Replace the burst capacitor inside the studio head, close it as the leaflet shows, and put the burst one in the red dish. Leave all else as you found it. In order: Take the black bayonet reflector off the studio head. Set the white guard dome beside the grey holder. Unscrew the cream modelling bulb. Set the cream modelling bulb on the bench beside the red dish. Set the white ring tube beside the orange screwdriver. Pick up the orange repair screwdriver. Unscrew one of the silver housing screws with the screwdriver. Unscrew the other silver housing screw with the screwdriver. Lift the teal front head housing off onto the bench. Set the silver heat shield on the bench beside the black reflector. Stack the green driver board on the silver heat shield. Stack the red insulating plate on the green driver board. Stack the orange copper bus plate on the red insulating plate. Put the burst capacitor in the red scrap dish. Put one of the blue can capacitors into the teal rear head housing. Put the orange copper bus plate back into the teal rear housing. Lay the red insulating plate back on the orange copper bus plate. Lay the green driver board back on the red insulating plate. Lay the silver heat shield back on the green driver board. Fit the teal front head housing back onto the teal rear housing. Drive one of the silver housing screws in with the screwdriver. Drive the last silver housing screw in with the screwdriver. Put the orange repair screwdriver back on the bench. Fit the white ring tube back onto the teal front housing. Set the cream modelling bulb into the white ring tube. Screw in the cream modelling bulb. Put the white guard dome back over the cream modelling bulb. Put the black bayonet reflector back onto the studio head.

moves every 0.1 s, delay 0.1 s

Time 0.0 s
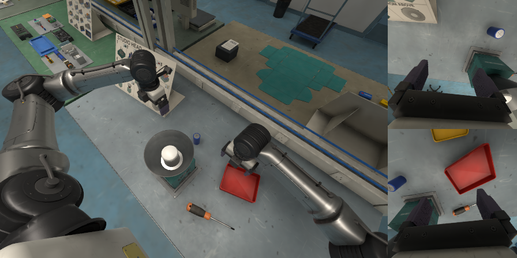C560 R539638296500600500572500431094e589598231 L463621350500600500572500431094e384585329 E544560

hold
E492500
E472500
E442501
E410501
E380502
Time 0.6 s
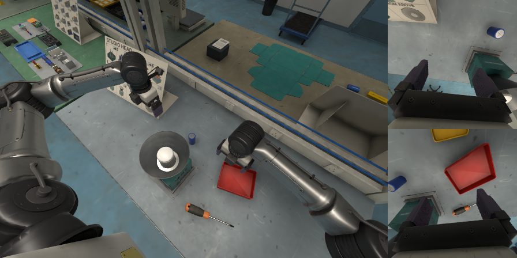C560 R531638301500600500581500441094e588598243 L447621344500600500581500441094e372584313 E536560

E358502
E345502
E342502
E348502
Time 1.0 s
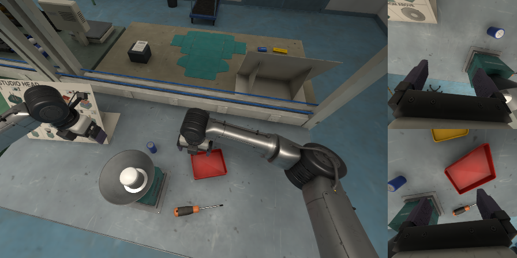C561 R489638307500600500600500496094e569598291 L396621296500600500600500496094e351584229 E502561

E365502
E391501
E424501
hold
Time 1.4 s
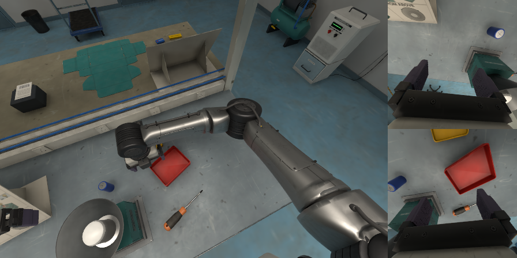C561 R453638290500600500587500550094e529598319 L379621232500600500587500550094e376584151 E470561

hold
hold
hold
hold
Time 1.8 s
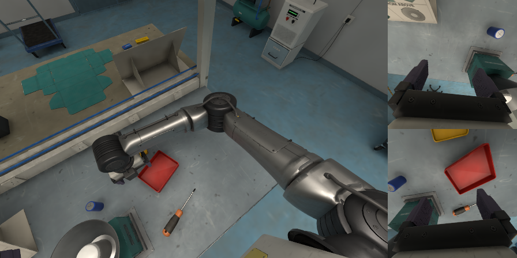C561 R447638285500600500581500558094e520598321 L380621219500600500581500558094e386584139 E464561

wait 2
R500499500 L500499500
R500494500e500494500 L500494500e500494500
R500487500e500486500 L500487500e500486500
R500479500e500479500 L500479500e500480500
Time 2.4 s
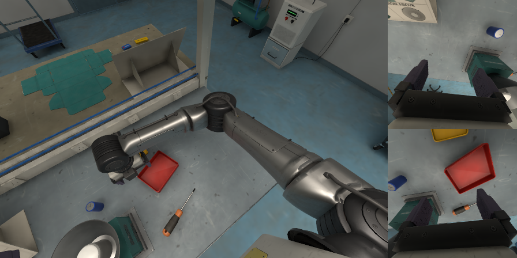C561 R447638285500600500581500558094e520597321 L380621219500600500581500558094e386584139 E464561

R500474500e500476500 L500474500e500477500
R500472500e499475500 L500473500e500476501
R500475500e500476500 L500475500e500476500
R500476500e500476500 L500475500e500476500
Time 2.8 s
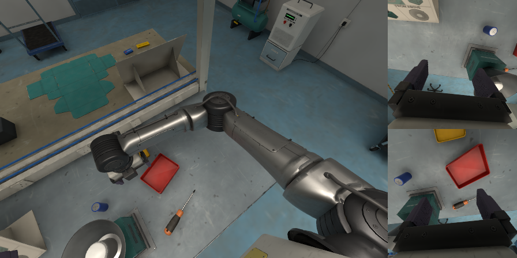C561 R447636285500600500581500558094e520597321 L380620219500600500581500558094e386584139 E464561

R500477500e500477500 L500476500e500476500
R500476500e500477500 L500477500e500477500
R500477500e500477500 L500478500e500478500
R500480500e500478500 L500480500e500478500
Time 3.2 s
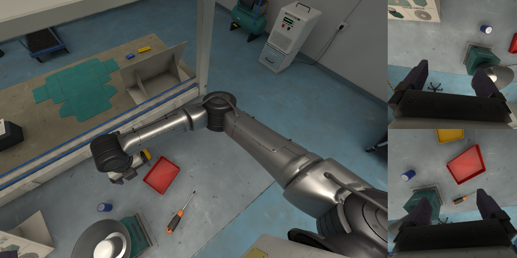C561 R447636285500600500581500558094e520597321 L380620219500600500581500558094e386584139 E464561

R500485500e501481499 L500485500e500479499
L500492500
R500498500 L500498500
hold
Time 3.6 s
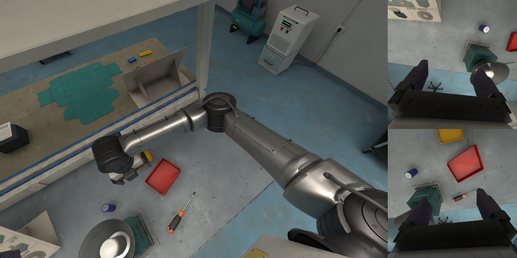C561 R447638285500600500581500558094e520598321 L380621219500600500581500558094e386584139 E464561

hold
hold
hold
B500499503
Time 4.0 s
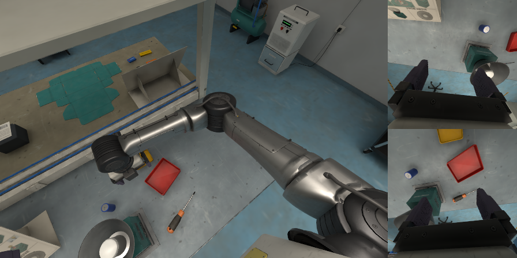C561 R447638285500600500581500558094e520598321 L380621220500600500581500558094e386584139 E464561

B500498509
B500496517
B500494526
B500492534
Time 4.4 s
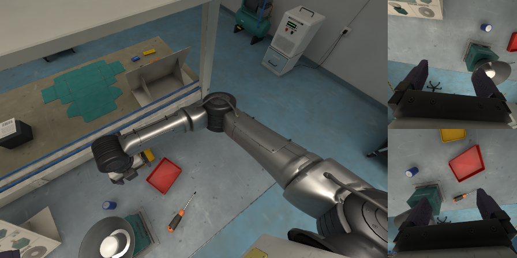C561 R447638285500600500581500558094e521598321 L380621220500600500581500558094e385584140 E464561

B500490541
B499488548
B498486554
B498484560
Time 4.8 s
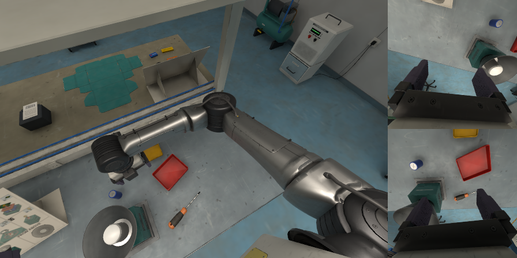C561 R447638285500600500581500558094e520598321 L380621220500600500581500558094e386584138 E464561

B497482566
B495481572
B494479576
B493478579
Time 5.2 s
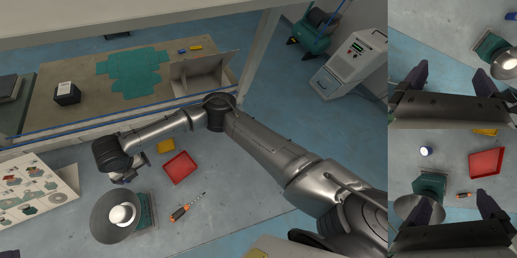C561 R447638285500600500581500558094e522598321 L380621219500600500581500558094e383584142 E464561

B491478582
B489478584
B488477586
B486478587
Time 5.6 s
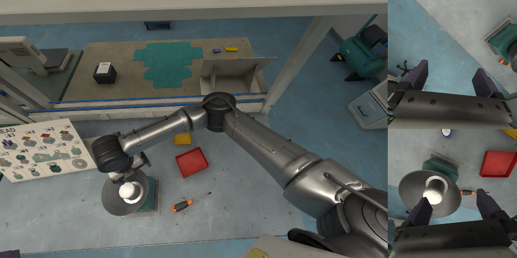C561 R447638285500600500581500558094e520598321 L380621219500600500581500558094e386584139 E464561

B484479587
B484481585
B483482584
B482484581
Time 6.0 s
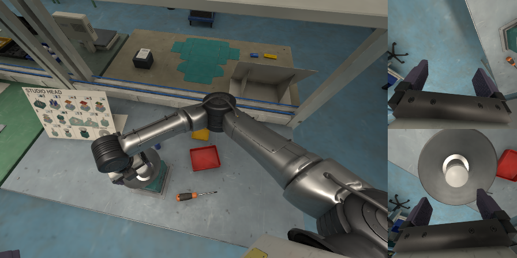C561 R447638285500600500581500558094e520598321 L380621220500600500581500558094e386584138 E464561

B482485579
B483487575
B484490570
B485492565
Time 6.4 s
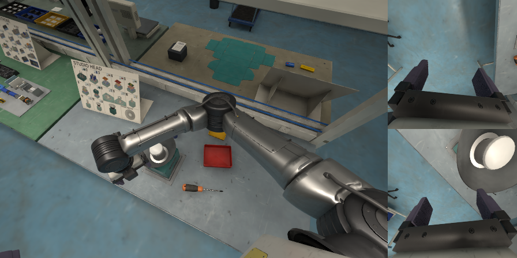C561 R447638285500600500581500558094e520598321 L380621220500600500581500558094e386584138 E464561

B486493559
B487494553
B489495547
B491497540
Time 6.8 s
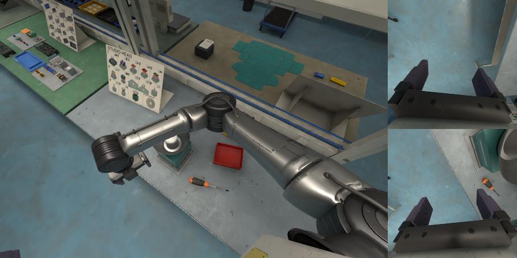C561 R447638285500600500581500558094e521598322 L380621219500600500581500558094e384584141 E464561

B493498532
B494498523
B496499516
hold
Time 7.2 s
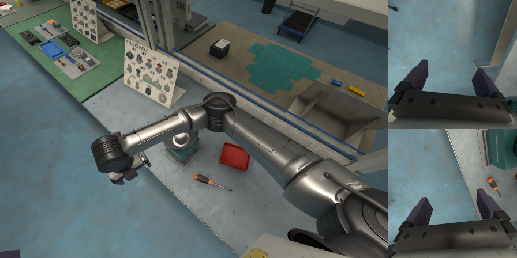C561 R447638285500600500581500558094e520598321 L380621220500600500581500558094e386584138 E464561

hold
hold
hold
hold
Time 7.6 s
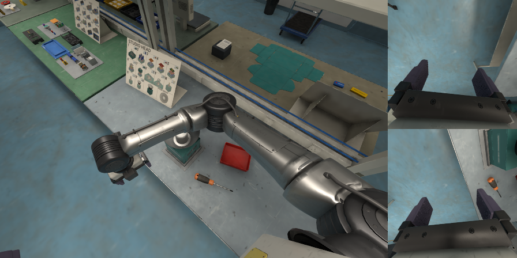C561 R447638285500600500581500558094e520598321 L380621220500600500581500558094e386584139 E464561

hold
hold
R522503515506488493460 L519503512503500496461
R543505530513475487460e520481518 L537507523506500492500
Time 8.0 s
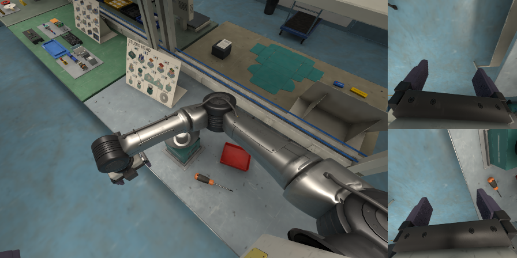C561 R450638286503600503578496563094e522597323 L382621221502600501581498558094e386586140 E464561

R555505540517469485460e526466524 L547509530507500490500
R553504540518469486500e527465522 L547508529507500489500
R550505539519470488500e529472518 L545507527508500489500
R546505535519473490460e530480515 L545508527508500490500
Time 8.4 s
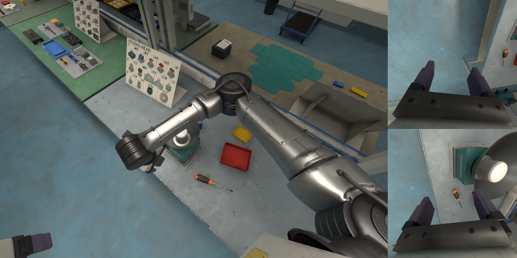C561 R472641303514593533540464584076e533585331 L402625233517598512579479557062e386597148 E464561

R530506524512483494460 L546508528507500490500
R512508512505493497468 L546507529507500490500
R501506504 L544506528508500490500
R499502500500500500500 L545507527508500489500
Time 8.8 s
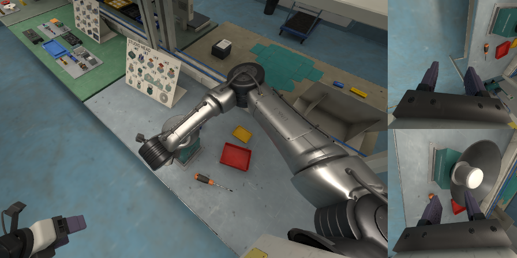C561 R480643310513588545524453585040e539582334 L421628245530593522575462554055e388610159 E464561

R500500500 L546508528507500489500
L546507528507500490500
L545506528508500490500
L545506527508500489500
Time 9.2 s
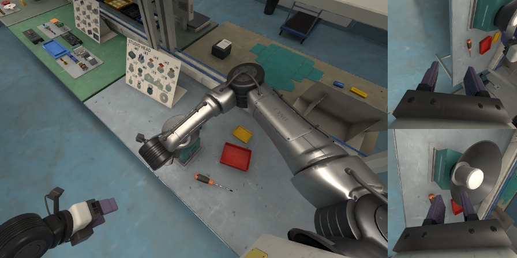C561 R480643310513588545525453585035e539582334 L443631258545583533567444548055e394622170 E464561

L545507528508500489500
L542506526507500491500
L526503516505500494500
L509501506
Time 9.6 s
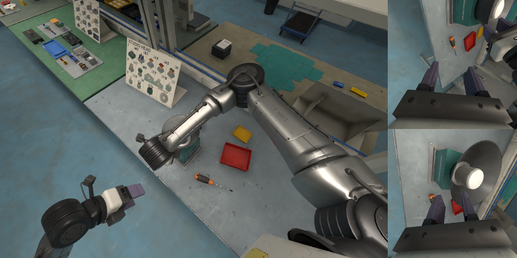C561 R480643310513588545525453585035e539582333 L457633266554575539561433543055e403633179 E464561

L499500500500500500500
hold
hold
hold
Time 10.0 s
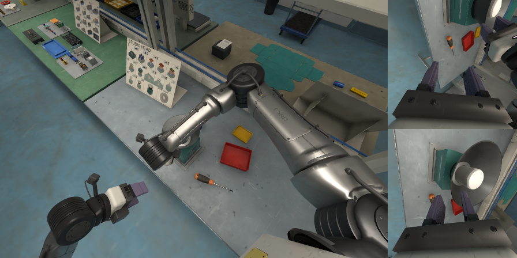C561 R480643310513588545525453585035e539582333 L457633266554574539561433543055e403633180 E464561

hold
hold
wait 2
R503518509
R505534518
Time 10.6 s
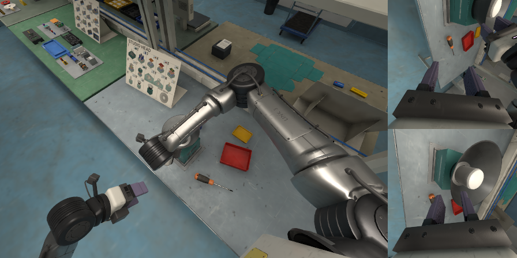C561 R480644310513588545525453585035e540584334 L457633266554575539561433543055e403633180 E464561

R506533518
R503519511
R500508505
hold
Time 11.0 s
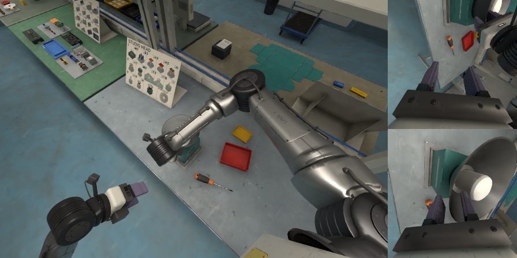C561 R481655316513588545525453585035e543588333 L457633266554575539561433543055e403633180 E464561

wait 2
R500500499500500500465
hold
R500500500
hold
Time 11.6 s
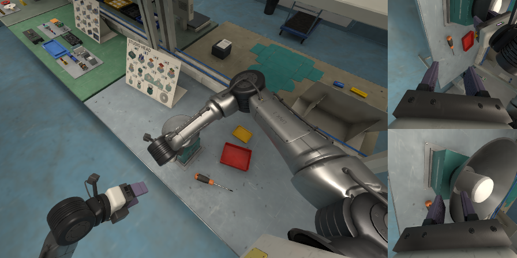C561 R481655316513588545525453585035e543588333 L457633266554575539561433543055e403633180 E464561

hold
hold
hold
hold
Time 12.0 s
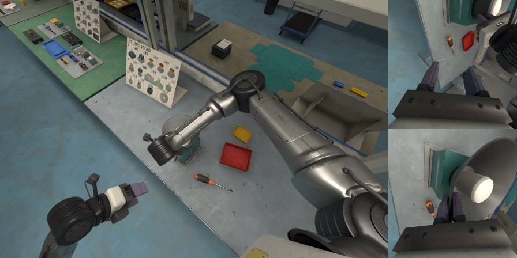C561 R481655316513589545525453585007e543588333 L457633266554575539561433543055e403633180 E464561

hold
hold
R503500500501495500500
R507500499501488500500e508492504
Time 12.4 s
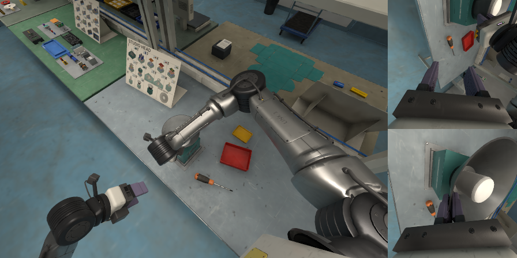C561 R482655316512589544524454585006e544588334 L456633266554575539561433543055e403633180 E464561

R511500498501481500500
R512500499501479499500
R512500500501480499500
R512500501501480499500
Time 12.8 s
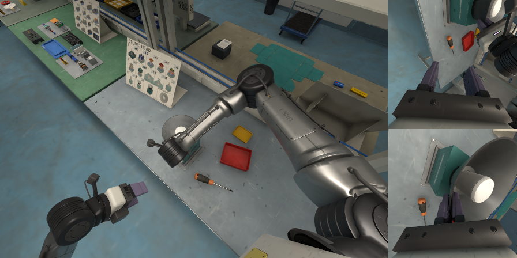C561 R486655315499589546500454589006e550585336 L457633266554575539561433543055e403633180 E464561

R512500501501480499500
R512500502501480499500
R511500503501481499500
R511500504501481500500e520488503
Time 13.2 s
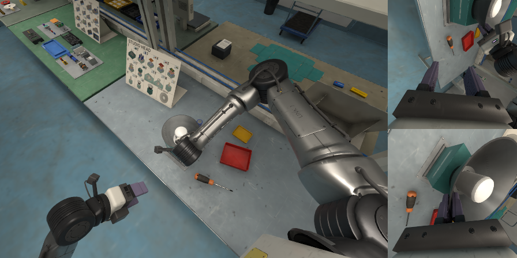C561 R491655316484589543471454584006e559581337 L457633266554575539561433543055e403633180 E464561

R510500504501481500500
R510500505501481500500
R510500506501481500500
R509500506501481500500
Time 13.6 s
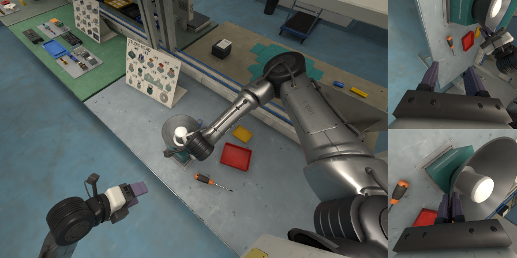C561 R496655318472589537448454572006e569576338 L457633266554575539561433543055e403633180 E464561

R509500507501482500500
R508500507501481500500e525495498
R507499506501485500500e523500497
R503497504e514502498
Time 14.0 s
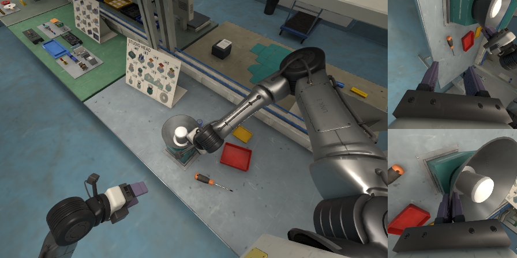C561 R498655321465589530433454558006e579574337 L457633266554574539561433543055e403633180 E464561

R501497501
hold
hold
hold
Re502504499
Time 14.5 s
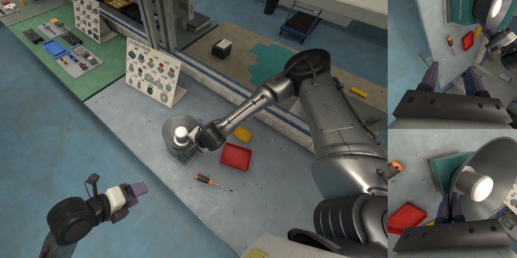C561 R499655321465589530433454558006e580574337 L457633266554575539561433543055e403633180 E464561

Re508513497
R500499500e513518496
Re512519495
Re512521494
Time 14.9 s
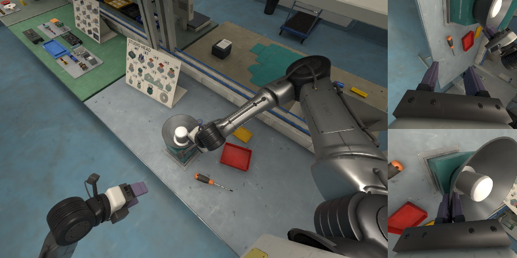C561 R499654321465589530433454558006e584580336 L457633266554575539561433543055e403633180 E464561

hold
hold
hold
R500476501
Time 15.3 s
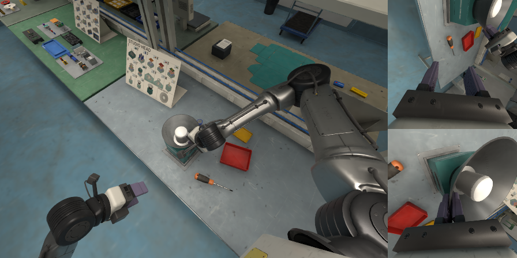C561 R499654321465589530433454558006e586584335 L457633266554575539561433543055e403633180 E464561

R500453500
R500442501
R500445500
R499458500
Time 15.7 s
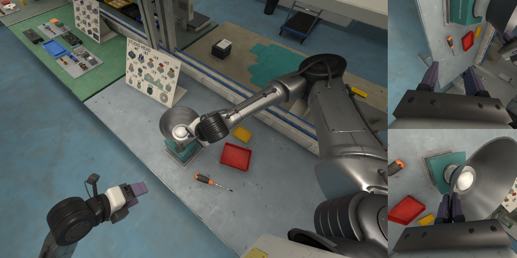C561 R499634321465589530433454558006e589573335 L457633266554574539561433543055e403633180 E464561

R500474504
R504486522500499500500
R508490541500498500500
R511491554501498501500
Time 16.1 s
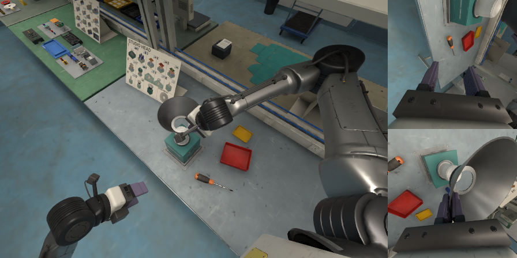C561 R501625332465589529431454557006e595569334 L457633266554575539561433543055e403633180 E464561

R512495555
R511510550501499501500e513499495
R509525545
R508536541501499500500
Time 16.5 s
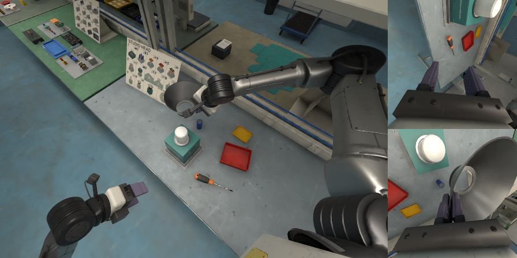C561 R505630351463589529431454555006e601569332 L457633266554575539561433543055e403633180 E464561

R508541538501499500500
R508543537500499500500
R508543537500499500500
R508543537501499500500
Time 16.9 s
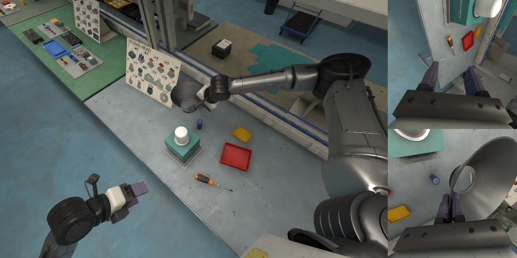C561 R509649369463589528429454554006e598575332 L457633266554575539561433543055e403633180 E464561

R508543537501499501500
R508543537501499501500e481517504
R508542538501499500500e475518505
R507542538
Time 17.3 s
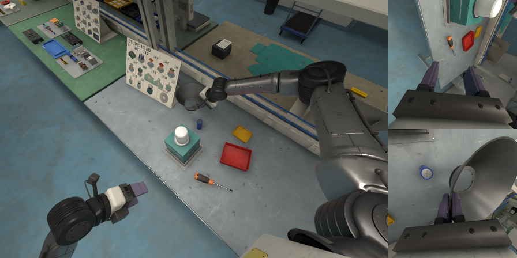C561 R512667385463589527429454552006e590582334 L457633266554575539561433543055e403633180 E464561

R506543536500499500500
R505548528
R504549519501499500500
R502538509
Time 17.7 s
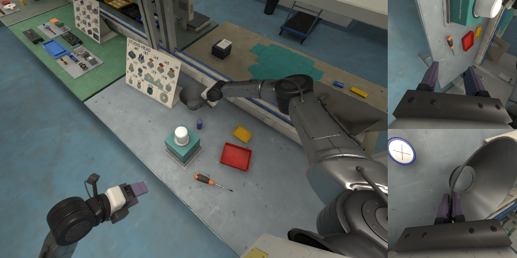C561 R514684395462589527428454552006e578597333 L457633266554575539561433543055e403633180 E464561

R501523502
R500510500
hold
hold
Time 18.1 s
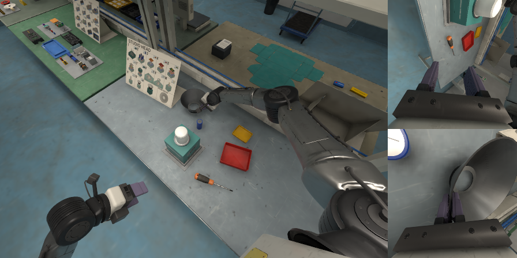C561 R515690396462589527428454551006e574602331 L457633266554575539561433543055e403633180 E464561

R499500500500500501500
hold
hold
hold
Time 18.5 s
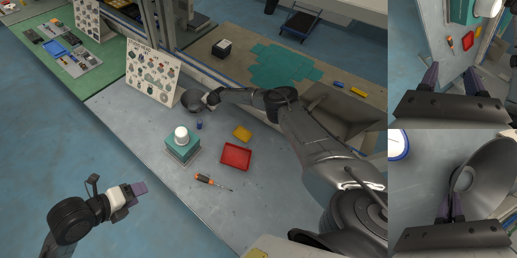C561 R514690396462588527428453551006e574602331 L457633266554575539561433543055e403633180 E464561

hold
R499499500
hold
R499499501
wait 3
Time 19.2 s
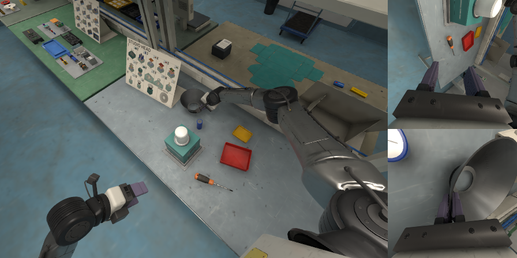C561 R514690396462589527428454552006e574602331 L457633266554575539561433543055e403633180 E464561

R500500500500500500513
hold
hold
hold
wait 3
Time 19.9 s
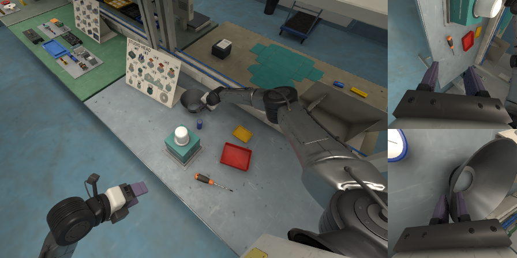C561 R514690396462588527428453551019e574602331 L457633266554575539561433543055e403633180 E464561

hold
R503492498
R510477494e522475506
R512474493
R508485496
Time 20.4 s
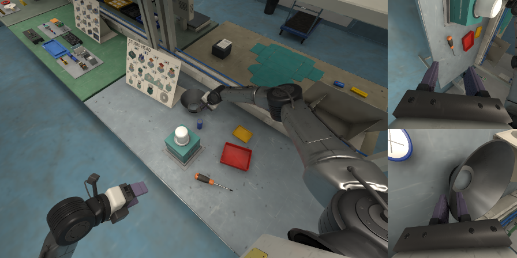C561 R517684394462588527428453551019e581595333 L456633266554575539561433543055e403633180 E464561

hold
R498500498
hold
hold
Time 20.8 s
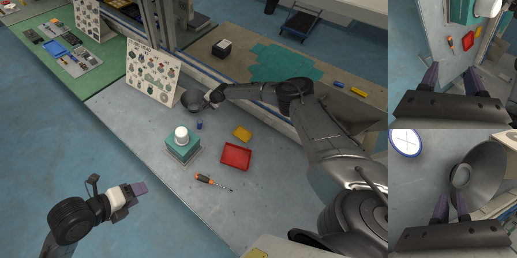C561 R517682393462588527428453551019e582594333 L456633266554575539561433543055e403633180 E464561

hold
hold
hold
R501500500
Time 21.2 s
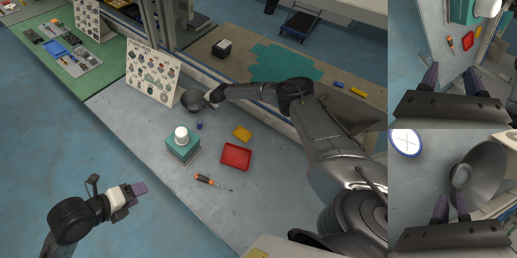C561 R517682393462588527428453551019e582594333 L457633266554575539561433543055e403633180 E464561

hold
hold
hold
R492487484498503497540
R484474469496506495540
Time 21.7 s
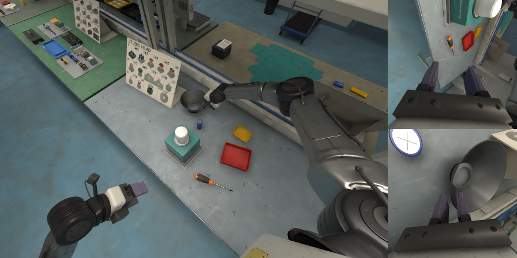C561 R517681391464589526428455553019e583592334 L457633266554575539561433543055e403633180 E464561

R480467463495507494540
R481468462494507493540
R481468461494507493540
R480467461494507493540
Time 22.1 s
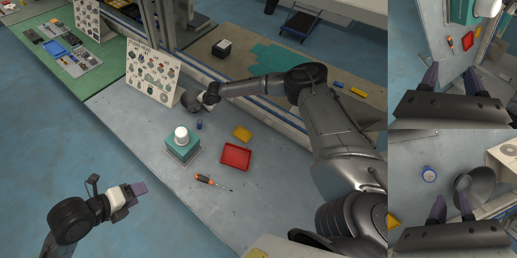C561 R508667375474594523430466563038e584581336 L457633266554575539561433543055e403633180 E464561

R481467462494507493536e492480504
R480467462493507493500e488481504
R480468461493507494500e485482504
R480468461493507494500e483481504
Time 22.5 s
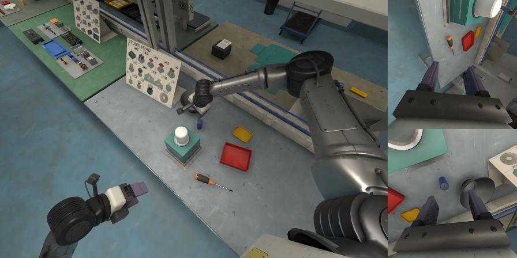C561 R500654360485597517435478573074e580574337 L457634266554575539561433543055e403633180 E464561

R480467461493507494500e482483503 Le502503500
R480466461492507494500e480484503
R480466461492506495500
R481471461493506495500
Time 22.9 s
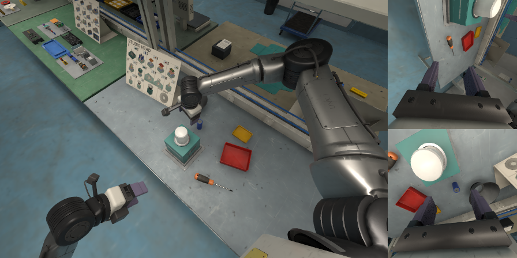C561 R492639344494600508441490580074e572566338 L456633266554575539561433543055e403633180 E464561

R482484465494506495500
R485503471494505496500
R491527482496503497500
R497543493e486522499
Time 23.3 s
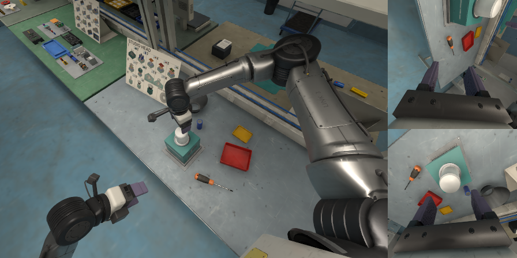C561 R486640332500600500447500585074e563567339 L456633266554575539561433543055e403633180 E464561

R500551499e490524499 Le500500499
R500548501e491525498
R501536500e493521498
R500519500e498508499
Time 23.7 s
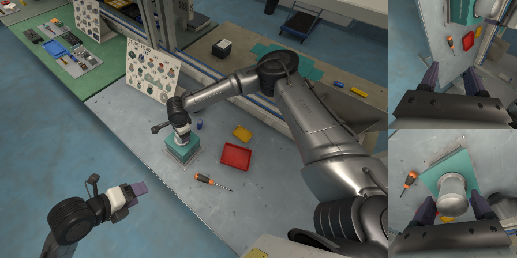C561 R486660332500600500447500585074e559577338 L457633266554575539561433543055e403633180 E464561

R500508501
hold
hold
R500500500
R500500500500500500496
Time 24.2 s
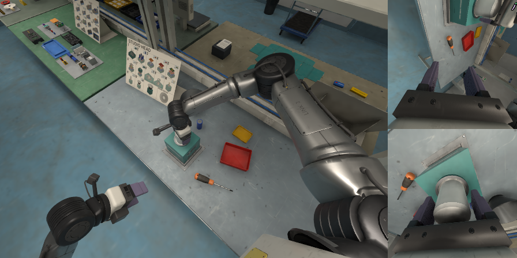C561 R486661332500600500447500585074e559578338 L457633266554575539561433543055e403633180 E464561

hold
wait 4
R500500500500500500496
R500500500500500500496
R500500500500500500496
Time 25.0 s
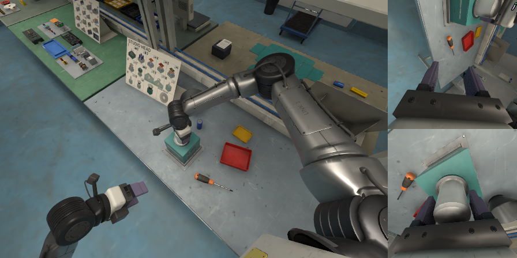C561 R486661332500600500447500585066e559578338 L457633266554575539561433543055e403633180 E464561

R500500500500500500496
R500500500500500500496
R500500500500500500496
R500500500500500500496
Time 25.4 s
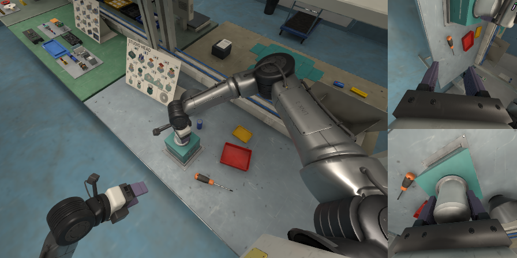C561 R486661332500600500447500585059e559578338 L457633266554575539561433543055e403633180 E464561

hold
R500497500500500500496
R500479500
R500458500
R500447501
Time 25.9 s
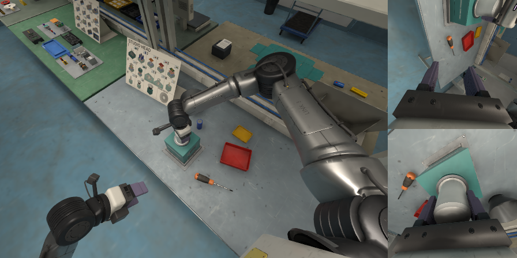C561 R486655332500600500447500585059e561573338 L456633266554575539561433543055e403633180 E464561

R501447501e511472502
R507454502500502500500e515474500 Le500499499
R517465506500505500500e521480499
R531487510499509500500e533493499 Le499501500
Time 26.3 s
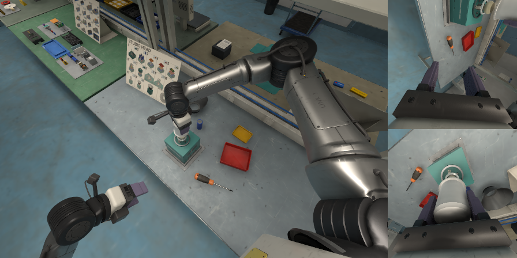C561 R489632333500600501450499586059e568562338 L456633266554575539561433543055e403633180 E464561

R542508513499511500500e541503497
R544521514500512500500
R542531513500511499500
R534536511500509500500
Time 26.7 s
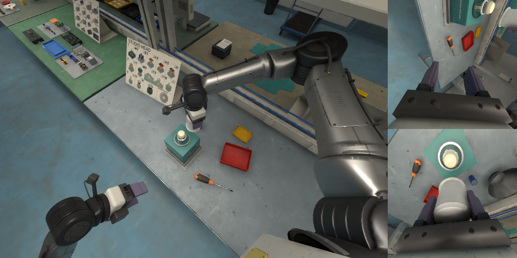C561 R507639338500600500464500593059e584566337 L457633266554575539561433543055e403633180 E464561

R527543509500507500500
R522547507500506500500
R521549507500506500500e506520497
R521549507501506500500e504519497
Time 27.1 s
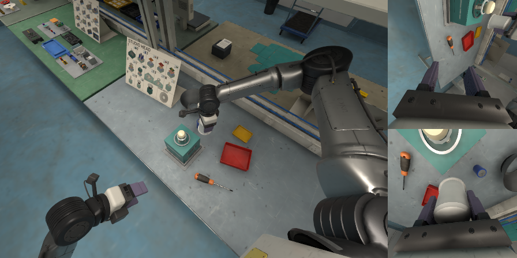C561 R516656341500600499472501596059e589575335 L456633266554575539561433543055e403633180 E464561

R520548507501506500500e502519497
R520549506500505500500e500521497
R518548506500505500500
R514548504500504500500
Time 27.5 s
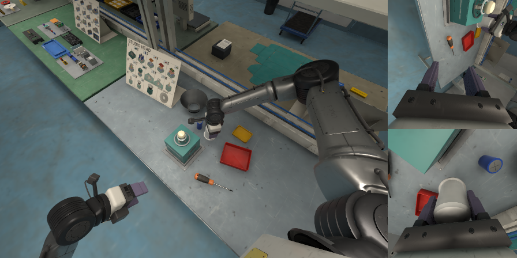C561 R525680344500600500481500598059e589584334 L457633266554575539561433543055e403633180 E464561

R509546503
R504534501
R501519500
R500507501
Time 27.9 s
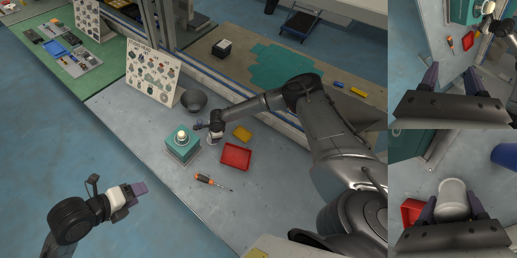C561 R528694345500600500483500599059e586592333 L456633266554575539561433544055e403633180 E464561

hold
R500500500500501500505
hold
R500500500500500500500
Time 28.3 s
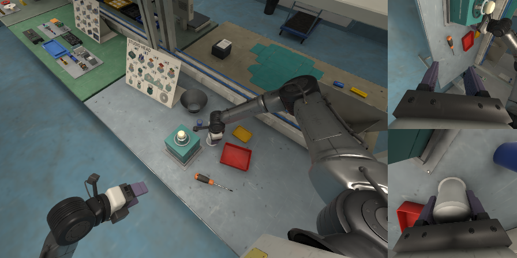C561 R528695345500600500484500599058e586593333 L457633266554575539561433543055e403633180 E464561

hold
hold
hold
R500500500500500500513
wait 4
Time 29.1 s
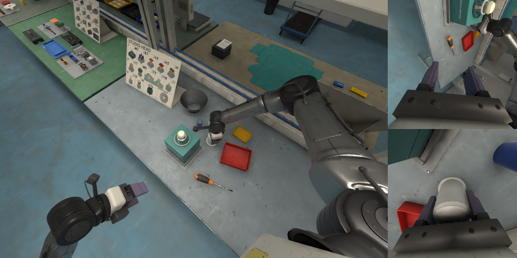C561 R528695345500600500484500599063e586593333 L457633266554575539561433543055e403633180 E464561

hold
R500488500
R500468500e511479503
R499452501e516471503
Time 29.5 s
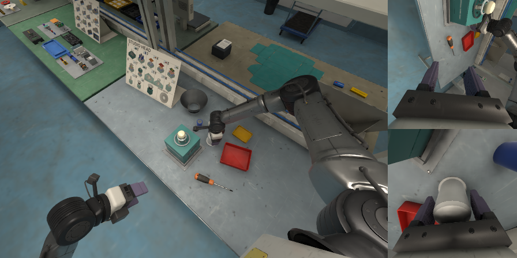C561 R528692345500600500484500599071e588589333 L456633266554575539561433543055e403633180 E464561

R498447500e518471501
R492449497500510500500e511476501
R482453494500527500500
R473457492499541500500
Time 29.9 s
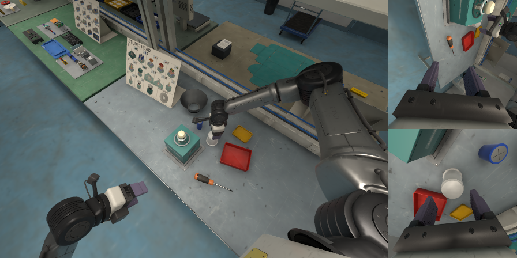C561 R524668344500600501500499600071e593578334 L457633266554574539560433543055e403633180 E464561

R468459490499550500500
R466461488500553500500e481489506
R465462488500553500500e476487507
R464464489500553500500
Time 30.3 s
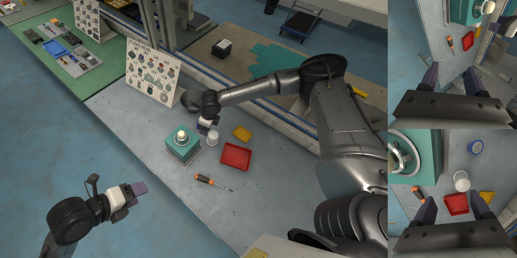C561 R510651340500600501568500574071e586574336 L457633266554575539561433543055e403633180 E464561

R465469489499554500500
R465473488499554500500
R465475488500554500500e470492504
R466480489500551500500e470492503
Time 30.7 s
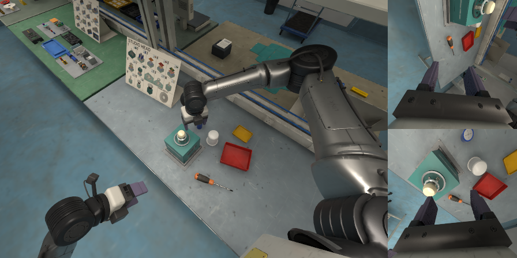C561 R496638335500600500600500505071e574570338 L457632266554575539561433543055e403633180 E464561

R469489491500548500500
R478509493500536500500
R489532496500518500500
R498548498
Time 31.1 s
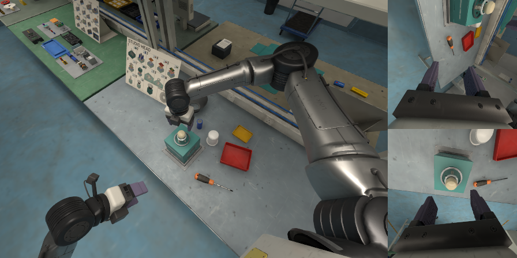C561 R486639332500600500590500456071e564573338 L456632266554575539561433543055e403633180 E464561

R500552499e492525497
R500543500
R500527500
R501513500
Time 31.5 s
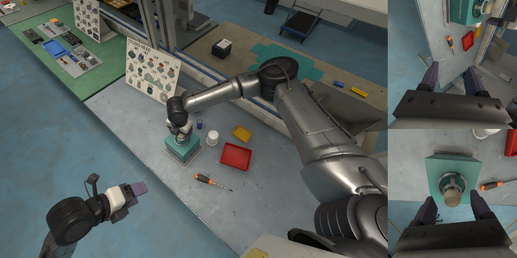C561 R486659332500600500589500455071e561583337 L456633266554575539561433543055e403633180 E464561

R501504501
R500501501
hold
hold
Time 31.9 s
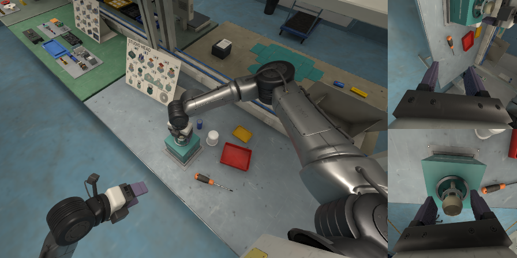C561 R486661332500600500589500455071e561583337 L457633266554575539561433543055e403633180 E464561

R500500500500500500496
hold
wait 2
R500500499500500500496
hold
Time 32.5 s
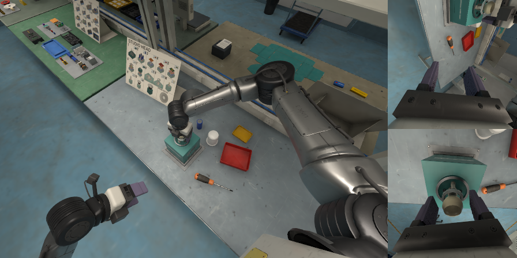C561 R486661332500600500589500455063e561583337 L457633266554575539561433543055e403633180 E464561

R500500500500500500496
hold
R500500500500500500496
R500500500
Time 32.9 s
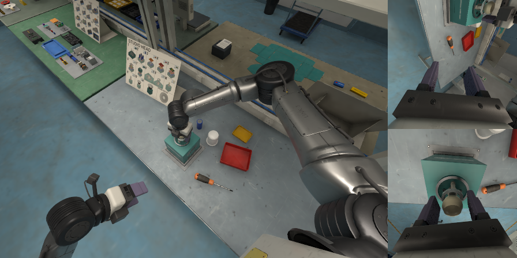C561 R486661332500600500589500455055e561583337 L457633266554575539561433543055e403633180 E464561

R500500500500500500496
hold
R500500500500500500496
hold
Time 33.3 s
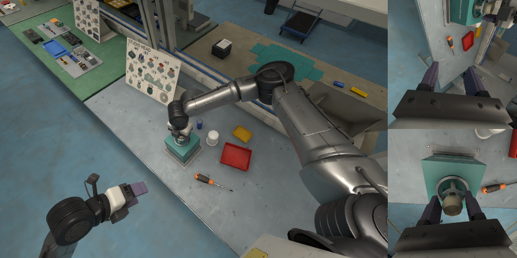C561 R486661332500600500589500455047e561583337 L457633266554575539561433543055e403633180 E464561

R500500500500500500496
hold
R500500500500500500496
hold
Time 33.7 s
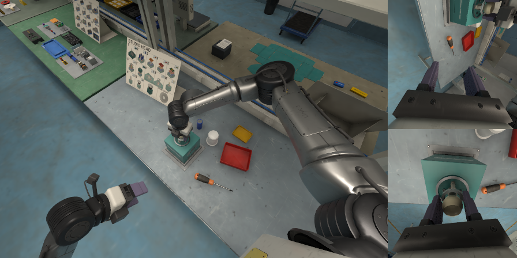C561 R486661332500600500589500455039e561583337 L457633266554575539561433543055e403633180 E464561

R500500500500500500496
hold
R500500500500500500496
hold
R500500500500500500496
hold
R500500500500487500505
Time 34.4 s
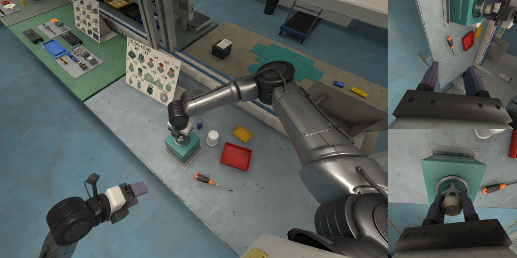C561 R486661332500600500589500455036e561583337 L457633266554575539561433543055e403633180 E464561

R500500500500464500500e498494501
R500499500500447500500
R500499500500440500500
R500499500500439500500e499492501
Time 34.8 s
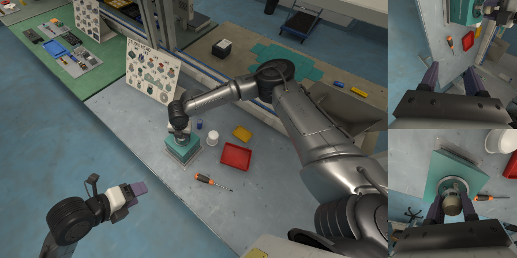C561 R486660332500600500598500519036e561581337 L456633266554575539561433543055e403633180 E464561

R500499500500440500500
R500499500500441500500
R501499501500440500500e499493501
R501499501500440500500
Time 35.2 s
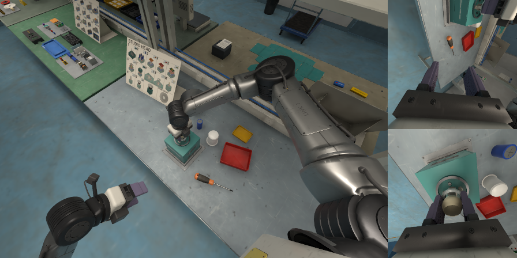C561 R486660332500600500558500581036e560579338 L456633266554575539561433543055e403633180 E464561

R501499501500440500500
R501499501500440500500e496495500
R501499501500440500500
R501500501500441500500
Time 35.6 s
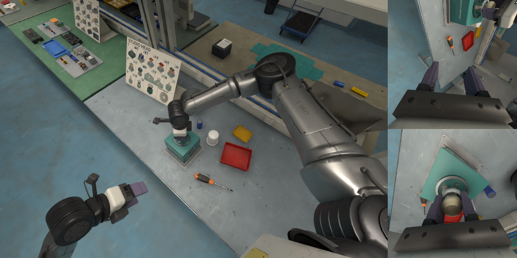C561 R486661332500600500475500597036e559577338 L457633266554575539561433543055e403633180 E464561

R500499501500441500500e496495500
R500499501500440500500
R500500501500440500500
R500499501500440500500e497496500
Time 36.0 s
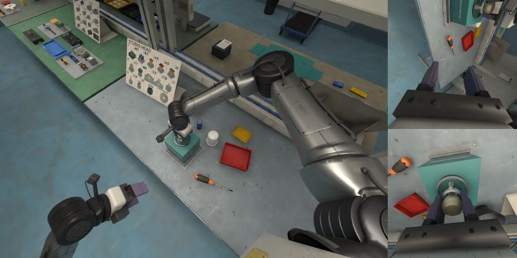C561 R486661332500600500406500534036e558576338 L457634266554575539561433544055e403633180 E464561

R500499502500440500500 Le499502501
R500500502500440500500e495495500
R500499501500441500500 Le499503501
R500500501501453500500
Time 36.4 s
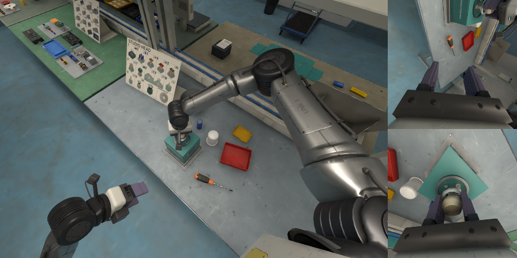C561 R486661332500600499408500460036e556574338 L457634266554575539561433543055e403633180 E464561

R500500501501476500500
hold
hold
R499500501500500500510
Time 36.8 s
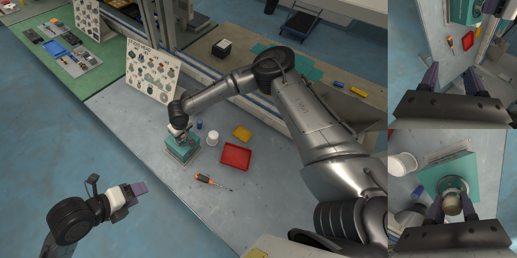C561 R486660332500600500425500434036e557573338 L457633266554575539561433543055e403633180 E464561

hold
hold
hold
R500500500
hold
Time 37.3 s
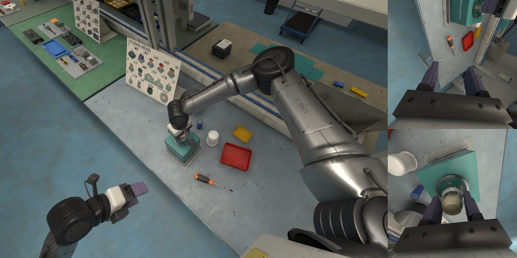C561 R486660332500600500425500433046e556573338 L456633266554575539561433543055e403633180 E464561

R501500500500504500500
R500500500500524500500e500499500
R500500500500546500500
R500500500500558500500e501502500
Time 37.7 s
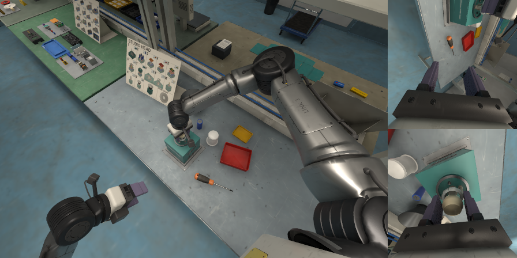C561 R486660332500600500412500452046e557574338 L457633266554575539561433543055e403633180 E464561

R501500500500560500500
R500499500500560500500
R500500500500560500500e503502500
R500501500500560500500
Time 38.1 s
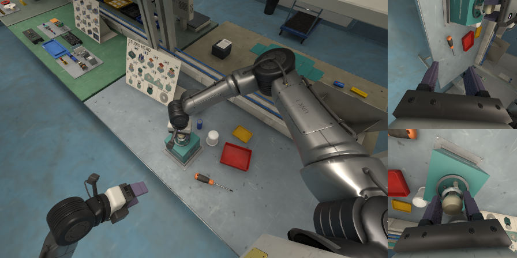C561 R486660332500600500407500536046e558575338 L457633266554575539561433543055e403633180 E464561

R500500500500559500500
R500500500500560500500e502504500
R500500500500560500500
R500500500500559500500
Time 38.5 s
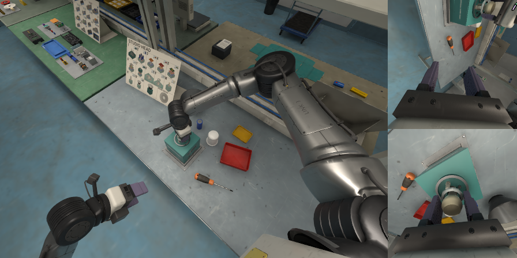C561 R486660332500600500467500594046e559577338 L457633266554575539561433543055e403633180 E464561

R500500500500559500500e503503500
R500500500500560500500
R500500500500560500500
R500500499500560500500e501506499
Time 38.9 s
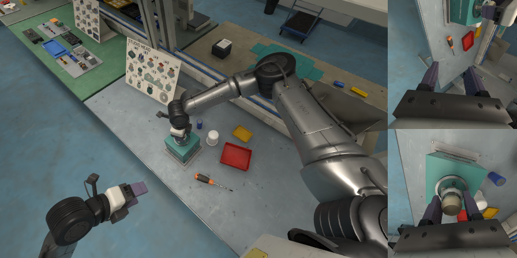C561 R486660332500600500550500587046e560579338 L456633266554575539561433543055e403633180 E464561

R500500500500560500500
R500500500500560500500e502505499
R501501500500560500500
R500500500500559500500e502503500
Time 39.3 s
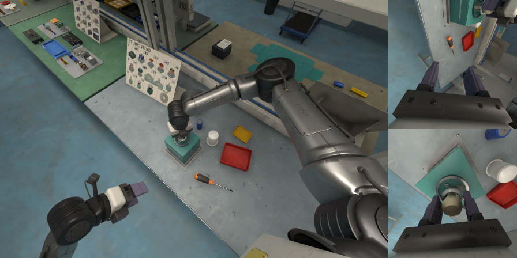C561 R486661332500600500598500518046e561582337 L457633266554575539561433543055e403633180 E464561

R500500500500556500500
R499499500500536500500
hold
hold
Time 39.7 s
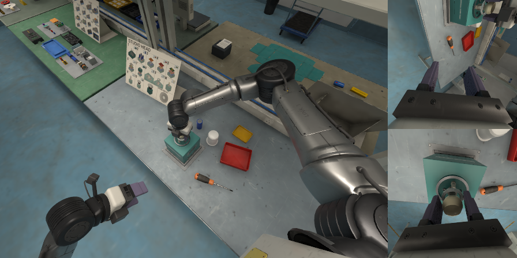C561 R486660332501600500590499455046e561582337 L456633266554575539561433543055e403633180 E464561

R500500500
R500500500500500500496
hold
hold
hold
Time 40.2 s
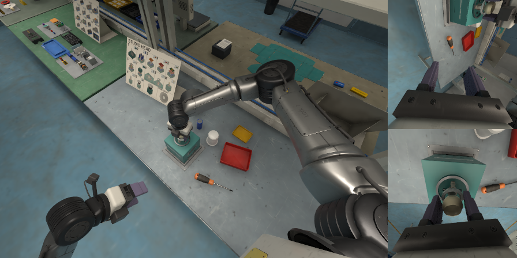C561 R486660332501600500589499455042e561583337 L457633266554575539561433543055e403633180 E464561

R500500500500500501496
hold
R500500500500500500496
hold
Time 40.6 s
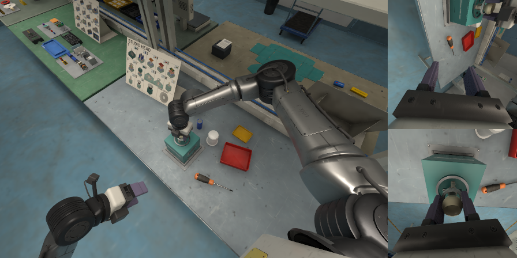C561 R486660332500600500589500455037e561583337 L457633266554575539561433543055e403633180 E464561

R500500500500496500496
R500500500500476500500
R500500500500454500496e497493501
R500500500500442500500
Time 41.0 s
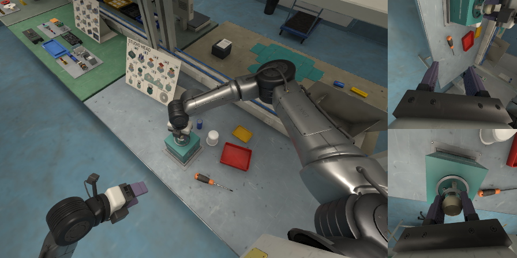C561 R486660332500600500600500498036e561581337 L457633266554575539561433543055e403633180 E464561

R500500500500440500500
R500500500500441500505e497495500
R500500500500441500500
R501500500500440500500
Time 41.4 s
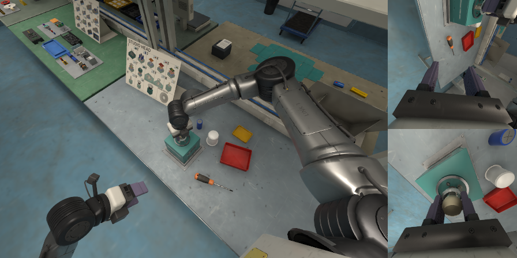C561 R486661332500600500575500567036e560580337 L457634266554575539561433543055e403633180 E464561

R501500501500440500500e498493501
R501500501500440500500
R501500501500440500500
R501500501500440500500e496495500
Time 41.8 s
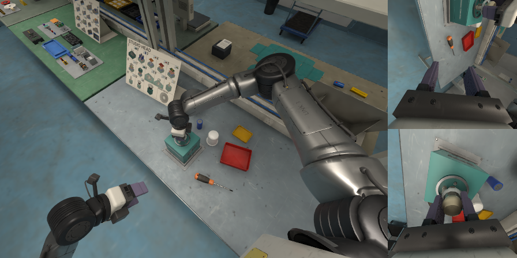C561 R486660332500600500486500599036e559578338 L456633266554575539561433543055e403633180 E464561

R501500501500440500500
R501500501500441500500
R500500501501441500500e498494501
R500500501501440500500
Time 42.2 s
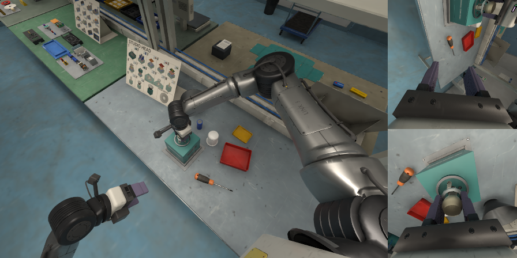C561 R486659332500600500416500554036e558575338 L457633266554575539561433543055e403632180 E464561

R500500502500440500500
R500500502500440500500e499494500
R500500502500440500500
R500500501500441500500
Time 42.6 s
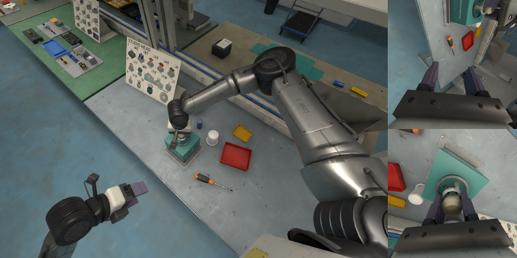C561 R486660332500600499404500470036e557573338 L457633266554575539561433543055e403633180 E464561

R500500501500445500500e497496500
R500500501500464500500
hold
hold
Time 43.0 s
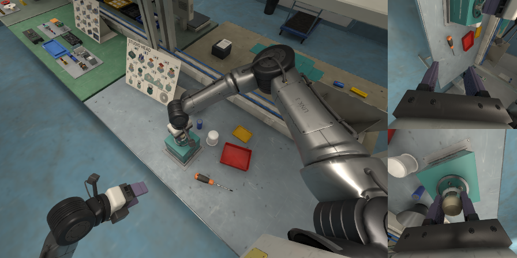C561 R486660332500600500425500434036e556572338 L457633266554575539561433543055e403633180 E464561

R499500501500500500500
hold
hold
R499500501500500501510
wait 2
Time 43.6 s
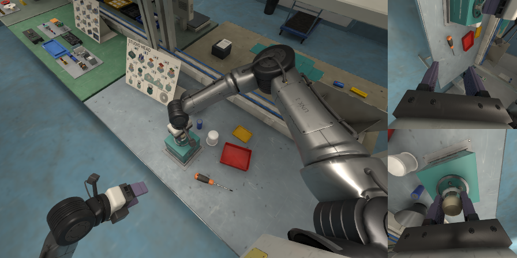C561 R486660332500600500426500433036e556572338 L457633266554575539561433543055e403633180 E464561

R499500501500501500500
hold
hold
R500500500500504500500
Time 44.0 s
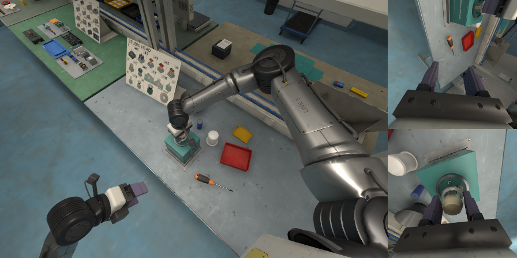C561 R486660332500600500425500434046e556572338 L457633266554575539561433543055e403633180 E464561

R500500500500524500500
R501500500500546500500
R501500500500557500500e502503500
R501500500500560500500
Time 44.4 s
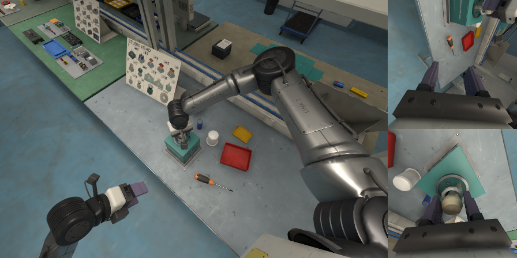C561 R486660332500600500402500482046e557574338 L457633266554575539561433543055e403633180 E464561

R499500500500560500500
R500500500500560500500e501502500
R500500500500560500500
R500500500500559500500
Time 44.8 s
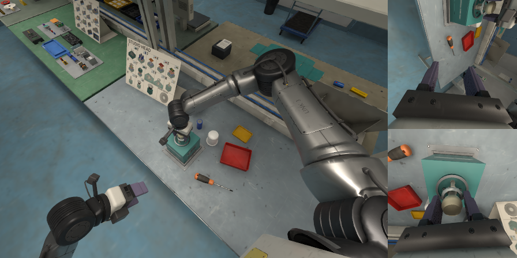C561 R486660332499600500423499564046e558575338 L457633266554575539561433543055e403633180 E464561

R501501500500559500500e503504500
R501500500500560500500
R500499500500560500500
R500500500500560500500e500506499
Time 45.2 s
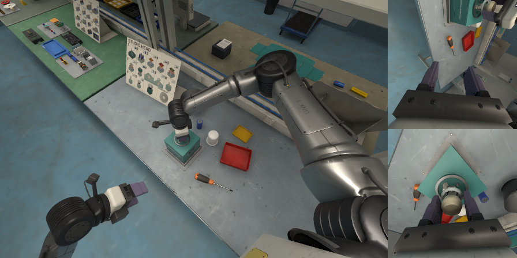C561 R486659332500600500509500600046e559577338 L457633266554575539561433543055e403633180 E464561

R500501500500560500500
R500501500500559500500e502503500
R500500500500559500500
R500499499500560500500
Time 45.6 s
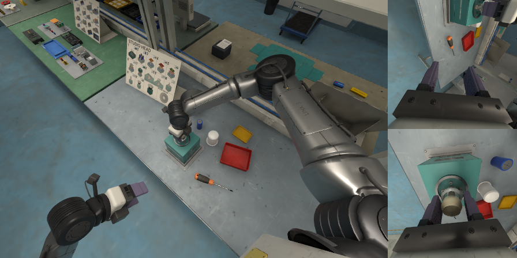C561 R486659332500600500575500567046e560579338 L457633266554575539561433544055e403633180 E464561

R500499500500560500500e502505499
R500501500500560500500
R499500500500560500500e502505499
R500501500500556500500
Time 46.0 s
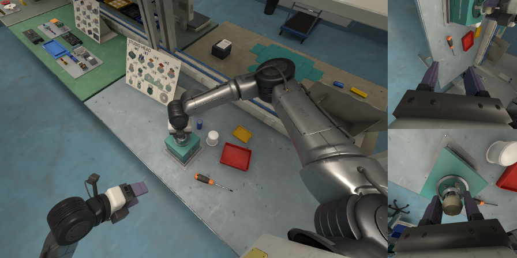C561 R486660332501600500597499475046e561582337 L457634266554575539561433543055e403633180 E464561

R500500500500535500500
R500500500500514501500
hold
hold
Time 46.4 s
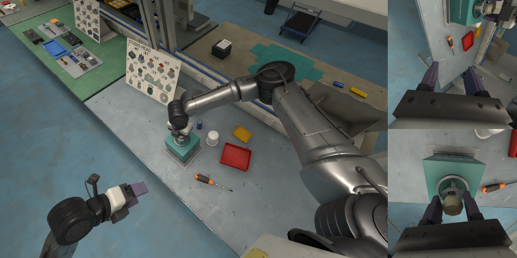C561 R486660332500600500589500455046e562583337 L457634266554575539561433543055e403633180 E464561

R500500500500499500496
hold
hold
R500500500500500500496
R500500500500500500496
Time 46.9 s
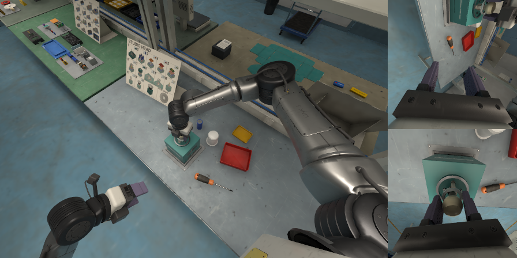C561 R486660332500600500590500456041e562583337 L457634266554575539561433543055e403633180 E464561

R500500500500500500496
R500500500500500500496
hold
R500500500500496500496
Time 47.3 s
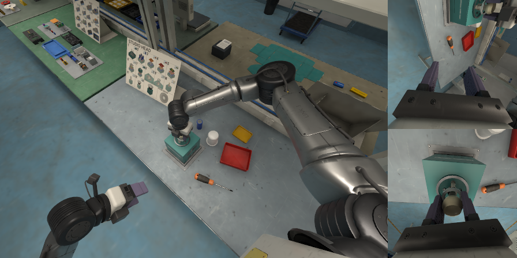C561 R486660332500600500590500455037e562583337 L457634266554575539561433543055e403633180 E464561

R500500500500476500505e497494501
R500500500500454500500
R500500500500443500500
R500500500500441500500e498493501
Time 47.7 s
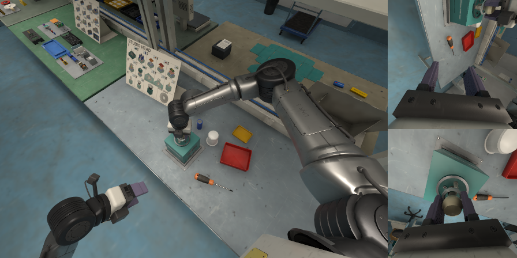C561 R486660332500600500600500508036e561581337 L456633266554575539561433543055e403633180 E464561

R500500500500440500500
R501500500500440500500
R501500500500440500500e499493501
R501500500500440500500
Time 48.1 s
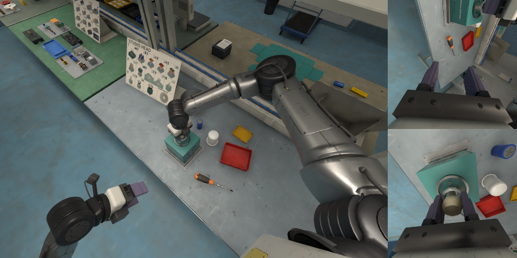C561 R486659332500600500558500581036e560578338 L456633266554575539561433543055e403633180 E464561

R501500500500440500500
R501500501500440500500e498495500
R501500501500440500500
R501500501500440500500e496495500
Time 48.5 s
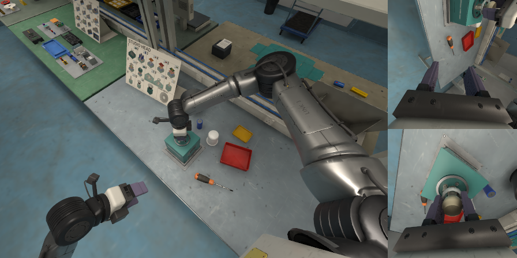C561 R486660332500600500475500597036e559577338 L456633266554575539561433543055e403633180 E464561

R501500501500441500500
R501500501500441500500e496495500
R501500502500440500500
R500500502500440500500
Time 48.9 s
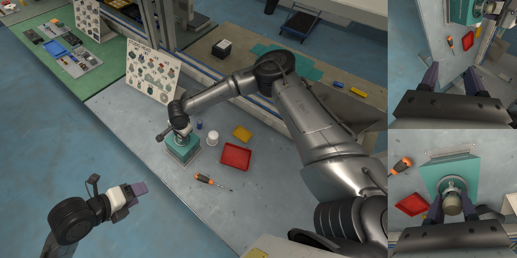C561 R486660331500600499406500534036e558575338 L456634266554575539561433544055e403633180 E464561

R500500502501440500500e497497500
R500500502501440500500
R500500502500440500500e496496500
R500500502500444500500
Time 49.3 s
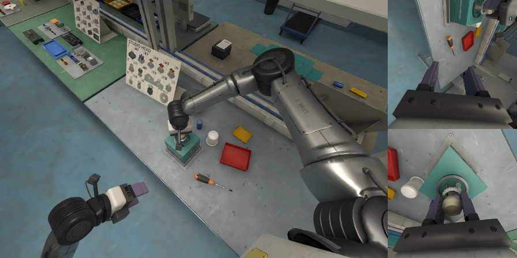C561 R486660332500600500408500460036e557574338 L457634266554575539561433543055e403633179 E464561

R499498501500464500500
R500497500
R500497500
hold
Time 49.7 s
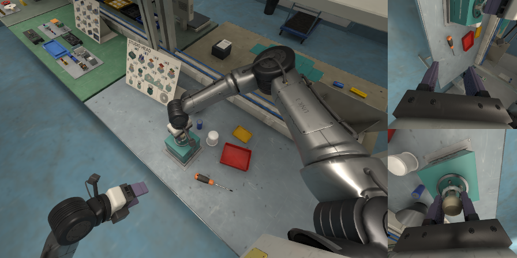C561 R486659332500600500425500434036e557573338 L457634266554575539561433543055e403633179 E464561

hold
hold
R500477500e504484501 Le499500500
R502456499500502500500e511473502 Le498500500
R511457496500513500500e519474501
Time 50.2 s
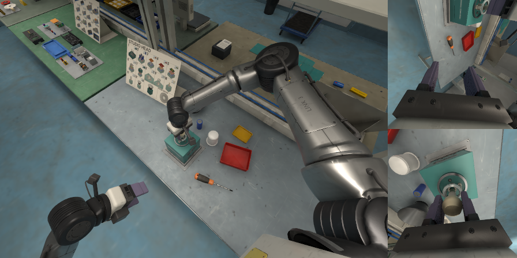C561 R487647331500600500423500436036e559567338 L456634266554575539561433543055e403633179 E464561

R524476489500528500500e527485501
R537497481500543500500e534497500 Le502501500
R543513478500551500500e536507499
R541533479499547500500e530520499
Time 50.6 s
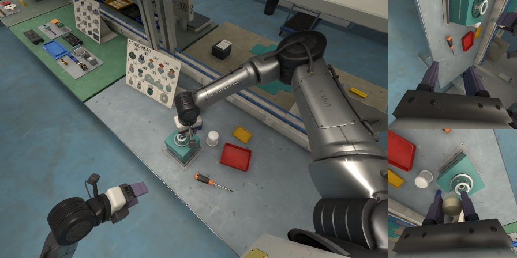C561 R502648324500600501400500493036e572564338 L457633266554574539560433543055e403633180 E464561

R534543483499540500500
R529553486499535500500
R527555486500532500500
R527556486500532500500
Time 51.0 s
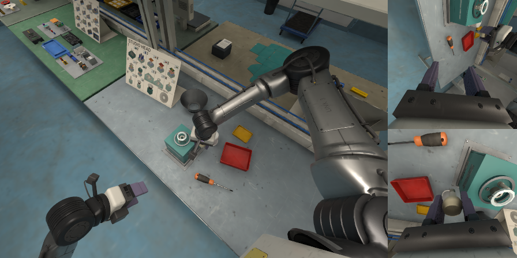C561 R513666319500600500407500536036e580577337 L456633266554575539561433543055e403633180 E464561

R525556487500530500500
R519556491500522500500e500533493
R511553495500512500500e493529494
R504538499
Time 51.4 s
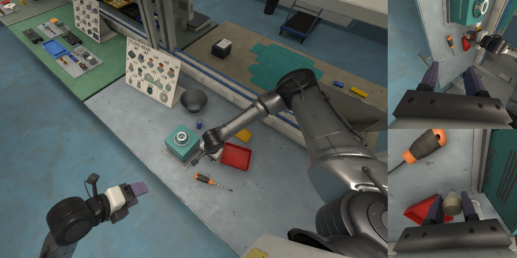C561 R520690315500600499423500564036e580592334 L457633266554575539561433543055e403633180 E464561

R501522500501501500500
R500508501
R500502500
hold
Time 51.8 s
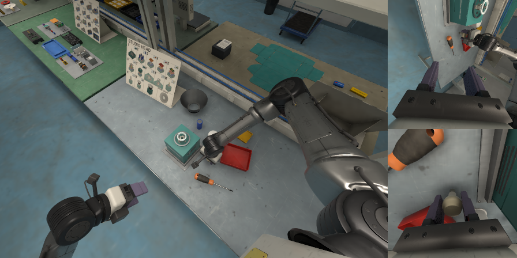C561 R521696314500600500424500565036e579595333 L457633266554575539561433543055e403633180 E464561

hold
R500500500500500500526
hold
hold
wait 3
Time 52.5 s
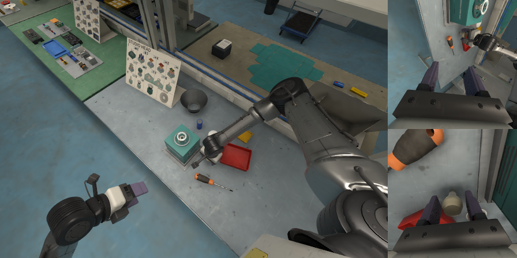C561 R521696314500600500424500565061e579595333 L457633266554575539561433543055e403633180 E464561

hold
hold
R500489500
R500468500
R497452502500498500500
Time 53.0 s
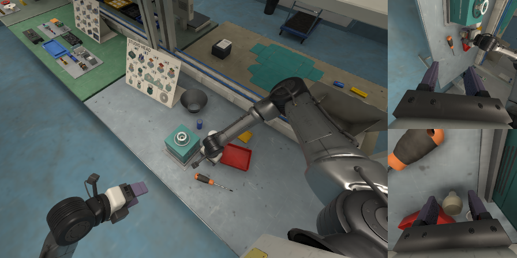C561 R521692314500600500424500565062e581592334 L456633266554575539561433543055e403633180 E464561

R494448504500495500500
R487449506499485500500
R479450510499472500500e489465507
R471452514500462499500
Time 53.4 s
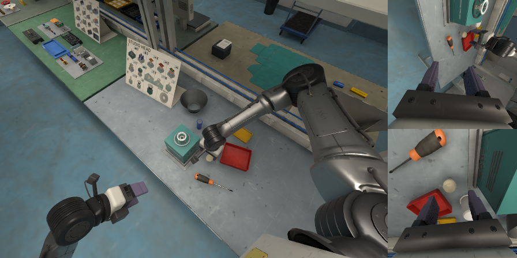C561 R517671316499600500415500553062e583579336 L457633266554574539561433543055e403633180 E464561

R466457517500456500500
R463463518500453500500
R461467519500450500500
R459470519500447500500
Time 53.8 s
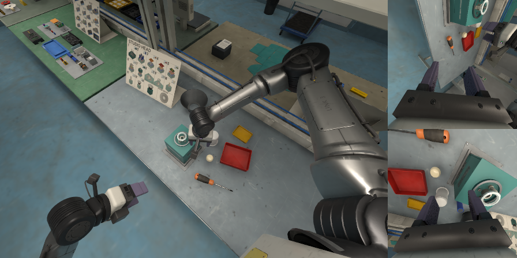C561 R503654323500600500400500491062e572567338 L457633266554575539561433543055e403633180 E464561

R459473520500447500500e466481500
R466488516500456500500
R478512511500471500500
R490535505500485500500
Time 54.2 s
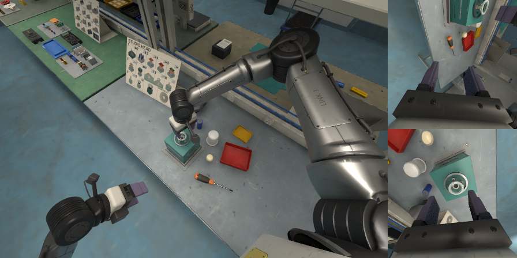C561 R487647331500600500430500428062e560564338 L456632266554575539561433543055e403633180 E464561

R497546502
R500541500
R501528500
R500514500
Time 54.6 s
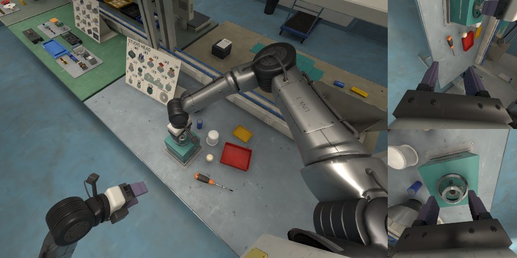C561 R486662332500600500434500425062e555573338 L457633266554575539561433543055e403633180 E464561

Re496501499
R500501500
hold
R501502500
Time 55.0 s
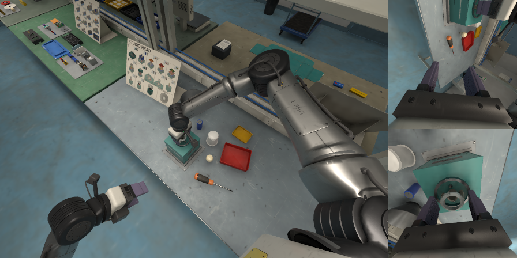C561 R486666332500600500434500425062e555576338 L456635266554575539561433544055e404634179 E464561

hold
hold
hold
R501499500
hold
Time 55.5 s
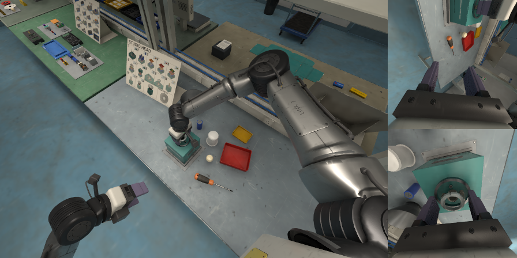C561 R486666332500600500434500425062e555575338 L456634266554575539561433543055e404634179 E464561

R500500501
hold
R500500500500500500460
R500500500500500500460
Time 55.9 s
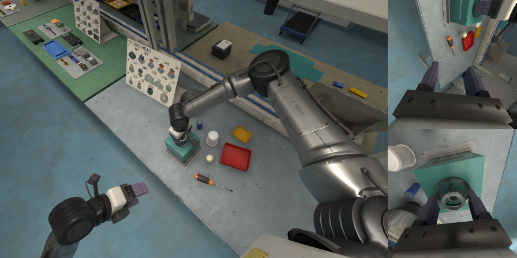C561 R486666332500600500434500425062e555575338 L457634266554575539561433543055e404634179 E464561

R500500500500500500460
hold
hold
R500500500500500500460
R501500501500500500490
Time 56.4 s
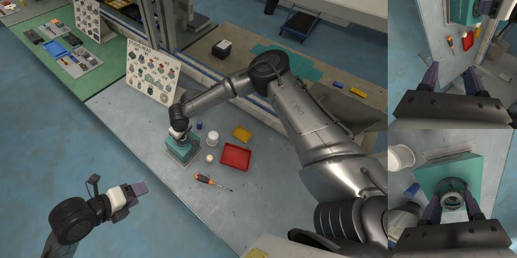C561 R486666332500600500434500425048e555575338 L456634266554575539561433543055e404634179 E464561

R501500501500500500490
R501496501500500500490
R501478501
R501462498501500500500
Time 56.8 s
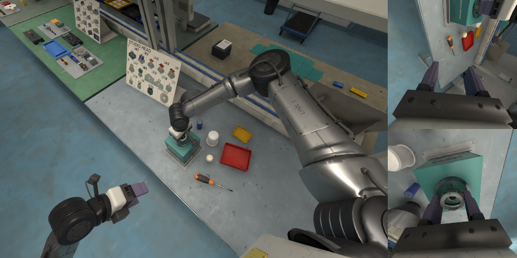C561 R486662332500600500434499425048e556574338 L456634266554575539561433543055e404634179 E464561

R503466487504500504500
R505485473507500508500
R509505461510499510500
R510516456511499512500
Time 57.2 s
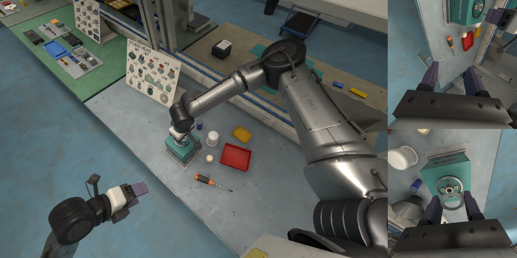C561 R488655322490599510434501425048e561569338 L457634266554575539561433543055e404634179 E464561

R509521454511499514500
R509522454511500514500
R509523454511500514500
R509524455511500514500
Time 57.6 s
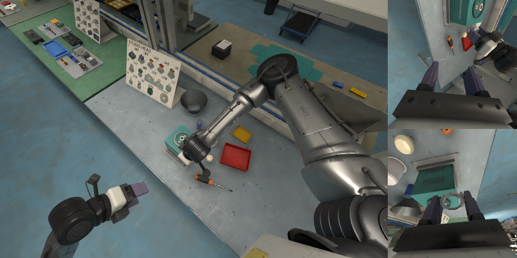C561 R493665301469591527434500424048e562583337 L456634266554575539561433543055e404633179 E464561

R509526456512499514500
R509526457512499513500
R508526457511499513500
R508527459511500513500e500560471
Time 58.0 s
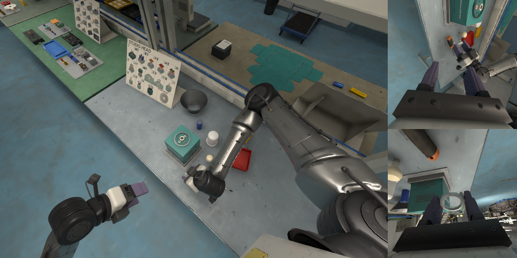C561 R496676283453578540435500424048e559606330 L456634266554575539561433543055e404634179 E464561

R507534468508500511500e507556469
R505543478505500507500e514548470
R502548490503499503500e511535475
R501547497
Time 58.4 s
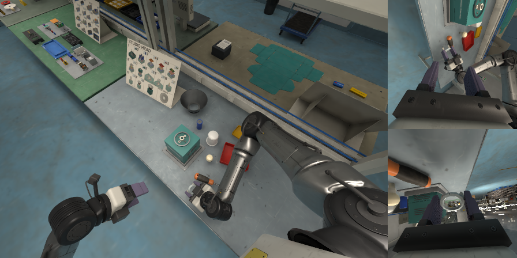C561 R498691275446571546435500424048e562626318 L457634266554575539561433543055e404633179 E464561

R500535501
R500521501
hold
R501502500
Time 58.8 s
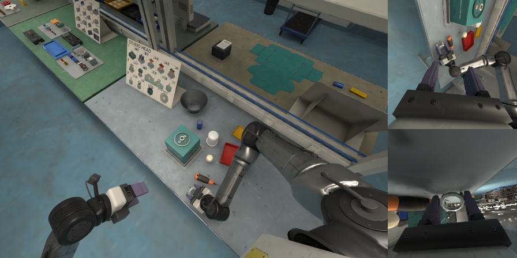C561 R498701275446571546435500424048e562630314 L457634266554575539561433543055e404634179 E464561

hold
hold
R500501501500500500513
hold
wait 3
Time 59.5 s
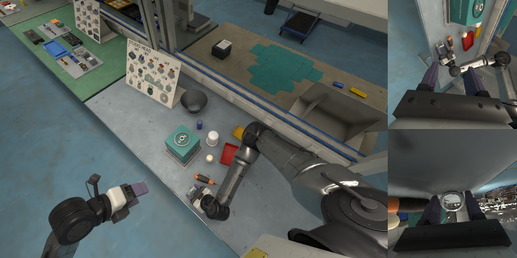C561 R498702275446571546435500424060e563630314 L457634266554575539561433543055e404634179 E464561

hold
R506491494
R518476484e517501499
R526465479e527503497
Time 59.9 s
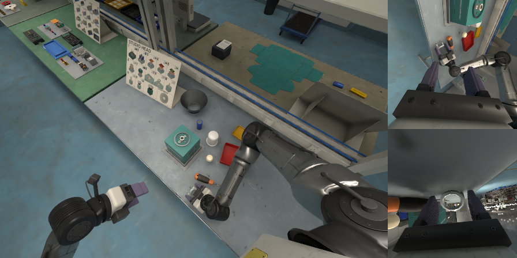C561 R500699273446571546435500424061e566630314 L456634266554575539561433543055e404634179 E464561

R526460479
R520464489498510499500
R513477503493528497500
R510489512489543495500
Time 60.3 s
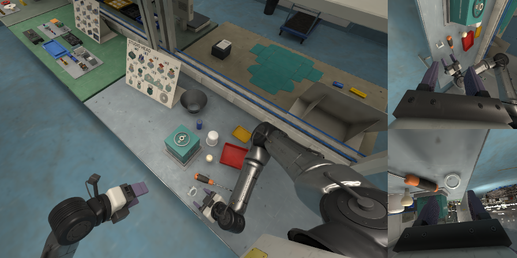C561 R509684267452573549428499430061e573632312 L457634266554574539561433543055e404633179 E464561

R511496515487550494500
R513498515486552495500e508516480
R512499515486553498500e507511485
R511498514486553501500e512510485
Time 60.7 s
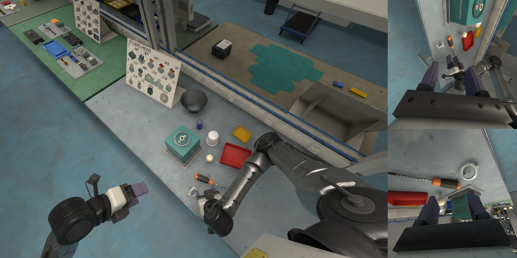C561 R514682273495585552400497496061e577639304 L457634266554575539561433543055e404633179 E464561

R509498512486552505500e519510483
R509499511487552507500
R508499512488552507500
R506498512490552510500e522498495
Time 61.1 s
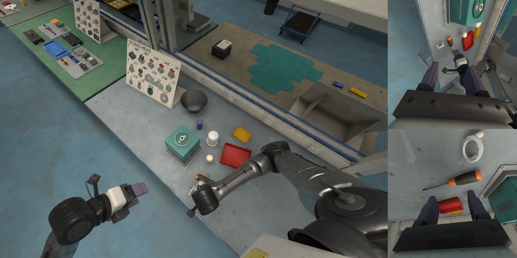C561 R518682278520594526425498567061e586643296 L457634266554575539561433543055e404634179 E464561

R504498513494552513500e524493499
R503498514497552515500e528496491
R503501511498552515500
R503508509499546513500
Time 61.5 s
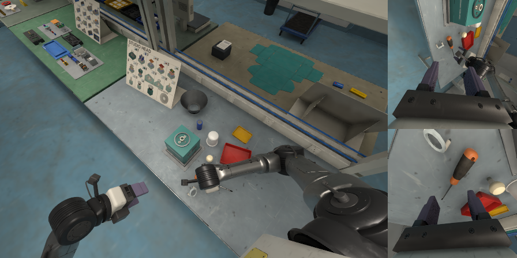C561 R520681284512599504492497600061e596642292 L456634266554574539561433543055e404634179 E464561

R503518511500535510500
R502522510500522507500
R501519505
R500512501
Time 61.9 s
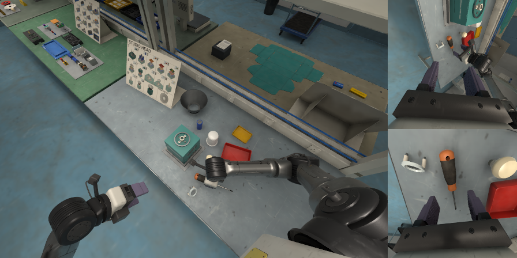C561 R521688287500600500537500593061e603643286 L457634266554575539561433543055e404634179 E464561

hold
hold
hold
hold
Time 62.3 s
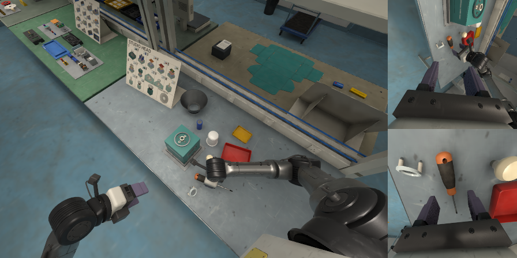C561 R521690287500600500537500593061e603643285 L457634266554575539561433543055e404634179 E464561

hold
R499500499
hold
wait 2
R498522499500502500495
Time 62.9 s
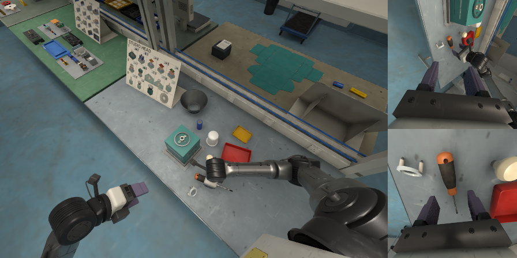C561 R521690287500600500536500593061e603643285 L457634266554575539561433543055e404634179 E464561

R496542498500504500500
R497541496
R499524498
R500511501
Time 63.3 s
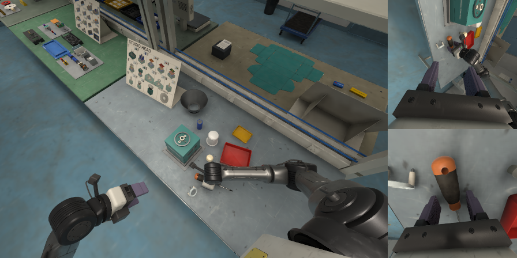C561 R520705287500600500540500592056e600646281 L457634266554575539561433543055e404634179 E464561

hold
hold
hold
hold
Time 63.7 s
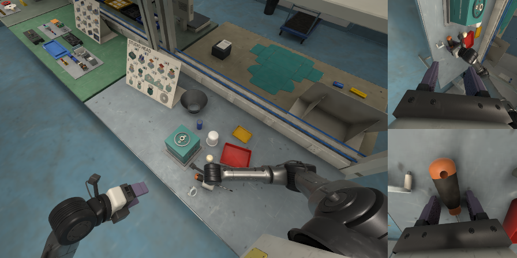C561 R520705287500600500540500592056e600646281 L457634266554575539561433543055e404634179 E464561

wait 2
R500500500500500500460
R500500500500500500460
R500500500500500500460
hold
R500500500500500500460
R500500500500500500460
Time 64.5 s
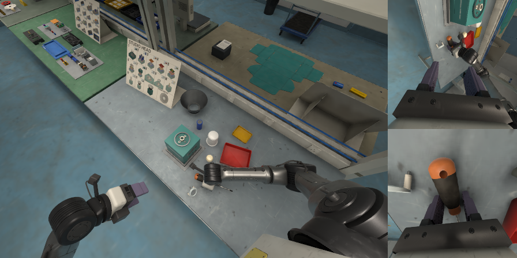C561 R520705287500600500540500592032e600646281 L457634266554575539561433543055e404634179 E464561

hold
hold
R500497500
R498481499
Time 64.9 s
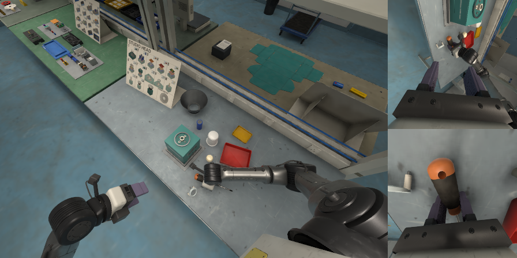C561 R520705286500600500540500592031e600646281 L457634266554575539561433543055e404634179 E464561

R493463499501498501500
R479457498503489508500
R466460496504478516500
R458463494504473520500
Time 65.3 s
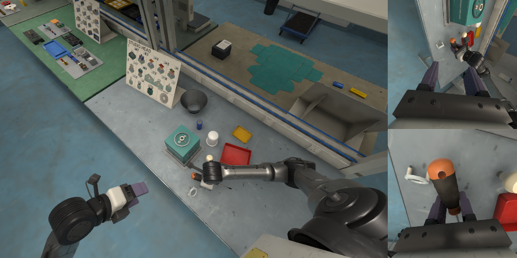C561 R512689285488599503525500597031e599645285 L457634266554575539561433543055e404634179 E464561

R455465494502472522500
R453466492500472522500
R453466491498472522500
R454465490496472522500
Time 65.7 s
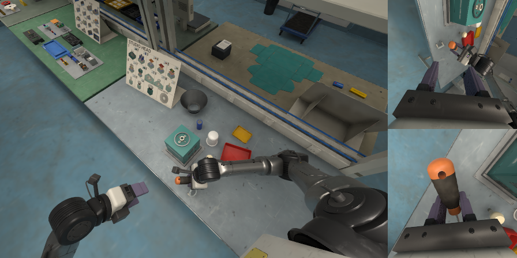C561 R490673282456589490479500598031e592643293 L457634266554575539561433543055e404634179 E464561

R454465490493472521500
R455465490491472520500
R458466491490474519500
R474477494493483512500
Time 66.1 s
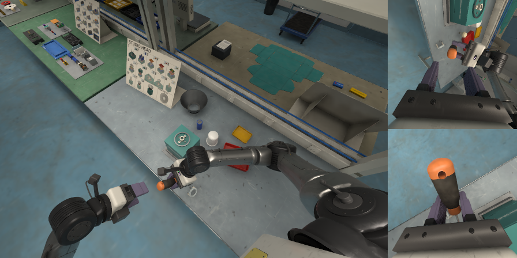C561 R474660278443574464447500585031e581640301 L457634266554575539561433543055e404634179 E464561

R491491498497494505500
hold
hold
hold
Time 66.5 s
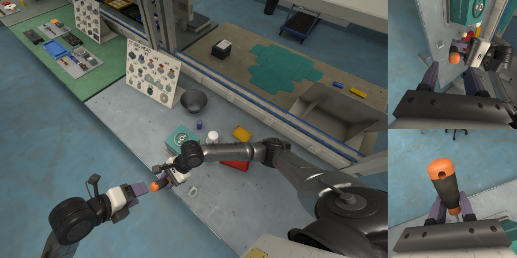C561 R472658277442570459442500582031e579640302 L457634266554575539561433543055e404634179 E464561

hold
R499501500
hold
hold
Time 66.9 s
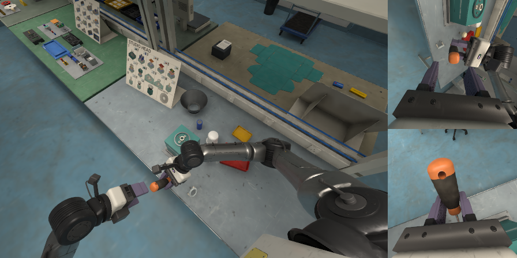C561 R471658278442570459442500582031e579640302 L456634266554575539561433543055e404634179 E464561

R500500501
hold
hold
L509515509
L519529518
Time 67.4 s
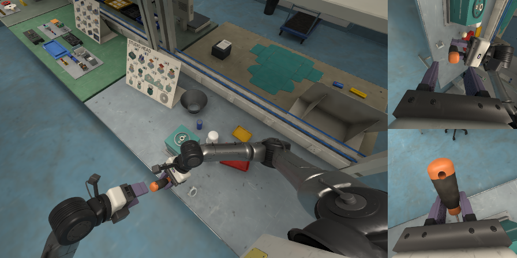C561 R471658278442570459442500582031e579640302 L459639269554575539561433544055e405635180 E464561

L526534520
L523529517
L516522511
L509514507
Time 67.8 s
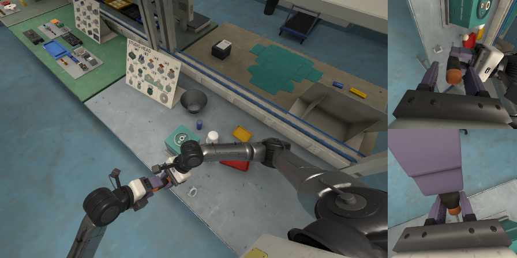C561 R472658278442571459442500582031e579640302 L467649275554575539561433543055e413641185 E464561

L504507503
L501501501500500500500
hold
hold
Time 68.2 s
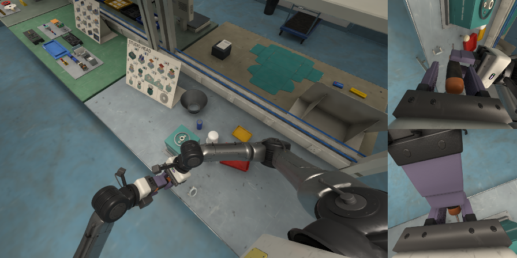C561 R472658278442570459442500582031e579640302 L468651275554575538561433543055e414642186 E464561

L500500500
hold
L500500500500500500460
L500500500500500500460
L500500500500500500460
L500500500500500500460
L500500500500500500460
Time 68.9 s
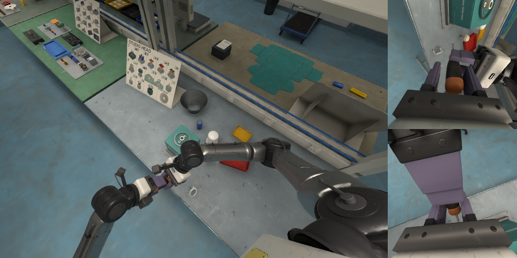C561 R472658278442570459442500582031e579640302 L468651275554575538561433543038e414642186 E464561

L500500500500500500466
L499501500
hold
hold
hold
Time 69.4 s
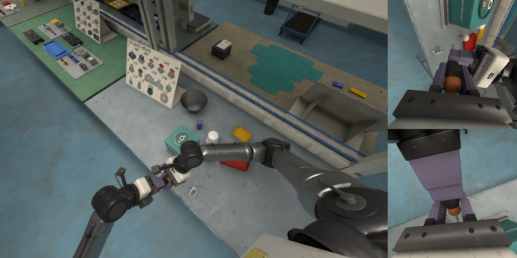C561 R471659278443571459442500582031e578640302 L468650276555574539560433543029e414642186 E464561

R501499500500500500513
hold
hold
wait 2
R500500500
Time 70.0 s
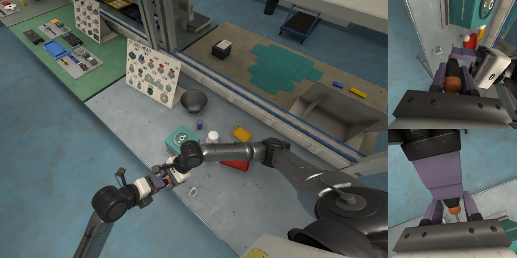C561 R472658278443571459442500582044e579640302 L468651275554575538561433543029e414642186 E464561

R507492505
R519478513
R533477522502508497500 L504495507499511503500
R544492525505522490500 L511487518497531507500
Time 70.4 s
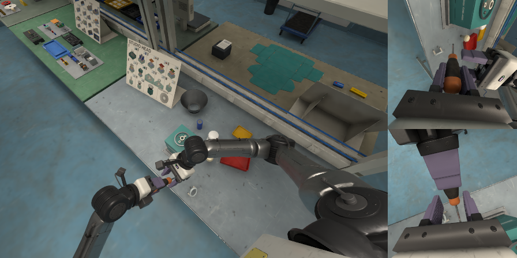C561 R479652283442572462446500584044e586635306 L468650276555576535564435540029e413641188 E464561

R550509525507534484500 L515481527496545511500
R553519525506541480500 L514478530498550513500
R556523523503544478500e533501480 L513478530500551513500
R557524522500545477500 L513478530502551513500
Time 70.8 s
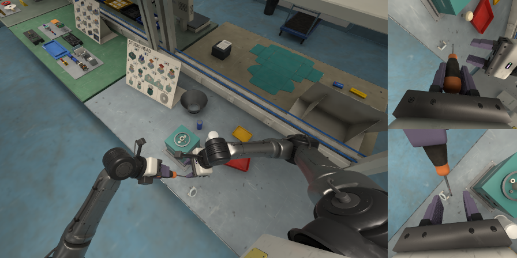C561 R504659294457590501506501600044e603633300 L475641289548587490585451481028e413627222 E464561

R558524521496545477500 L513478531505550512500e511439570
R558523520493545478500 L512479532507550512500e509426563
R558523518490545479500 L509479534509550511500e516427555
R558524517487545481500 L511478535510550508500e526437546
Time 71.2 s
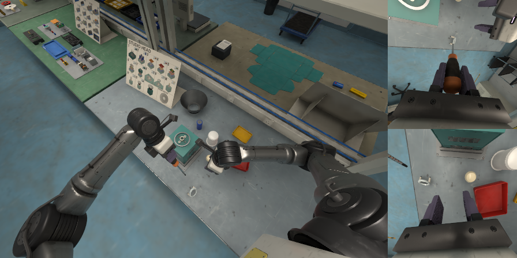C561 R525667301486599509559501581044e613631294 L479633301522594474561466428029e420599249 E464561

R546518512488535486500 L512478535512550506500e530452535
R524509506494518493500 L513478536513550503500e530464526
L513479537514551501500
L514478537514551499500
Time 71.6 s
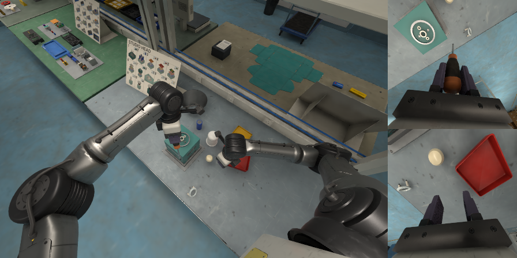C561 R537672304500600500581500558044e618629292 L484624316500599484497484401028e432582261 E464561

L514487534512546497500
L512503528510537497500
L507512518507525498500
hold
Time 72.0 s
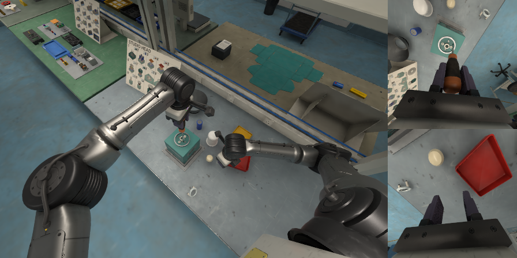C561 R537672304500600500581500558044e618629292 L489623328498600498446498416028e440579264 E464561

L500503502501503499500
hold
hold
hold
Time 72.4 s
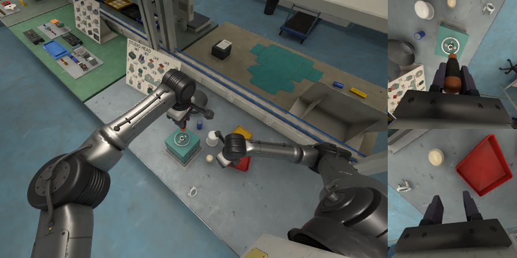C561 R537672304500600500581500558044e618629292 L489624328499600499443499418028e440580264 E464561

hold
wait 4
L501504500502512500500
L502508500504525501500
L501510500503531501500
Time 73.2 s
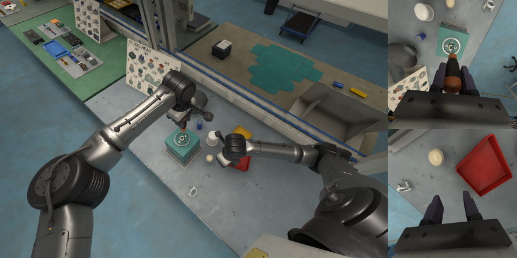C561 R537672304500600500581500558044e618629292 L490626328499600503426501433028e439581264 E464561

L501509501501529500500
L500510501500518500500e500501500
L500510500500502500500
L500506500500477500500
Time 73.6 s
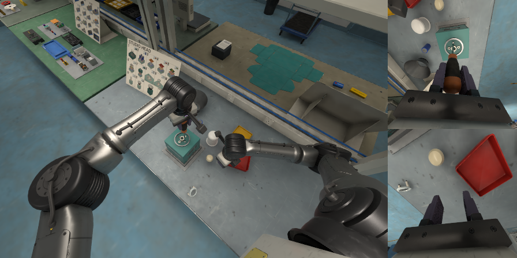C561 R537672304500600500581500558044e618629292 L490630329499600503414501448029e439582264 E464561

L500502500500454500500
L500501500500443500500
L500500499500440500500e503505500
L499500499500440500500
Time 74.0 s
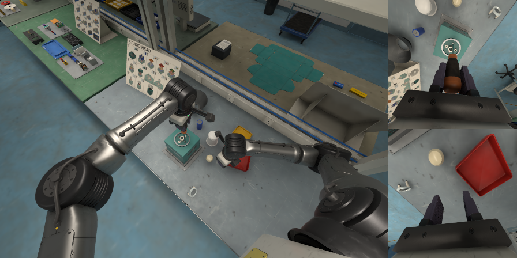C561 R537672304500600500581500558044e618629292 L490630328498600502472501404028e440584264 E464561

L499500500500441501500
L500500500500441500500
L500500499500440500500e503505500
L500500499500440500500
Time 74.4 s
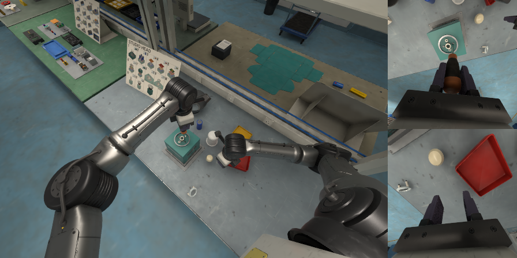C561 R537672304500600500581500558044e618629292 L490630328497600500555501416028e441587264 E464561

L500500500499440500500
L501500500499441500500
L501500499499441500500e503507499
L501500499499440500500
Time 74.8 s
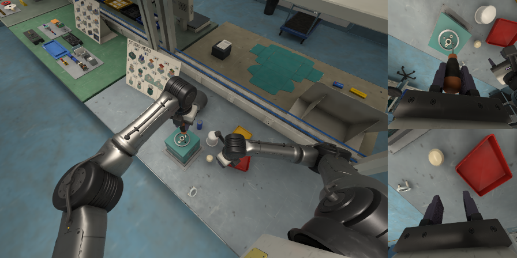C561 R537672304500600500581500558044e618629292 L490630328498600497599501487028e443590263 E464561

L500500499499440500500
L500500499500440499500
L500501500500440499500e499506498
L501501500500440499500e497499500
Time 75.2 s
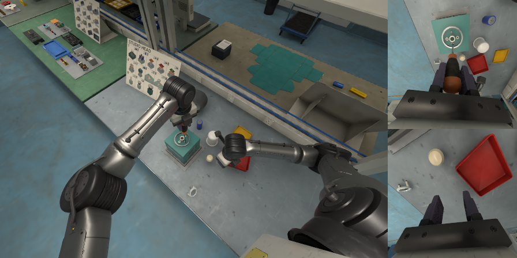C561 R537672304500600500581500558044e618629292 L490630328501600497574501567028e444594262 E464561

L501501500500441499500
L501500500500441499500
L501500500500444499500e501510497
L501500500500464499500
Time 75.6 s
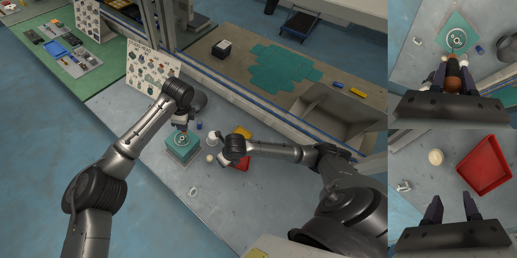C561 R537672304500600500581500558044e618629292 L490630328502600499499501600028e444596262 E464561

L501500501500486499500
hold
hold
L501493500e496493501
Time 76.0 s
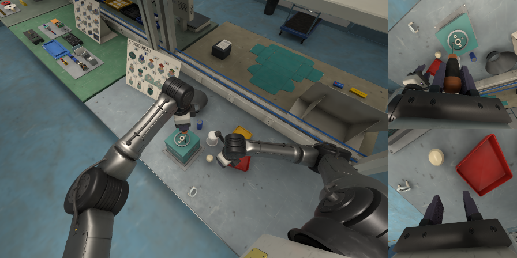C561 R537672304500600500581500558044e618629292 L490630328502600499486502599028e444596262 E464561

L500484500e492483503
L499469501e490470505
L499459500500504500500e492465506
L500469500500523500500e497474505
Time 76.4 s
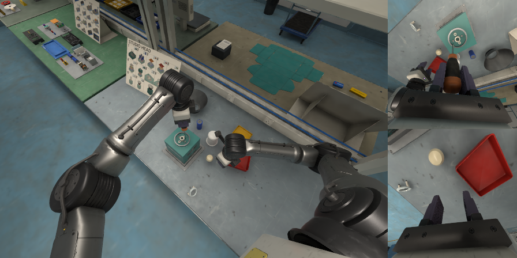C561 R537672304500600500581500558044e618629292 L490617328503600500492501600028e441586264 E464561

L500489500500542500500e499487502
L501501499500551500500e500493501
L500501500500553500500
L499501500500554500500
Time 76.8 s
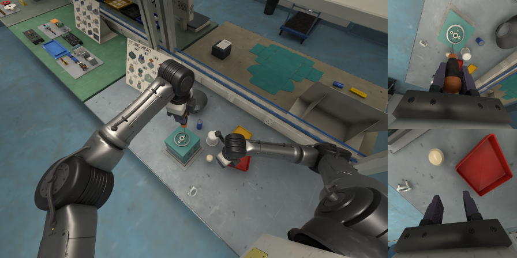C561 R537672304500600500581500558044e618629292 L490616328502600498553501585029e441582265 E464561

L499503500500553500500
L500503500500553500500
L500503500500554500500e500493501
L500503500500554500500
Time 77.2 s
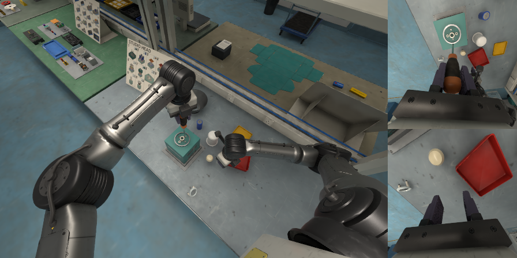C561 R537672304500600500581500558044e618629292 L490618328500600497599501514029e441580265 E464561

L499503500500553500500
L500503500500553500500
L500503500500554500500
L500503501500554500500e498496499
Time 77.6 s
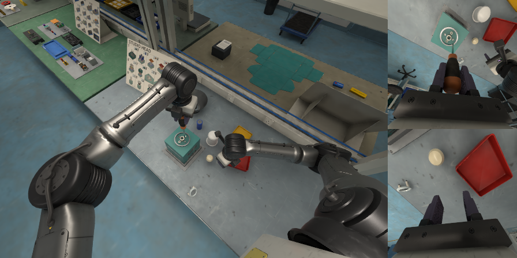C561 R537672304500600500581500558044e618629292 L490619328498600498586501448029e441579265 E464561

L500504501500553500500
L500503500500553500500
L500503500500554500500e497497499
L499503501500554500500
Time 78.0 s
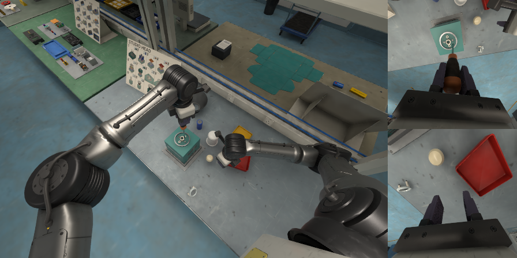C561 R537672304500600500581500558044e618629292 L490621328497600500525501403029e440577265 E464561

L499504501500553500500
L500505500500552499500e496498499
L500505500500548499500e496497499
L500503500500531500500
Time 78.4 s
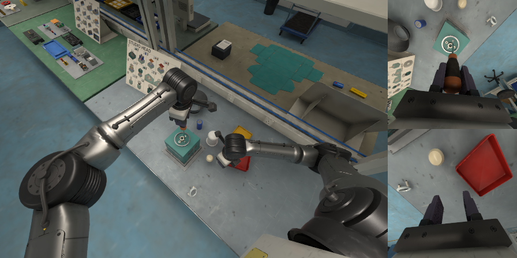C561 R537672304500600500581500558044e618629292 L490622329498600502448501415029e439576265 E464561

hold
L500500500501502500500
hold
L500500500500500500500
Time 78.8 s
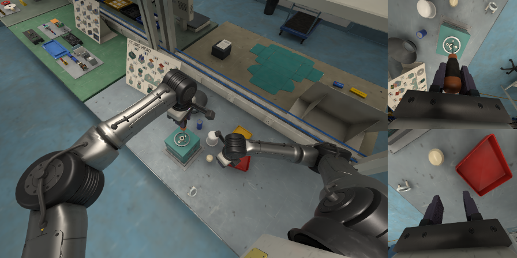C561 R537672304500600500581500558044e618629292 L490623328498600503444501417029e438576264 E464561

hold
hold
hold
hold
hold
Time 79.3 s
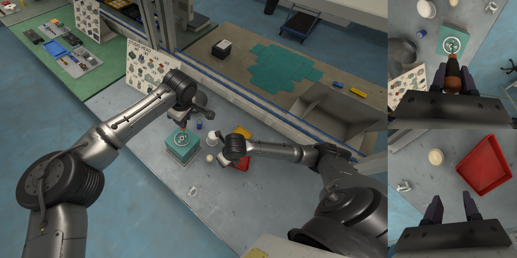C561 R537672304500600500581500558044e618629292 L490623328498600502444501417029e439576264 E464561

L499505500500512500500
L499511500500525500500
L499515500500531500500
L500514500500529500500
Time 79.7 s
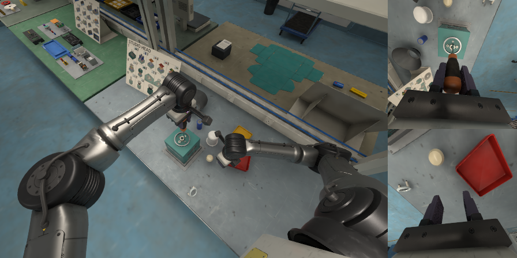C561 R537672304500600500581500558044e618629292 L490627328499600503423501437029e438578264 E464561

L500512500500518500500
L500510500500503500500
L500507500500477500500
L500504500500454500500e502502500
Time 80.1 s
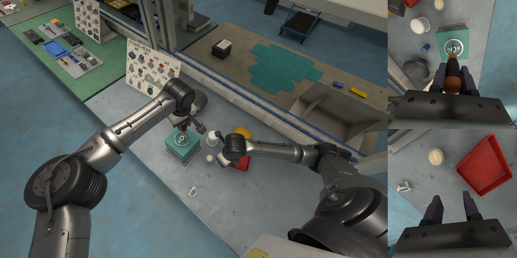C561 R537672304500600500581500558044e618629292 L490630328500600502421501439029e438581264 E464561

L500502500500443501500
L500502499500440501500
L499502499500440500500
L499502499500440500500
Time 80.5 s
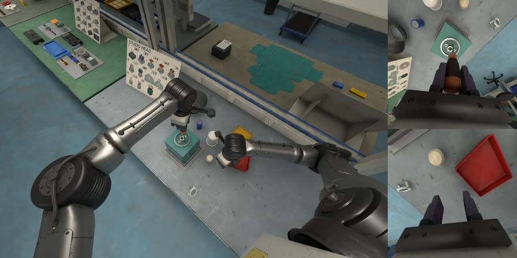C561 R537672304500600500581500558044e618629292 L490631328498600501492501400029e440583264 E464561

L499502499500440500500e502504500
L500502499500440500500
L499502500500440500500
L500502500500440500500
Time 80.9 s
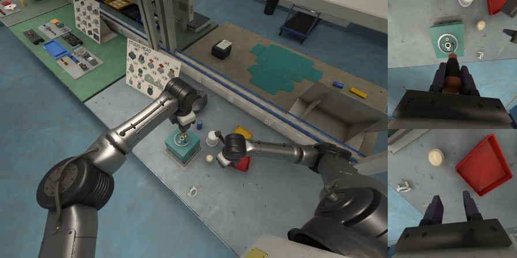C561 R537672304500600500581500558044e618629292 L490631328498600499570501428028e441585264 E464561

L500502499500440500500
L500502499500440500500e501506499
L500502499500440500500
L500502500499440500500
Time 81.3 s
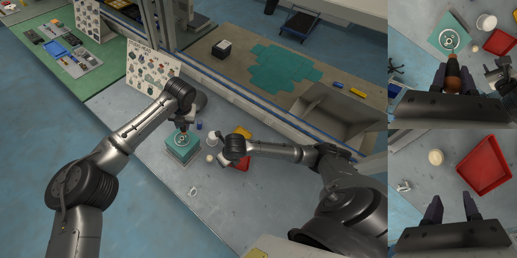C561 R537672304500600500581500558044e618629292 L490631328499600498599501517028e442588263 E464561

L500502500500440500500
L500502499500440500500
L500502499500440500500e500510497
L500502500500440499500
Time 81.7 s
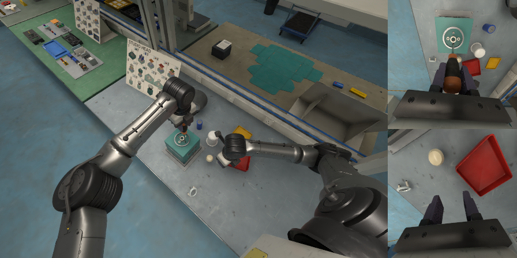C561 R537672304500600500581500558044e618629292 L490631328501600498552501585028e442592263 E464561

L500502500500440500500
L501502500500444500500e501508498
L501502500500463500500
hold
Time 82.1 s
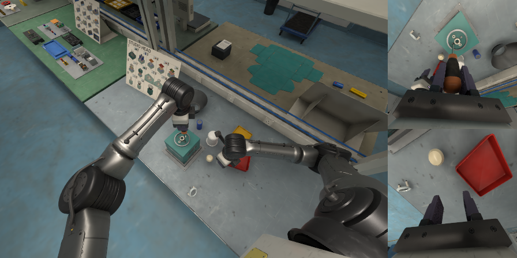C561 R537672304500600500581500558044e618629292 L490631328502600499490501600028e443594262 E464561

hold
hold
L500498500
L500495499500504500500
L500495499500524500500
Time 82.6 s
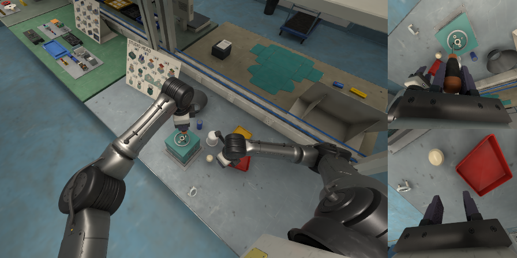C561 R537672304500600500581500558044e618629292 L490629328502600499496501600028e443594262 E464561

L500497500500547500500
L500499501500559500500
L500499500500561500500
L500500500500561500500e498489502
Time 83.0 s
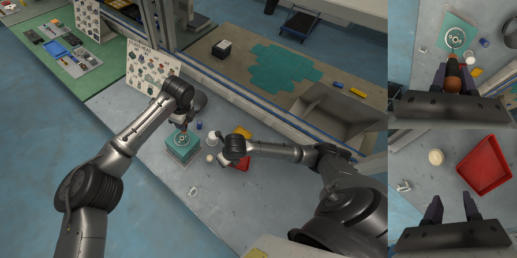C561 R537672304500600500581500558044e618629292 L490629328501600498563501578029e442591263 E464561

L499500500500561500500
L499499500500562500500
L500499500500562500500
L500500500500561500500e498490502
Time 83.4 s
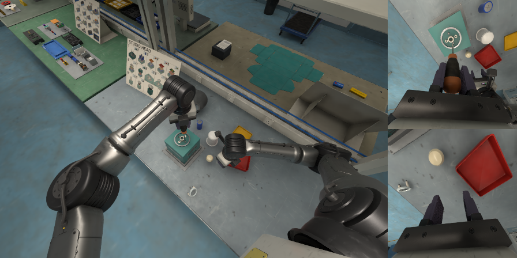C561 R537672304500600500581500558044e618629292 L490629328499600498600501500029e441587264 E464561

L500500500500561500500
L499499501500561500500
L500500500500562500500
L500500500500562500500e498491502
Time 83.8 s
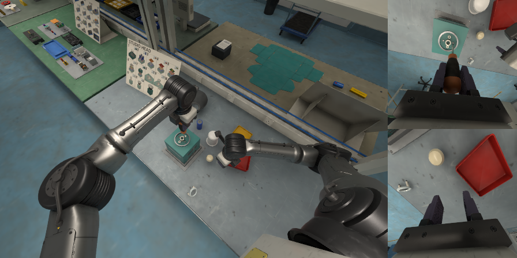C561 R537672304500600500581500558044e618629292 L490629328498600499563501422029e440584264 E464561

L500500500500562500500
L499499501500561500500
L500500501500561500500
L500499501500562500500
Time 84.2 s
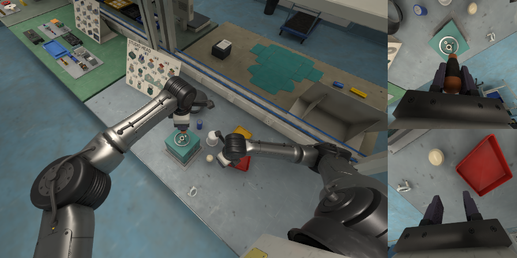C561 R537672304500600500581500558044e618629292 L490629328498600501468501405029e439582264 E464561

L500500500500562500500e497494500
L500500500501561500500
L501500500501561500500
L501499500500561500500
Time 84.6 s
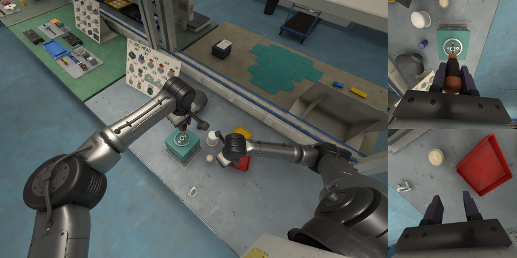C561 R537672304500600500581500558044e618629292 L490629328500600503411501455029e438580264 E464561

L500500500500558500500e499494501
L500503500500537500500
L500506500500510500500
L501505500500478500500
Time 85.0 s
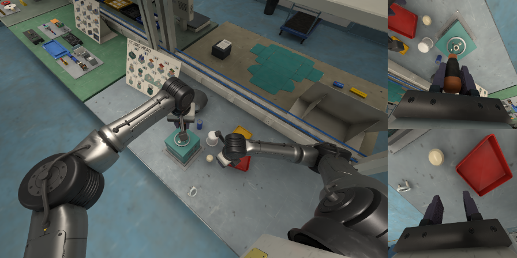C561 R537672304500600500581500558044e618629292 L490630328501600502400501506029e438579264 E464561

L500502500500453500500
L499501500500441500500
L499501500500438500500
L500501500500437500500e503502501
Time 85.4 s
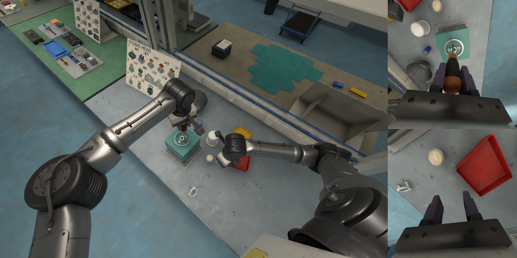C561 R537672304500600500581500558044e618629292 L490630328500600502423501436029e439581264 E464561

L500501500500438500500
L500501500500438500500
L500501499500438500500
L499501499500438500500
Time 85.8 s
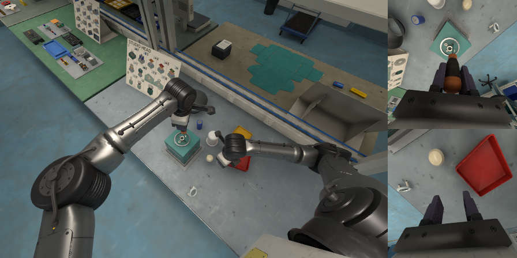C561 R537672304500600500581500558044e618629292 L490630328498600501502501400029e440583264 E464561

L499501500500439500500e503505500
L499501500500439500500
L500501500500438500500
L500501499500438500500
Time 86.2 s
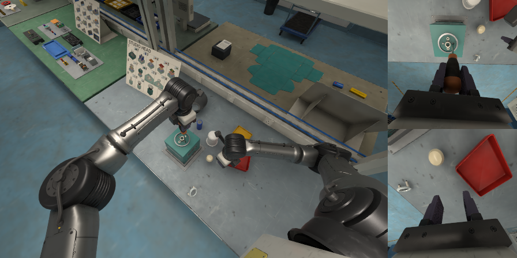C561 R537672304500600500581500558044e618629292 L490631328498600499579501439029e441586264 E464561

L500501499500438500500e501506499
L500501500500439500500
L500501500499439500500
L500501500500438500500
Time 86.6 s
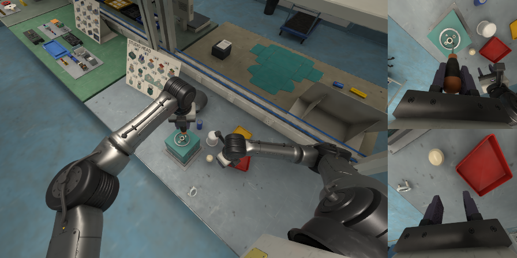C561 R537672304500600500581500558044e618629292 L490630328499600498597501523029e442589263 E464561

L500501499500438500500e501509498
L500501499500438500500
L500501500500439500500
L500501500500439500500e502510498
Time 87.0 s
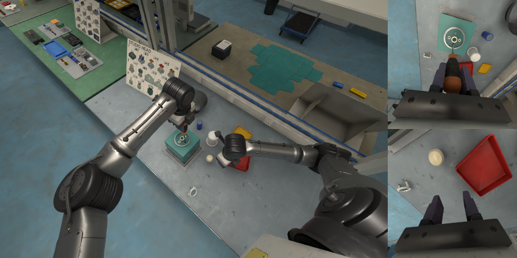C561 R537672304500600500581500558044e618629292 L490631328501600498543501590029e443593262 E464561

L500501500500442500500
L500501500500463499500
L500501500500486500500
hold
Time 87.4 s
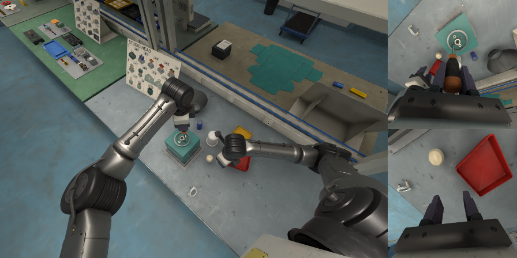C561 R537672304500600500581500558044e618629292 L490631328502600499489501599029e443596262 E464561

hold
L500498500
L500495500500505500500
L500495500500525500500
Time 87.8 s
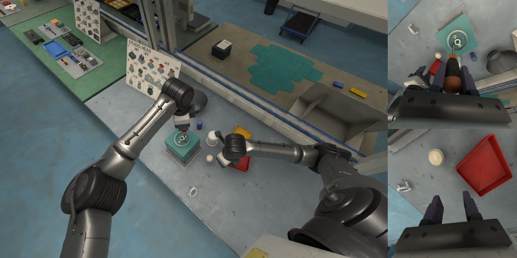C561 R537672304500600500581500558044e618629292 L490630328502600499491501600029e443595262 E464561

L500497500500548500500
L500499500500559500500e496487502
L500499500500561500500
L499500500500561500500
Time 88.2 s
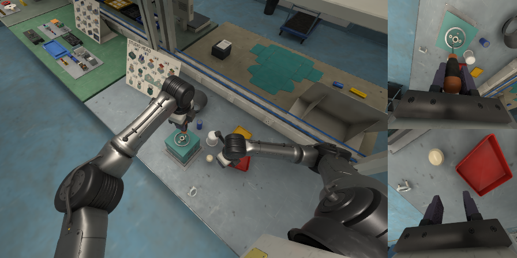C561 R537672304500600500581500558044e618629292 L490629328501600498563501578029e442591263 E464561

L500500500500562500500
L500500500500562500500
L500499500499561500500e498489501
L500499500499561500500
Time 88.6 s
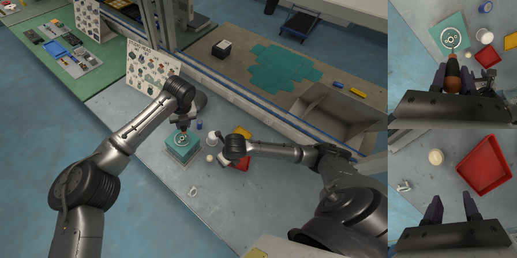C561 R537672304500600500581500558044e618629292 L490629328499600498600501500029e442587264 E464561

L499499500500562500500
L500500500500562500500
L500500500500561500500e497491501
L500500501500561500500
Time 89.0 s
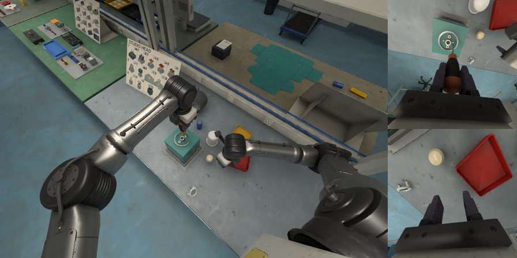C561 R537672304500600500581500558044e618629292 L490629328497600499563501422029e441584264 E464561

L500499501500562500500
L500500500500562500500
L500500500500561500500
L499500500500561500500e496493500
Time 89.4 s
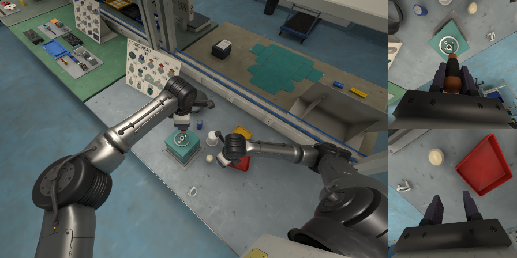C561 R537672304500600500581500558044e618629292 L490629328498600502479501402029e439582264 E464561

L500499501500562500500
L500499501500562500500
L501500500500562500500
L500500500500561500500
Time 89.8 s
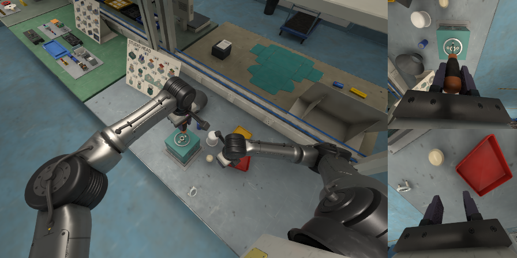C561 R537672304500600500581500558044e618629292 L490629328500600503406501465029e438580264 E464561

L500500500500557500500e498495500
L500503500500537500500
L500505500500511500500
L500504500500478500500
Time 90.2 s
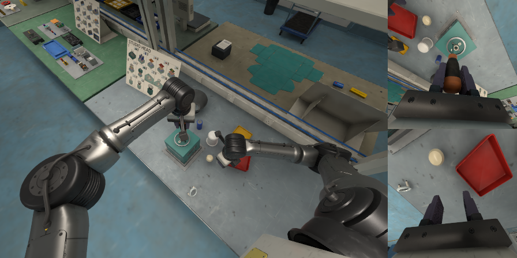C561 R537672304500600500581500558044e618629292 L490630328501600502400501503029e438579264 E464561

L500502500500453500500
L500501500500441500500
L500501500500438500500e502503500
L500501500500438500500
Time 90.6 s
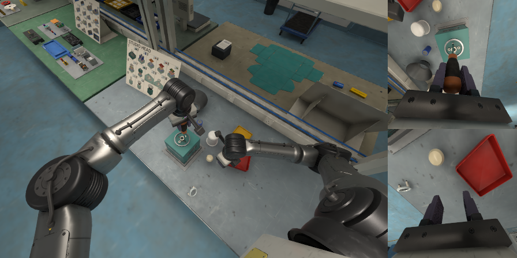C561 R537672304500600500581500558044e618629292 L490630328500600502423501436029e439581264 E464561

L500501500500438500500
L500501500500438500500e503505500
L499501500500438500500
L499501499500439500500
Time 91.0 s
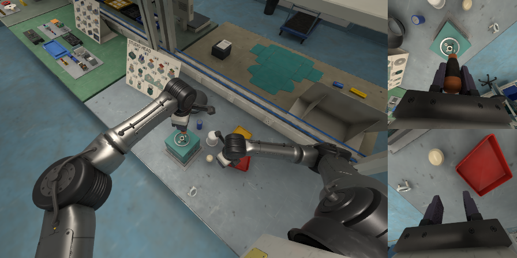C561 R537672304500600500581500558044e618629292 L490631328498600501502501400029e440583264 E464561

L500501499500439500500e502505500
L500501499500438500500
L500501500499438500500
L500501500499439500500
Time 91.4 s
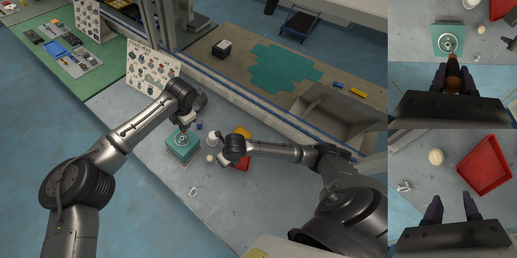C561 R537672304500600500581500558044e618629292 L490630328498600499579501439029e441586264 E464561

L500501499500439500500e502505500
L500501499500438500500
L500501499500438500500
L500501500499438500500
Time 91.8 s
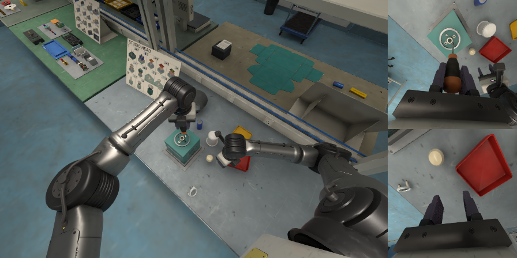C561 R537672304500600500581500558044e618629292 L490630328500600498594501534029e442589263 E464561

L500501500500439500500
L500501500500439500500e501509498
L500501500500438500500
L500501500500438499500
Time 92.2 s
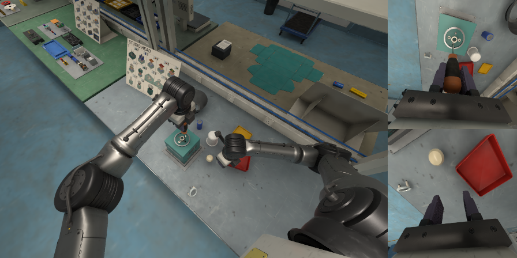C561 R537672304500600500581500558044e618629292 L490630328502600498533501594029e443593263 E464561

L500501500500442500500
L500501500500463500500e501506498
L500501500500486500500
hold
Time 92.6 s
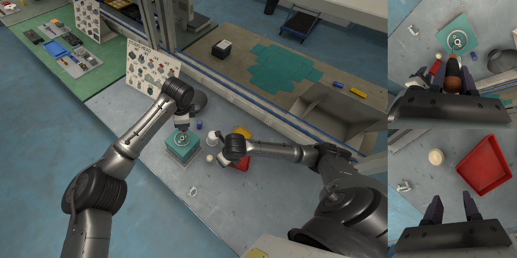C561 R537672304500600500581500558044e618629292 L490630328502600499489501599029e443595262 E464561

hold
L501498499
L501495499500504500500
L500495500500525500500
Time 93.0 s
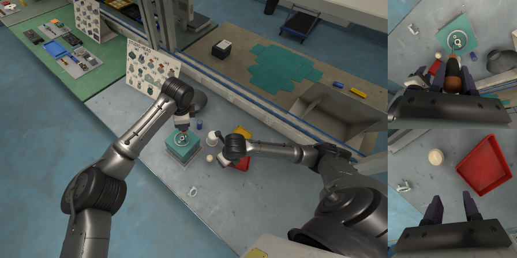C561 R537672304500600500581500558044e618629292 L490629328502600499495501600029e443595262 E464561

L500497501500548500500
L500499500500559500500
L500499499500561500500e497487503
L499500500500562500500
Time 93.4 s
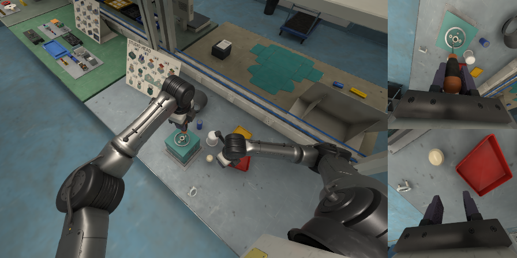C561 R537672304500600500581500558044e618629292 L490629328501600498563501578029e442591263 E464561

L499500501500562500500
L500500500499561500500
L500499500500561500500
L500499500500562500500e497488502
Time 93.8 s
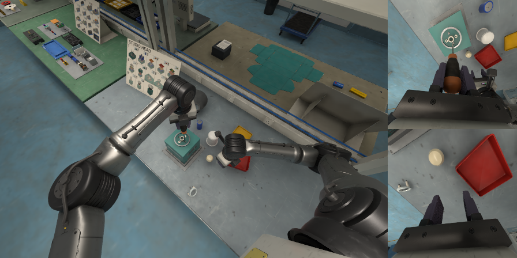C561 R537672304500600500581500558044e618629292 L490629328499600498600501500029e442588264 E464561

L499500500500562500500
L500499500500561500500
L500499500500561500500
L500500501500562500500
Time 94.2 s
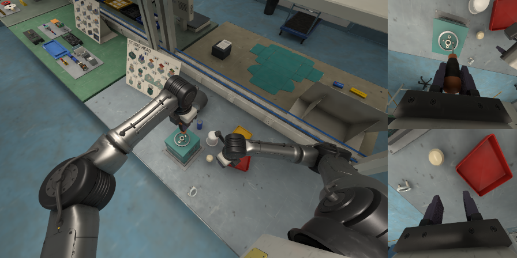C561 R537672304500600500581500558044e618629292 L490629328497600500563501422028e440584264 E464561

L500500501500562500500e497493500
L500500501500561500500
L500500500500561500500
L500500500500562500500
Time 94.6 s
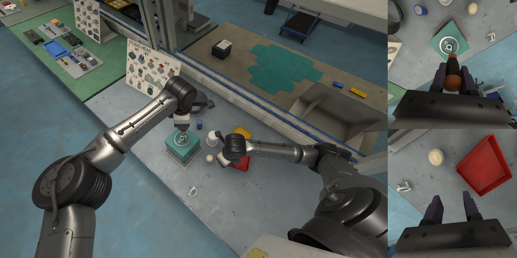C561 R537672304500600500581500558044e618629292 L490629328498600501479501402028e440582264 E464561

L500500500500562500500e497494500
L500500500500562500500
L500499500501561500500
L500500500501561500500
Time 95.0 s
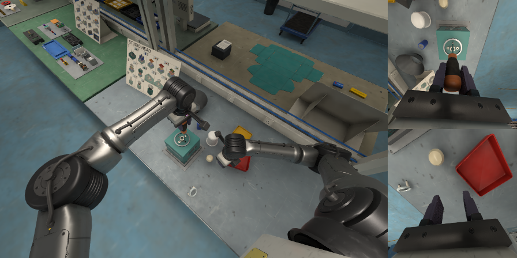C561 R537672304500600500581500558044e618629292 L490629328500600503411501455028e438580264 E464561

L500500500500557500500e499494501
L501503500500537500500
L501506500500511500500
L501505501500478500500
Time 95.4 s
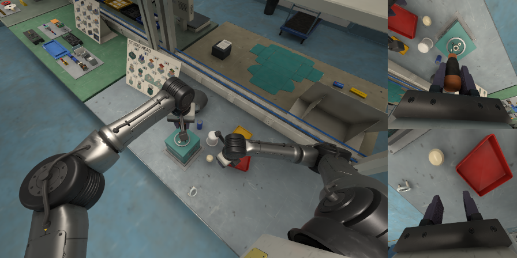C561 R537672304500600500581500558044e618629292 L490630328501600502400501507028e438579264 E464561

L500504501501453500500
L500504500501440500500
L499504500501437500500e500505499
L499504500501437500500e501504500
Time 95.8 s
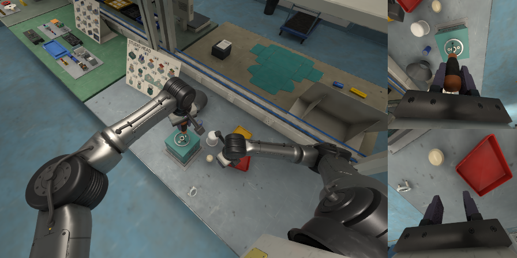C561 R537672304500600500581500558044e618629292 L490629328499600502430501428028e439581264 E464561

L499504500501437500500
L500504500501437501500
L499504500501437501500
L499504500501437500500
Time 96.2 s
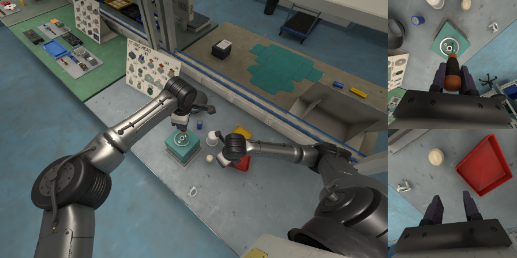C561 R537672304500600500581500558044e618629292 L490629328498600500501500400028e440583264 E464561

L498504500501437500500e502506500
L499504500500437500500e502506499
L499504499500437501500e502507499
L500504499500437501500e503510499
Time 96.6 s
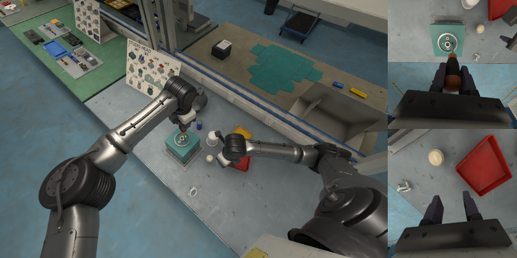C561 R537672304500600500581500558044e618629292 L490630328498600499578500438028e441585264 E464561

L499504499500437501500e502508499
L499504499500437500500
L499504499500437500500
L500504499500437500500
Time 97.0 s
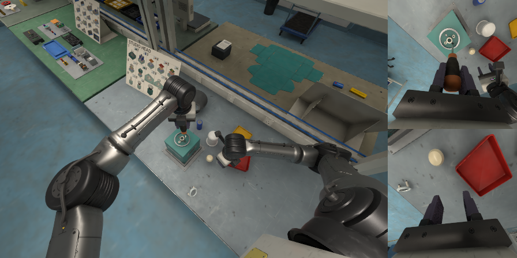C561 R537672304500600500581500558044e618629292 L490629328500600498598500522028e442589263 E464561

L500504499499437500500
L500504499499437500500e502510498
L500504499499437500500
L500504499500437500500
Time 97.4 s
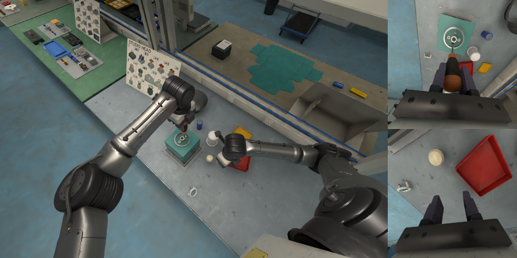C561 R537672304500600500581500558044e618629292 L490629328502600498534501594028e443592263 E464561

L500504499500441500500
L500504499500462499500
L500504499500485499500
hold
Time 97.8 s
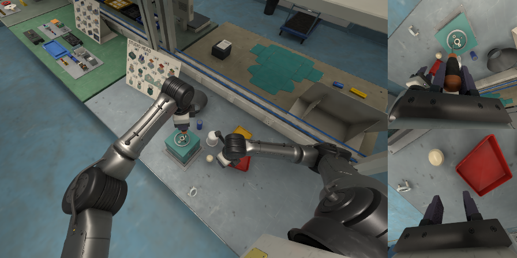C561 R537672304500600500581500558044e618629292 L490629328502600500491501600028e444596262 E464561

hold
L500500499500499500500
L500496499500503500500
L500495500500524500500e497490502
L500496500500547500500e496487503
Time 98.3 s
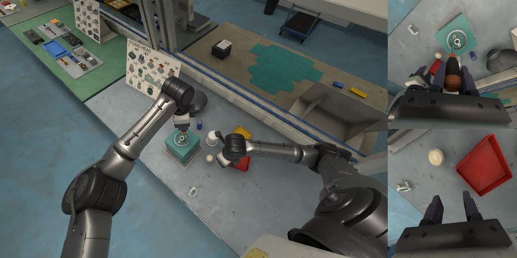C561 R537672304500600500581500558044e618629292 L490629328502600500496500600028e443594262 E464561

L500499500500559500500e497488503
L500500500500561500500
L500500500500561500500
L500499500500561501500
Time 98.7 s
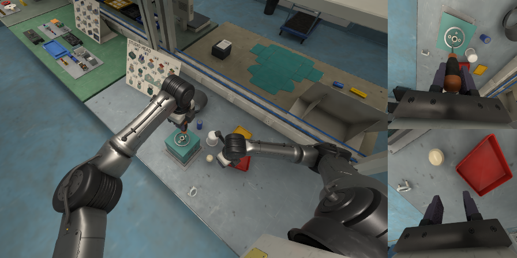C561 R537672304500600500581500558044e618629292 L490628328501600499571500570028e442590263 E464561

L499500500500562501500e498489502
L500500500500562500500
L499500500500561500500
L500500500500561500500
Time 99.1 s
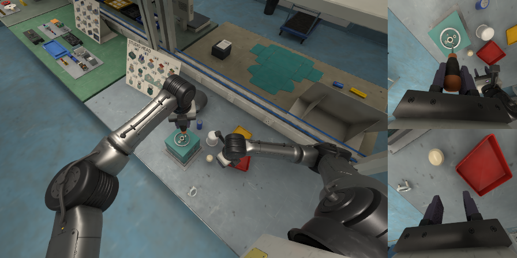C561 R537672304500600500581500558044e618629292 L490628328499600499598501478028e441587264 E464561

L500499500500562500500e497490501
L500499501500562500500
L499500501500561500500
L500500500500561500500
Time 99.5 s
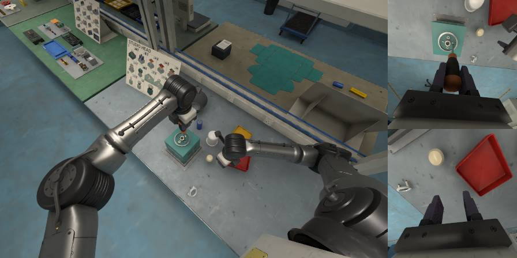C561 R537672304500600500581500558044e618629292 L490628328499600500553501416028e440584264 E464561

L500499500500561500500
L500499500500562500500e498493501
L500500500500562500500
L500500500500562500500
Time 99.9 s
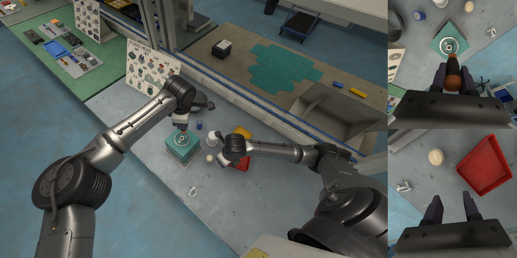C561 R537672304500600500581500558044e618629292 L490628328499600501458500409028e439581264 E464561

L500500500500561500500
L500500501500561500500e498493500
L500500500500562500500
L500500500500558500500
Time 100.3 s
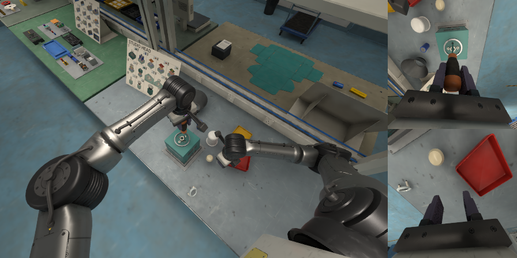C561 R537672304500600500581500558044e618629292 L490628328500600501406500465028e438579264 E464561

L500503500500537500500
L500505500500510500500
L500505500500477500500
L500502500500453500500e501502500
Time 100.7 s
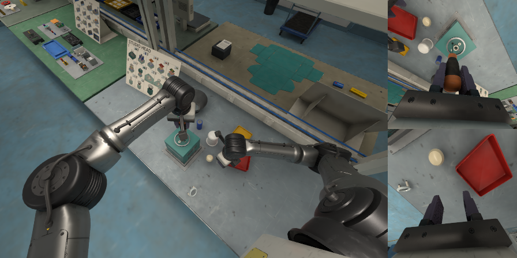C561 R537672304500600500581500558044e618629292 L490629328501600502400501503028e438580264 E464561

L500502500500441500500
L500502499500438500500
L500502499500437500500
L500502500500438500500e502504500
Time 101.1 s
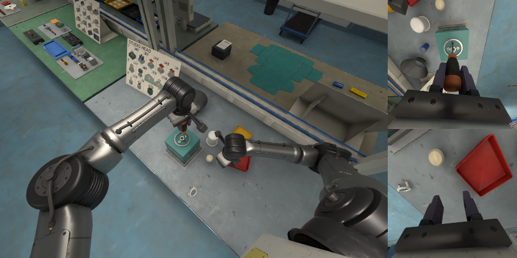C561 R537672304500600500581500558044e618629292 L490629328499600502439501421028e439582264 E464561

L500502500500438500500
L500502500500438500500
L500502499500438500500
L500502500500438500500e501505498
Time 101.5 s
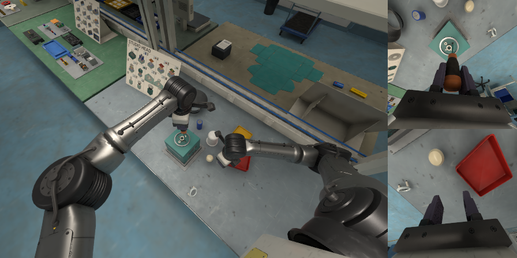C561 R537672304500600500581500558044e618629292 L490629328498600500512500401028e440584264 E464561

L500502500500438500500
L500502500500437500500
L500502499500437500500
L500502499500438500500e500507498
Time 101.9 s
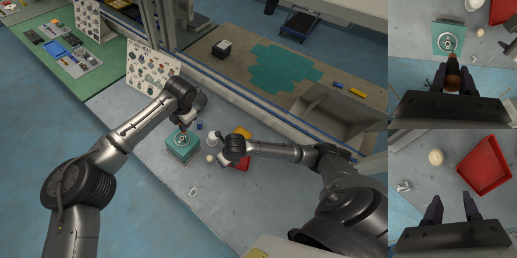C561 R537672304500600500581500558044e618629292 L490629328499600499590501457028e441587264 E464561

L500502500500438500500
L500502500500438500500
L500502500500437500500
L500502499500438500500
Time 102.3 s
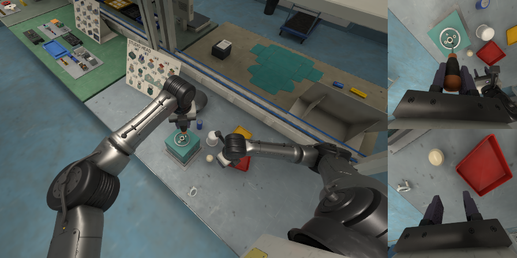C561 R537672304500600500581500558044e618629292 L490629328500600498590501543028e442590263 E464561

L500502499500438500500e501509498
L500502500500438500500
L499502500500437500500
L500502500500442500500
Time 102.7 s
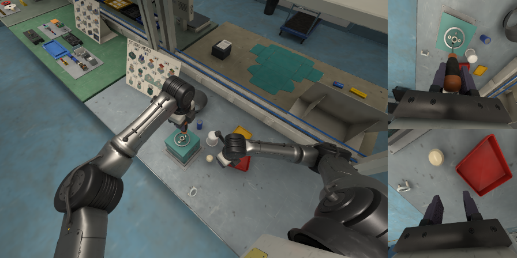C561 R537672304500600500581500558044e618629292 L490629328501600499534501594028e443594262 E464561

L500502499500462500500
hold
hold
hold
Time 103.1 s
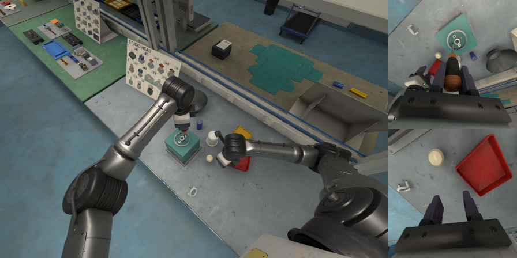C561 R537672304500600500581500558044e618629292 L490629328502600500490500599028e444596262 E464561

L500499500e497494501
L500496500500504500500e495488502
L499495500500524500500e494484503
L499497500500547500500e496486503
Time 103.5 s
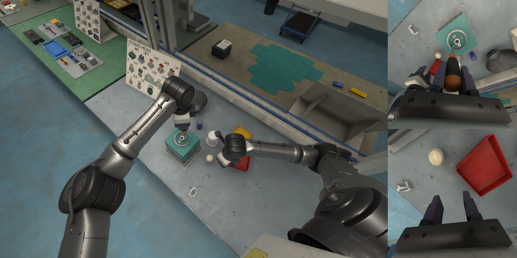C561 R537672304500600500581500558044e618629292 L490628328501600500495500600028e442592263 E464561

L500499500500559500500
L500499500500561500500
L500500500500561500500e498489502
L500500500500562500500
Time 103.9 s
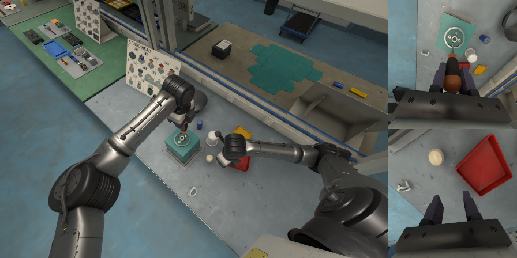C561 R537672304500600500581500558044e618629292 L490628328501600499571500570028e441588263 E464561

L499499500500562500500
L500500500500561500500
L500499500500561500500
L500500500500562501500e499491502
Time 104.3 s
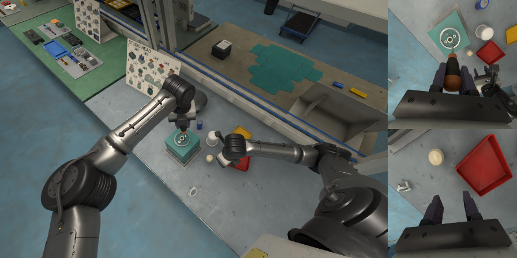C561 R537672304500600500581500558044e618629292 L490628328499600499598500478028e441585264 E464561

L500500500500562500500
L500500500500562500500
L500499500500561500500
L500500501500561500500e498492500
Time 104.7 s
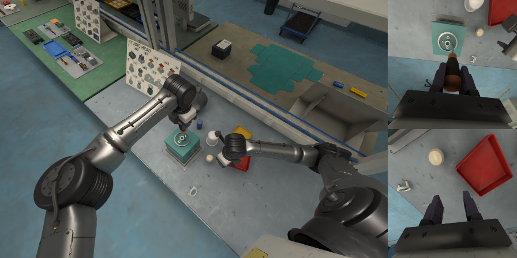C561 R537672304500600500581500558044e618629292 L490628328498600500544501410028e440582264 E464561

L499500501500561500500
L499499501500562500500
L500500500500562500500
L501500500500562500500
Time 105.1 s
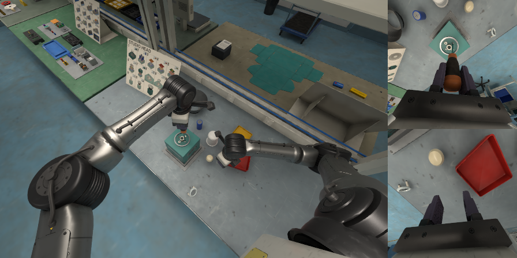C561 R537672304500600500581500558044e618629292 L490628328499600501468500405028e439580264 E464561

L500500500500562500500
L500499500500562500500
L500499500500561500500
L501500500500557500500
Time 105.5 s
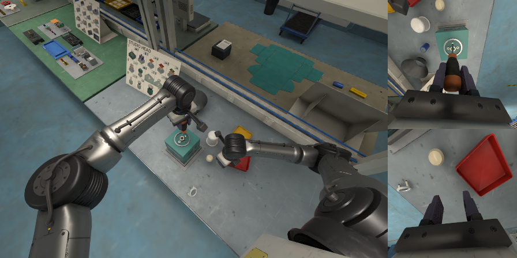C561 R537672304500600500581500558044e618629292 L490628328500600501406500466028e439580264 E464561

L500503500500537500500
L500506500500510499500
L500505500500478499500
L500502499500453500500e500501500
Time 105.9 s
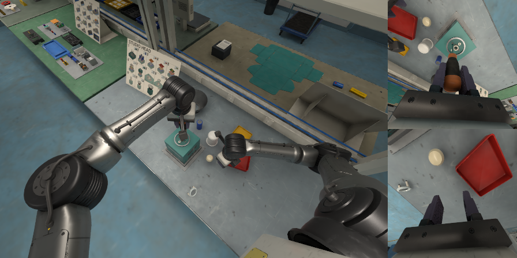C561 R537672304500600500581500558044e618629292 L490629329501600502400501503028e438581264 E464561

L500502499500441500500
L500502500500438500500
L500502500500437500500
L500502500500437500500e502500501
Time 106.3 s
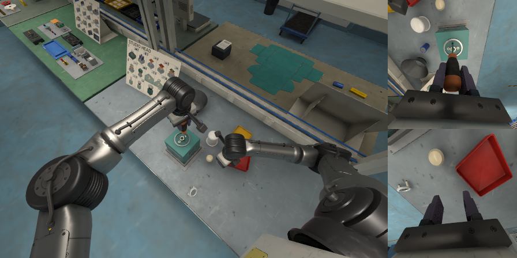C561 R537672304500600500581500558044e618629292 L490629328499600501439501421028e439582264 E464561

L500502500500438500500
L500502500500438500500
L500502499500437500500e502503501
L500502499500437500500
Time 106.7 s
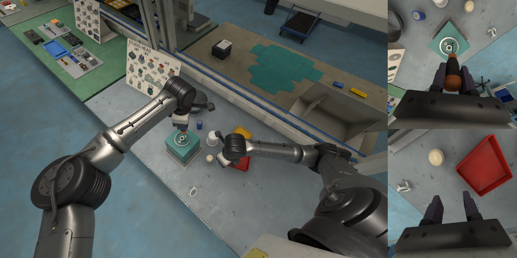C561 R537672304500600500581500558044e618629292 L490629328498600500512500401028e440582264 E464561

L500502500500438500500
L500502500500438500500
L500502500500437500500
L500502499500437500500e501507499
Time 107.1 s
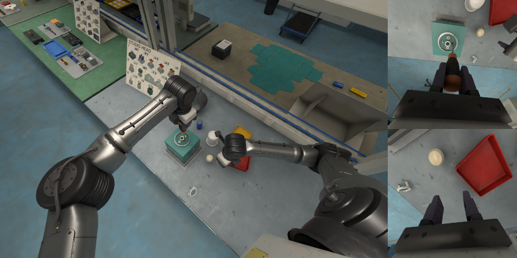C561 R537672304500600500581500558044e618629292 L490629328499600499590501457028e441585264 E464561

L500502499500437500500
L500502500500438500500
L500502500500438500500
L500502500500438500500e501508498
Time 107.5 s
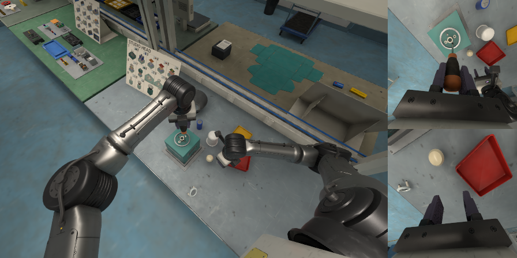C561 R537672304500600500581500558044e618629292 L490629328500600498594501533028e441588263 E464561

L500502499500438500500
L500502500500437500500
L500502500500437500500
L500502500500441500500e501509498
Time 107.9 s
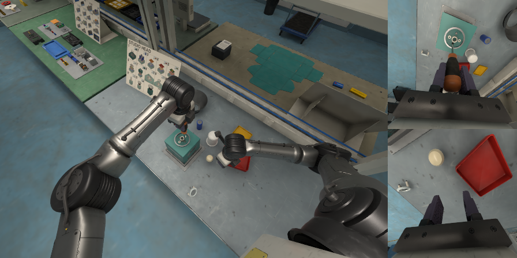C561 R537672304500600500581500558044e618629292 L490629328502600499534501594028e442592262 E464561

L500502499500462500500
hold
hold
hold
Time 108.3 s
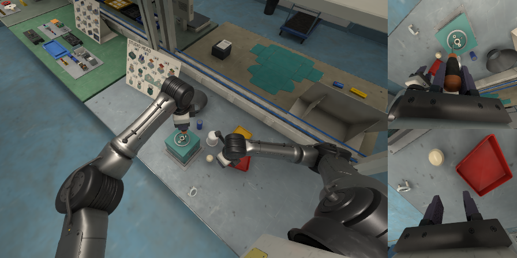C561 R537672304500600500581500558044e618629292 L490629328502600500490500600028e442593262 E464561

L500498500
L500495500500503500500
L500495500500524500500
L500498500500547501500
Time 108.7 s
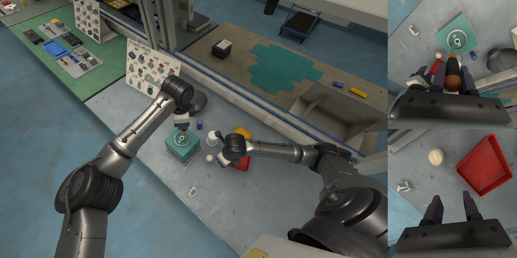C561 R537672304500600500581500558044e618629292 L490628328502600499513500599028e442592262 E464561

L500500500500559501500
L500499500500561500500e498488503
L500499500500561500500
L499500500500561500500
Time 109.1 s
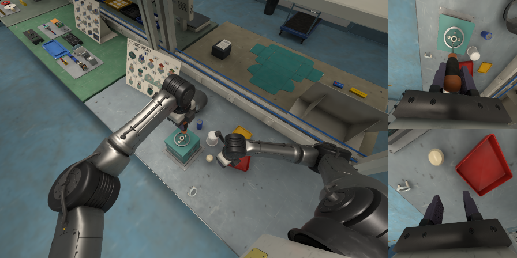C561 R537672304500600500581500558044e618629292 L490628328500600499578501562028e441588263 E464561

L500500500500562500500
L500500500500562500500e499491502
L500499500499562500500
L499499501500561500500
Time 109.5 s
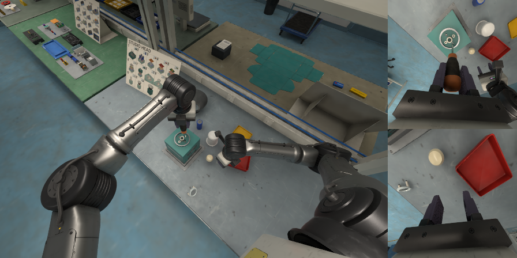C561 R537672304500600500581500558044e618629292 L490628328499600499597501477028e441585264 E464561

L500500500500561500500
L500500500500561500500e498492501
L500500500500561500500
L500499501500562500500
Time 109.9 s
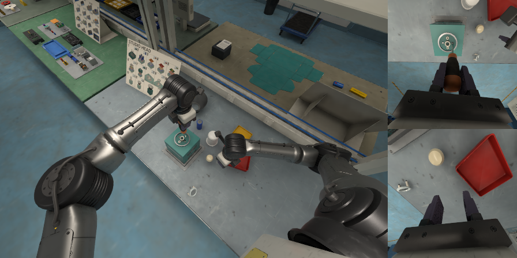C561 R537672304500600500581500558044e618629292 L490628328498600500544500410028e440582264 E464561

L500500500500562500500
L500500500500562500500e497492500
L500500500500561500500
L500499501500561500500
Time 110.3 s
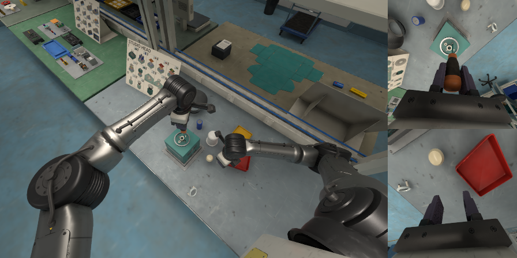C561 R537672304500600500581500558044e618629292 L490628328499600501458500409028e439580264 E464561

L500499500500561500500
L500499500500562500500
L500500500500562500500e498494500
L500501500500558500500
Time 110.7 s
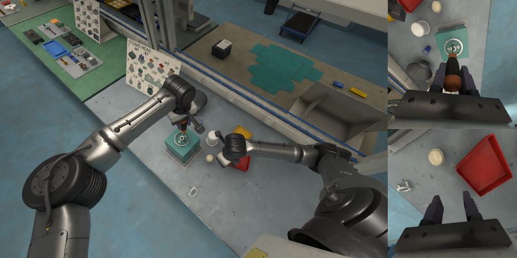C561 R537672304500600500581500558044e618629292 L490628328500600501403500476028e439578264 E464561

L500503500500537500500
L500505500500510499500
L501505500500479499500
L500502500500455500500
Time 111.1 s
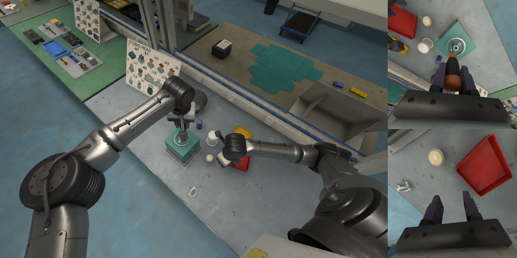C561 R537671304500600500581500558044e618629292 L490629328501600502401501488029e438579264 E464561

L500502500500443500500
L500501499500439500500e501501500
L500501499499439500500
L500501500500438500500
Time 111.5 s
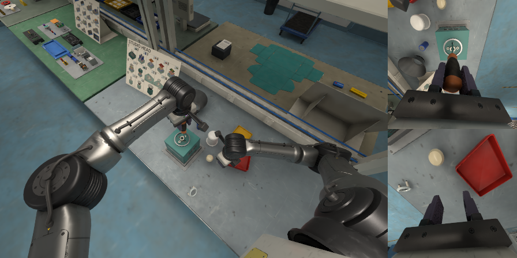C561 R537672304500600500581500558044e618629292 L490629328499600502433500425033e439580264 E464561

L500501500500438499500
L500501500500438500500
L500501500500438500500e502503500
L500501500500439500500
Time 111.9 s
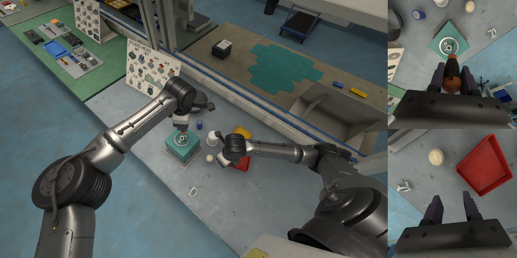C561 R537672304500600500581500558044e618629292 L490629328498600500513501401032e440582264 E464561

L499501500500440500500
L500501500500439500500
L500500500500439500500
L500500500500439500500e501505499
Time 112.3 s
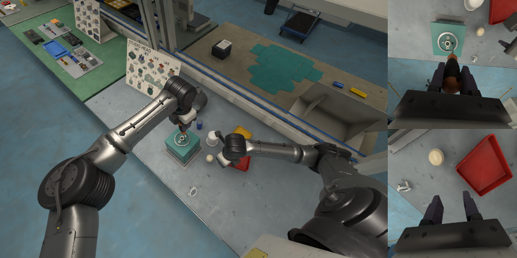C561 R537672304500600500581500558044e618629292 L490629328498600499583501444033e441585264 E464561

L500500500501439500500
L500500500501439500500
L500500500500440500500
L500500501500444500500e501505499
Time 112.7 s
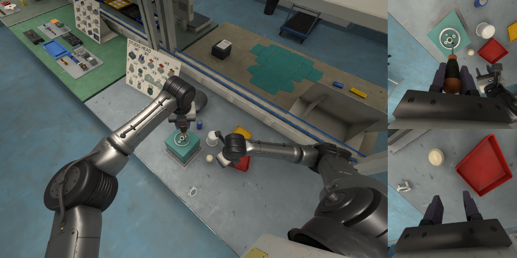C561 R537672304500600500581500558044e618629292 L490629328501600498594500535029e441588263 E464561

L500500501500463501500
L499500500500484501500
hold
hold
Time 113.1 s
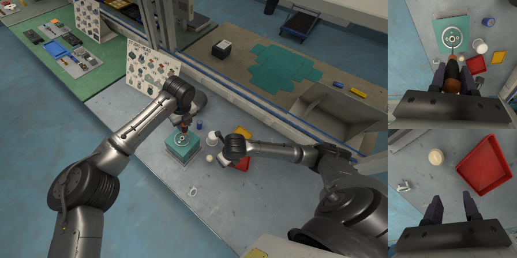C561 R537672304500600500581500558044e618629292 L490629328501600498585500553030e441589263 E464561

R500500500500500500512 L500500500500501500500
L500499500500505500500
L500494500500506501500
L500486500
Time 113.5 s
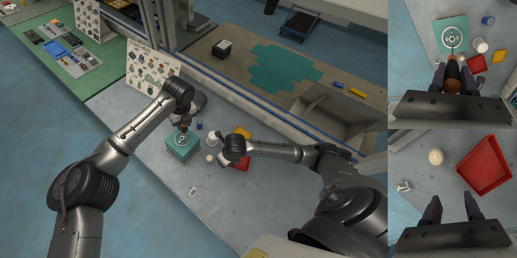C561 R537672304500600500581500558056e618629292 L490628328500600498588501548030e441588263 E464561

L499470498500502500500
L497461494501501498500
L491478482503499493500
L485505468506498488500
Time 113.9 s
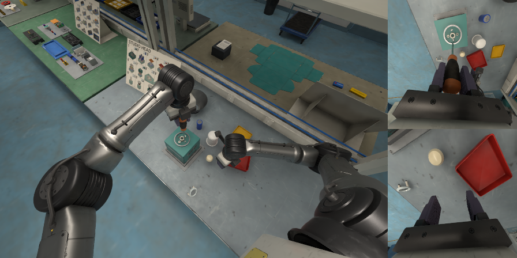C561 R537672304500600501581500558056e618629292 L488617325504600501588496548030e435585262 E464561

L482523459507498485500e446538462
R496499498501497501500 L481527457507498484500e449540455
R477491495506483506500 L481527458506497484500
R456483489511467512500 L481528458506497484500
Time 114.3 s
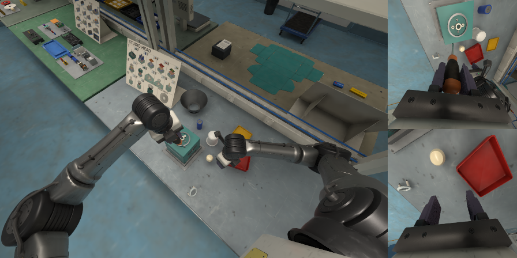C561 R531669302494600505571501571056e616630292 L480628306528595513582469549030e414601244 E464561

R444478483512458517500 L481530458507498485500
R444477482511456520500 L481530459507498485500
R444477482508456521500 L483530460507498485500
R444477481504456522500 L483530460507498485500
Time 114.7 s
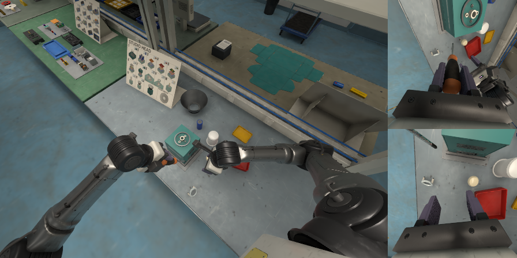C561 R510661296466594507523501597056e606633298 L473639291545587522572450548030e402616218 E464561

R443476479500456523500 L481530460508498486500
R445476478497457523500 L482527463507498487500
R447480476494458521500 L489517477504498492500
R450487476492462518500 L496506492
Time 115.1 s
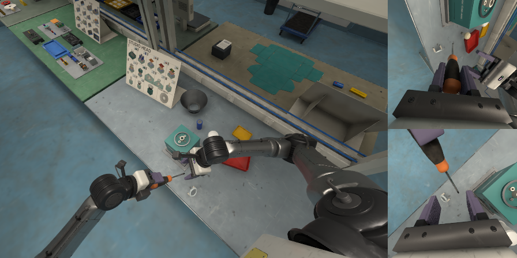C561 R485651285443576470454500589056e593633306 L466650276558575532561434544030e397624193 E464561

R458504479494476512500
R467519481497491505500
R479522483
R488515490
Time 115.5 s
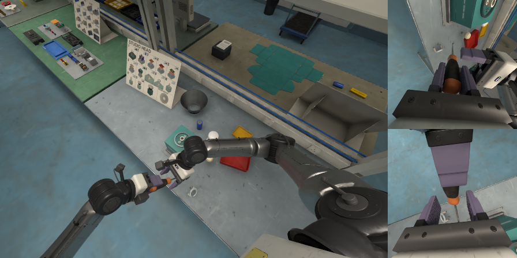C561 R473657278442571459442500581056e580638305 L466650276558575531561434544030e397624193 E464561

R496507498 L500500501501500499500
R499502500 L500500501
hold
hold
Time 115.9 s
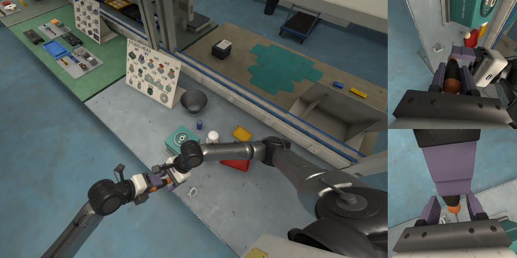C561 R472658278442571459442500581056e579639303 L466650276559574532560434544030e397624192 E464561

R500500501500500500460
R500500501500500500460
R500500500500500500460
hold
R500500500500500500460
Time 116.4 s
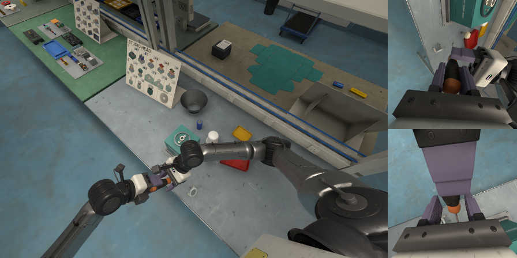C561 R472658278442571459442500581040e579639303 L466650277559574532561434544030e397624192 E464561

R500500500500500500460
hold
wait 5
L499500501500500501515
hold
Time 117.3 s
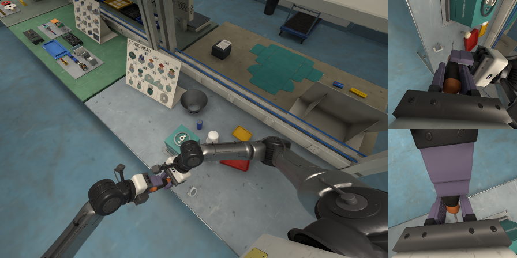C561 R471658278442571459442500582031e579639303 L466650276559574531561434544030e397624192 E464561

hold
L500500500
hold
hold
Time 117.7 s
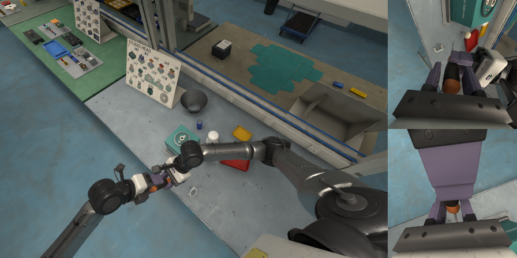C561 R472658278442571459442500581031e579639303 L466650277558575531561434544045e397624193 E464561

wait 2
L501500499501499500500
L503500498502498501500
L504501496503497502500
L504502496504496502500
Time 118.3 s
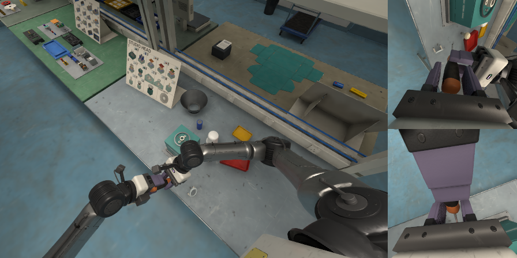C561 R472658278442571459442500581031e579639303 L467650276556575535561434544045e397625191 E464561

L503501497503497501500
hold
hold
L500500500
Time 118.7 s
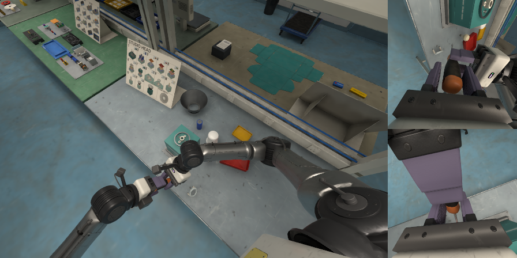C561 R472658278442571459442500581031e579639303 L468650275555574538560433544045e398626190 E464561

hold
L500500500500500500460
L500500500500500500460
L500500500500500500460
L500500500500500500460
L500500500500500500467
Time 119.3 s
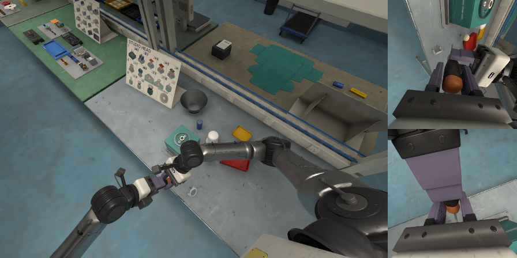C561 R472658278442571459442500581031e579639303 L468650275555574538560433544031e398626190 E464561

hold
hold
hold
R500500500500500500513
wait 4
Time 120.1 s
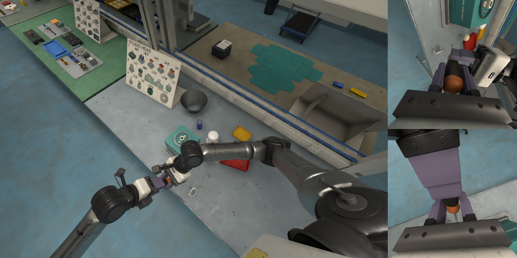C561 R472658278442571459442500581037e579639303 L468650275555574538560433544031e398626190 E464561

hold
R507492505
R519478514
R533477522502508496500e531484509 L503495508499511503500
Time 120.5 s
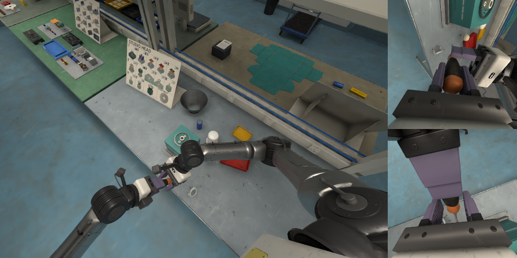C561 R473656279442571459442500581044e582637306 L468650275555575538560433544031e398626190 E464561

R544492525505523490500e541488499 L508488521498530508500
R550509525507535484500e545493489 L510481531497545512500
R554519525506541480500e540497484 L510478534498551513500
R556523523503544478500e533498482 L509477535500551513500
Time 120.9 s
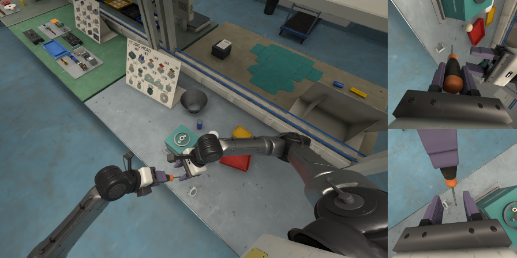C561 R495655290447584490482501598044e599633302 L471644285555583504583445504031e400615217 E464561

R557524522499545477500e528499483 L508478535502550513500
R558523521496545477500 L508478536505550513500
R559524520493545478500 L507478537507551512500
R559524517490544479500 L507478538509551511500
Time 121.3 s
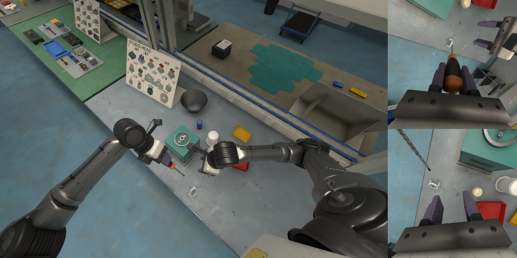C561 R519665299477597510545501589044e610631296 L475635300531592476572461442030e414599244 E464561

R558523516486544481500 L507479539511550509500
R545517512488535486500 L507479540513550507500
R523509506494518493500 L508478541514550504500e532467526
L508478542514551501500e528468520
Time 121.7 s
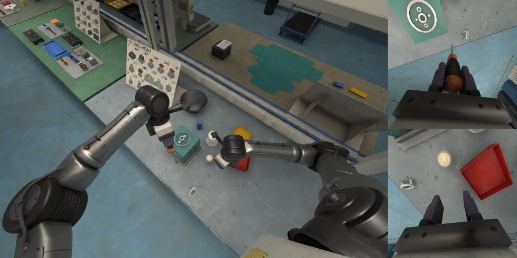C561 R537671304499600501581500559044e618628292 L477627315506597478524478405030e429585259 E464561

L508479542514551499500
L509488539513546497500
L508504532511537497500
L505512521508525497500
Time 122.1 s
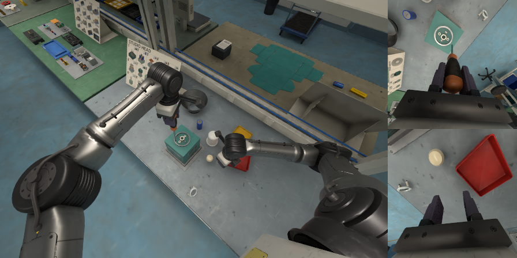C561 R537672304500600500581500558044e618628292 L481620331499600495457495410030e439577265 E464561

L502509509
hold
L499500501501500500500
hold
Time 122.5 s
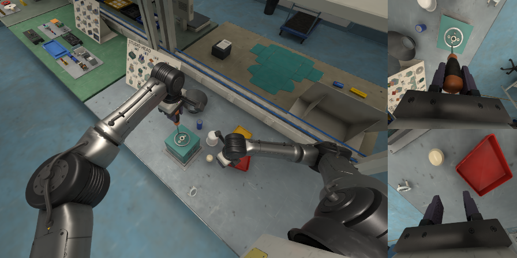C561 R537672304500600500581500558044e618628292 L482623335500600500444500417030e440579265 E464561

L500500500
hold
hold
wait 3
L500512500500524501500
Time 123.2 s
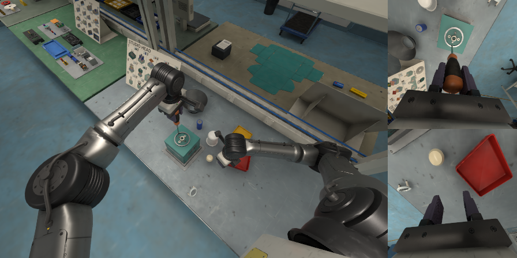C561 R537672304500600500581500558044e618628292 L482623335500600500444500417030e440579265 E464561

L500522500500544501500
L501522500500535501500
L501514500500510500500
L500507501500478500500e501502499
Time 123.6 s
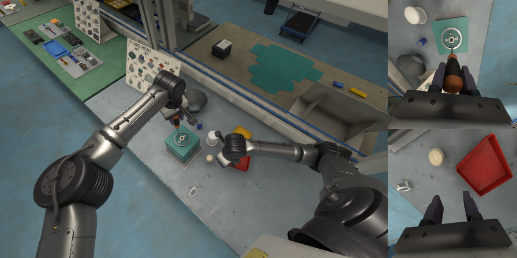C561 R537672304500600500581500558044e618628292 L482631335499600500417500444030e441582264 E464561

L500503500500453500500e501501500
L500503500500441500500
L500503499501438500500
L500502500500437500500
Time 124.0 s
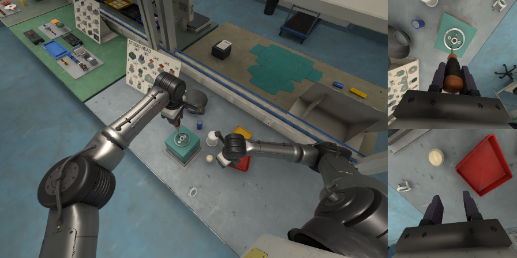C561 R537672304500600500581500558044e618628292 L482631335499600500485500401030e441584264 E464561

L500502500500438500500e501504500
L500502500500438500500
L500502499500438500500
L500502499500438500500
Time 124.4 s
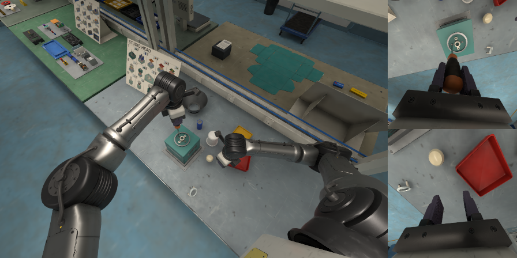C561 R537672304500600500581500558044e618628292 L482631335500600500567500426030e442585264 E464561

L500502500500438500500
L500502500500438500500e502506499
L499502500500438500500
L499502499500438499500
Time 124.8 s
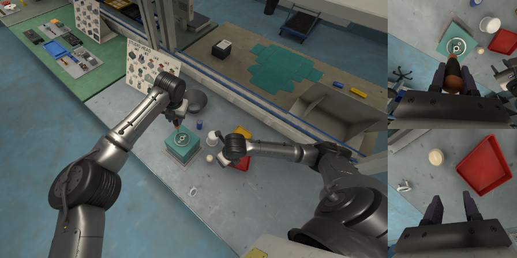C561 R537672304500600500581500558044e618628292 L482631335500600499600500494030e443588264 E464561

L500502499500438499500e500508498
L500502500500438500500
L500502500500438500500
L500502500500438500500
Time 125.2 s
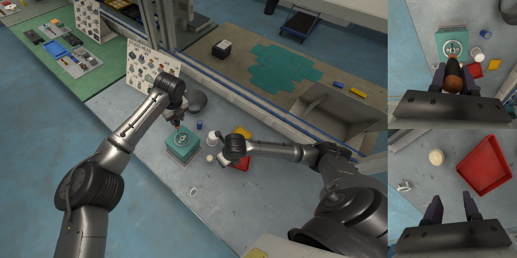C561 R537672304500600500581500558044e618628292 L482631335500600500559500581030e444591263 E464561

L500502499500438499500e501509498
L500502500500438499500
L500502500500442499500
L500502500500462500500
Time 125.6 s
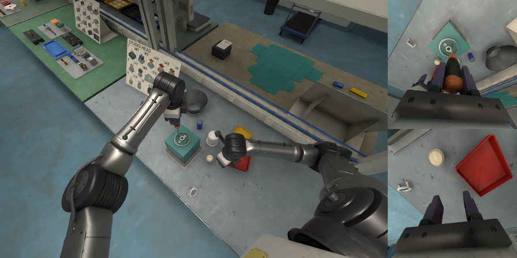C561 R537672304500600500581500558044e618628292 L482631335500600500488500599030e445594263 E464561

hold
hold
L500502499
hold
L500501499
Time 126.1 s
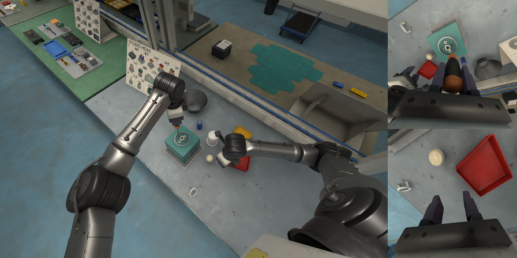C561 R537672304500600500581500558044e618628292 L482631335500600500475500597030e445595263 E464561

L500498500
L500495500500504500500
L500494500500524500500
L500497500500547500500e495490501
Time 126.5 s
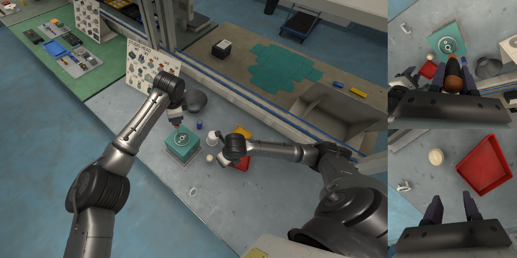C561 R537672304500600500581500558044e618628293 L482629335500600500489500599030e445594263 E464561

L500500500500559500500
L500500500500561500500
L500499500500561500500
L500499500500561500500e496490501
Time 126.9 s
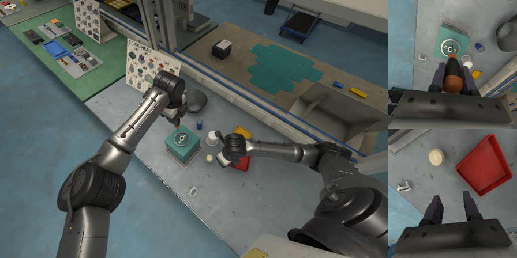C561 R537672304500600500581500558044e618628292 L482629335500600500568500573030e443591263 E464561

L499500500500561500500
L499500500500561500500
L500500500500562500500
L500499500500562500500
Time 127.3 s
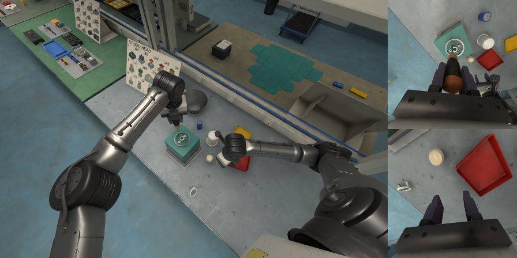C561 R537672304500600500581500558044e618628292 L482630335500600500598500482030e442588264 E464561

L500499500500562500500e498491502
L500500500500561500500
L500500500500561500500
L500500500500562500500
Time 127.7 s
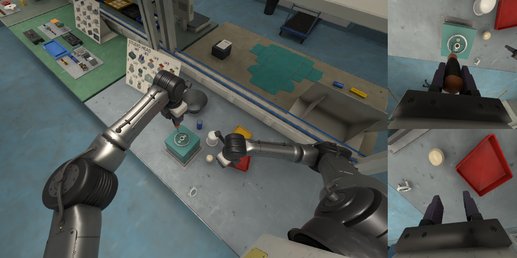C561 R537672304500600500581500558044e618628292 L482629335500600499557500418030e442585264 E464561

L500500500500562500500e499494501
L500500500500562500500
L500499500500561500500
L500499501500561500500
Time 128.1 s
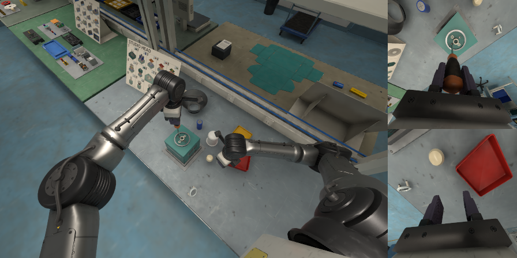C561 R537672304500600500581500558044e618628292 L482629335500600500472499404030e441583264 E464561

L500500500500561500500e498493500
L500500500500562500500
L500499500500562500500
L500500500500558499500
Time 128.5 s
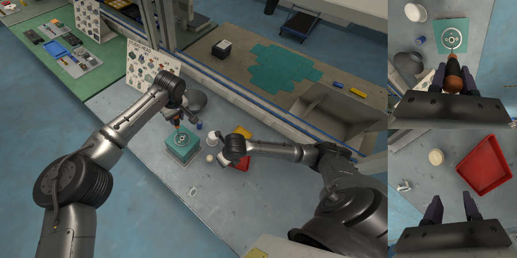C561 R537672304500600500581500558044e618628292 L482630335499600500408499462030e441581265 E464561

L500503500500537499500
L500506500500510500500
L500504500500477500500e501501501
L500502500500453500500e501501501
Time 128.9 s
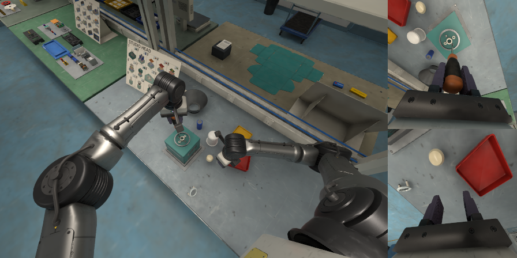C561 R537672304500600500581500558044e618628292 L482631335500600500402500480030e441581265 E464561

L500501500500441500500
L500501500500439500500
L500501500500438500500
L500501500500438500500e501503500
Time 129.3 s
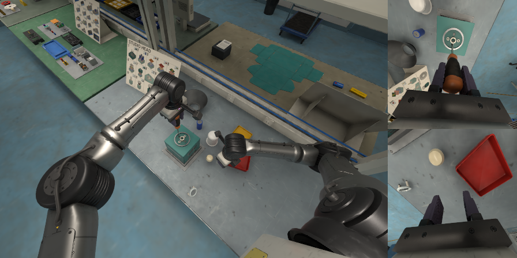C561 R537672304500600500581500558044e618628292 L482631335500600500452500412030e441583264 E464561

L500501500500438500500
L500501500500439500500
L500501500500439500500
L500501500500438500500
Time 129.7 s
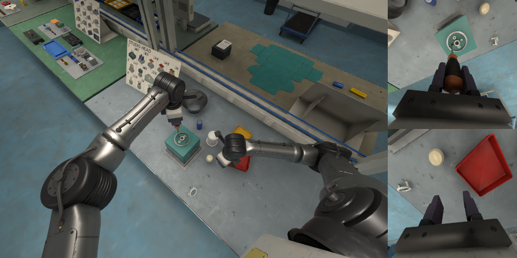C561 R537672304500600500581500558044e618628292 L482631335500600500548500412030e442585264 E464561

L500501500500438500500e501504500
L500501500500438500500
L500501500500439500500
L500501500500438500500
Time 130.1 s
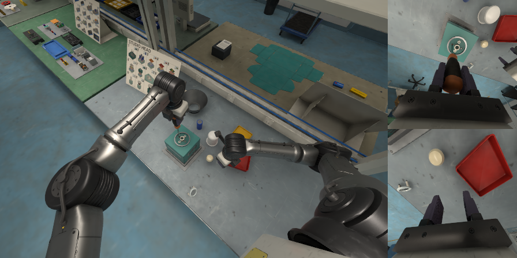C561 R537672304500600500581500558044e618628292 L482631335500600500596500472030e442587264 E464561

L500501500500438500500e502506499
L500501500500439499500
L500501500500439499500
L500501500500438500500
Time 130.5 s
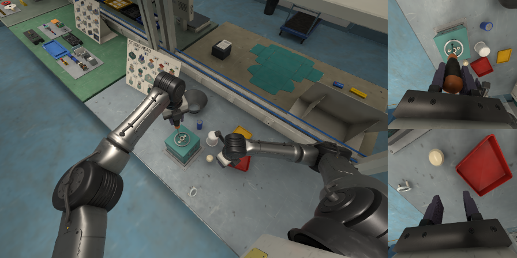C561 R537672304500600500581500558044e618628292 L482631335500600500582500557030e443590263 E464561

L500501500500438500500e502508498
L500501500501438500500
L500501499501439500500
L500501500501443500500
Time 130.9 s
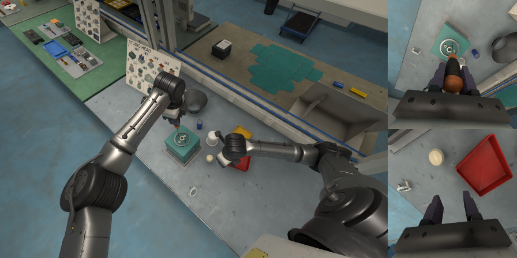C561 R537672304500600500581500558044e618628292 L482630335500600500507500600030e445594263 E464561

L500501500500463499500e502505499
hold
hold
L500501500500500500500
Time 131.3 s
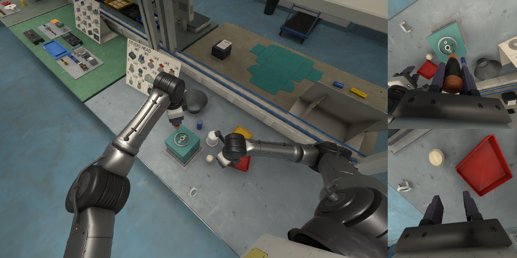C561 R537672304500600500581500558044e618628292 L482631335500600500475500597030e445595263 E464561

hold
hold
L500498500
L501495500501504500500
L501495500500525500500
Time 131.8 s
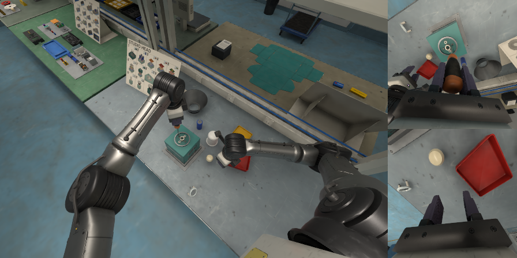C561 R537672304500600500581500558044e618628292 L482629335500600501480499598030e445595263 E464561

L500497500500548500500
L500499500500560500500
L500499500500561500500e495489501
L500499500500561500500
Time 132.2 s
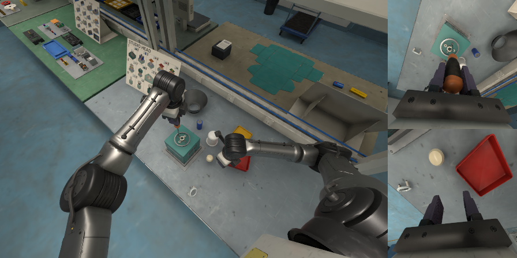C561 R537672304500600500581500558044e618628292 L483629335500600500551500586030e444592263 E464561

L499500500500561500500
L499500500500561500500
L500500500500561500500
L500500500500562500500e497490502
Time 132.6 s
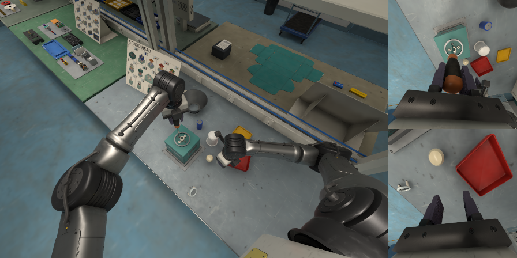C561 R537672304500600500581500558044e618628292 L482630335500600500599500515030e443589264 E464561

L500500500500562500500
L500499500500561500500
L500499500500561500500
L500499501500562500500
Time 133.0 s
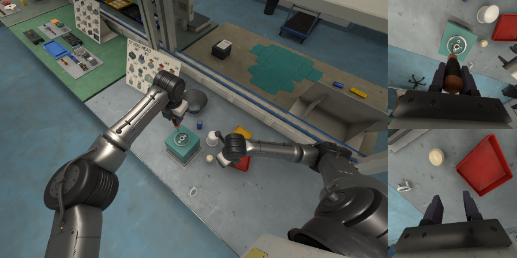C561 R537672304500600500581500558044e618628292 L482629335500600500574500433030e442586264 E464561

L500500500500562500500
L501500500500561500500e499493501
L500500500500561500500
L499499500500562500500
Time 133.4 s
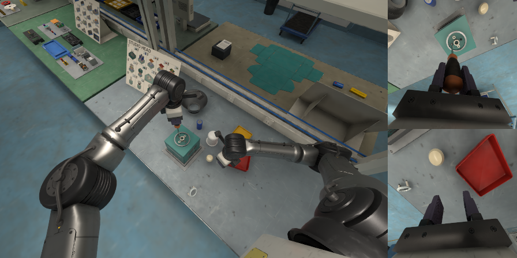C561 R537672304500600500581500558044e618628292 L482629335500600499494499400030e441583264 E464561

L500499500500562500500
L500500500500561500500e499493501
L500500500500562500500
L500499501501562500500
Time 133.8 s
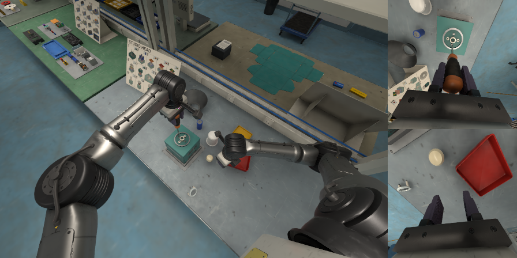C561 R537672304500600500581500558044e618628292 L482629335499600500418499442030e441581265 E464561

L500500500500557500500
L500503500500536500500
L500506500500510500500
L500505500500478500500
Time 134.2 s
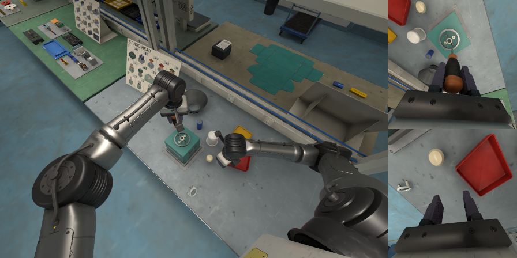C561 R537672304500600500581500558044e618628292 L482631335500600500401500488030e441581265 E464561

L500502500500453500500e500502499
L500501500500441500500
L500501500500438500500
L500501500500437500500e500505498
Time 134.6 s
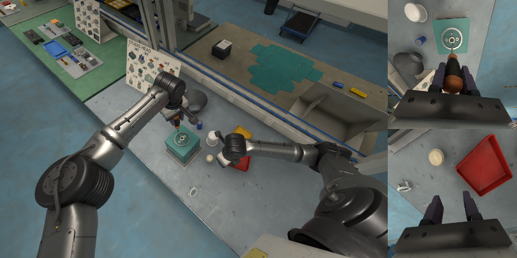C561 R537672304500600500581500558044e618628292 L482631335500600500434500425030e441583264 E464561

L500501500500438500500
L500501500500438500500
L500501500500438500500e500503499
L500501500500438500500
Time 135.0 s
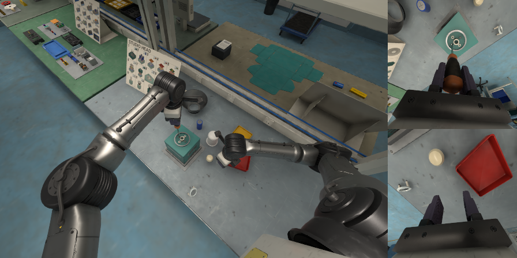C561 R537672304500600500581500558044e618628292 L482631335500600499517500401030e442584264 E464561

L500501500500439500500
L500501500500439500500
L500501500501438500500
L500501500501438500500e500506499
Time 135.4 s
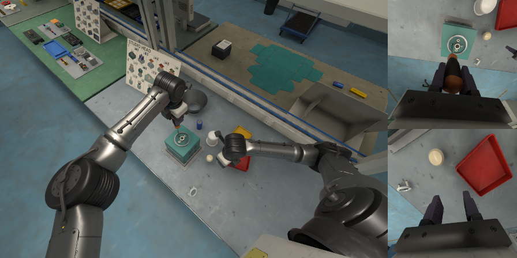C561 R537672304500600500581500558044e618628292 L482631335500600500587500451030e442587264 E464561

L500501500500438500500
L500501500500439500500
L500501500500439500500
L499501500501438500500e501507498
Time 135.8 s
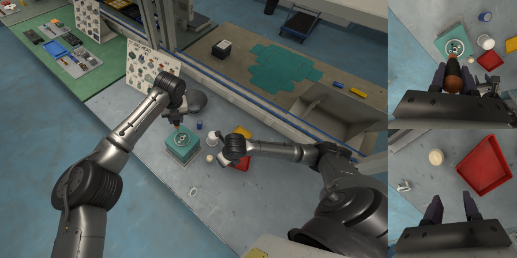C561 R537672304500600500581500558044e618628292 L482630335500600500593500537030e443590264 E464561

L499501500500438499500
L499501500500438499500
L500501500500438500500e503508499
L501501500500439500500
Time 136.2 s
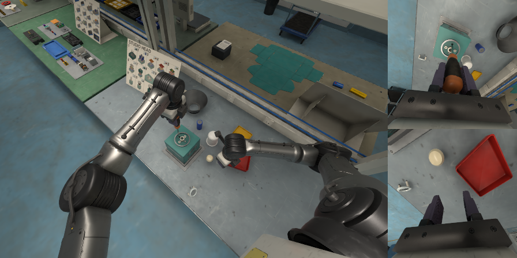C561 R537672304500600500581500558044e618628292 L482631335500600500518500598030e444593263 E464561

L500501500500443500500
L500501500500463500500
hold
L500501500500498500500
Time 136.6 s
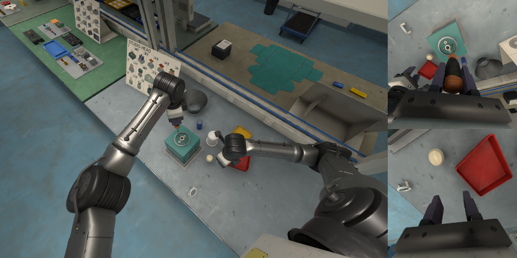C561 R537672304500600500581500558044e618628292 L482631335500600500475500597030e446595263 E464561

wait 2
L500498499
L500495499501504500500
L500495500500525500500
L501497501500548500500e496489502
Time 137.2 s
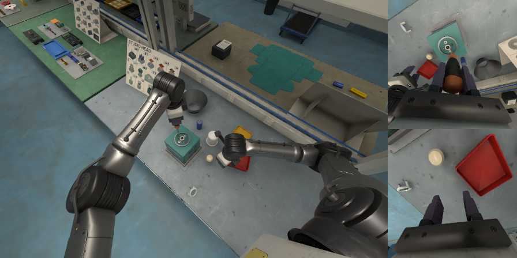C561 R537672304500600500581500558044e618628292 L482629335500600500488500599030e445595263 E464561

L501499501500560500500
L500499500500561500500
L499500499500561500500
L500500500500561500500e496490501
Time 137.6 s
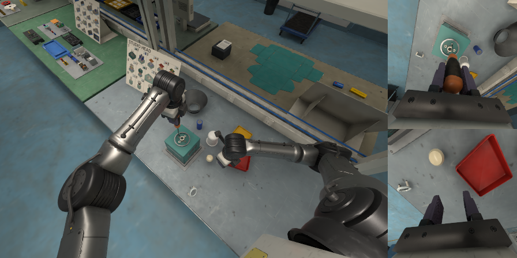C561 R537672304500600500581500558044e618628292 L482629335501600500560500580030e443591263 E464561

L500500500500562500500
L500499500500561500500
L499500500500561500500
L500499500500562500500
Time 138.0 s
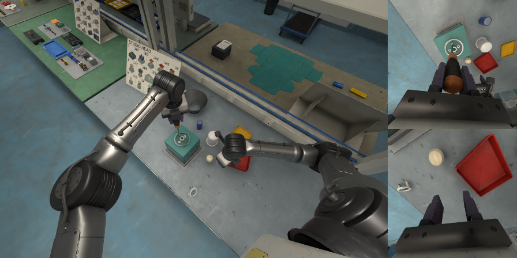C561 R537672304500600500581500558044e618628292 L482629335500600500600500493030e442588264 E464561

L500499500500562500500e498491502
L500500500500561500500
L500500500500561500500
L500500500500562500500
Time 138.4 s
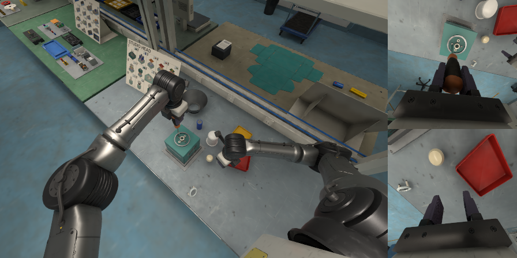C561 R537672304500600500581500558044e618628292 L482629335500600499566499425030e442585264 E464561

L500499500500562500500
L500499500500561500500e498493500
L500500500500561500500
L500500501501562500500
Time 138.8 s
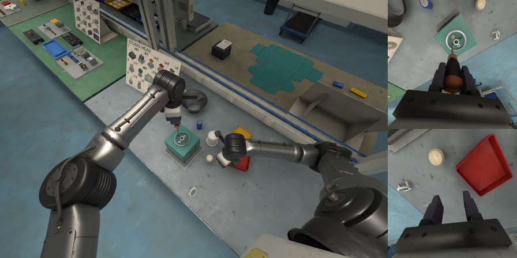C561 R537672304500600500581500558044e618628292 L482629335500600499483499401030e441583264 E464561

L500500500500562500500
L500499500500562500500e499494501
L500499500500561500500
L500500500500557500500
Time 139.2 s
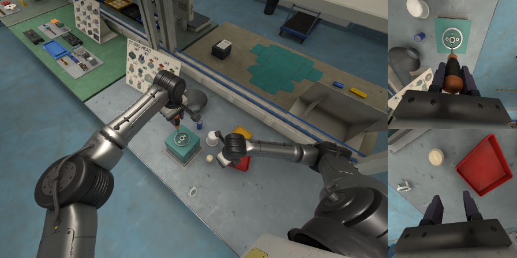C561 R537672304500600500581500558044e618628292 L482629335499600500408500462030e441581265 E464561

L500503500500537500500
L500506500500510500500
L500505500500478500500e500502499
L500502500500453500500e500502499
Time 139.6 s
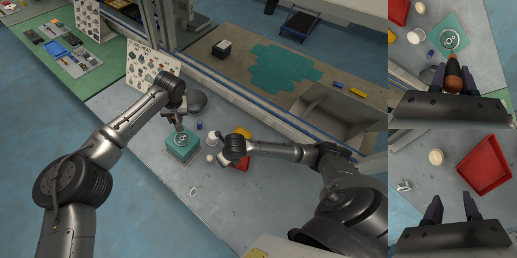C561 R537672304500600500581500558044e618628292 L482631335500600500401500488030e441581265 E464561

L500501500500441500500
L500501500500438500500
L500501500500438500500e501503500
L500501500500439500500
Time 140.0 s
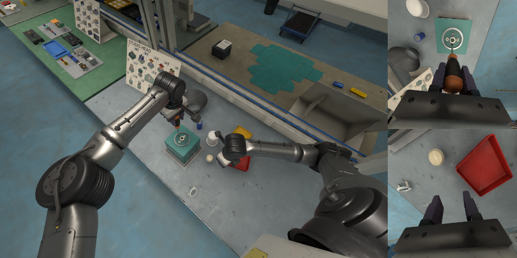C561 R537672304500600500581500558044e618628292 L482630335500600500452500412030e441583264 E464561

L500501500500439500500
L500501500500438500500
L500501500500438500500
L500501500500438500500e500504498
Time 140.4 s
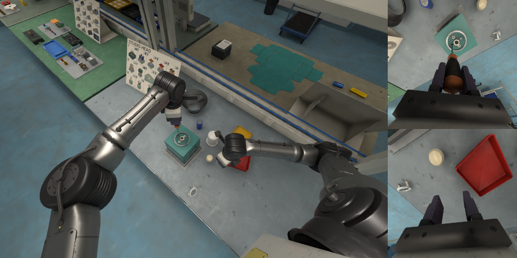C561 R537672304500600500581500558044e618628292 L482630335500600500528500404030e442585264 E464561

L500501500500438500500
L500501500500439500500
L500501500500439500500
L500501500500439500500e501505499
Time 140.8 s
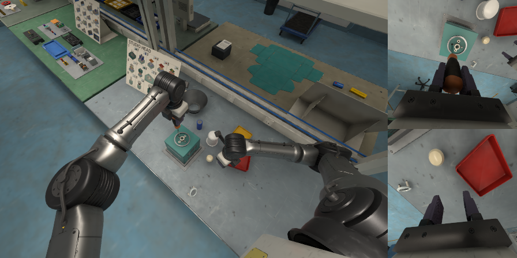C561 R537672304500600500581500558044e618628292 L482630335500600500592500461030e443588264 E464561

L499501500500438500500
L499501500500438500500
L500501499501438500500
L500501499501438500500
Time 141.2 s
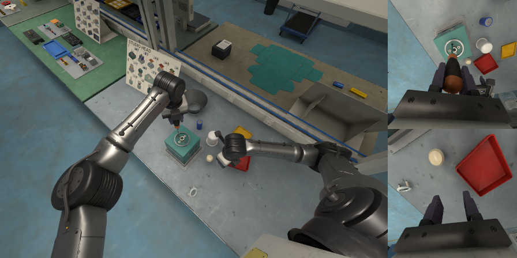C561 R537672304500600500581500558044e618628292 L482630335500600500588500547030e443590263 E464561

L499501500500438500500e502507498
L499501501500439499500
L500501500500439500500
L500501500500443500500
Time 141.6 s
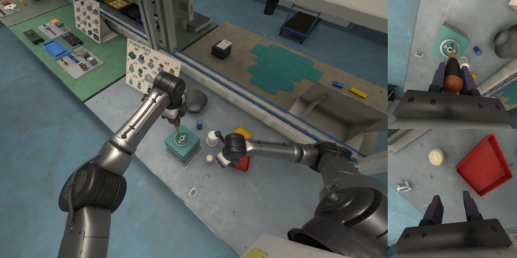C561 R537672304500600500581500558044e618628292 L482630335500600500518500598030e445594263 E464561

L500501500500463500500
hold
L500501500500497500500
hold
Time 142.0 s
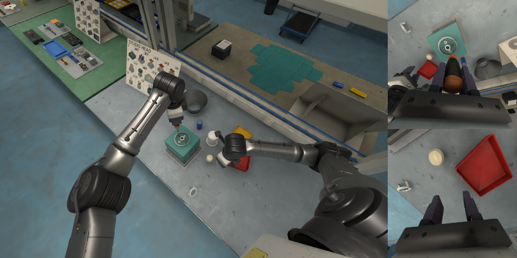C561 R537672304500600500581500558044e618628292 L482630335500600500474500597030e446596263 E464561

hold
L500498500
L500495500501505500500
L500495500500526500500e495491501
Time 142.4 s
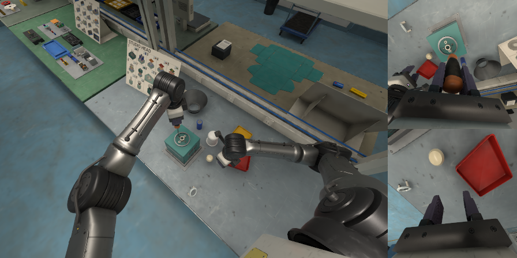C561 R537672304500600500581500558044e618628292 L482630335500600500476500597030e446595263 E464561

L500497500500548500500e494489502
L500498500500559500500
L500499500500561500500
L500500500500562500500
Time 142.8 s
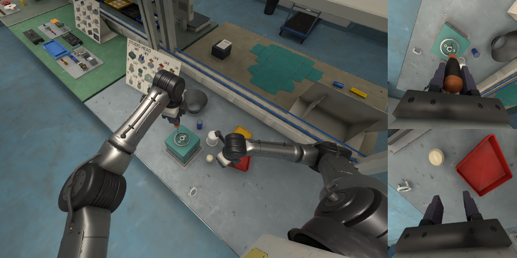C561 R537672304500600500581500558044e618628293 L482629335500600500550500586030e444591263 E464561

L500500500500562500500e496490501
L500500500500561500500
L500499500500561500500
L500500500499561500500
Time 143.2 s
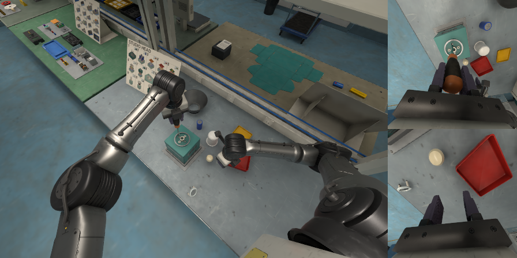C561 R537672304500600500581500558044e618628292 L482629335500600500599500515030e442588264 E464561

L500499500500562500500
L500499500500562500500e497491501
L499500500500562500500
L500500500500561500500
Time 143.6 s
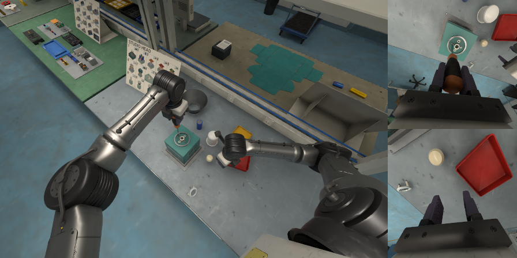C561 R537672304500600500581500558044e618628292 L482629335500600500566500425030e442585264 E464561

L501500500500561500500
L500499500500562500500
L500499500500562500500e499492502
L500500500500561500500
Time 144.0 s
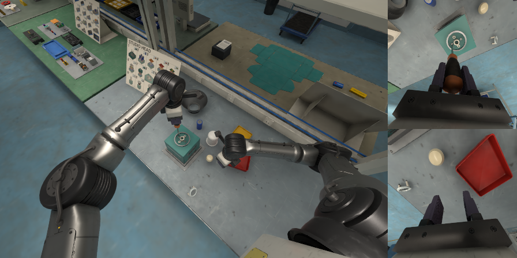C561 R537672304500600500581500558044e618628292 L482629335500600500494499400030e441583264 E464561

L500500501500561500500
L500500500500562500500
L500499500500562500500
L500499500500561500500e498493500
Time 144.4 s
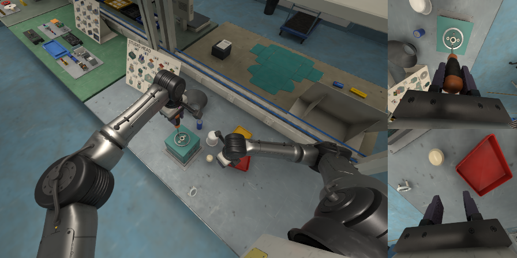C561 R537672304500600500581500558044e618628292 L482629335499600500413499452030e441582265 E464561

L500500500500557500500
L500503500500537500500
L500506500500511500500
L500505500500478500500
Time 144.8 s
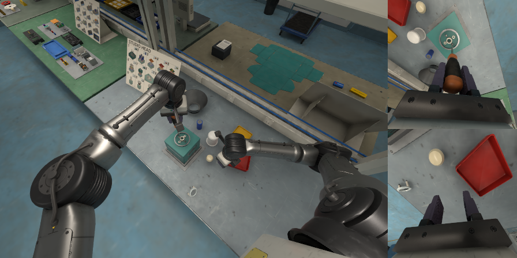C561 R537672304500600500581500558044e618628292 L482630335500600500400500492030e441581265 E464561

L500502500500453500500
L500501500500440500500e501503500
L500501500500438500500
L500501500500438500500
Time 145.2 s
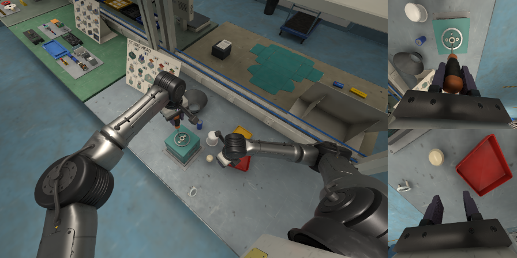C561 R537672304500600500581500558044e618628292 L482630335500600500434500425030e441582264 E464561

L500501500500438500500
L500501500500438500500e501505499
L500501500500438500500
L500501500500438500500
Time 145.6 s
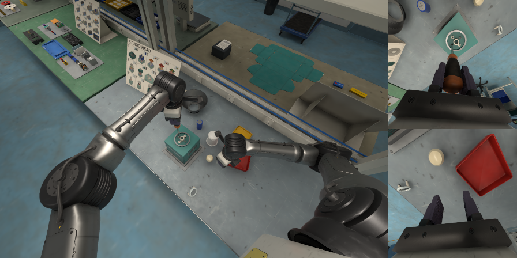C561 R537672304500600500581500558044e618628292 L482630335500600500517500401030e442585264 E464561

L500501500500439500500e501505499
L500501500500439500500
L499501500500438500500
L500501499500438500500e501507499
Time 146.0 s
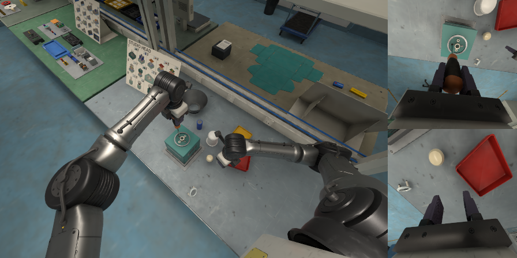C561 R537672304500600500581500558044e618628292 L482630335500600500587500451030e442587264 E464561

L500501499500438500500
L500501500500438500500
L499501500500438499500e501506499
L499501500500439499500
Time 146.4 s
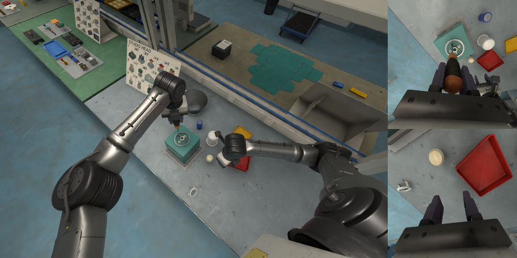C561 R537672304500600500581500558044e618628292 L482630335500600500588500548030e443590264 E464561

L500501500500439500500
L501501500500438500500
L500501500500438500500
L500501500500439500500e503508498
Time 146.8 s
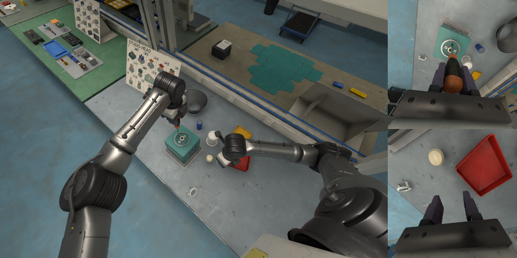C561 R537672304500600500581500558044e618628292 L482630335500600500529500596030e445593263 E464561

L500501500500443500500
L500501500501463500500
L500501499501485500500
hold
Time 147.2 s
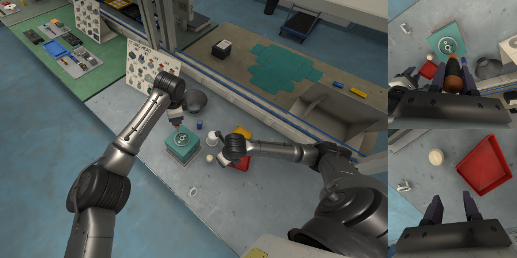C561 R537672304500600500581500558044e618628292 L482630335500600500474500597030e446595263 E464561

hold
L500498501
L500495500500505500500
L500495500500526500500
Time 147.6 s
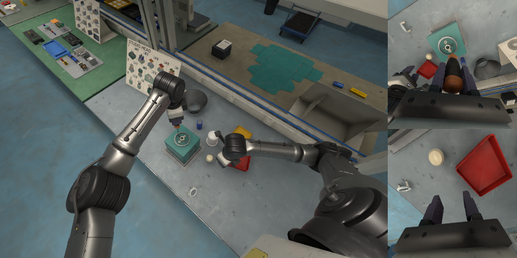C561 R537672304500600500581500558044e618628292 L482629335500600500476500597030e445595263 E464561

L500497500500548500500
L500499501500559500500e495488502
L500499500500561500500
L500499500500561500500
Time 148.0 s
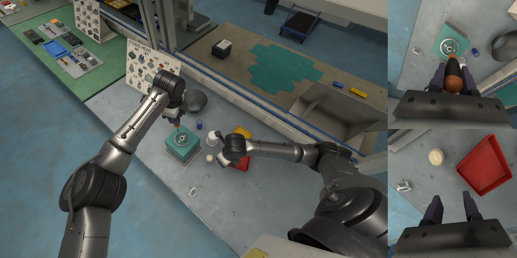C561 R537672304500600500581500558044e618628292 L482629335500600500560500580030e444591263 E464561

L500500500500561500500
L500500500500562500500
L500499500500562500500e497490502
L500500500500561500500
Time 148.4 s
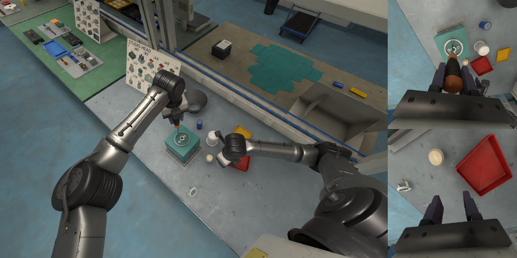C561 R537672304500600500581500558044e618628292 L482629335500600500599500515030e442588264 E464561

L499499500500561500500
L500500500500562500500
L500500500500562500500
L500500500500561500500e499490503
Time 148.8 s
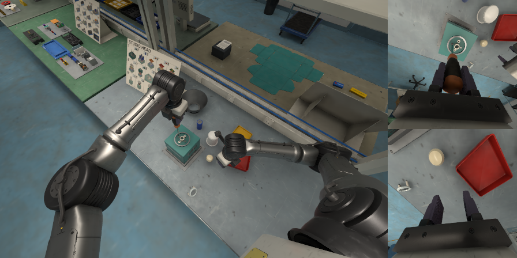C561 R537672304500600500581500558044e618628292 L482629335500600500574499432030e442586264 E464561

L500499501500561501500
L500499500500562501500
L501500500500562500500
L500500500500561500500
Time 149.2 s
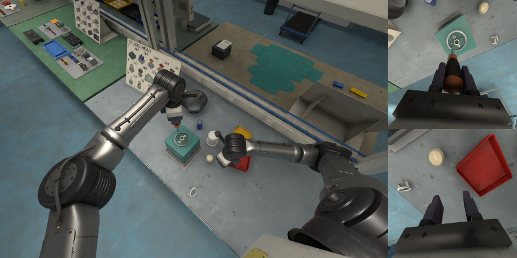C561 R537672304500600500581500558044e618628292 L482629335500600500494500400030e441583264 E464561

L499500500500561500500
L500499500500562500500e498494500
L500500500500562500500
L500499500500561500500
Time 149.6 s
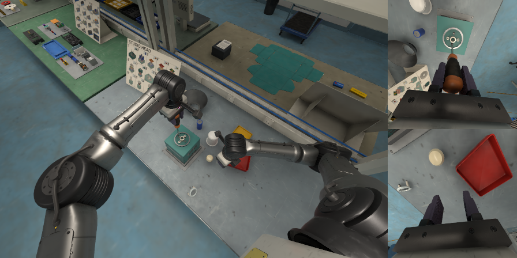C561 R537672304500600500581500558044e618628292 L482629335499600500418500442030e441581265 E464561

L500500500500557500500
L500503500500537500500
L500506500500511500500
L500505500500480500500e501500501
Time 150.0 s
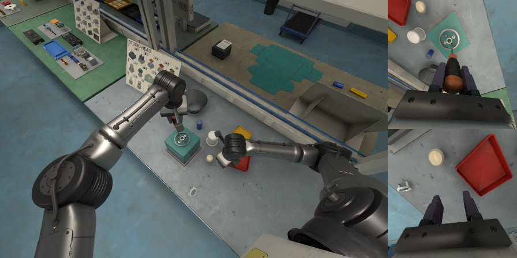C561 R537672304500600500581500558044e618628292 L482630335500600500401500488030e441582264 E464561

L500502500500457500500
L500501500500445500500
L500501500500443500500
L500501500500443500500
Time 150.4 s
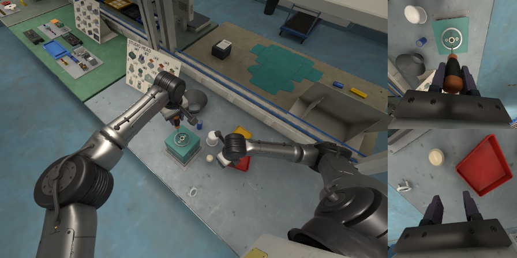C561 R537672304500600500581500558044e618628292 L482630335500600500437500423030e441582264 E464561

L500501500500443500500e501503500
L500501500500443500500
L500501500500443500500
L500501500500443500500
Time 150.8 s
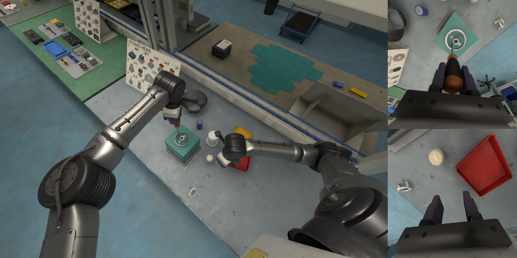C561 R537672304500600500581500558044e618628292 L482630335500600500504500400030e442584264 E464561

L500501500500443500500e500504498
L500501500500444500500
L500501500500444500500
L500501500500443500500
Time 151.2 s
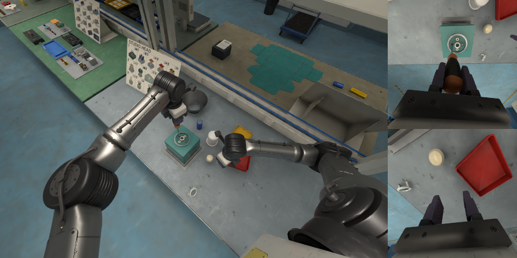C561 R537672304500600500581500558044e618628292 L482630335500600499575500434030e442586264 E464561

L500501500500443500500e501505499
L500501500500444500500
L500501500500444500500
L500501499500443500500
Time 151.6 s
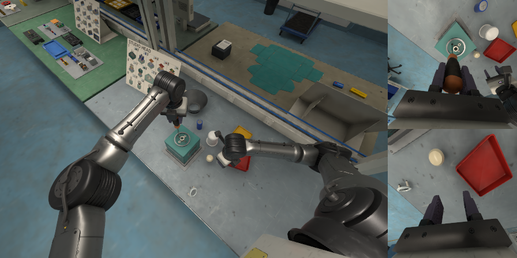C561 R537672304500600500581500558044e618628292 L482630335500600500598500520030e443589264 E464561

L500501499500447500500
L500501500500466500500e500503498
hold
hold
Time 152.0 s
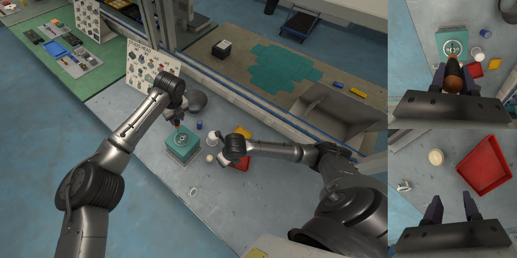C561 R537672304500600500581500558044e618628292 L482630335500600500582500557030e443590263 E464561

hold
R500500500500501500540 L500501500500492500500
R500500500500501500540 L499501500500485500500
R500500500500500500540 L500501500500481500500
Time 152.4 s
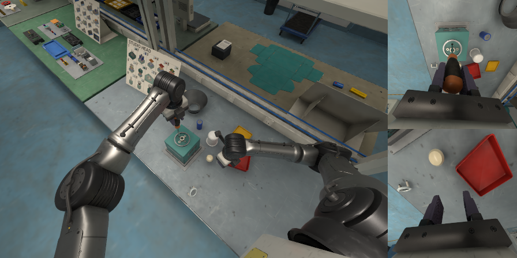C561 R537672304500600500582500558044e618628292 L482630335500600500573500568030e444591263 E464561

R500500500500499500540 L500501500501481500500
R500500500500500500540 L500501500501481500500
R500500500500500499540 L499501500500481500500
R500500500500500500535 L500501500500481500500
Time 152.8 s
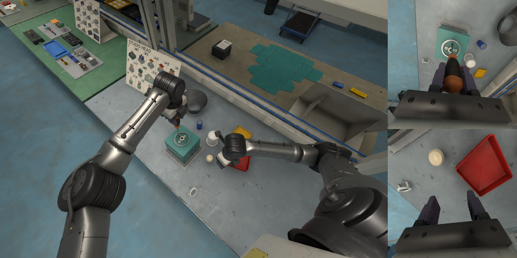C561 R537672304500600500581500558068e618629292 L482630335500600500554500584030e444592263 E464561

R500500500500500500500 L500500500500483500500
L500495499
L500487499500499500500
L498471498500502500500e492482502
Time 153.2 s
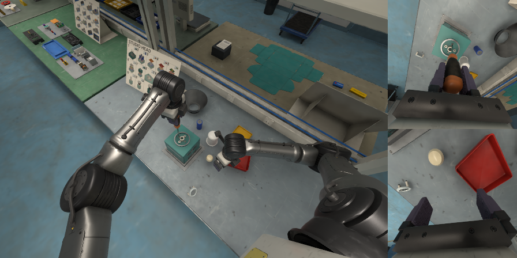C561 R537672304500600500581500558094e618628293 L482628335500600500541500591030e444592263 E464561

R497499502 L494460495500502500500e484471502
R482493509500498500500 L482470483500504500500e468481493
R466487518500495500500 L470489470500507500500e454498481
R456483522500494500500 L462503462499508500500e447502474
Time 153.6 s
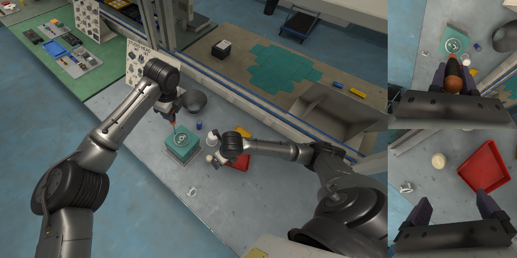C561 R528668309500600500579500562094e610632296 L474617326500600501548499588030e432585260 E464561

R455482524500494500500e454502530 L462506461499508500500e448501471
R457482524500494500500e456491536 L463506462499508500500e453504468
R457482525500494500500e459481539 L464506462500508500500e457508466
R457483523500494500500e458482534 L463506461499507499500e460508464
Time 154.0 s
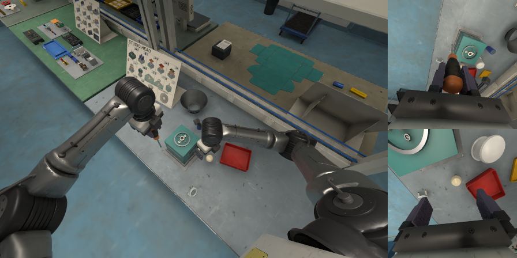C561 R512662318500600500574500567094e592629310 L460619312500600501556499583030e412587247 E464561

R457483523500494500500e458482529 L463507461499507499500
R457483523500494500500e458482524 L463507461499508500500
R458485524500494501500e458485518 L463506462500508500500
R463499520500495501500 L463506462500508500500
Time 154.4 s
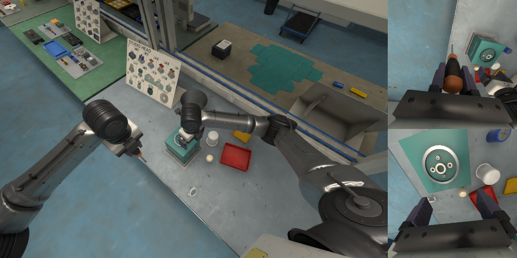C561 R492655329500600500567500574094e574622320 L443622294500600501566499575030e397589231 E464561

R471517515500496500500 L465506464499507500500
R485533508 L479504476499504500500
R496541503 L492501491
R502534501
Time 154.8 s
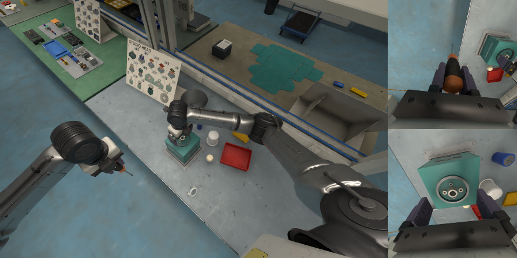C561 R486666332501600500565500576094e566625319 L435623286501600500570500572030e390590219 E464561

R501521499
R500508500 L500500501
R500503500
hold
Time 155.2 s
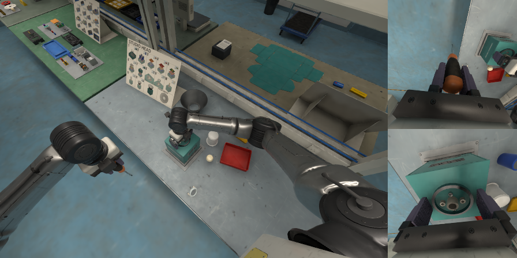C561 R486671332500600500565500576094e566627317 L435623286500600500570500572030e390590220 E464561

hold
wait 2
R501500499
hold
hold
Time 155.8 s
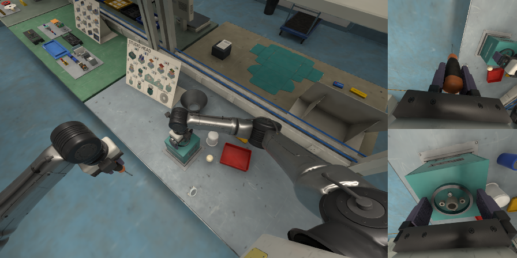C561 R486671332500600500565500576094e567627317 L435623286500600500570500572030e390590220 E464561

hold
R500500500500500500460
R500500500500500500460
R500500500500500500460
R500500500500499500460
R500500500500500500460
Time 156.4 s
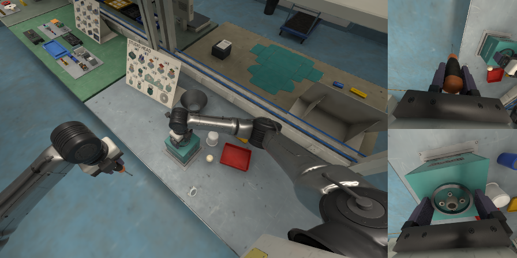C561 R486671332500600500565500576080e567627317 L435623286500600500570500572030e390590220 E464561

R501500501500500500490
R500500500500500500490
R500500500500500500490
R500498500
R500494500
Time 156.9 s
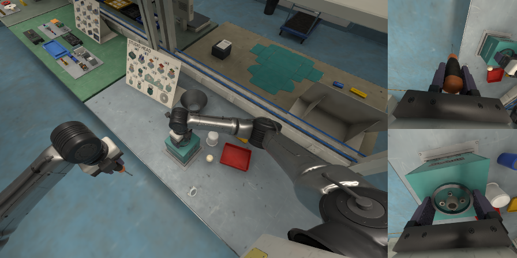C561 R486671332500600500565500576080e567627317 L435623286500600500570500572030e390590220 E464561

R500493501
R500495501
hold
hold
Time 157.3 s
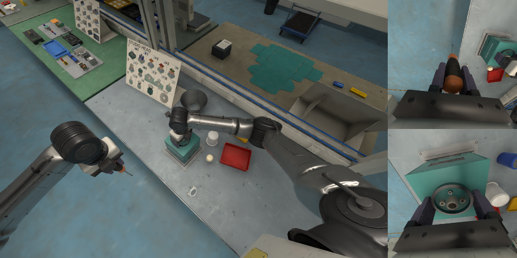C561 R486670332500600500565500576080e567626317 L435623286500600500570500572030e390590220 E464561

R500496501
hold
hold
hold
Re497511491
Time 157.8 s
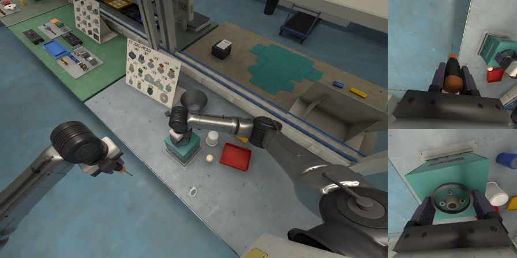C561 R486669332500600500565500576080e567626318 L435623286500600500570500572030e390590220 E464561

R499499500e494523480
Re491528473
Re488528471
Re486526470
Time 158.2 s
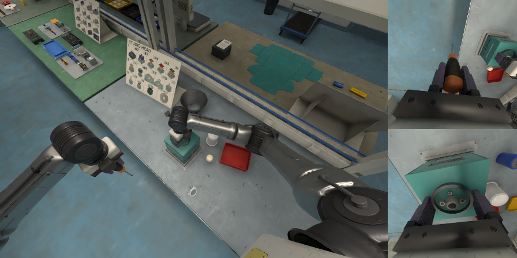C561 R486669332500600500565500576080e563636308 L435623286500600500570500572030e390590220 E464561

Re484524470
Re482522469
Re479520469
Re478517468
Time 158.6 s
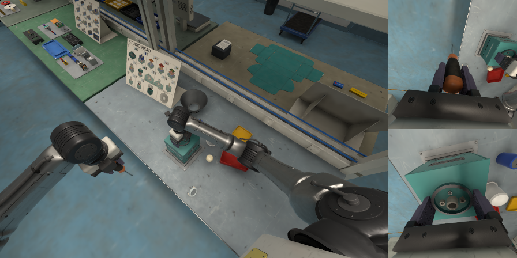C561 R486669332500600500565500576080e556646295 L435623286500600500570500572030e390590220 E464561

Re476514469
Re480510475
hold
hold
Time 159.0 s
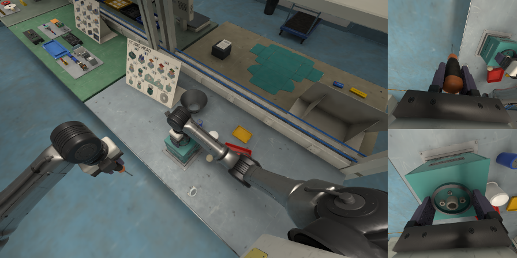C561 R486670332500600500565500576080e548650286 L435623286500600500570500572030e390590220 E464561

hold
hold
R499476501e520482536
R499454501e533463567
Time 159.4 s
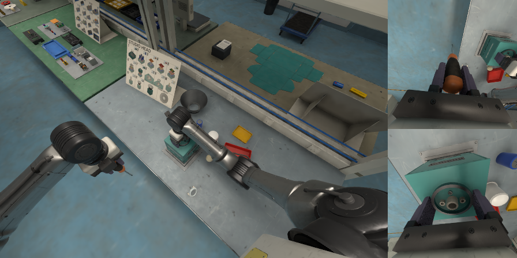C561 R486669331500600499565500576080e551648291 L435623286500600500570500572030e390590220 E464561

R503442504e531451572
R502445500e521451558
R505451492499501500500e518455545
R512461486500503500500e521462534
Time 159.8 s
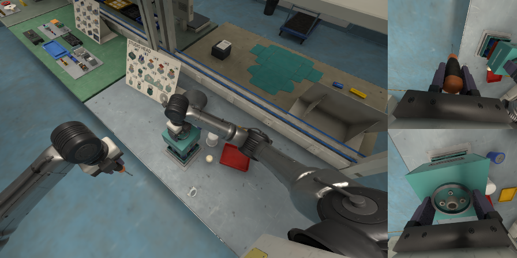C561 R487645331500600500565500576080e561628316 L435623286500600500570500572030e390590220 E464561

R524481476500505500500e532474521
R531500465500507500500e541483511
R535512459499508500500e544484507
R536514459499509500500e542482506
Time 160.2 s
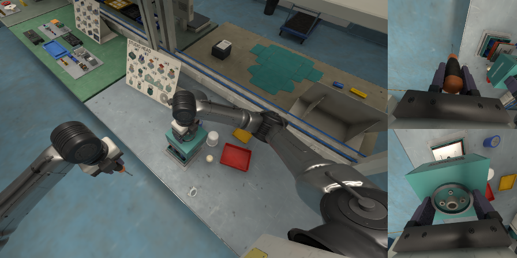C561 R498642318500600501572499569080e576619322 L435623286500600500570500572030e390590220 E464561

R536513460499509500500e539482504
R536514460499508500500e534490497
R534520462499508500500e531502489
R531527464499508500500e529510484
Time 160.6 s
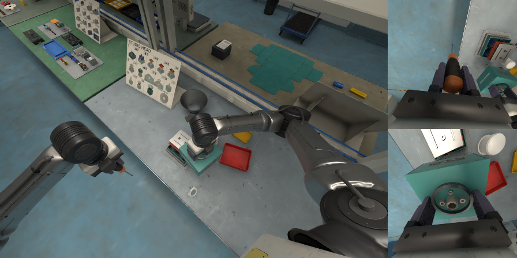C561 R513649302500600501580500560080e591616321 L435623286500600500570500572030e390590220 E464561

R528533468499507499500e527511482
R525537471500506500500e525511480
R523541474500505500500e523512480
R520544477500505500500e520512480
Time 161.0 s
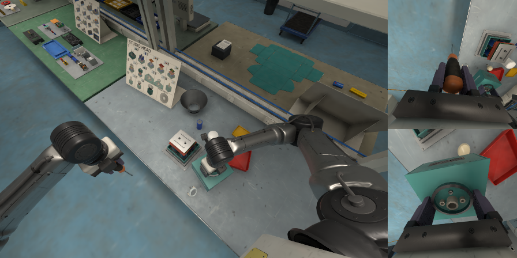C561 R522663290500600500585500553080e602621312 L435623286500600500570500572030e390590220 E464561

R514546485e514515479
R507545492e508515481
R503534497
R501519499
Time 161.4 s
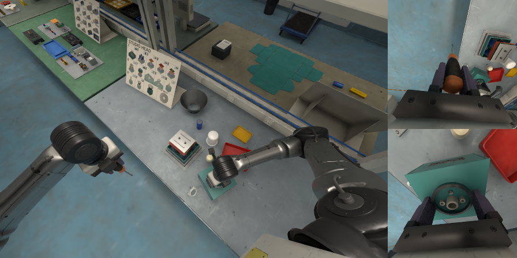C561 R527682285500600500587500550080e606626305 L435623286500600500570500572030e390590220 E464561

R500507501
hold
hold
R500501500500500500513
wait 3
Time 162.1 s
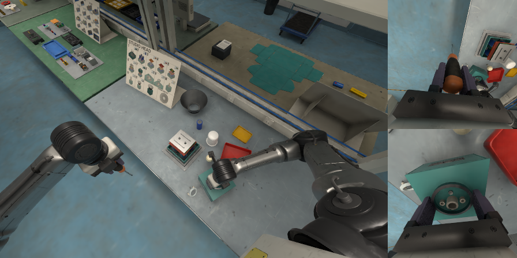C561 R528685285500600500587500550080e606627304 L435623286500600500570500572030e390590220 E464561

hold
hold
R500497500
R499479501
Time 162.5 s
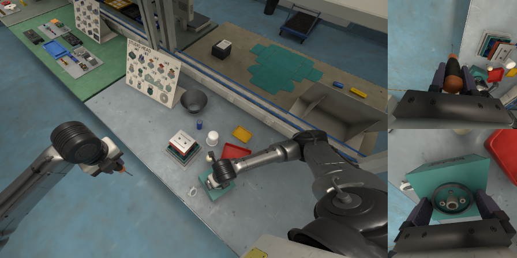C561 R528685285500600500587500550093e606627304 L435623286500600500570500572030e390590220 E464561

R496461505
R487459515500498500500
R478467526500495499500
R469478533500492499500
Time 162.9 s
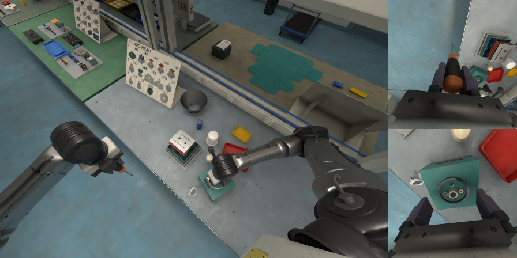C561 R524672289500600500586500551093e602624310 L435623286500600500570500572030e390590220 E464561

R466485537500492500500
R466489538500492500500
R466489539500492500500
R465489539500492500500e469491517
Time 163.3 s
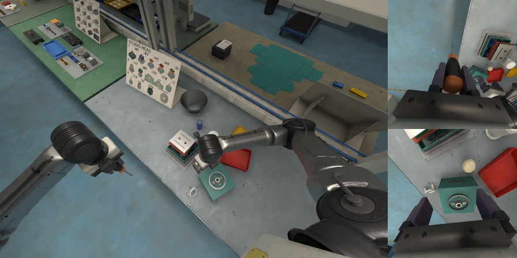C561 R509665306501600500578500562093e589622317 L435623286500600500570500572030e390590220 E464561

R465489539500492500500
R466489539500492500500
R466490538500492501500
R468497536500492501500
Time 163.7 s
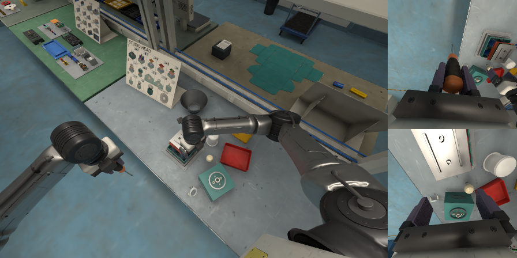C561 R496661320501600500571500570093e576618323 L435623286500600500570500572030e390590220 E464561

R472508532501493500500
R482526520501496500500
R493539507
R501535499
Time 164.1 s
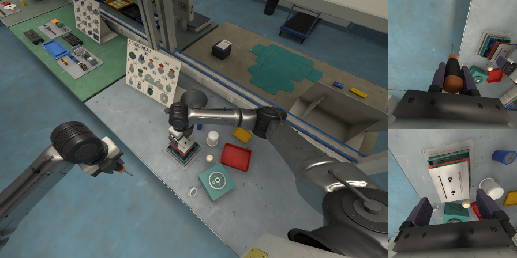C561 R486669332501600500565500576093e567620322 L435623286500600500570500572030e390590220 E464561

R502521499
R500509501
hold
hold
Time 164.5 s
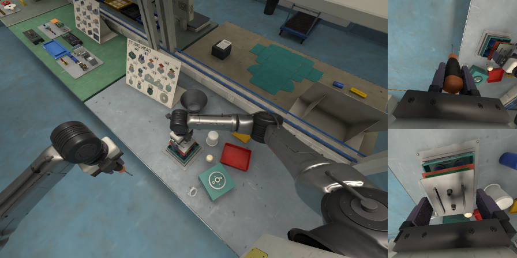C561 R486675332500600500565500576093e567622321 L435623286500600500570500572030e390590220 E464561

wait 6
R500500500500500500494
hold
hold
hold
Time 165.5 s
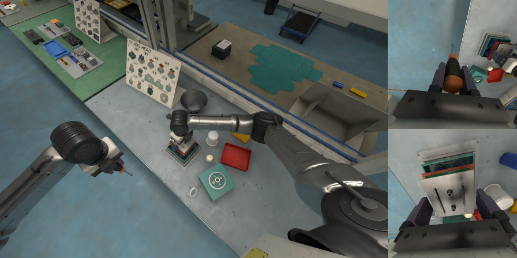C561 R486675332500600500565500576092e567622321 L435623286500600500570500572030e390590220 E464561

hold
R500500500500500500494
hold
R500500500500500500494
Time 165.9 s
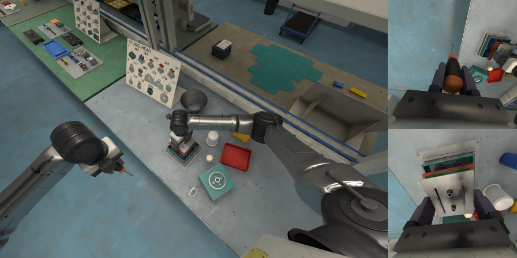C561 R486675332500600500565500576081e567622321 L435623286500600500570500572030e390590220 E464561

hold
R500500500500500500494
hold
R500500500500500500494
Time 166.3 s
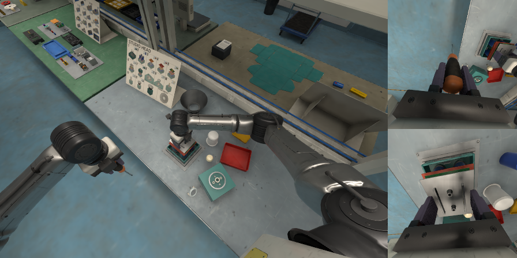C561 R486675332500600500565500576069e567622321 L435623286500600500570500572030e390590220 E464561

hold
R500500500500500500494
hold
R500500500500500500494
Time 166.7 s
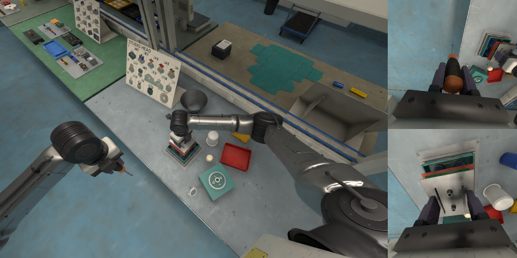C561 R486675332500600500565500576057e567622321 L435623286500600500570500572030e390590220 E464561

hold
R500500500500500500494
hold
hold
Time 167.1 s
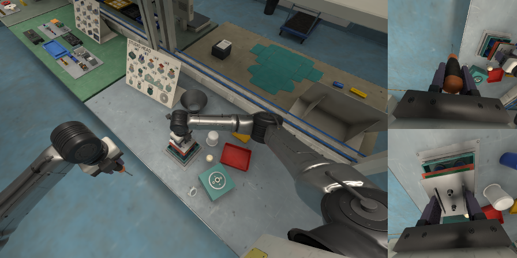C561 R486675331500600500565500576051e567622321 L435623286500600500570500572030e390590220 E464561

R500497500
R500480500
R502463503
R513468514
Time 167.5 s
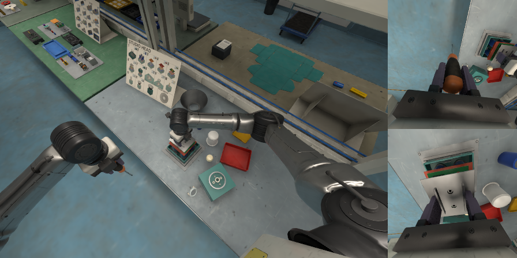C561 R487667332500600500565500576051e568620323 L435623286500600500570500572030e390590220 E464561

R527486527
R536503534e529487505
R537510536
R536513537
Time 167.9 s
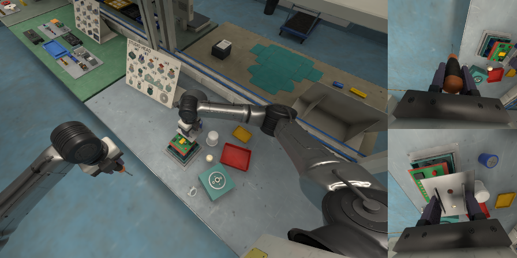C561 R501666346500600500565500576051e579614325 L435623286500600500570500572030e390590220 E464561

R536513537
R537513536
R537512536
R536512537
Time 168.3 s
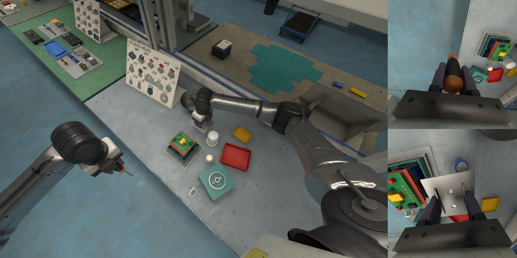C561 R515671360500600500565500576051e587612324 L435623286500600500570500572030e390590220 E464561

R535514536
R532522532
R528532527
R522540522
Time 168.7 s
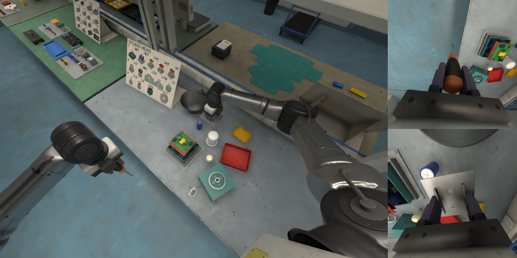C561 R529680373500600500565500576051e589612323 L435623286500600500570500572030e390590220 E464561

R518544519
R512547513
R506546506
R501535501
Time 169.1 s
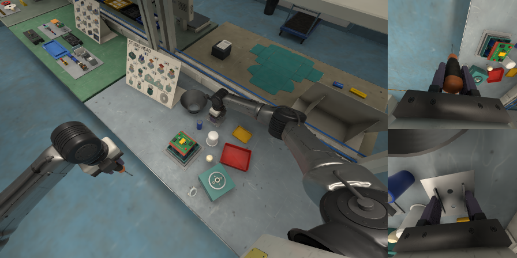C561 R535701379500600500565500576051e581619321 L435623286500600500570500572030e390590220 E464561

R499522500
R499509501
R499503500
hold
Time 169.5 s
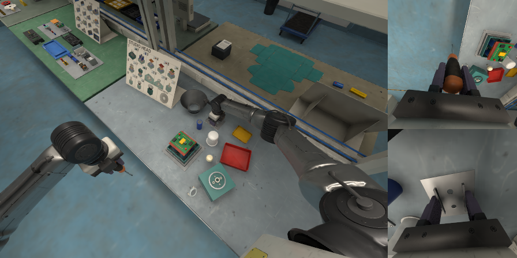C561 R534705379500600500565500576051e577622320 L435623286500600500570500572030e390590220 E464561

hold
hold
hold
R500500500500500500513
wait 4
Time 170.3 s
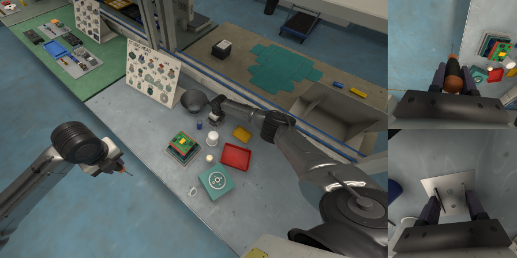C561 R534705379500600500565500576064e577622320 L435623286500600500570500572030e390590220 E464561

hold
R499490499e508493504
R497469497
R492454493
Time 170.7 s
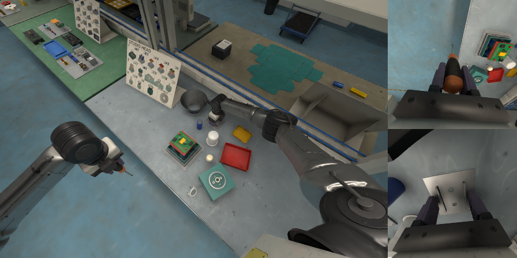C561 R534700378500600500565500576064e581619321 L435623286500600500570500572030e390590220 E464561

R482454483
R472462473
R466468466
R465471465
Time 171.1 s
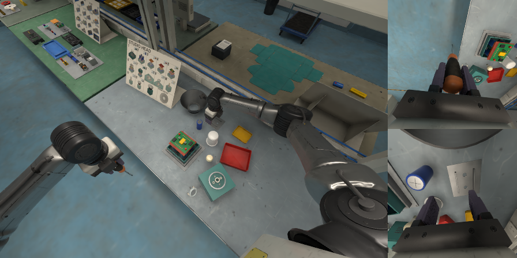C561 R522681367500600501565499576064e588614323 L435623286500600500570500572030e390590220 E464561

R464472465
R464473464e490498504
R463473464e486498505
R464473465
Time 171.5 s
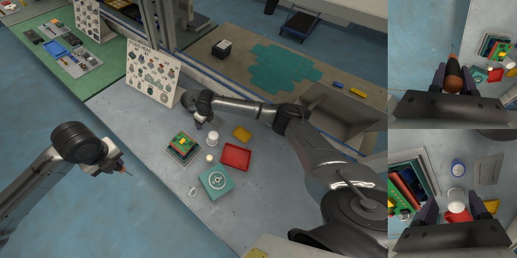C561 R509671354500600501565499576064e584613324 L435623286500600500570500572030e390590220 E464561

R464473465
R464473465
R465473465
R468483468
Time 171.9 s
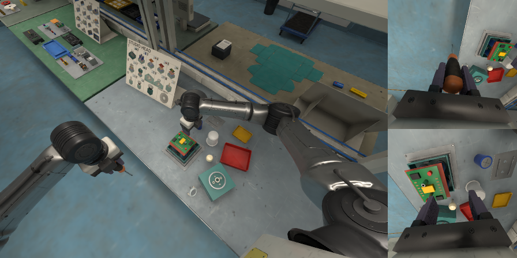C561 R494660339500600501565499576064e575614325 L435623286500600500570500572030e390590220 E464561

R474505474
R483528482
R492544491
R498545497
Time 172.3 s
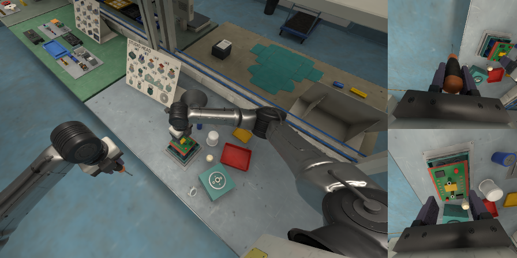C561 R486668331501600500565499576064e567620322 L435623286500600500570500572030e390590220 E464561

R500532500
R500516501
R501506501
hold
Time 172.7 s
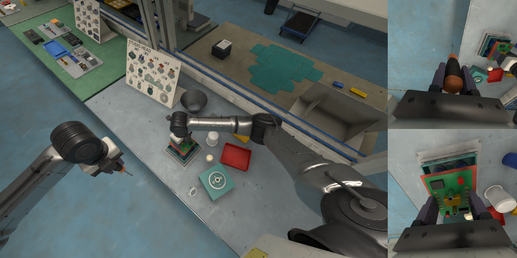C561 R486678331500600500565500576064e567623320 L435623286500600500570500572030e390590220 E464561

hold
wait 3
R499499501
hold
hold
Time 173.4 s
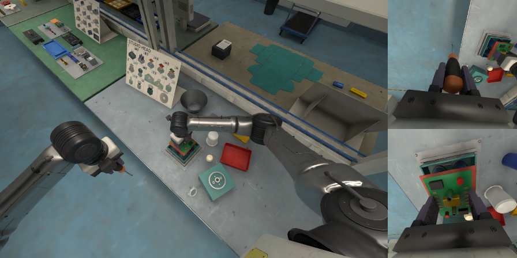C561 R486677332500600500565500576064e567623320 L435623286500600500570500572030e390590220 E464561

hold
R500500500500500500494
hold
R500500500
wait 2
R500500500500500500494
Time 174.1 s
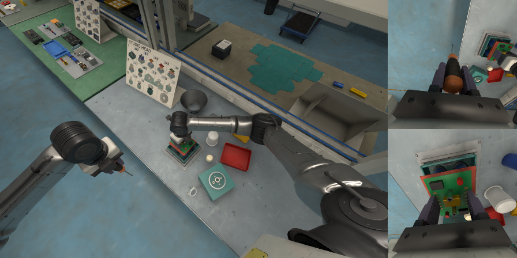C561 R486677332500600500565500576058e567623320 L435623286500600500570500572030e390590220 E464561

hold
R500500500500500500494
hold
R500500500500500500494
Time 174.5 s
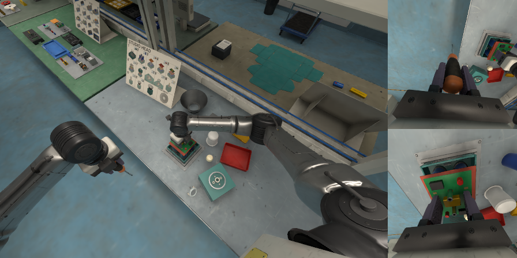C561 R486677332500600500565500576046e567623320 L435623286500600500570500572030e390590220 E464561

hold
R500500500500500500494
hold
R500500500500500500494
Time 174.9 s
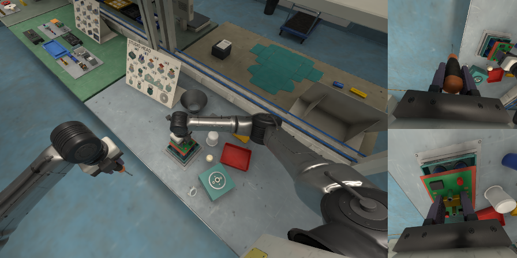C561 R486677332500600500565500576032e567623320 L435623286500600500570500572030e390590220 E464561

hold
R500500500500500500494
R500498500
R500481500e502490507
R501461501
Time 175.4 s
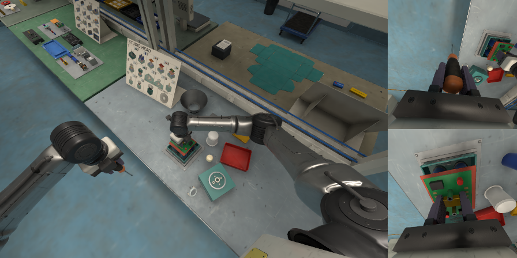C561 R486672331500600500565500576031e567622321 L435623286500600500570500572030e390590220 E464561

R508456508
R516467516
R525487525
R532505532
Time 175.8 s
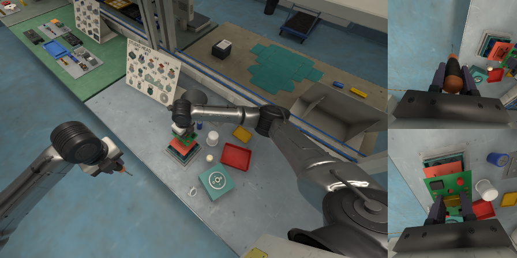C561 R492661338500600500565500576031e573615325 L435623286500600500570500572030e390590220 E464561

R537515536
R537516537
R536516537
R536516537
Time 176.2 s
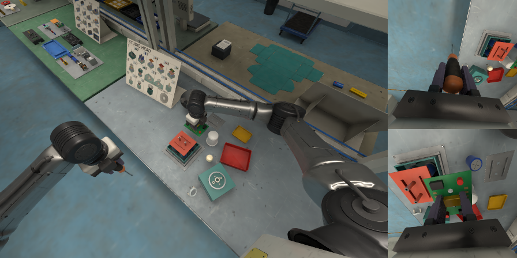C561 R507668353500600500565500576031e584613324 L435623286500600500570500572030e390590220 E464561

R537516536
R537516536
R535520535
R533525533
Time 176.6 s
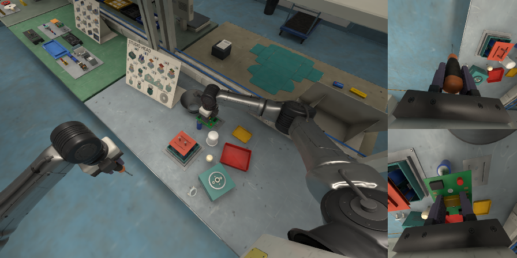C561 R523675368500600500565500576031e589612324 L435623286500600500570500572030e390590220 E464561

R528533528
R523540523e489508498
R516545517
R510546511
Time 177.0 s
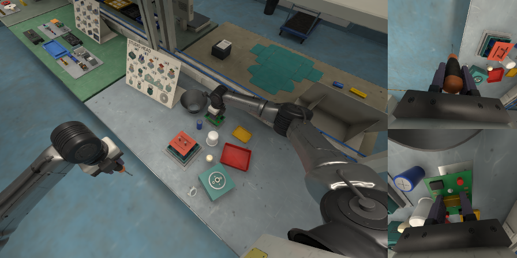C561 R533692378500600500565500576031e585615323 L435623286500600500570500572030e390590220 E464561

R504536505
R501522501
R499509500
hold
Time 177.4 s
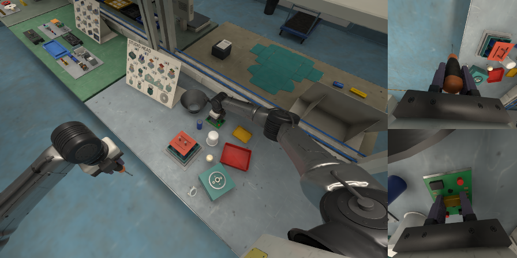C561 R535702379500600500565500576031e579620321 L435623286500600500570500572030e390590220 E464561

hold
hold
hold
R500501500500500500531
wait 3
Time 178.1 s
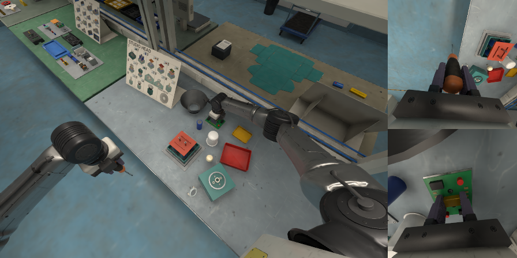C561 R534702379500600500565500576034e579620321 L435624286500600500570500572030e390590220 E464561

R500500500
hold
hold
hold
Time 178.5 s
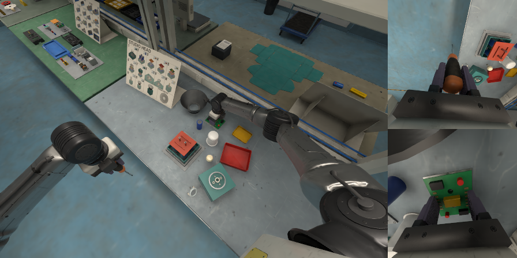C561 R534702379500600500565500576062e579620321 L435623286500600500570500572030e390590220 E464561

R499490499
R498470498
R493457494
R484457485
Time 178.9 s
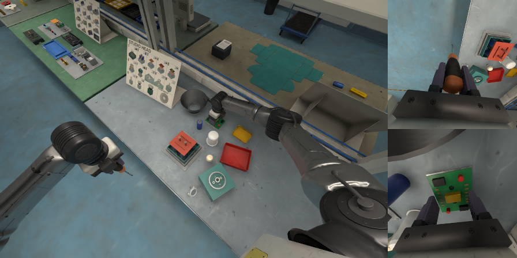C561 R533692378500600501565499576062e585616322 L435623286501600500570500572030e390590220 E464561

R474464474
R468471468
R466474467e498495504
R466475467
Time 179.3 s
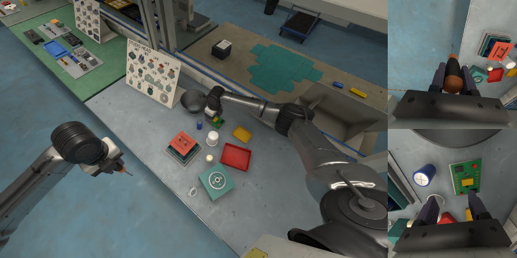C561 R523680368500600501565499576062e588613323 L435624286500600500570500572030e390590220 E464561

R466475467
R466475466
R466475465
R466475467
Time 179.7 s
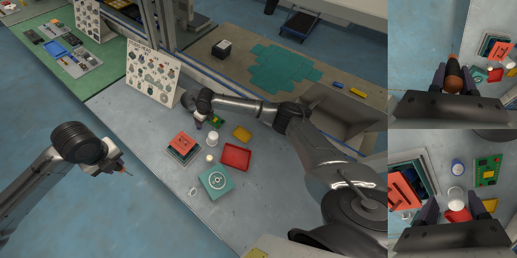C561 R507668352500600501565499576062e584613324 L435623286500600500570500572030e390590220 E464561

R466475467
R466475467
R467479467
R468487468
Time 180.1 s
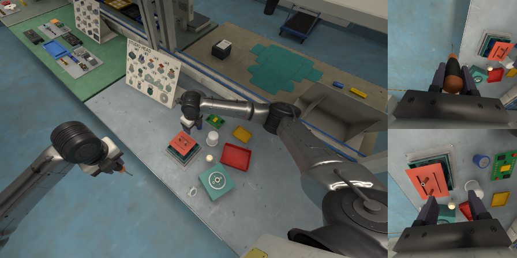C561 R495659340500600501565499576062e574614325 L435623286500600500570500572030e390590220 E464561

R474504474e476507498
R485528486e487511494
R496546496
R501551499
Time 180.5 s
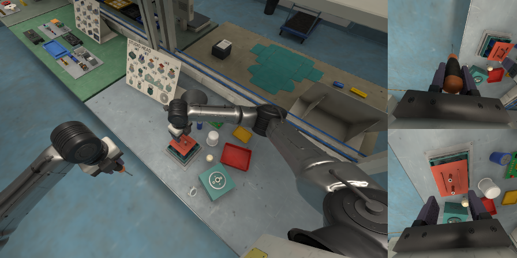C561 R486664332500600500565499576062e567619323 L435623286500600500570500572030e390590220 E464561

R501544500
R501529500
R501515501
hold
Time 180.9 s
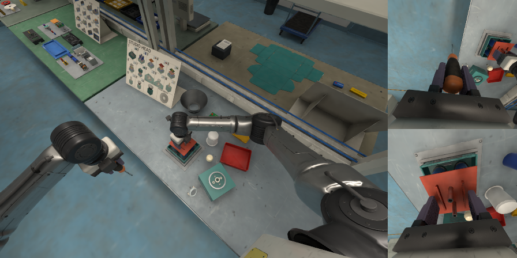C561 R486680331500600500565500576062e566624320 L435623286500600500570500572030e390590220 E464561

hold
hold
R500500500500500500494
hold
hold
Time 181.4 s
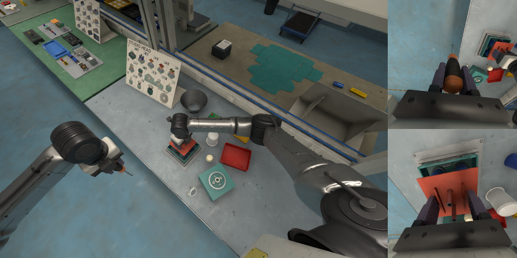C561 R486680331500600500565500576062e566624320 L435623286500600500570500572030e390590220 E464561

hold
R500500500500500500494
hold
R500500500500500500494
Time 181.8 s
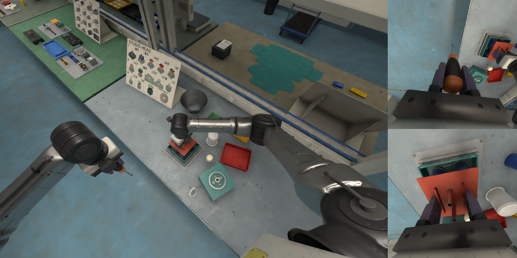C561 R486680331500600500565500576052e566624320 L435623286500600500570500572030e390590220 E464561

hold
hold
hold
R499489500
R499468500
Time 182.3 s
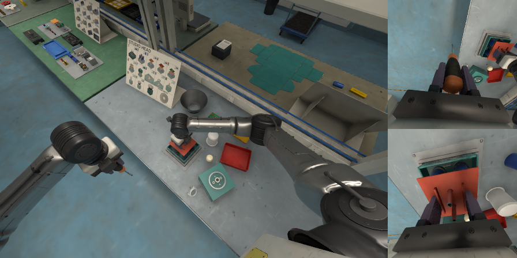C561 R486680331500600500565500576051e567623320 L435623286500600500570500572030e390590220 E464561

R501451502
R503447504
R511460512
R524486524
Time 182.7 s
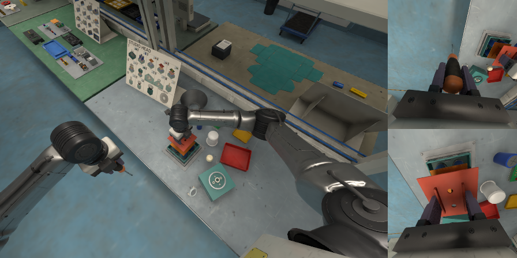C561 R487661333500600500565500576051e569616324 L435623286500600500570500572030e390590220 E464561

R535508534e529489504
R539517537
R538518538
R537518537
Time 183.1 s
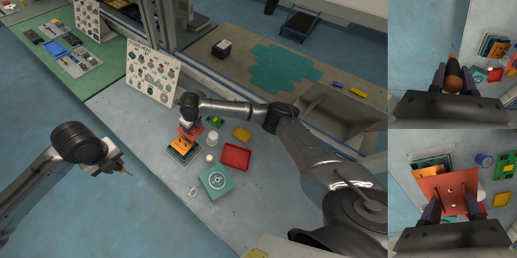C561 R501664346500600500565500576051e581613325 L435623286500600500570500572030e390590220 E464561

R537518537
R538518537
R538518537
R537519537
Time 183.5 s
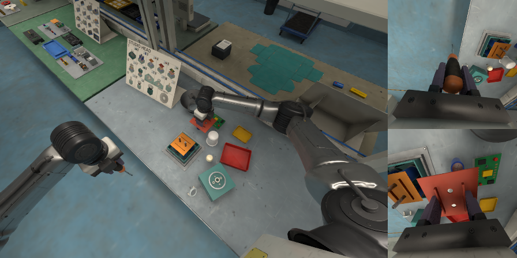C561 R517672362500600500565500576051e589611324 L435623286500600500570500572030e390590220 E464561

R535523536
R532530532
R525538525
R516545516
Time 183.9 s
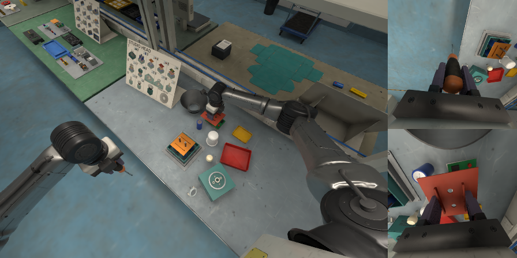C561 R531683376500600500565500576051e588614323 L435623286500600500570500572030e390590220 E464561

R507543508
R502531502
R499516500
hold
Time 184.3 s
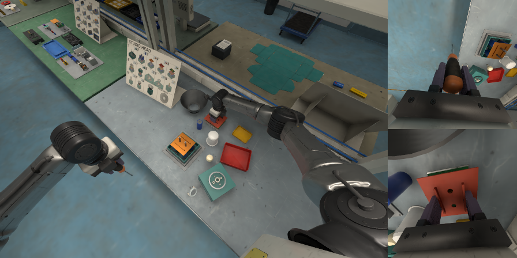C561 R535698379500600500565500576051e582619321 L435623286500600500570500572030e390590220 E464561

hold
R500500500
hold
R500500500500500500513
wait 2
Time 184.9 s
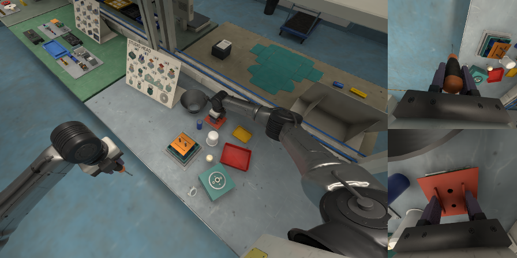C561 R535699379500600500565500576051e582619321 L435623286500600500570500572030e390590220 E464561

hold
hold
hold
R499490499e506493504
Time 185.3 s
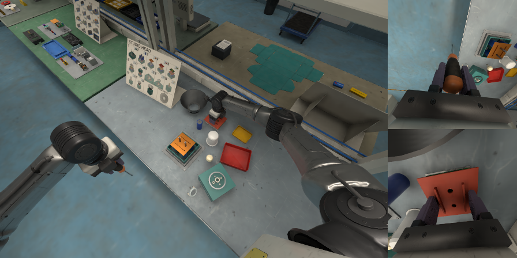C561 R534698379500600500565500576064e582619321 L435623286500600500570500572030e390590220 E464561

R497469497
R491454492
R480457481
R469466470
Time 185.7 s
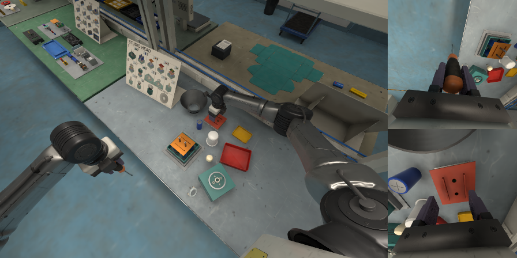C561 R530683375500600501565499576064e589613323 L435623286501600500570500572030e390590220 E464561

R464473464
R463476462
R462477462
R461477462e485500503
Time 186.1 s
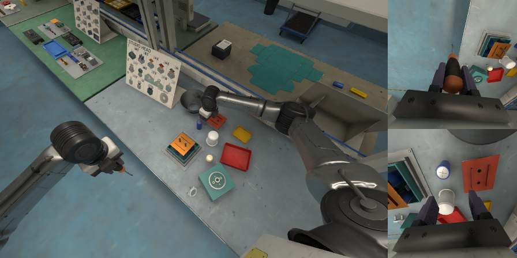C561 R515672360500600501565499576064e587613324 L435623286500600500570500572030e390590220 E464561

R462477462e482500504
R462477463
R463478463
R462479463
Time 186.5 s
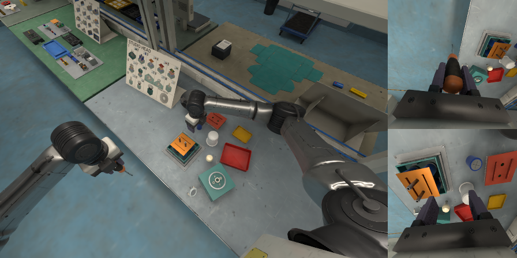C561 R497662343500600501565499576064e579614325 L435623286500600500570500572030e390590220 E464561

R462481463
R468496468
R481524480
R493547492
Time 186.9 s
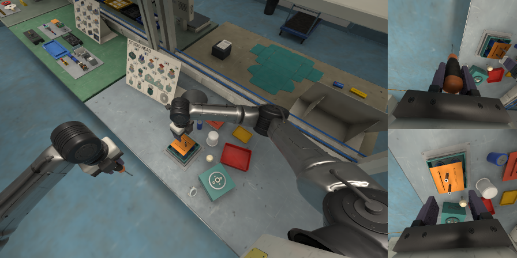C561 R487662332500600500565500576064e568618324 L435623286500600500570500572030e390590220 E464561

R499556498
R500549500
R500533500e498508494
R501517501
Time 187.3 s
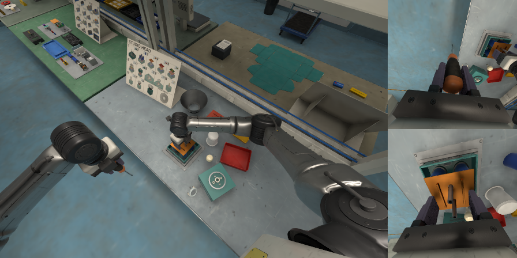C561 R486683331500600500565500576064e566624319 L435623286500600500570500572030e390590220 E464561

hold
R500502500
hold
hold
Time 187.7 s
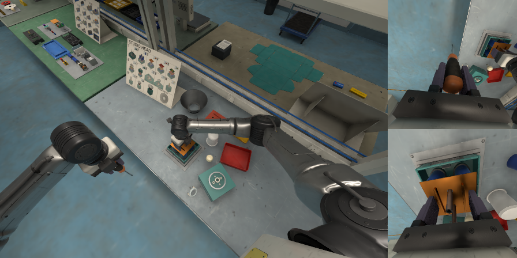C561 R486683331500600500565500576064e566624319 L435623286500600500570500572030e390590220 E464561

hold
R500499501500500500494
hold
R500500500
R500500500500500500494
hold
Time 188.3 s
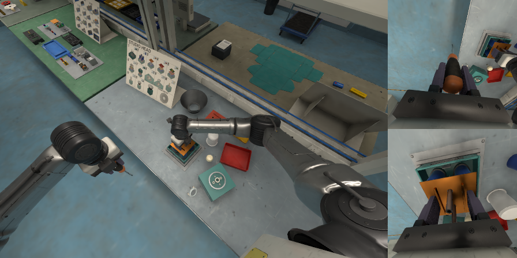C561 R486683332500600500565500576054e566624319 L435623286500600500570500572030e390590220 E464561

R500500500500500500494
hold
hold
R500498500
R500480500500500500494
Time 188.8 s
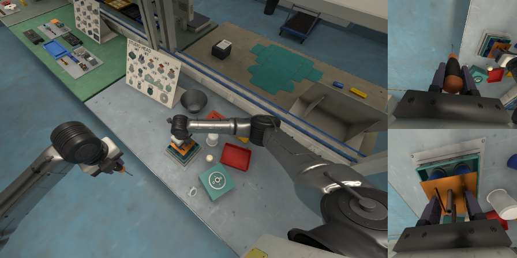C561 R486683331500600500565500576052e566624319 L435623286500600500570500572030e390590220 E464561

R500459500
R501447502
R503448504
R514467515
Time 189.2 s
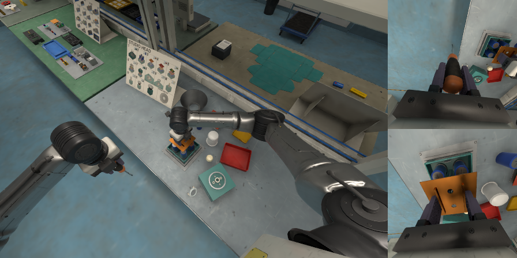C561 R487664332500600500565500576052e568618323 L435623286500600500570500572030e390590220 E464561

R528491528
R537509536
R538515537
R536517537
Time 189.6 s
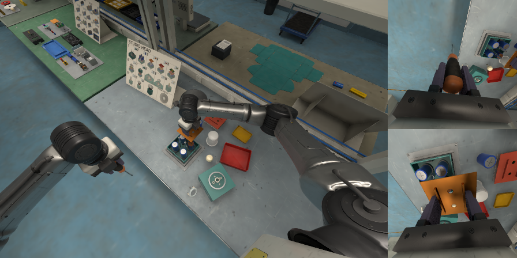C561 R500665345500600500565500576052e579615325 L435623286501600500570500572030e390590220 E464561

R536517537
R537516537e520492500
R537516537e517492500
R536516537e513494500
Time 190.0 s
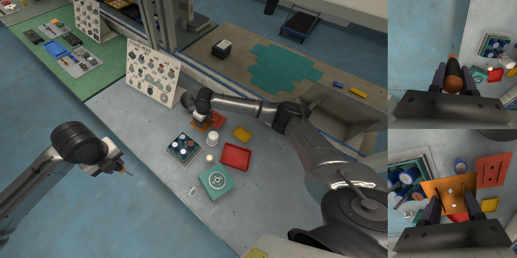C561 R517673362500600500565500576052e587612324 L435623286500600500570500572030e390590220 E464561

R536517536
R535521534
R532527532
R524536524
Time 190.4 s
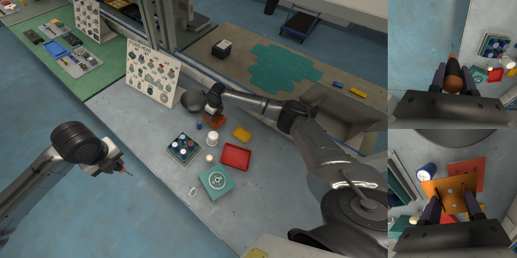C561 R530682375500600500565500576052e589612324 L435623286500600500570500572030e390590220 E464561

R515541516
R507534507
R502521502
R500509500
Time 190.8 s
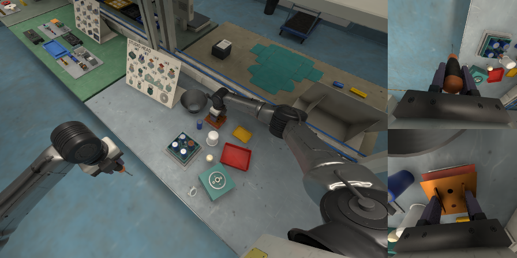C561 R534695379500600500565500576052e583617322 L435623286500600500570500572030e390590220 E464561

hold
R499500500
hold
R499500500500500500513
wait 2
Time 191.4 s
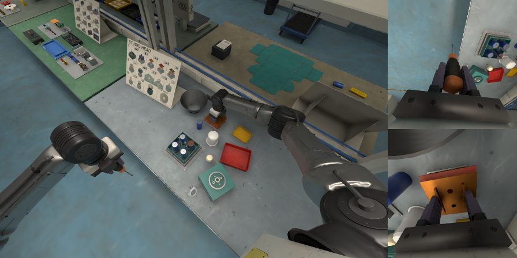C561 R535696379500600500565500576054e583617322 L435623286500600500570500572030e390590220 E464561

hold
hold
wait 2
R500496500
R500492500
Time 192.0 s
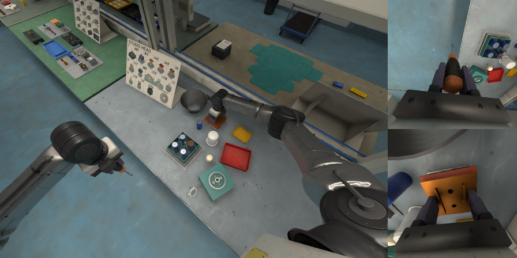C561 R534696379500600500565500576065e583617322 L435623286500600500570500572030e390590220 E464561

R500492500
hold
R500500500
hold
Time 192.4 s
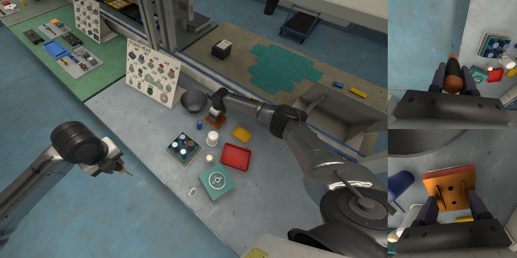C561 R534693379500600500565500576065e584616322 L435623286500600500570500572030e390590220 E464561

R500498500500499500494
R496482495500496500500
R491464489500491500500
R482459479500480500494
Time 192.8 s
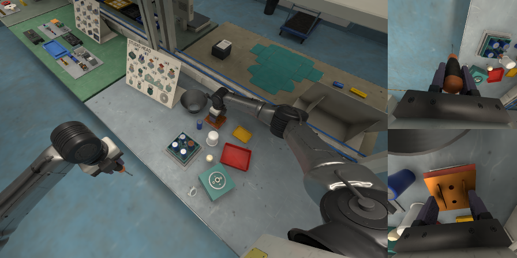C561 R533689378500600500562500578059e588614323 L435623286500600500570500572030e390590220 E464561

R474465468500468500500e512485505
R469470460499461500494
R468472459499460500500
R467472459499461500500
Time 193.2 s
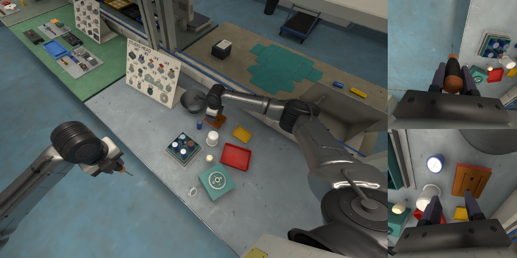C561 R523674365500600501522499598048e591609325 L435623286500600500570500572030e390590220 E464561

R467473459499461500500
R466473459500460500500
R467473459500460500500
R467473459499460500500
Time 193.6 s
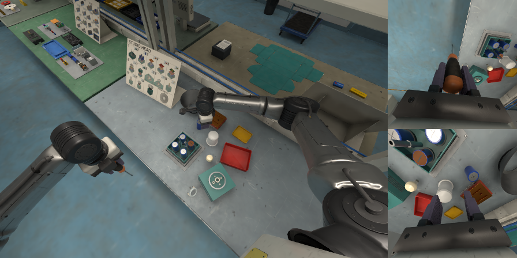C561 R509663348500600501466499594048e587607327 L435623286500600500570500572030e390590220 E464561

R468477460499461500500
R476500470500471500500
R486526482500484500500
R495545492499494500500e491515494
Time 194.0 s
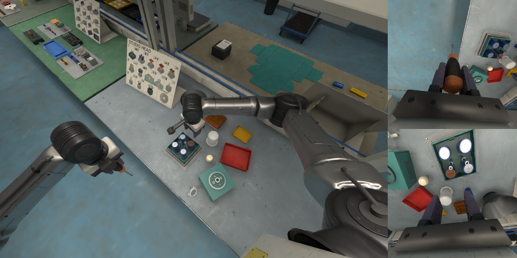C561 R498659334500600501426499568048e579609328 L435623286500600500570500572030e390590220 E464561

R498550497499498500500
R500550500
R500547500
R500535500
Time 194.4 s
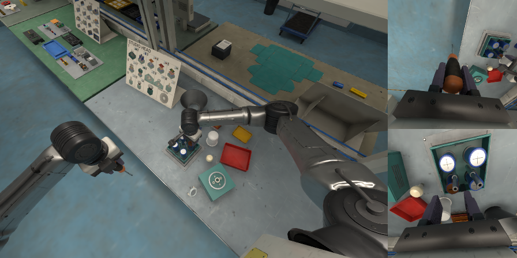C561 R497681332500600499424500565048e576616324 L435623286500600500570500572030e390590220 E464561

R500521500
R501509501
hold
hold
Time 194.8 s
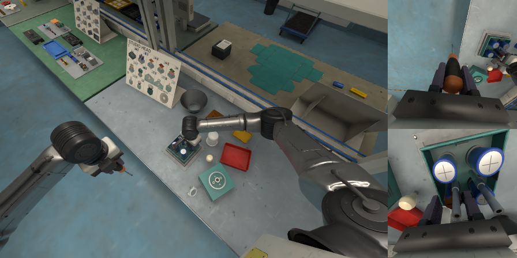C561 R497687332500600500424500565048e575618323 L435623286500600500570500572030e390590220 E464561

hold
R500500500500500500496
hold
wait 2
R499499500500500500496
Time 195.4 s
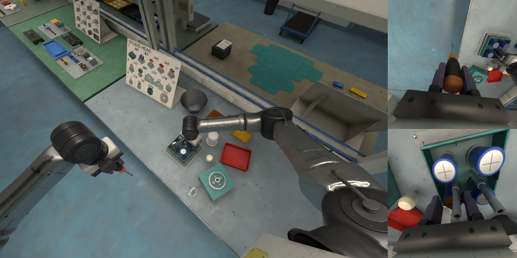C561 R497687332500600500424500565044e575618323 L435623286500600500570500572030e390590220 E464561

hold
R500500500500500500496
hold
R500500500500500500496
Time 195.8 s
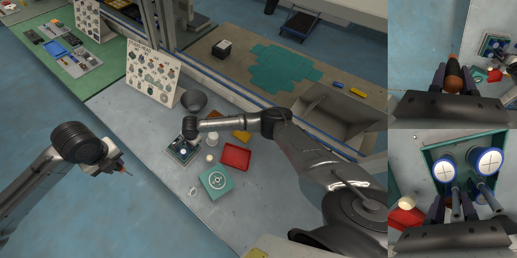C561 R497687332500600500424500565036e575618323 L435623286500600500570500572030e390590220 E464561

R500500500
R500497500500500500496
R500479500
R499457500501500500505
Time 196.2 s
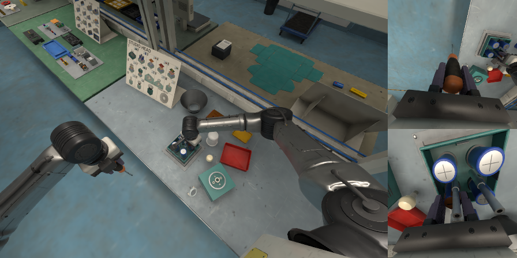C561 R497686332500600500424500565034e576617324 L435623286500600500570500572030e390590220 E464561

R500444501
R500442501
R500442500499500500500
R501444500
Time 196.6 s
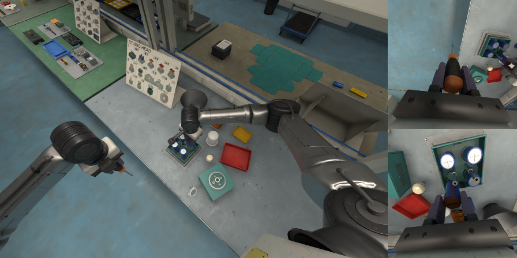C561 R497663332500600501424499565034e578608328 L435623286500600500570500572030e390590220 E464561

R515462498499502500500
R532485494500504499500
R545508490500505499500
R549520490500505500500
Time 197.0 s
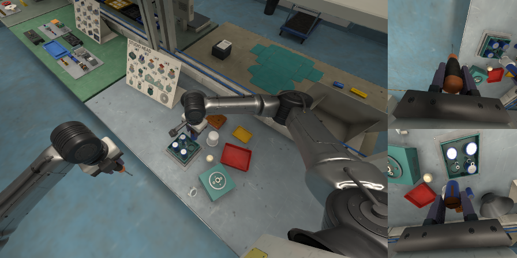C561 R505651331500600501426500568034e590603328 L435623286500600500570500572030e390590220 E464561

R550526491499506500500
R551526490499506500500
R551526490500506500500
R550526490500505500500
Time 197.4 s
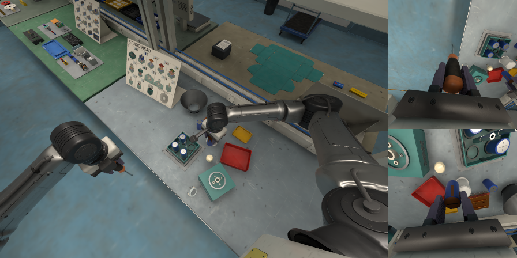C561 R526661326500600500432500574034e609600321 L435623286500600500570500572030e390590220 E464561

R550526490500505500500
R550526490500506500500
R551526490500506499500
R549525490500505499500
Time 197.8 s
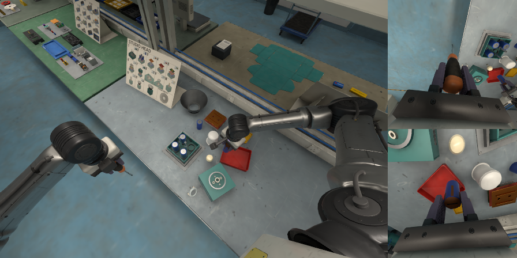C561 R547673322500600500439500579034e624594313 L435623286500600500570500572030e390590220 E464561

R532517494500503500500
R512507498
hold
R499500500
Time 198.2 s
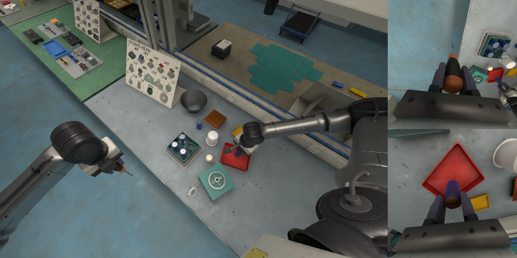C561 R558679320500600500442500581034e628591310 L435623286500600500570500572030e390590220 E464561

hold
hold
R498516499
R496530498
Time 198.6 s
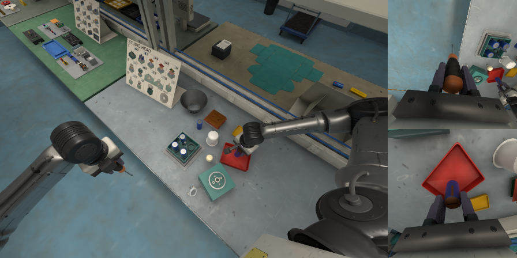C561 R558679320500600500442500581034e627592310 L435623286500600500570500572030e390590220 E464561

R497530497e489517503
R499518499
R500507502
R500502501
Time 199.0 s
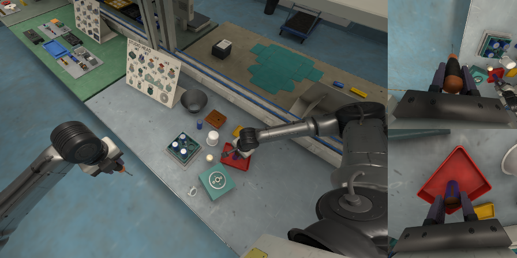C561 R557690319500600500442500581034e624597311 L435623286500600500570500572030e390590220 E464561

hold
hold
R500500500500500500516
hold
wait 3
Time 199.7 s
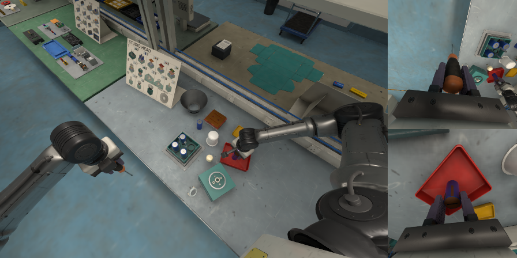C561 R557690319500600500442500581040e624597311 L435623286500600500570500572030e390590220 E464561

hold
R500497500
R499480501
R496463504
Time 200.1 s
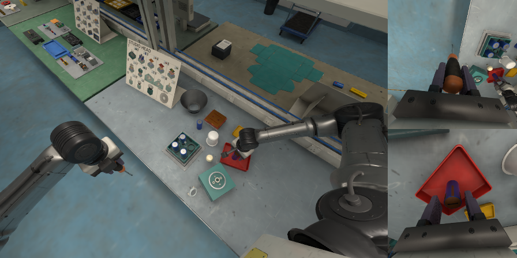C561 R557687319500600500442500581050e625596311 L435623286500600500570500572030e390590220 E464561

R487464515
R475477526
R466489533
R463495535
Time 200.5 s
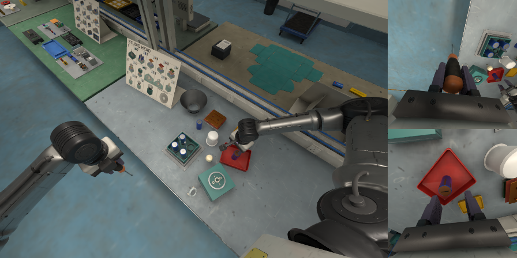C561 R550676327500600500442500581050e621595315 L435623286500600500570500572030e390590220 E464561

R464498536
R464499537
R464499537
R463498536
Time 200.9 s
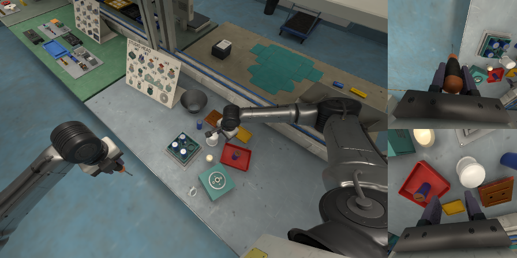C561 R535675342500600500442500581050e607603321 L435623286500600500570500572030e390590220 E464561

R464498536e461509514
R464498536e459506514
R464498537
R465500535
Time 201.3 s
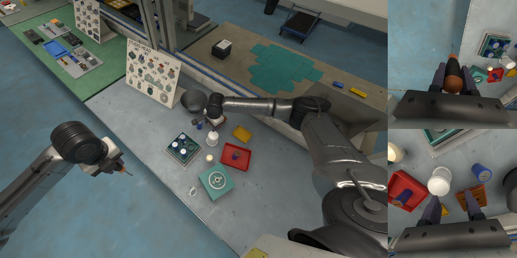C561 R520675357500600500442500581050e590606326 L435623286500600500570500572030e390590220 E464561

R471513529
R479524522
R489522511
hold
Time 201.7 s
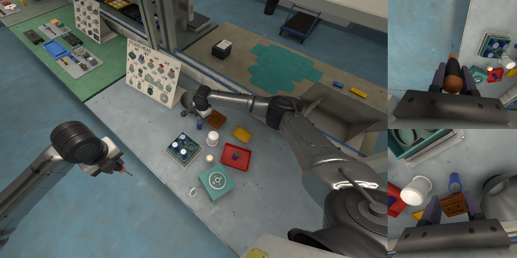C561 R509680368500600499442501581050e575610327 L435623286500600500570500572030e390590220 E464561

R501502501
hold
R500501500
hold
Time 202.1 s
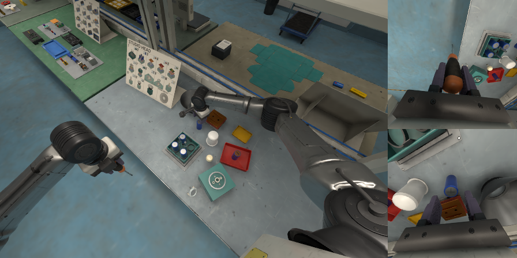C561 R509682369500600500442500581050e575611327 L435623286500600500570500572030e390590220 E464561

hold
hold
R500512498500501500500
R500524497
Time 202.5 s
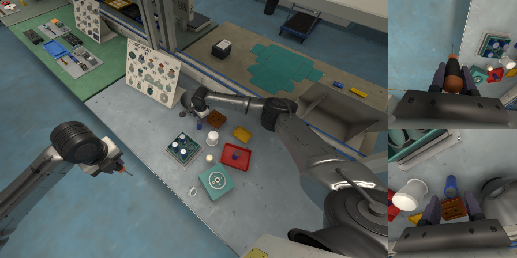C561 R509683369500600500442500581050e574611327 L435623286500600500570500572030e390590220 E464561

R500525497
R500515499
R500506501
hold
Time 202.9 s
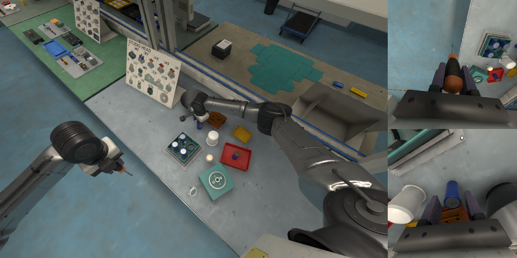C561 R509691368500600500442500582050e572615325 L435623286500600500570500572030e390590220 E464561

hold
hold
R500500500500500500496
hold
hold
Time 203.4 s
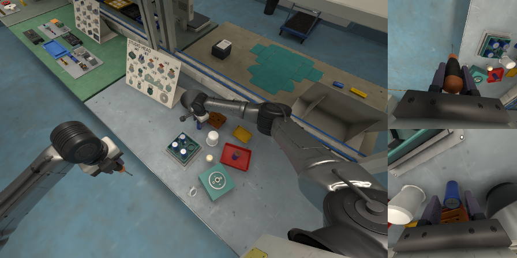C561 R509691368500600500442500582046e572615325 L435623286500600500570500572030e390590220 E464561

R500500500500500500496
hold
R500500500500500500496
hold
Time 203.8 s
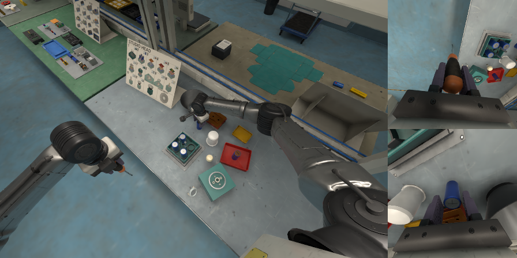C561 R509691368500600500442500582039e572615325 L435623286500600500570500572030e390590220 E464561

R500500500500500500496
hold
R500500500500500500496
hold
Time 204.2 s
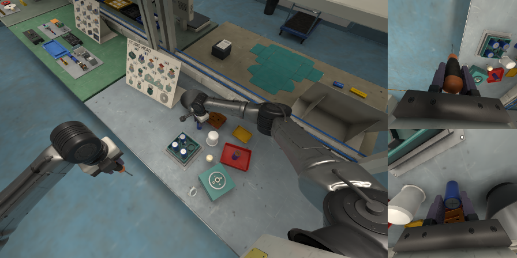C561 R509691368500600500442500582034e572615325 L435623286500600500570500572030e390590220 E464561

R500500500500500500496
R499489498500499500505
R498468494
R496453488500498500500
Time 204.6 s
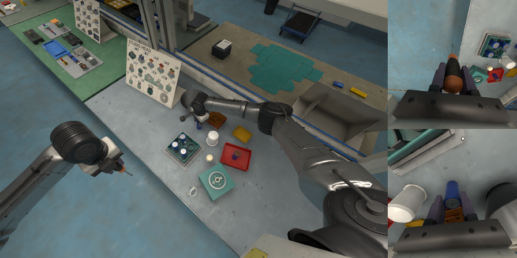C561 R508685367500600500442500581034e575613326 L435623286500600500570500572030e390590220 E464561

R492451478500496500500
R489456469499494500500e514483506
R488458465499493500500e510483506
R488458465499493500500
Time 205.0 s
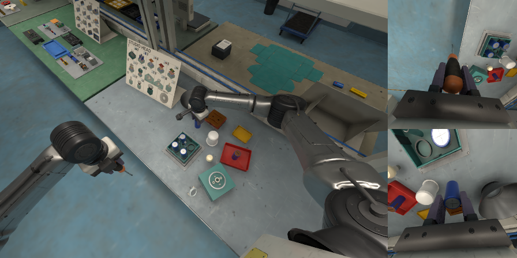C561 R504664354500600500435500576034e581606329 L435623286500600500570500572030e390590220 E464561

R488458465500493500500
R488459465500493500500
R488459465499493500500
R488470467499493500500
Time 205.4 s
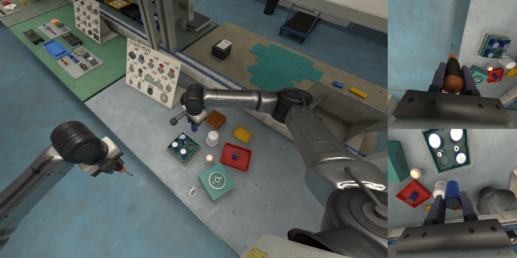C561 R499647339500600500428499569034e581601331 L435623286500600500570500572030e390590220 E464561

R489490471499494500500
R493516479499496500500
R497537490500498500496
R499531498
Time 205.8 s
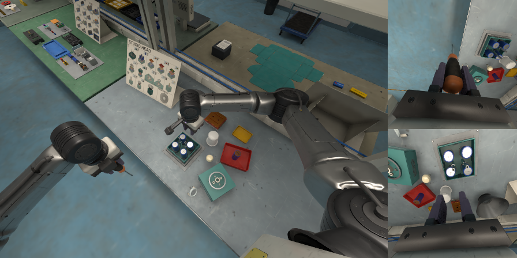C561 R497653332500600500424500565029e579604330 L435623286500600500570500572030e390590220 E464561

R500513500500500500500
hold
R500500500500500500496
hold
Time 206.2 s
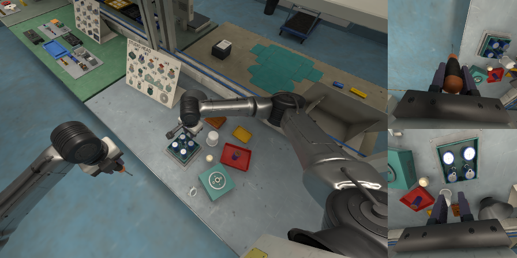C561 R497657332500600500424500565021e578606329 L435623286500600500570500572030e390590220 E464561

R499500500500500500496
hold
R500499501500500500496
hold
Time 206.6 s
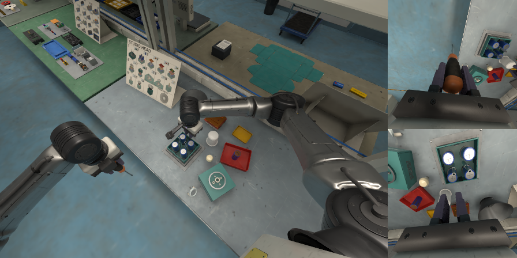C561 R497656333500600500424500565013e578606329 L435623286500600500570500572030e390590220 E464561

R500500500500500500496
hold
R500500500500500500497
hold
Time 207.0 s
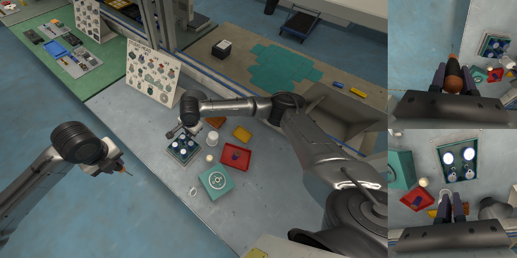C561 R497656332500600500424500565000e578606329 L435623286500600500570500572030e390590220 E464561

hold
R500500500
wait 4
R500519500
R500537499
R500547498
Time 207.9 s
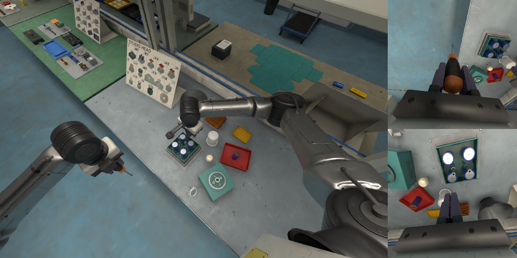C561 R497664332500600500424500565001e578609328 L435623286500600500570500572030e390590220 E464561

R500545499
R500541500
R500536500
R500525500
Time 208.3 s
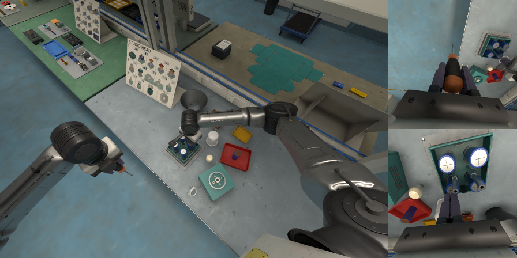C561 R497680332500600500424500565001e576616324 L435623286500600500570500572030e390590220 E464561

R501514500
R500505501
hold
hold
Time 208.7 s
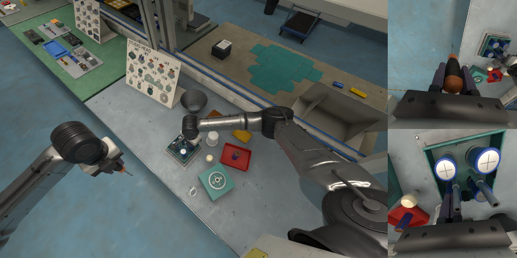C561 R497685332500600500424500565001e575617323 L435623286500600500570500572030e390590220 E464561

hold
R501479501500500500540
R504460505500503500540
R516464522500519500540
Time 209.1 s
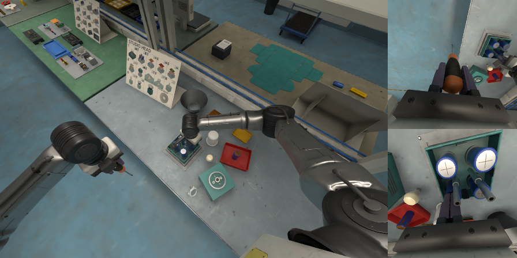C561 R497677333500600500425500566001e577614325 L435623286500600500570500572030e390590220 E464561

R530486538500536500540
R539501546500546500540
R540506549500548500540e523493498
R539507550500548500540
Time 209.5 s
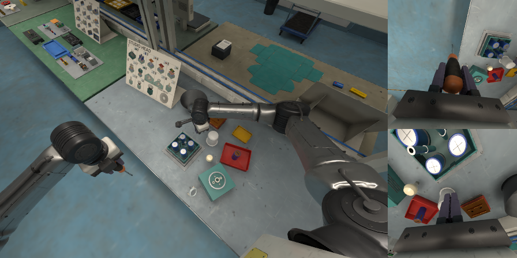C561 R511675350500600500475500597010e587611325 L435623286500600500570500572030e390590220 E464561

R539507551500547500540
R540508549500547500540
R539510548500546500534
R532520540500539500500
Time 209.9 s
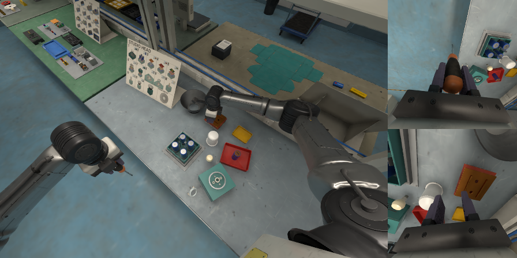C561 R528678371500600500542501591046e591610324 L435623286500600500570500572030e390590220 E464561

R523530529501528499500
R512525514501515499500
R503511505
hold
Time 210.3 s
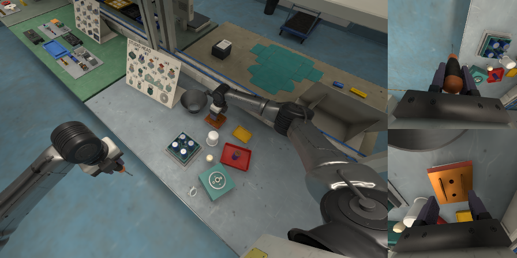C561 R535687379500600500565500576062e588614323 L435623286500600500570500572030e390590220 E464561

hold
hold
hold
hold
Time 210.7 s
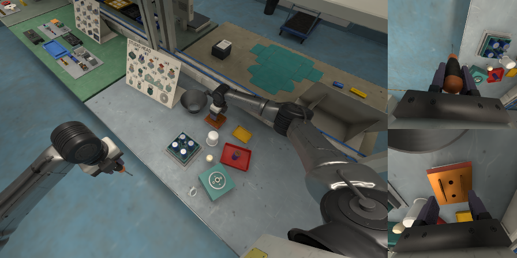C561 R534687379500600500565500576062e587614323 L435623286500600500570500572030e390590220 E464561

hold
R500513500
R499524500500501500500
R499524499
R500516500
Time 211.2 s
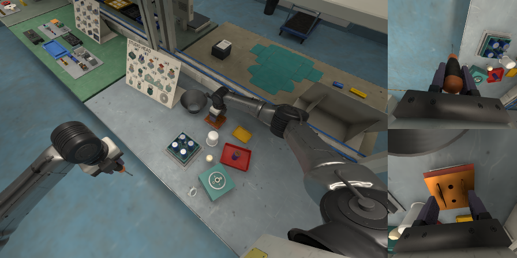C561 R534694379500600500565500576062e584617322 L435623286500600500570500572030e390590220 E464561

hold
hold
R499500500
hold
R500500500500500500494
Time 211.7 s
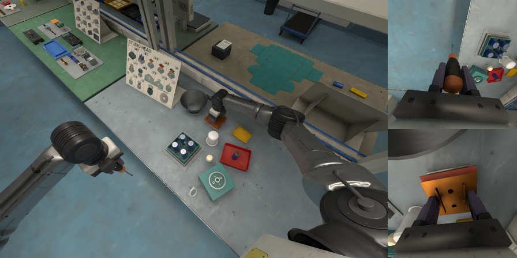C561 R534696379500600500565500576062e583618322 L435623286500600500570500572030e390590220 E464561

hold
hold
hold
R500500500500500500494
R500500500500500500494
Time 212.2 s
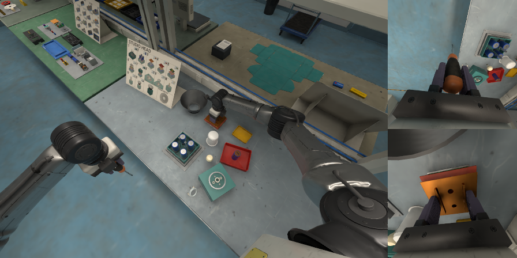C561 R534696379500600500565500576053e583618322 L435623286500600500570500572030e390590220 E464561

R500500500500500500494
hold
R499497500
R497479497500500500494
R493460494
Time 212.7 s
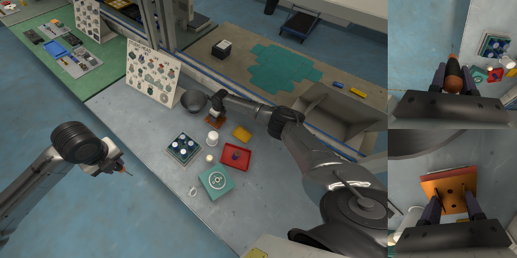C561 R534695379500600500565500576052e585617322 L435623286500600500570500572030e390590220 E464561

R485455487e518482506
R476462477e511487505
R468472468e503494503
R465479464e496499501
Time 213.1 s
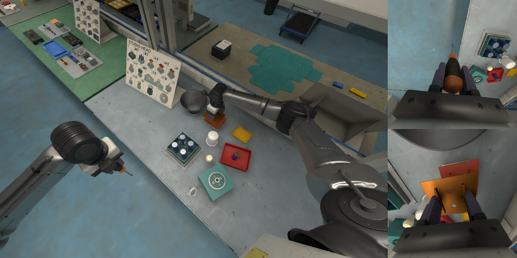C561 R527678372500600501565499576052e590611324 L435623286500600500570500572030e390590220 E464561

R463482464
R463483464
R463483464
R463483464
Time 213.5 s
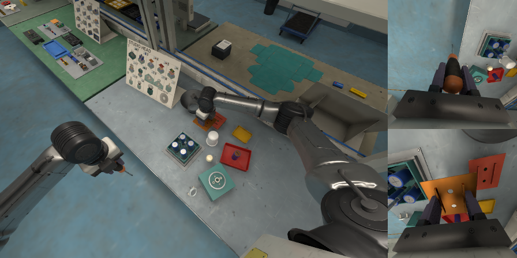C561 R512671357500600500565499576052e585613324 L435623286500600500570500572030e390590220 E464561

R463483464
R464484464
R464484464
R465488466e473504501
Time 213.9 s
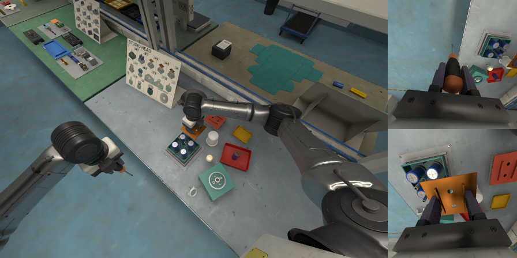C561 R496664342500600500566500576052e575616324 L435623286500600500570500572030e390590220 E464561

R473505473
R483523483
R493525491
R497514497500499501500
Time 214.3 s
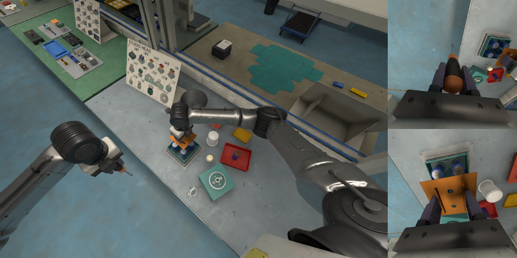C561 R486668332501600500565500576052e567620322 L435623286500600500570500572030e390590220 E464561

hold
R500500501500500500500
hold
R500500500
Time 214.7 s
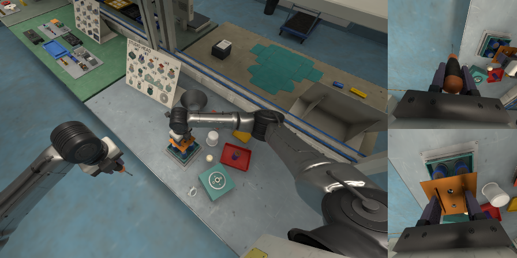C561 R486670331500600500565500576052e567620322 L435623286500600500570500572030e390590220 E464561

hold
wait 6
R500502500
R500505500
R500504500
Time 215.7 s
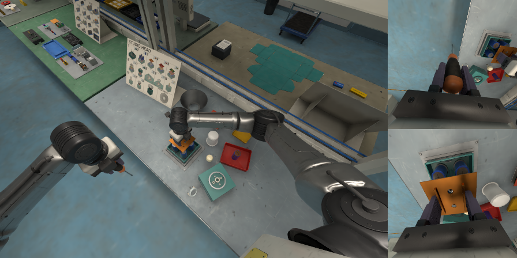C561 R486671331500600500565500576052e567620322 L435623286500600500570500572030e390590220 E464561

R500502500
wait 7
R500501500
R500500500
hold
R500500501
hold
hold
R500500500
R500501500
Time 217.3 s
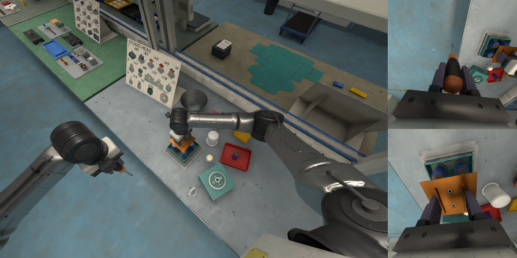C561 R486672332500600500565500576052e567621322 L435623286500600500570500572030e390590220 E464561

hold
hold
hold
R499516500
R499531500
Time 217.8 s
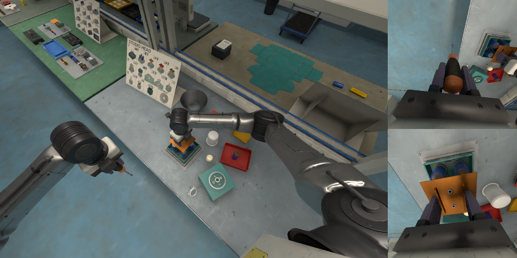C561 R486672332500600500565500576052e567621321 L435623286500600500570500572030e390590220 E464561

R500530499
R501517500
R500506501
hold
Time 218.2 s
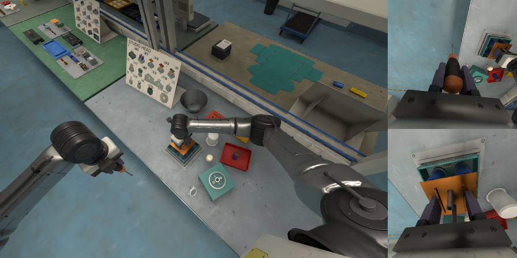C561 R486683332500600500565500576052e566625319 L435623286500600500570500572030e390590220 E464561

hold
R500499500
R500500500500500500513
hold
hold
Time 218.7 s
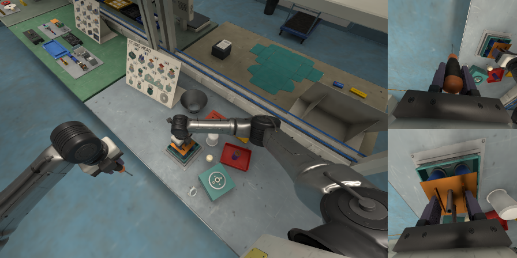C561 R486683332500600500565500576052e566625319 L435623286500600500570500572030e390590220 E464561

hold
hold
hold
R500497500
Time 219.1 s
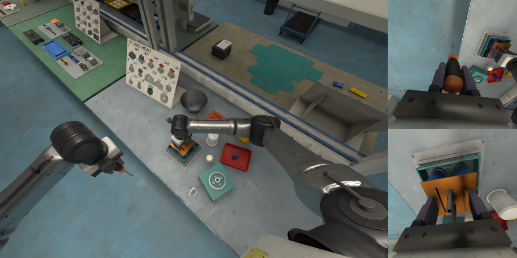C561 R486683331500600500565500576065e566625319 L435623286500600500570500572030e390590220 E464561

R500479500
R500460501
R501449503
R505453505
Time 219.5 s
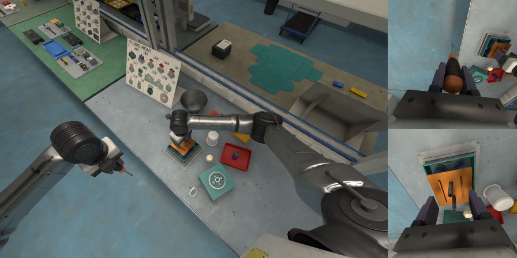C561 R486666332500600500565500576065e568620322 L435623286500600500570500572030e390590220 E464561

R515473515
R528496527e524487506
R535510534
R536514536
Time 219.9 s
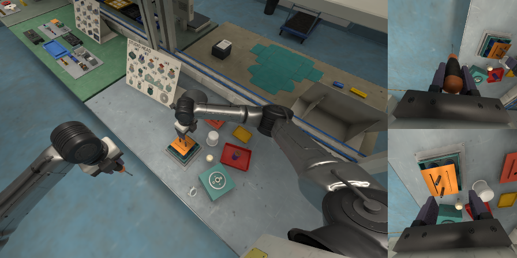C561 R496664341500600500565500576065e576615325 L435623286500600500570500572030e390590220 E464561

R535517535
R535517535
R536516535
R535515535
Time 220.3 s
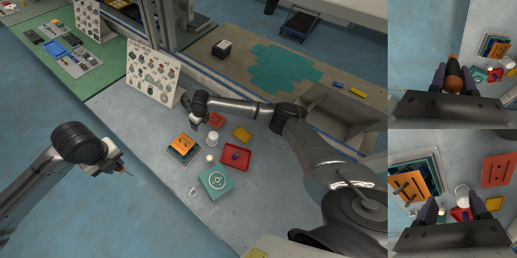C561 R511671356500600500565500576065e585613324 L435623286500600500570500572030e390590220 E464561

R534516535
R534517535
R535516535
R534517534
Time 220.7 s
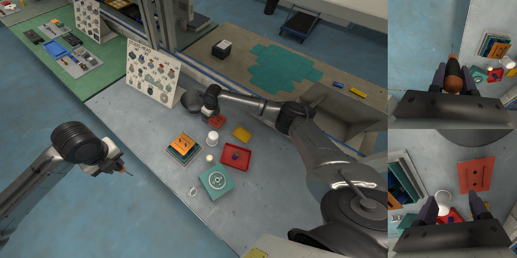C561 R525678371500600500565500576065e589612324 L435623286500600500570500572030e390590220 E464561

R528526527
R519534519
R509526508
R502512503
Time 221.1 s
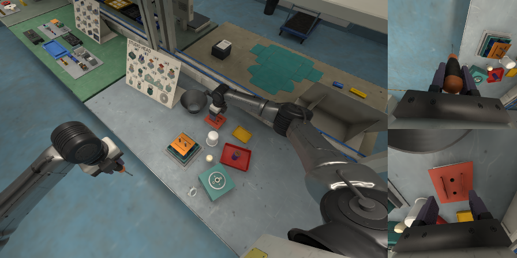C561 R534689379500600500565500576065e586615323 L435623286500600500570500572030e390590220 E464561

hold
hold
hold
hold
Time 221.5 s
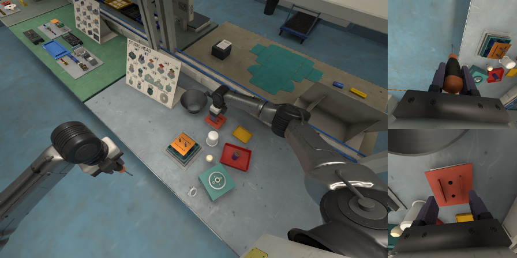C561 R534690379500600500565500576065e586615323 L435623286500600500570500572030e390590220 E464561

R500512500500500500497
R499523500500501500500e488507499
R498524499
R499515500
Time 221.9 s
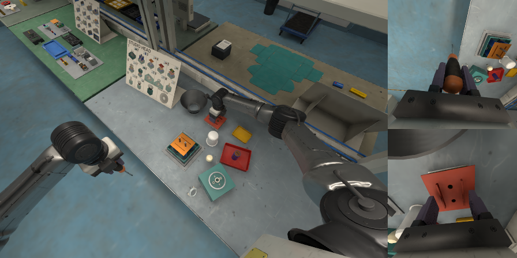C561 R534697379500600500566500575062e582617322 L435623286500600500570500572030e390590220 E464561

R501507500
hold
R500500500
hold
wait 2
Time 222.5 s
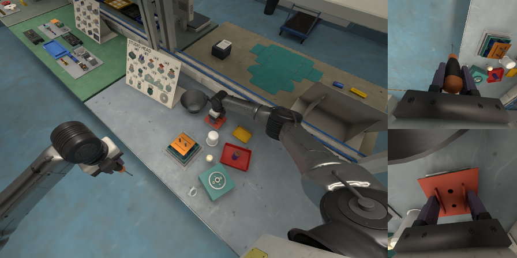C561 R534698379500600500566500575062e581618322 L435623286500600500570500572030e390590220 E464561

R500500500500500500494
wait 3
R500500500500500500494
hold
R500500500500500500494
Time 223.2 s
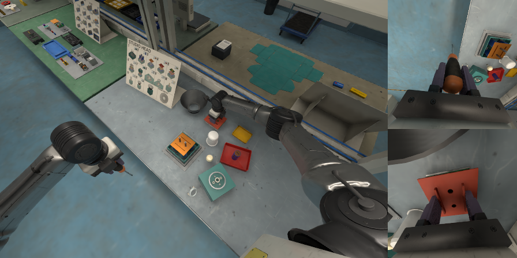C561 R534698379500600500566500575052e581618322 L435623286500600500570500572030e390590220 E464561

hold
R500496500
R498478498
R495457496
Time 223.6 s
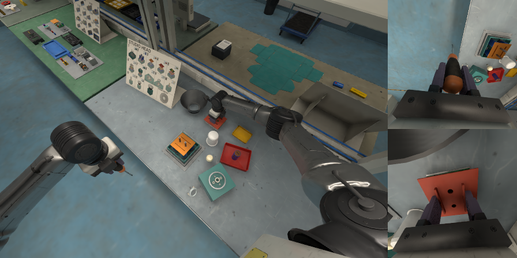C561 R534697379500600500566500575051e583617322 L435623286500600500570500572030e390590220 E464561

R488448490
R480452481
R471462472
R467470467
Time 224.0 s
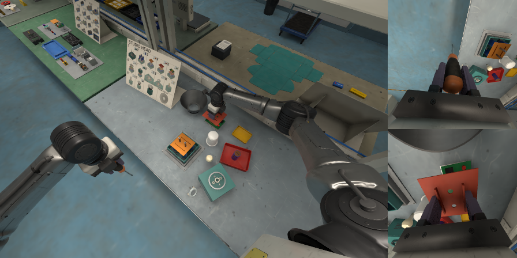C561 R528677373500600501566499575051e590611324 L435623286500600500570500572030e390590220 E464561

R464477463e493498503
R461481461e488501503
R460484461e483504503
R460485461
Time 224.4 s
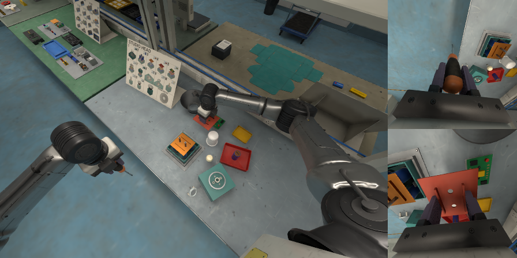C561 R511667356500600500566500575051e586611325 L435623286500600500570500572030e390590220 E464561

R461484461
R461484461
R461485461500499500500
R463489463
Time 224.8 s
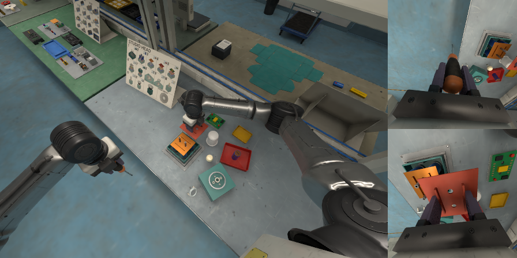C561 R497661342500600500566500575051e575614325 L435623286500600500570500572030e390590220 E464561

R472510472
R483530483
R493530492
R498517498
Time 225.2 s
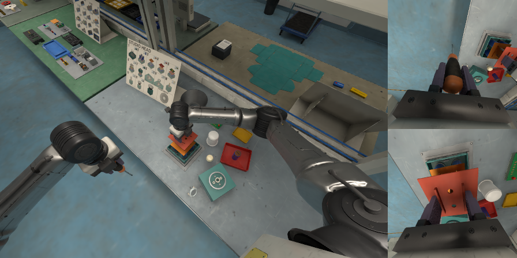C561 R486667332501600500565500576051e567620322 L435623286500600500570500572030e390590220 E464561

hold
hold
hold
hold
R500500500
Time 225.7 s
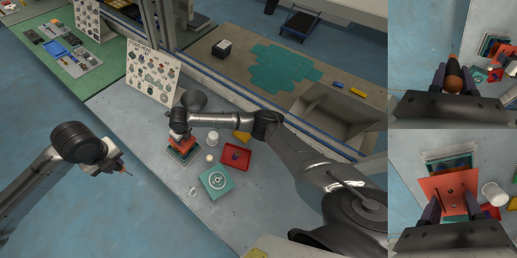C561 R486670332500600500565500576051e567620322 L435623286500600500570500572030e390590220 E464561

hold
hold
hold
R500503500
R500506500
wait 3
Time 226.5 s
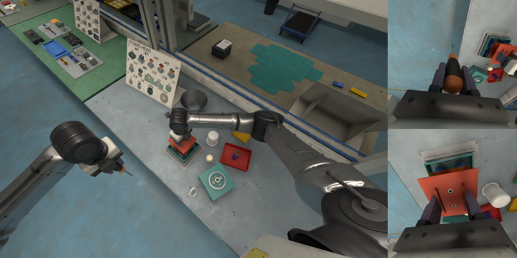C561 R486671331500600500565500576051e567621322 L435623286500600500570500572030e390590220 E464561

R500514500
R500526500
R500524499
R500512500
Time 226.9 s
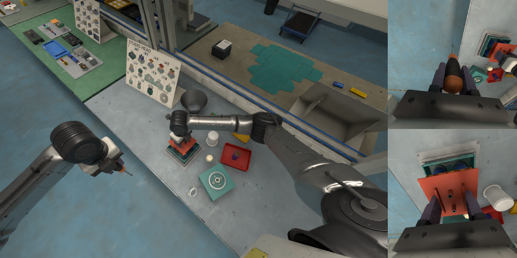C561 R486678331500600500565500576051e566624320 L435623286500600500570500572030e390590220 E464561

hold
R500501500
hold
hold
R500500500499500500513
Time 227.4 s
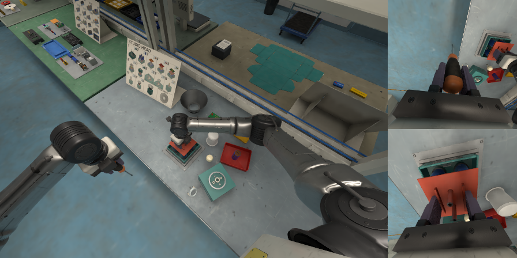C561 R486680331500600500565500576051e566624319 L435623286500600500570500572030e390590220 E464561

hold
hold
hold
R500496500e501495503
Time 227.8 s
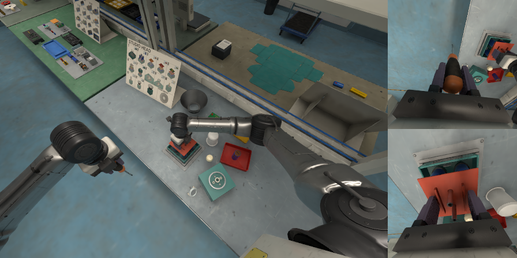C561 R486680331500600499565500576064e566624319 L435623286500600500570500572030e390590220 E464561

R500476500
R501456502
R508454509
R516466516500500500500
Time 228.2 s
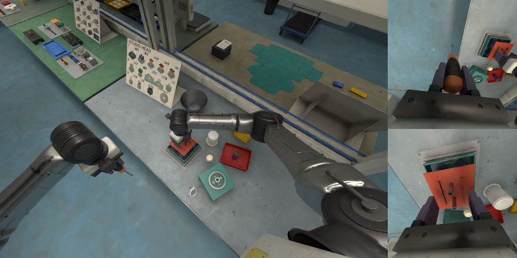C561 R486668332500600500565500576064e569618323 L435623286500600500570500572030e390590220 E464561

R527489526
R534509534
R538520538
R538521538
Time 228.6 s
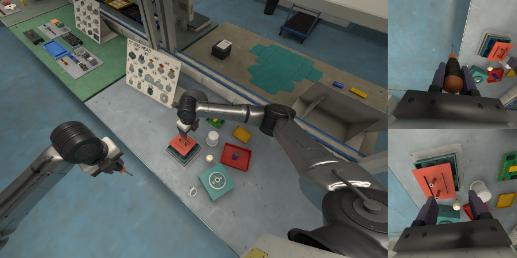C561 R500667346500600500565500576064e579615324 L435623286500600500570500572030e390590220 E464561

R538521538
R538521538
R539520539
R539520538e512494500
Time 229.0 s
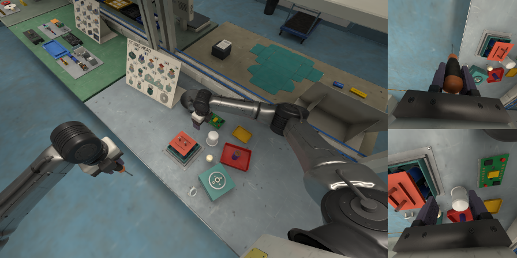C561 R514675360500600499565501576064e587613323 L435623286500600500570500572030e390590220 E464561

R538520538
R536522538
R530531531
R522537521
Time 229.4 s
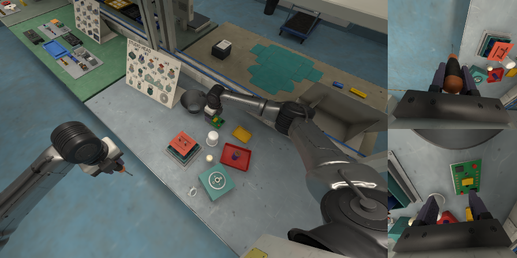C561 R531686377500600499565501576064e587614323 L435623286500600500570500572030e390590220 E464561

R511528510
R503512504
R499502501
hold
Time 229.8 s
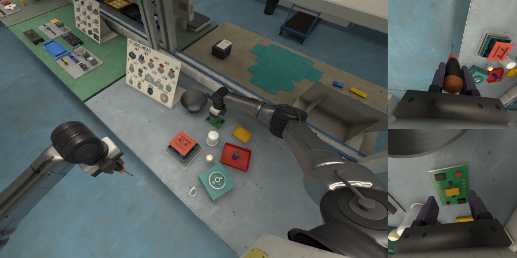C561 R534693380500600499565501576064e584616322 L435623286500600500570500572030e390590220 E464561

hold
hold
hold
hold
R500512499500500500494
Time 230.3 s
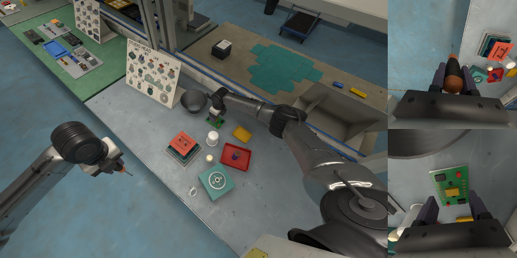C561 R534693379500600500565500576064e584616322 L435623286500600500570500572030e390590220 E464561

R501524498
R500524498
R500515499
R500506501501500500494
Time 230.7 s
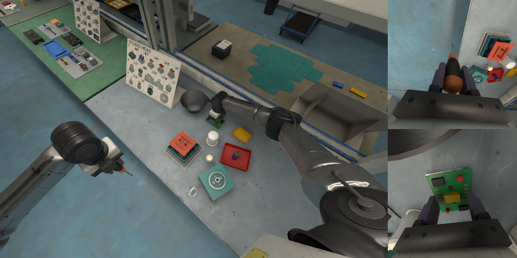C561 R534701379500600499565501576058e580620321 L435623286500600500570500572030e390590220 E464561

hold
R500501500500500500494
R500500500
hold
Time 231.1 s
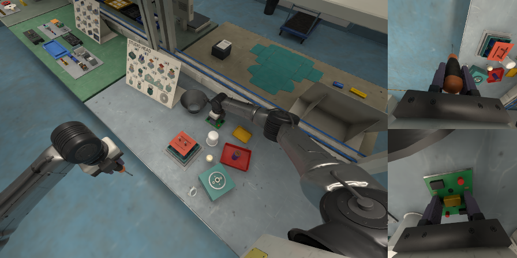C561 R535702379500600500565500576046e579620321 L435623286500600500570500572030e390590220 E464561

hold
R500500500
hold
hold
R500500500500500500494
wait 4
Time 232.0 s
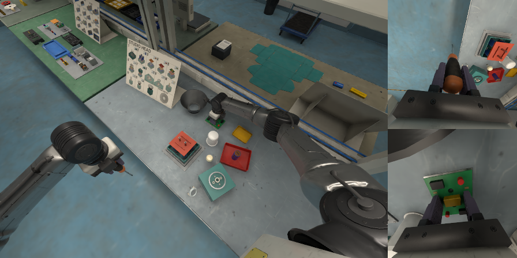C561 R534702379500600500565500576041e579620321 L435623286500600500570500572030e390590220 E464561

R500500500500500500494
hold
R500500500500500500494
hold
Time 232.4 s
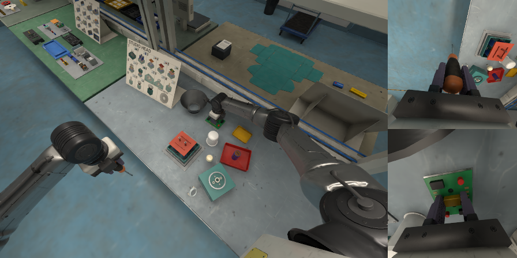C561 R534702379500600500565500576032e579620321 L435623286500600500570500572030e390590220 E464561

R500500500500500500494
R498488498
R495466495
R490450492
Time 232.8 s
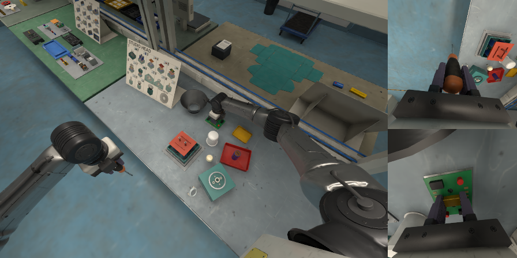C561 R533696378500600500565500576031e583618322 L435623286500600500570500572030e390590220 E464561

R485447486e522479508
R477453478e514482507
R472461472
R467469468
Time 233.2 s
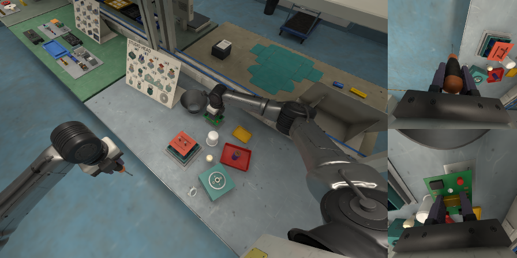C561 R525676370500600501565500576031e590611324 L435623286500600500570500572030e390590220 E464561

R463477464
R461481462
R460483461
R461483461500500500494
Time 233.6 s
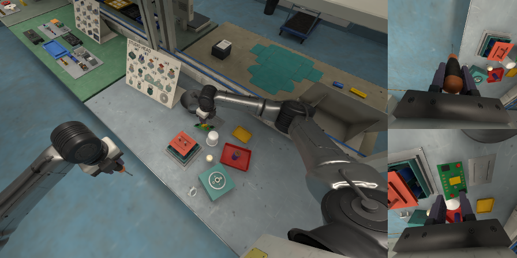C561 R509668354500600500565500576026e585612325 L435623286500600500570500572030e390590220 E464561

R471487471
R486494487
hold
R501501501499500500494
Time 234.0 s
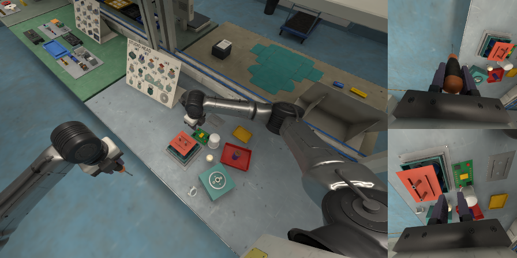C561 R502664347500600500565500576020e580613325 L435623286500600500570500572030e390590220 E464561

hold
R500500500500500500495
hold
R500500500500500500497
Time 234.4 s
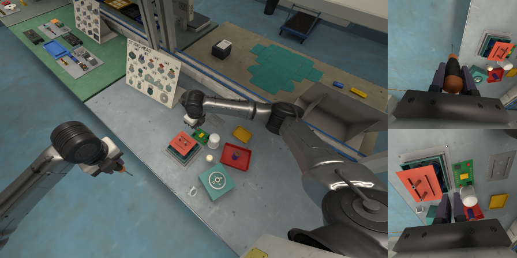C561 R502664347500600500565500576007e580613325 L435623286500600500570500572030e390590220 E464561

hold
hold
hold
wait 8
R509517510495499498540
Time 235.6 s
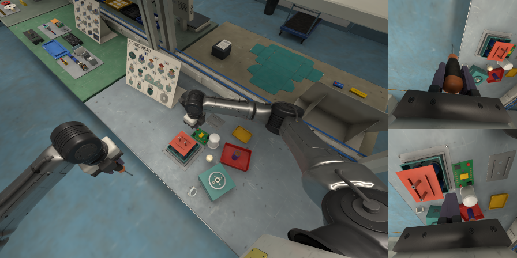C561 R502665347500600499565501576000e580614325 L435623286500600500570500572030e390590220 E464561

R518534519491498496540
R521544521489497495540
R518545517491497496540
R512549507495499497540
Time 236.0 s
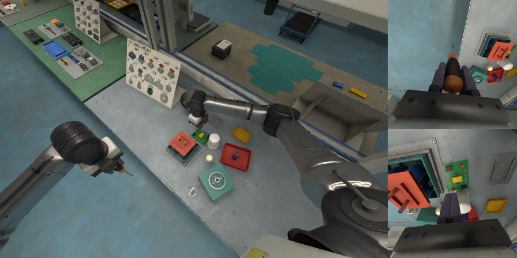C561 R509681355506599486563507578009e577617323 L435623286500600500570500572030e390590220 E464561

R507548498498500499537
R503533495
R501513498
hold
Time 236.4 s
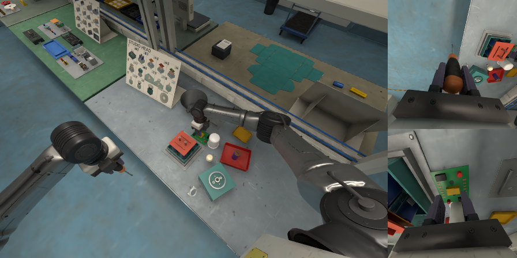C561 R511694354507598484563508578045e573622320 L435623286500600500570500572030e390590220 E464561

hold
hold
hold
hold
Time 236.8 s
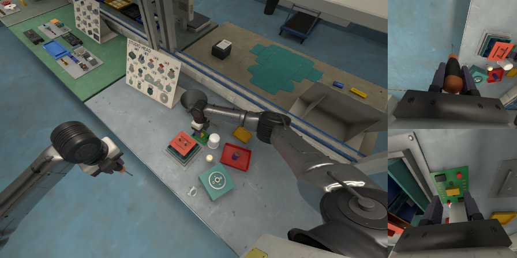C561 R511694354507599484563508578046e573622320 L435623286500600500570500572030e390590220 E464561

R501512499501500500500
R502524497
R502524495
R501515497
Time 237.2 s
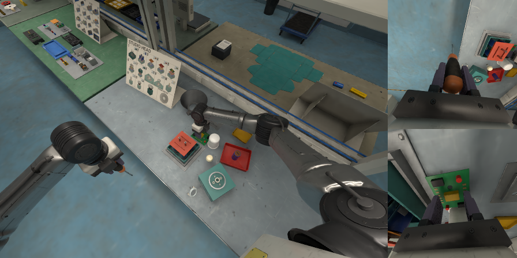C561 R512701353507599485563507578046e572625319 L435623286500600500570500572030e390590220 E464561

R501507500
hold
hold
hold
R500500500500500500494
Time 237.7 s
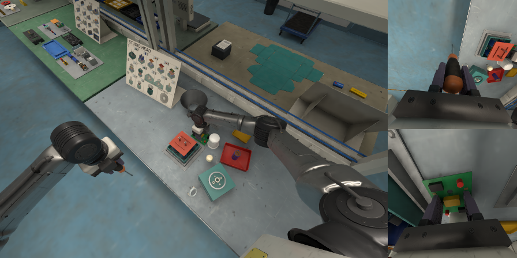C561 R512703353507599485563507578046e571626318 L435623286500600500570500572030e390590220 E464561

hold
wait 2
R500500500500500500494
hold
R500500500500500500494
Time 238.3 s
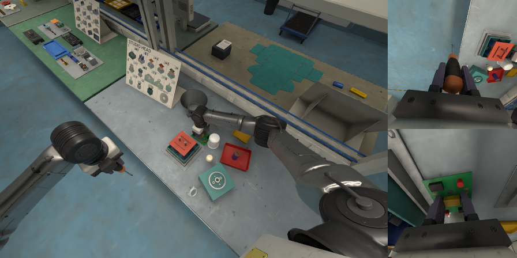C561 R512703353507599485563507578035e571626318 L435623286500600500570500572030e390590220 E464561

hold
R500500500500500500494
hold
R498489502
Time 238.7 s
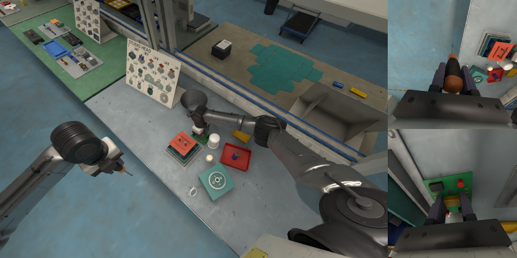C561 R512703353507599485563507578031e571626318 L435623286500600500570500572030e390590220 E464561

R496470505
R494454508e509480514
R493449509
R492449507
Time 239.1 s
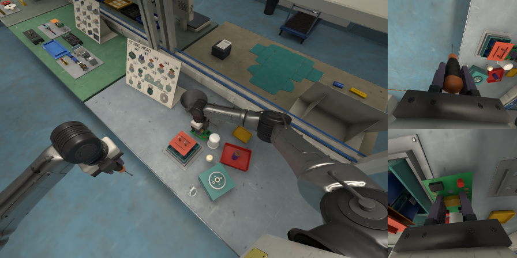C561 R510687355507599486563507578031e574619322 L435623286500600500570500572030e390590220 E464561

R490451503
R486457494501500500500
R478468480502501499500
R471478468502501499500
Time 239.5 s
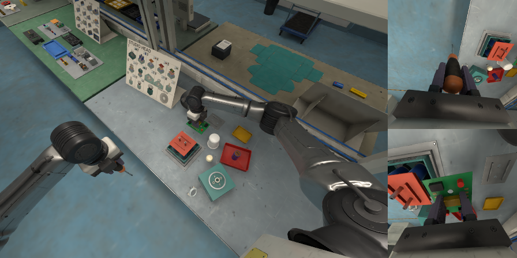C561 R504669353507599487563506577031e574614325 L435623286500600500570500572030e390590220 E464561

R469482463502501499500
R469481463503501499500
R470481464503501499500
R474495470502501499500
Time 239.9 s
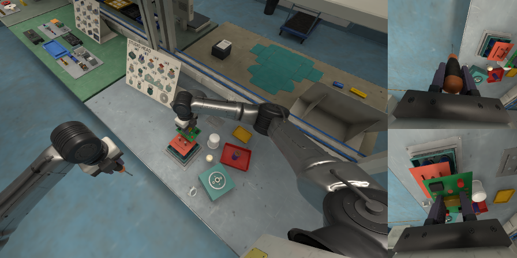C561 R489661336508599492564501576031e567616325 L435623286500600500570500572030e390590220 E464561

R483517480501501499500
R493527490
R498520496
R499509500
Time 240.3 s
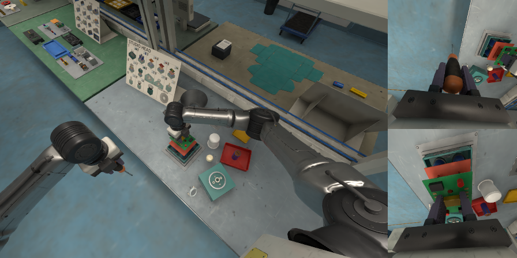C561 R486669332510599492565500576031e562620322 L435623286500600500570500572030e390590220 E464561

hold
hold
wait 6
R500503500e501498501
R500506500501499501500
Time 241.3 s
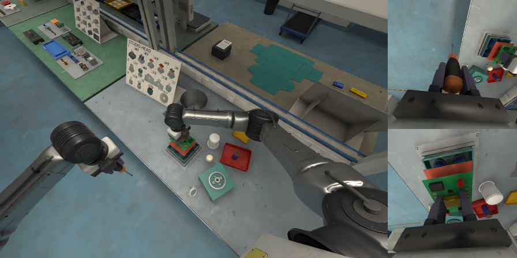C561 R486670332509599492565500576031e562620322 L435623286500600500570500572030e390590220 E464561

R500505500
hold
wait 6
R501501499
R501500499
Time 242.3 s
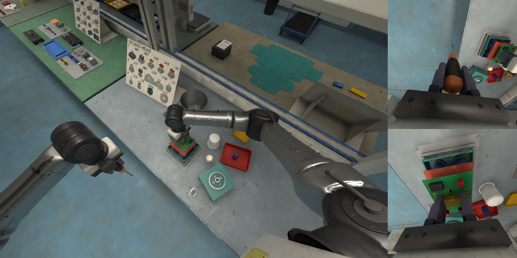C561 R486671332509599493564500577031e563620322 L435623286500600500570500572030e390590220 E464561

hold
R500499499
R500501499
R500502500
hold
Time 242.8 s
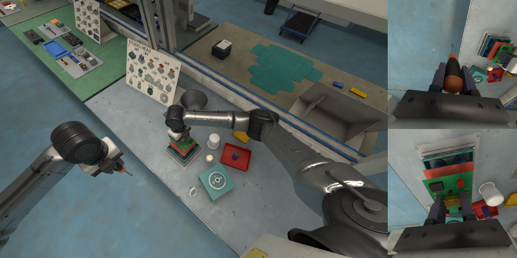C561 R486671331509599493564500577031e563620322 L435623286500600500570500572030e390590220 E464561

hold
hold
hold
hold
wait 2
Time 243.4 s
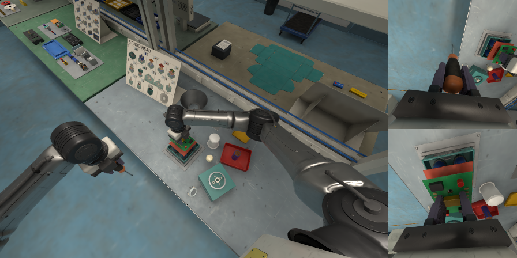C561 R486671332509599493564500577031e563620322 L435623286500600500570500572030e390590220 E464561

R500500500
R500498500
R500497500
R499498501
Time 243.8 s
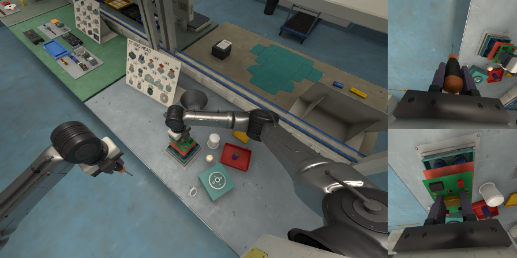C561 R486671332508599493564500577031e563620322 L435623286500600500570500572030e390590220 E464561

hold
hold
R500501500
R500502500
R500503500
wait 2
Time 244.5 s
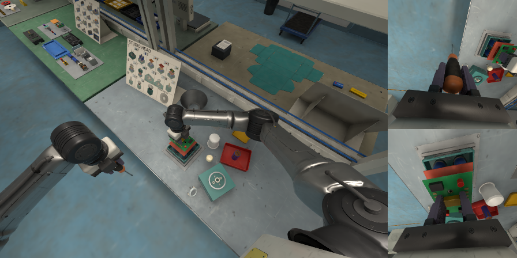C561 R486671332509599493564500577031e562620322 L435623286500600500570500572030e390590220 E464561

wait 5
R500501500
R500500500
R501500499
hold
hold
hold
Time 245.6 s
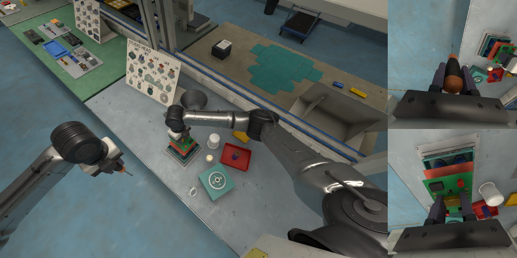C561 R486671332509599493564500577031e563620322 L435623286500600500570500572030e390590220 E464561

R500501500
R500502500
hold
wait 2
R500509500
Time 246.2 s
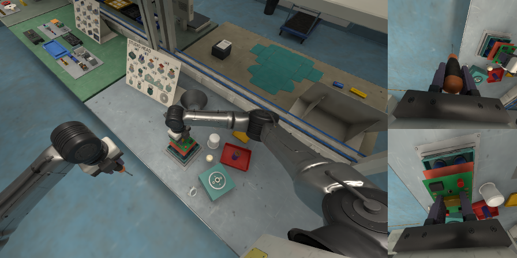C561 R486672332509599493564500577031e563620322 L435623286500600500570500572030e390590220 E464561

R500516500
R500515500
R500508500
R500504500
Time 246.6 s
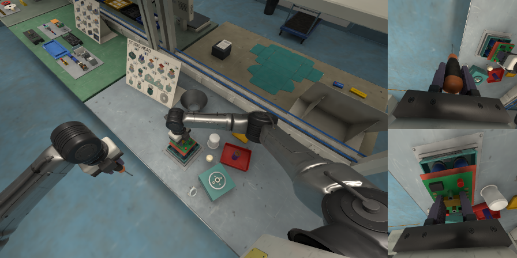C561 R486677332509599493564500576031e562622321 L435623286500600500570500572030e390590220 E464561

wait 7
R500500500500500500531
hold
hold
hold
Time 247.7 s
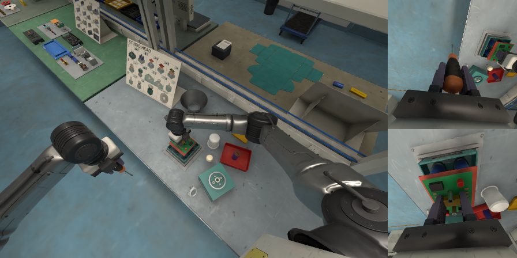C561 R486677331509599493564500577031e562622321 L435623286500600500570500572030e390590220 E464561

hold
hold
hold
hold
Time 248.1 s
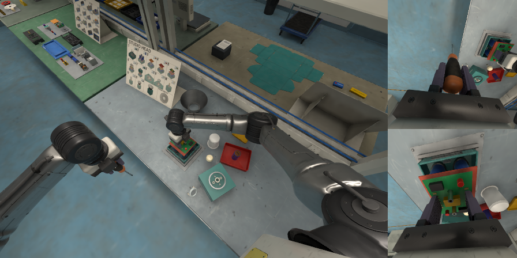C561 R486677331509599493564500577061e562622321 L435623286500600500570500572030e390590220 E464561

hold
hold
R500488500
R500467500
R507462508
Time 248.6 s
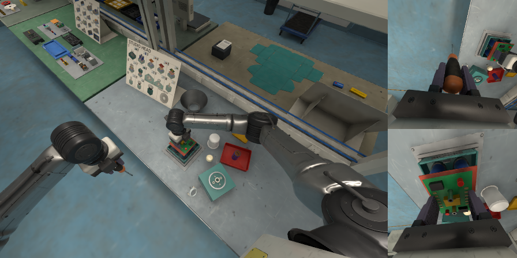C561 R486674331508599493564500577062e563620322 L435623286500600500570500572030e390590220 E464561

R520477521501500501500
R532497531501500501500
R537509535501501501500
R537514536501501502500
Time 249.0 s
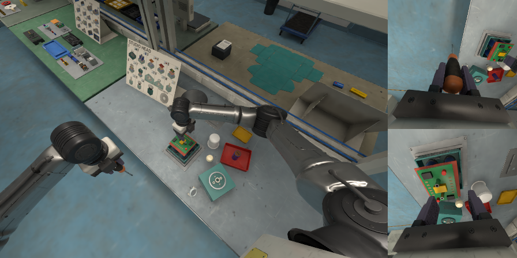C561 R497667342507600494565500576062e573616324 L435623286501600500570500572030e390590220 E464561

R537515537502500502500e528492501
R537517537502500502500e525492501
R536519536502500502500
R535521535502500502500
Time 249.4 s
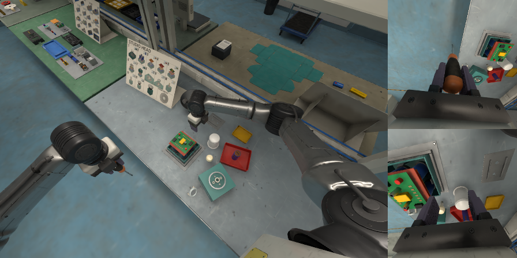C561 R511673356504600496565500576062e583613324 L435623286500600500570500572030e390590220 E464561

R535522534502500502500
R535522535502500502500
R535522535502500502500
R531528530
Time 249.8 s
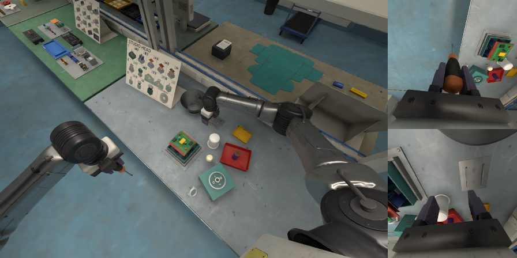C561 R526682370501600498565500576062e587614323 L435623286500600500570500572030e390590220 E464561

R523537523502500501500
R513534513
R505519505
R500505502
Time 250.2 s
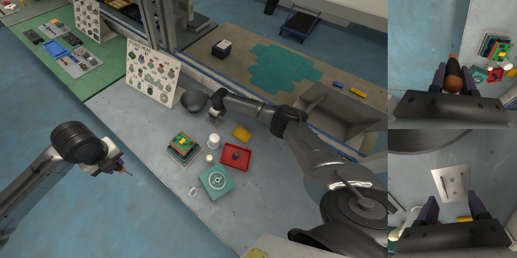C561 R534696379500600500565500576062e584617322 L435623286500600500570500572030e390590220 E464561

hold
hold
hold
R500513501500501500500
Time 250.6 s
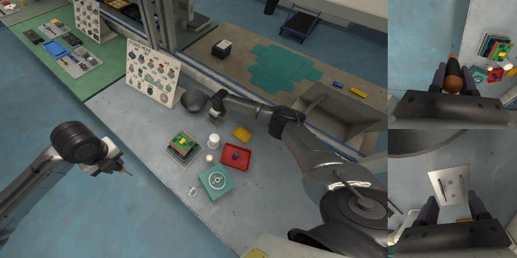C561 R534696379500600500565500576062e583617322 L435623286500600500570500572030e390590220 E464561

R500524502
R498524501
R499515500
R500507501
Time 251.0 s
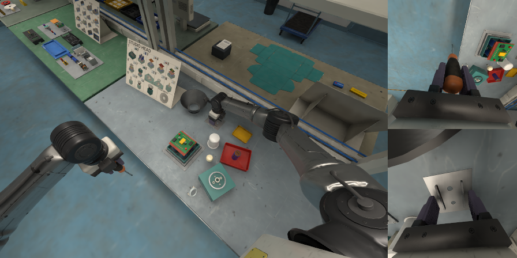C561 R534704379500600500565500576062e577621321 L435623286500600500570500572030e390590220 E464561

hold
hold
R500500500
hold
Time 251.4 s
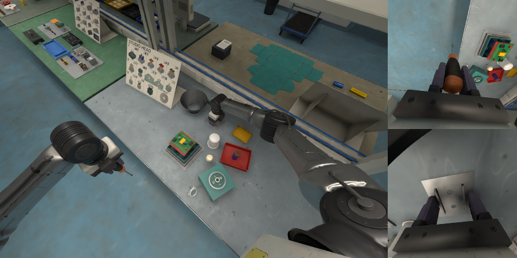C561 R534705380500600500565500576062e577621320 L435623286500600500570500572030e390590220 E464561

hold
hold
R500500501
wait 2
R500500500
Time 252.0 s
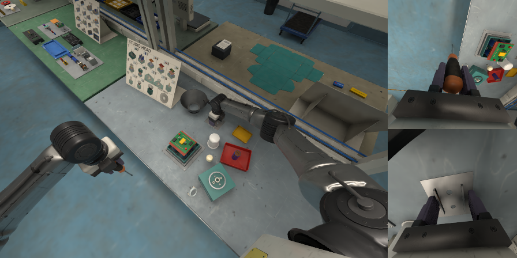C561 R534705380500600500565500576062e577621320 L435623286500600500570500572030e390590220 E464561

hold
R500500500500500500494
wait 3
R500500500500500500494
hold
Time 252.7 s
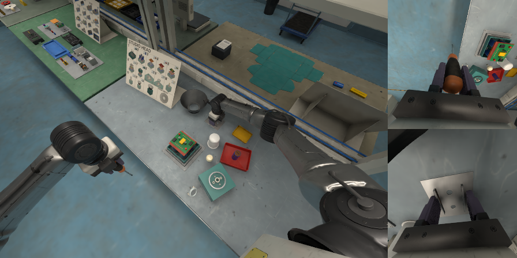C561 R534705380500600500565500576053e577621320 L435623286500600500570500572030e390590220 E464561

R501500500500500500494
hold
hold
hold
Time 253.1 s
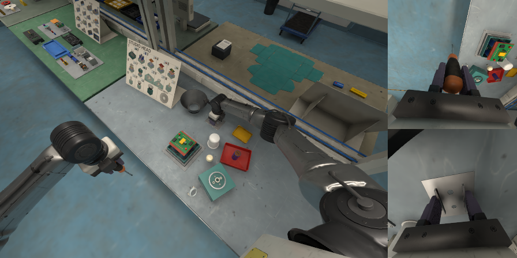C561 R534705380500600500565500576051e577621320 L435623286500600500570500572030e390590220 E464561

R497488498
R493467494e521485506
R488452488e527479508
R483449483
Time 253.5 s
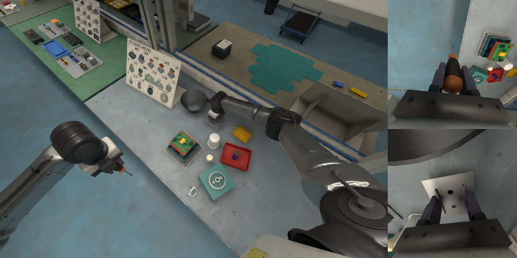C561 R532694377500600501565499576051e584617322 L435623286501600500570500572030e390590220 E464561

R476455476
R470463470
R466471466
R463475463
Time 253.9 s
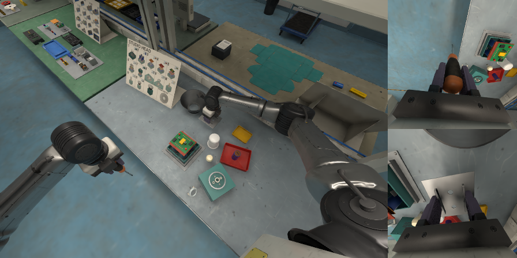C561 R520678366500600501565499576051e588613323 L435624286500600500570500572030e390590220 E464561

R462477462
R461478461
R462479462
R462479462e477502504
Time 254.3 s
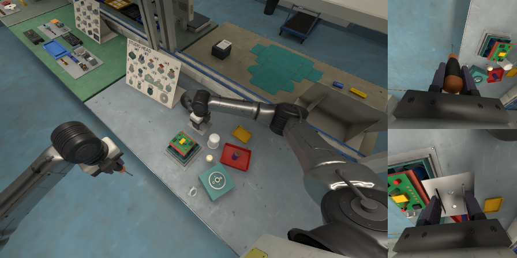C561 R504668350500600501565499576051e582614324 L435623286500600500570500572030e390590220 E464561

R462478462
R462478462
R468493468
R478520478
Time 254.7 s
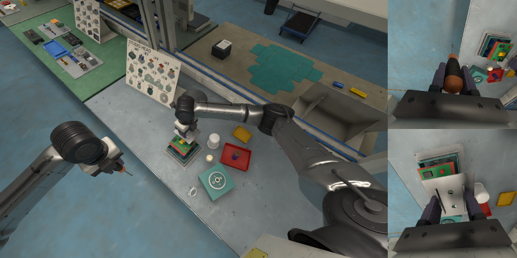C561 R489661335500600501565500576051e571616325 L435623286500600500570500572030e390590220 E464561

R488532488
R496524494
R499510500
hold
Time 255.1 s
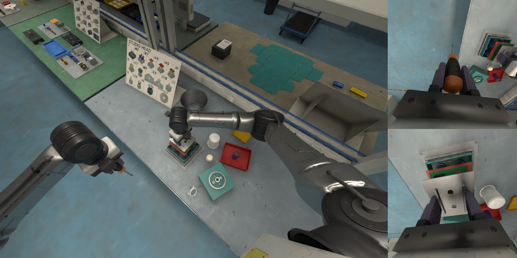C561 R486670331500600500565500576051e567620322 L435623286500600500570500572030e390590220 E464561

hold
hold
hold
hold
hold
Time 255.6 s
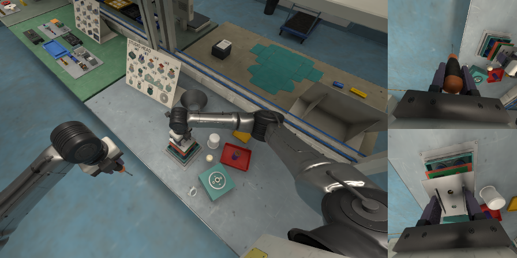C561 R486670332500600500565500576051e567620322 L435623286500600500570500572030e390590220 E464561

hold
hold
R500503500
R499506500
R499505500
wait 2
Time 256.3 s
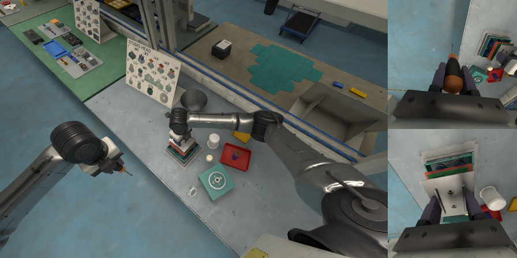C561 R486671332500600500565500576051e567621322 L435623286500600500570500572030e390590220 E464561

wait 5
R500502500
R500500500
hold
R499500500
hold
hold
R500501501
R500502501
R500502500
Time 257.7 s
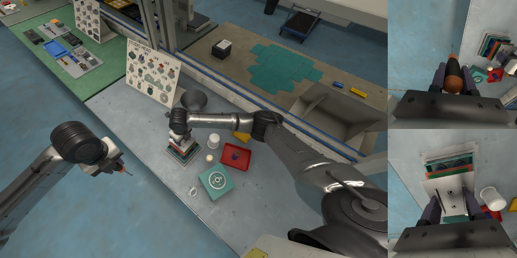C561 R486672332500600500565500576051e567621322 L435623286500600500570500572030e390590220 E464561

hold
hold
hold
R500504500
R500507500
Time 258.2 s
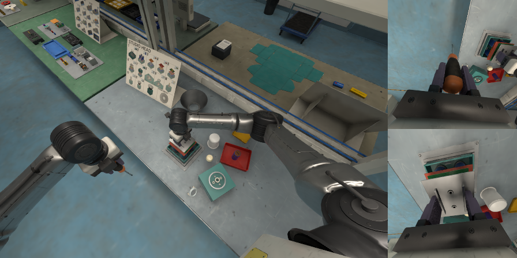C561 R486672332500600500565500576051e567621321 L435623286500600500570500572030e390590220 E464561

R501506500
hold
R500500500
hold
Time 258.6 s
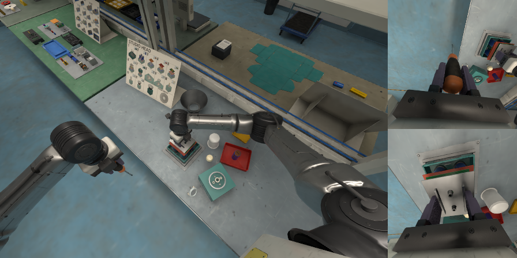C561 R486674332500600500565500576051e567622321 L435623286500600500570500572030e390590220 E464561

hold
hold
R500500500500499500513
hold
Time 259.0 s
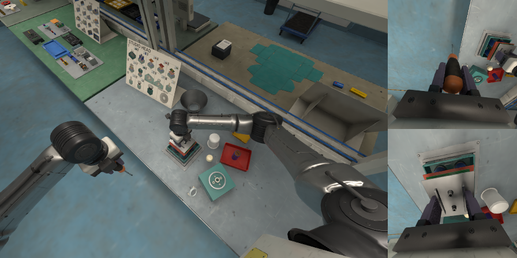C561 R486674332500600500565500576051e567622321 L435623286500600500570500572030e390590220 E464561

hold
hold
hold
hold
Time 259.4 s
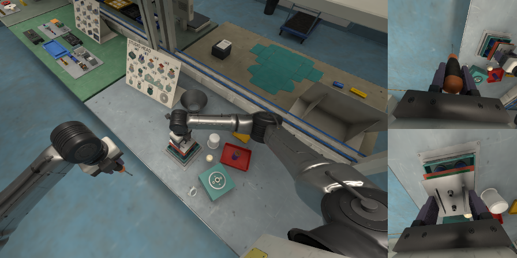C561 R486674332500600500565500576064e567622321 L435623286500600500570500572030e390590220 E464561

R500496500
R500489500
R500487501
R500492501
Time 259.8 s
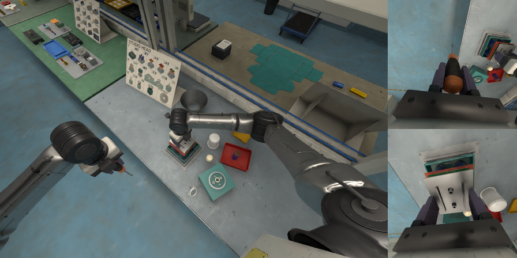C561 R486671332500600500565500576064e567621322 L435623286500600500570500572030e390590220 E464561

hold
hold
hold
R513495486500503500530
R526490471500506500500
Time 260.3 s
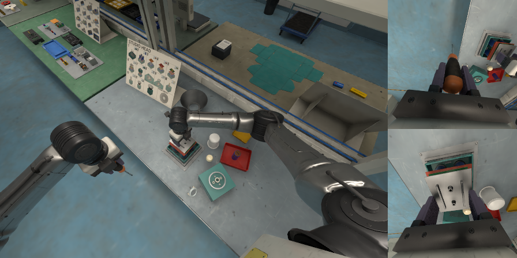C561 R487669330500600500566500575064e569621322 L435623286500600500570500572030e390590220 E464561

R535492462500508500500
R536497460499509500500e536502493
R537500458499509500500
R537500458499509500500
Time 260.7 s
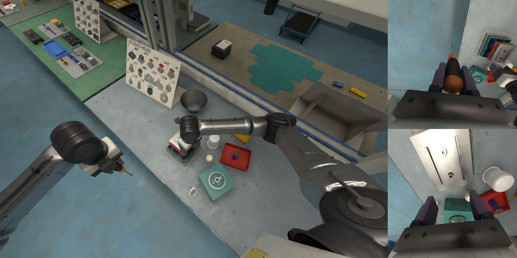C561 R500667316500600500573500568077e584622319 L435623286500600500570500572030e390590220 E464561

R538500458500509500500
R537500458500509499500
R537500458499509499500
R536503460499508500500
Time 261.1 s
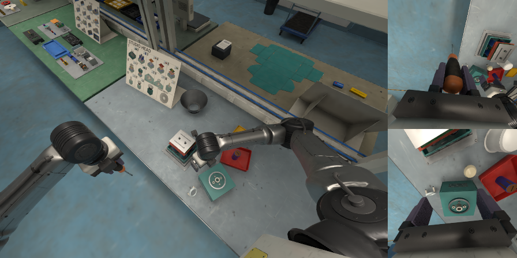C561 R516667298500600501582500558094e597623313 L435623286501600500570500572030e390590220 E464561

R530515466500507500500
R523525474500505500500
R512521486
R504509496500501500500
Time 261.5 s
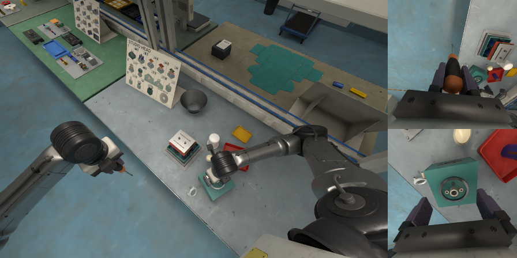C561 R527674285500600500587500550094e606625306 L435623286500600500570500572030e390590220 E464561

hold
hold
hold
hold
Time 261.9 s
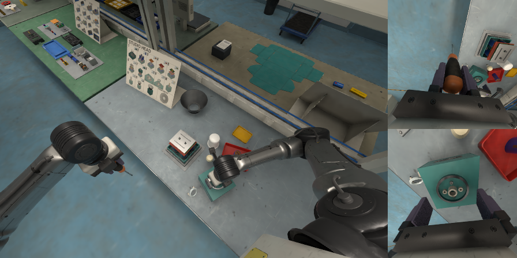C561 R527675285500600500587500550094e606625306 L435623286500600500570500572030e390590220 E464561

R500514500
R500527500500500499500e499505496
R501527499
R500517501500500500500
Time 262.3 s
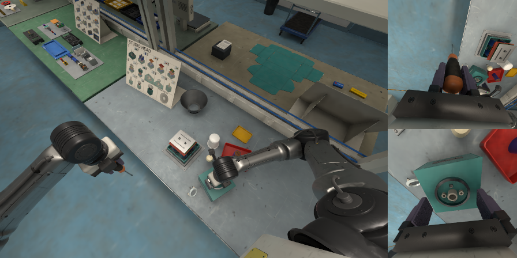C561 R527683285500600500587499550094e606627305 L435623286500600500570500572030e390590220 E464561

R500508500
hold
hold
hold
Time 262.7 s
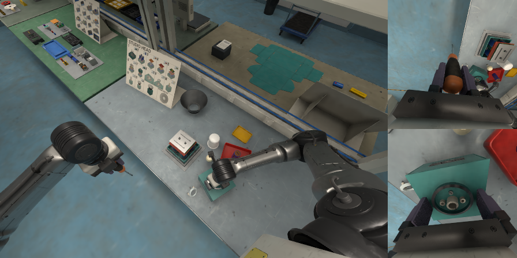C561 R527685285500600500587500550094e606627304 L435623286500600500570500572030e390590220 E464561

hold
hold
R500500500500500500460
R500500500500500500460
R500500500500500500460
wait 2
R500500500500500500460
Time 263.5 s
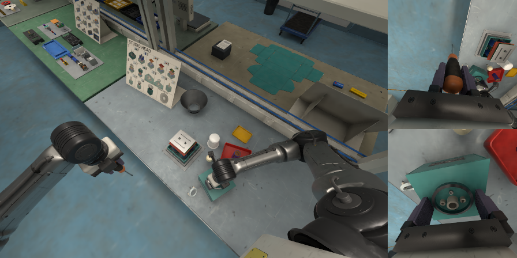C561 R527685285500600500587500550080e606627304 L435623286500600500570500572030e390590220 E464561

R500500500500500500490
R500500500500500500490
R500488501500500500490
R499467502
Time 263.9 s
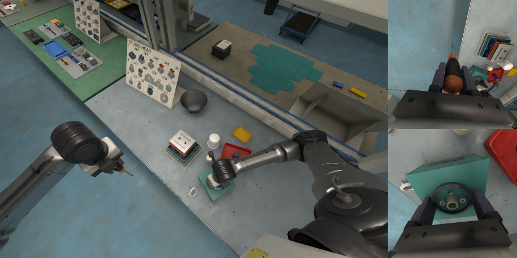C561 R527684285500600500587500550080e606627305 L435623286500600500570500572030e390590220 E464561

R495452506500499500500
R489448513500498500500
R483451519500496500500
R478456524500495500500
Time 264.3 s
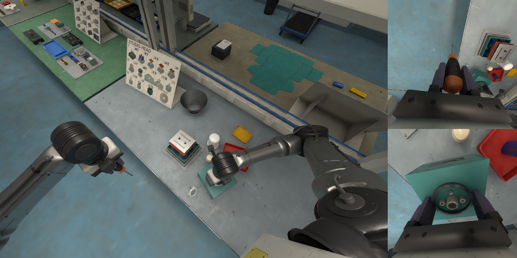C561 R525666288500600500586500551080e602622311 L435623286500600500570500572030e390590220 E464561

R475460528500494500500
R472463530500494501500e472487522
R470470533500493501500e471485521
R468480537501492500500e471480523
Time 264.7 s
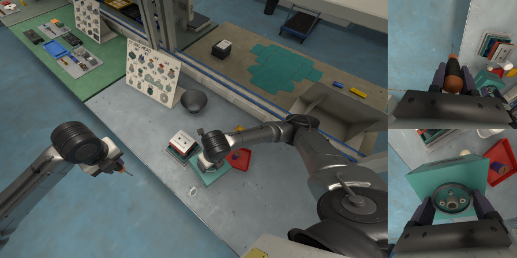C561 R512649302500600499580500560080e591617320 L435623286500600500570500572030e390590220 E464561

R465487539501492500500e470481520
R464489540500492500500e470486515
R464489540500492500500e469490511
R465489540501492501500e469490510
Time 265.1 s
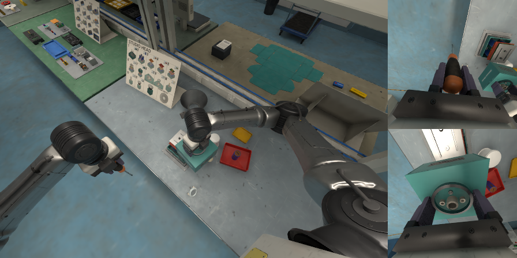C561 R498644318501600499572500569080e578611327 L435623286500600500570500572030e390590220 E464561

R468496537501492501500
R473509531500494500500
R482517520500496500500
R492515509
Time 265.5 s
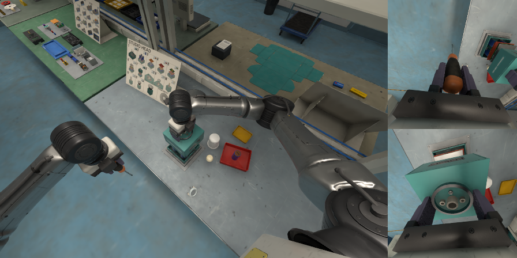C561 R487646331501600499565500576080e568610328 L435623286500600500570500572030e390590220 E464561

R499509502
hold
R500500500
hold
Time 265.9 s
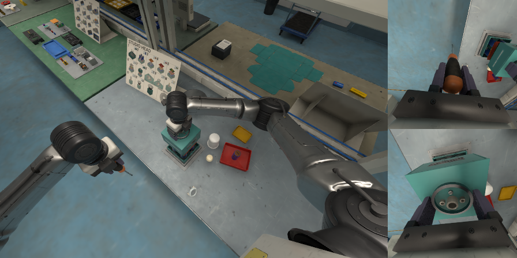C561 R486649331500600500565500576080e567610328 L435623286500600500570500572030e390590220 E464561

hold
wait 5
R500506500
R500514500500499499500
R500524500
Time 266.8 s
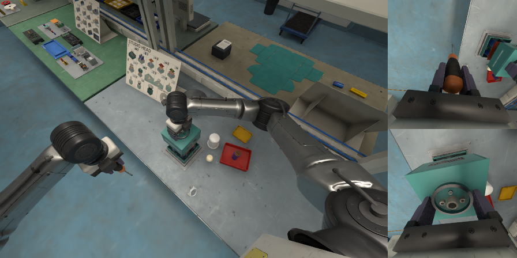C561 R486652331501600500565500576080e567612327 L435623286500600500570500572030e390590220 E464561

R500528500
R500531500
R500529500
R500522500
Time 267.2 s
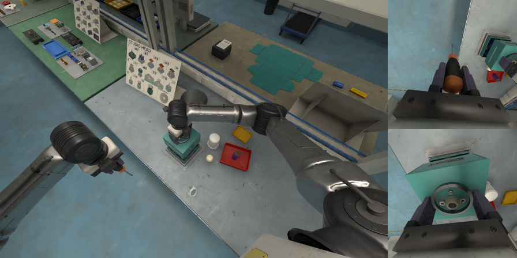C561 R486663331501600500565500576080e567616325 L435623286500600500570500572030e390590220 E464561

R500513501
R499505500
R499501500
R500500499
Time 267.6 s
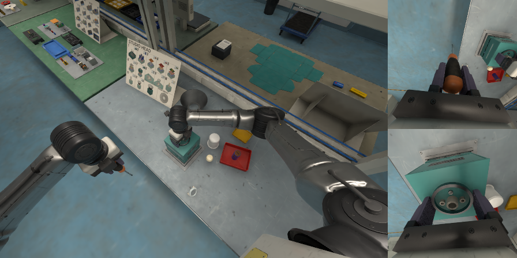C561 R486669331501600500565499576080e567618324 L435623286500600500570500572030e390590220 E464561

hold
R502499500
R501499502
hold
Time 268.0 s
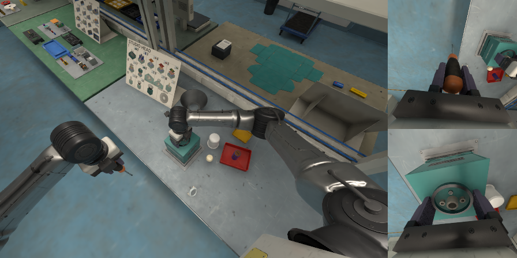C561 R486669331501600500565499576080e567618324 L435623286500600500570500572030e390590220 E464561

R499499502
R499499501
R498500500
hold
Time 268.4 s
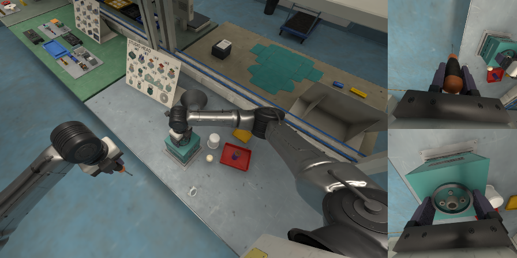C561 R486669332501600500565499576080e567618323 L435623286500600500570500572030e390590220 E464561

R499499499
R501499499
hold
R502500500
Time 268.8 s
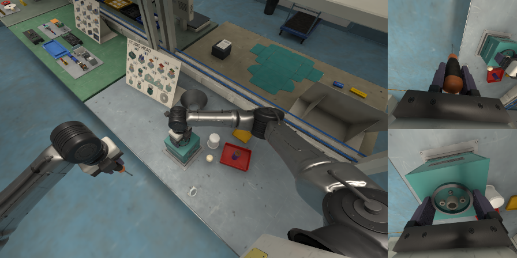C561 R486669331501600500565499576080e567618323 L435623286500600500570500572030e390590220 E464561

R501499501
R500499502
hold
R499499501
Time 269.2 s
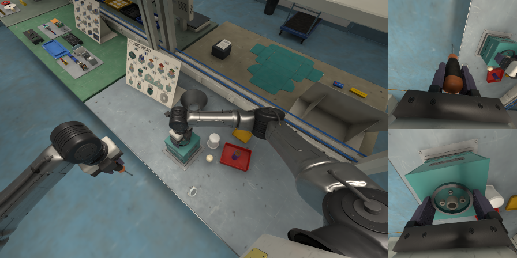C561 R486669332501600500565499576080e567618323 L435623286500600500570500572030e390590220 E464561

R498500500
R499501500
R500502500
R501502500
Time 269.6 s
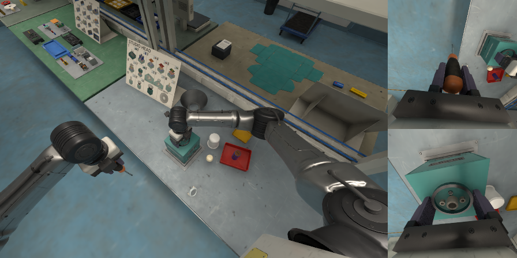C561 R486670332501600500565500576080e567619323 L435623286500600500570500572030e390590220 E464561

R500501500
hold
hold
R500499500
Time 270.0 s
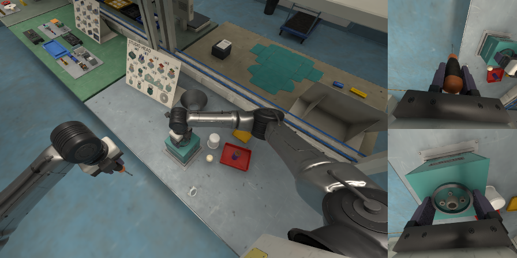C561 R486671331501600500565500576080e567619323 L435623286500600500570500572030e390590220 E464561

hold
R500500500500500500513
hold
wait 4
R500497500
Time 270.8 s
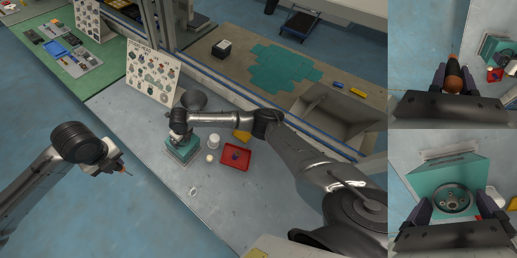C561 R486671331501600500565500576093e567619323 L435623286500600500570500572030e390590220 E464561

R500480500
R502464499 L503499503
R513466494500502500500e515486508 L516497517500502500500
R526480487500504500500 L531495532500504500500
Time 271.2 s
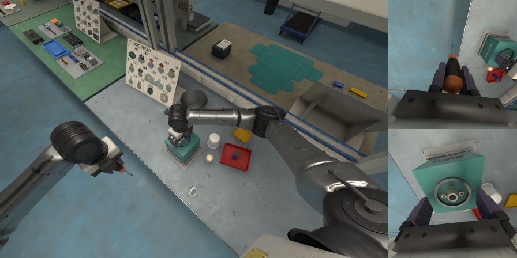C561 R487661331501600500565500576093e570615325 L436623287500600500570500572030e392590223 E464561

R537497481499505500500 L540493540500504500500
R542508478499506500500 L541493541500504500500
R542513476500506500500 L539493540501504500500
R542513477500506500500 L540493541501505500500
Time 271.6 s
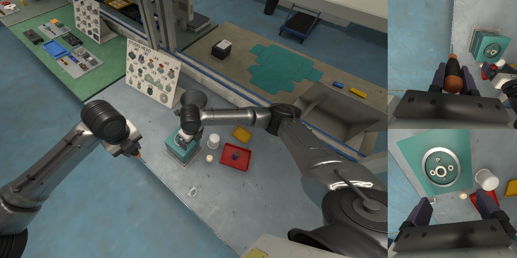C561 R504661321500600500571500570093e586615323 L454620306500600499574500567030e406588242 E464561

R542513477500505500500 L540493541501505500500
R542513477500505500500 L540493541501504500500e544485537
R542513477500506500500 L539493541501504500500
R542513477500506500500 L538496540501504500500
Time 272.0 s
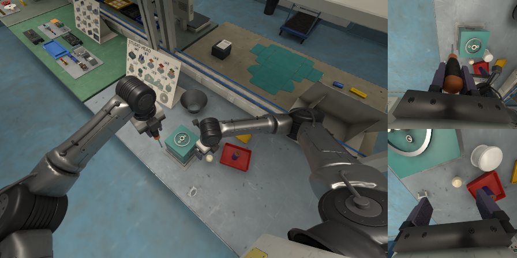C561 R519666313500600500576500565093e603613317 L469618321500600500578500563030e424583257 E464561

R543513477500506500500 L534508535500504500500
R540512478500505500500 L527518528500503500500
R524508486499503500500 L515516516501502500500
R508503495
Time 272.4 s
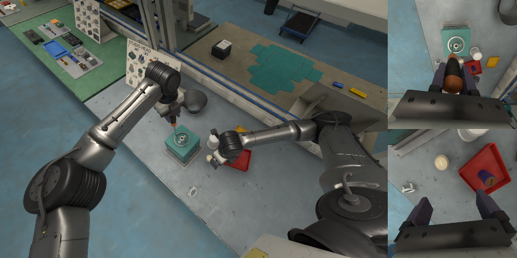C561 R537671303500600500581500559093e616608312 L483622334501600499581500558030e441582264 E464561

hold
hold
L501500500
hold
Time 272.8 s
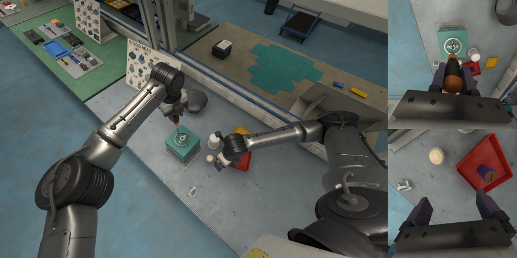C561 R537671303500600500581500558093e617608312 L482622334500600500581500558030e441583264 E464561

hold
hold
hold
L500506502499477499500
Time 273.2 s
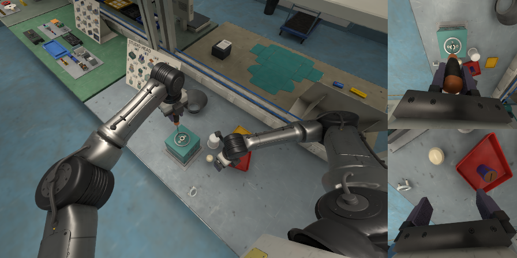C561 R537671303500600500581500559093e616608312 L482622334500600500581500558030e441583264 E464561

L500512503498454498500
L500515502499443499500e504512499
L500514500500446500500e500510498
L499512500500466500500
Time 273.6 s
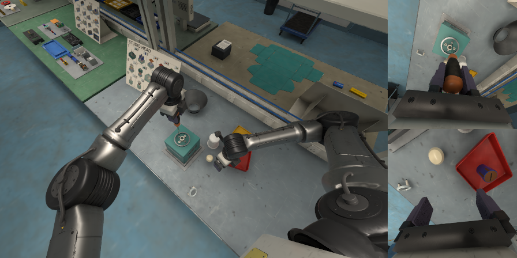C561 R537671303500600500581500559093e616608312 L482628335502600500523500597030e442587264 E464561

L500510500500491500500
L500505500500521500500
L500504499500544500500
L500504499501555500500
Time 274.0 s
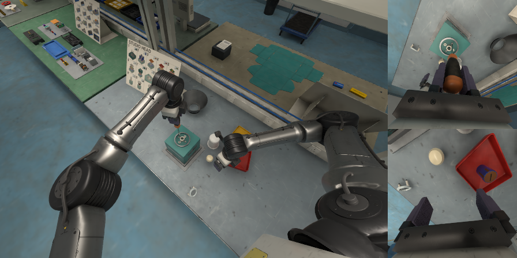C561 R537672304500600500581500559093e616608312 L482630335502600499550500586030e443588264 E464561

L500504499501558500500
L499504499500558500500e500494502
L500504500500558500500e500493501
L500504499500558500500e500494501
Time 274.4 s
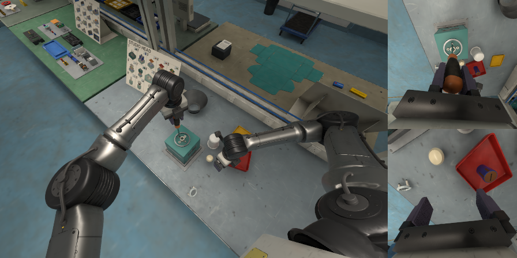C561 R537672304500600500581500559093e617608312 L482630335501600498595499532030e442585264 E464561

L500504499500558500500e500496500
L499504499500558500500e500497501
L499504499500558501500e500497501
L499504499500558501500e499498499
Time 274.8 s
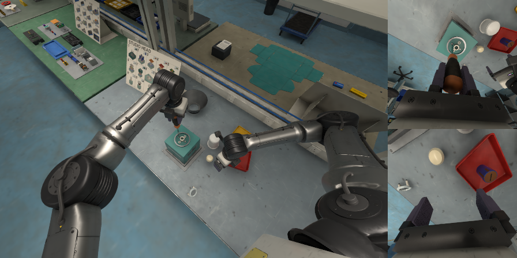C561 R537671303500600500581500559093e616608312 L482629335500600498588499452030e442583265 E464561

L499504499500558501500e499498499
L498504499500558501500e499496501
L498504500500558501500e498496499
L498504500501558501500e498496501
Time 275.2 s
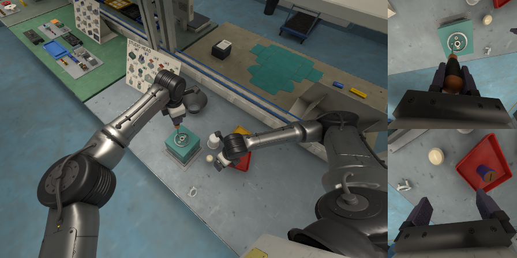C561 R537671303500600500581500559093e616608312 L482629335499600498524499403030e442581265 E464561

L499504500501558501500
L499504500501558501500
L499504500502558501500
L499504500502558501500
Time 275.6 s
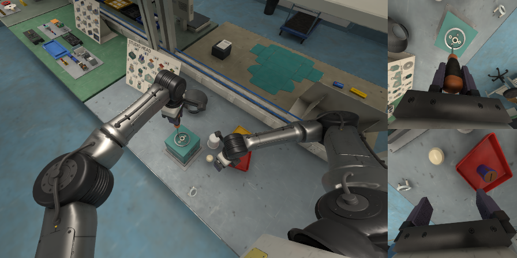C561 R537671303500600500581500559093e616608312 L482629335499600500445499416030e441580265 E464561

L499504500501559500500e496497499
L500504500501558500500e497497500
L500504500501554500500e497499499
L500504500501536500500e498501499
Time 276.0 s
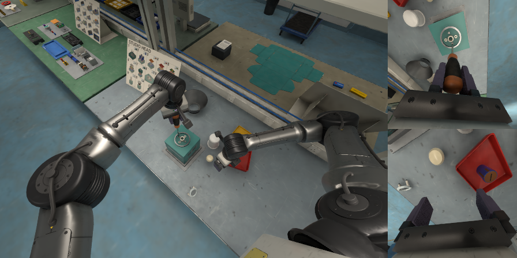C561 R537672304500600500581500559093e617608312 L482630335499600502401500489029e440579265 E464561

Le499500500
hold
hold
L500498499
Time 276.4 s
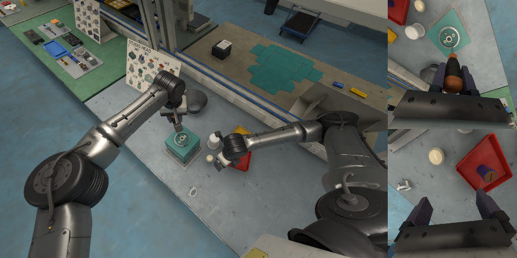C561 R537671303500600500581500559093e617608312 L482630336499600502400500494029e440578265 E464561

L500489499
L500470499500499500500
L500458500500493500500
L500469501500475500500
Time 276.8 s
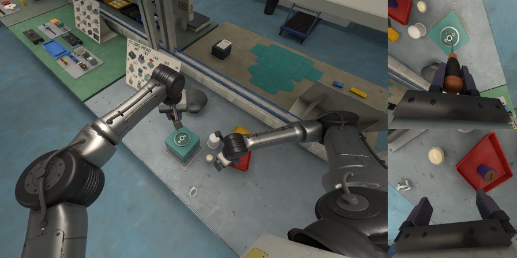C561 R537671303500600500581500559093e617608312 L482617335499600503401500486029e439573265 E464561

L500489500500456500500
L501501499500446500500e503499502
Re499498502 L500502499500443500500
L499502500500443500500
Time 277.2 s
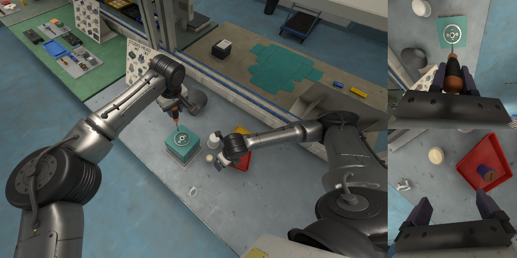C561 R537671303500600500581500559093e616608312 L482616335498600502431500428029e439571265 E464561

L500502500500444500500
L501504500499444500500
L500504500500443500500
L500504500500443500500
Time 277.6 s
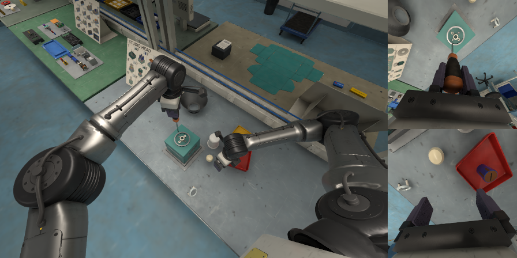C561 R537671303500600500581500559093e616608312 L482618335498600499506500400029e441574266 E464561

L500503499500443500500e501504500
L501503500500444500500
L500503500500444500500
L500504500500443500500e500503500
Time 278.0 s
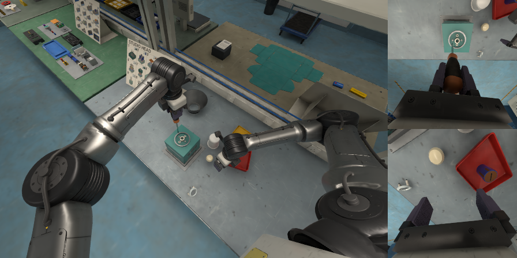C561 R537672303500600500581500559093e616608312 L482620335499600498577500436029e442576265 E464561

L500504500500443500500
L500503500500443500500
L500503500500444500500
L500504500500445500500
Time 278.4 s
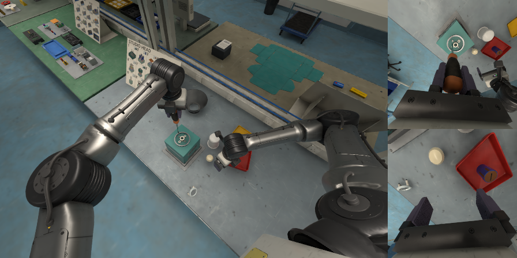C561 R537671303500600500581500559093e616607312 L482621335501600498599500513029e441578265 E464561

L500505500500449500500e499505499
L500504500500467500500
hold
hold
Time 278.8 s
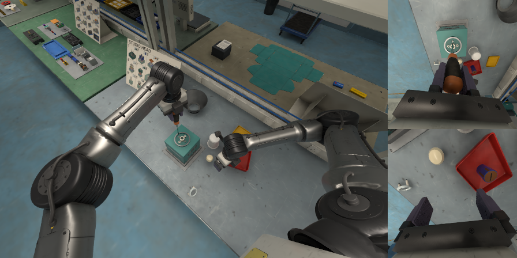C561 R537672303500600500581500559093e616608312 L482623335502600498581500558029e441580265 E464561

L501499500500500500500
hold
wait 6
L500506500499514499500
L500511499499528499500
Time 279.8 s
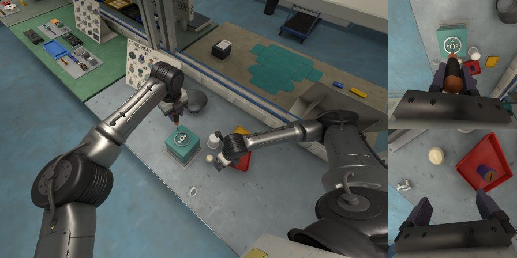C561 R537671303500600500581500559093e616608312 L482623335502600497585500552029e442580265 E464561

L500514499499534499500
L500514500499532500500
L500513500500520500500
L500510500500511500500
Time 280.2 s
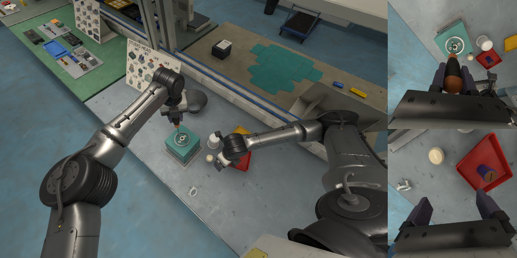C561 R537671303500600500581500559093e616608312 L483629335501600496599499513029e443583265 E464561

L499505500500523500500
L499504500500542500500e501496501
L500504499500553500500e500493501
L500504499500555500500
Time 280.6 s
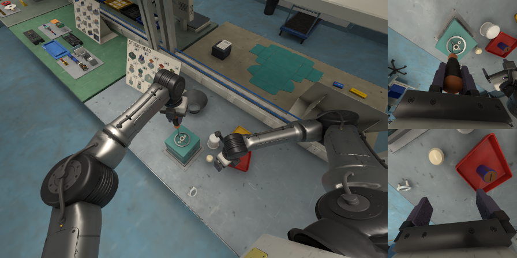C561 R537671303500600500581500559093e616608312 L482630335499600496589499454029e443581265 E464561

L500504499500555501500
L500504499500555501500
L499504499500555501500
L499504500500555500500e497496499
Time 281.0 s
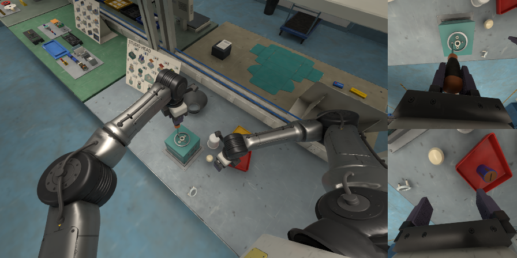C561 R537671303500600500581500559093e616608312 L482629335496600497538499408029e443580265 E464561

L499504500501556500500
L499504500501556500500
L499504500501555501500
L499504500501555501500
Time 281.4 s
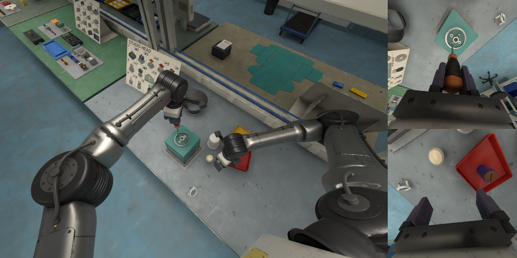C561 R537671303500600500581500559093e616608312 L482630335496600500460499408029e442579265 E464561

L499504501501555500500e495497499
L499504501501555500500
L500504501501555500500
L501504500501551500500
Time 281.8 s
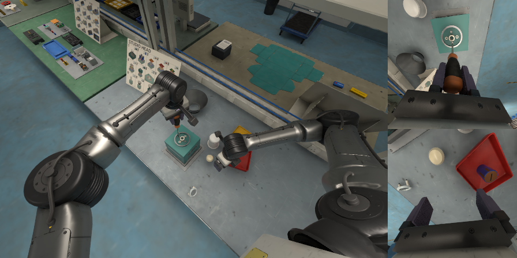C561 R537671303500600500581500559093e616608312 L482629335498600503407499464029e440577265 E464561

L500504500501533500500
hold
hold
L500504500501500500500
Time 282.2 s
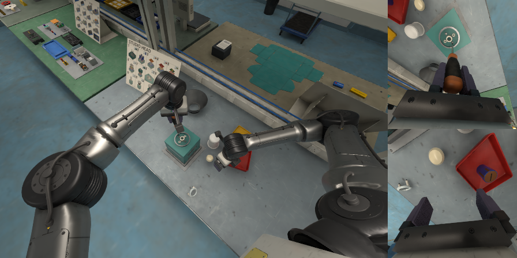C561 R537671303500600500581500559093e616608312 L482630335499600503400499493029e440578265 E464561

L500503500
L500497500
L500489500
L500473500501496500500e497482501
L500463500500489500500
L499472501500472500500
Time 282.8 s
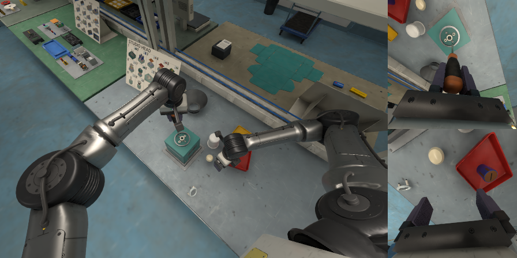C561 R537671303500600500581500559093e616607312 L482620335498600505401499486029e438572265 E464561

L500490500500455499500
L500501499500446500500e503500500
L500502499500444500500
L500502500500445500500
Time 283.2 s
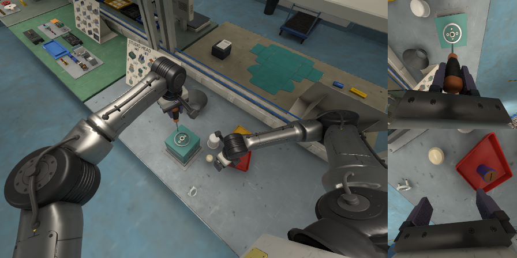C561 R537672303500600500581500559093e616608312 L482619335496600503427499432029e440572265 E464561

L500503500500445500500e505503502
L500502499500445500500
L500502500500444500500
L500502500500444500500e503503500
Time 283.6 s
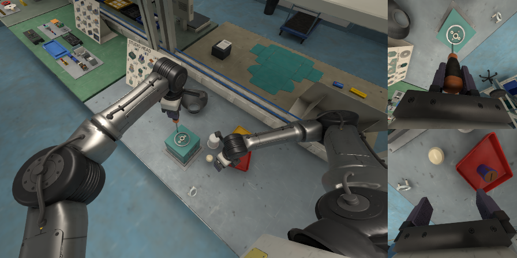C561 R537671303500600500581500559093e616608312 L482619335496600500499500400029e441573266 E464561

L500503500500444500500
L500502499500444500500
L500503499500445500500e501502501
L501503500500445500500
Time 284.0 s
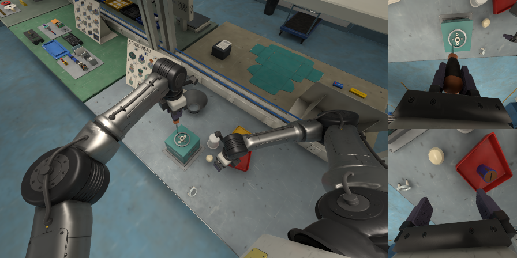C561 R537672303500600500581500559093e616608312 L482620335497600497572500430029e442574266 E464561

L500502500500444500500
L501502500500444499500
L500503500500444500500e497505498
L500504500500445500500
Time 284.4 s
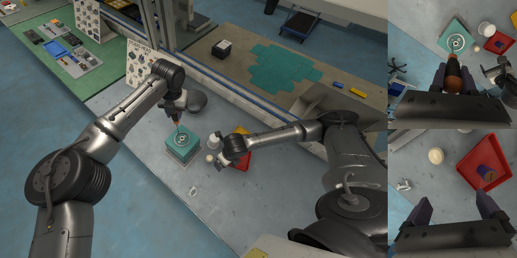C561 R537671303500600500581500559093e616608312 L483621335501600496600499503029e442576266 E464561

L500504500500450500500
L500503500500468500500
hold
L500500500500498500500
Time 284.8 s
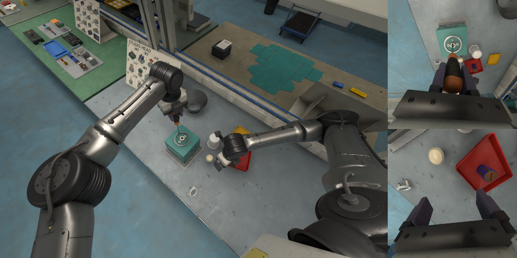C561 R537671303500600500581500559093e616608312 L482623335503600497582499558029e441578265 E464561

hold
hold
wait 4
L500505501501515501500e501497501
L500511501501530501500
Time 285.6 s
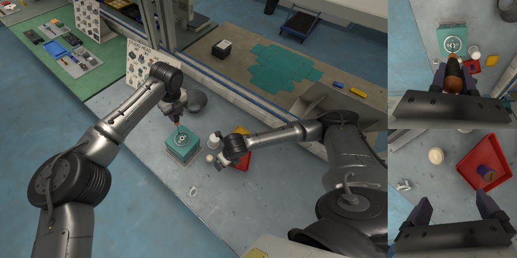C561 R537671303500600500581500559093e616608312 L482623335503600497582499557029e441578265 E464561

L500514500501536501500
L500514499500534500500
L500512500500522500500
L500510501500512500500
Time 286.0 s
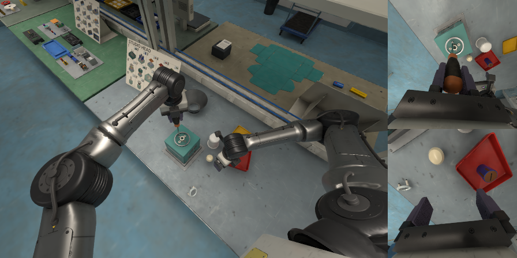C561 R537671303500600500581500559093e616607312 L482628335501600497599500511029e442580265 E464561

L500506500500523500500
L500502500500542500500
L500502500500552500500e500495500
L499501500500554500500
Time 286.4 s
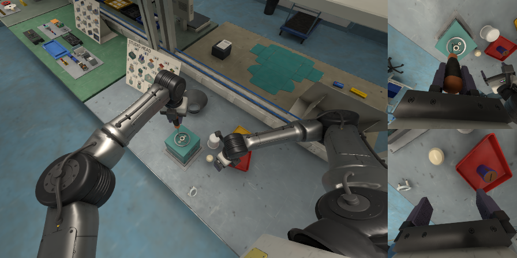C561 R537671303500600500581500559093e616607312 L482630335499600497595500468029e443580265 E464561

L499501500500554500500
L500501500500554500500
L500501500500554500500e498496499
L500501500500554500500
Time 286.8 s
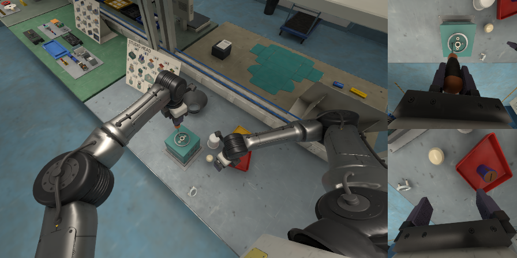C561 R537671303500600500581500559093e616607312 L482630335498600498545500411029e442579265 E464561

L499501500501554500500
L500501500501554500500
L500501500501554500500e496498499
L500501501500555500500
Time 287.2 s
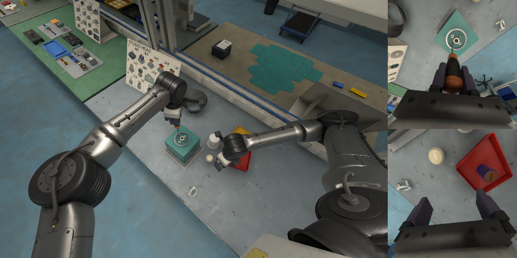C561 R537672303500600500581500559093e616608312 L482631335498600501469500405029e441578265 E464561

L500501501500555500500
L500501500501554500500e496499499
L500501500501554500500
L500501500501551500500
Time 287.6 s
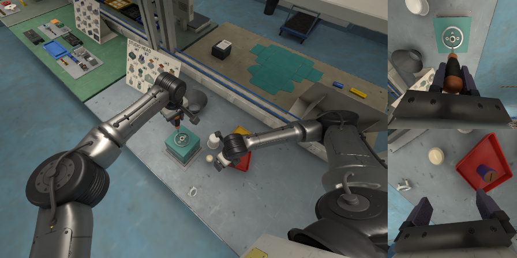C561 R537672303500600500581500559093e616608312 L482631335499600502407500464029e440578265 E464561

L501501501501533500500
hold
hold
hold
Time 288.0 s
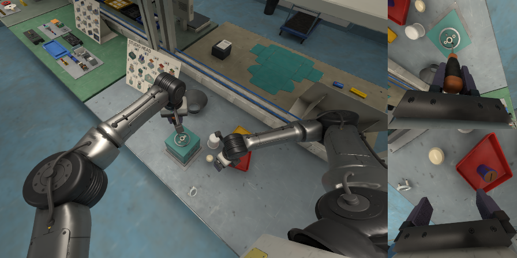C561 R537672303500600500581500559093e616608312 L482631335500600502400500493029e440578265 E464561

L500498500
L500495500501496500500
L500495501500475500500e501493501
L500497501500452500500
L500499500500441500500
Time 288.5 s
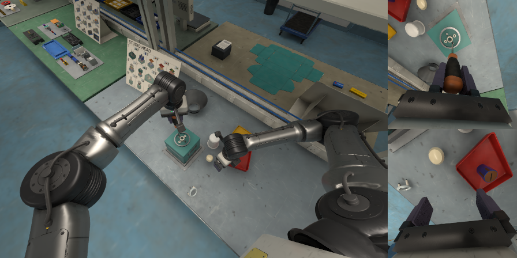C561 R537671303500600500581500559093e616608312 L482629335499600502405500470029e440576265 E464561

L500500499500439500500
L500500500500439500500e504501502
L500499500500439500500
L500499500500439500500
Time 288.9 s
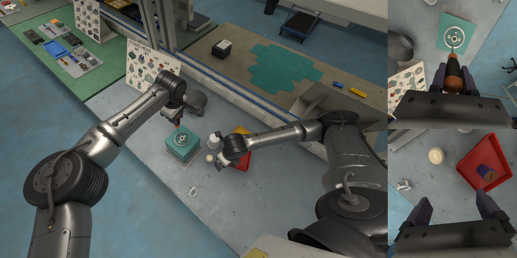C561 R537671303500600500581500559093e616608312 L482629335497600501463500407029e441577265 E464561

L500500499500438500500e503502501
L500500499500438500500
L500500500500438500500
L500500500500439500500e502502501
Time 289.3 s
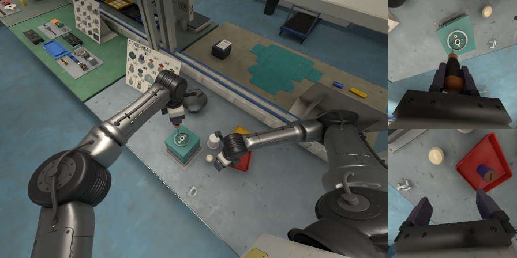C561 R537672303500600500581500559093e616608312 L482629335498600499559500419029e442579265 E464561

L500500500500439500500
L500499500500439500500
L500500500500438500500e499502499
L500500500500438500500
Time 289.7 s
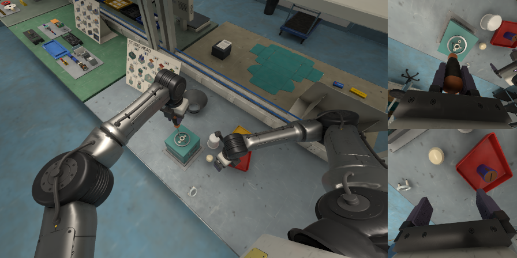C561 R537671303500600500581500559093e616608312 L483629335500600497600500494029e442579265 E464561

L500500500500439500500
L500500500500439500500
L500500500500438500500e497504498
L500500500500438500500
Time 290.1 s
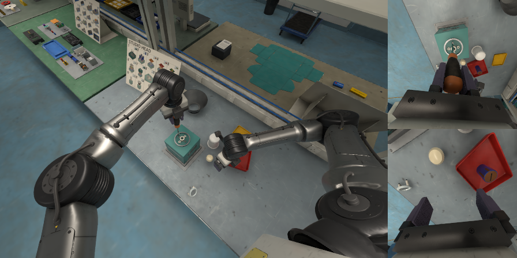C561 R537671303500600500581500559093e616608312 L482629335502600498567500574029e441581265 E464561

L500499501500439500500e498502499
L501500501500439500500
L501500500501442500500
L500504500501463500500
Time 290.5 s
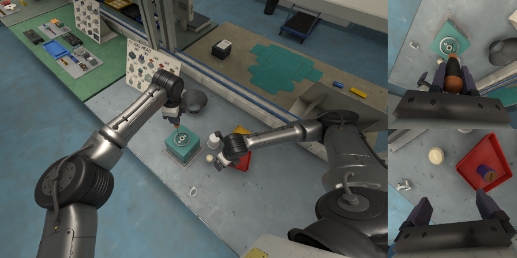C561 R537671303500600500581500559093e616608312 L483629335503600500496500600029e441583264 E464561

L500506500500490500500
L500504500500522500500e501496502
L500502500500547500500
L500501500500559500500
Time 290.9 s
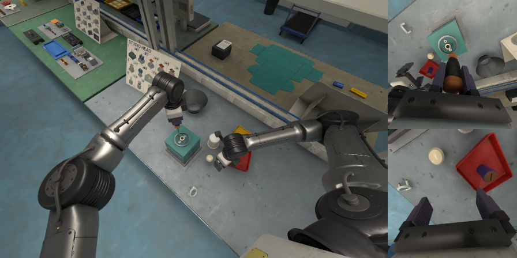C561 R537672303500600500581500559093e616608312 L483631335503600500508500600029e441583264 E464561

L500501499500562500500
L500501499501562500500
L500501500500562500500e502494501
L500501500500561500500
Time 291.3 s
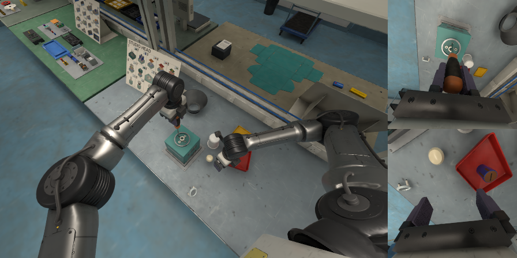C561 R537672303500600500581500559093e616608312 L482631335502600498576500565029e442582265 E464561

L500501500500561500500
L500501500501562500500
L499501500501562500500e500494502
L499501501501561500500
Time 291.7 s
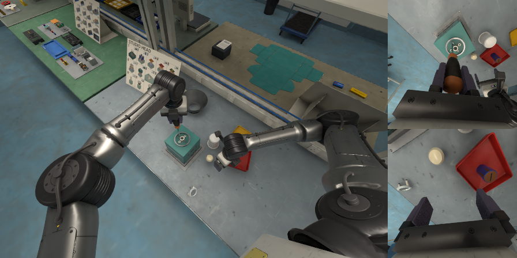C561 R537671303500600500581500559093e616608312 L482630335500600497598500482029e442580265 E464561

L500501501501561500500
L500501501501562500500
L500501500501562500500e498496501
L500501501501562500500
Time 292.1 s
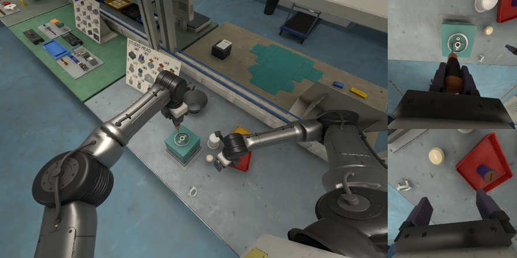C561 R537671303500600500581500559093e616608312 L482630335498600498548500412029e442578265 E464561

L500501501501561500500
L500501501500561500500
L500501500500562500500e497498499
L500501500501562500500
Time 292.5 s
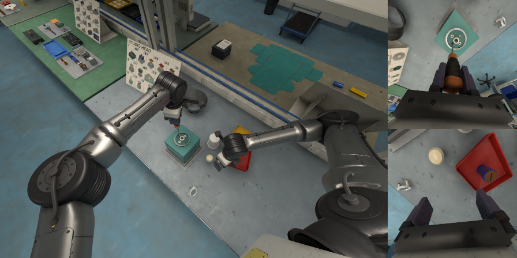C561 R537671303500600500581500559093e616608312 L482631335497600501452499412029e441578265 E464561

L500501500501561500500
L501501501500561500500e498498499
L501501501500558500500
L500501500500537500500
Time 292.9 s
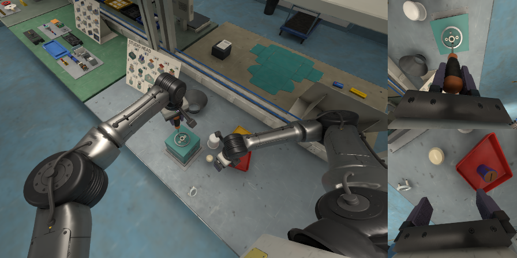C561 R537672303500600500581500559093e616608312 L482631335499600502402500481029e440577265 E464561

L500501500501514500500
hold
hold
L500498500
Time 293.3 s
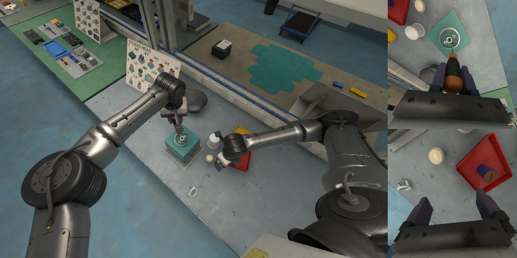C561 R537671303500600500581500559093e616608312 L482631335500600502400500493029e440577265 E464561

L500495500500496500500
L500495500500475500500
L500497501500452500500e502496501
L500499500500441500500
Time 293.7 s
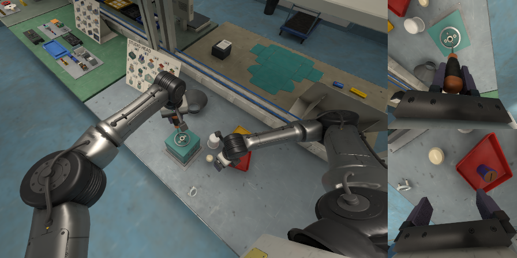C561 R537671303500600500581500559093e616608312 L482629335499600502408500460029e440576265 E464561

L500499500500439500500
L500500500500438500500
L500500500500439500500e503502500
L500500499500439500500
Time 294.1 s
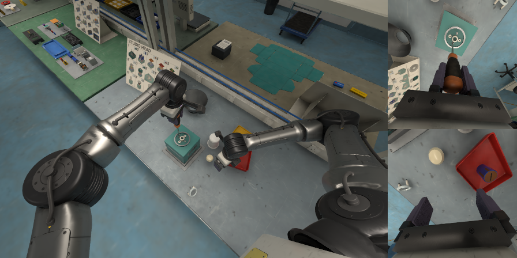C561 R537671303500600500581500559093e616608312 L482629335497600500484500401029e441577265 E464561

L500500499500439500500e502500501
L500501499500438500500
L500499500500438500500
L500499500500438500500
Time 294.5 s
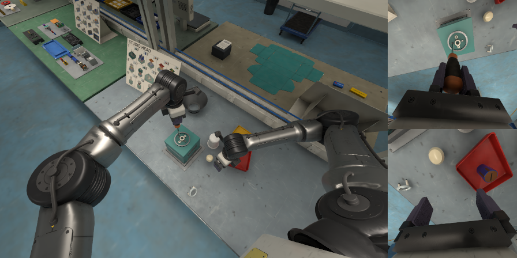C561 R537671303500600500581500559093e616608312 L482629335498600499558500419029e442578265 E464561

L500500500500439500500e501502500
L500500500500439500500
L500500500500438500500
L501500500500438500500e499503499
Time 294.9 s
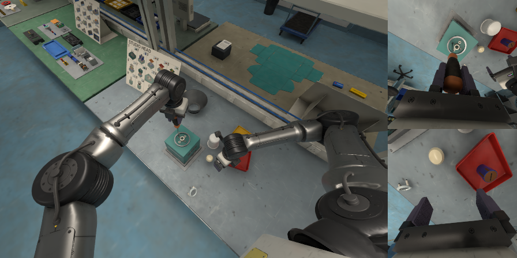C561 R537672303500600500581500559093e616608312 L482630335500600497600500506029e442580265 E464561

L500500500500439500500
L500499501500439500500e498501499
L500500500500438500500
L500500500500439500500
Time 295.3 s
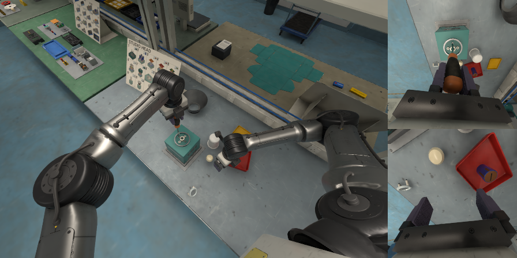C561 R537671303500600500581500559093e616608312 L482629335502600498558500581029e441581265 E464561

L500500500500439499500e496504498
L500499501500438500500
L500500501500442500500
L501504500500463500500
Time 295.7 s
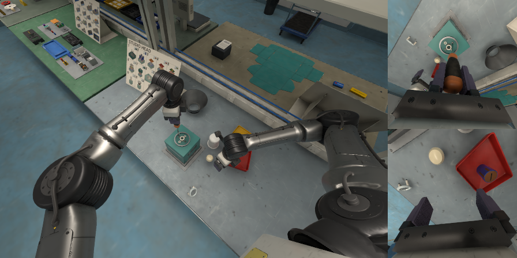C561 R537671303500600500581500559093e616608312 L482629335503600500486500599029e440583264 E464561

L500506499500490500500
L500504500500522500500e501497501
L500502500500547500500e501495501
L500501500500560500500
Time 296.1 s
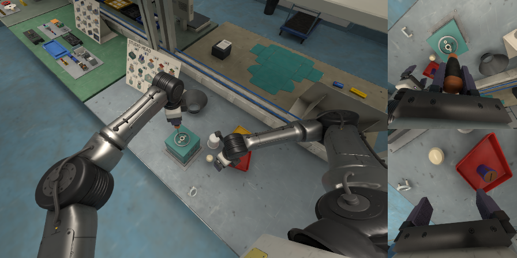C561 R537672303500600500581500559093e616608312 L483631335503600499519500598029e441583264 E464561

L500501499500562500500
L500501500500561500500e502497500
L500501500500561500500
L500501500501562500500e501495501
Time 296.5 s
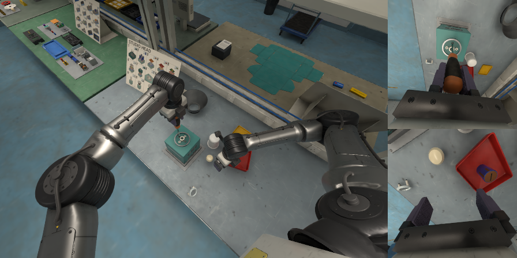C561 R537671303500600500581500559093e616608312 L483631335501600497588500547029e442581265 E464561

L500501500501562500500
L500501500501561500500
L500501500500561500500e501496501
L500501500500562500500
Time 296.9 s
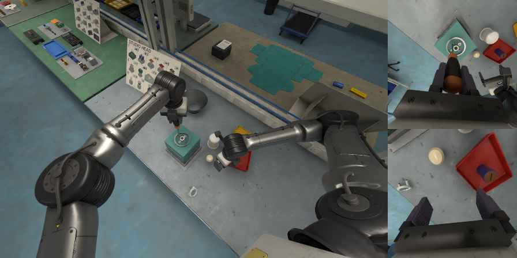C561 R537672303500600500581500559093e616608312 L482631335499600497596500472029e442580265 E464561

L500501500501562500500
L500501500501561500500e498497500
L499501501500561500500
L500501501500562500500
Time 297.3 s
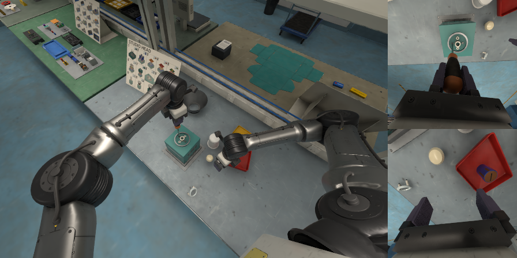C561 R537672303500600500581500559093e616608312 L482631335497600499528499404029e442578265 E464561

L500501501501562500500e497498500
L500501500501562500500
L500501500500561499500
L500501501500562500500e498498500
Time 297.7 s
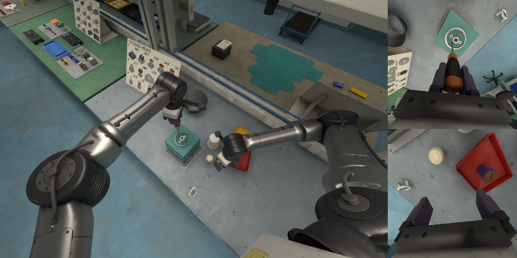C561 R537671303500600500581500559093e616608312 L482631335498600501443500418029e441578265 E464561

L501501500500562500500
L501501500501562500500
L501501500501557500500e496499498
L500501500500537500500
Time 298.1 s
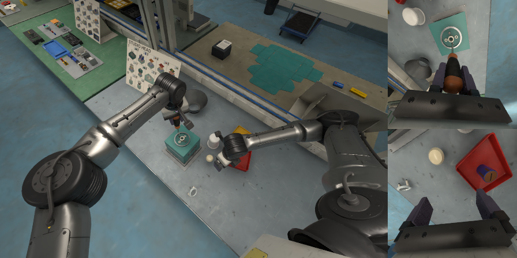C561 R537671303500600500581500559093e616608312 L482631335499600503402500480029e440577265 E464561

hold
hold
hold
L500498500
L500495500500496500500
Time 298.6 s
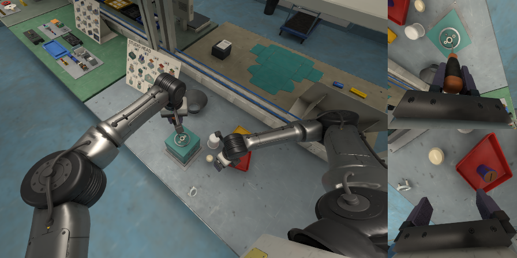C561 R537672303500600500581500559093e616608312 L482631335499600503400500493029e440577265 E464561

L500495500500475500500
L499497500500452500500e502498502
L500499500500441500500
L500499500500439500500
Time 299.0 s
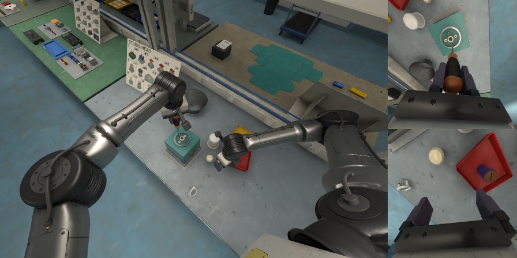C561 R537671303500600500581500559093e616607312 L482629335498600502420500441029e440576265 E464561

L500500500500439500500e503501501
L500500500500439500500
L500500500500439500500
L500500500500438500500e504501502
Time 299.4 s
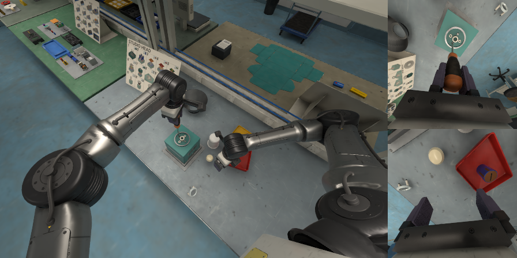C561 R537671303500600500581500559093e616607312 L482629335497600500484500401029e441577265 E464561

L500500500500438500500
L500499500500438500500
L500500499500439500500e501501501
L500500499500439500500
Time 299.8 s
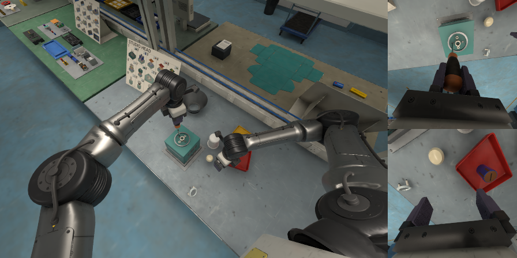C561 R537671303500600500581500559093e616608312 L482629335498600498575500434028e442578265 E464561

L500500500500439500500
L500500500500438500500
L501500500500438500500e499501500
L500500500500439500500
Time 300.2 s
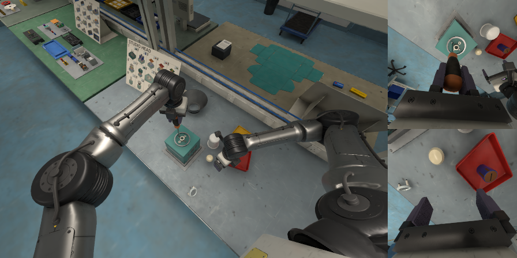C561 R537671303500600500581500559093e616608312 L482629335500600497600500506028e442579265 E464561

L500499501500439500500
L500500500500438500500
L501500500500438500500
L500500500500438500500e497501499
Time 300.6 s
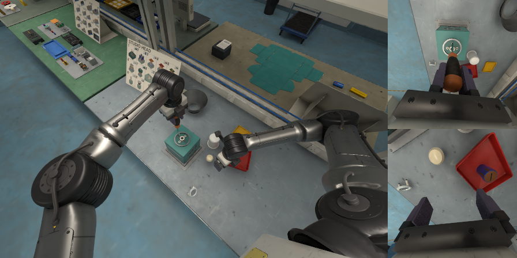C561 R537671303500600500581500559093e616608312 L482629335502600499549500587028e441581265 E464561

L500499501500439500500
L500500501500443500500
L501504500500463500500
L500506499500489500500
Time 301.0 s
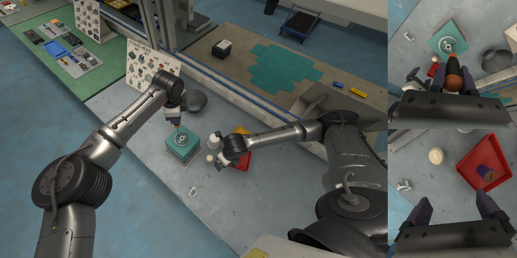C561 R537671303500600500581500559093e616608312 L483630335503600500480500598028e440582264 E464561

L500505500500522500500
L500504500500547500500e502497501
L500504499501560500500e501495502
L500504499501563500500
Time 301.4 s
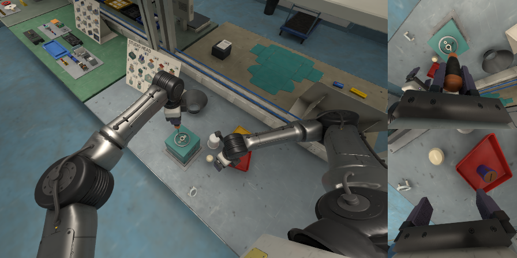C561 R537672303500600500581500559093e616608312 L483630335503600499529501596028e441581265 E464561

L500504499501563500500
L500504500501563500500
L500504500501563500500e502498501
L500504500501563500500e501496501
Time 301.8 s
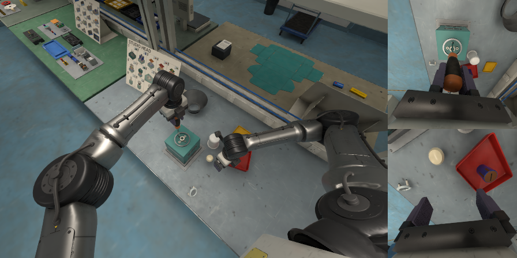C561 R537672303500600500581500559093e616608312 L482630335501600497593500538028e442580265 E464561

L500504500501562500500e501498501
L500504500501562500500e500500500
L500504500501563500500e500498501
L500504500501563500500e499497501
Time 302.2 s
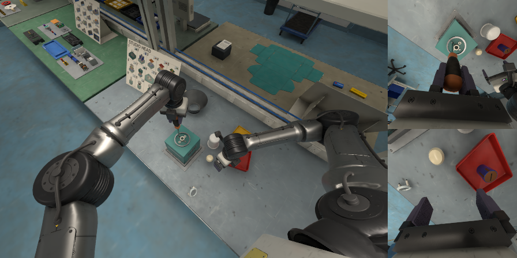C561 R537672303500600500581500559093e616608312 L482630335498600497588500452028e442578265 E464561

L500504500501563499500e498500500
L500504501501563499500e498500500
L500504501500563500500e499499500
L501504500501563500500e497498500
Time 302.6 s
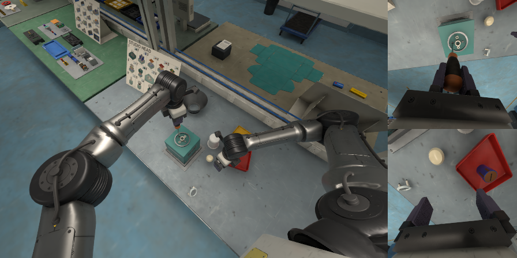C561 R537671303500600500581500559093e616608312 L482630335497600499517499402028e442577266 E464561

L500504500501563499500
L500504500501563499500
L500504500500563499500
L501504500501562500500e497499500
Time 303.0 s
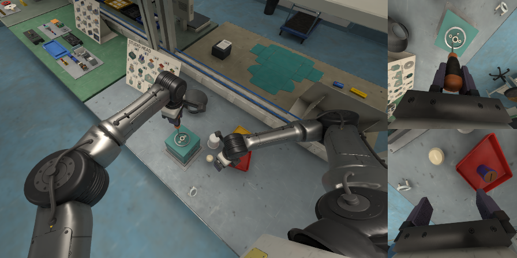C561 R537671303500600500581500559093e616608312 L482630335498600501443500418028e441577265 E464561

L501504500501562500500e496499498
L501504500501559500500e498499500
L501504500500539500500e499501499
hold
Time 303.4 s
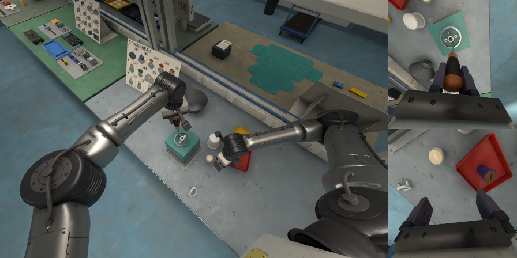C561 R537671303500600500581500559093e616608312 L482630335499600502401500487028e440576265 E464561

L500504499
hold
hold
L500499500
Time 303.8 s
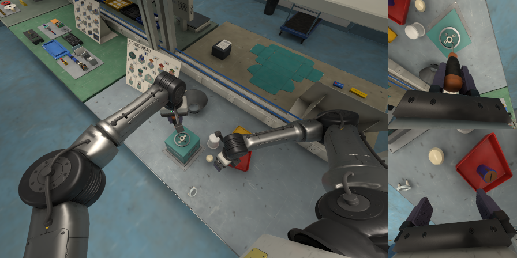C561 R537671303500600500581500559093e616608312 L482630335500600502400500492028e440576265 E464561

L500495499500497500500
L500495500500477500500
L500497500500454500500
L500500500500441500500e501500499
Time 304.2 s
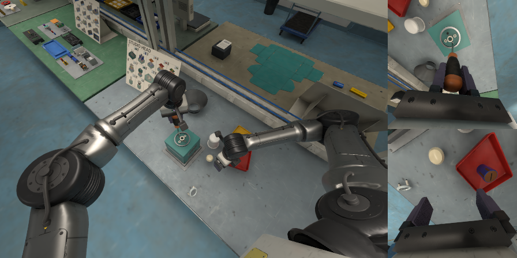C561 R537671303500600500581500559093e616607312 L482629335499600502408500460028e440576265 E464561

L500500500501439500500
L499500500500439500500
L500500500500440500500e504500502
L500499500500440500500
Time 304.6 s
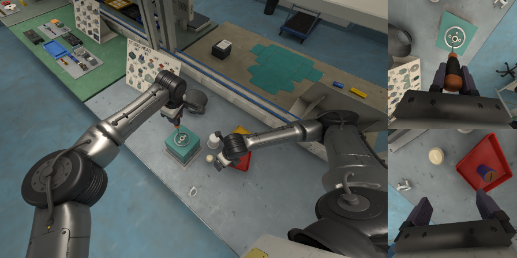C561 R537671303500600500581500559093e616608312 L482629335497600501472500404028e441576265 E464561

L501499500500443500500
L500504499500463500500
L500506500500489500500
L499505500500519500500
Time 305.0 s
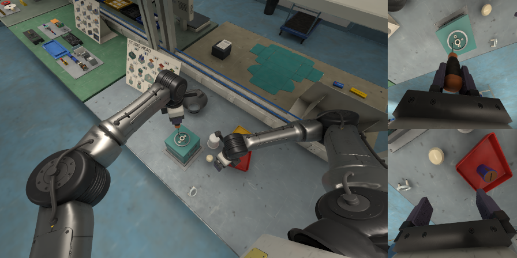C561 R537671303500600500581500559093e616608312 L482630335497600499524500403028e442577265 E464561

L500502501500542500500e500498501
L500502500500553500500
L500501500501554500500
L500501500501554500500e496498499
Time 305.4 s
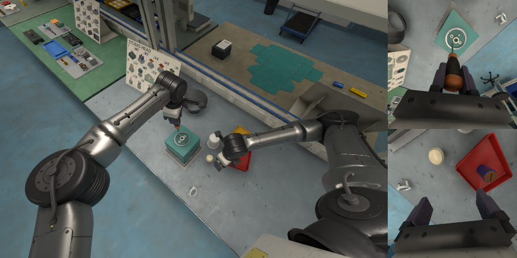C561 R537671303500600500581500559093e616608312 L482630335498600501450500413028e441577265 E464561

L500501500500554500500
L500501501500554500500
L500501500500554500500
L500501500501554500500e497497500
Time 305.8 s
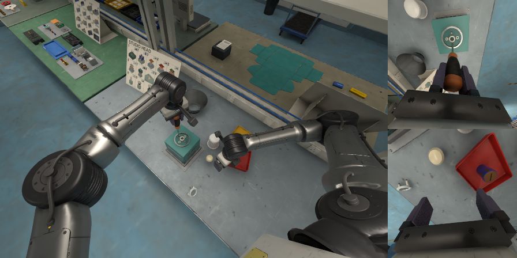C561 R537672303500600500581500559093e616608312 L482630335499600502407500463028e440577265 E464561

L501501500501551500500
L501501500500533500500
L500501500500514500500
hold
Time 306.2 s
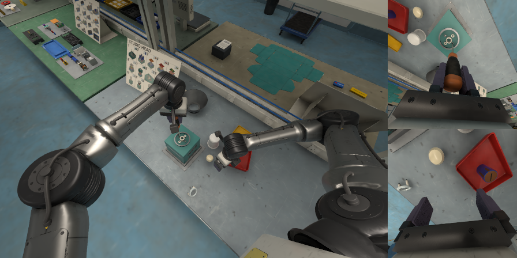C561 R537671303500600500581500559093e616607312 L482630335500600502400500510028e440576265 E464561

hold
L500501500501497500500
L500500500501492500500
L500496500500490500500
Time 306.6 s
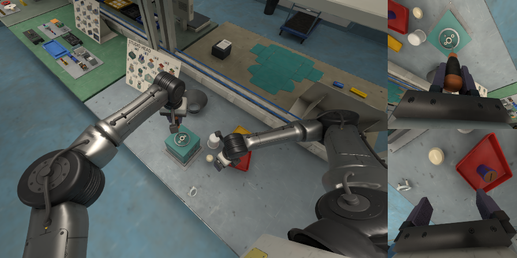C561 R537671303500600500581500559093e616607312 L482630335500600503400500503028e439576265 E464561

L500488500500491500500
L501472500500493500500
L502462499500491500500
L502470498500476500500e499480501
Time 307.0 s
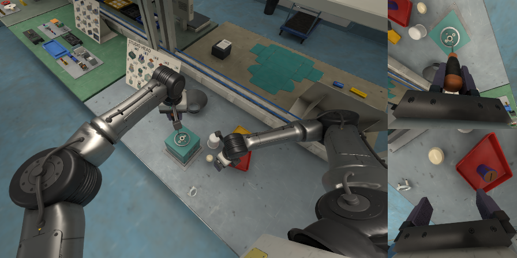C561 R537671303500600500581500559093e616607312 L483620335500600503400500493028e439571265 E464561

L502487498500458500500
L502498497500449500500
L503499497500447500500
L504499497500447500500e502497501
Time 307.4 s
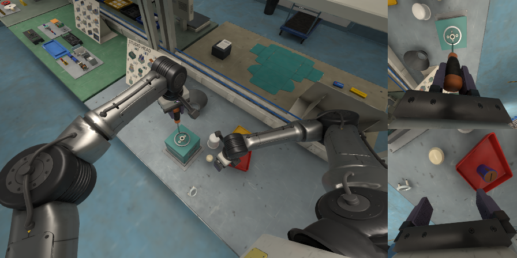C561 R537671303500600500581500559093e616607312 L484617334498600502426500432028e439569265 E464561

L504499497500446500500
L504499497500446500500
L503500497500447500500
L504500496500447500500
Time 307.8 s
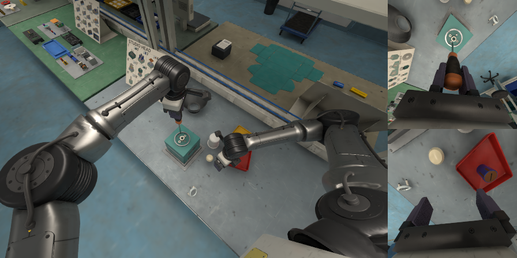C561 R537671303500600500581500559093e616607312 L485616332497600500504500400028e440568265 E464561

L504500496500447500500e500499499
L504499497500447500500e502498501
L504499497500446500500e500499499
L504500496500446500500e499502499
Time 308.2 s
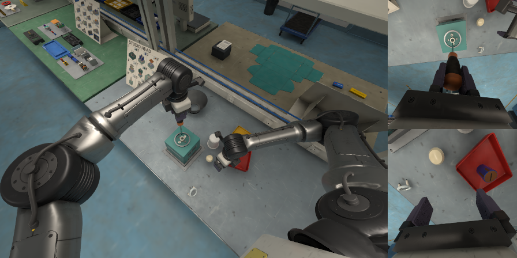C561 R537672303500600500581500559093e616608312 L487617331498600498573501432028e440569266 E464561

L504499497500447500500
L504500497500447499500
L504500497500446499500e499499501
L503501497500446500500
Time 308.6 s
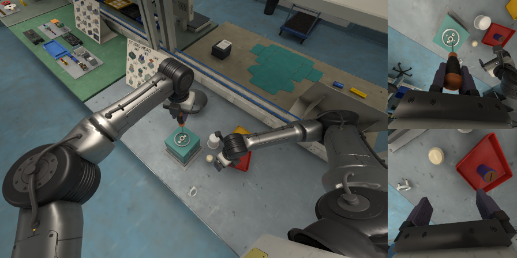C561 R537671303500600500581500559093e616607312 L489616330500600498600500492028e440569265 E464561

L503502498499448500500
L503509498500456500500
L503517498500467500500
L502514498500482500500
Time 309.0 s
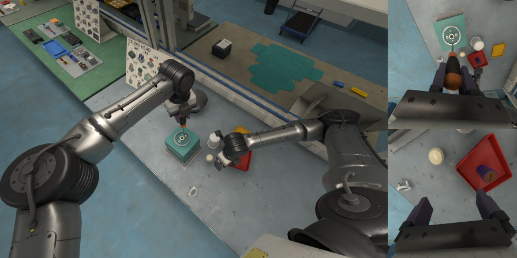C561 R537670304500600500581500558093e616607312 L490619329501600498585500553028e439571265 E464561

L501505499500493500500
hold
L499500500
hold
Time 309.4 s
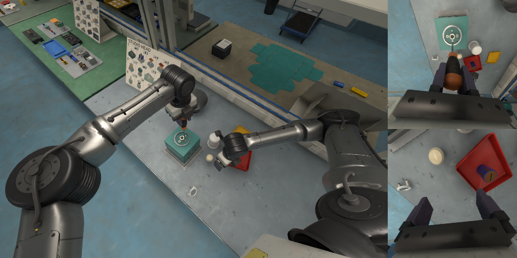C561 R537670303500600500581500559093e616607312 L490621328501600498581500558028e439571265 E464561

L500500500
hold
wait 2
L500511500500496500500
L500522500500492500500
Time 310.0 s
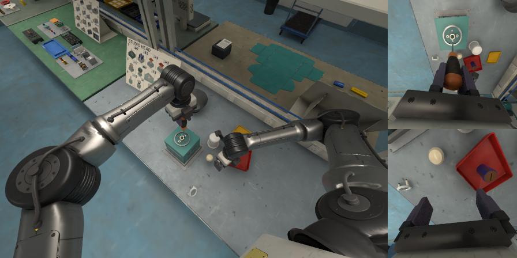C561 R537670303500600500581500559093e616607312 L490624328501600498579500561028e439572265 E464561

L501522500500493500500
L501513500500501500500
L500506500500524500500
L499506500501546499500
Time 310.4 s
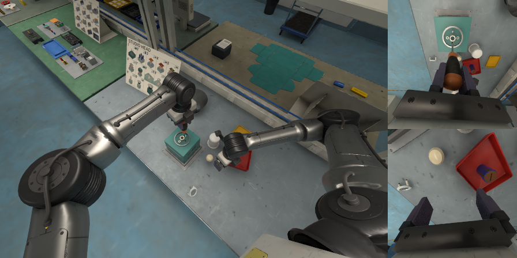C561 R537670304500600500581500559093e616607312 L490627328501600497589501546028e440576265 E464561

L500505499501558500500e501500500
L500505500501561500500e502498501
L500505500501561500500e501498501
L500505500501561500500e500500500
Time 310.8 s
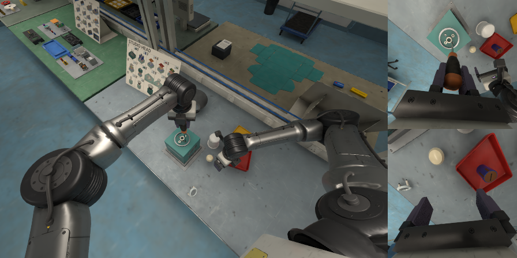C561 R537670303500600500581500559093e616607312 L490628328499600497593500463028e441575265 E464561

L500505500501561500500e500500500
L500505500501561500500e499499500
L500505500501561500500e498499500
L500505500501561500500e497500499
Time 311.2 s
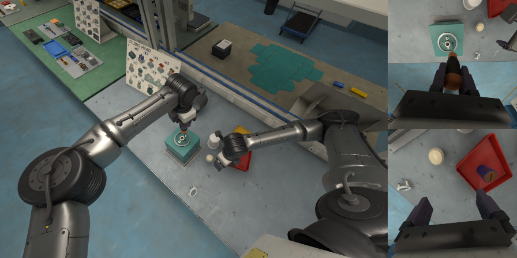C561 R537670303500600500581500559093e617607312 L490627328497600498541500409028e441573265 E464561

L500505500501561500500e497500499
L500505500501561500500e497500499
L500505500501561499500
L500505500501561499500
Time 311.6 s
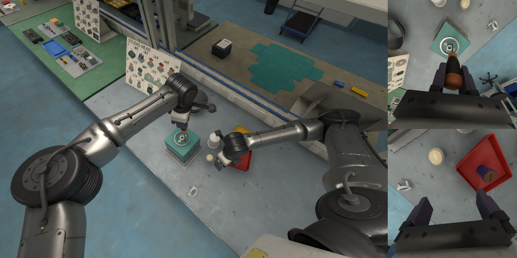C561 R537670304500600500581500559093e617607312 L490627329498600501447499415028e440573265 E464561

L501505500501560499500
L501505500501561500500e497500499
L501505500501561499500e497499499
L500505500501557499500
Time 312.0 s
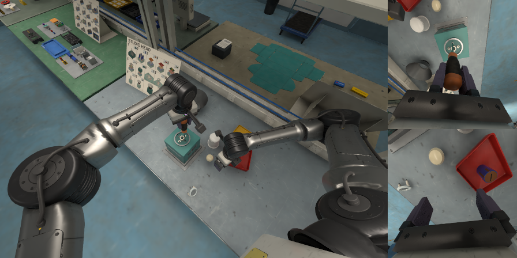C561 R537669303500600500581500559093e617607312 L490627329499600502403499475028e439572265 E464561

L500505500501537499500
hold
hold
hold
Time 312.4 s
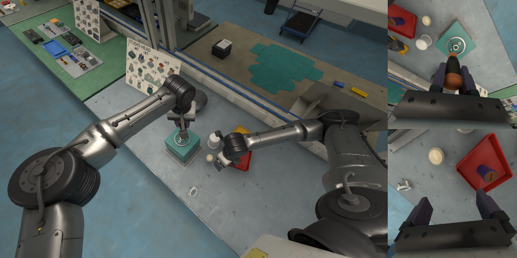C561 R537670303500600500581500559093e616607312 L490628329500600502400500507028e439573265 E464561

L501500500501502500500
L501496500502499500500
L500495500501478500500
L500496501501454499500e500497500
L500499500500441500500e502497501
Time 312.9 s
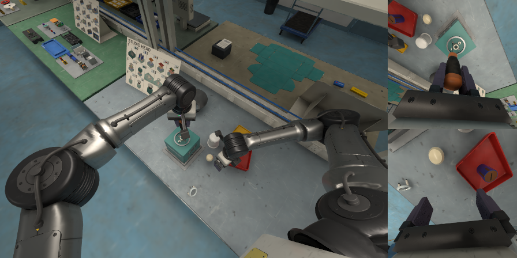C561 R537670303500600500581500559093e616607312 L490626329500600503401500487028e438572265 E464561

L500499499500439500500
L499500499500439500500
L499498500500439500500e503498501
L500501501500439500500
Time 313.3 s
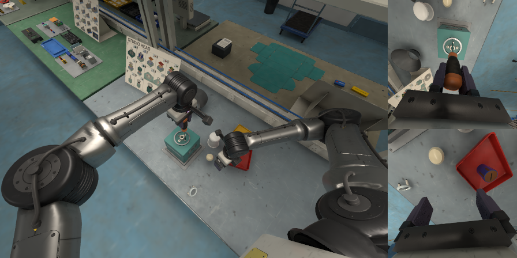C561 R537668303500600500581500559093e617606313 L490625329498600502447501415028e439571265 E464561

L500500500500438500500
L500500499500438500500e503503501
L500499499500439500500
L501500500500439500500e502499501
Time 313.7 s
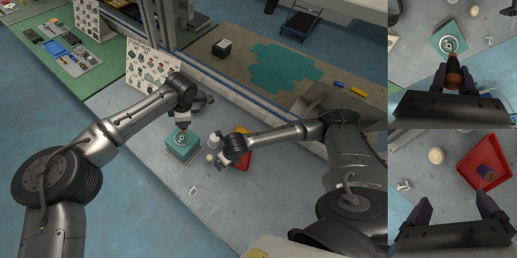C561 R537671303500600500581500559093e616607312 L490627329497600499543501410028e440574265 E464561

L501501500499438500500
L500499500500438500500
L500499500500439500500e499502499
L500500500500439500500
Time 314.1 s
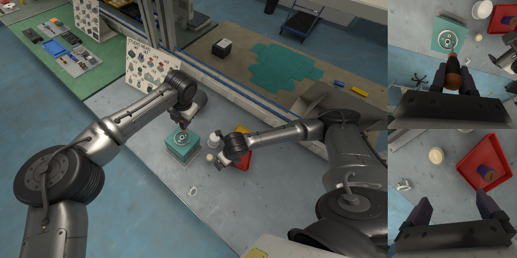C561 R537669303500600500581500559093e616606313 L490625329499600497594500466028e441573265 E464561

L500500500500438500500e498501499
L500501500500438500500
L500500500500438500500e496501498
L501500500500439500500
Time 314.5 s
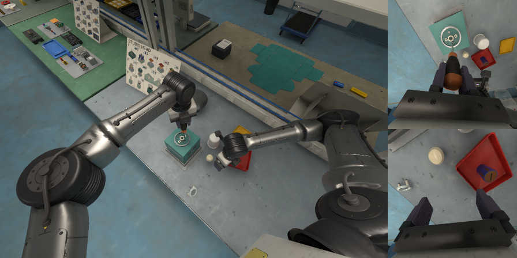C561 R537671303500600500581500559093e616607312 L490627328501600497585500552028e440575265 E464561

L501499500500439500500e496500498
L500500500500438500500
L499500501500442500500e497500499
L500503501500463500500
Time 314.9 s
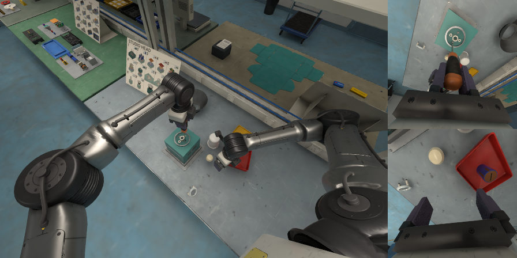C561 R537671303500600500581500559093e616607312 L490627328503600499514501599028e439575265 E464561

L500506500500490500500
L500505499500522500500
L501502499500547500500e502499501
L501502500500560500500
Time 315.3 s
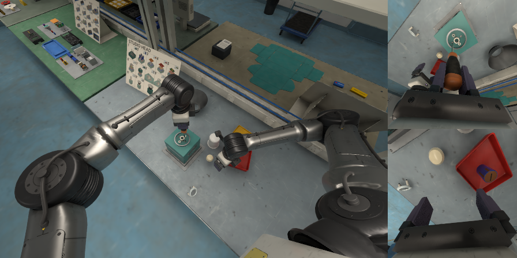C561 R537670303500600500581500559093e616607312 L490628329503600499524500597028e439576265 E464561

L500502500500563500500
L500502499500562499500e502498501
L500502500500562499500
L500502500500563500500
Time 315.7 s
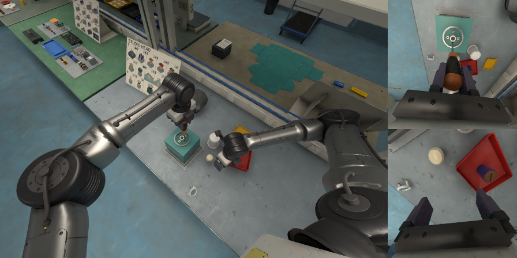C561 R537670303500600500581500559093e617607312 L490627328502600497585500552028e440574265 E464561

L500502500501563500500
L500502500501562500500e501496501
L500502500500562500500
L500502500500562500500
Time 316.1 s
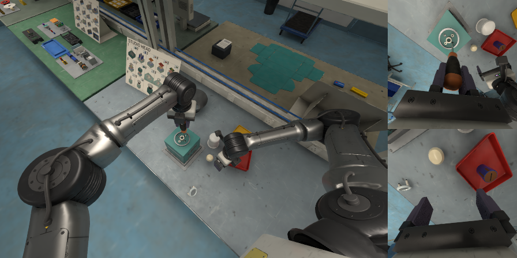C561 R537669303500600500581500559093e617607313 L490627328499600497594500466028e441573266 E464561

L500502500501562500500
L500502500501562500500e498498499
L500502501500563500500
L500502501500563500500
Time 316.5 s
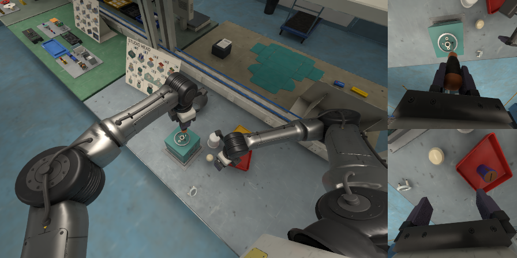C561 R537671303500600500581500559093e616607312 L490628329497600499521500402028e441574265 E464561

L500502501501562500500e496498499
L500502500501562499500
L500502500501562500500
L501502500501561500500e497500499
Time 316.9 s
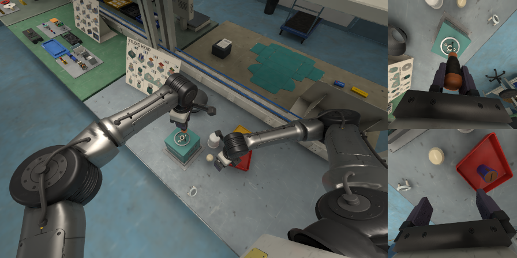C561 R537669303500600500581500559093e617607313 L490627329497600501446500416028e440572265 E464561

L500502501501561500500
L500502501501562499500
L500502500501558499500e497501500
L501501500501537500500
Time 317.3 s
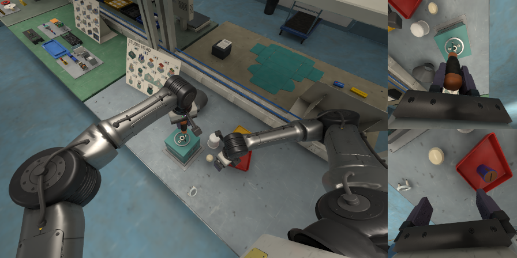C561 R537670303500600500581500559093e616607312 L490628329500600503400500498028e438573265 E464561

L501501500501514500500
hold
hold
L500498501
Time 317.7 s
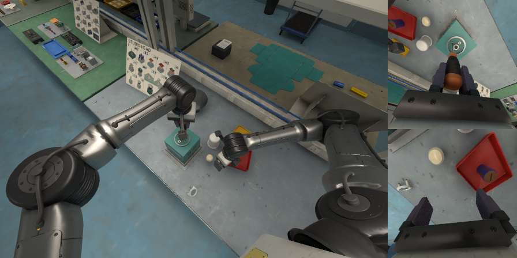C561 R537670303500600500581500559093e616607312 L490628329500600503401500511028e438573265 E464561

L500495501500496499500
L500495501500475499500
L500497500500452500500
L500500499500441500500e502497501
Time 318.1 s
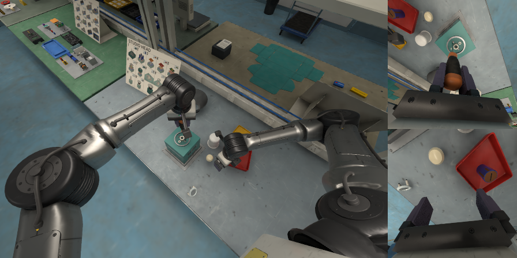C561 R537670303500600500581500559093e616607312 L490627329500600503403500477028e438573265 E464561

L500500499500439501500
L499500500500439501500
L500500500500438500500e503500501
L500500500500438500500
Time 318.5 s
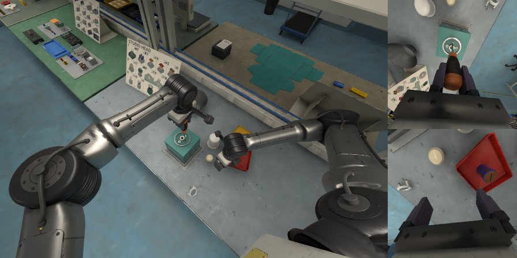C561 R537670303500600500581500559093e616607312 L490627329497600501467500406028e440572265 E464561

L500499500500438500500
L500499500500439500500e503501501
L500500499500439500500
L500500500500439500500e501501500
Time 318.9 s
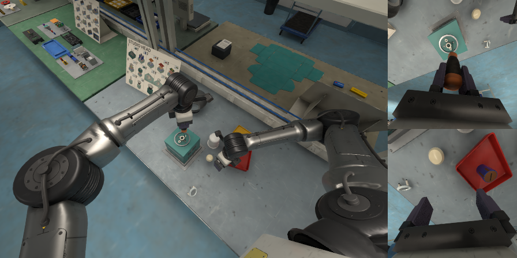C561 R537671303500600500581500559093e616607312 L490627329497600499543500410028e441573265 E464561

L500500500500438500500
L500499500500438500500e500501500
L501500500500438500500
L500500500500439500500e498501499
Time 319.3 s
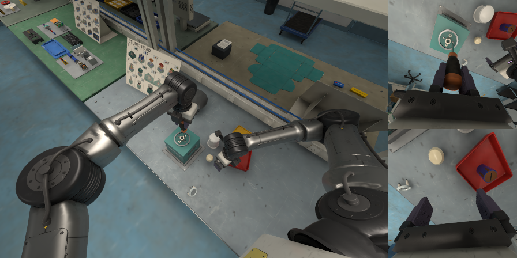C561 R537671303500600500581500559093e616607312 L490627329499600497597500477028e441574265 E464561

L501500500500439500500
L500499500500438500500e497500499
L500499500500438500500
L500500500500439500500e496499499
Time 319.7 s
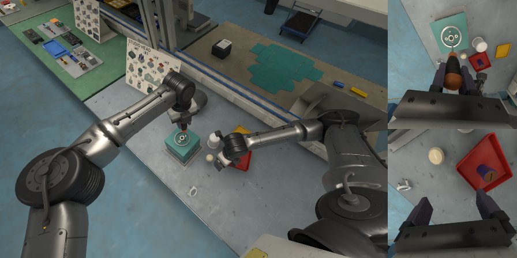C561 R537670303500600500581500559093e616607312 L490626328502600497579500561028e440574265 E464561

L500500500500438500500
L500500501500438500500
L500500501500443500500e497500498
L500504500500464500500
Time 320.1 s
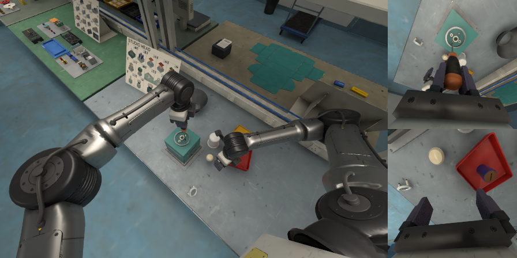C561 R537670303500600500581500558093e617607313 L490626329503600499504501600028e439574265 E464561

L500506500500490500500
L500505499500522500500
L500502499500547500500
L500502499500559500500e503497502
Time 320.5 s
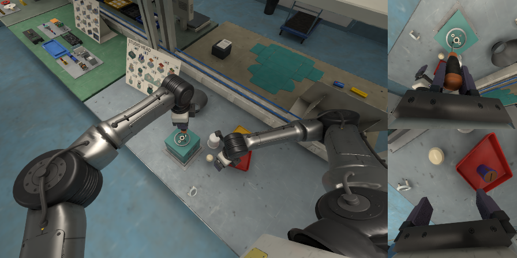C561 R537670303500600500581500559093e616607312 L490628328503600499525500597028e439575265 E464561

L500502500500562500500
L500502500500562500500
L500502500501562500500
L500502500501562500500e502497501
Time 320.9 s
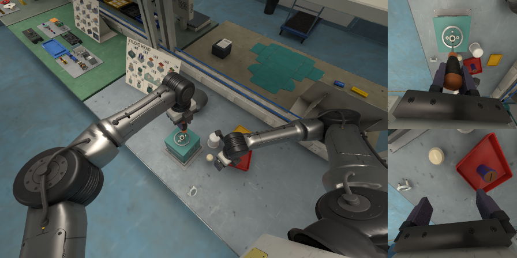C561 R537669303500600500581500559093e617607313 L490627328501600497591500542028e440574265 E464561

L500502500500562500500
L500502500501562500500
L500502500501562500500
L500502501501562500500e501499500
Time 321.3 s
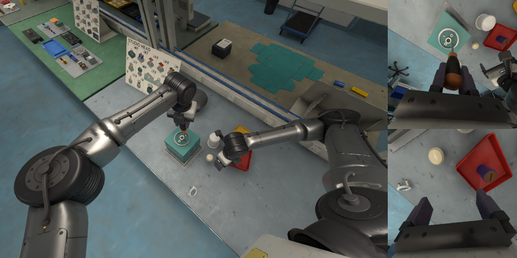C561 R537669303500600500581500559093e617607313 L490627328498600497590500455028e441573265 E464561

L500502501500562500500
L500502501501562500500
L500502501501562500500e498499500
L500502500501562499500
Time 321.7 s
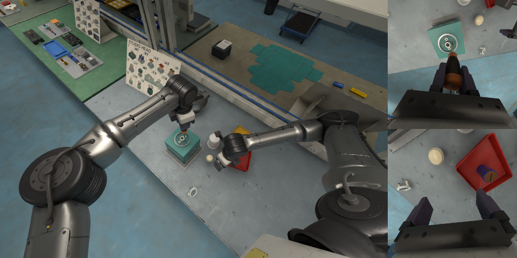C561 R537671303500600500581500559093e616607312 L490628329497600499510499401028e441574265 E464561

L500502501501562500500e496497499
L501502501501562500500
L501502501501562500500
L501502500501562499500e495500498
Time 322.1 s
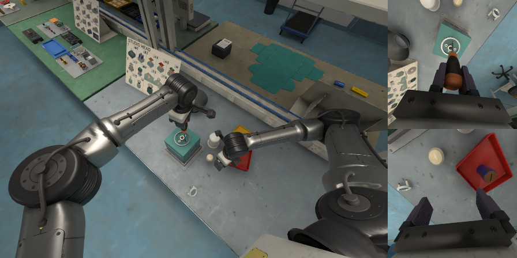C561 R537669303500600500581500559093e617607313 L490627329497600502429499430028e440572265 E464561

L500501500501562499500
L501502500501561499500
L501502500501557500500e497499499
L501501500500537500500
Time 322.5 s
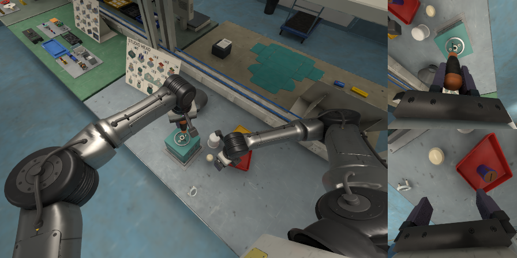C561 R537669303500600500581500559093e617607313 L490627329500600503400500505028e438572265 E464561

L501501500500515499500
hold
hold
L500498500
L500495500500495500500
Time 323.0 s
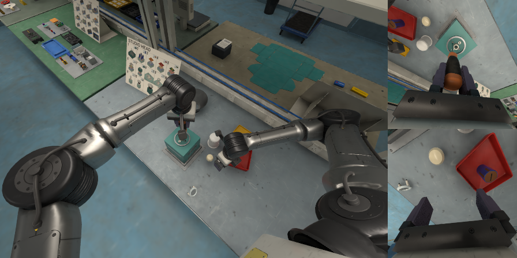C561 R537669303500600500581500559093e617607313 L490627329500600503401500511028e438571265 E464561

L500495500500475500500
L501497500500453500500
L500499500500441500500
L500500500500439500500e502498500
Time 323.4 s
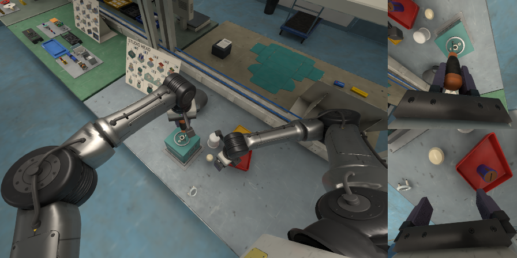C561 R537669303500600500581500559093e617607313 L490626329499600503406500466028e439571265 E464561

L499500500500438500500
L500500500500438500500
L500500500500438500500e503500501
L500500500500439500500
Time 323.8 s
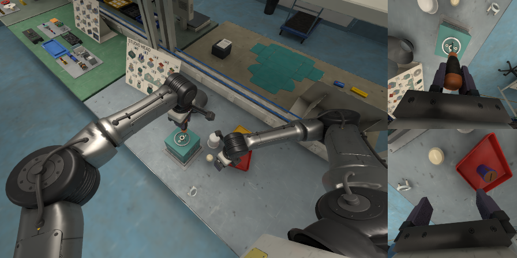C561 R537670303500600500581500559093e617607313 L490626329497600501467500405028e440572265 E464561

L500499500500439500500
L500499499500438500500e502500501
L500500499500438500500
L500500500500439500500
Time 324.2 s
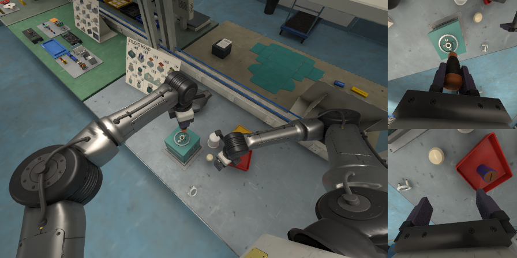C561 R537670303500600500581500559093e616607313 L490626328497600498562500422028e440572265 E464561

L501500500500439500500e501502500
L501500500500439500500
L500500500500438500500e499499500
L500501500500438500500
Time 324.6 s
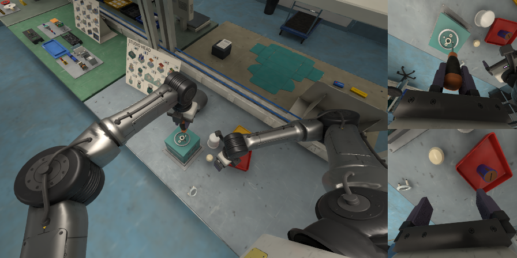C561 R537670303500600500581500559093e616607312 L490627328499600497599500487028e441573265 E464561

L500499500500439500500e497499499
L501499500500439499500
L500499500500438500500
L500500500500438500500e497499499
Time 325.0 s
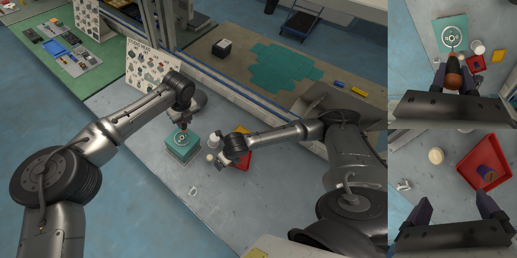C561 R537669303500600500581500559093e617607313 L490626328502600498572500569028e439572265 E464561

L500500501500438500500
L500500501500443500500
L500504500500463500500
L500506500500490500500
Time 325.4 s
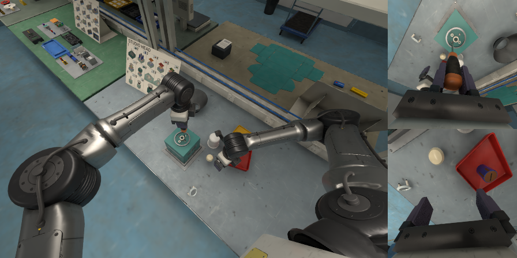C561 R537670303500600500581500559093e616607312 L490627329503600500494500600028e439574265 E464561

L500505500500522500500e501500500
L500502500500547500500e503497501
L500500500500559500500
L499500500500561500500
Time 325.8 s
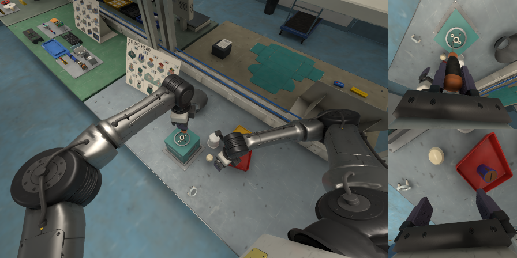C561 R537670303500600500581500559093e616607312 L490629329503600498536501593028e440574265 E464561

L499500500501561500500
L499500500501561500500e501498501
L500499500501562500500
L500499501501562500500
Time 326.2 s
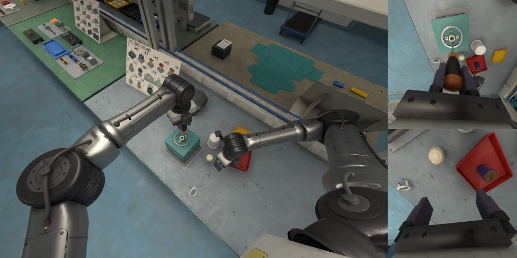C561 R537669303500600500581500559093e617607313 L490627328501600496598500520028e440573265 E464561

L500500501501561500500e502495501
L500500501501561500500
L500501501501562500500
L500501501501562500500
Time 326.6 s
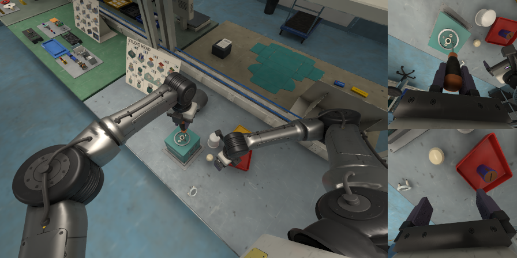C561 R537669303500600500581500559093e617607313 L490627328498600497584500446028e441572266 E464561

L500500501501561499500e498498500
L500501501501561499500
L501501501501562499500
L501500501501562500500e497498499
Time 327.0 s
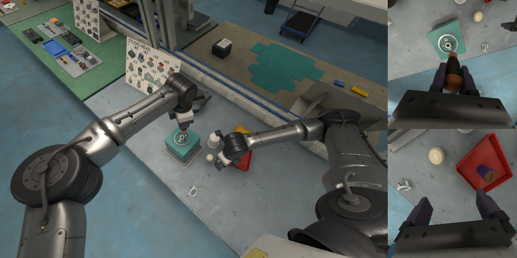C561 R537669303500600500581500559093e617607313 L490627329497600500499500400028e440572265 E464561

L501500501500562500500
L501500501500561499500
L500500501500561499500e496500498
L501500500501561499500
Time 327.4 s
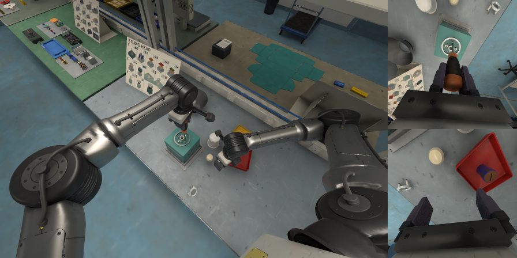C561 R537670303500600500581500559093e616606312 L490628329497600502429499429028e439572265 E464561

L501500500500562499500
L501501500500558499500e496501499
L500501500500537499500
hold
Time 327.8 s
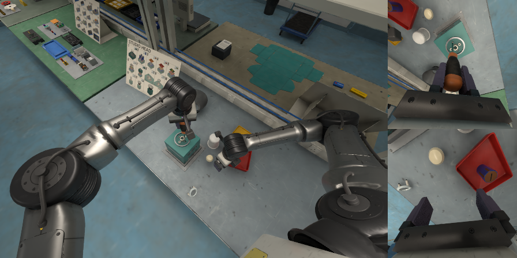C561 R537669303500600500581500559093e617607313 L490627329500600503400500505028e438571265 E464561

hold
L501501500500500500500
L501500500
L500498500
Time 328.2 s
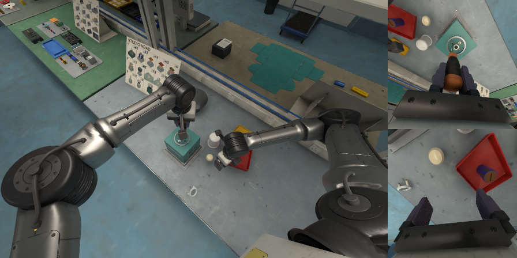C561 R537669303500600500581500559093e617607313 L490627329500600503401500510028e438571265 E464561

L500495500501496499500
L500495500500475499500
L499497500500453500500
L500500500500442500500e503498501
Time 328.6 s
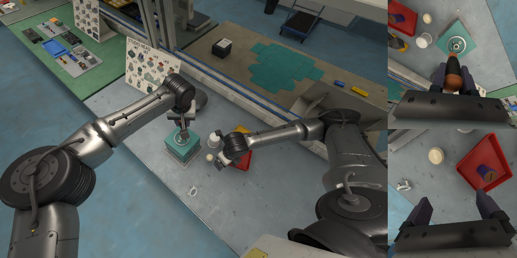C561 R537669303500600500581500559093e617607313 L490626329500600503403500476028e438571265 E464561

L500500500500439500500
L500500500500438500500e504497502
L500500500500439500500
L500499499500439500500
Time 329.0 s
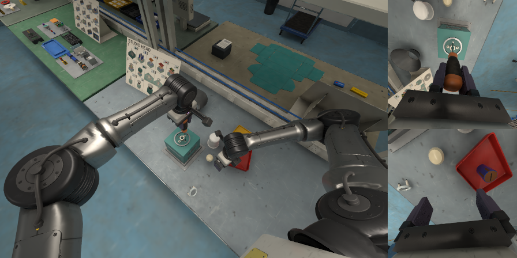C561 R537668303500600500581500559093e617606313 L490625329497600503447501415028e440569265 E464561

L500498500499439500500e504498500
L500500500499438500500
L500500500500438500500
L500502499500439500500e500503500
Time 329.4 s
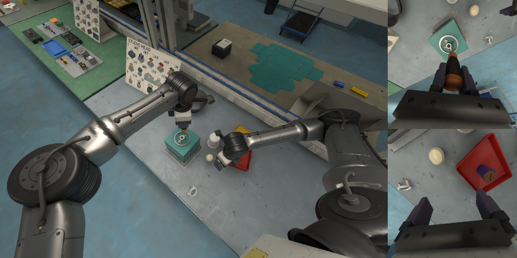C561 R537670304500600500581500559093e616607312 L490627329497600499533500406028e441572266 E464561

L500499499500439500500
L500499500500438500500e500497500
L500499500500438500500
L500500500500439500500
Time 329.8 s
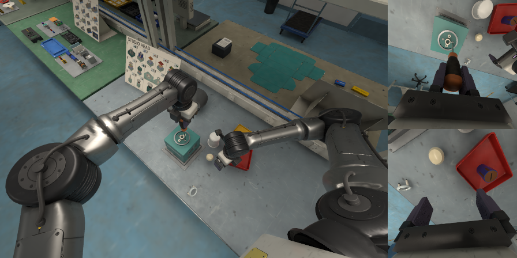C561 R537669303500600500581500559093e617606313 L490626328499600497594500466028e441570266 E464561

L501501500500439500500
L501499500500438500500e498500499
L500500501500438500500
L500500501500439500500e496497498
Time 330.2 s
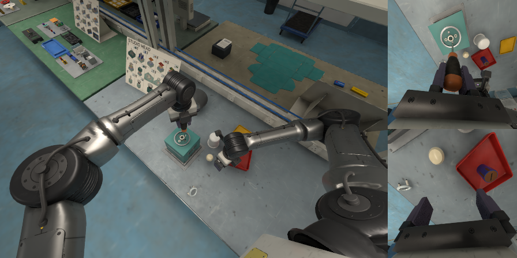C561 R537670303500600500581500559093e616607312 L490627328501600497585500552028e440572265 E464561

L500501500500439500500
L500499500500438500500e496497499
L500499501500442500500
L500503500500463500500
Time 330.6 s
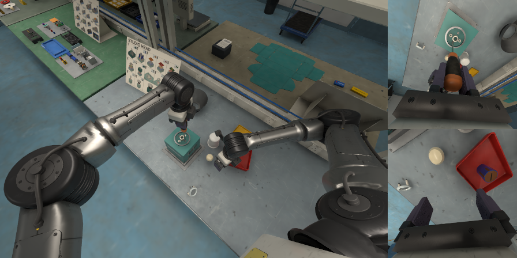C561 R537668303500600500581500559093e617606313 L490625329503600499514500599028e439570265 E464561

L500505499500490500500
L500505500500522500500
L500502500500547500500e503500501
L500501500500559500500
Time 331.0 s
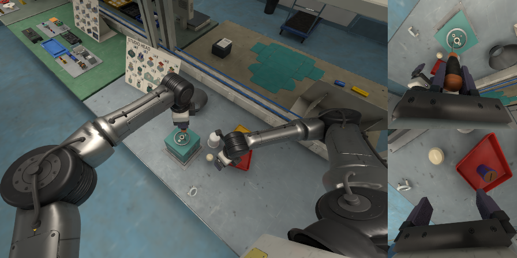C561 R537668303500600500581500559093e617606313 L490627329503600499515501599028e439571265 E464561

L500500500500561500500
L500500500500562500500e504502501
L499500500501562500500
L499500500501562500500e502498501
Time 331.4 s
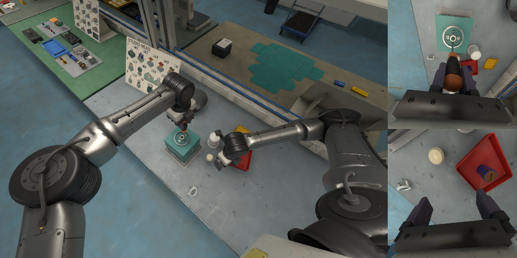C561 R537670303500600500581500559093e616607313 L490628328501600496591500541028e440573265 E464561

L500500501500561500500
L500500501500561500500
L500500501501562500500e500498501
L500500500501562499500
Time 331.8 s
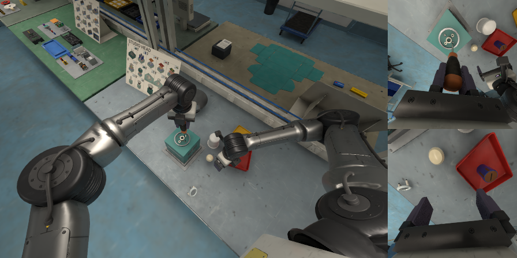C561 R537670303500600500581500559093e617608313 L490629328498600496594500465028e441573266 E464561

L500500500501562499500
L500500501501561500500e498498499
L500501501500561500500
L500501501500562499500e497499499
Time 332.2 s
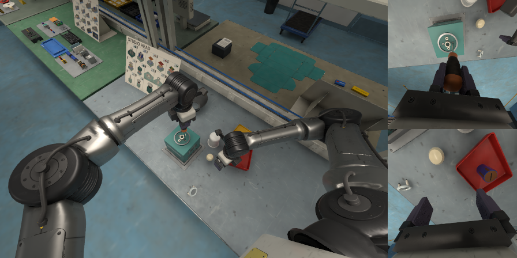C561 R537669303500600500581500559093e617606313 L490627328496600499532500405028e441571266 E464561

L500500501501562499500
L501500500501561499500e496498499
L501500500501561500500
L501500501500562500500
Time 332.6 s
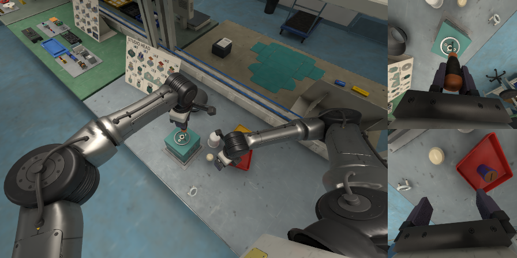C561 R537669303500600500581500559093e617607313 L490628329497600502437500422028e439571265 E464561

L501501501500562499500
L501500500500561499500e497500499
L501500500500557499500
L501500500500537499500
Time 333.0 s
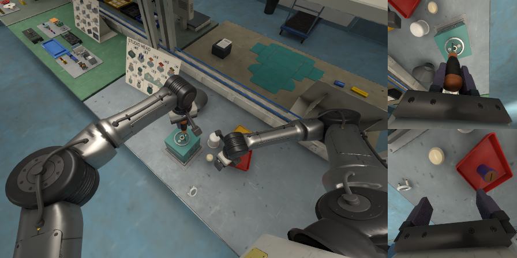C561 R537670303500600500581500559093e617607312 L490628329499600503401500488028e439572265 E464561

hold
L500500500
L500500500500500499500
hold
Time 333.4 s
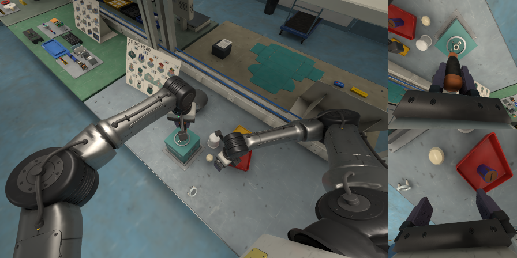C561 R537670303500600500581500559093e616607312 L490628329500600503401500510028e438572265 E464561

hold
L501497500
L501494500500496500500
L501494500500475499500
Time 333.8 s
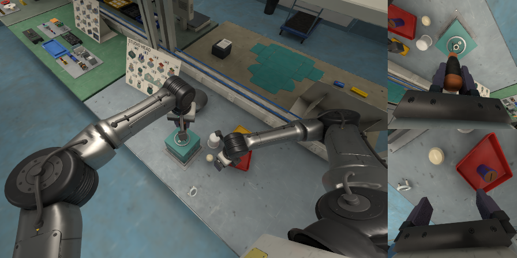C561 R537670303500600500581500559093e616607312 L490627329501600503400500508028e438572265 E464561

L499498500500453500500
L499500500500441500500e502498501
L500500500500439500500
L500499500500439500500
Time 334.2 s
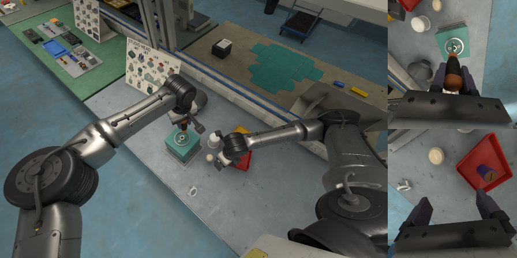C561 R537669303500600500581500559093e617607313 L490626329498600503422501437028e439571265 E464561

L499499500499439500500e504499501
L499500500499438500500
L500500500500438501500
L501501499500439501500e503501501
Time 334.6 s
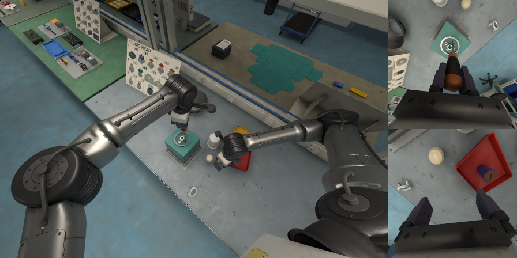C561 R537671303500600500581500559093e616607312 L490628329497600500500500400028e440573265 E464561

L500500499500439500500
L500499500500438500500
L500499500500438500500e501501500
L501500500500439500500
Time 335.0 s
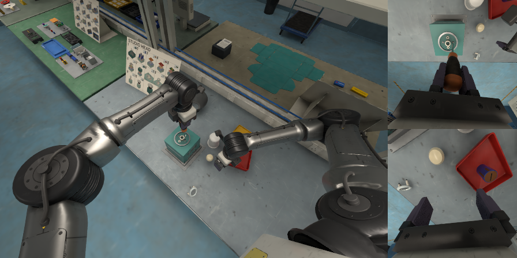C561 R537670303500600500581500558093e616607312 L490627328498600497584500446028e441573266 E464561

L500500500500439500500e499500499
L500500500500438500500
L500499500500438500500e497499499
L500500500500438500500
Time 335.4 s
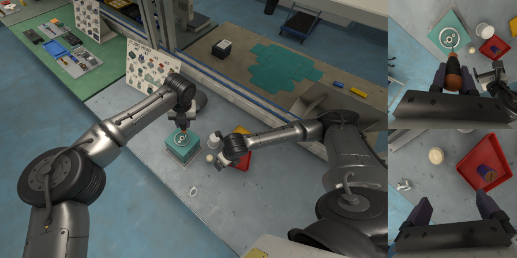C561 R537671303500600500581500559093e616607312 L490627328500600496598500521028e440574265 E464561

L500499500500439500500
L501500500500439500500e497500499
L501500501500439500500
L500500501500438500500
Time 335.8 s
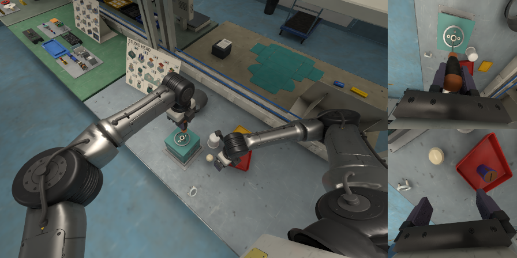C561 R537670303500600500581500559093e616607312 L490627329503600498546501589028e439573265 E464561

L500500500500442500500e496500498
L500503500500463500500
L500505500501490500500
L500505500500520500500
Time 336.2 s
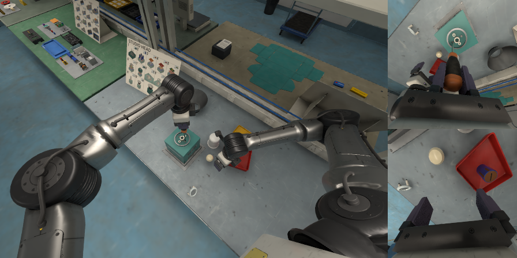C561 R537670303500600500581500559093e616607312 L490629328503600500497500600028e438575265 E464561

L500502500500543500500
L500500500500554500500e503499501
L500500500501557500500
L499500500501557500500
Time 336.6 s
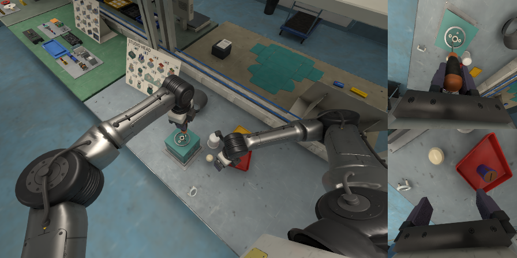C561 R537671303500600500581500559093e616607312 L490629328502600497568500574028e440575265 E464561

L499500500500557500500e503497502
L500500501500557500500
L500500500501557500500
L500500500501557500500e501498500
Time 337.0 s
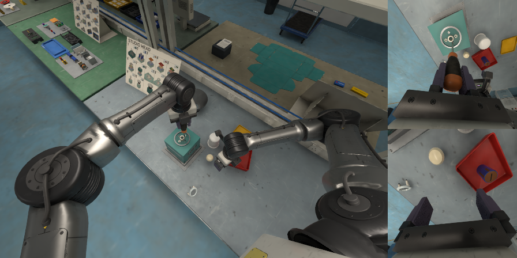C561 R537669303500600500581500559093e617607313 L490628328500600496599500510028e441574265 E464561

L500500501501557500500
L500500501501557500500
L500500501501557500500e499499500
L500500501501557499500
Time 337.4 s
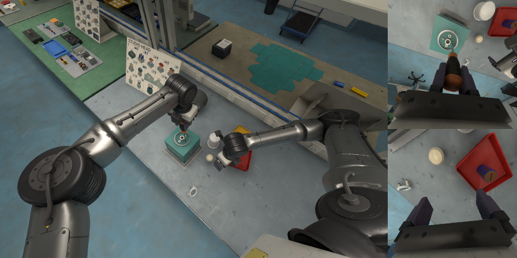C561 R537670303500600500581500559093e617607313 L490628328497600497575500434028e441573266 E464561

L500500501501556499500e498497500
L500500501501556499500
L501500501501557500500
L501500501501557500500e497499499
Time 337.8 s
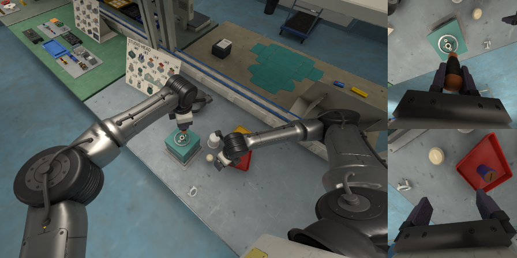C561 R537670303500600500581500559093e616607312 L490629328496600500503500400028e441573265 E464561

L501500501500553499500
L500500501500534499500
hold
hold
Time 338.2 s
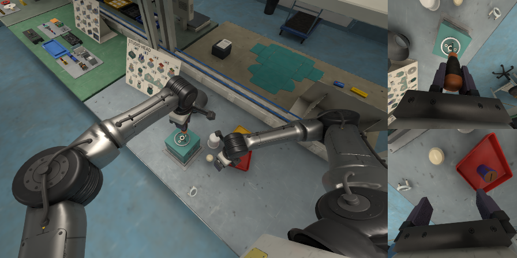C561 R537670303500600500581500559093e616607312 L490629329496600502454500411028e440573265 E464561

hold
L501500501500517499500
L501500501500534499500e498498499
L501500500500542499500
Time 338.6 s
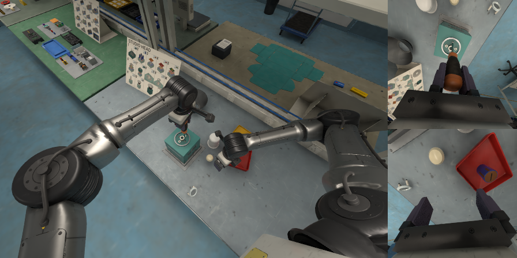C561 R537671303500600500581500559093e616607312 L490629329497600502429500429028e440573265 E464561

L501500500501539499500
L501500500500525499500
L500500500500510499500
hold
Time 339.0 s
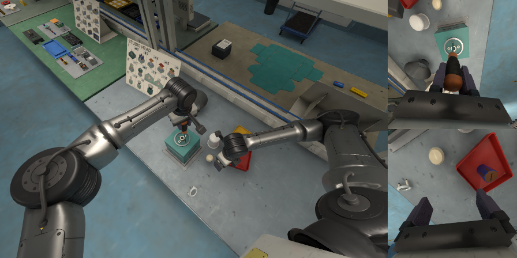C561 R537671303500600500581500559093e616607312 L490629329498600503411500454028e439573265 E464561

hold
L501501500501516500500
L500502499501533500500
L500502499501542500500e496499499
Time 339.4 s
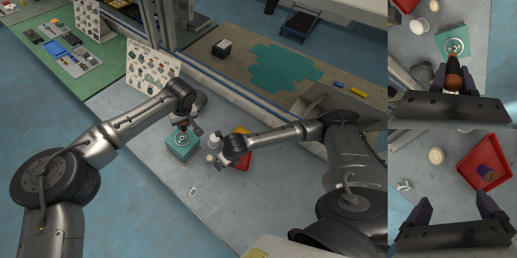C561 R537671303500600500581500559093e616607312 L490629328499600504402500482028e438574265 E464561

L500502500500540499500
L500502500500526500500
hold
hold
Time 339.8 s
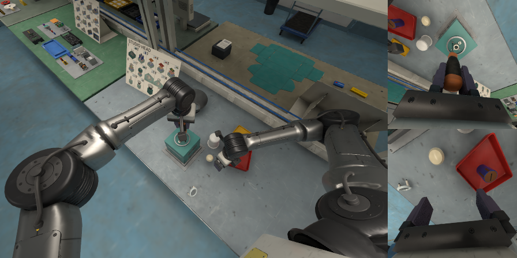C561 R537670303500600500581500559093e616607312 L490629329501600504401500513028e438573264 E464561

hold
R500500500500500500462 L500502500500508500500
L500502500500515500500
L500502500500512500500
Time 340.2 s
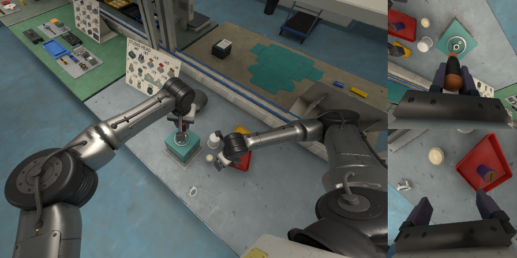C561 R537670304500600500581500559093e616607312 L490629329501600504403500522028e438573264 E464561

L500502500500504500500
L500502500500495500500
L500501500500490500500
L500496499500489500500
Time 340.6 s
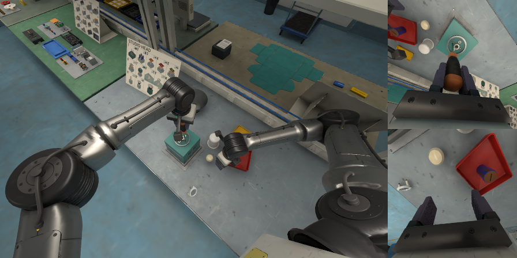C561 R537670304500600500581500559062e616607312 L490629329501600504402500517028e438573264 E464561

L500488499500491500500
L499470498500495500500e496480500
R500500500 L497460496500494501500e494473498
L493473489499478504500e493477497
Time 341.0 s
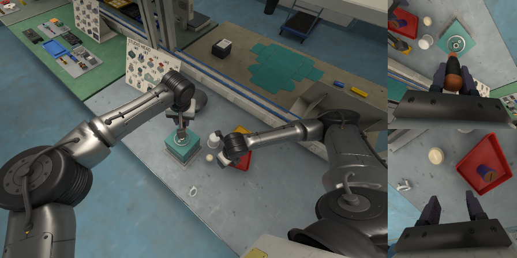C561 R537669303500600500581500559055e617607313 L489616327499600504400499506028e436566264 E464561

L490495481498459507500
L488511474497449509500
L487515472495447510500
L486517471493446509500e493506497
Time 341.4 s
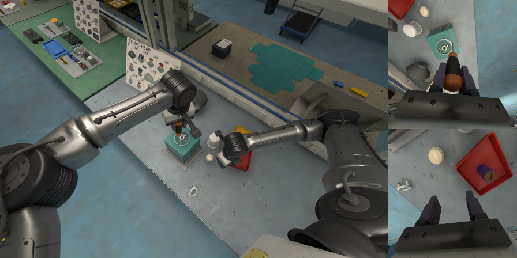C561 R537670303500600500581500559055e617607312 L485620318488599496416488446028e433564263 E464561

L487517471492446507500e492507497
L488517470491447505500e486510494
L489516470490447504500
L490516471490447503500
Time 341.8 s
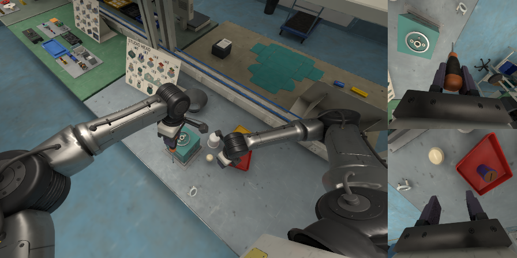C561 R537670303500600500581500558055e617607312 L480626306491596475478473406028e427568260 E464561

L491517472489447501500e474519484
L491516472490447498500e467519478
R496499499501497501500 L492516473491447496500e461518471
R477492494506483507500 L492517474491447494500e458522464
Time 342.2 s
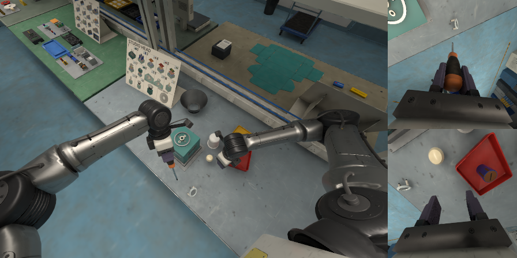C561 R537670303500600500580500560055e616607312 L476634294518592464547460422028e414576251 E464561

R457482488512467513500 L492515475492447492500e457520458
R445478484513458517500 L491515476494447491500e457519452
R443478483511456519500 L491516477496447491500e459518447
R444477482508456521500 L491516479498446490500e462517442
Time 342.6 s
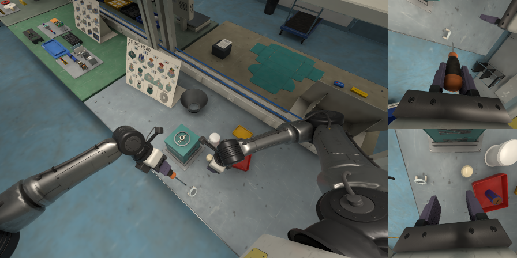C561 R513660297470595509530501596055e607612316 L472641283553584488583446487028e396584232 E464561

R445477481504457522500 L490515480500447489500e467512441
R449478481501461520500 L489514482501452490500e474509446
R454480482498464519500 L490513484502457491500e482514451
R456483482495465518500 L493509488502466493500e489516461
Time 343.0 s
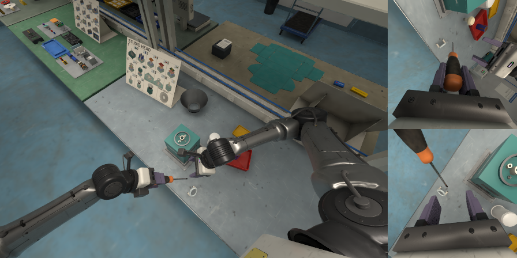C561 R492652289445582485473500596055e597613320 L468647275559576528566435538028e385589210 E464561

R454485479493463518500 L497503493501482496500e495509479
R454494478493469515500 Le498501494
R460511480495483508500 L499499501
R472522482
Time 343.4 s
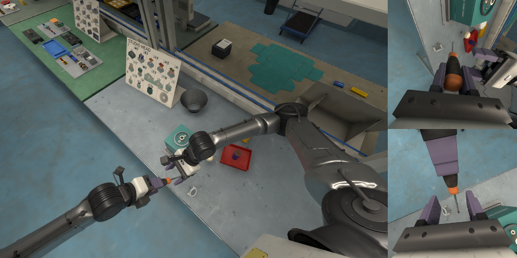C561 R475652280443571459441500581055e581615324 L467647275557575534561434544028e384592204 E464561

R484520486499500500500
R492512494 L501500500501500499500
hold
hold
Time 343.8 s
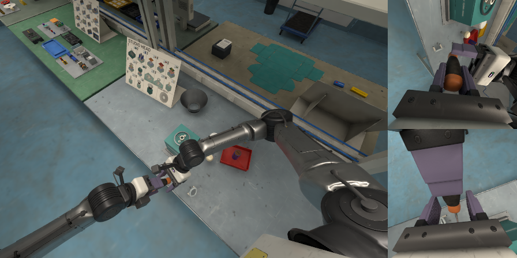C561 R472656277443571459442500581055e576620322 L467648274558574535560433543028e384592204 E464561

hold
R500500500500500500460
R500500500500500500460
R500500500500500500460
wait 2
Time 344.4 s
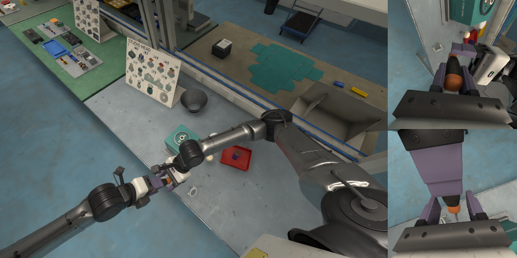C561 R472656277443571459442500581042e576620322 L467648274558574535560433543028e384592204 E464561

R500500500500500500460
R500500500500500500462
hold
hold
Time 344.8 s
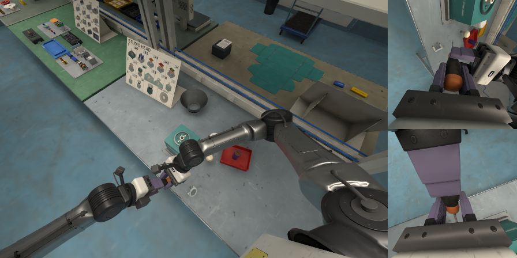C561 R472656277442571459442500581030e576620322 L468648274558574534560433543028e384592204 E464561

hold
hold
hold
L499500501500499501526
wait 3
L499500501500500500500
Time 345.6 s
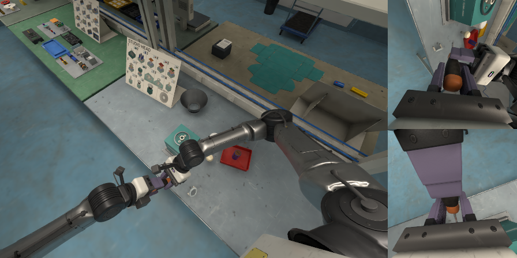C561 R472656277443571459442500581030e576620322 L467648274557574534560433544042e384592204 E464561

hold
L500500500
hold
L495493496
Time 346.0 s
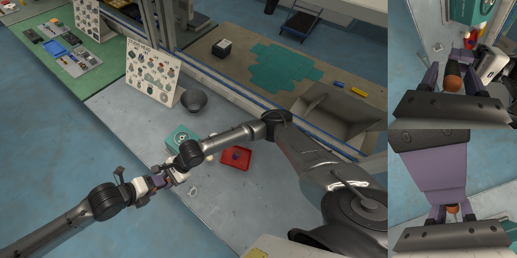C561 R472656277443571459442500581030e576620322 L467648275557574534560433544054e384592204 E464561

L484479490
R509507502502507496500 L475470487502498502500
R529523507507519487500 L474472491506494504500
R547536511510529479500 L478477495508491506500
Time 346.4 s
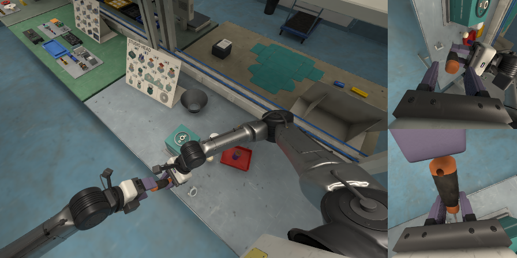C561 R477661279444577469452501587030e580621320 L459638271554575539561433543054e380585194 E464561

R555539513509533476500 L480479497510489507500
R555538513507534475500 L482483499509490506500e496494479
R555538512504534474500 L490491500
R556539511500534473500
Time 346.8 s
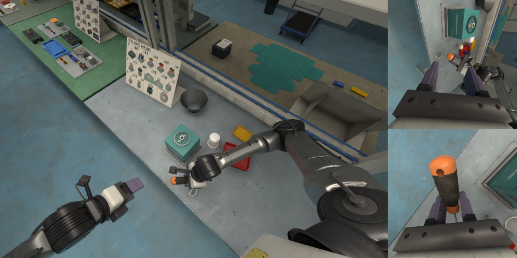C561 R499677284468595499498501600030e591627313 L452631270542573554560433544054e378582186 E464561

R556540509497534473500 L501500501500500500500
R548542506496529478500 L500500500
R531548504497518486500
R516545502498508493500
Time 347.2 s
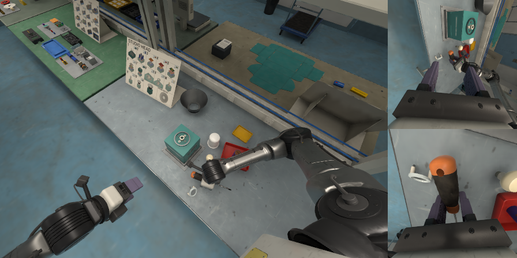C561 R518695286498600501537500593030e596631306 L452631270542573554560433544054e378582186 E464561

R506531500499503497500
R501515500
hold
R500502501
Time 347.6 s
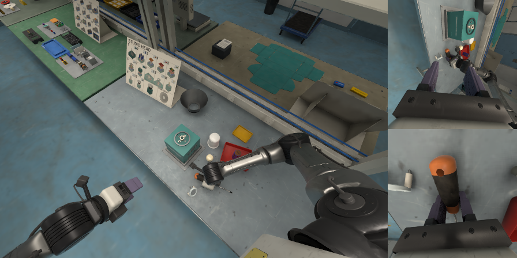C561 R520703286500600500540500592030e596633304 L452631270542573554560433544054e378583186 E464561

hold
hold
R500502501500500500532
hold
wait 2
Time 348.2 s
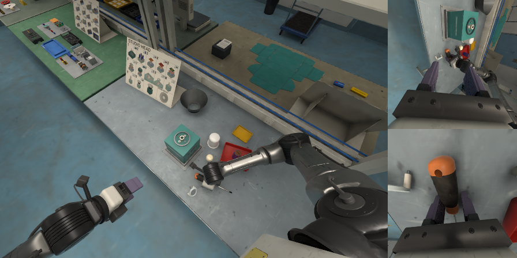C561 R520704287500600500540500592045e596633304 L452631270542573554560433544054e378583186 E464561

hold
hold
hold
hold
R500489500
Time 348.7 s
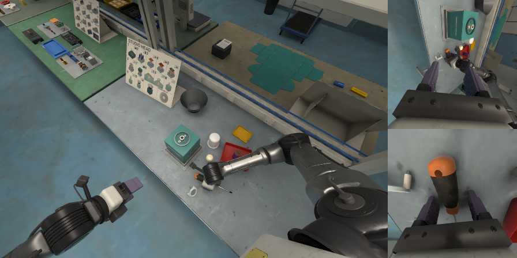C561 R520704287500600500540500592062e596633304 L452631270542573554560433544054e378582186 E464561

R500467500e503489511
R500455498500494499500e500485515
R499459494500483495500
R498473490501470491500
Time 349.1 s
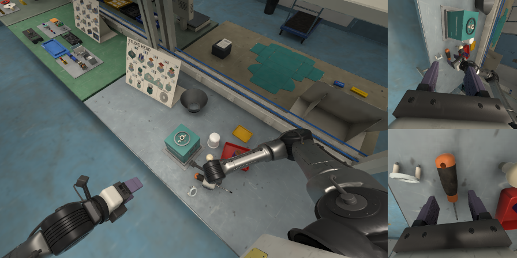C561 R520690286501600500534499594062e595628309 L452631270542573554560433543054e378582186 E464561

R497487487501457487500
R498496487501448485500
R498499487502445484500
R497500487506445485500e456499510
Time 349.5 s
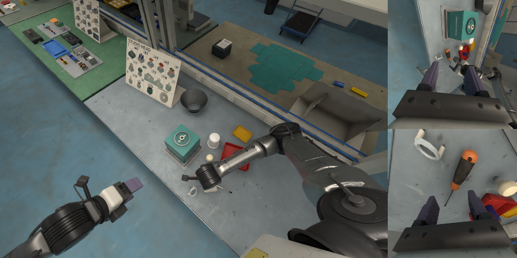C561 R519685281517598508471497596062e581628314 L452631270542573554560433544054e378583186 E464561

R495500487510445488500e455498508
R494500488512445490500e456497506
R493500488513445491500e456496504
R492500488514445494500e457493504
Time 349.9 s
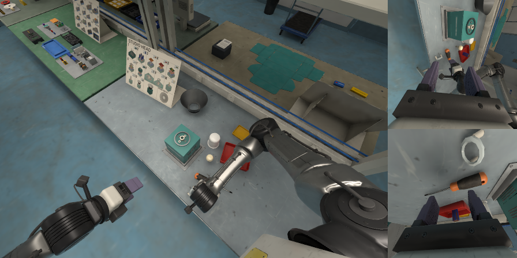C561 R516685275513590541406497535062e562627317 L452631270542573554560433544054e378582186 E464561

R490499487515446499500e459490503
R489499486515446502500e466489503
R489501487515445504500e487495501
R486506490513450505500e510502501
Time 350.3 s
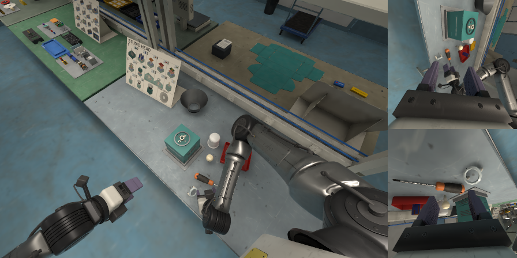C561 R512685270477580555406497466062e550624318 L452631270542573554560433544054e378583186 E464561

R483513495510461505500e521505500
R483515499507474503500e520505499
R488510501503487502500e516505498
Re511503499
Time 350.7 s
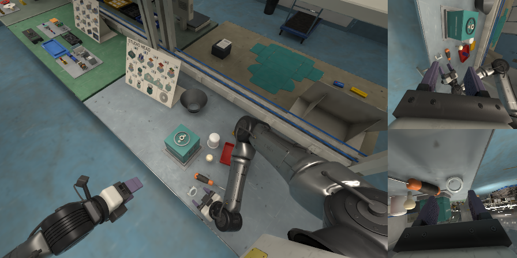C561 R506690268447571547435501424062e557626318 L452631270542573554560433544054e378583186 E464561

R500501501
hold
hold
hold
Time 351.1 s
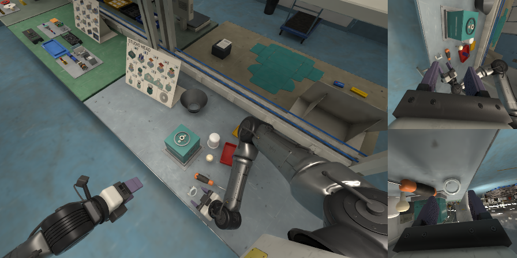C561 R505690269446571546436500424062e558626318 L452631270542573554560433544054e378583186 E464561

R490515509500501500500e512508495
R481528518e520514490
R482526517500501500500e514511491
R489515511
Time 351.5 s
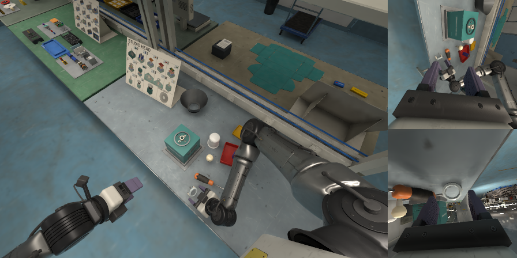C561 R500698274447571546435500424062e563629315 L452631270542573554560433544054e378582186 E464561

R494507505
hold
hold
hold
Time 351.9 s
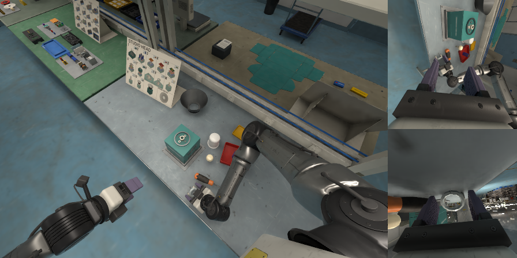C561 R498700275446571546434500424062e563630315 L452631270542573554560433544054e378583186 E464561

R500500500500500500460
R500500500500500500460
R500500500500500500460
R500500500500500500460
R500500500500500500460
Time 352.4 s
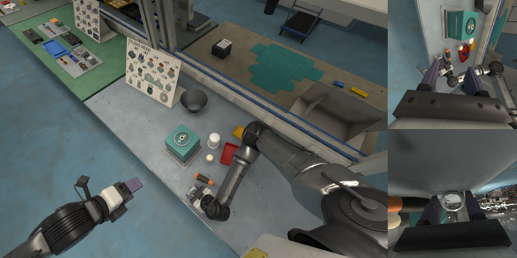C561 R498700275446571546434500424048e563630315 L452631270542573554560433544054e378583186 E464561

R500500500500500500490
R500496501500500499490
R499478505499500498490
R497458512497500497500
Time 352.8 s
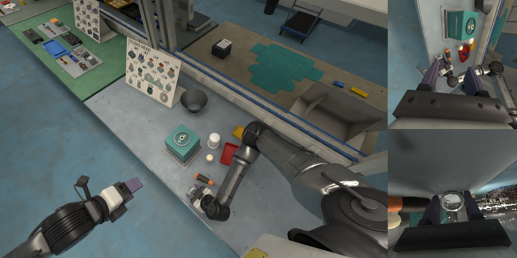C561 R498699275447571546435500424048e563628316 L452631270542573554560433544054e378583186 E464561

R495452522494500493500
R493455530491500490500e502454531
R491457534490500488500
R491458536490500488500
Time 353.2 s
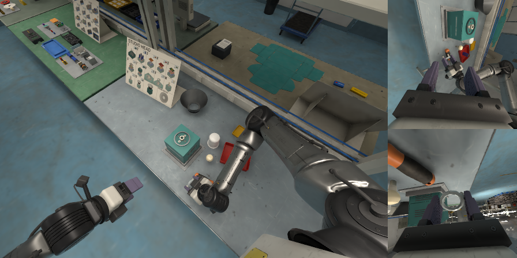C561 R496677287457582537435500424048e565610328 L452631270542573554560433544054e378582186 E464561

R492458536490500488500
R492459535489500487500
R491460537489500487500
R490463539489500486500
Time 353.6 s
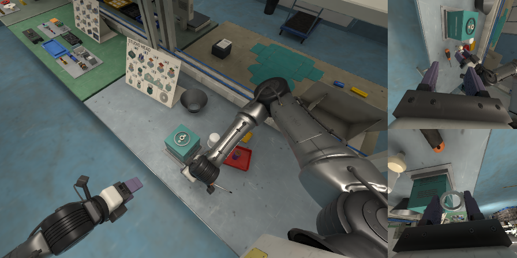C561 R493662300471592525435500424048e566588336 L452631270542573554560433544054e378582186 E464561

R491467541488500485500
R491469543487500485500
R490469544486500485500
R490472543487500485500
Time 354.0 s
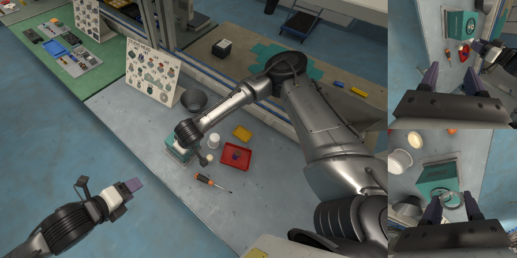C561 R488646320494600506435500424048e565572338 L452631270542573554560433544054e378582186 E464561

R491487536489500487500
R494507527491499490500
R497532514495499494500
R499545505
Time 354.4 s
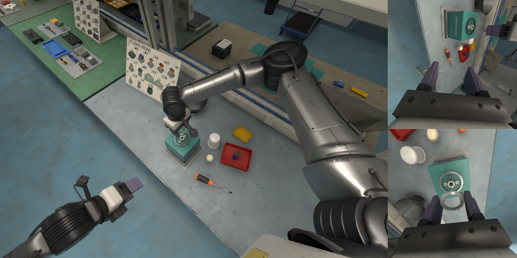C561 R486648332508599493436500423048e558573338 L452631270542573554560433544054e378582186 E464561

R500538500e493517498
R501521499
hold
hold
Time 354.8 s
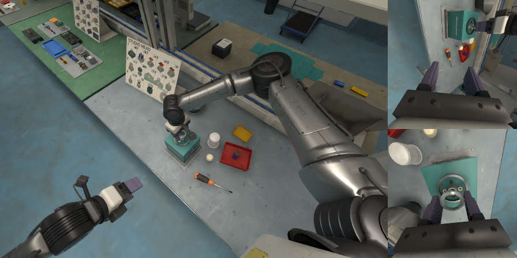C561 R486658332509599493436500423048e556577338 L452630270542573554560433544054e378582186 E464561

hold
hold
hold
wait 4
R500507500
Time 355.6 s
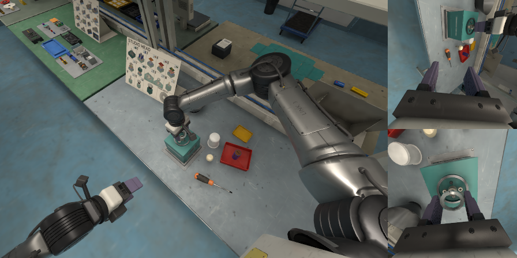C561 R486658332508599493436500423048e556577338 L452630270542573554560433544054e378582186 E464561

R500513501500498500500
R500513500
R500508500
R500504501
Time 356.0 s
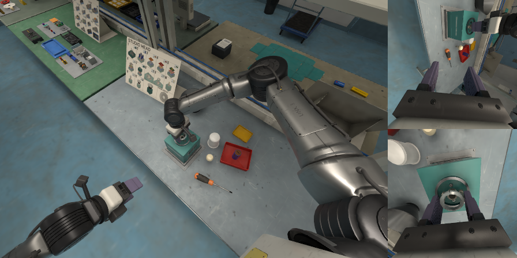C561 R486662332509599493437500422048e555580337 L452630270542573554560433544054e378582186 E464561

hold
hold
hold
R500503500
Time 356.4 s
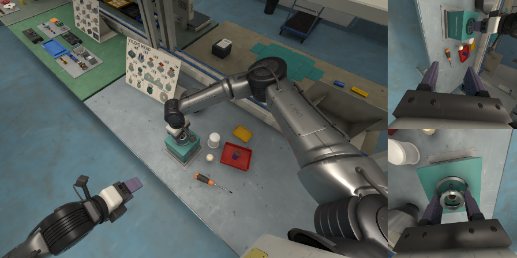C561 R486663332509599493437500422048e555580337 L452630270542573554560433544054e378582186 E464561

R500507500
R500509500
R501511500
R501511500
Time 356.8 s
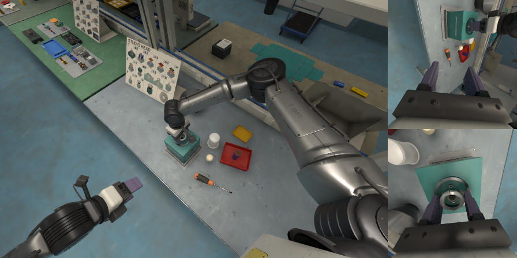C561 R485664332509599493437500422048e554581337 L452630270542573554560433544054e378582186 E464561

hold
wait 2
R501503500
R501500500
R501499500
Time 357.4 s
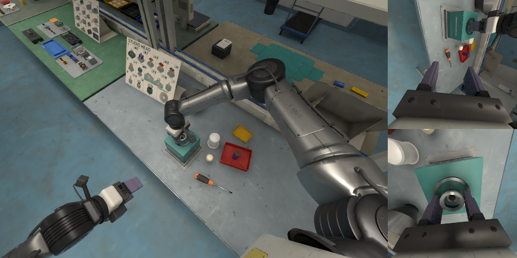C561 R485664332508599493437500422048e555581337 L452630270542573554560433544054e378582186 E464561

hold
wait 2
R501499500500500499513
hold
hold
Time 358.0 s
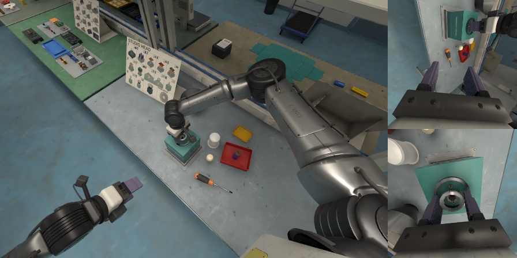C561 R486664332509599493437500422051e555581337 L452630270542573554560433544054e378582186 E464561

hold
hold
hold
R500488500
R500467500
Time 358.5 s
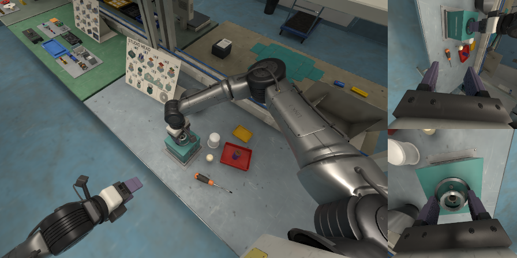C561 R486664332509599493437500422061e555580337 L452630270542573554560433544054e378582186 E464561

R506459497501508501500e515475504
R518469491501521501500e526480503
R533487484502534502500e540489502
R543504478503545502500
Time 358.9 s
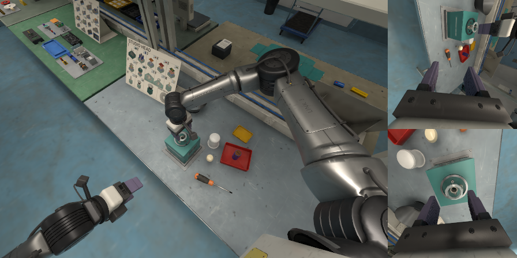C561 R491651330506600493423501436061e566574338 L452632270542573554560433543054e378583186 E464561

R546519477503549502500
R543530478503546501500
R539540481503542500500
R536544482503540500500
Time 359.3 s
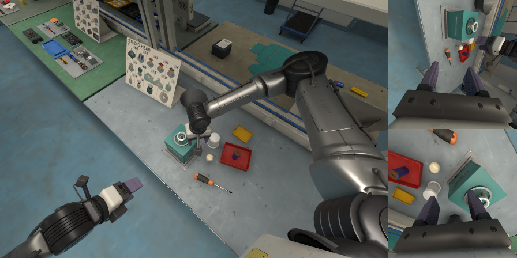C561 R511661320500600497400500504061e583580336 L452631270542573554560433544054e378582186 E464561

R531546485503534499500
R523549489502524499500e507526493
R512541494501514500500e498521495
R505522497
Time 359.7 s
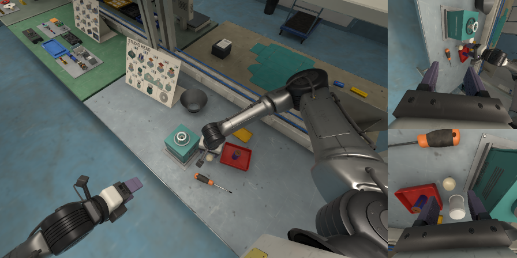C561 R521681315500600500409500540061e587590333 L452631270542573553560433544054e378582186 E464561

R501506500
R500500501500500500500
hold
hold
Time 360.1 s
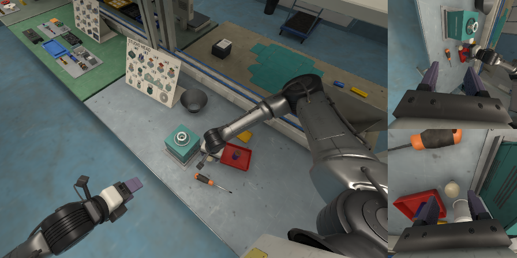C561 R521682315500600500409500542061e587591333 L452631270542573554560433544054e378582186 E464561

hold
R500519499500500500491
R499536499
R499535498
R499520499
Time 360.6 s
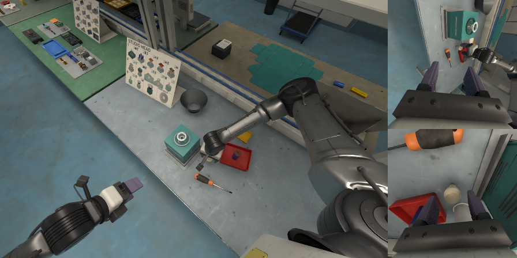C561 R520693314500600500409500542052e584598332 L452631270542573553560433544054e378582186 E464561

R501508501
hold
hold
R500500500
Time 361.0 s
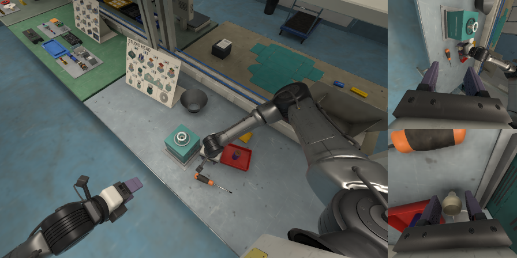C561 R521695314500600500409500542052e583599331 L452631270542573554560433544054e378582186 E464561

R500500500500500500496
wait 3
R500500500500500500496
R500500500500500500496
R500500500500500500496
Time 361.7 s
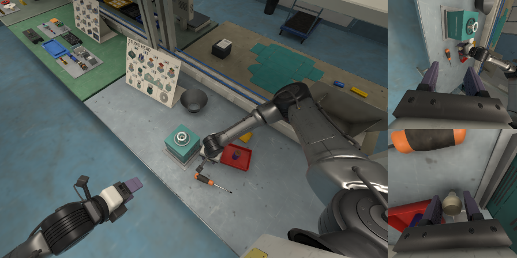C561 R521695314500600500409500542044e583599331 L452631270542573554560433544054e378582186 E464561

R500500500500500500496
R500500500500500500496
R500500500500500500496
R500500500500500500496
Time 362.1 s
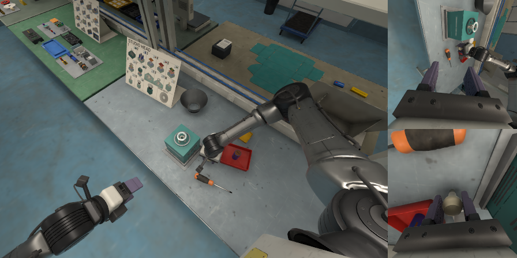C561 R521695314500600500409500542037e583599331 L452631270542573554560433544054e378582186 E464561

hold
R500497500500500500496
R499480501
R496461502500498500505
R490450506500490500500
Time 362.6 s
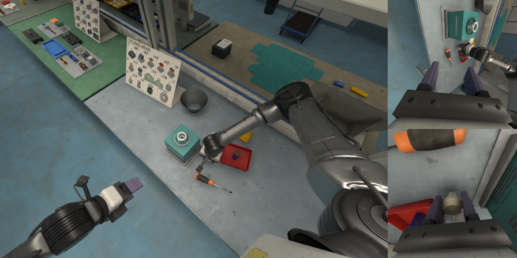C561 R520687315500600500409500541037e585595332 L452631270542573554560433544054e378582186 E464561

R484449508500482499500e495467510
R478449510500477499500
R475450512500474500500
R475451513500474500500
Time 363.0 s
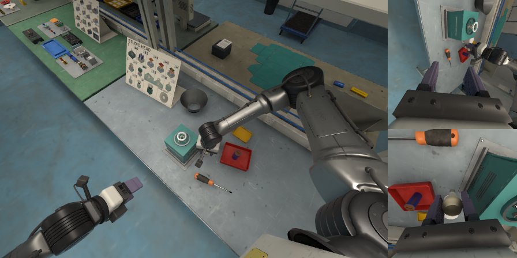C561 R512666319500600500401500511037e582582336 L452631270542573554560433544054e378583186 E464561

R475452513500473500500
R471454514500471500500
R467458516500467500500
R461468519500460500500e469478504
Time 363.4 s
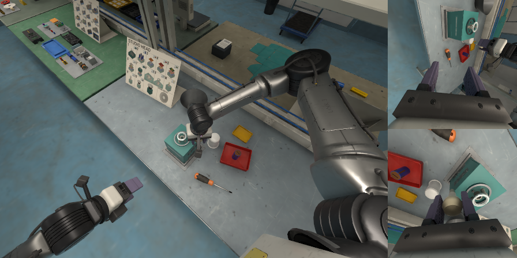C561 R502648324500600500403500475037e575571338 L452631270542573554560433544054e378583186 E464561

R459483520500456500500
R467505516500466500500
R480522510500479500500
R493523504
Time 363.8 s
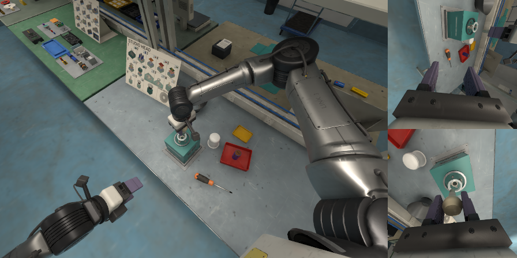C561 R486646331500600500431500428037e562570338 L452630270542573554560433544054e378582186 E464561

R499515501500497500500
hold
hold
R500501500
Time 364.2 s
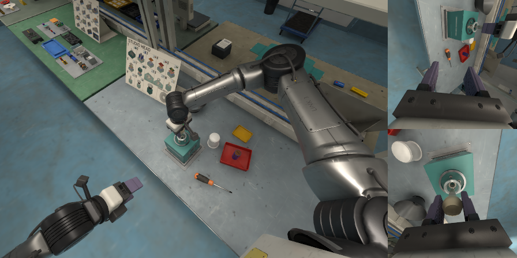C561 R486649332500600500433500426037e561572338 L452630270542573554560433544054e378582186 E464561

hold
hold
hold
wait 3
R501510499501500501500
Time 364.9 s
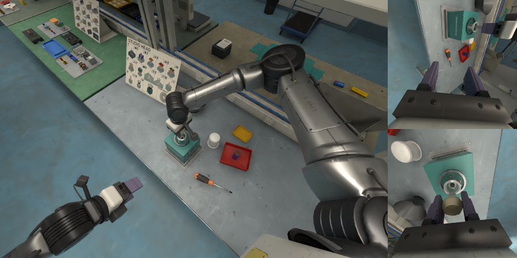C561 R486650332500600500433500426037e561572338 L452630270542573554560433544054e378582186 E464561

R501520499
R501520499501500501500
R500512500
R500505500
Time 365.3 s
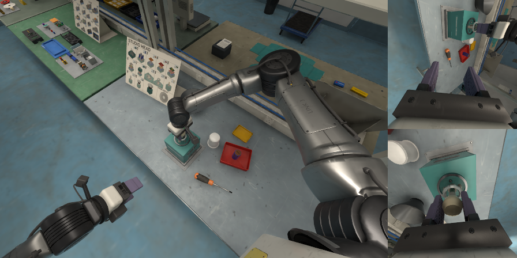C561 R486657331499600501433500426037e561576338 L452630270542573554560433544054e378582186 E464561

R500502500
hold
hold
R500503500
R500506500500504500500
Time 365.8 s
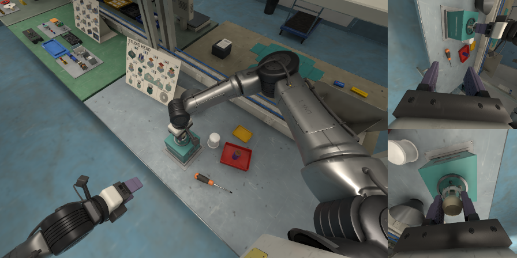C561 R486658331499600501432500426037e561577338 L452630270542573554560433544054e378582186 E464561

R500505500500524500500e499501500
R499502500500547500500
R499502500500559500500
R499502500500561500500
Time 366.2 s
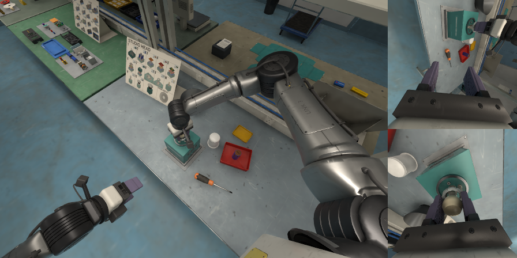C561 R486658331499600502407500462037e560578338 L452630270542573554560433544054e378582186 E464561

R499502500500561500500e499505499
R499502500500561500500
R499502500500561500500
R499502501500561500500
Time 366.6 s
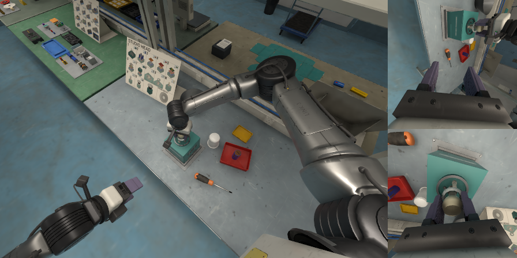C561 R486659331501600502418500557037e561581337 L452631270542573554560433544054e378583186 E464561

R499502501500561500500e501507499
R500502501500561500500
R500502501500561500500
R500502501500562500500e502506499
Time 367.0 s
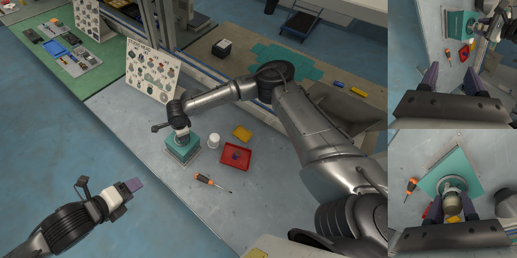C561 R486659331502600500480500598037e561584337 L452631270542573554560433544054e378582186 E464561

R500502501500561500500
R500502501500561500500
R501502501500561500500
R501501501500561500500e505506499
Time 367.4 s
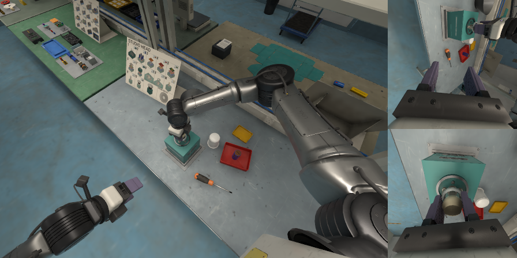C561 R486659332501600499563500578037e563587336 L452631270542573554560433544054e378582186 E464561

R501501501500561500500
R501502501500561500500
R501501500500561500500e505507498
R501501500500557500500
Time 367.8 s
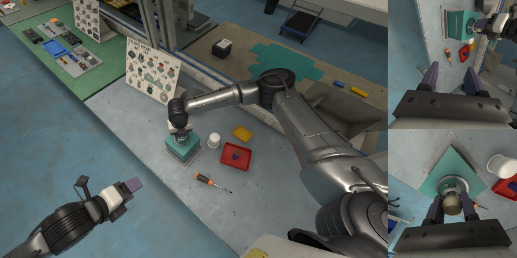C561 R486659332500600498599500490037e565590336 L452631270542573554560433544054e378582186 E464561

R501501500500537500500
hold
hold
hold
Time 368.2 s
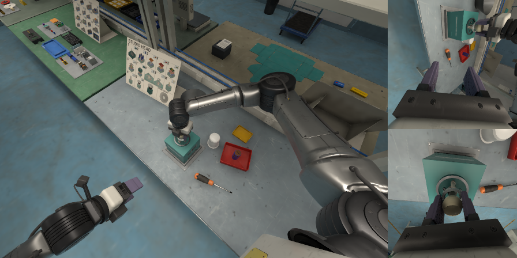C561 R486659332499600498591500459037e566591335 L452631270542573554560433544054e378583186 E464561

R501501500500500500510
R501501500500500500509
hold
hold
hold
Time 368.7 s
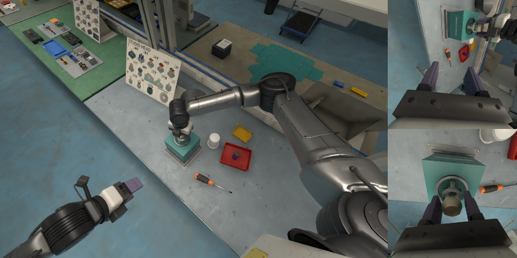C561 R487660332499600498591500459046e566591335 L452631270542573554560433544054e378583186 E464561

R499500500
R499500500500487500500
R499500500500464500500
R499500501500446500500e495492502
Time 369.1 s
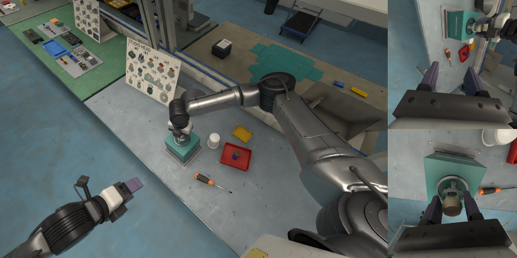C561 R486660332500600498598500480046e565591335 L452631270542573554560433544054e378583186 E464561

R499500501500440500500
R499499500500439500500
R499500499500439500500e495491502
R499500499500439500500
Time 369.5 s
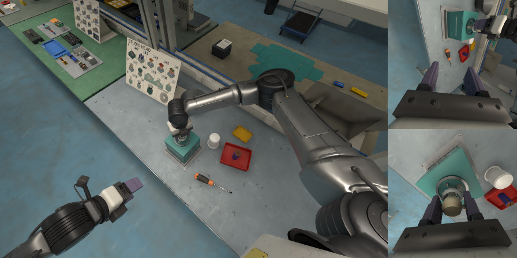C561 R486660332501600499571500571046e563588336 L452631270542573554560433544054e378583186 E464561

R499499500500439500500
R500500499500439500500e496494501
R500500499500439500500
R500500499500440500500
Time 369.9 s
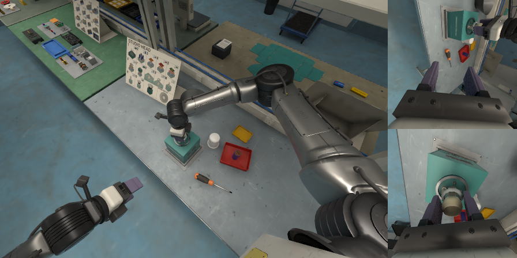C561 R486660332502600500501500600046e561585337 L452631270542573554560433544054e378583186 E464561

R500500499500440500500e497493501
R500500499500439500500
R500500500500439500500
R501500500500439500500e497493501
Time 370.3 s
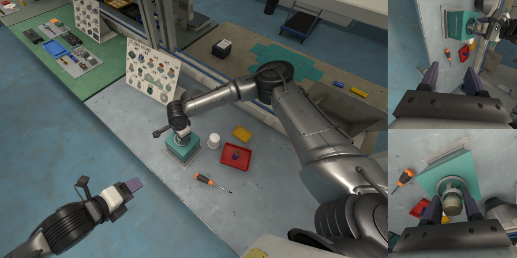C561 R486660331501600501424500565046e561583337 L452631270542573554560433544054e378583186 E464561

R501500500500439500500
R501499500500439500500
R501500500500440500500e498494501
R501500500500440500500
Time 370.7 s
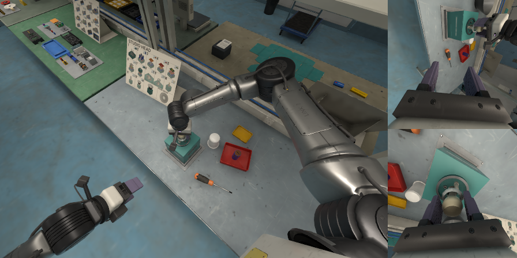C561 R486660331500600502402500483046e560579338 L452631270542573554560433544054e378583186 E464561

R501500500500439500500
R501500500500452500500e500493501
R500500500500476500500
hold
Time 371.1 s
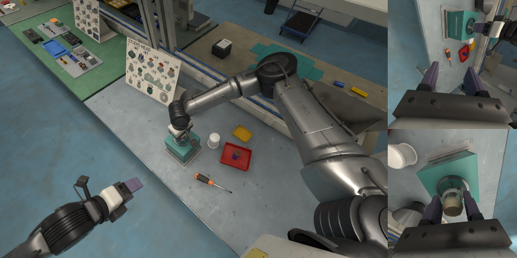C561 R486659331499600501432500426046e560576338 L452630270542573554560433544054e378582186 E464561

hold
hold
R500500500500500500496
hold
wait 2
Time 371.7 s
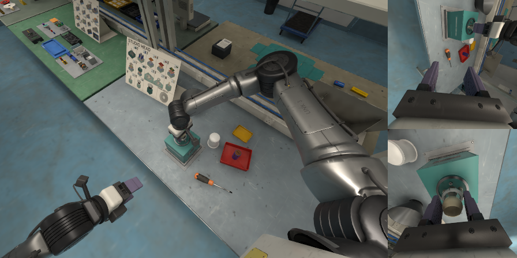C561 R486659331499600501433500426045e560576338 L452630270542573554560433544054e378582186 E464561

R500500500500500500496
hold
R500500500500500500496
hold
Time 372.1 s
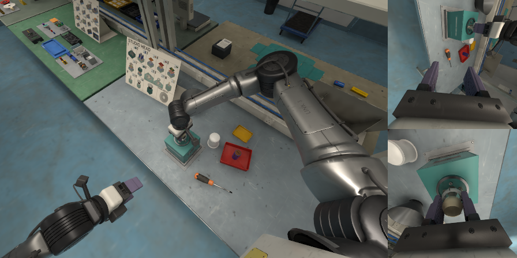C561 R486659331499600501433500426037e560576338 L452630270542573554560433544054e378582186 E464561

R500500500500500500496
R500500500500500500505
R500500500500513500500
R499500500500537500500
R499500500500554500500
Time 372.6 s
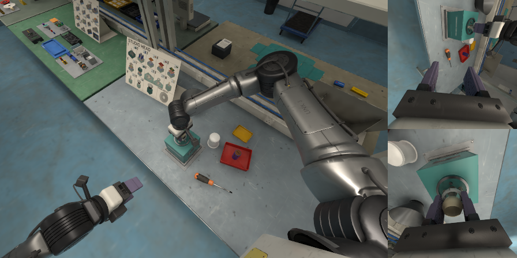C561 R486659331499600501423500436037e560577338 L452630270542573554560433544054e378582186 E464561

R499500500500560500500e500506499
R499500500500561500500
R499500501500560500500
R499500501500560500500e499506499
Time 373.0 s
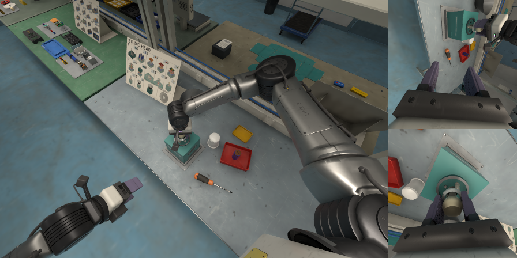C561 R486660331500600502401500517037e560581337 L452631270542573554560433544054e378583186 E464561

R499500501500561500500
R499500501500561500500
R500500501500561500500e501506499
R500500501500561500500
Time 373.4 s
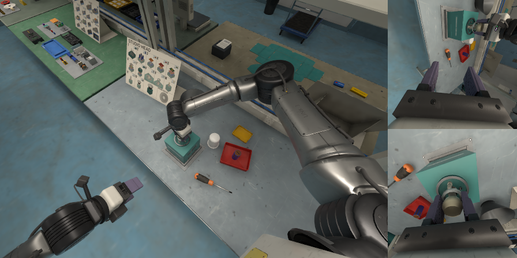C561 R486660331501600501460500591037e561584337 L452631270542573553560433544054e378583186 E464561

R500500501500561500500
R500500501500561500500e502507499
R501500501500560500500
R501500501500561500500e503506499
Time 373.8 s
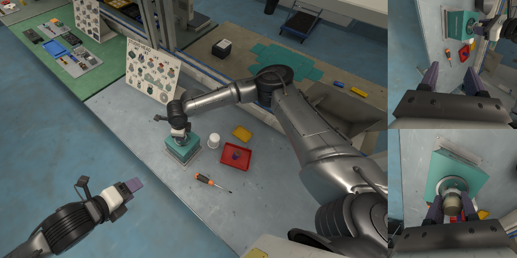C561 R486660332501600499545500589037e562586337 L452631270542573553560433544054e378583186 E464561

R501500501500561500500
R501500501500561500500
R501500500500560500500e504505499
R501500500500561500500
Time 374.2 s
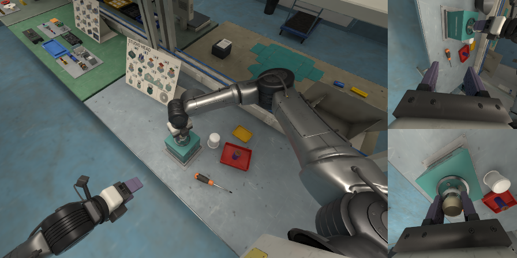C561 R486660332500600498594500533037e564589336 L452631270542573554560433544054e378583186 E464561

R501500500500561500500
R501500500500548500500
R501500500500524500500
hold
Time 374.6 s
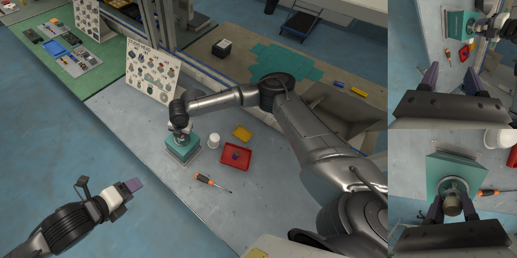C561 R486660332499600499592500460037e566592335 L452631270542573554560433544054e378582186 E464561

hold
R500500500500500500510
R500500500500500500509
hold
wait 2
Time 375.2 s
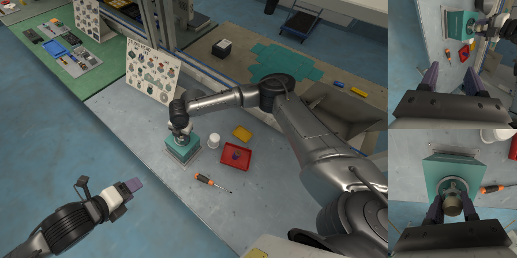C561 R486660332499600499591500458043e566592335 L452631270542573554560433544054e378582186 E464561

hold
R500500500500496500500
R500500500500476500500e497493502
R500500500500453500500
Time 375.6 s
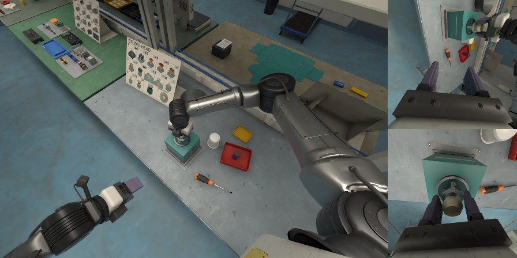C561 R486660332499600499593500463046e565591335 L452631270542573554560433544054e378583186 E464561

R499499501500441500500
R499500500500439500500
R499500499500439500500e494491502
R499500499500440500500
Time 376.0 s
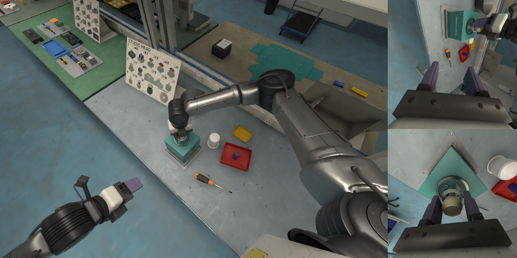C561 R486660332500600498590500544046e563588336 L452631270542573554560433544054e378582186 E464561

R499499500500440500500
R500500499500439499500e495493501
R500500499500439500500
R499500499500439500500
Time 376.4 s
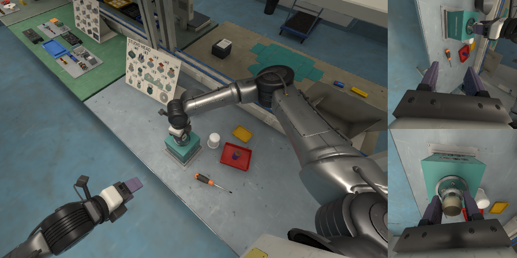C561 R486660332502600500512500599046e562585337 L452631270542573554560433544054e378583186 E464561

R500500499500439500500e496491502
R500500499500439500500
R500500500500440500500
R501500500500440500500
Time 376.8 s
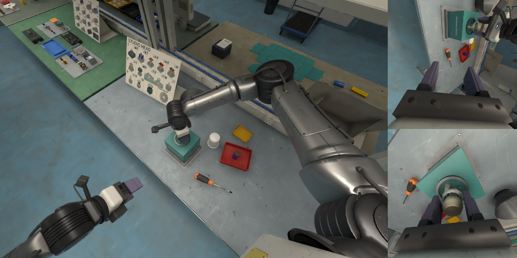C561 R486660331501600501440500580046e560582337 L452630270542573554560433544054e378582186 E464561

R501500500500439500500e499492501
R501500500500439500500
R500499500500439500500
R501500499500439500500e500492501
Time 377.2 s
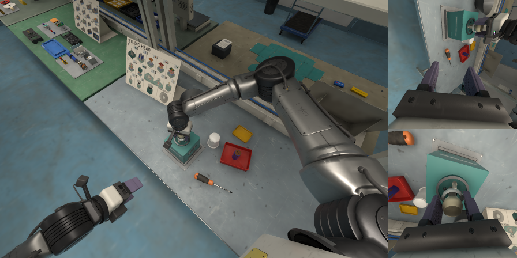C561 R486660331500600502400500493046e560580338 L452631270542573554560433544054e378582186 E464561

R501500500500439500500
R501500500500444500500
R500500500500464500500
R501500500500486500500
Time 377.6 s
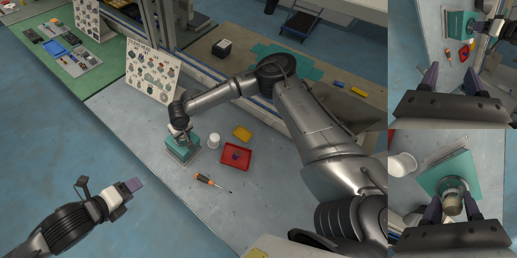C561 R486660331499600501429500430046e560577338 L452631270542573554560433544054e378582186 E464561

hold
hold
R500500500500500500496
hold
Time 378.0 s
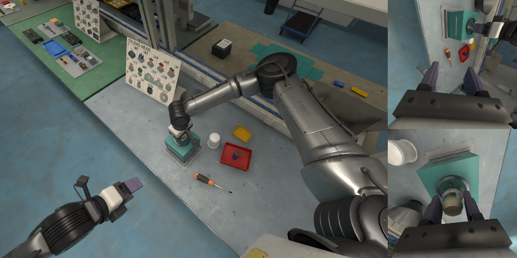C561 R486660331499600501433500426045e560577338 L452631270542573554560433544054e378582186 E464561

hold
R500500500500500500496
hold
R500500500500500500496
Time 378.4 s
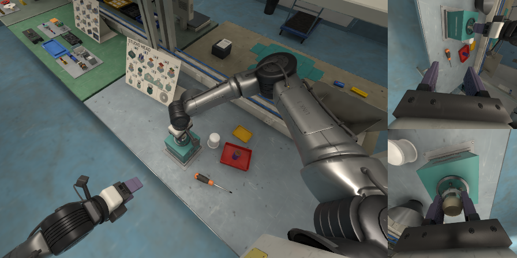C561 R486660331499600501433500426038e560577338 L452631270542573554560433544054e378582186 E464561

hold
R500500500500500500496
R500500500500504500505
R499500500500525500500e500499500
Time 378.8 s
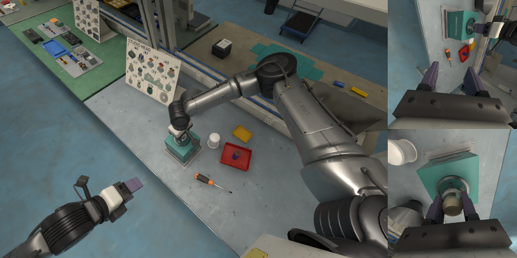C561 R486660331499600501431500427037e560578338 L452631270542573554560433544054e378582186 E464561

R499500500500547500500
R499500500500558500500
R499500500500560500500
R499500500500561500500e499506499
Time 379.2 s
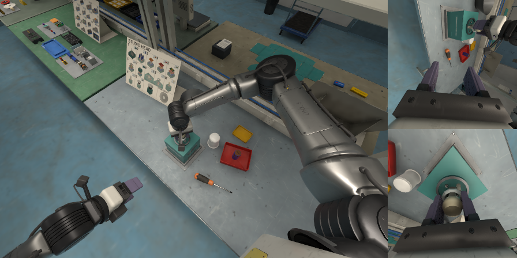C561 R486660331500600502400500494037e560580338 L452631270542573554560433544054e378582186 E464561

R499500501500561500500
R499500501500561500500
R499500501500561500500e500507499
R500500501500561500500
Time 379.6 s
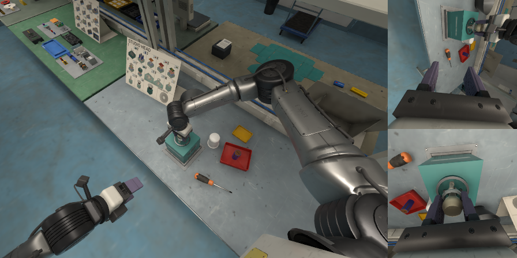C561 R486660331502600501441500580037e560583337 L452631270542573553560433544054e378583186 E464561

R500500501500561500500e501506499
R500500501500561500500
R500500501500561500500e502506499
R501500501500560500500
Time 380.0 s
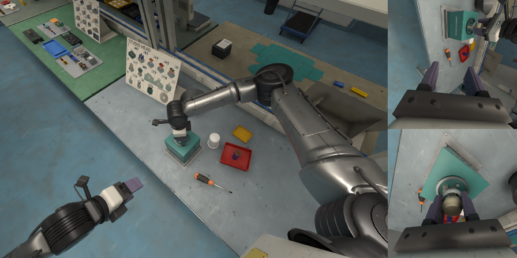C561 R486660332502600500514500599037e561586337 L452631270542573554560433544054e378583186 E464561

R501500501500560500500
R501500501500561500500e504505499
R501500501500561500500
R501500501500561500500
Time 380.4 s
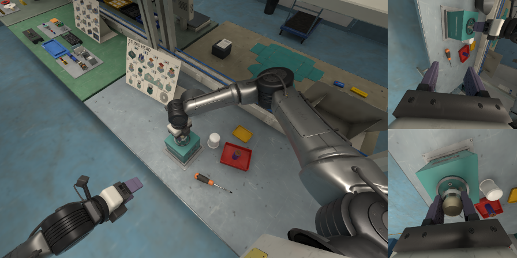C561 R486661332500600498590500543037e563588336 L452631270542573554560433544054e378583186 E464561

R501500500500561500500e505506499
R501500500500561500500
R501500500500557500505
R501501500500537500500
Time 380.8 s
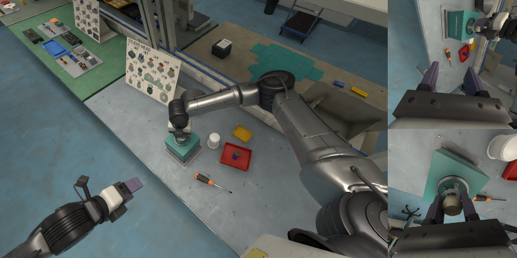C561 R486660332499600499596500471037e565591335 L452631270542573554560433544054e378582186 E464561

R501501500500515500505
R501501500500504500505
hold
hold
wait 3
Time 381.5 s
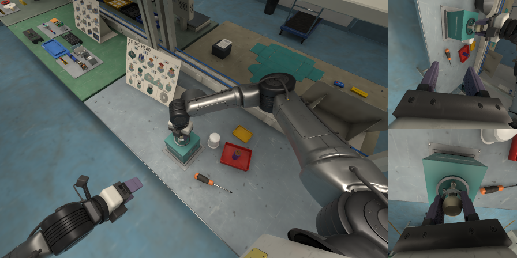C561 R486660332499600499591500459037e566592335 L452631270542573554560433544054e378582186 E464561

R500501500500501500513
hold
hold
hold
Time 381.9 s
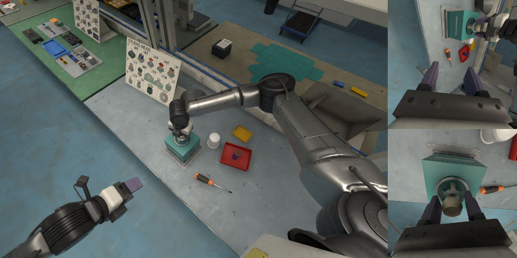C561 R486660332499600499591500459050e566592335 L452631270542573554560433544054e378582186 E464561

R500491500
R500475499
R500471500e503483504
hold
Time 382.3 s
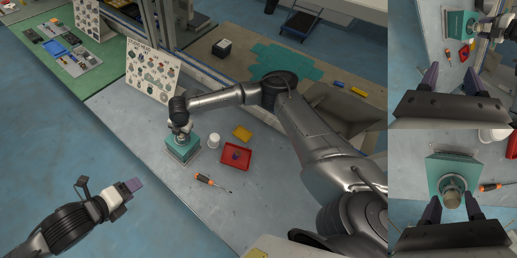C561 R486652332499600499591501458050e566588336 L452631270542573554560433543054e378582186 E464561

R500497500
hold
hold
hold
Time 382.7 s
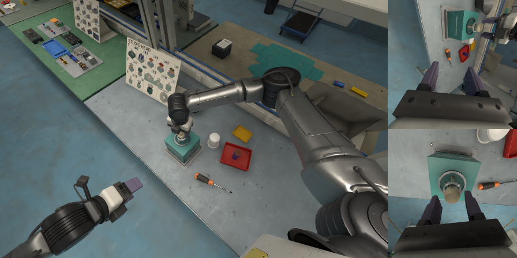C561 R486652332499600499591500458050e566587336 L452631270542573554560433544054e378582186 E464561

hold
hold
R499499500
hold
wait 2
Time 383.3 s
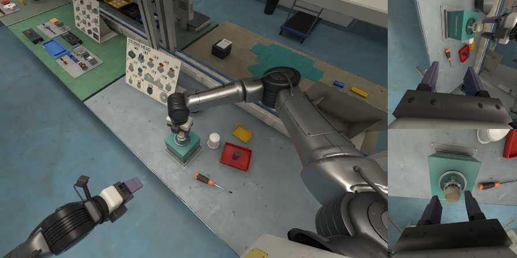C561 R486652332499600499591500458050e566587336 L452631270542573554560433544054e378582186 E464561

R506483502500494500525
R513468503500485500500
R526474507500468500500
R537493508500452499500
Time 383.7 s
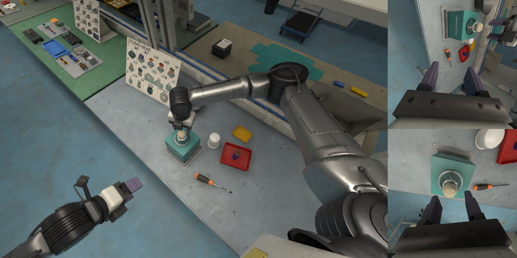C561 R491643333499600499598501481056e572582337 L452631270542573554560433543054e378582186 E464561

R543505508500444499500e537490497
R544510509500442500500
R543522511500443500500
R543537510500444500500
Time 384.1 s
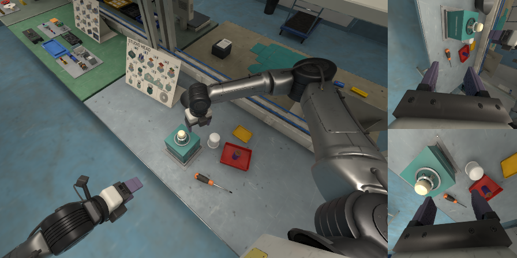C561 R512650338501600499575500566075e588580335 L452631270542573554560433543054e378582186 E464561

R542546509500444500500
R541548509501447500500e523507491
R533551507501458501500
R522550505500471501500
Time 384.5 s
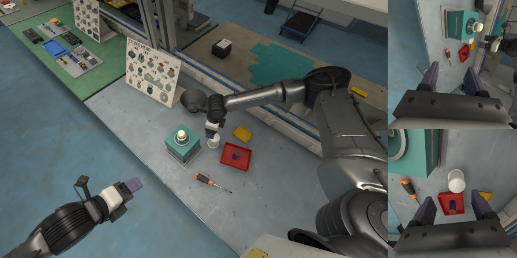C561 R526668341500600500521500598075e598584331 L452631270542573554560433544054e378582186 E464561

R511534502500484500500
R503513501
hold
hold
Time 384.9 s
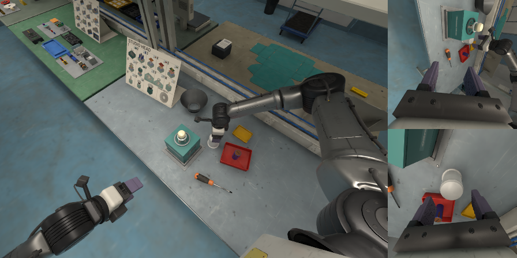C561 R529677342500600500507500600075e598588330 L452631270542573554560433544054e378583186 E464561

hold
hold
R500517499
R500533498
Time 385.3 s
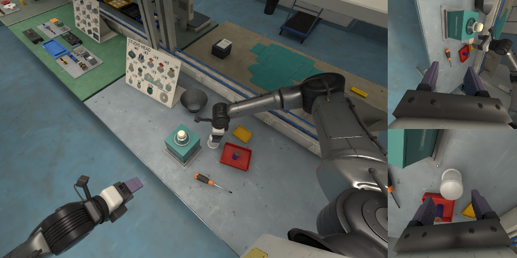C561 R529679342500600500508500600075e597589330 L452631270542573554560433544054e378583186 E464561

R499539497
R499532499
R500523501
R501515501
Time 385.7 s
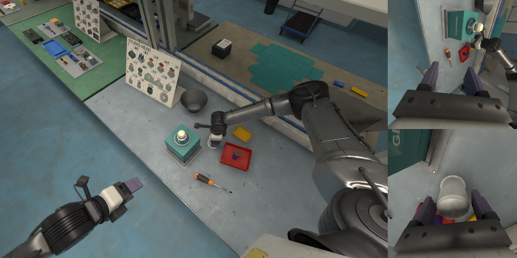C561 R529693341500600500508500600075e592596330 L452631270542573554560433544054e378582186 E464561

R500508500
hold
hold
R500499500
Re498497502
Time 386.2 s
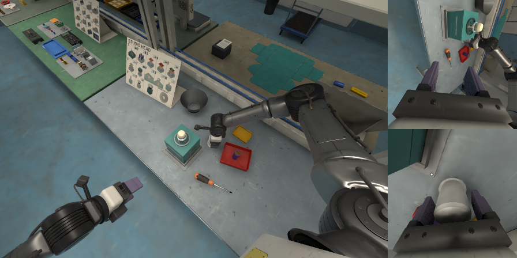C561 R529695341500600500508500600075e592597329 L452631270542573554560433544054e378583186 E464561

hold
R500500500500500500496
hold
hold
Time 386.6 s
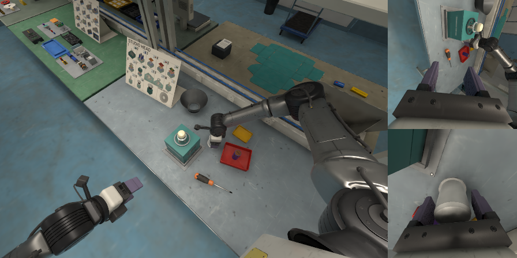C561 R529694341500600500508500600075e591597330 L452631270542573554560433544054e378582186 E464561

hold
R500500500500500500496
hold
R500500500500500500496
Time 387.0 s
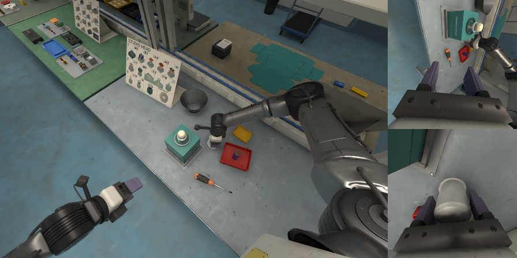C561 R529694341500600500508500600067e591597330 L452631270542573554560433544054e378582186 E464561

hold
R500500500500500500496
hold
R500500500500500500496
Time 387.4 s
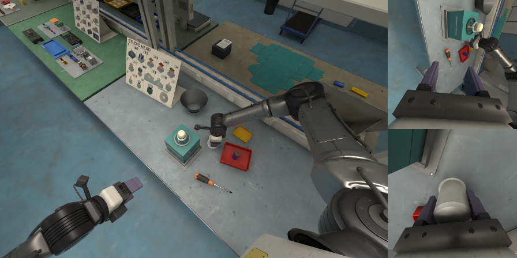C561 R529694341500600500508500600059e591597330 L452631270542573554560433544054e378582186 E464561

hold
R500500500500500500496
hold
R499488500
R499468500
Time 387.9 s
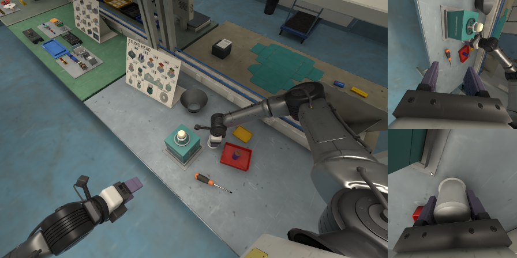C561 R529693341500600500508500600059e592596330 L452631270542573554560433544054e378582186 E464561

R497452500
R493448499500501500500
R487449497499502500500
R482450496499502500500e498479505
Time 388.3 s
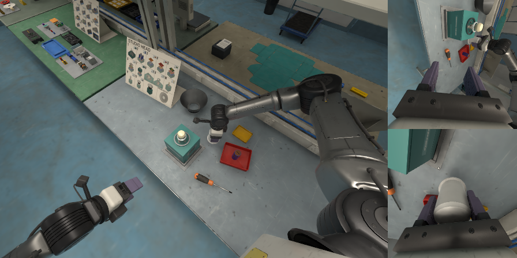C561 R526672340500600500509500600059e597587331 L452631270542573554560433544054e378582186 E464561

R479451496500502500500e494480506
R476453495500503500500e488482507
R475455494499503499500
R473454494500503500500
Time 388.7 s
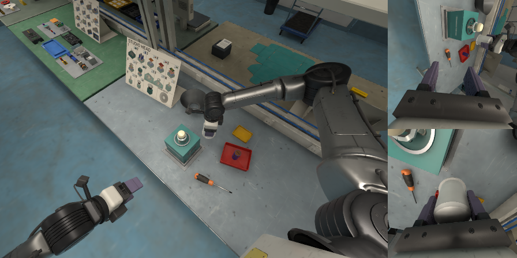C561 R516652338500600500513500599059e593579333 L452631270542573554560433544054e378582186 E464561

R471457494500503500500
R467462493500504500500
R460472491500505500500
R453481490500505500500e456493508
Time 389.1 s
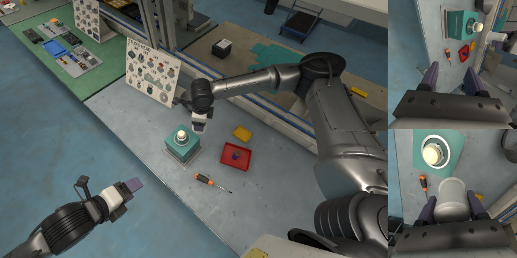C561 R502637335500600500519500598059e582575337 L452631270542573554560433544054e378582186 E464561

R454495490500505500500e456497506
R462511491500504500500
R476518494500503500500
R489515497
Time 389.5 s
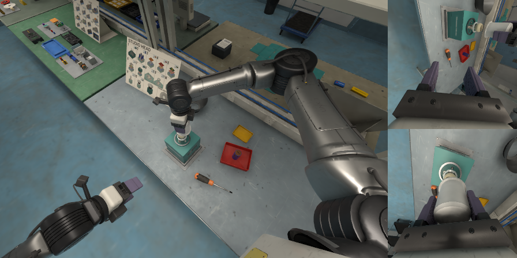C561 R486639331501600500525500597059e566575338 L452630270542573553560433544054e378582186 E464561

R498509500
hold
hold
hold
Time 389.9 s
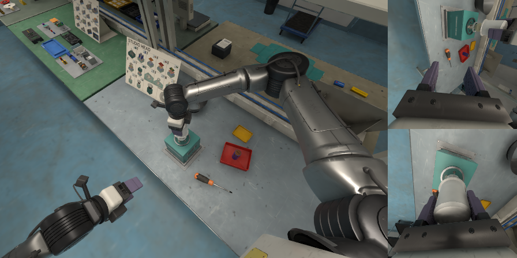C561 R486641332500600500525500597059e566577338 L452630270542573554560433544054e378582186 E464561

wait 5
R500506500
R500514501
R500523500
R500528500
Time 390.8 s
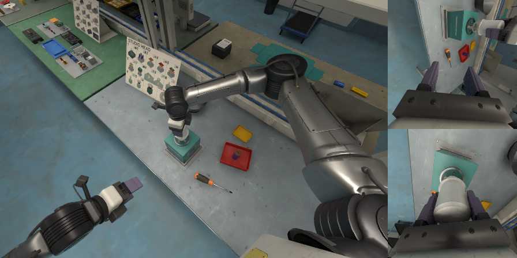C561 R486646332501600500525500597059e565580338 L452630270542573554560433544054e378582186 E464561

R500530500
R500527500
R500520499
R500512500
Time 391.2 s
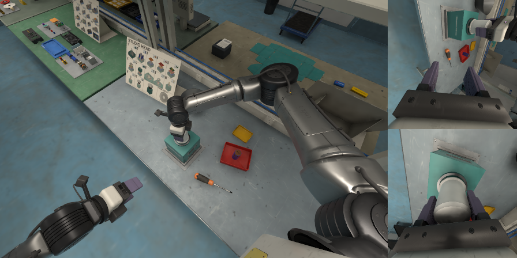C561 R486658332500600500525500597059e564586337 L452630270542573554560433544054e378582186 E464561

R500505500
hold
R500500500
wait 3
R500502500
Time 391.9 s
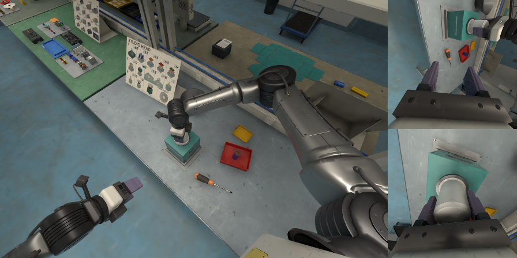C561 R486658332500600500525500597059e563586337 L452630270542573554560433544054e378582186 E464561

R500504500
hold
hold
hold
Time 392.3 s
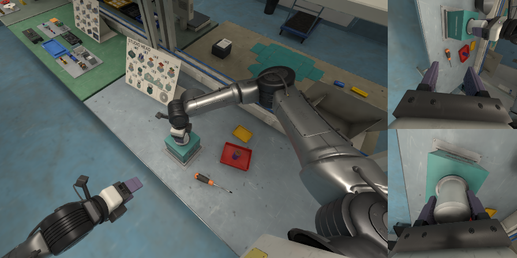C561 R486660332500600500525500597059e563587336 L452630270542573554560433544054e378582186 E464561

R500500500500500500513
hold
hold
hold
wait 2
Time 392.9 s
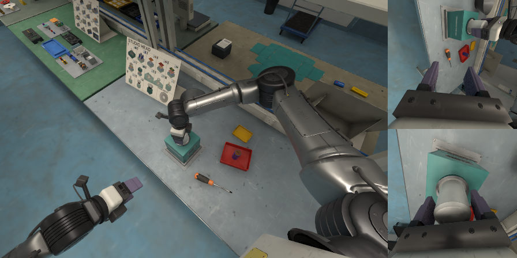C561 R486660332500600500525500597072e563587336 L452630270542573554560433544054e378582186 E464561

R500489500e501492501
R500469500e503482503
R500452502e508473505
R500448501e506475504
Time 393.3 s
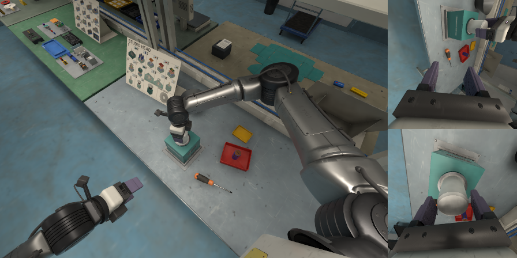C561 R486646332500600500525500597072e565581337 L452631270542573554560433544054e378582186 E464561

R506459510502495500500e512477503
R517480526506485499500
R527500541509476499500
R530511547511473499500
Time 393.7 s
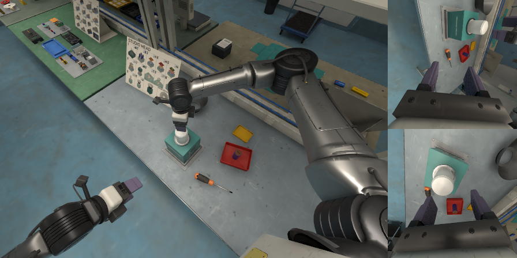C561 R492638341500600508506492600072e572574338 L452630270542573554560433544054e378582186 E464561

R530519548511473500500
R528525545511474502500e529506495
R527529543510474503500e525506495
R526531542510475504500
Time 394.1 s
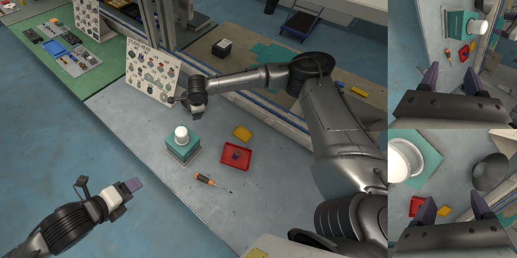C561 R505650363491597523464476590072e584576336 L452631270542573554560433544054e378582186 E464561

R526532542509475504500
R526531542509475505500
R525530542509475507500
R525531541508475508500
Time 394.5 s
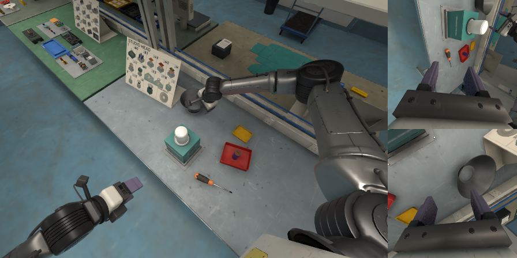C561 R515661378476593528441464572072e592581334 L452631270542573554560433544054e378582186 E464561

R519534537507478507500
R508538533505484505500
R499533523503491503500
R497519511502496502500
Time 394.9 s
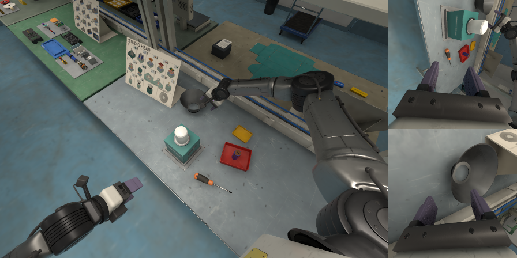C561 R520675391463589527428455552072e588591333 L452630270542573554560433544054e378582186 E464561

R499506503
hold
hold
hold
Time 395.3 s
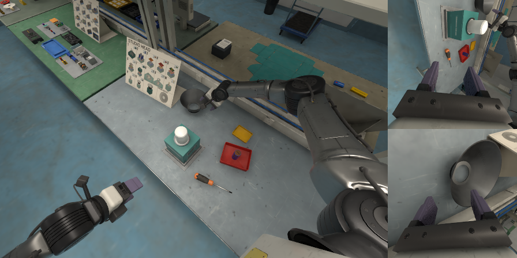C561 R520677392462588527428453551072e588592332 L452631270542573554560433544054e378582186 E464561

hold
R491518505500500500496e480512501
R484534510e464526499
R483534509e465528496
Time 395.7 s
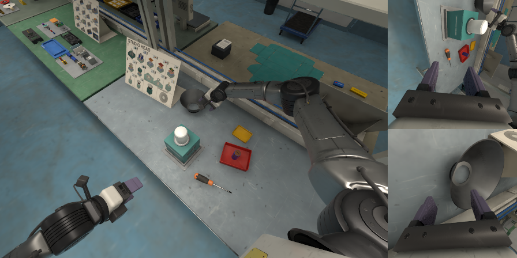C561 R516684394462589527428453551069e580597332 L452631270542573554560433544054e378583186 E464561

R491521506500500500496e478519496
R498509504500501500496
R500503502500501500496
R499500500500500500496
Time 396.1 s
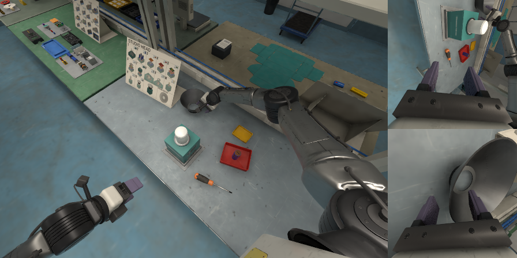C561 R514689396462589527428453552061e574602331 L452631270542573554560433544054e378583186 E464561

R500500500500500500496
R500500500500500500496
R500500500500500500496
R500500500500500500496
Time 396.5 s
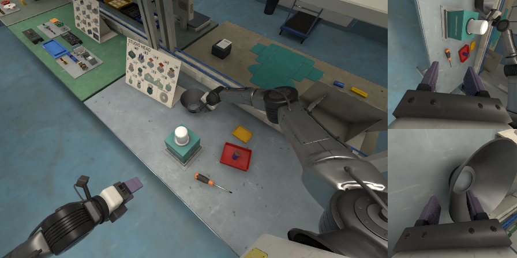C561 R514689396462589527428454552053e574602331 L452631270542573554560433544054e378583186 E464561

R500500500500500500496
R500500500500500500496
R500500500500500500496
R500500500500500500496
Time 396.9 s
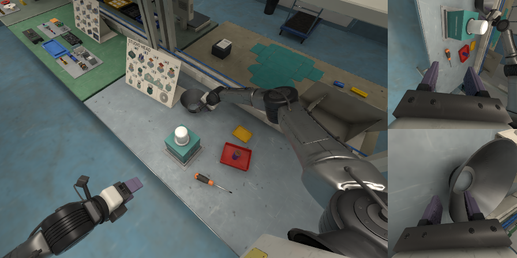C561 R514689396462589527428454552044e574602331 L452631270542573554560433544054e378582186 E464561

R500500500500500500496
R500500500500500500496
R500500500500500500496
R500500500500500500460
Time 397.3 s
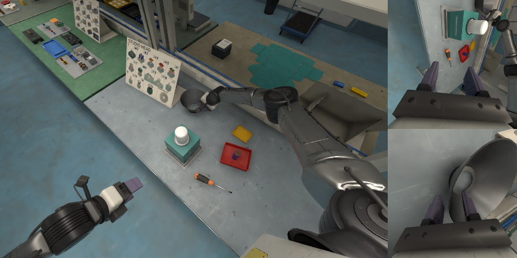C561 R514689396462589527428454552037e574602331 L452631270542573554560433544054e378583186 E464561

hold
hold
hold
hold
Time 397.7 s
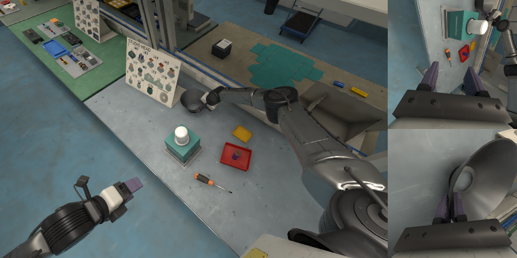C561 R514689396462589527428454552006e574602331 L452631270542573554560433544054e378582186 E464561

hold
hold
R499486496
R497465489
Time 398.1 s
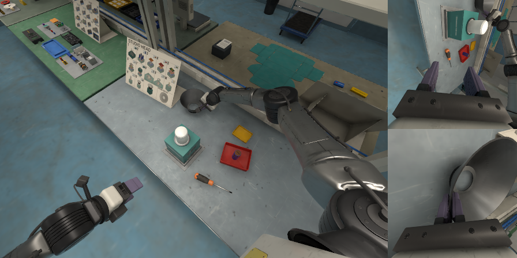C561 R513686394463589527428454552006e576601332 L452631270542573553560433544054e378582186 E464561

R496451481500501500500
R495451471500502501500
R493455463e529465502
R492456461500501501500
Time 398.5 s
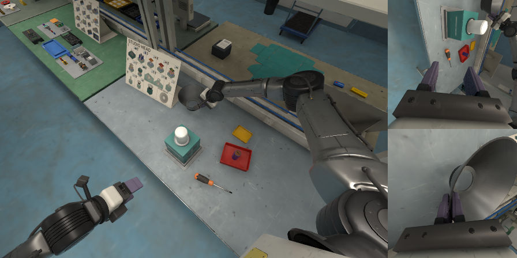C561 R511666382463589528429454553006e588585334 L452631270542573553560433544054e378583186 E464561

R491455463500501500500
R491456463500502500500
R491456462
R492456462500501501500
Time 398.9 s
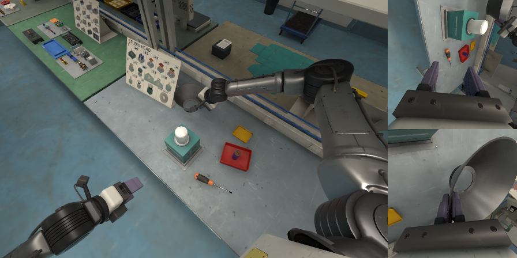C561 R508648366464589529430454555006e597577333 L452631270542573553560433544054e378583186 E464561

R492455463500501501500
R492456463500502501500
R491456463e505483499
R491457462500501500500
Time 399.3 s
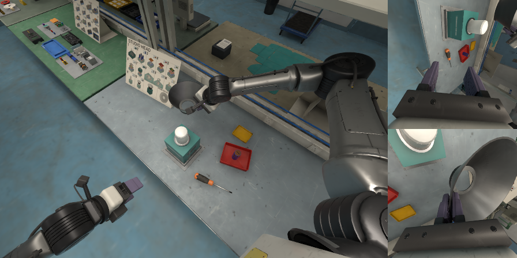C561 R505633353464588530432453556006e600571332 L452631270542573554560433544054e378583186 E464561

R491470457500502500500
R489491450500502500500
R488505446500502500500
R488509445500502501500e474508508
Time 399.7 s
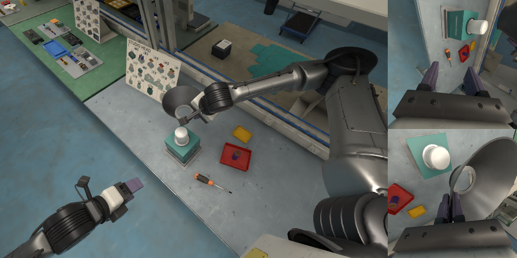C561 R500627330466589531434454559006e596570333 L452632270542573553560433544054e378583186 E464561

R491508457500502501500e477506507
R495506475
R497505490
R499507497
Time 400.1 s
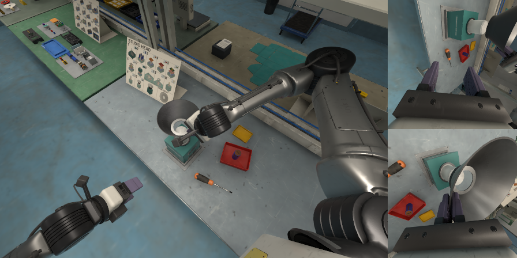C561 R498629321466589531435453560006e589572335 L452631270542573554560433544054e378582186 E464561

R500506500
hold
hold
hold
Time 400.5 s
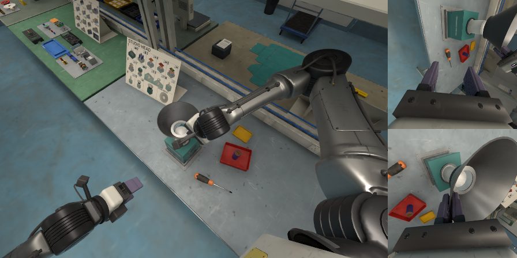C561 R498631320466589531435454560006e588573335 L452631270542573554560433544054e378582186 E464561

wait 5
R500508500499500500500
R500518501
R500528500
R500533500500500500500
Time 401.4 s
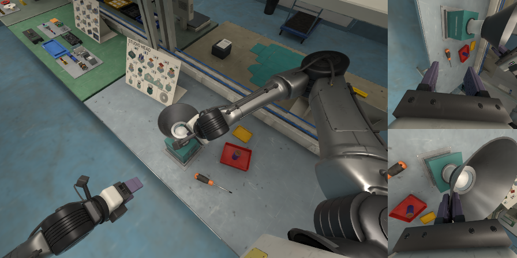C561 R498638321466589530434455560006e588577335 L452631270542573554560433544054e378583186 E464561

R500536500
R500535500
R500526500
R500516500e496505500
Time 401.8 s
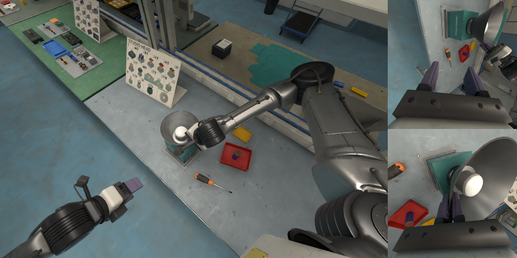C561 R498652321466589530434455561006e586584335 L452631270542573553560433544054e378583186 E464561

R500506500e496501500
hold
hold
hold
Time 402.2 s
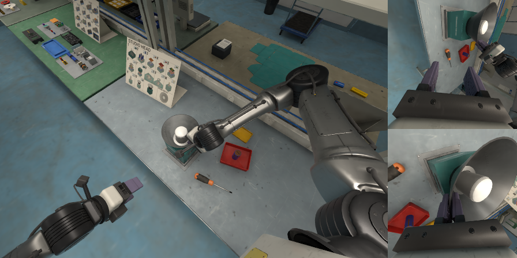C561 R498654321466589530434455561006e585585335 L452631270542573554560433544054e378582186 E464561

hold
R499500501500500500500
R499500501499500499500
R499501501499500499500
R500502500
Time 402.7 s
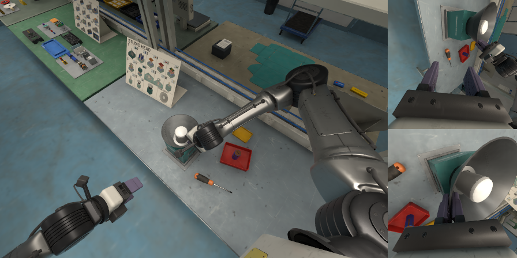C561 R498654321468590529434456561006e585584335 L452631270542573554560433544054e378582186 E464561

R500504500501500501500
R501503499501500502500
R500502500
R500501500
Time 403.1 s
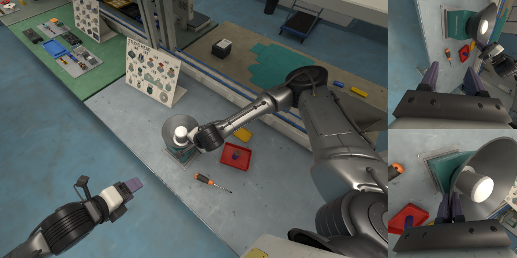C561 R498655321466589531435454560006e585585335 L452631270542573554560433544054e378582186 E464561

hold
hold
R496501497500508500500
R493501494500516500500
R491501493500520500500
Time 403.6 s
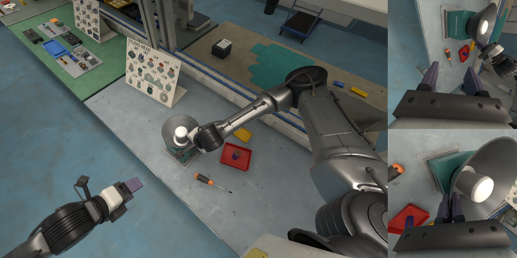C561 R497655319470589534442454567006e582587335 L452631270542573553560433544054e378582186 E464561

R490501493500520500500
R490501494500520500500
R489501495500520500500
R489501496499520501500e474510498
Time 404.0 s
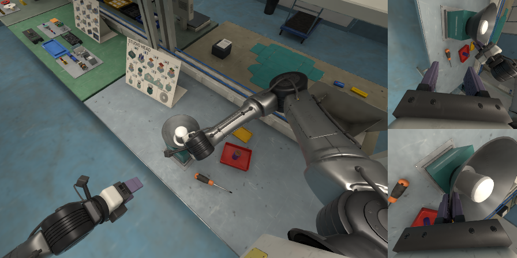C561 R493655317481589542464454581006e571593335 L452631270542573554560433544054e378582186 E464561

R489501496500520501500e474508498
R489501497500519501500
R489501498500519501500
R488501499500520501500
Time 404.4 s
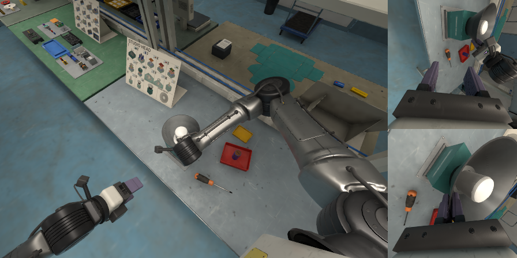C561 R488655315494589545489454588006e561597334 L452631270542573554560433544054e378583186 E464561

R488501500500520501500
R488501501500520501500
R488501501500520501500
R489501502500518501500
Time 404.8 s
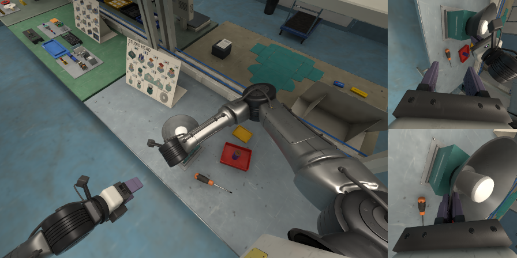C561 R484655315506589545512454588006e552601331 L452631270542573554560433544054e378583186 E464561

R491501502500515501500
R495500501500509501500
R497500501
hold
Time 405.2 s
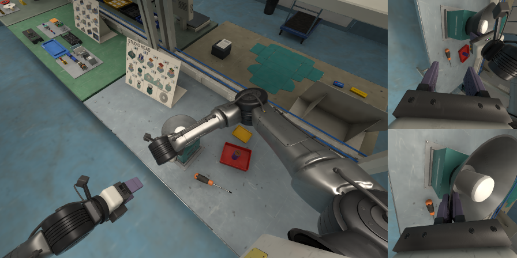C561 R482655316513589544525454585007e549603330 L452631270542573554560433544054e378583186 E464561

hold
R498499501500500501500
R499498500500498501500e501494503
R499497500e501494503
Re501498501
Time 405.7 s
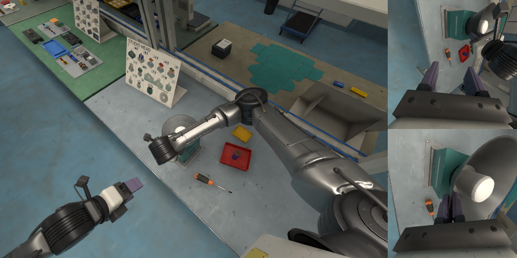C561 R482655316513589544523454586006e549601331 L452631270542573554560433544054e378582186 E464561

hold
hold
R499498501500500502529
hold
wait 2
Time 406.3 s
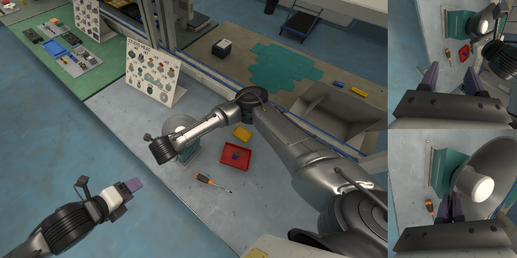C561 R482655316512589544523454586006e549601331 L452631270542573553560433544054e378582186 E464561

hold
hold
hold
hold
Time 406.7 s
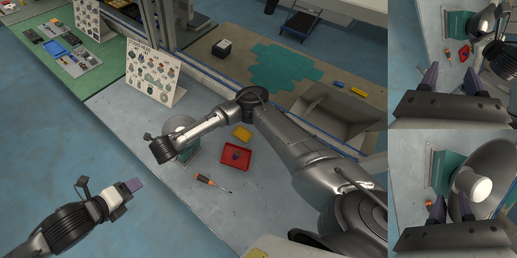C561 R482654316511589544524455586035e549601331 L452631270542573554560433544054e378582186 E464561

R499491495
R497474486e487477506
R502466477e482461509
R514472472e486457509
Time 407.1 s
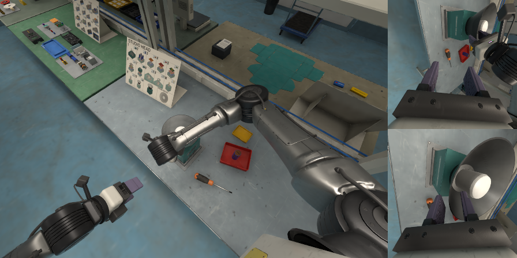C561 R481647312511589544524455586035e546593333 L452631270542573553560433544054e378582186 E464561

R526484468e491461507
R533491466e492464505
R534493466e489464503
R535494467e486467500
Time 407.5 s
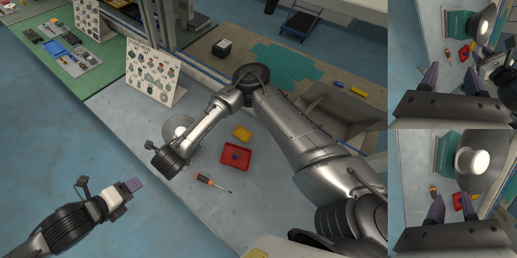C561 R492641299510589544524455586035e542578335 L452631270542573554560433544054e378582186 E464561

R528495474e489480499
R515497486
hold
hold
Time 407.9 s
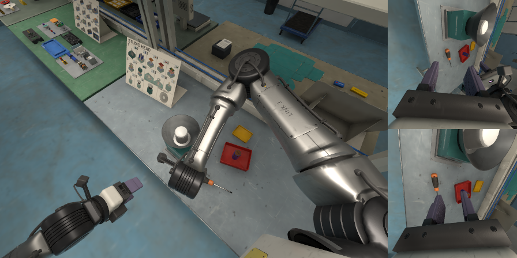C561 R501639290511589544524455586035e539572335 L452631270542573553560433544054e378582186 E464561

hold
hold
hold
R500501499
hold
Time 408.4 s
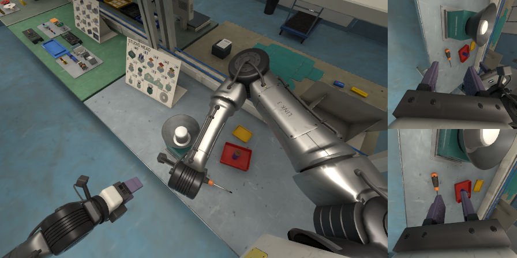C561 R501639290511589544524455586035e539573335 L452631270542573554560433544054e378582186 E464561

hold
hold
hold
hold
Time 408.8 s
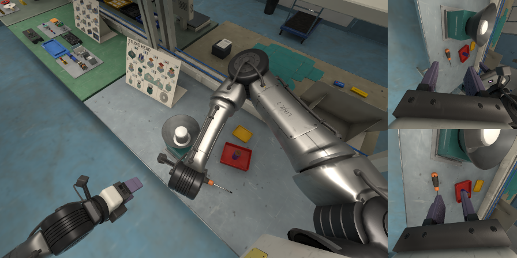C561 R501639290511589544524455586035e539573335 L452631270542573554560433544054e378582186 E464561

hold
hold
hold
hold
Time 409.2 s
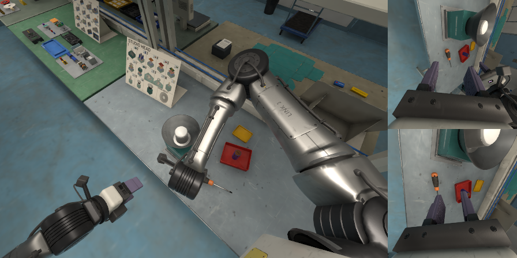C561 R501639290511589544524455586035e539573335 L452631270542573554560433544054e378582186 E464561

done
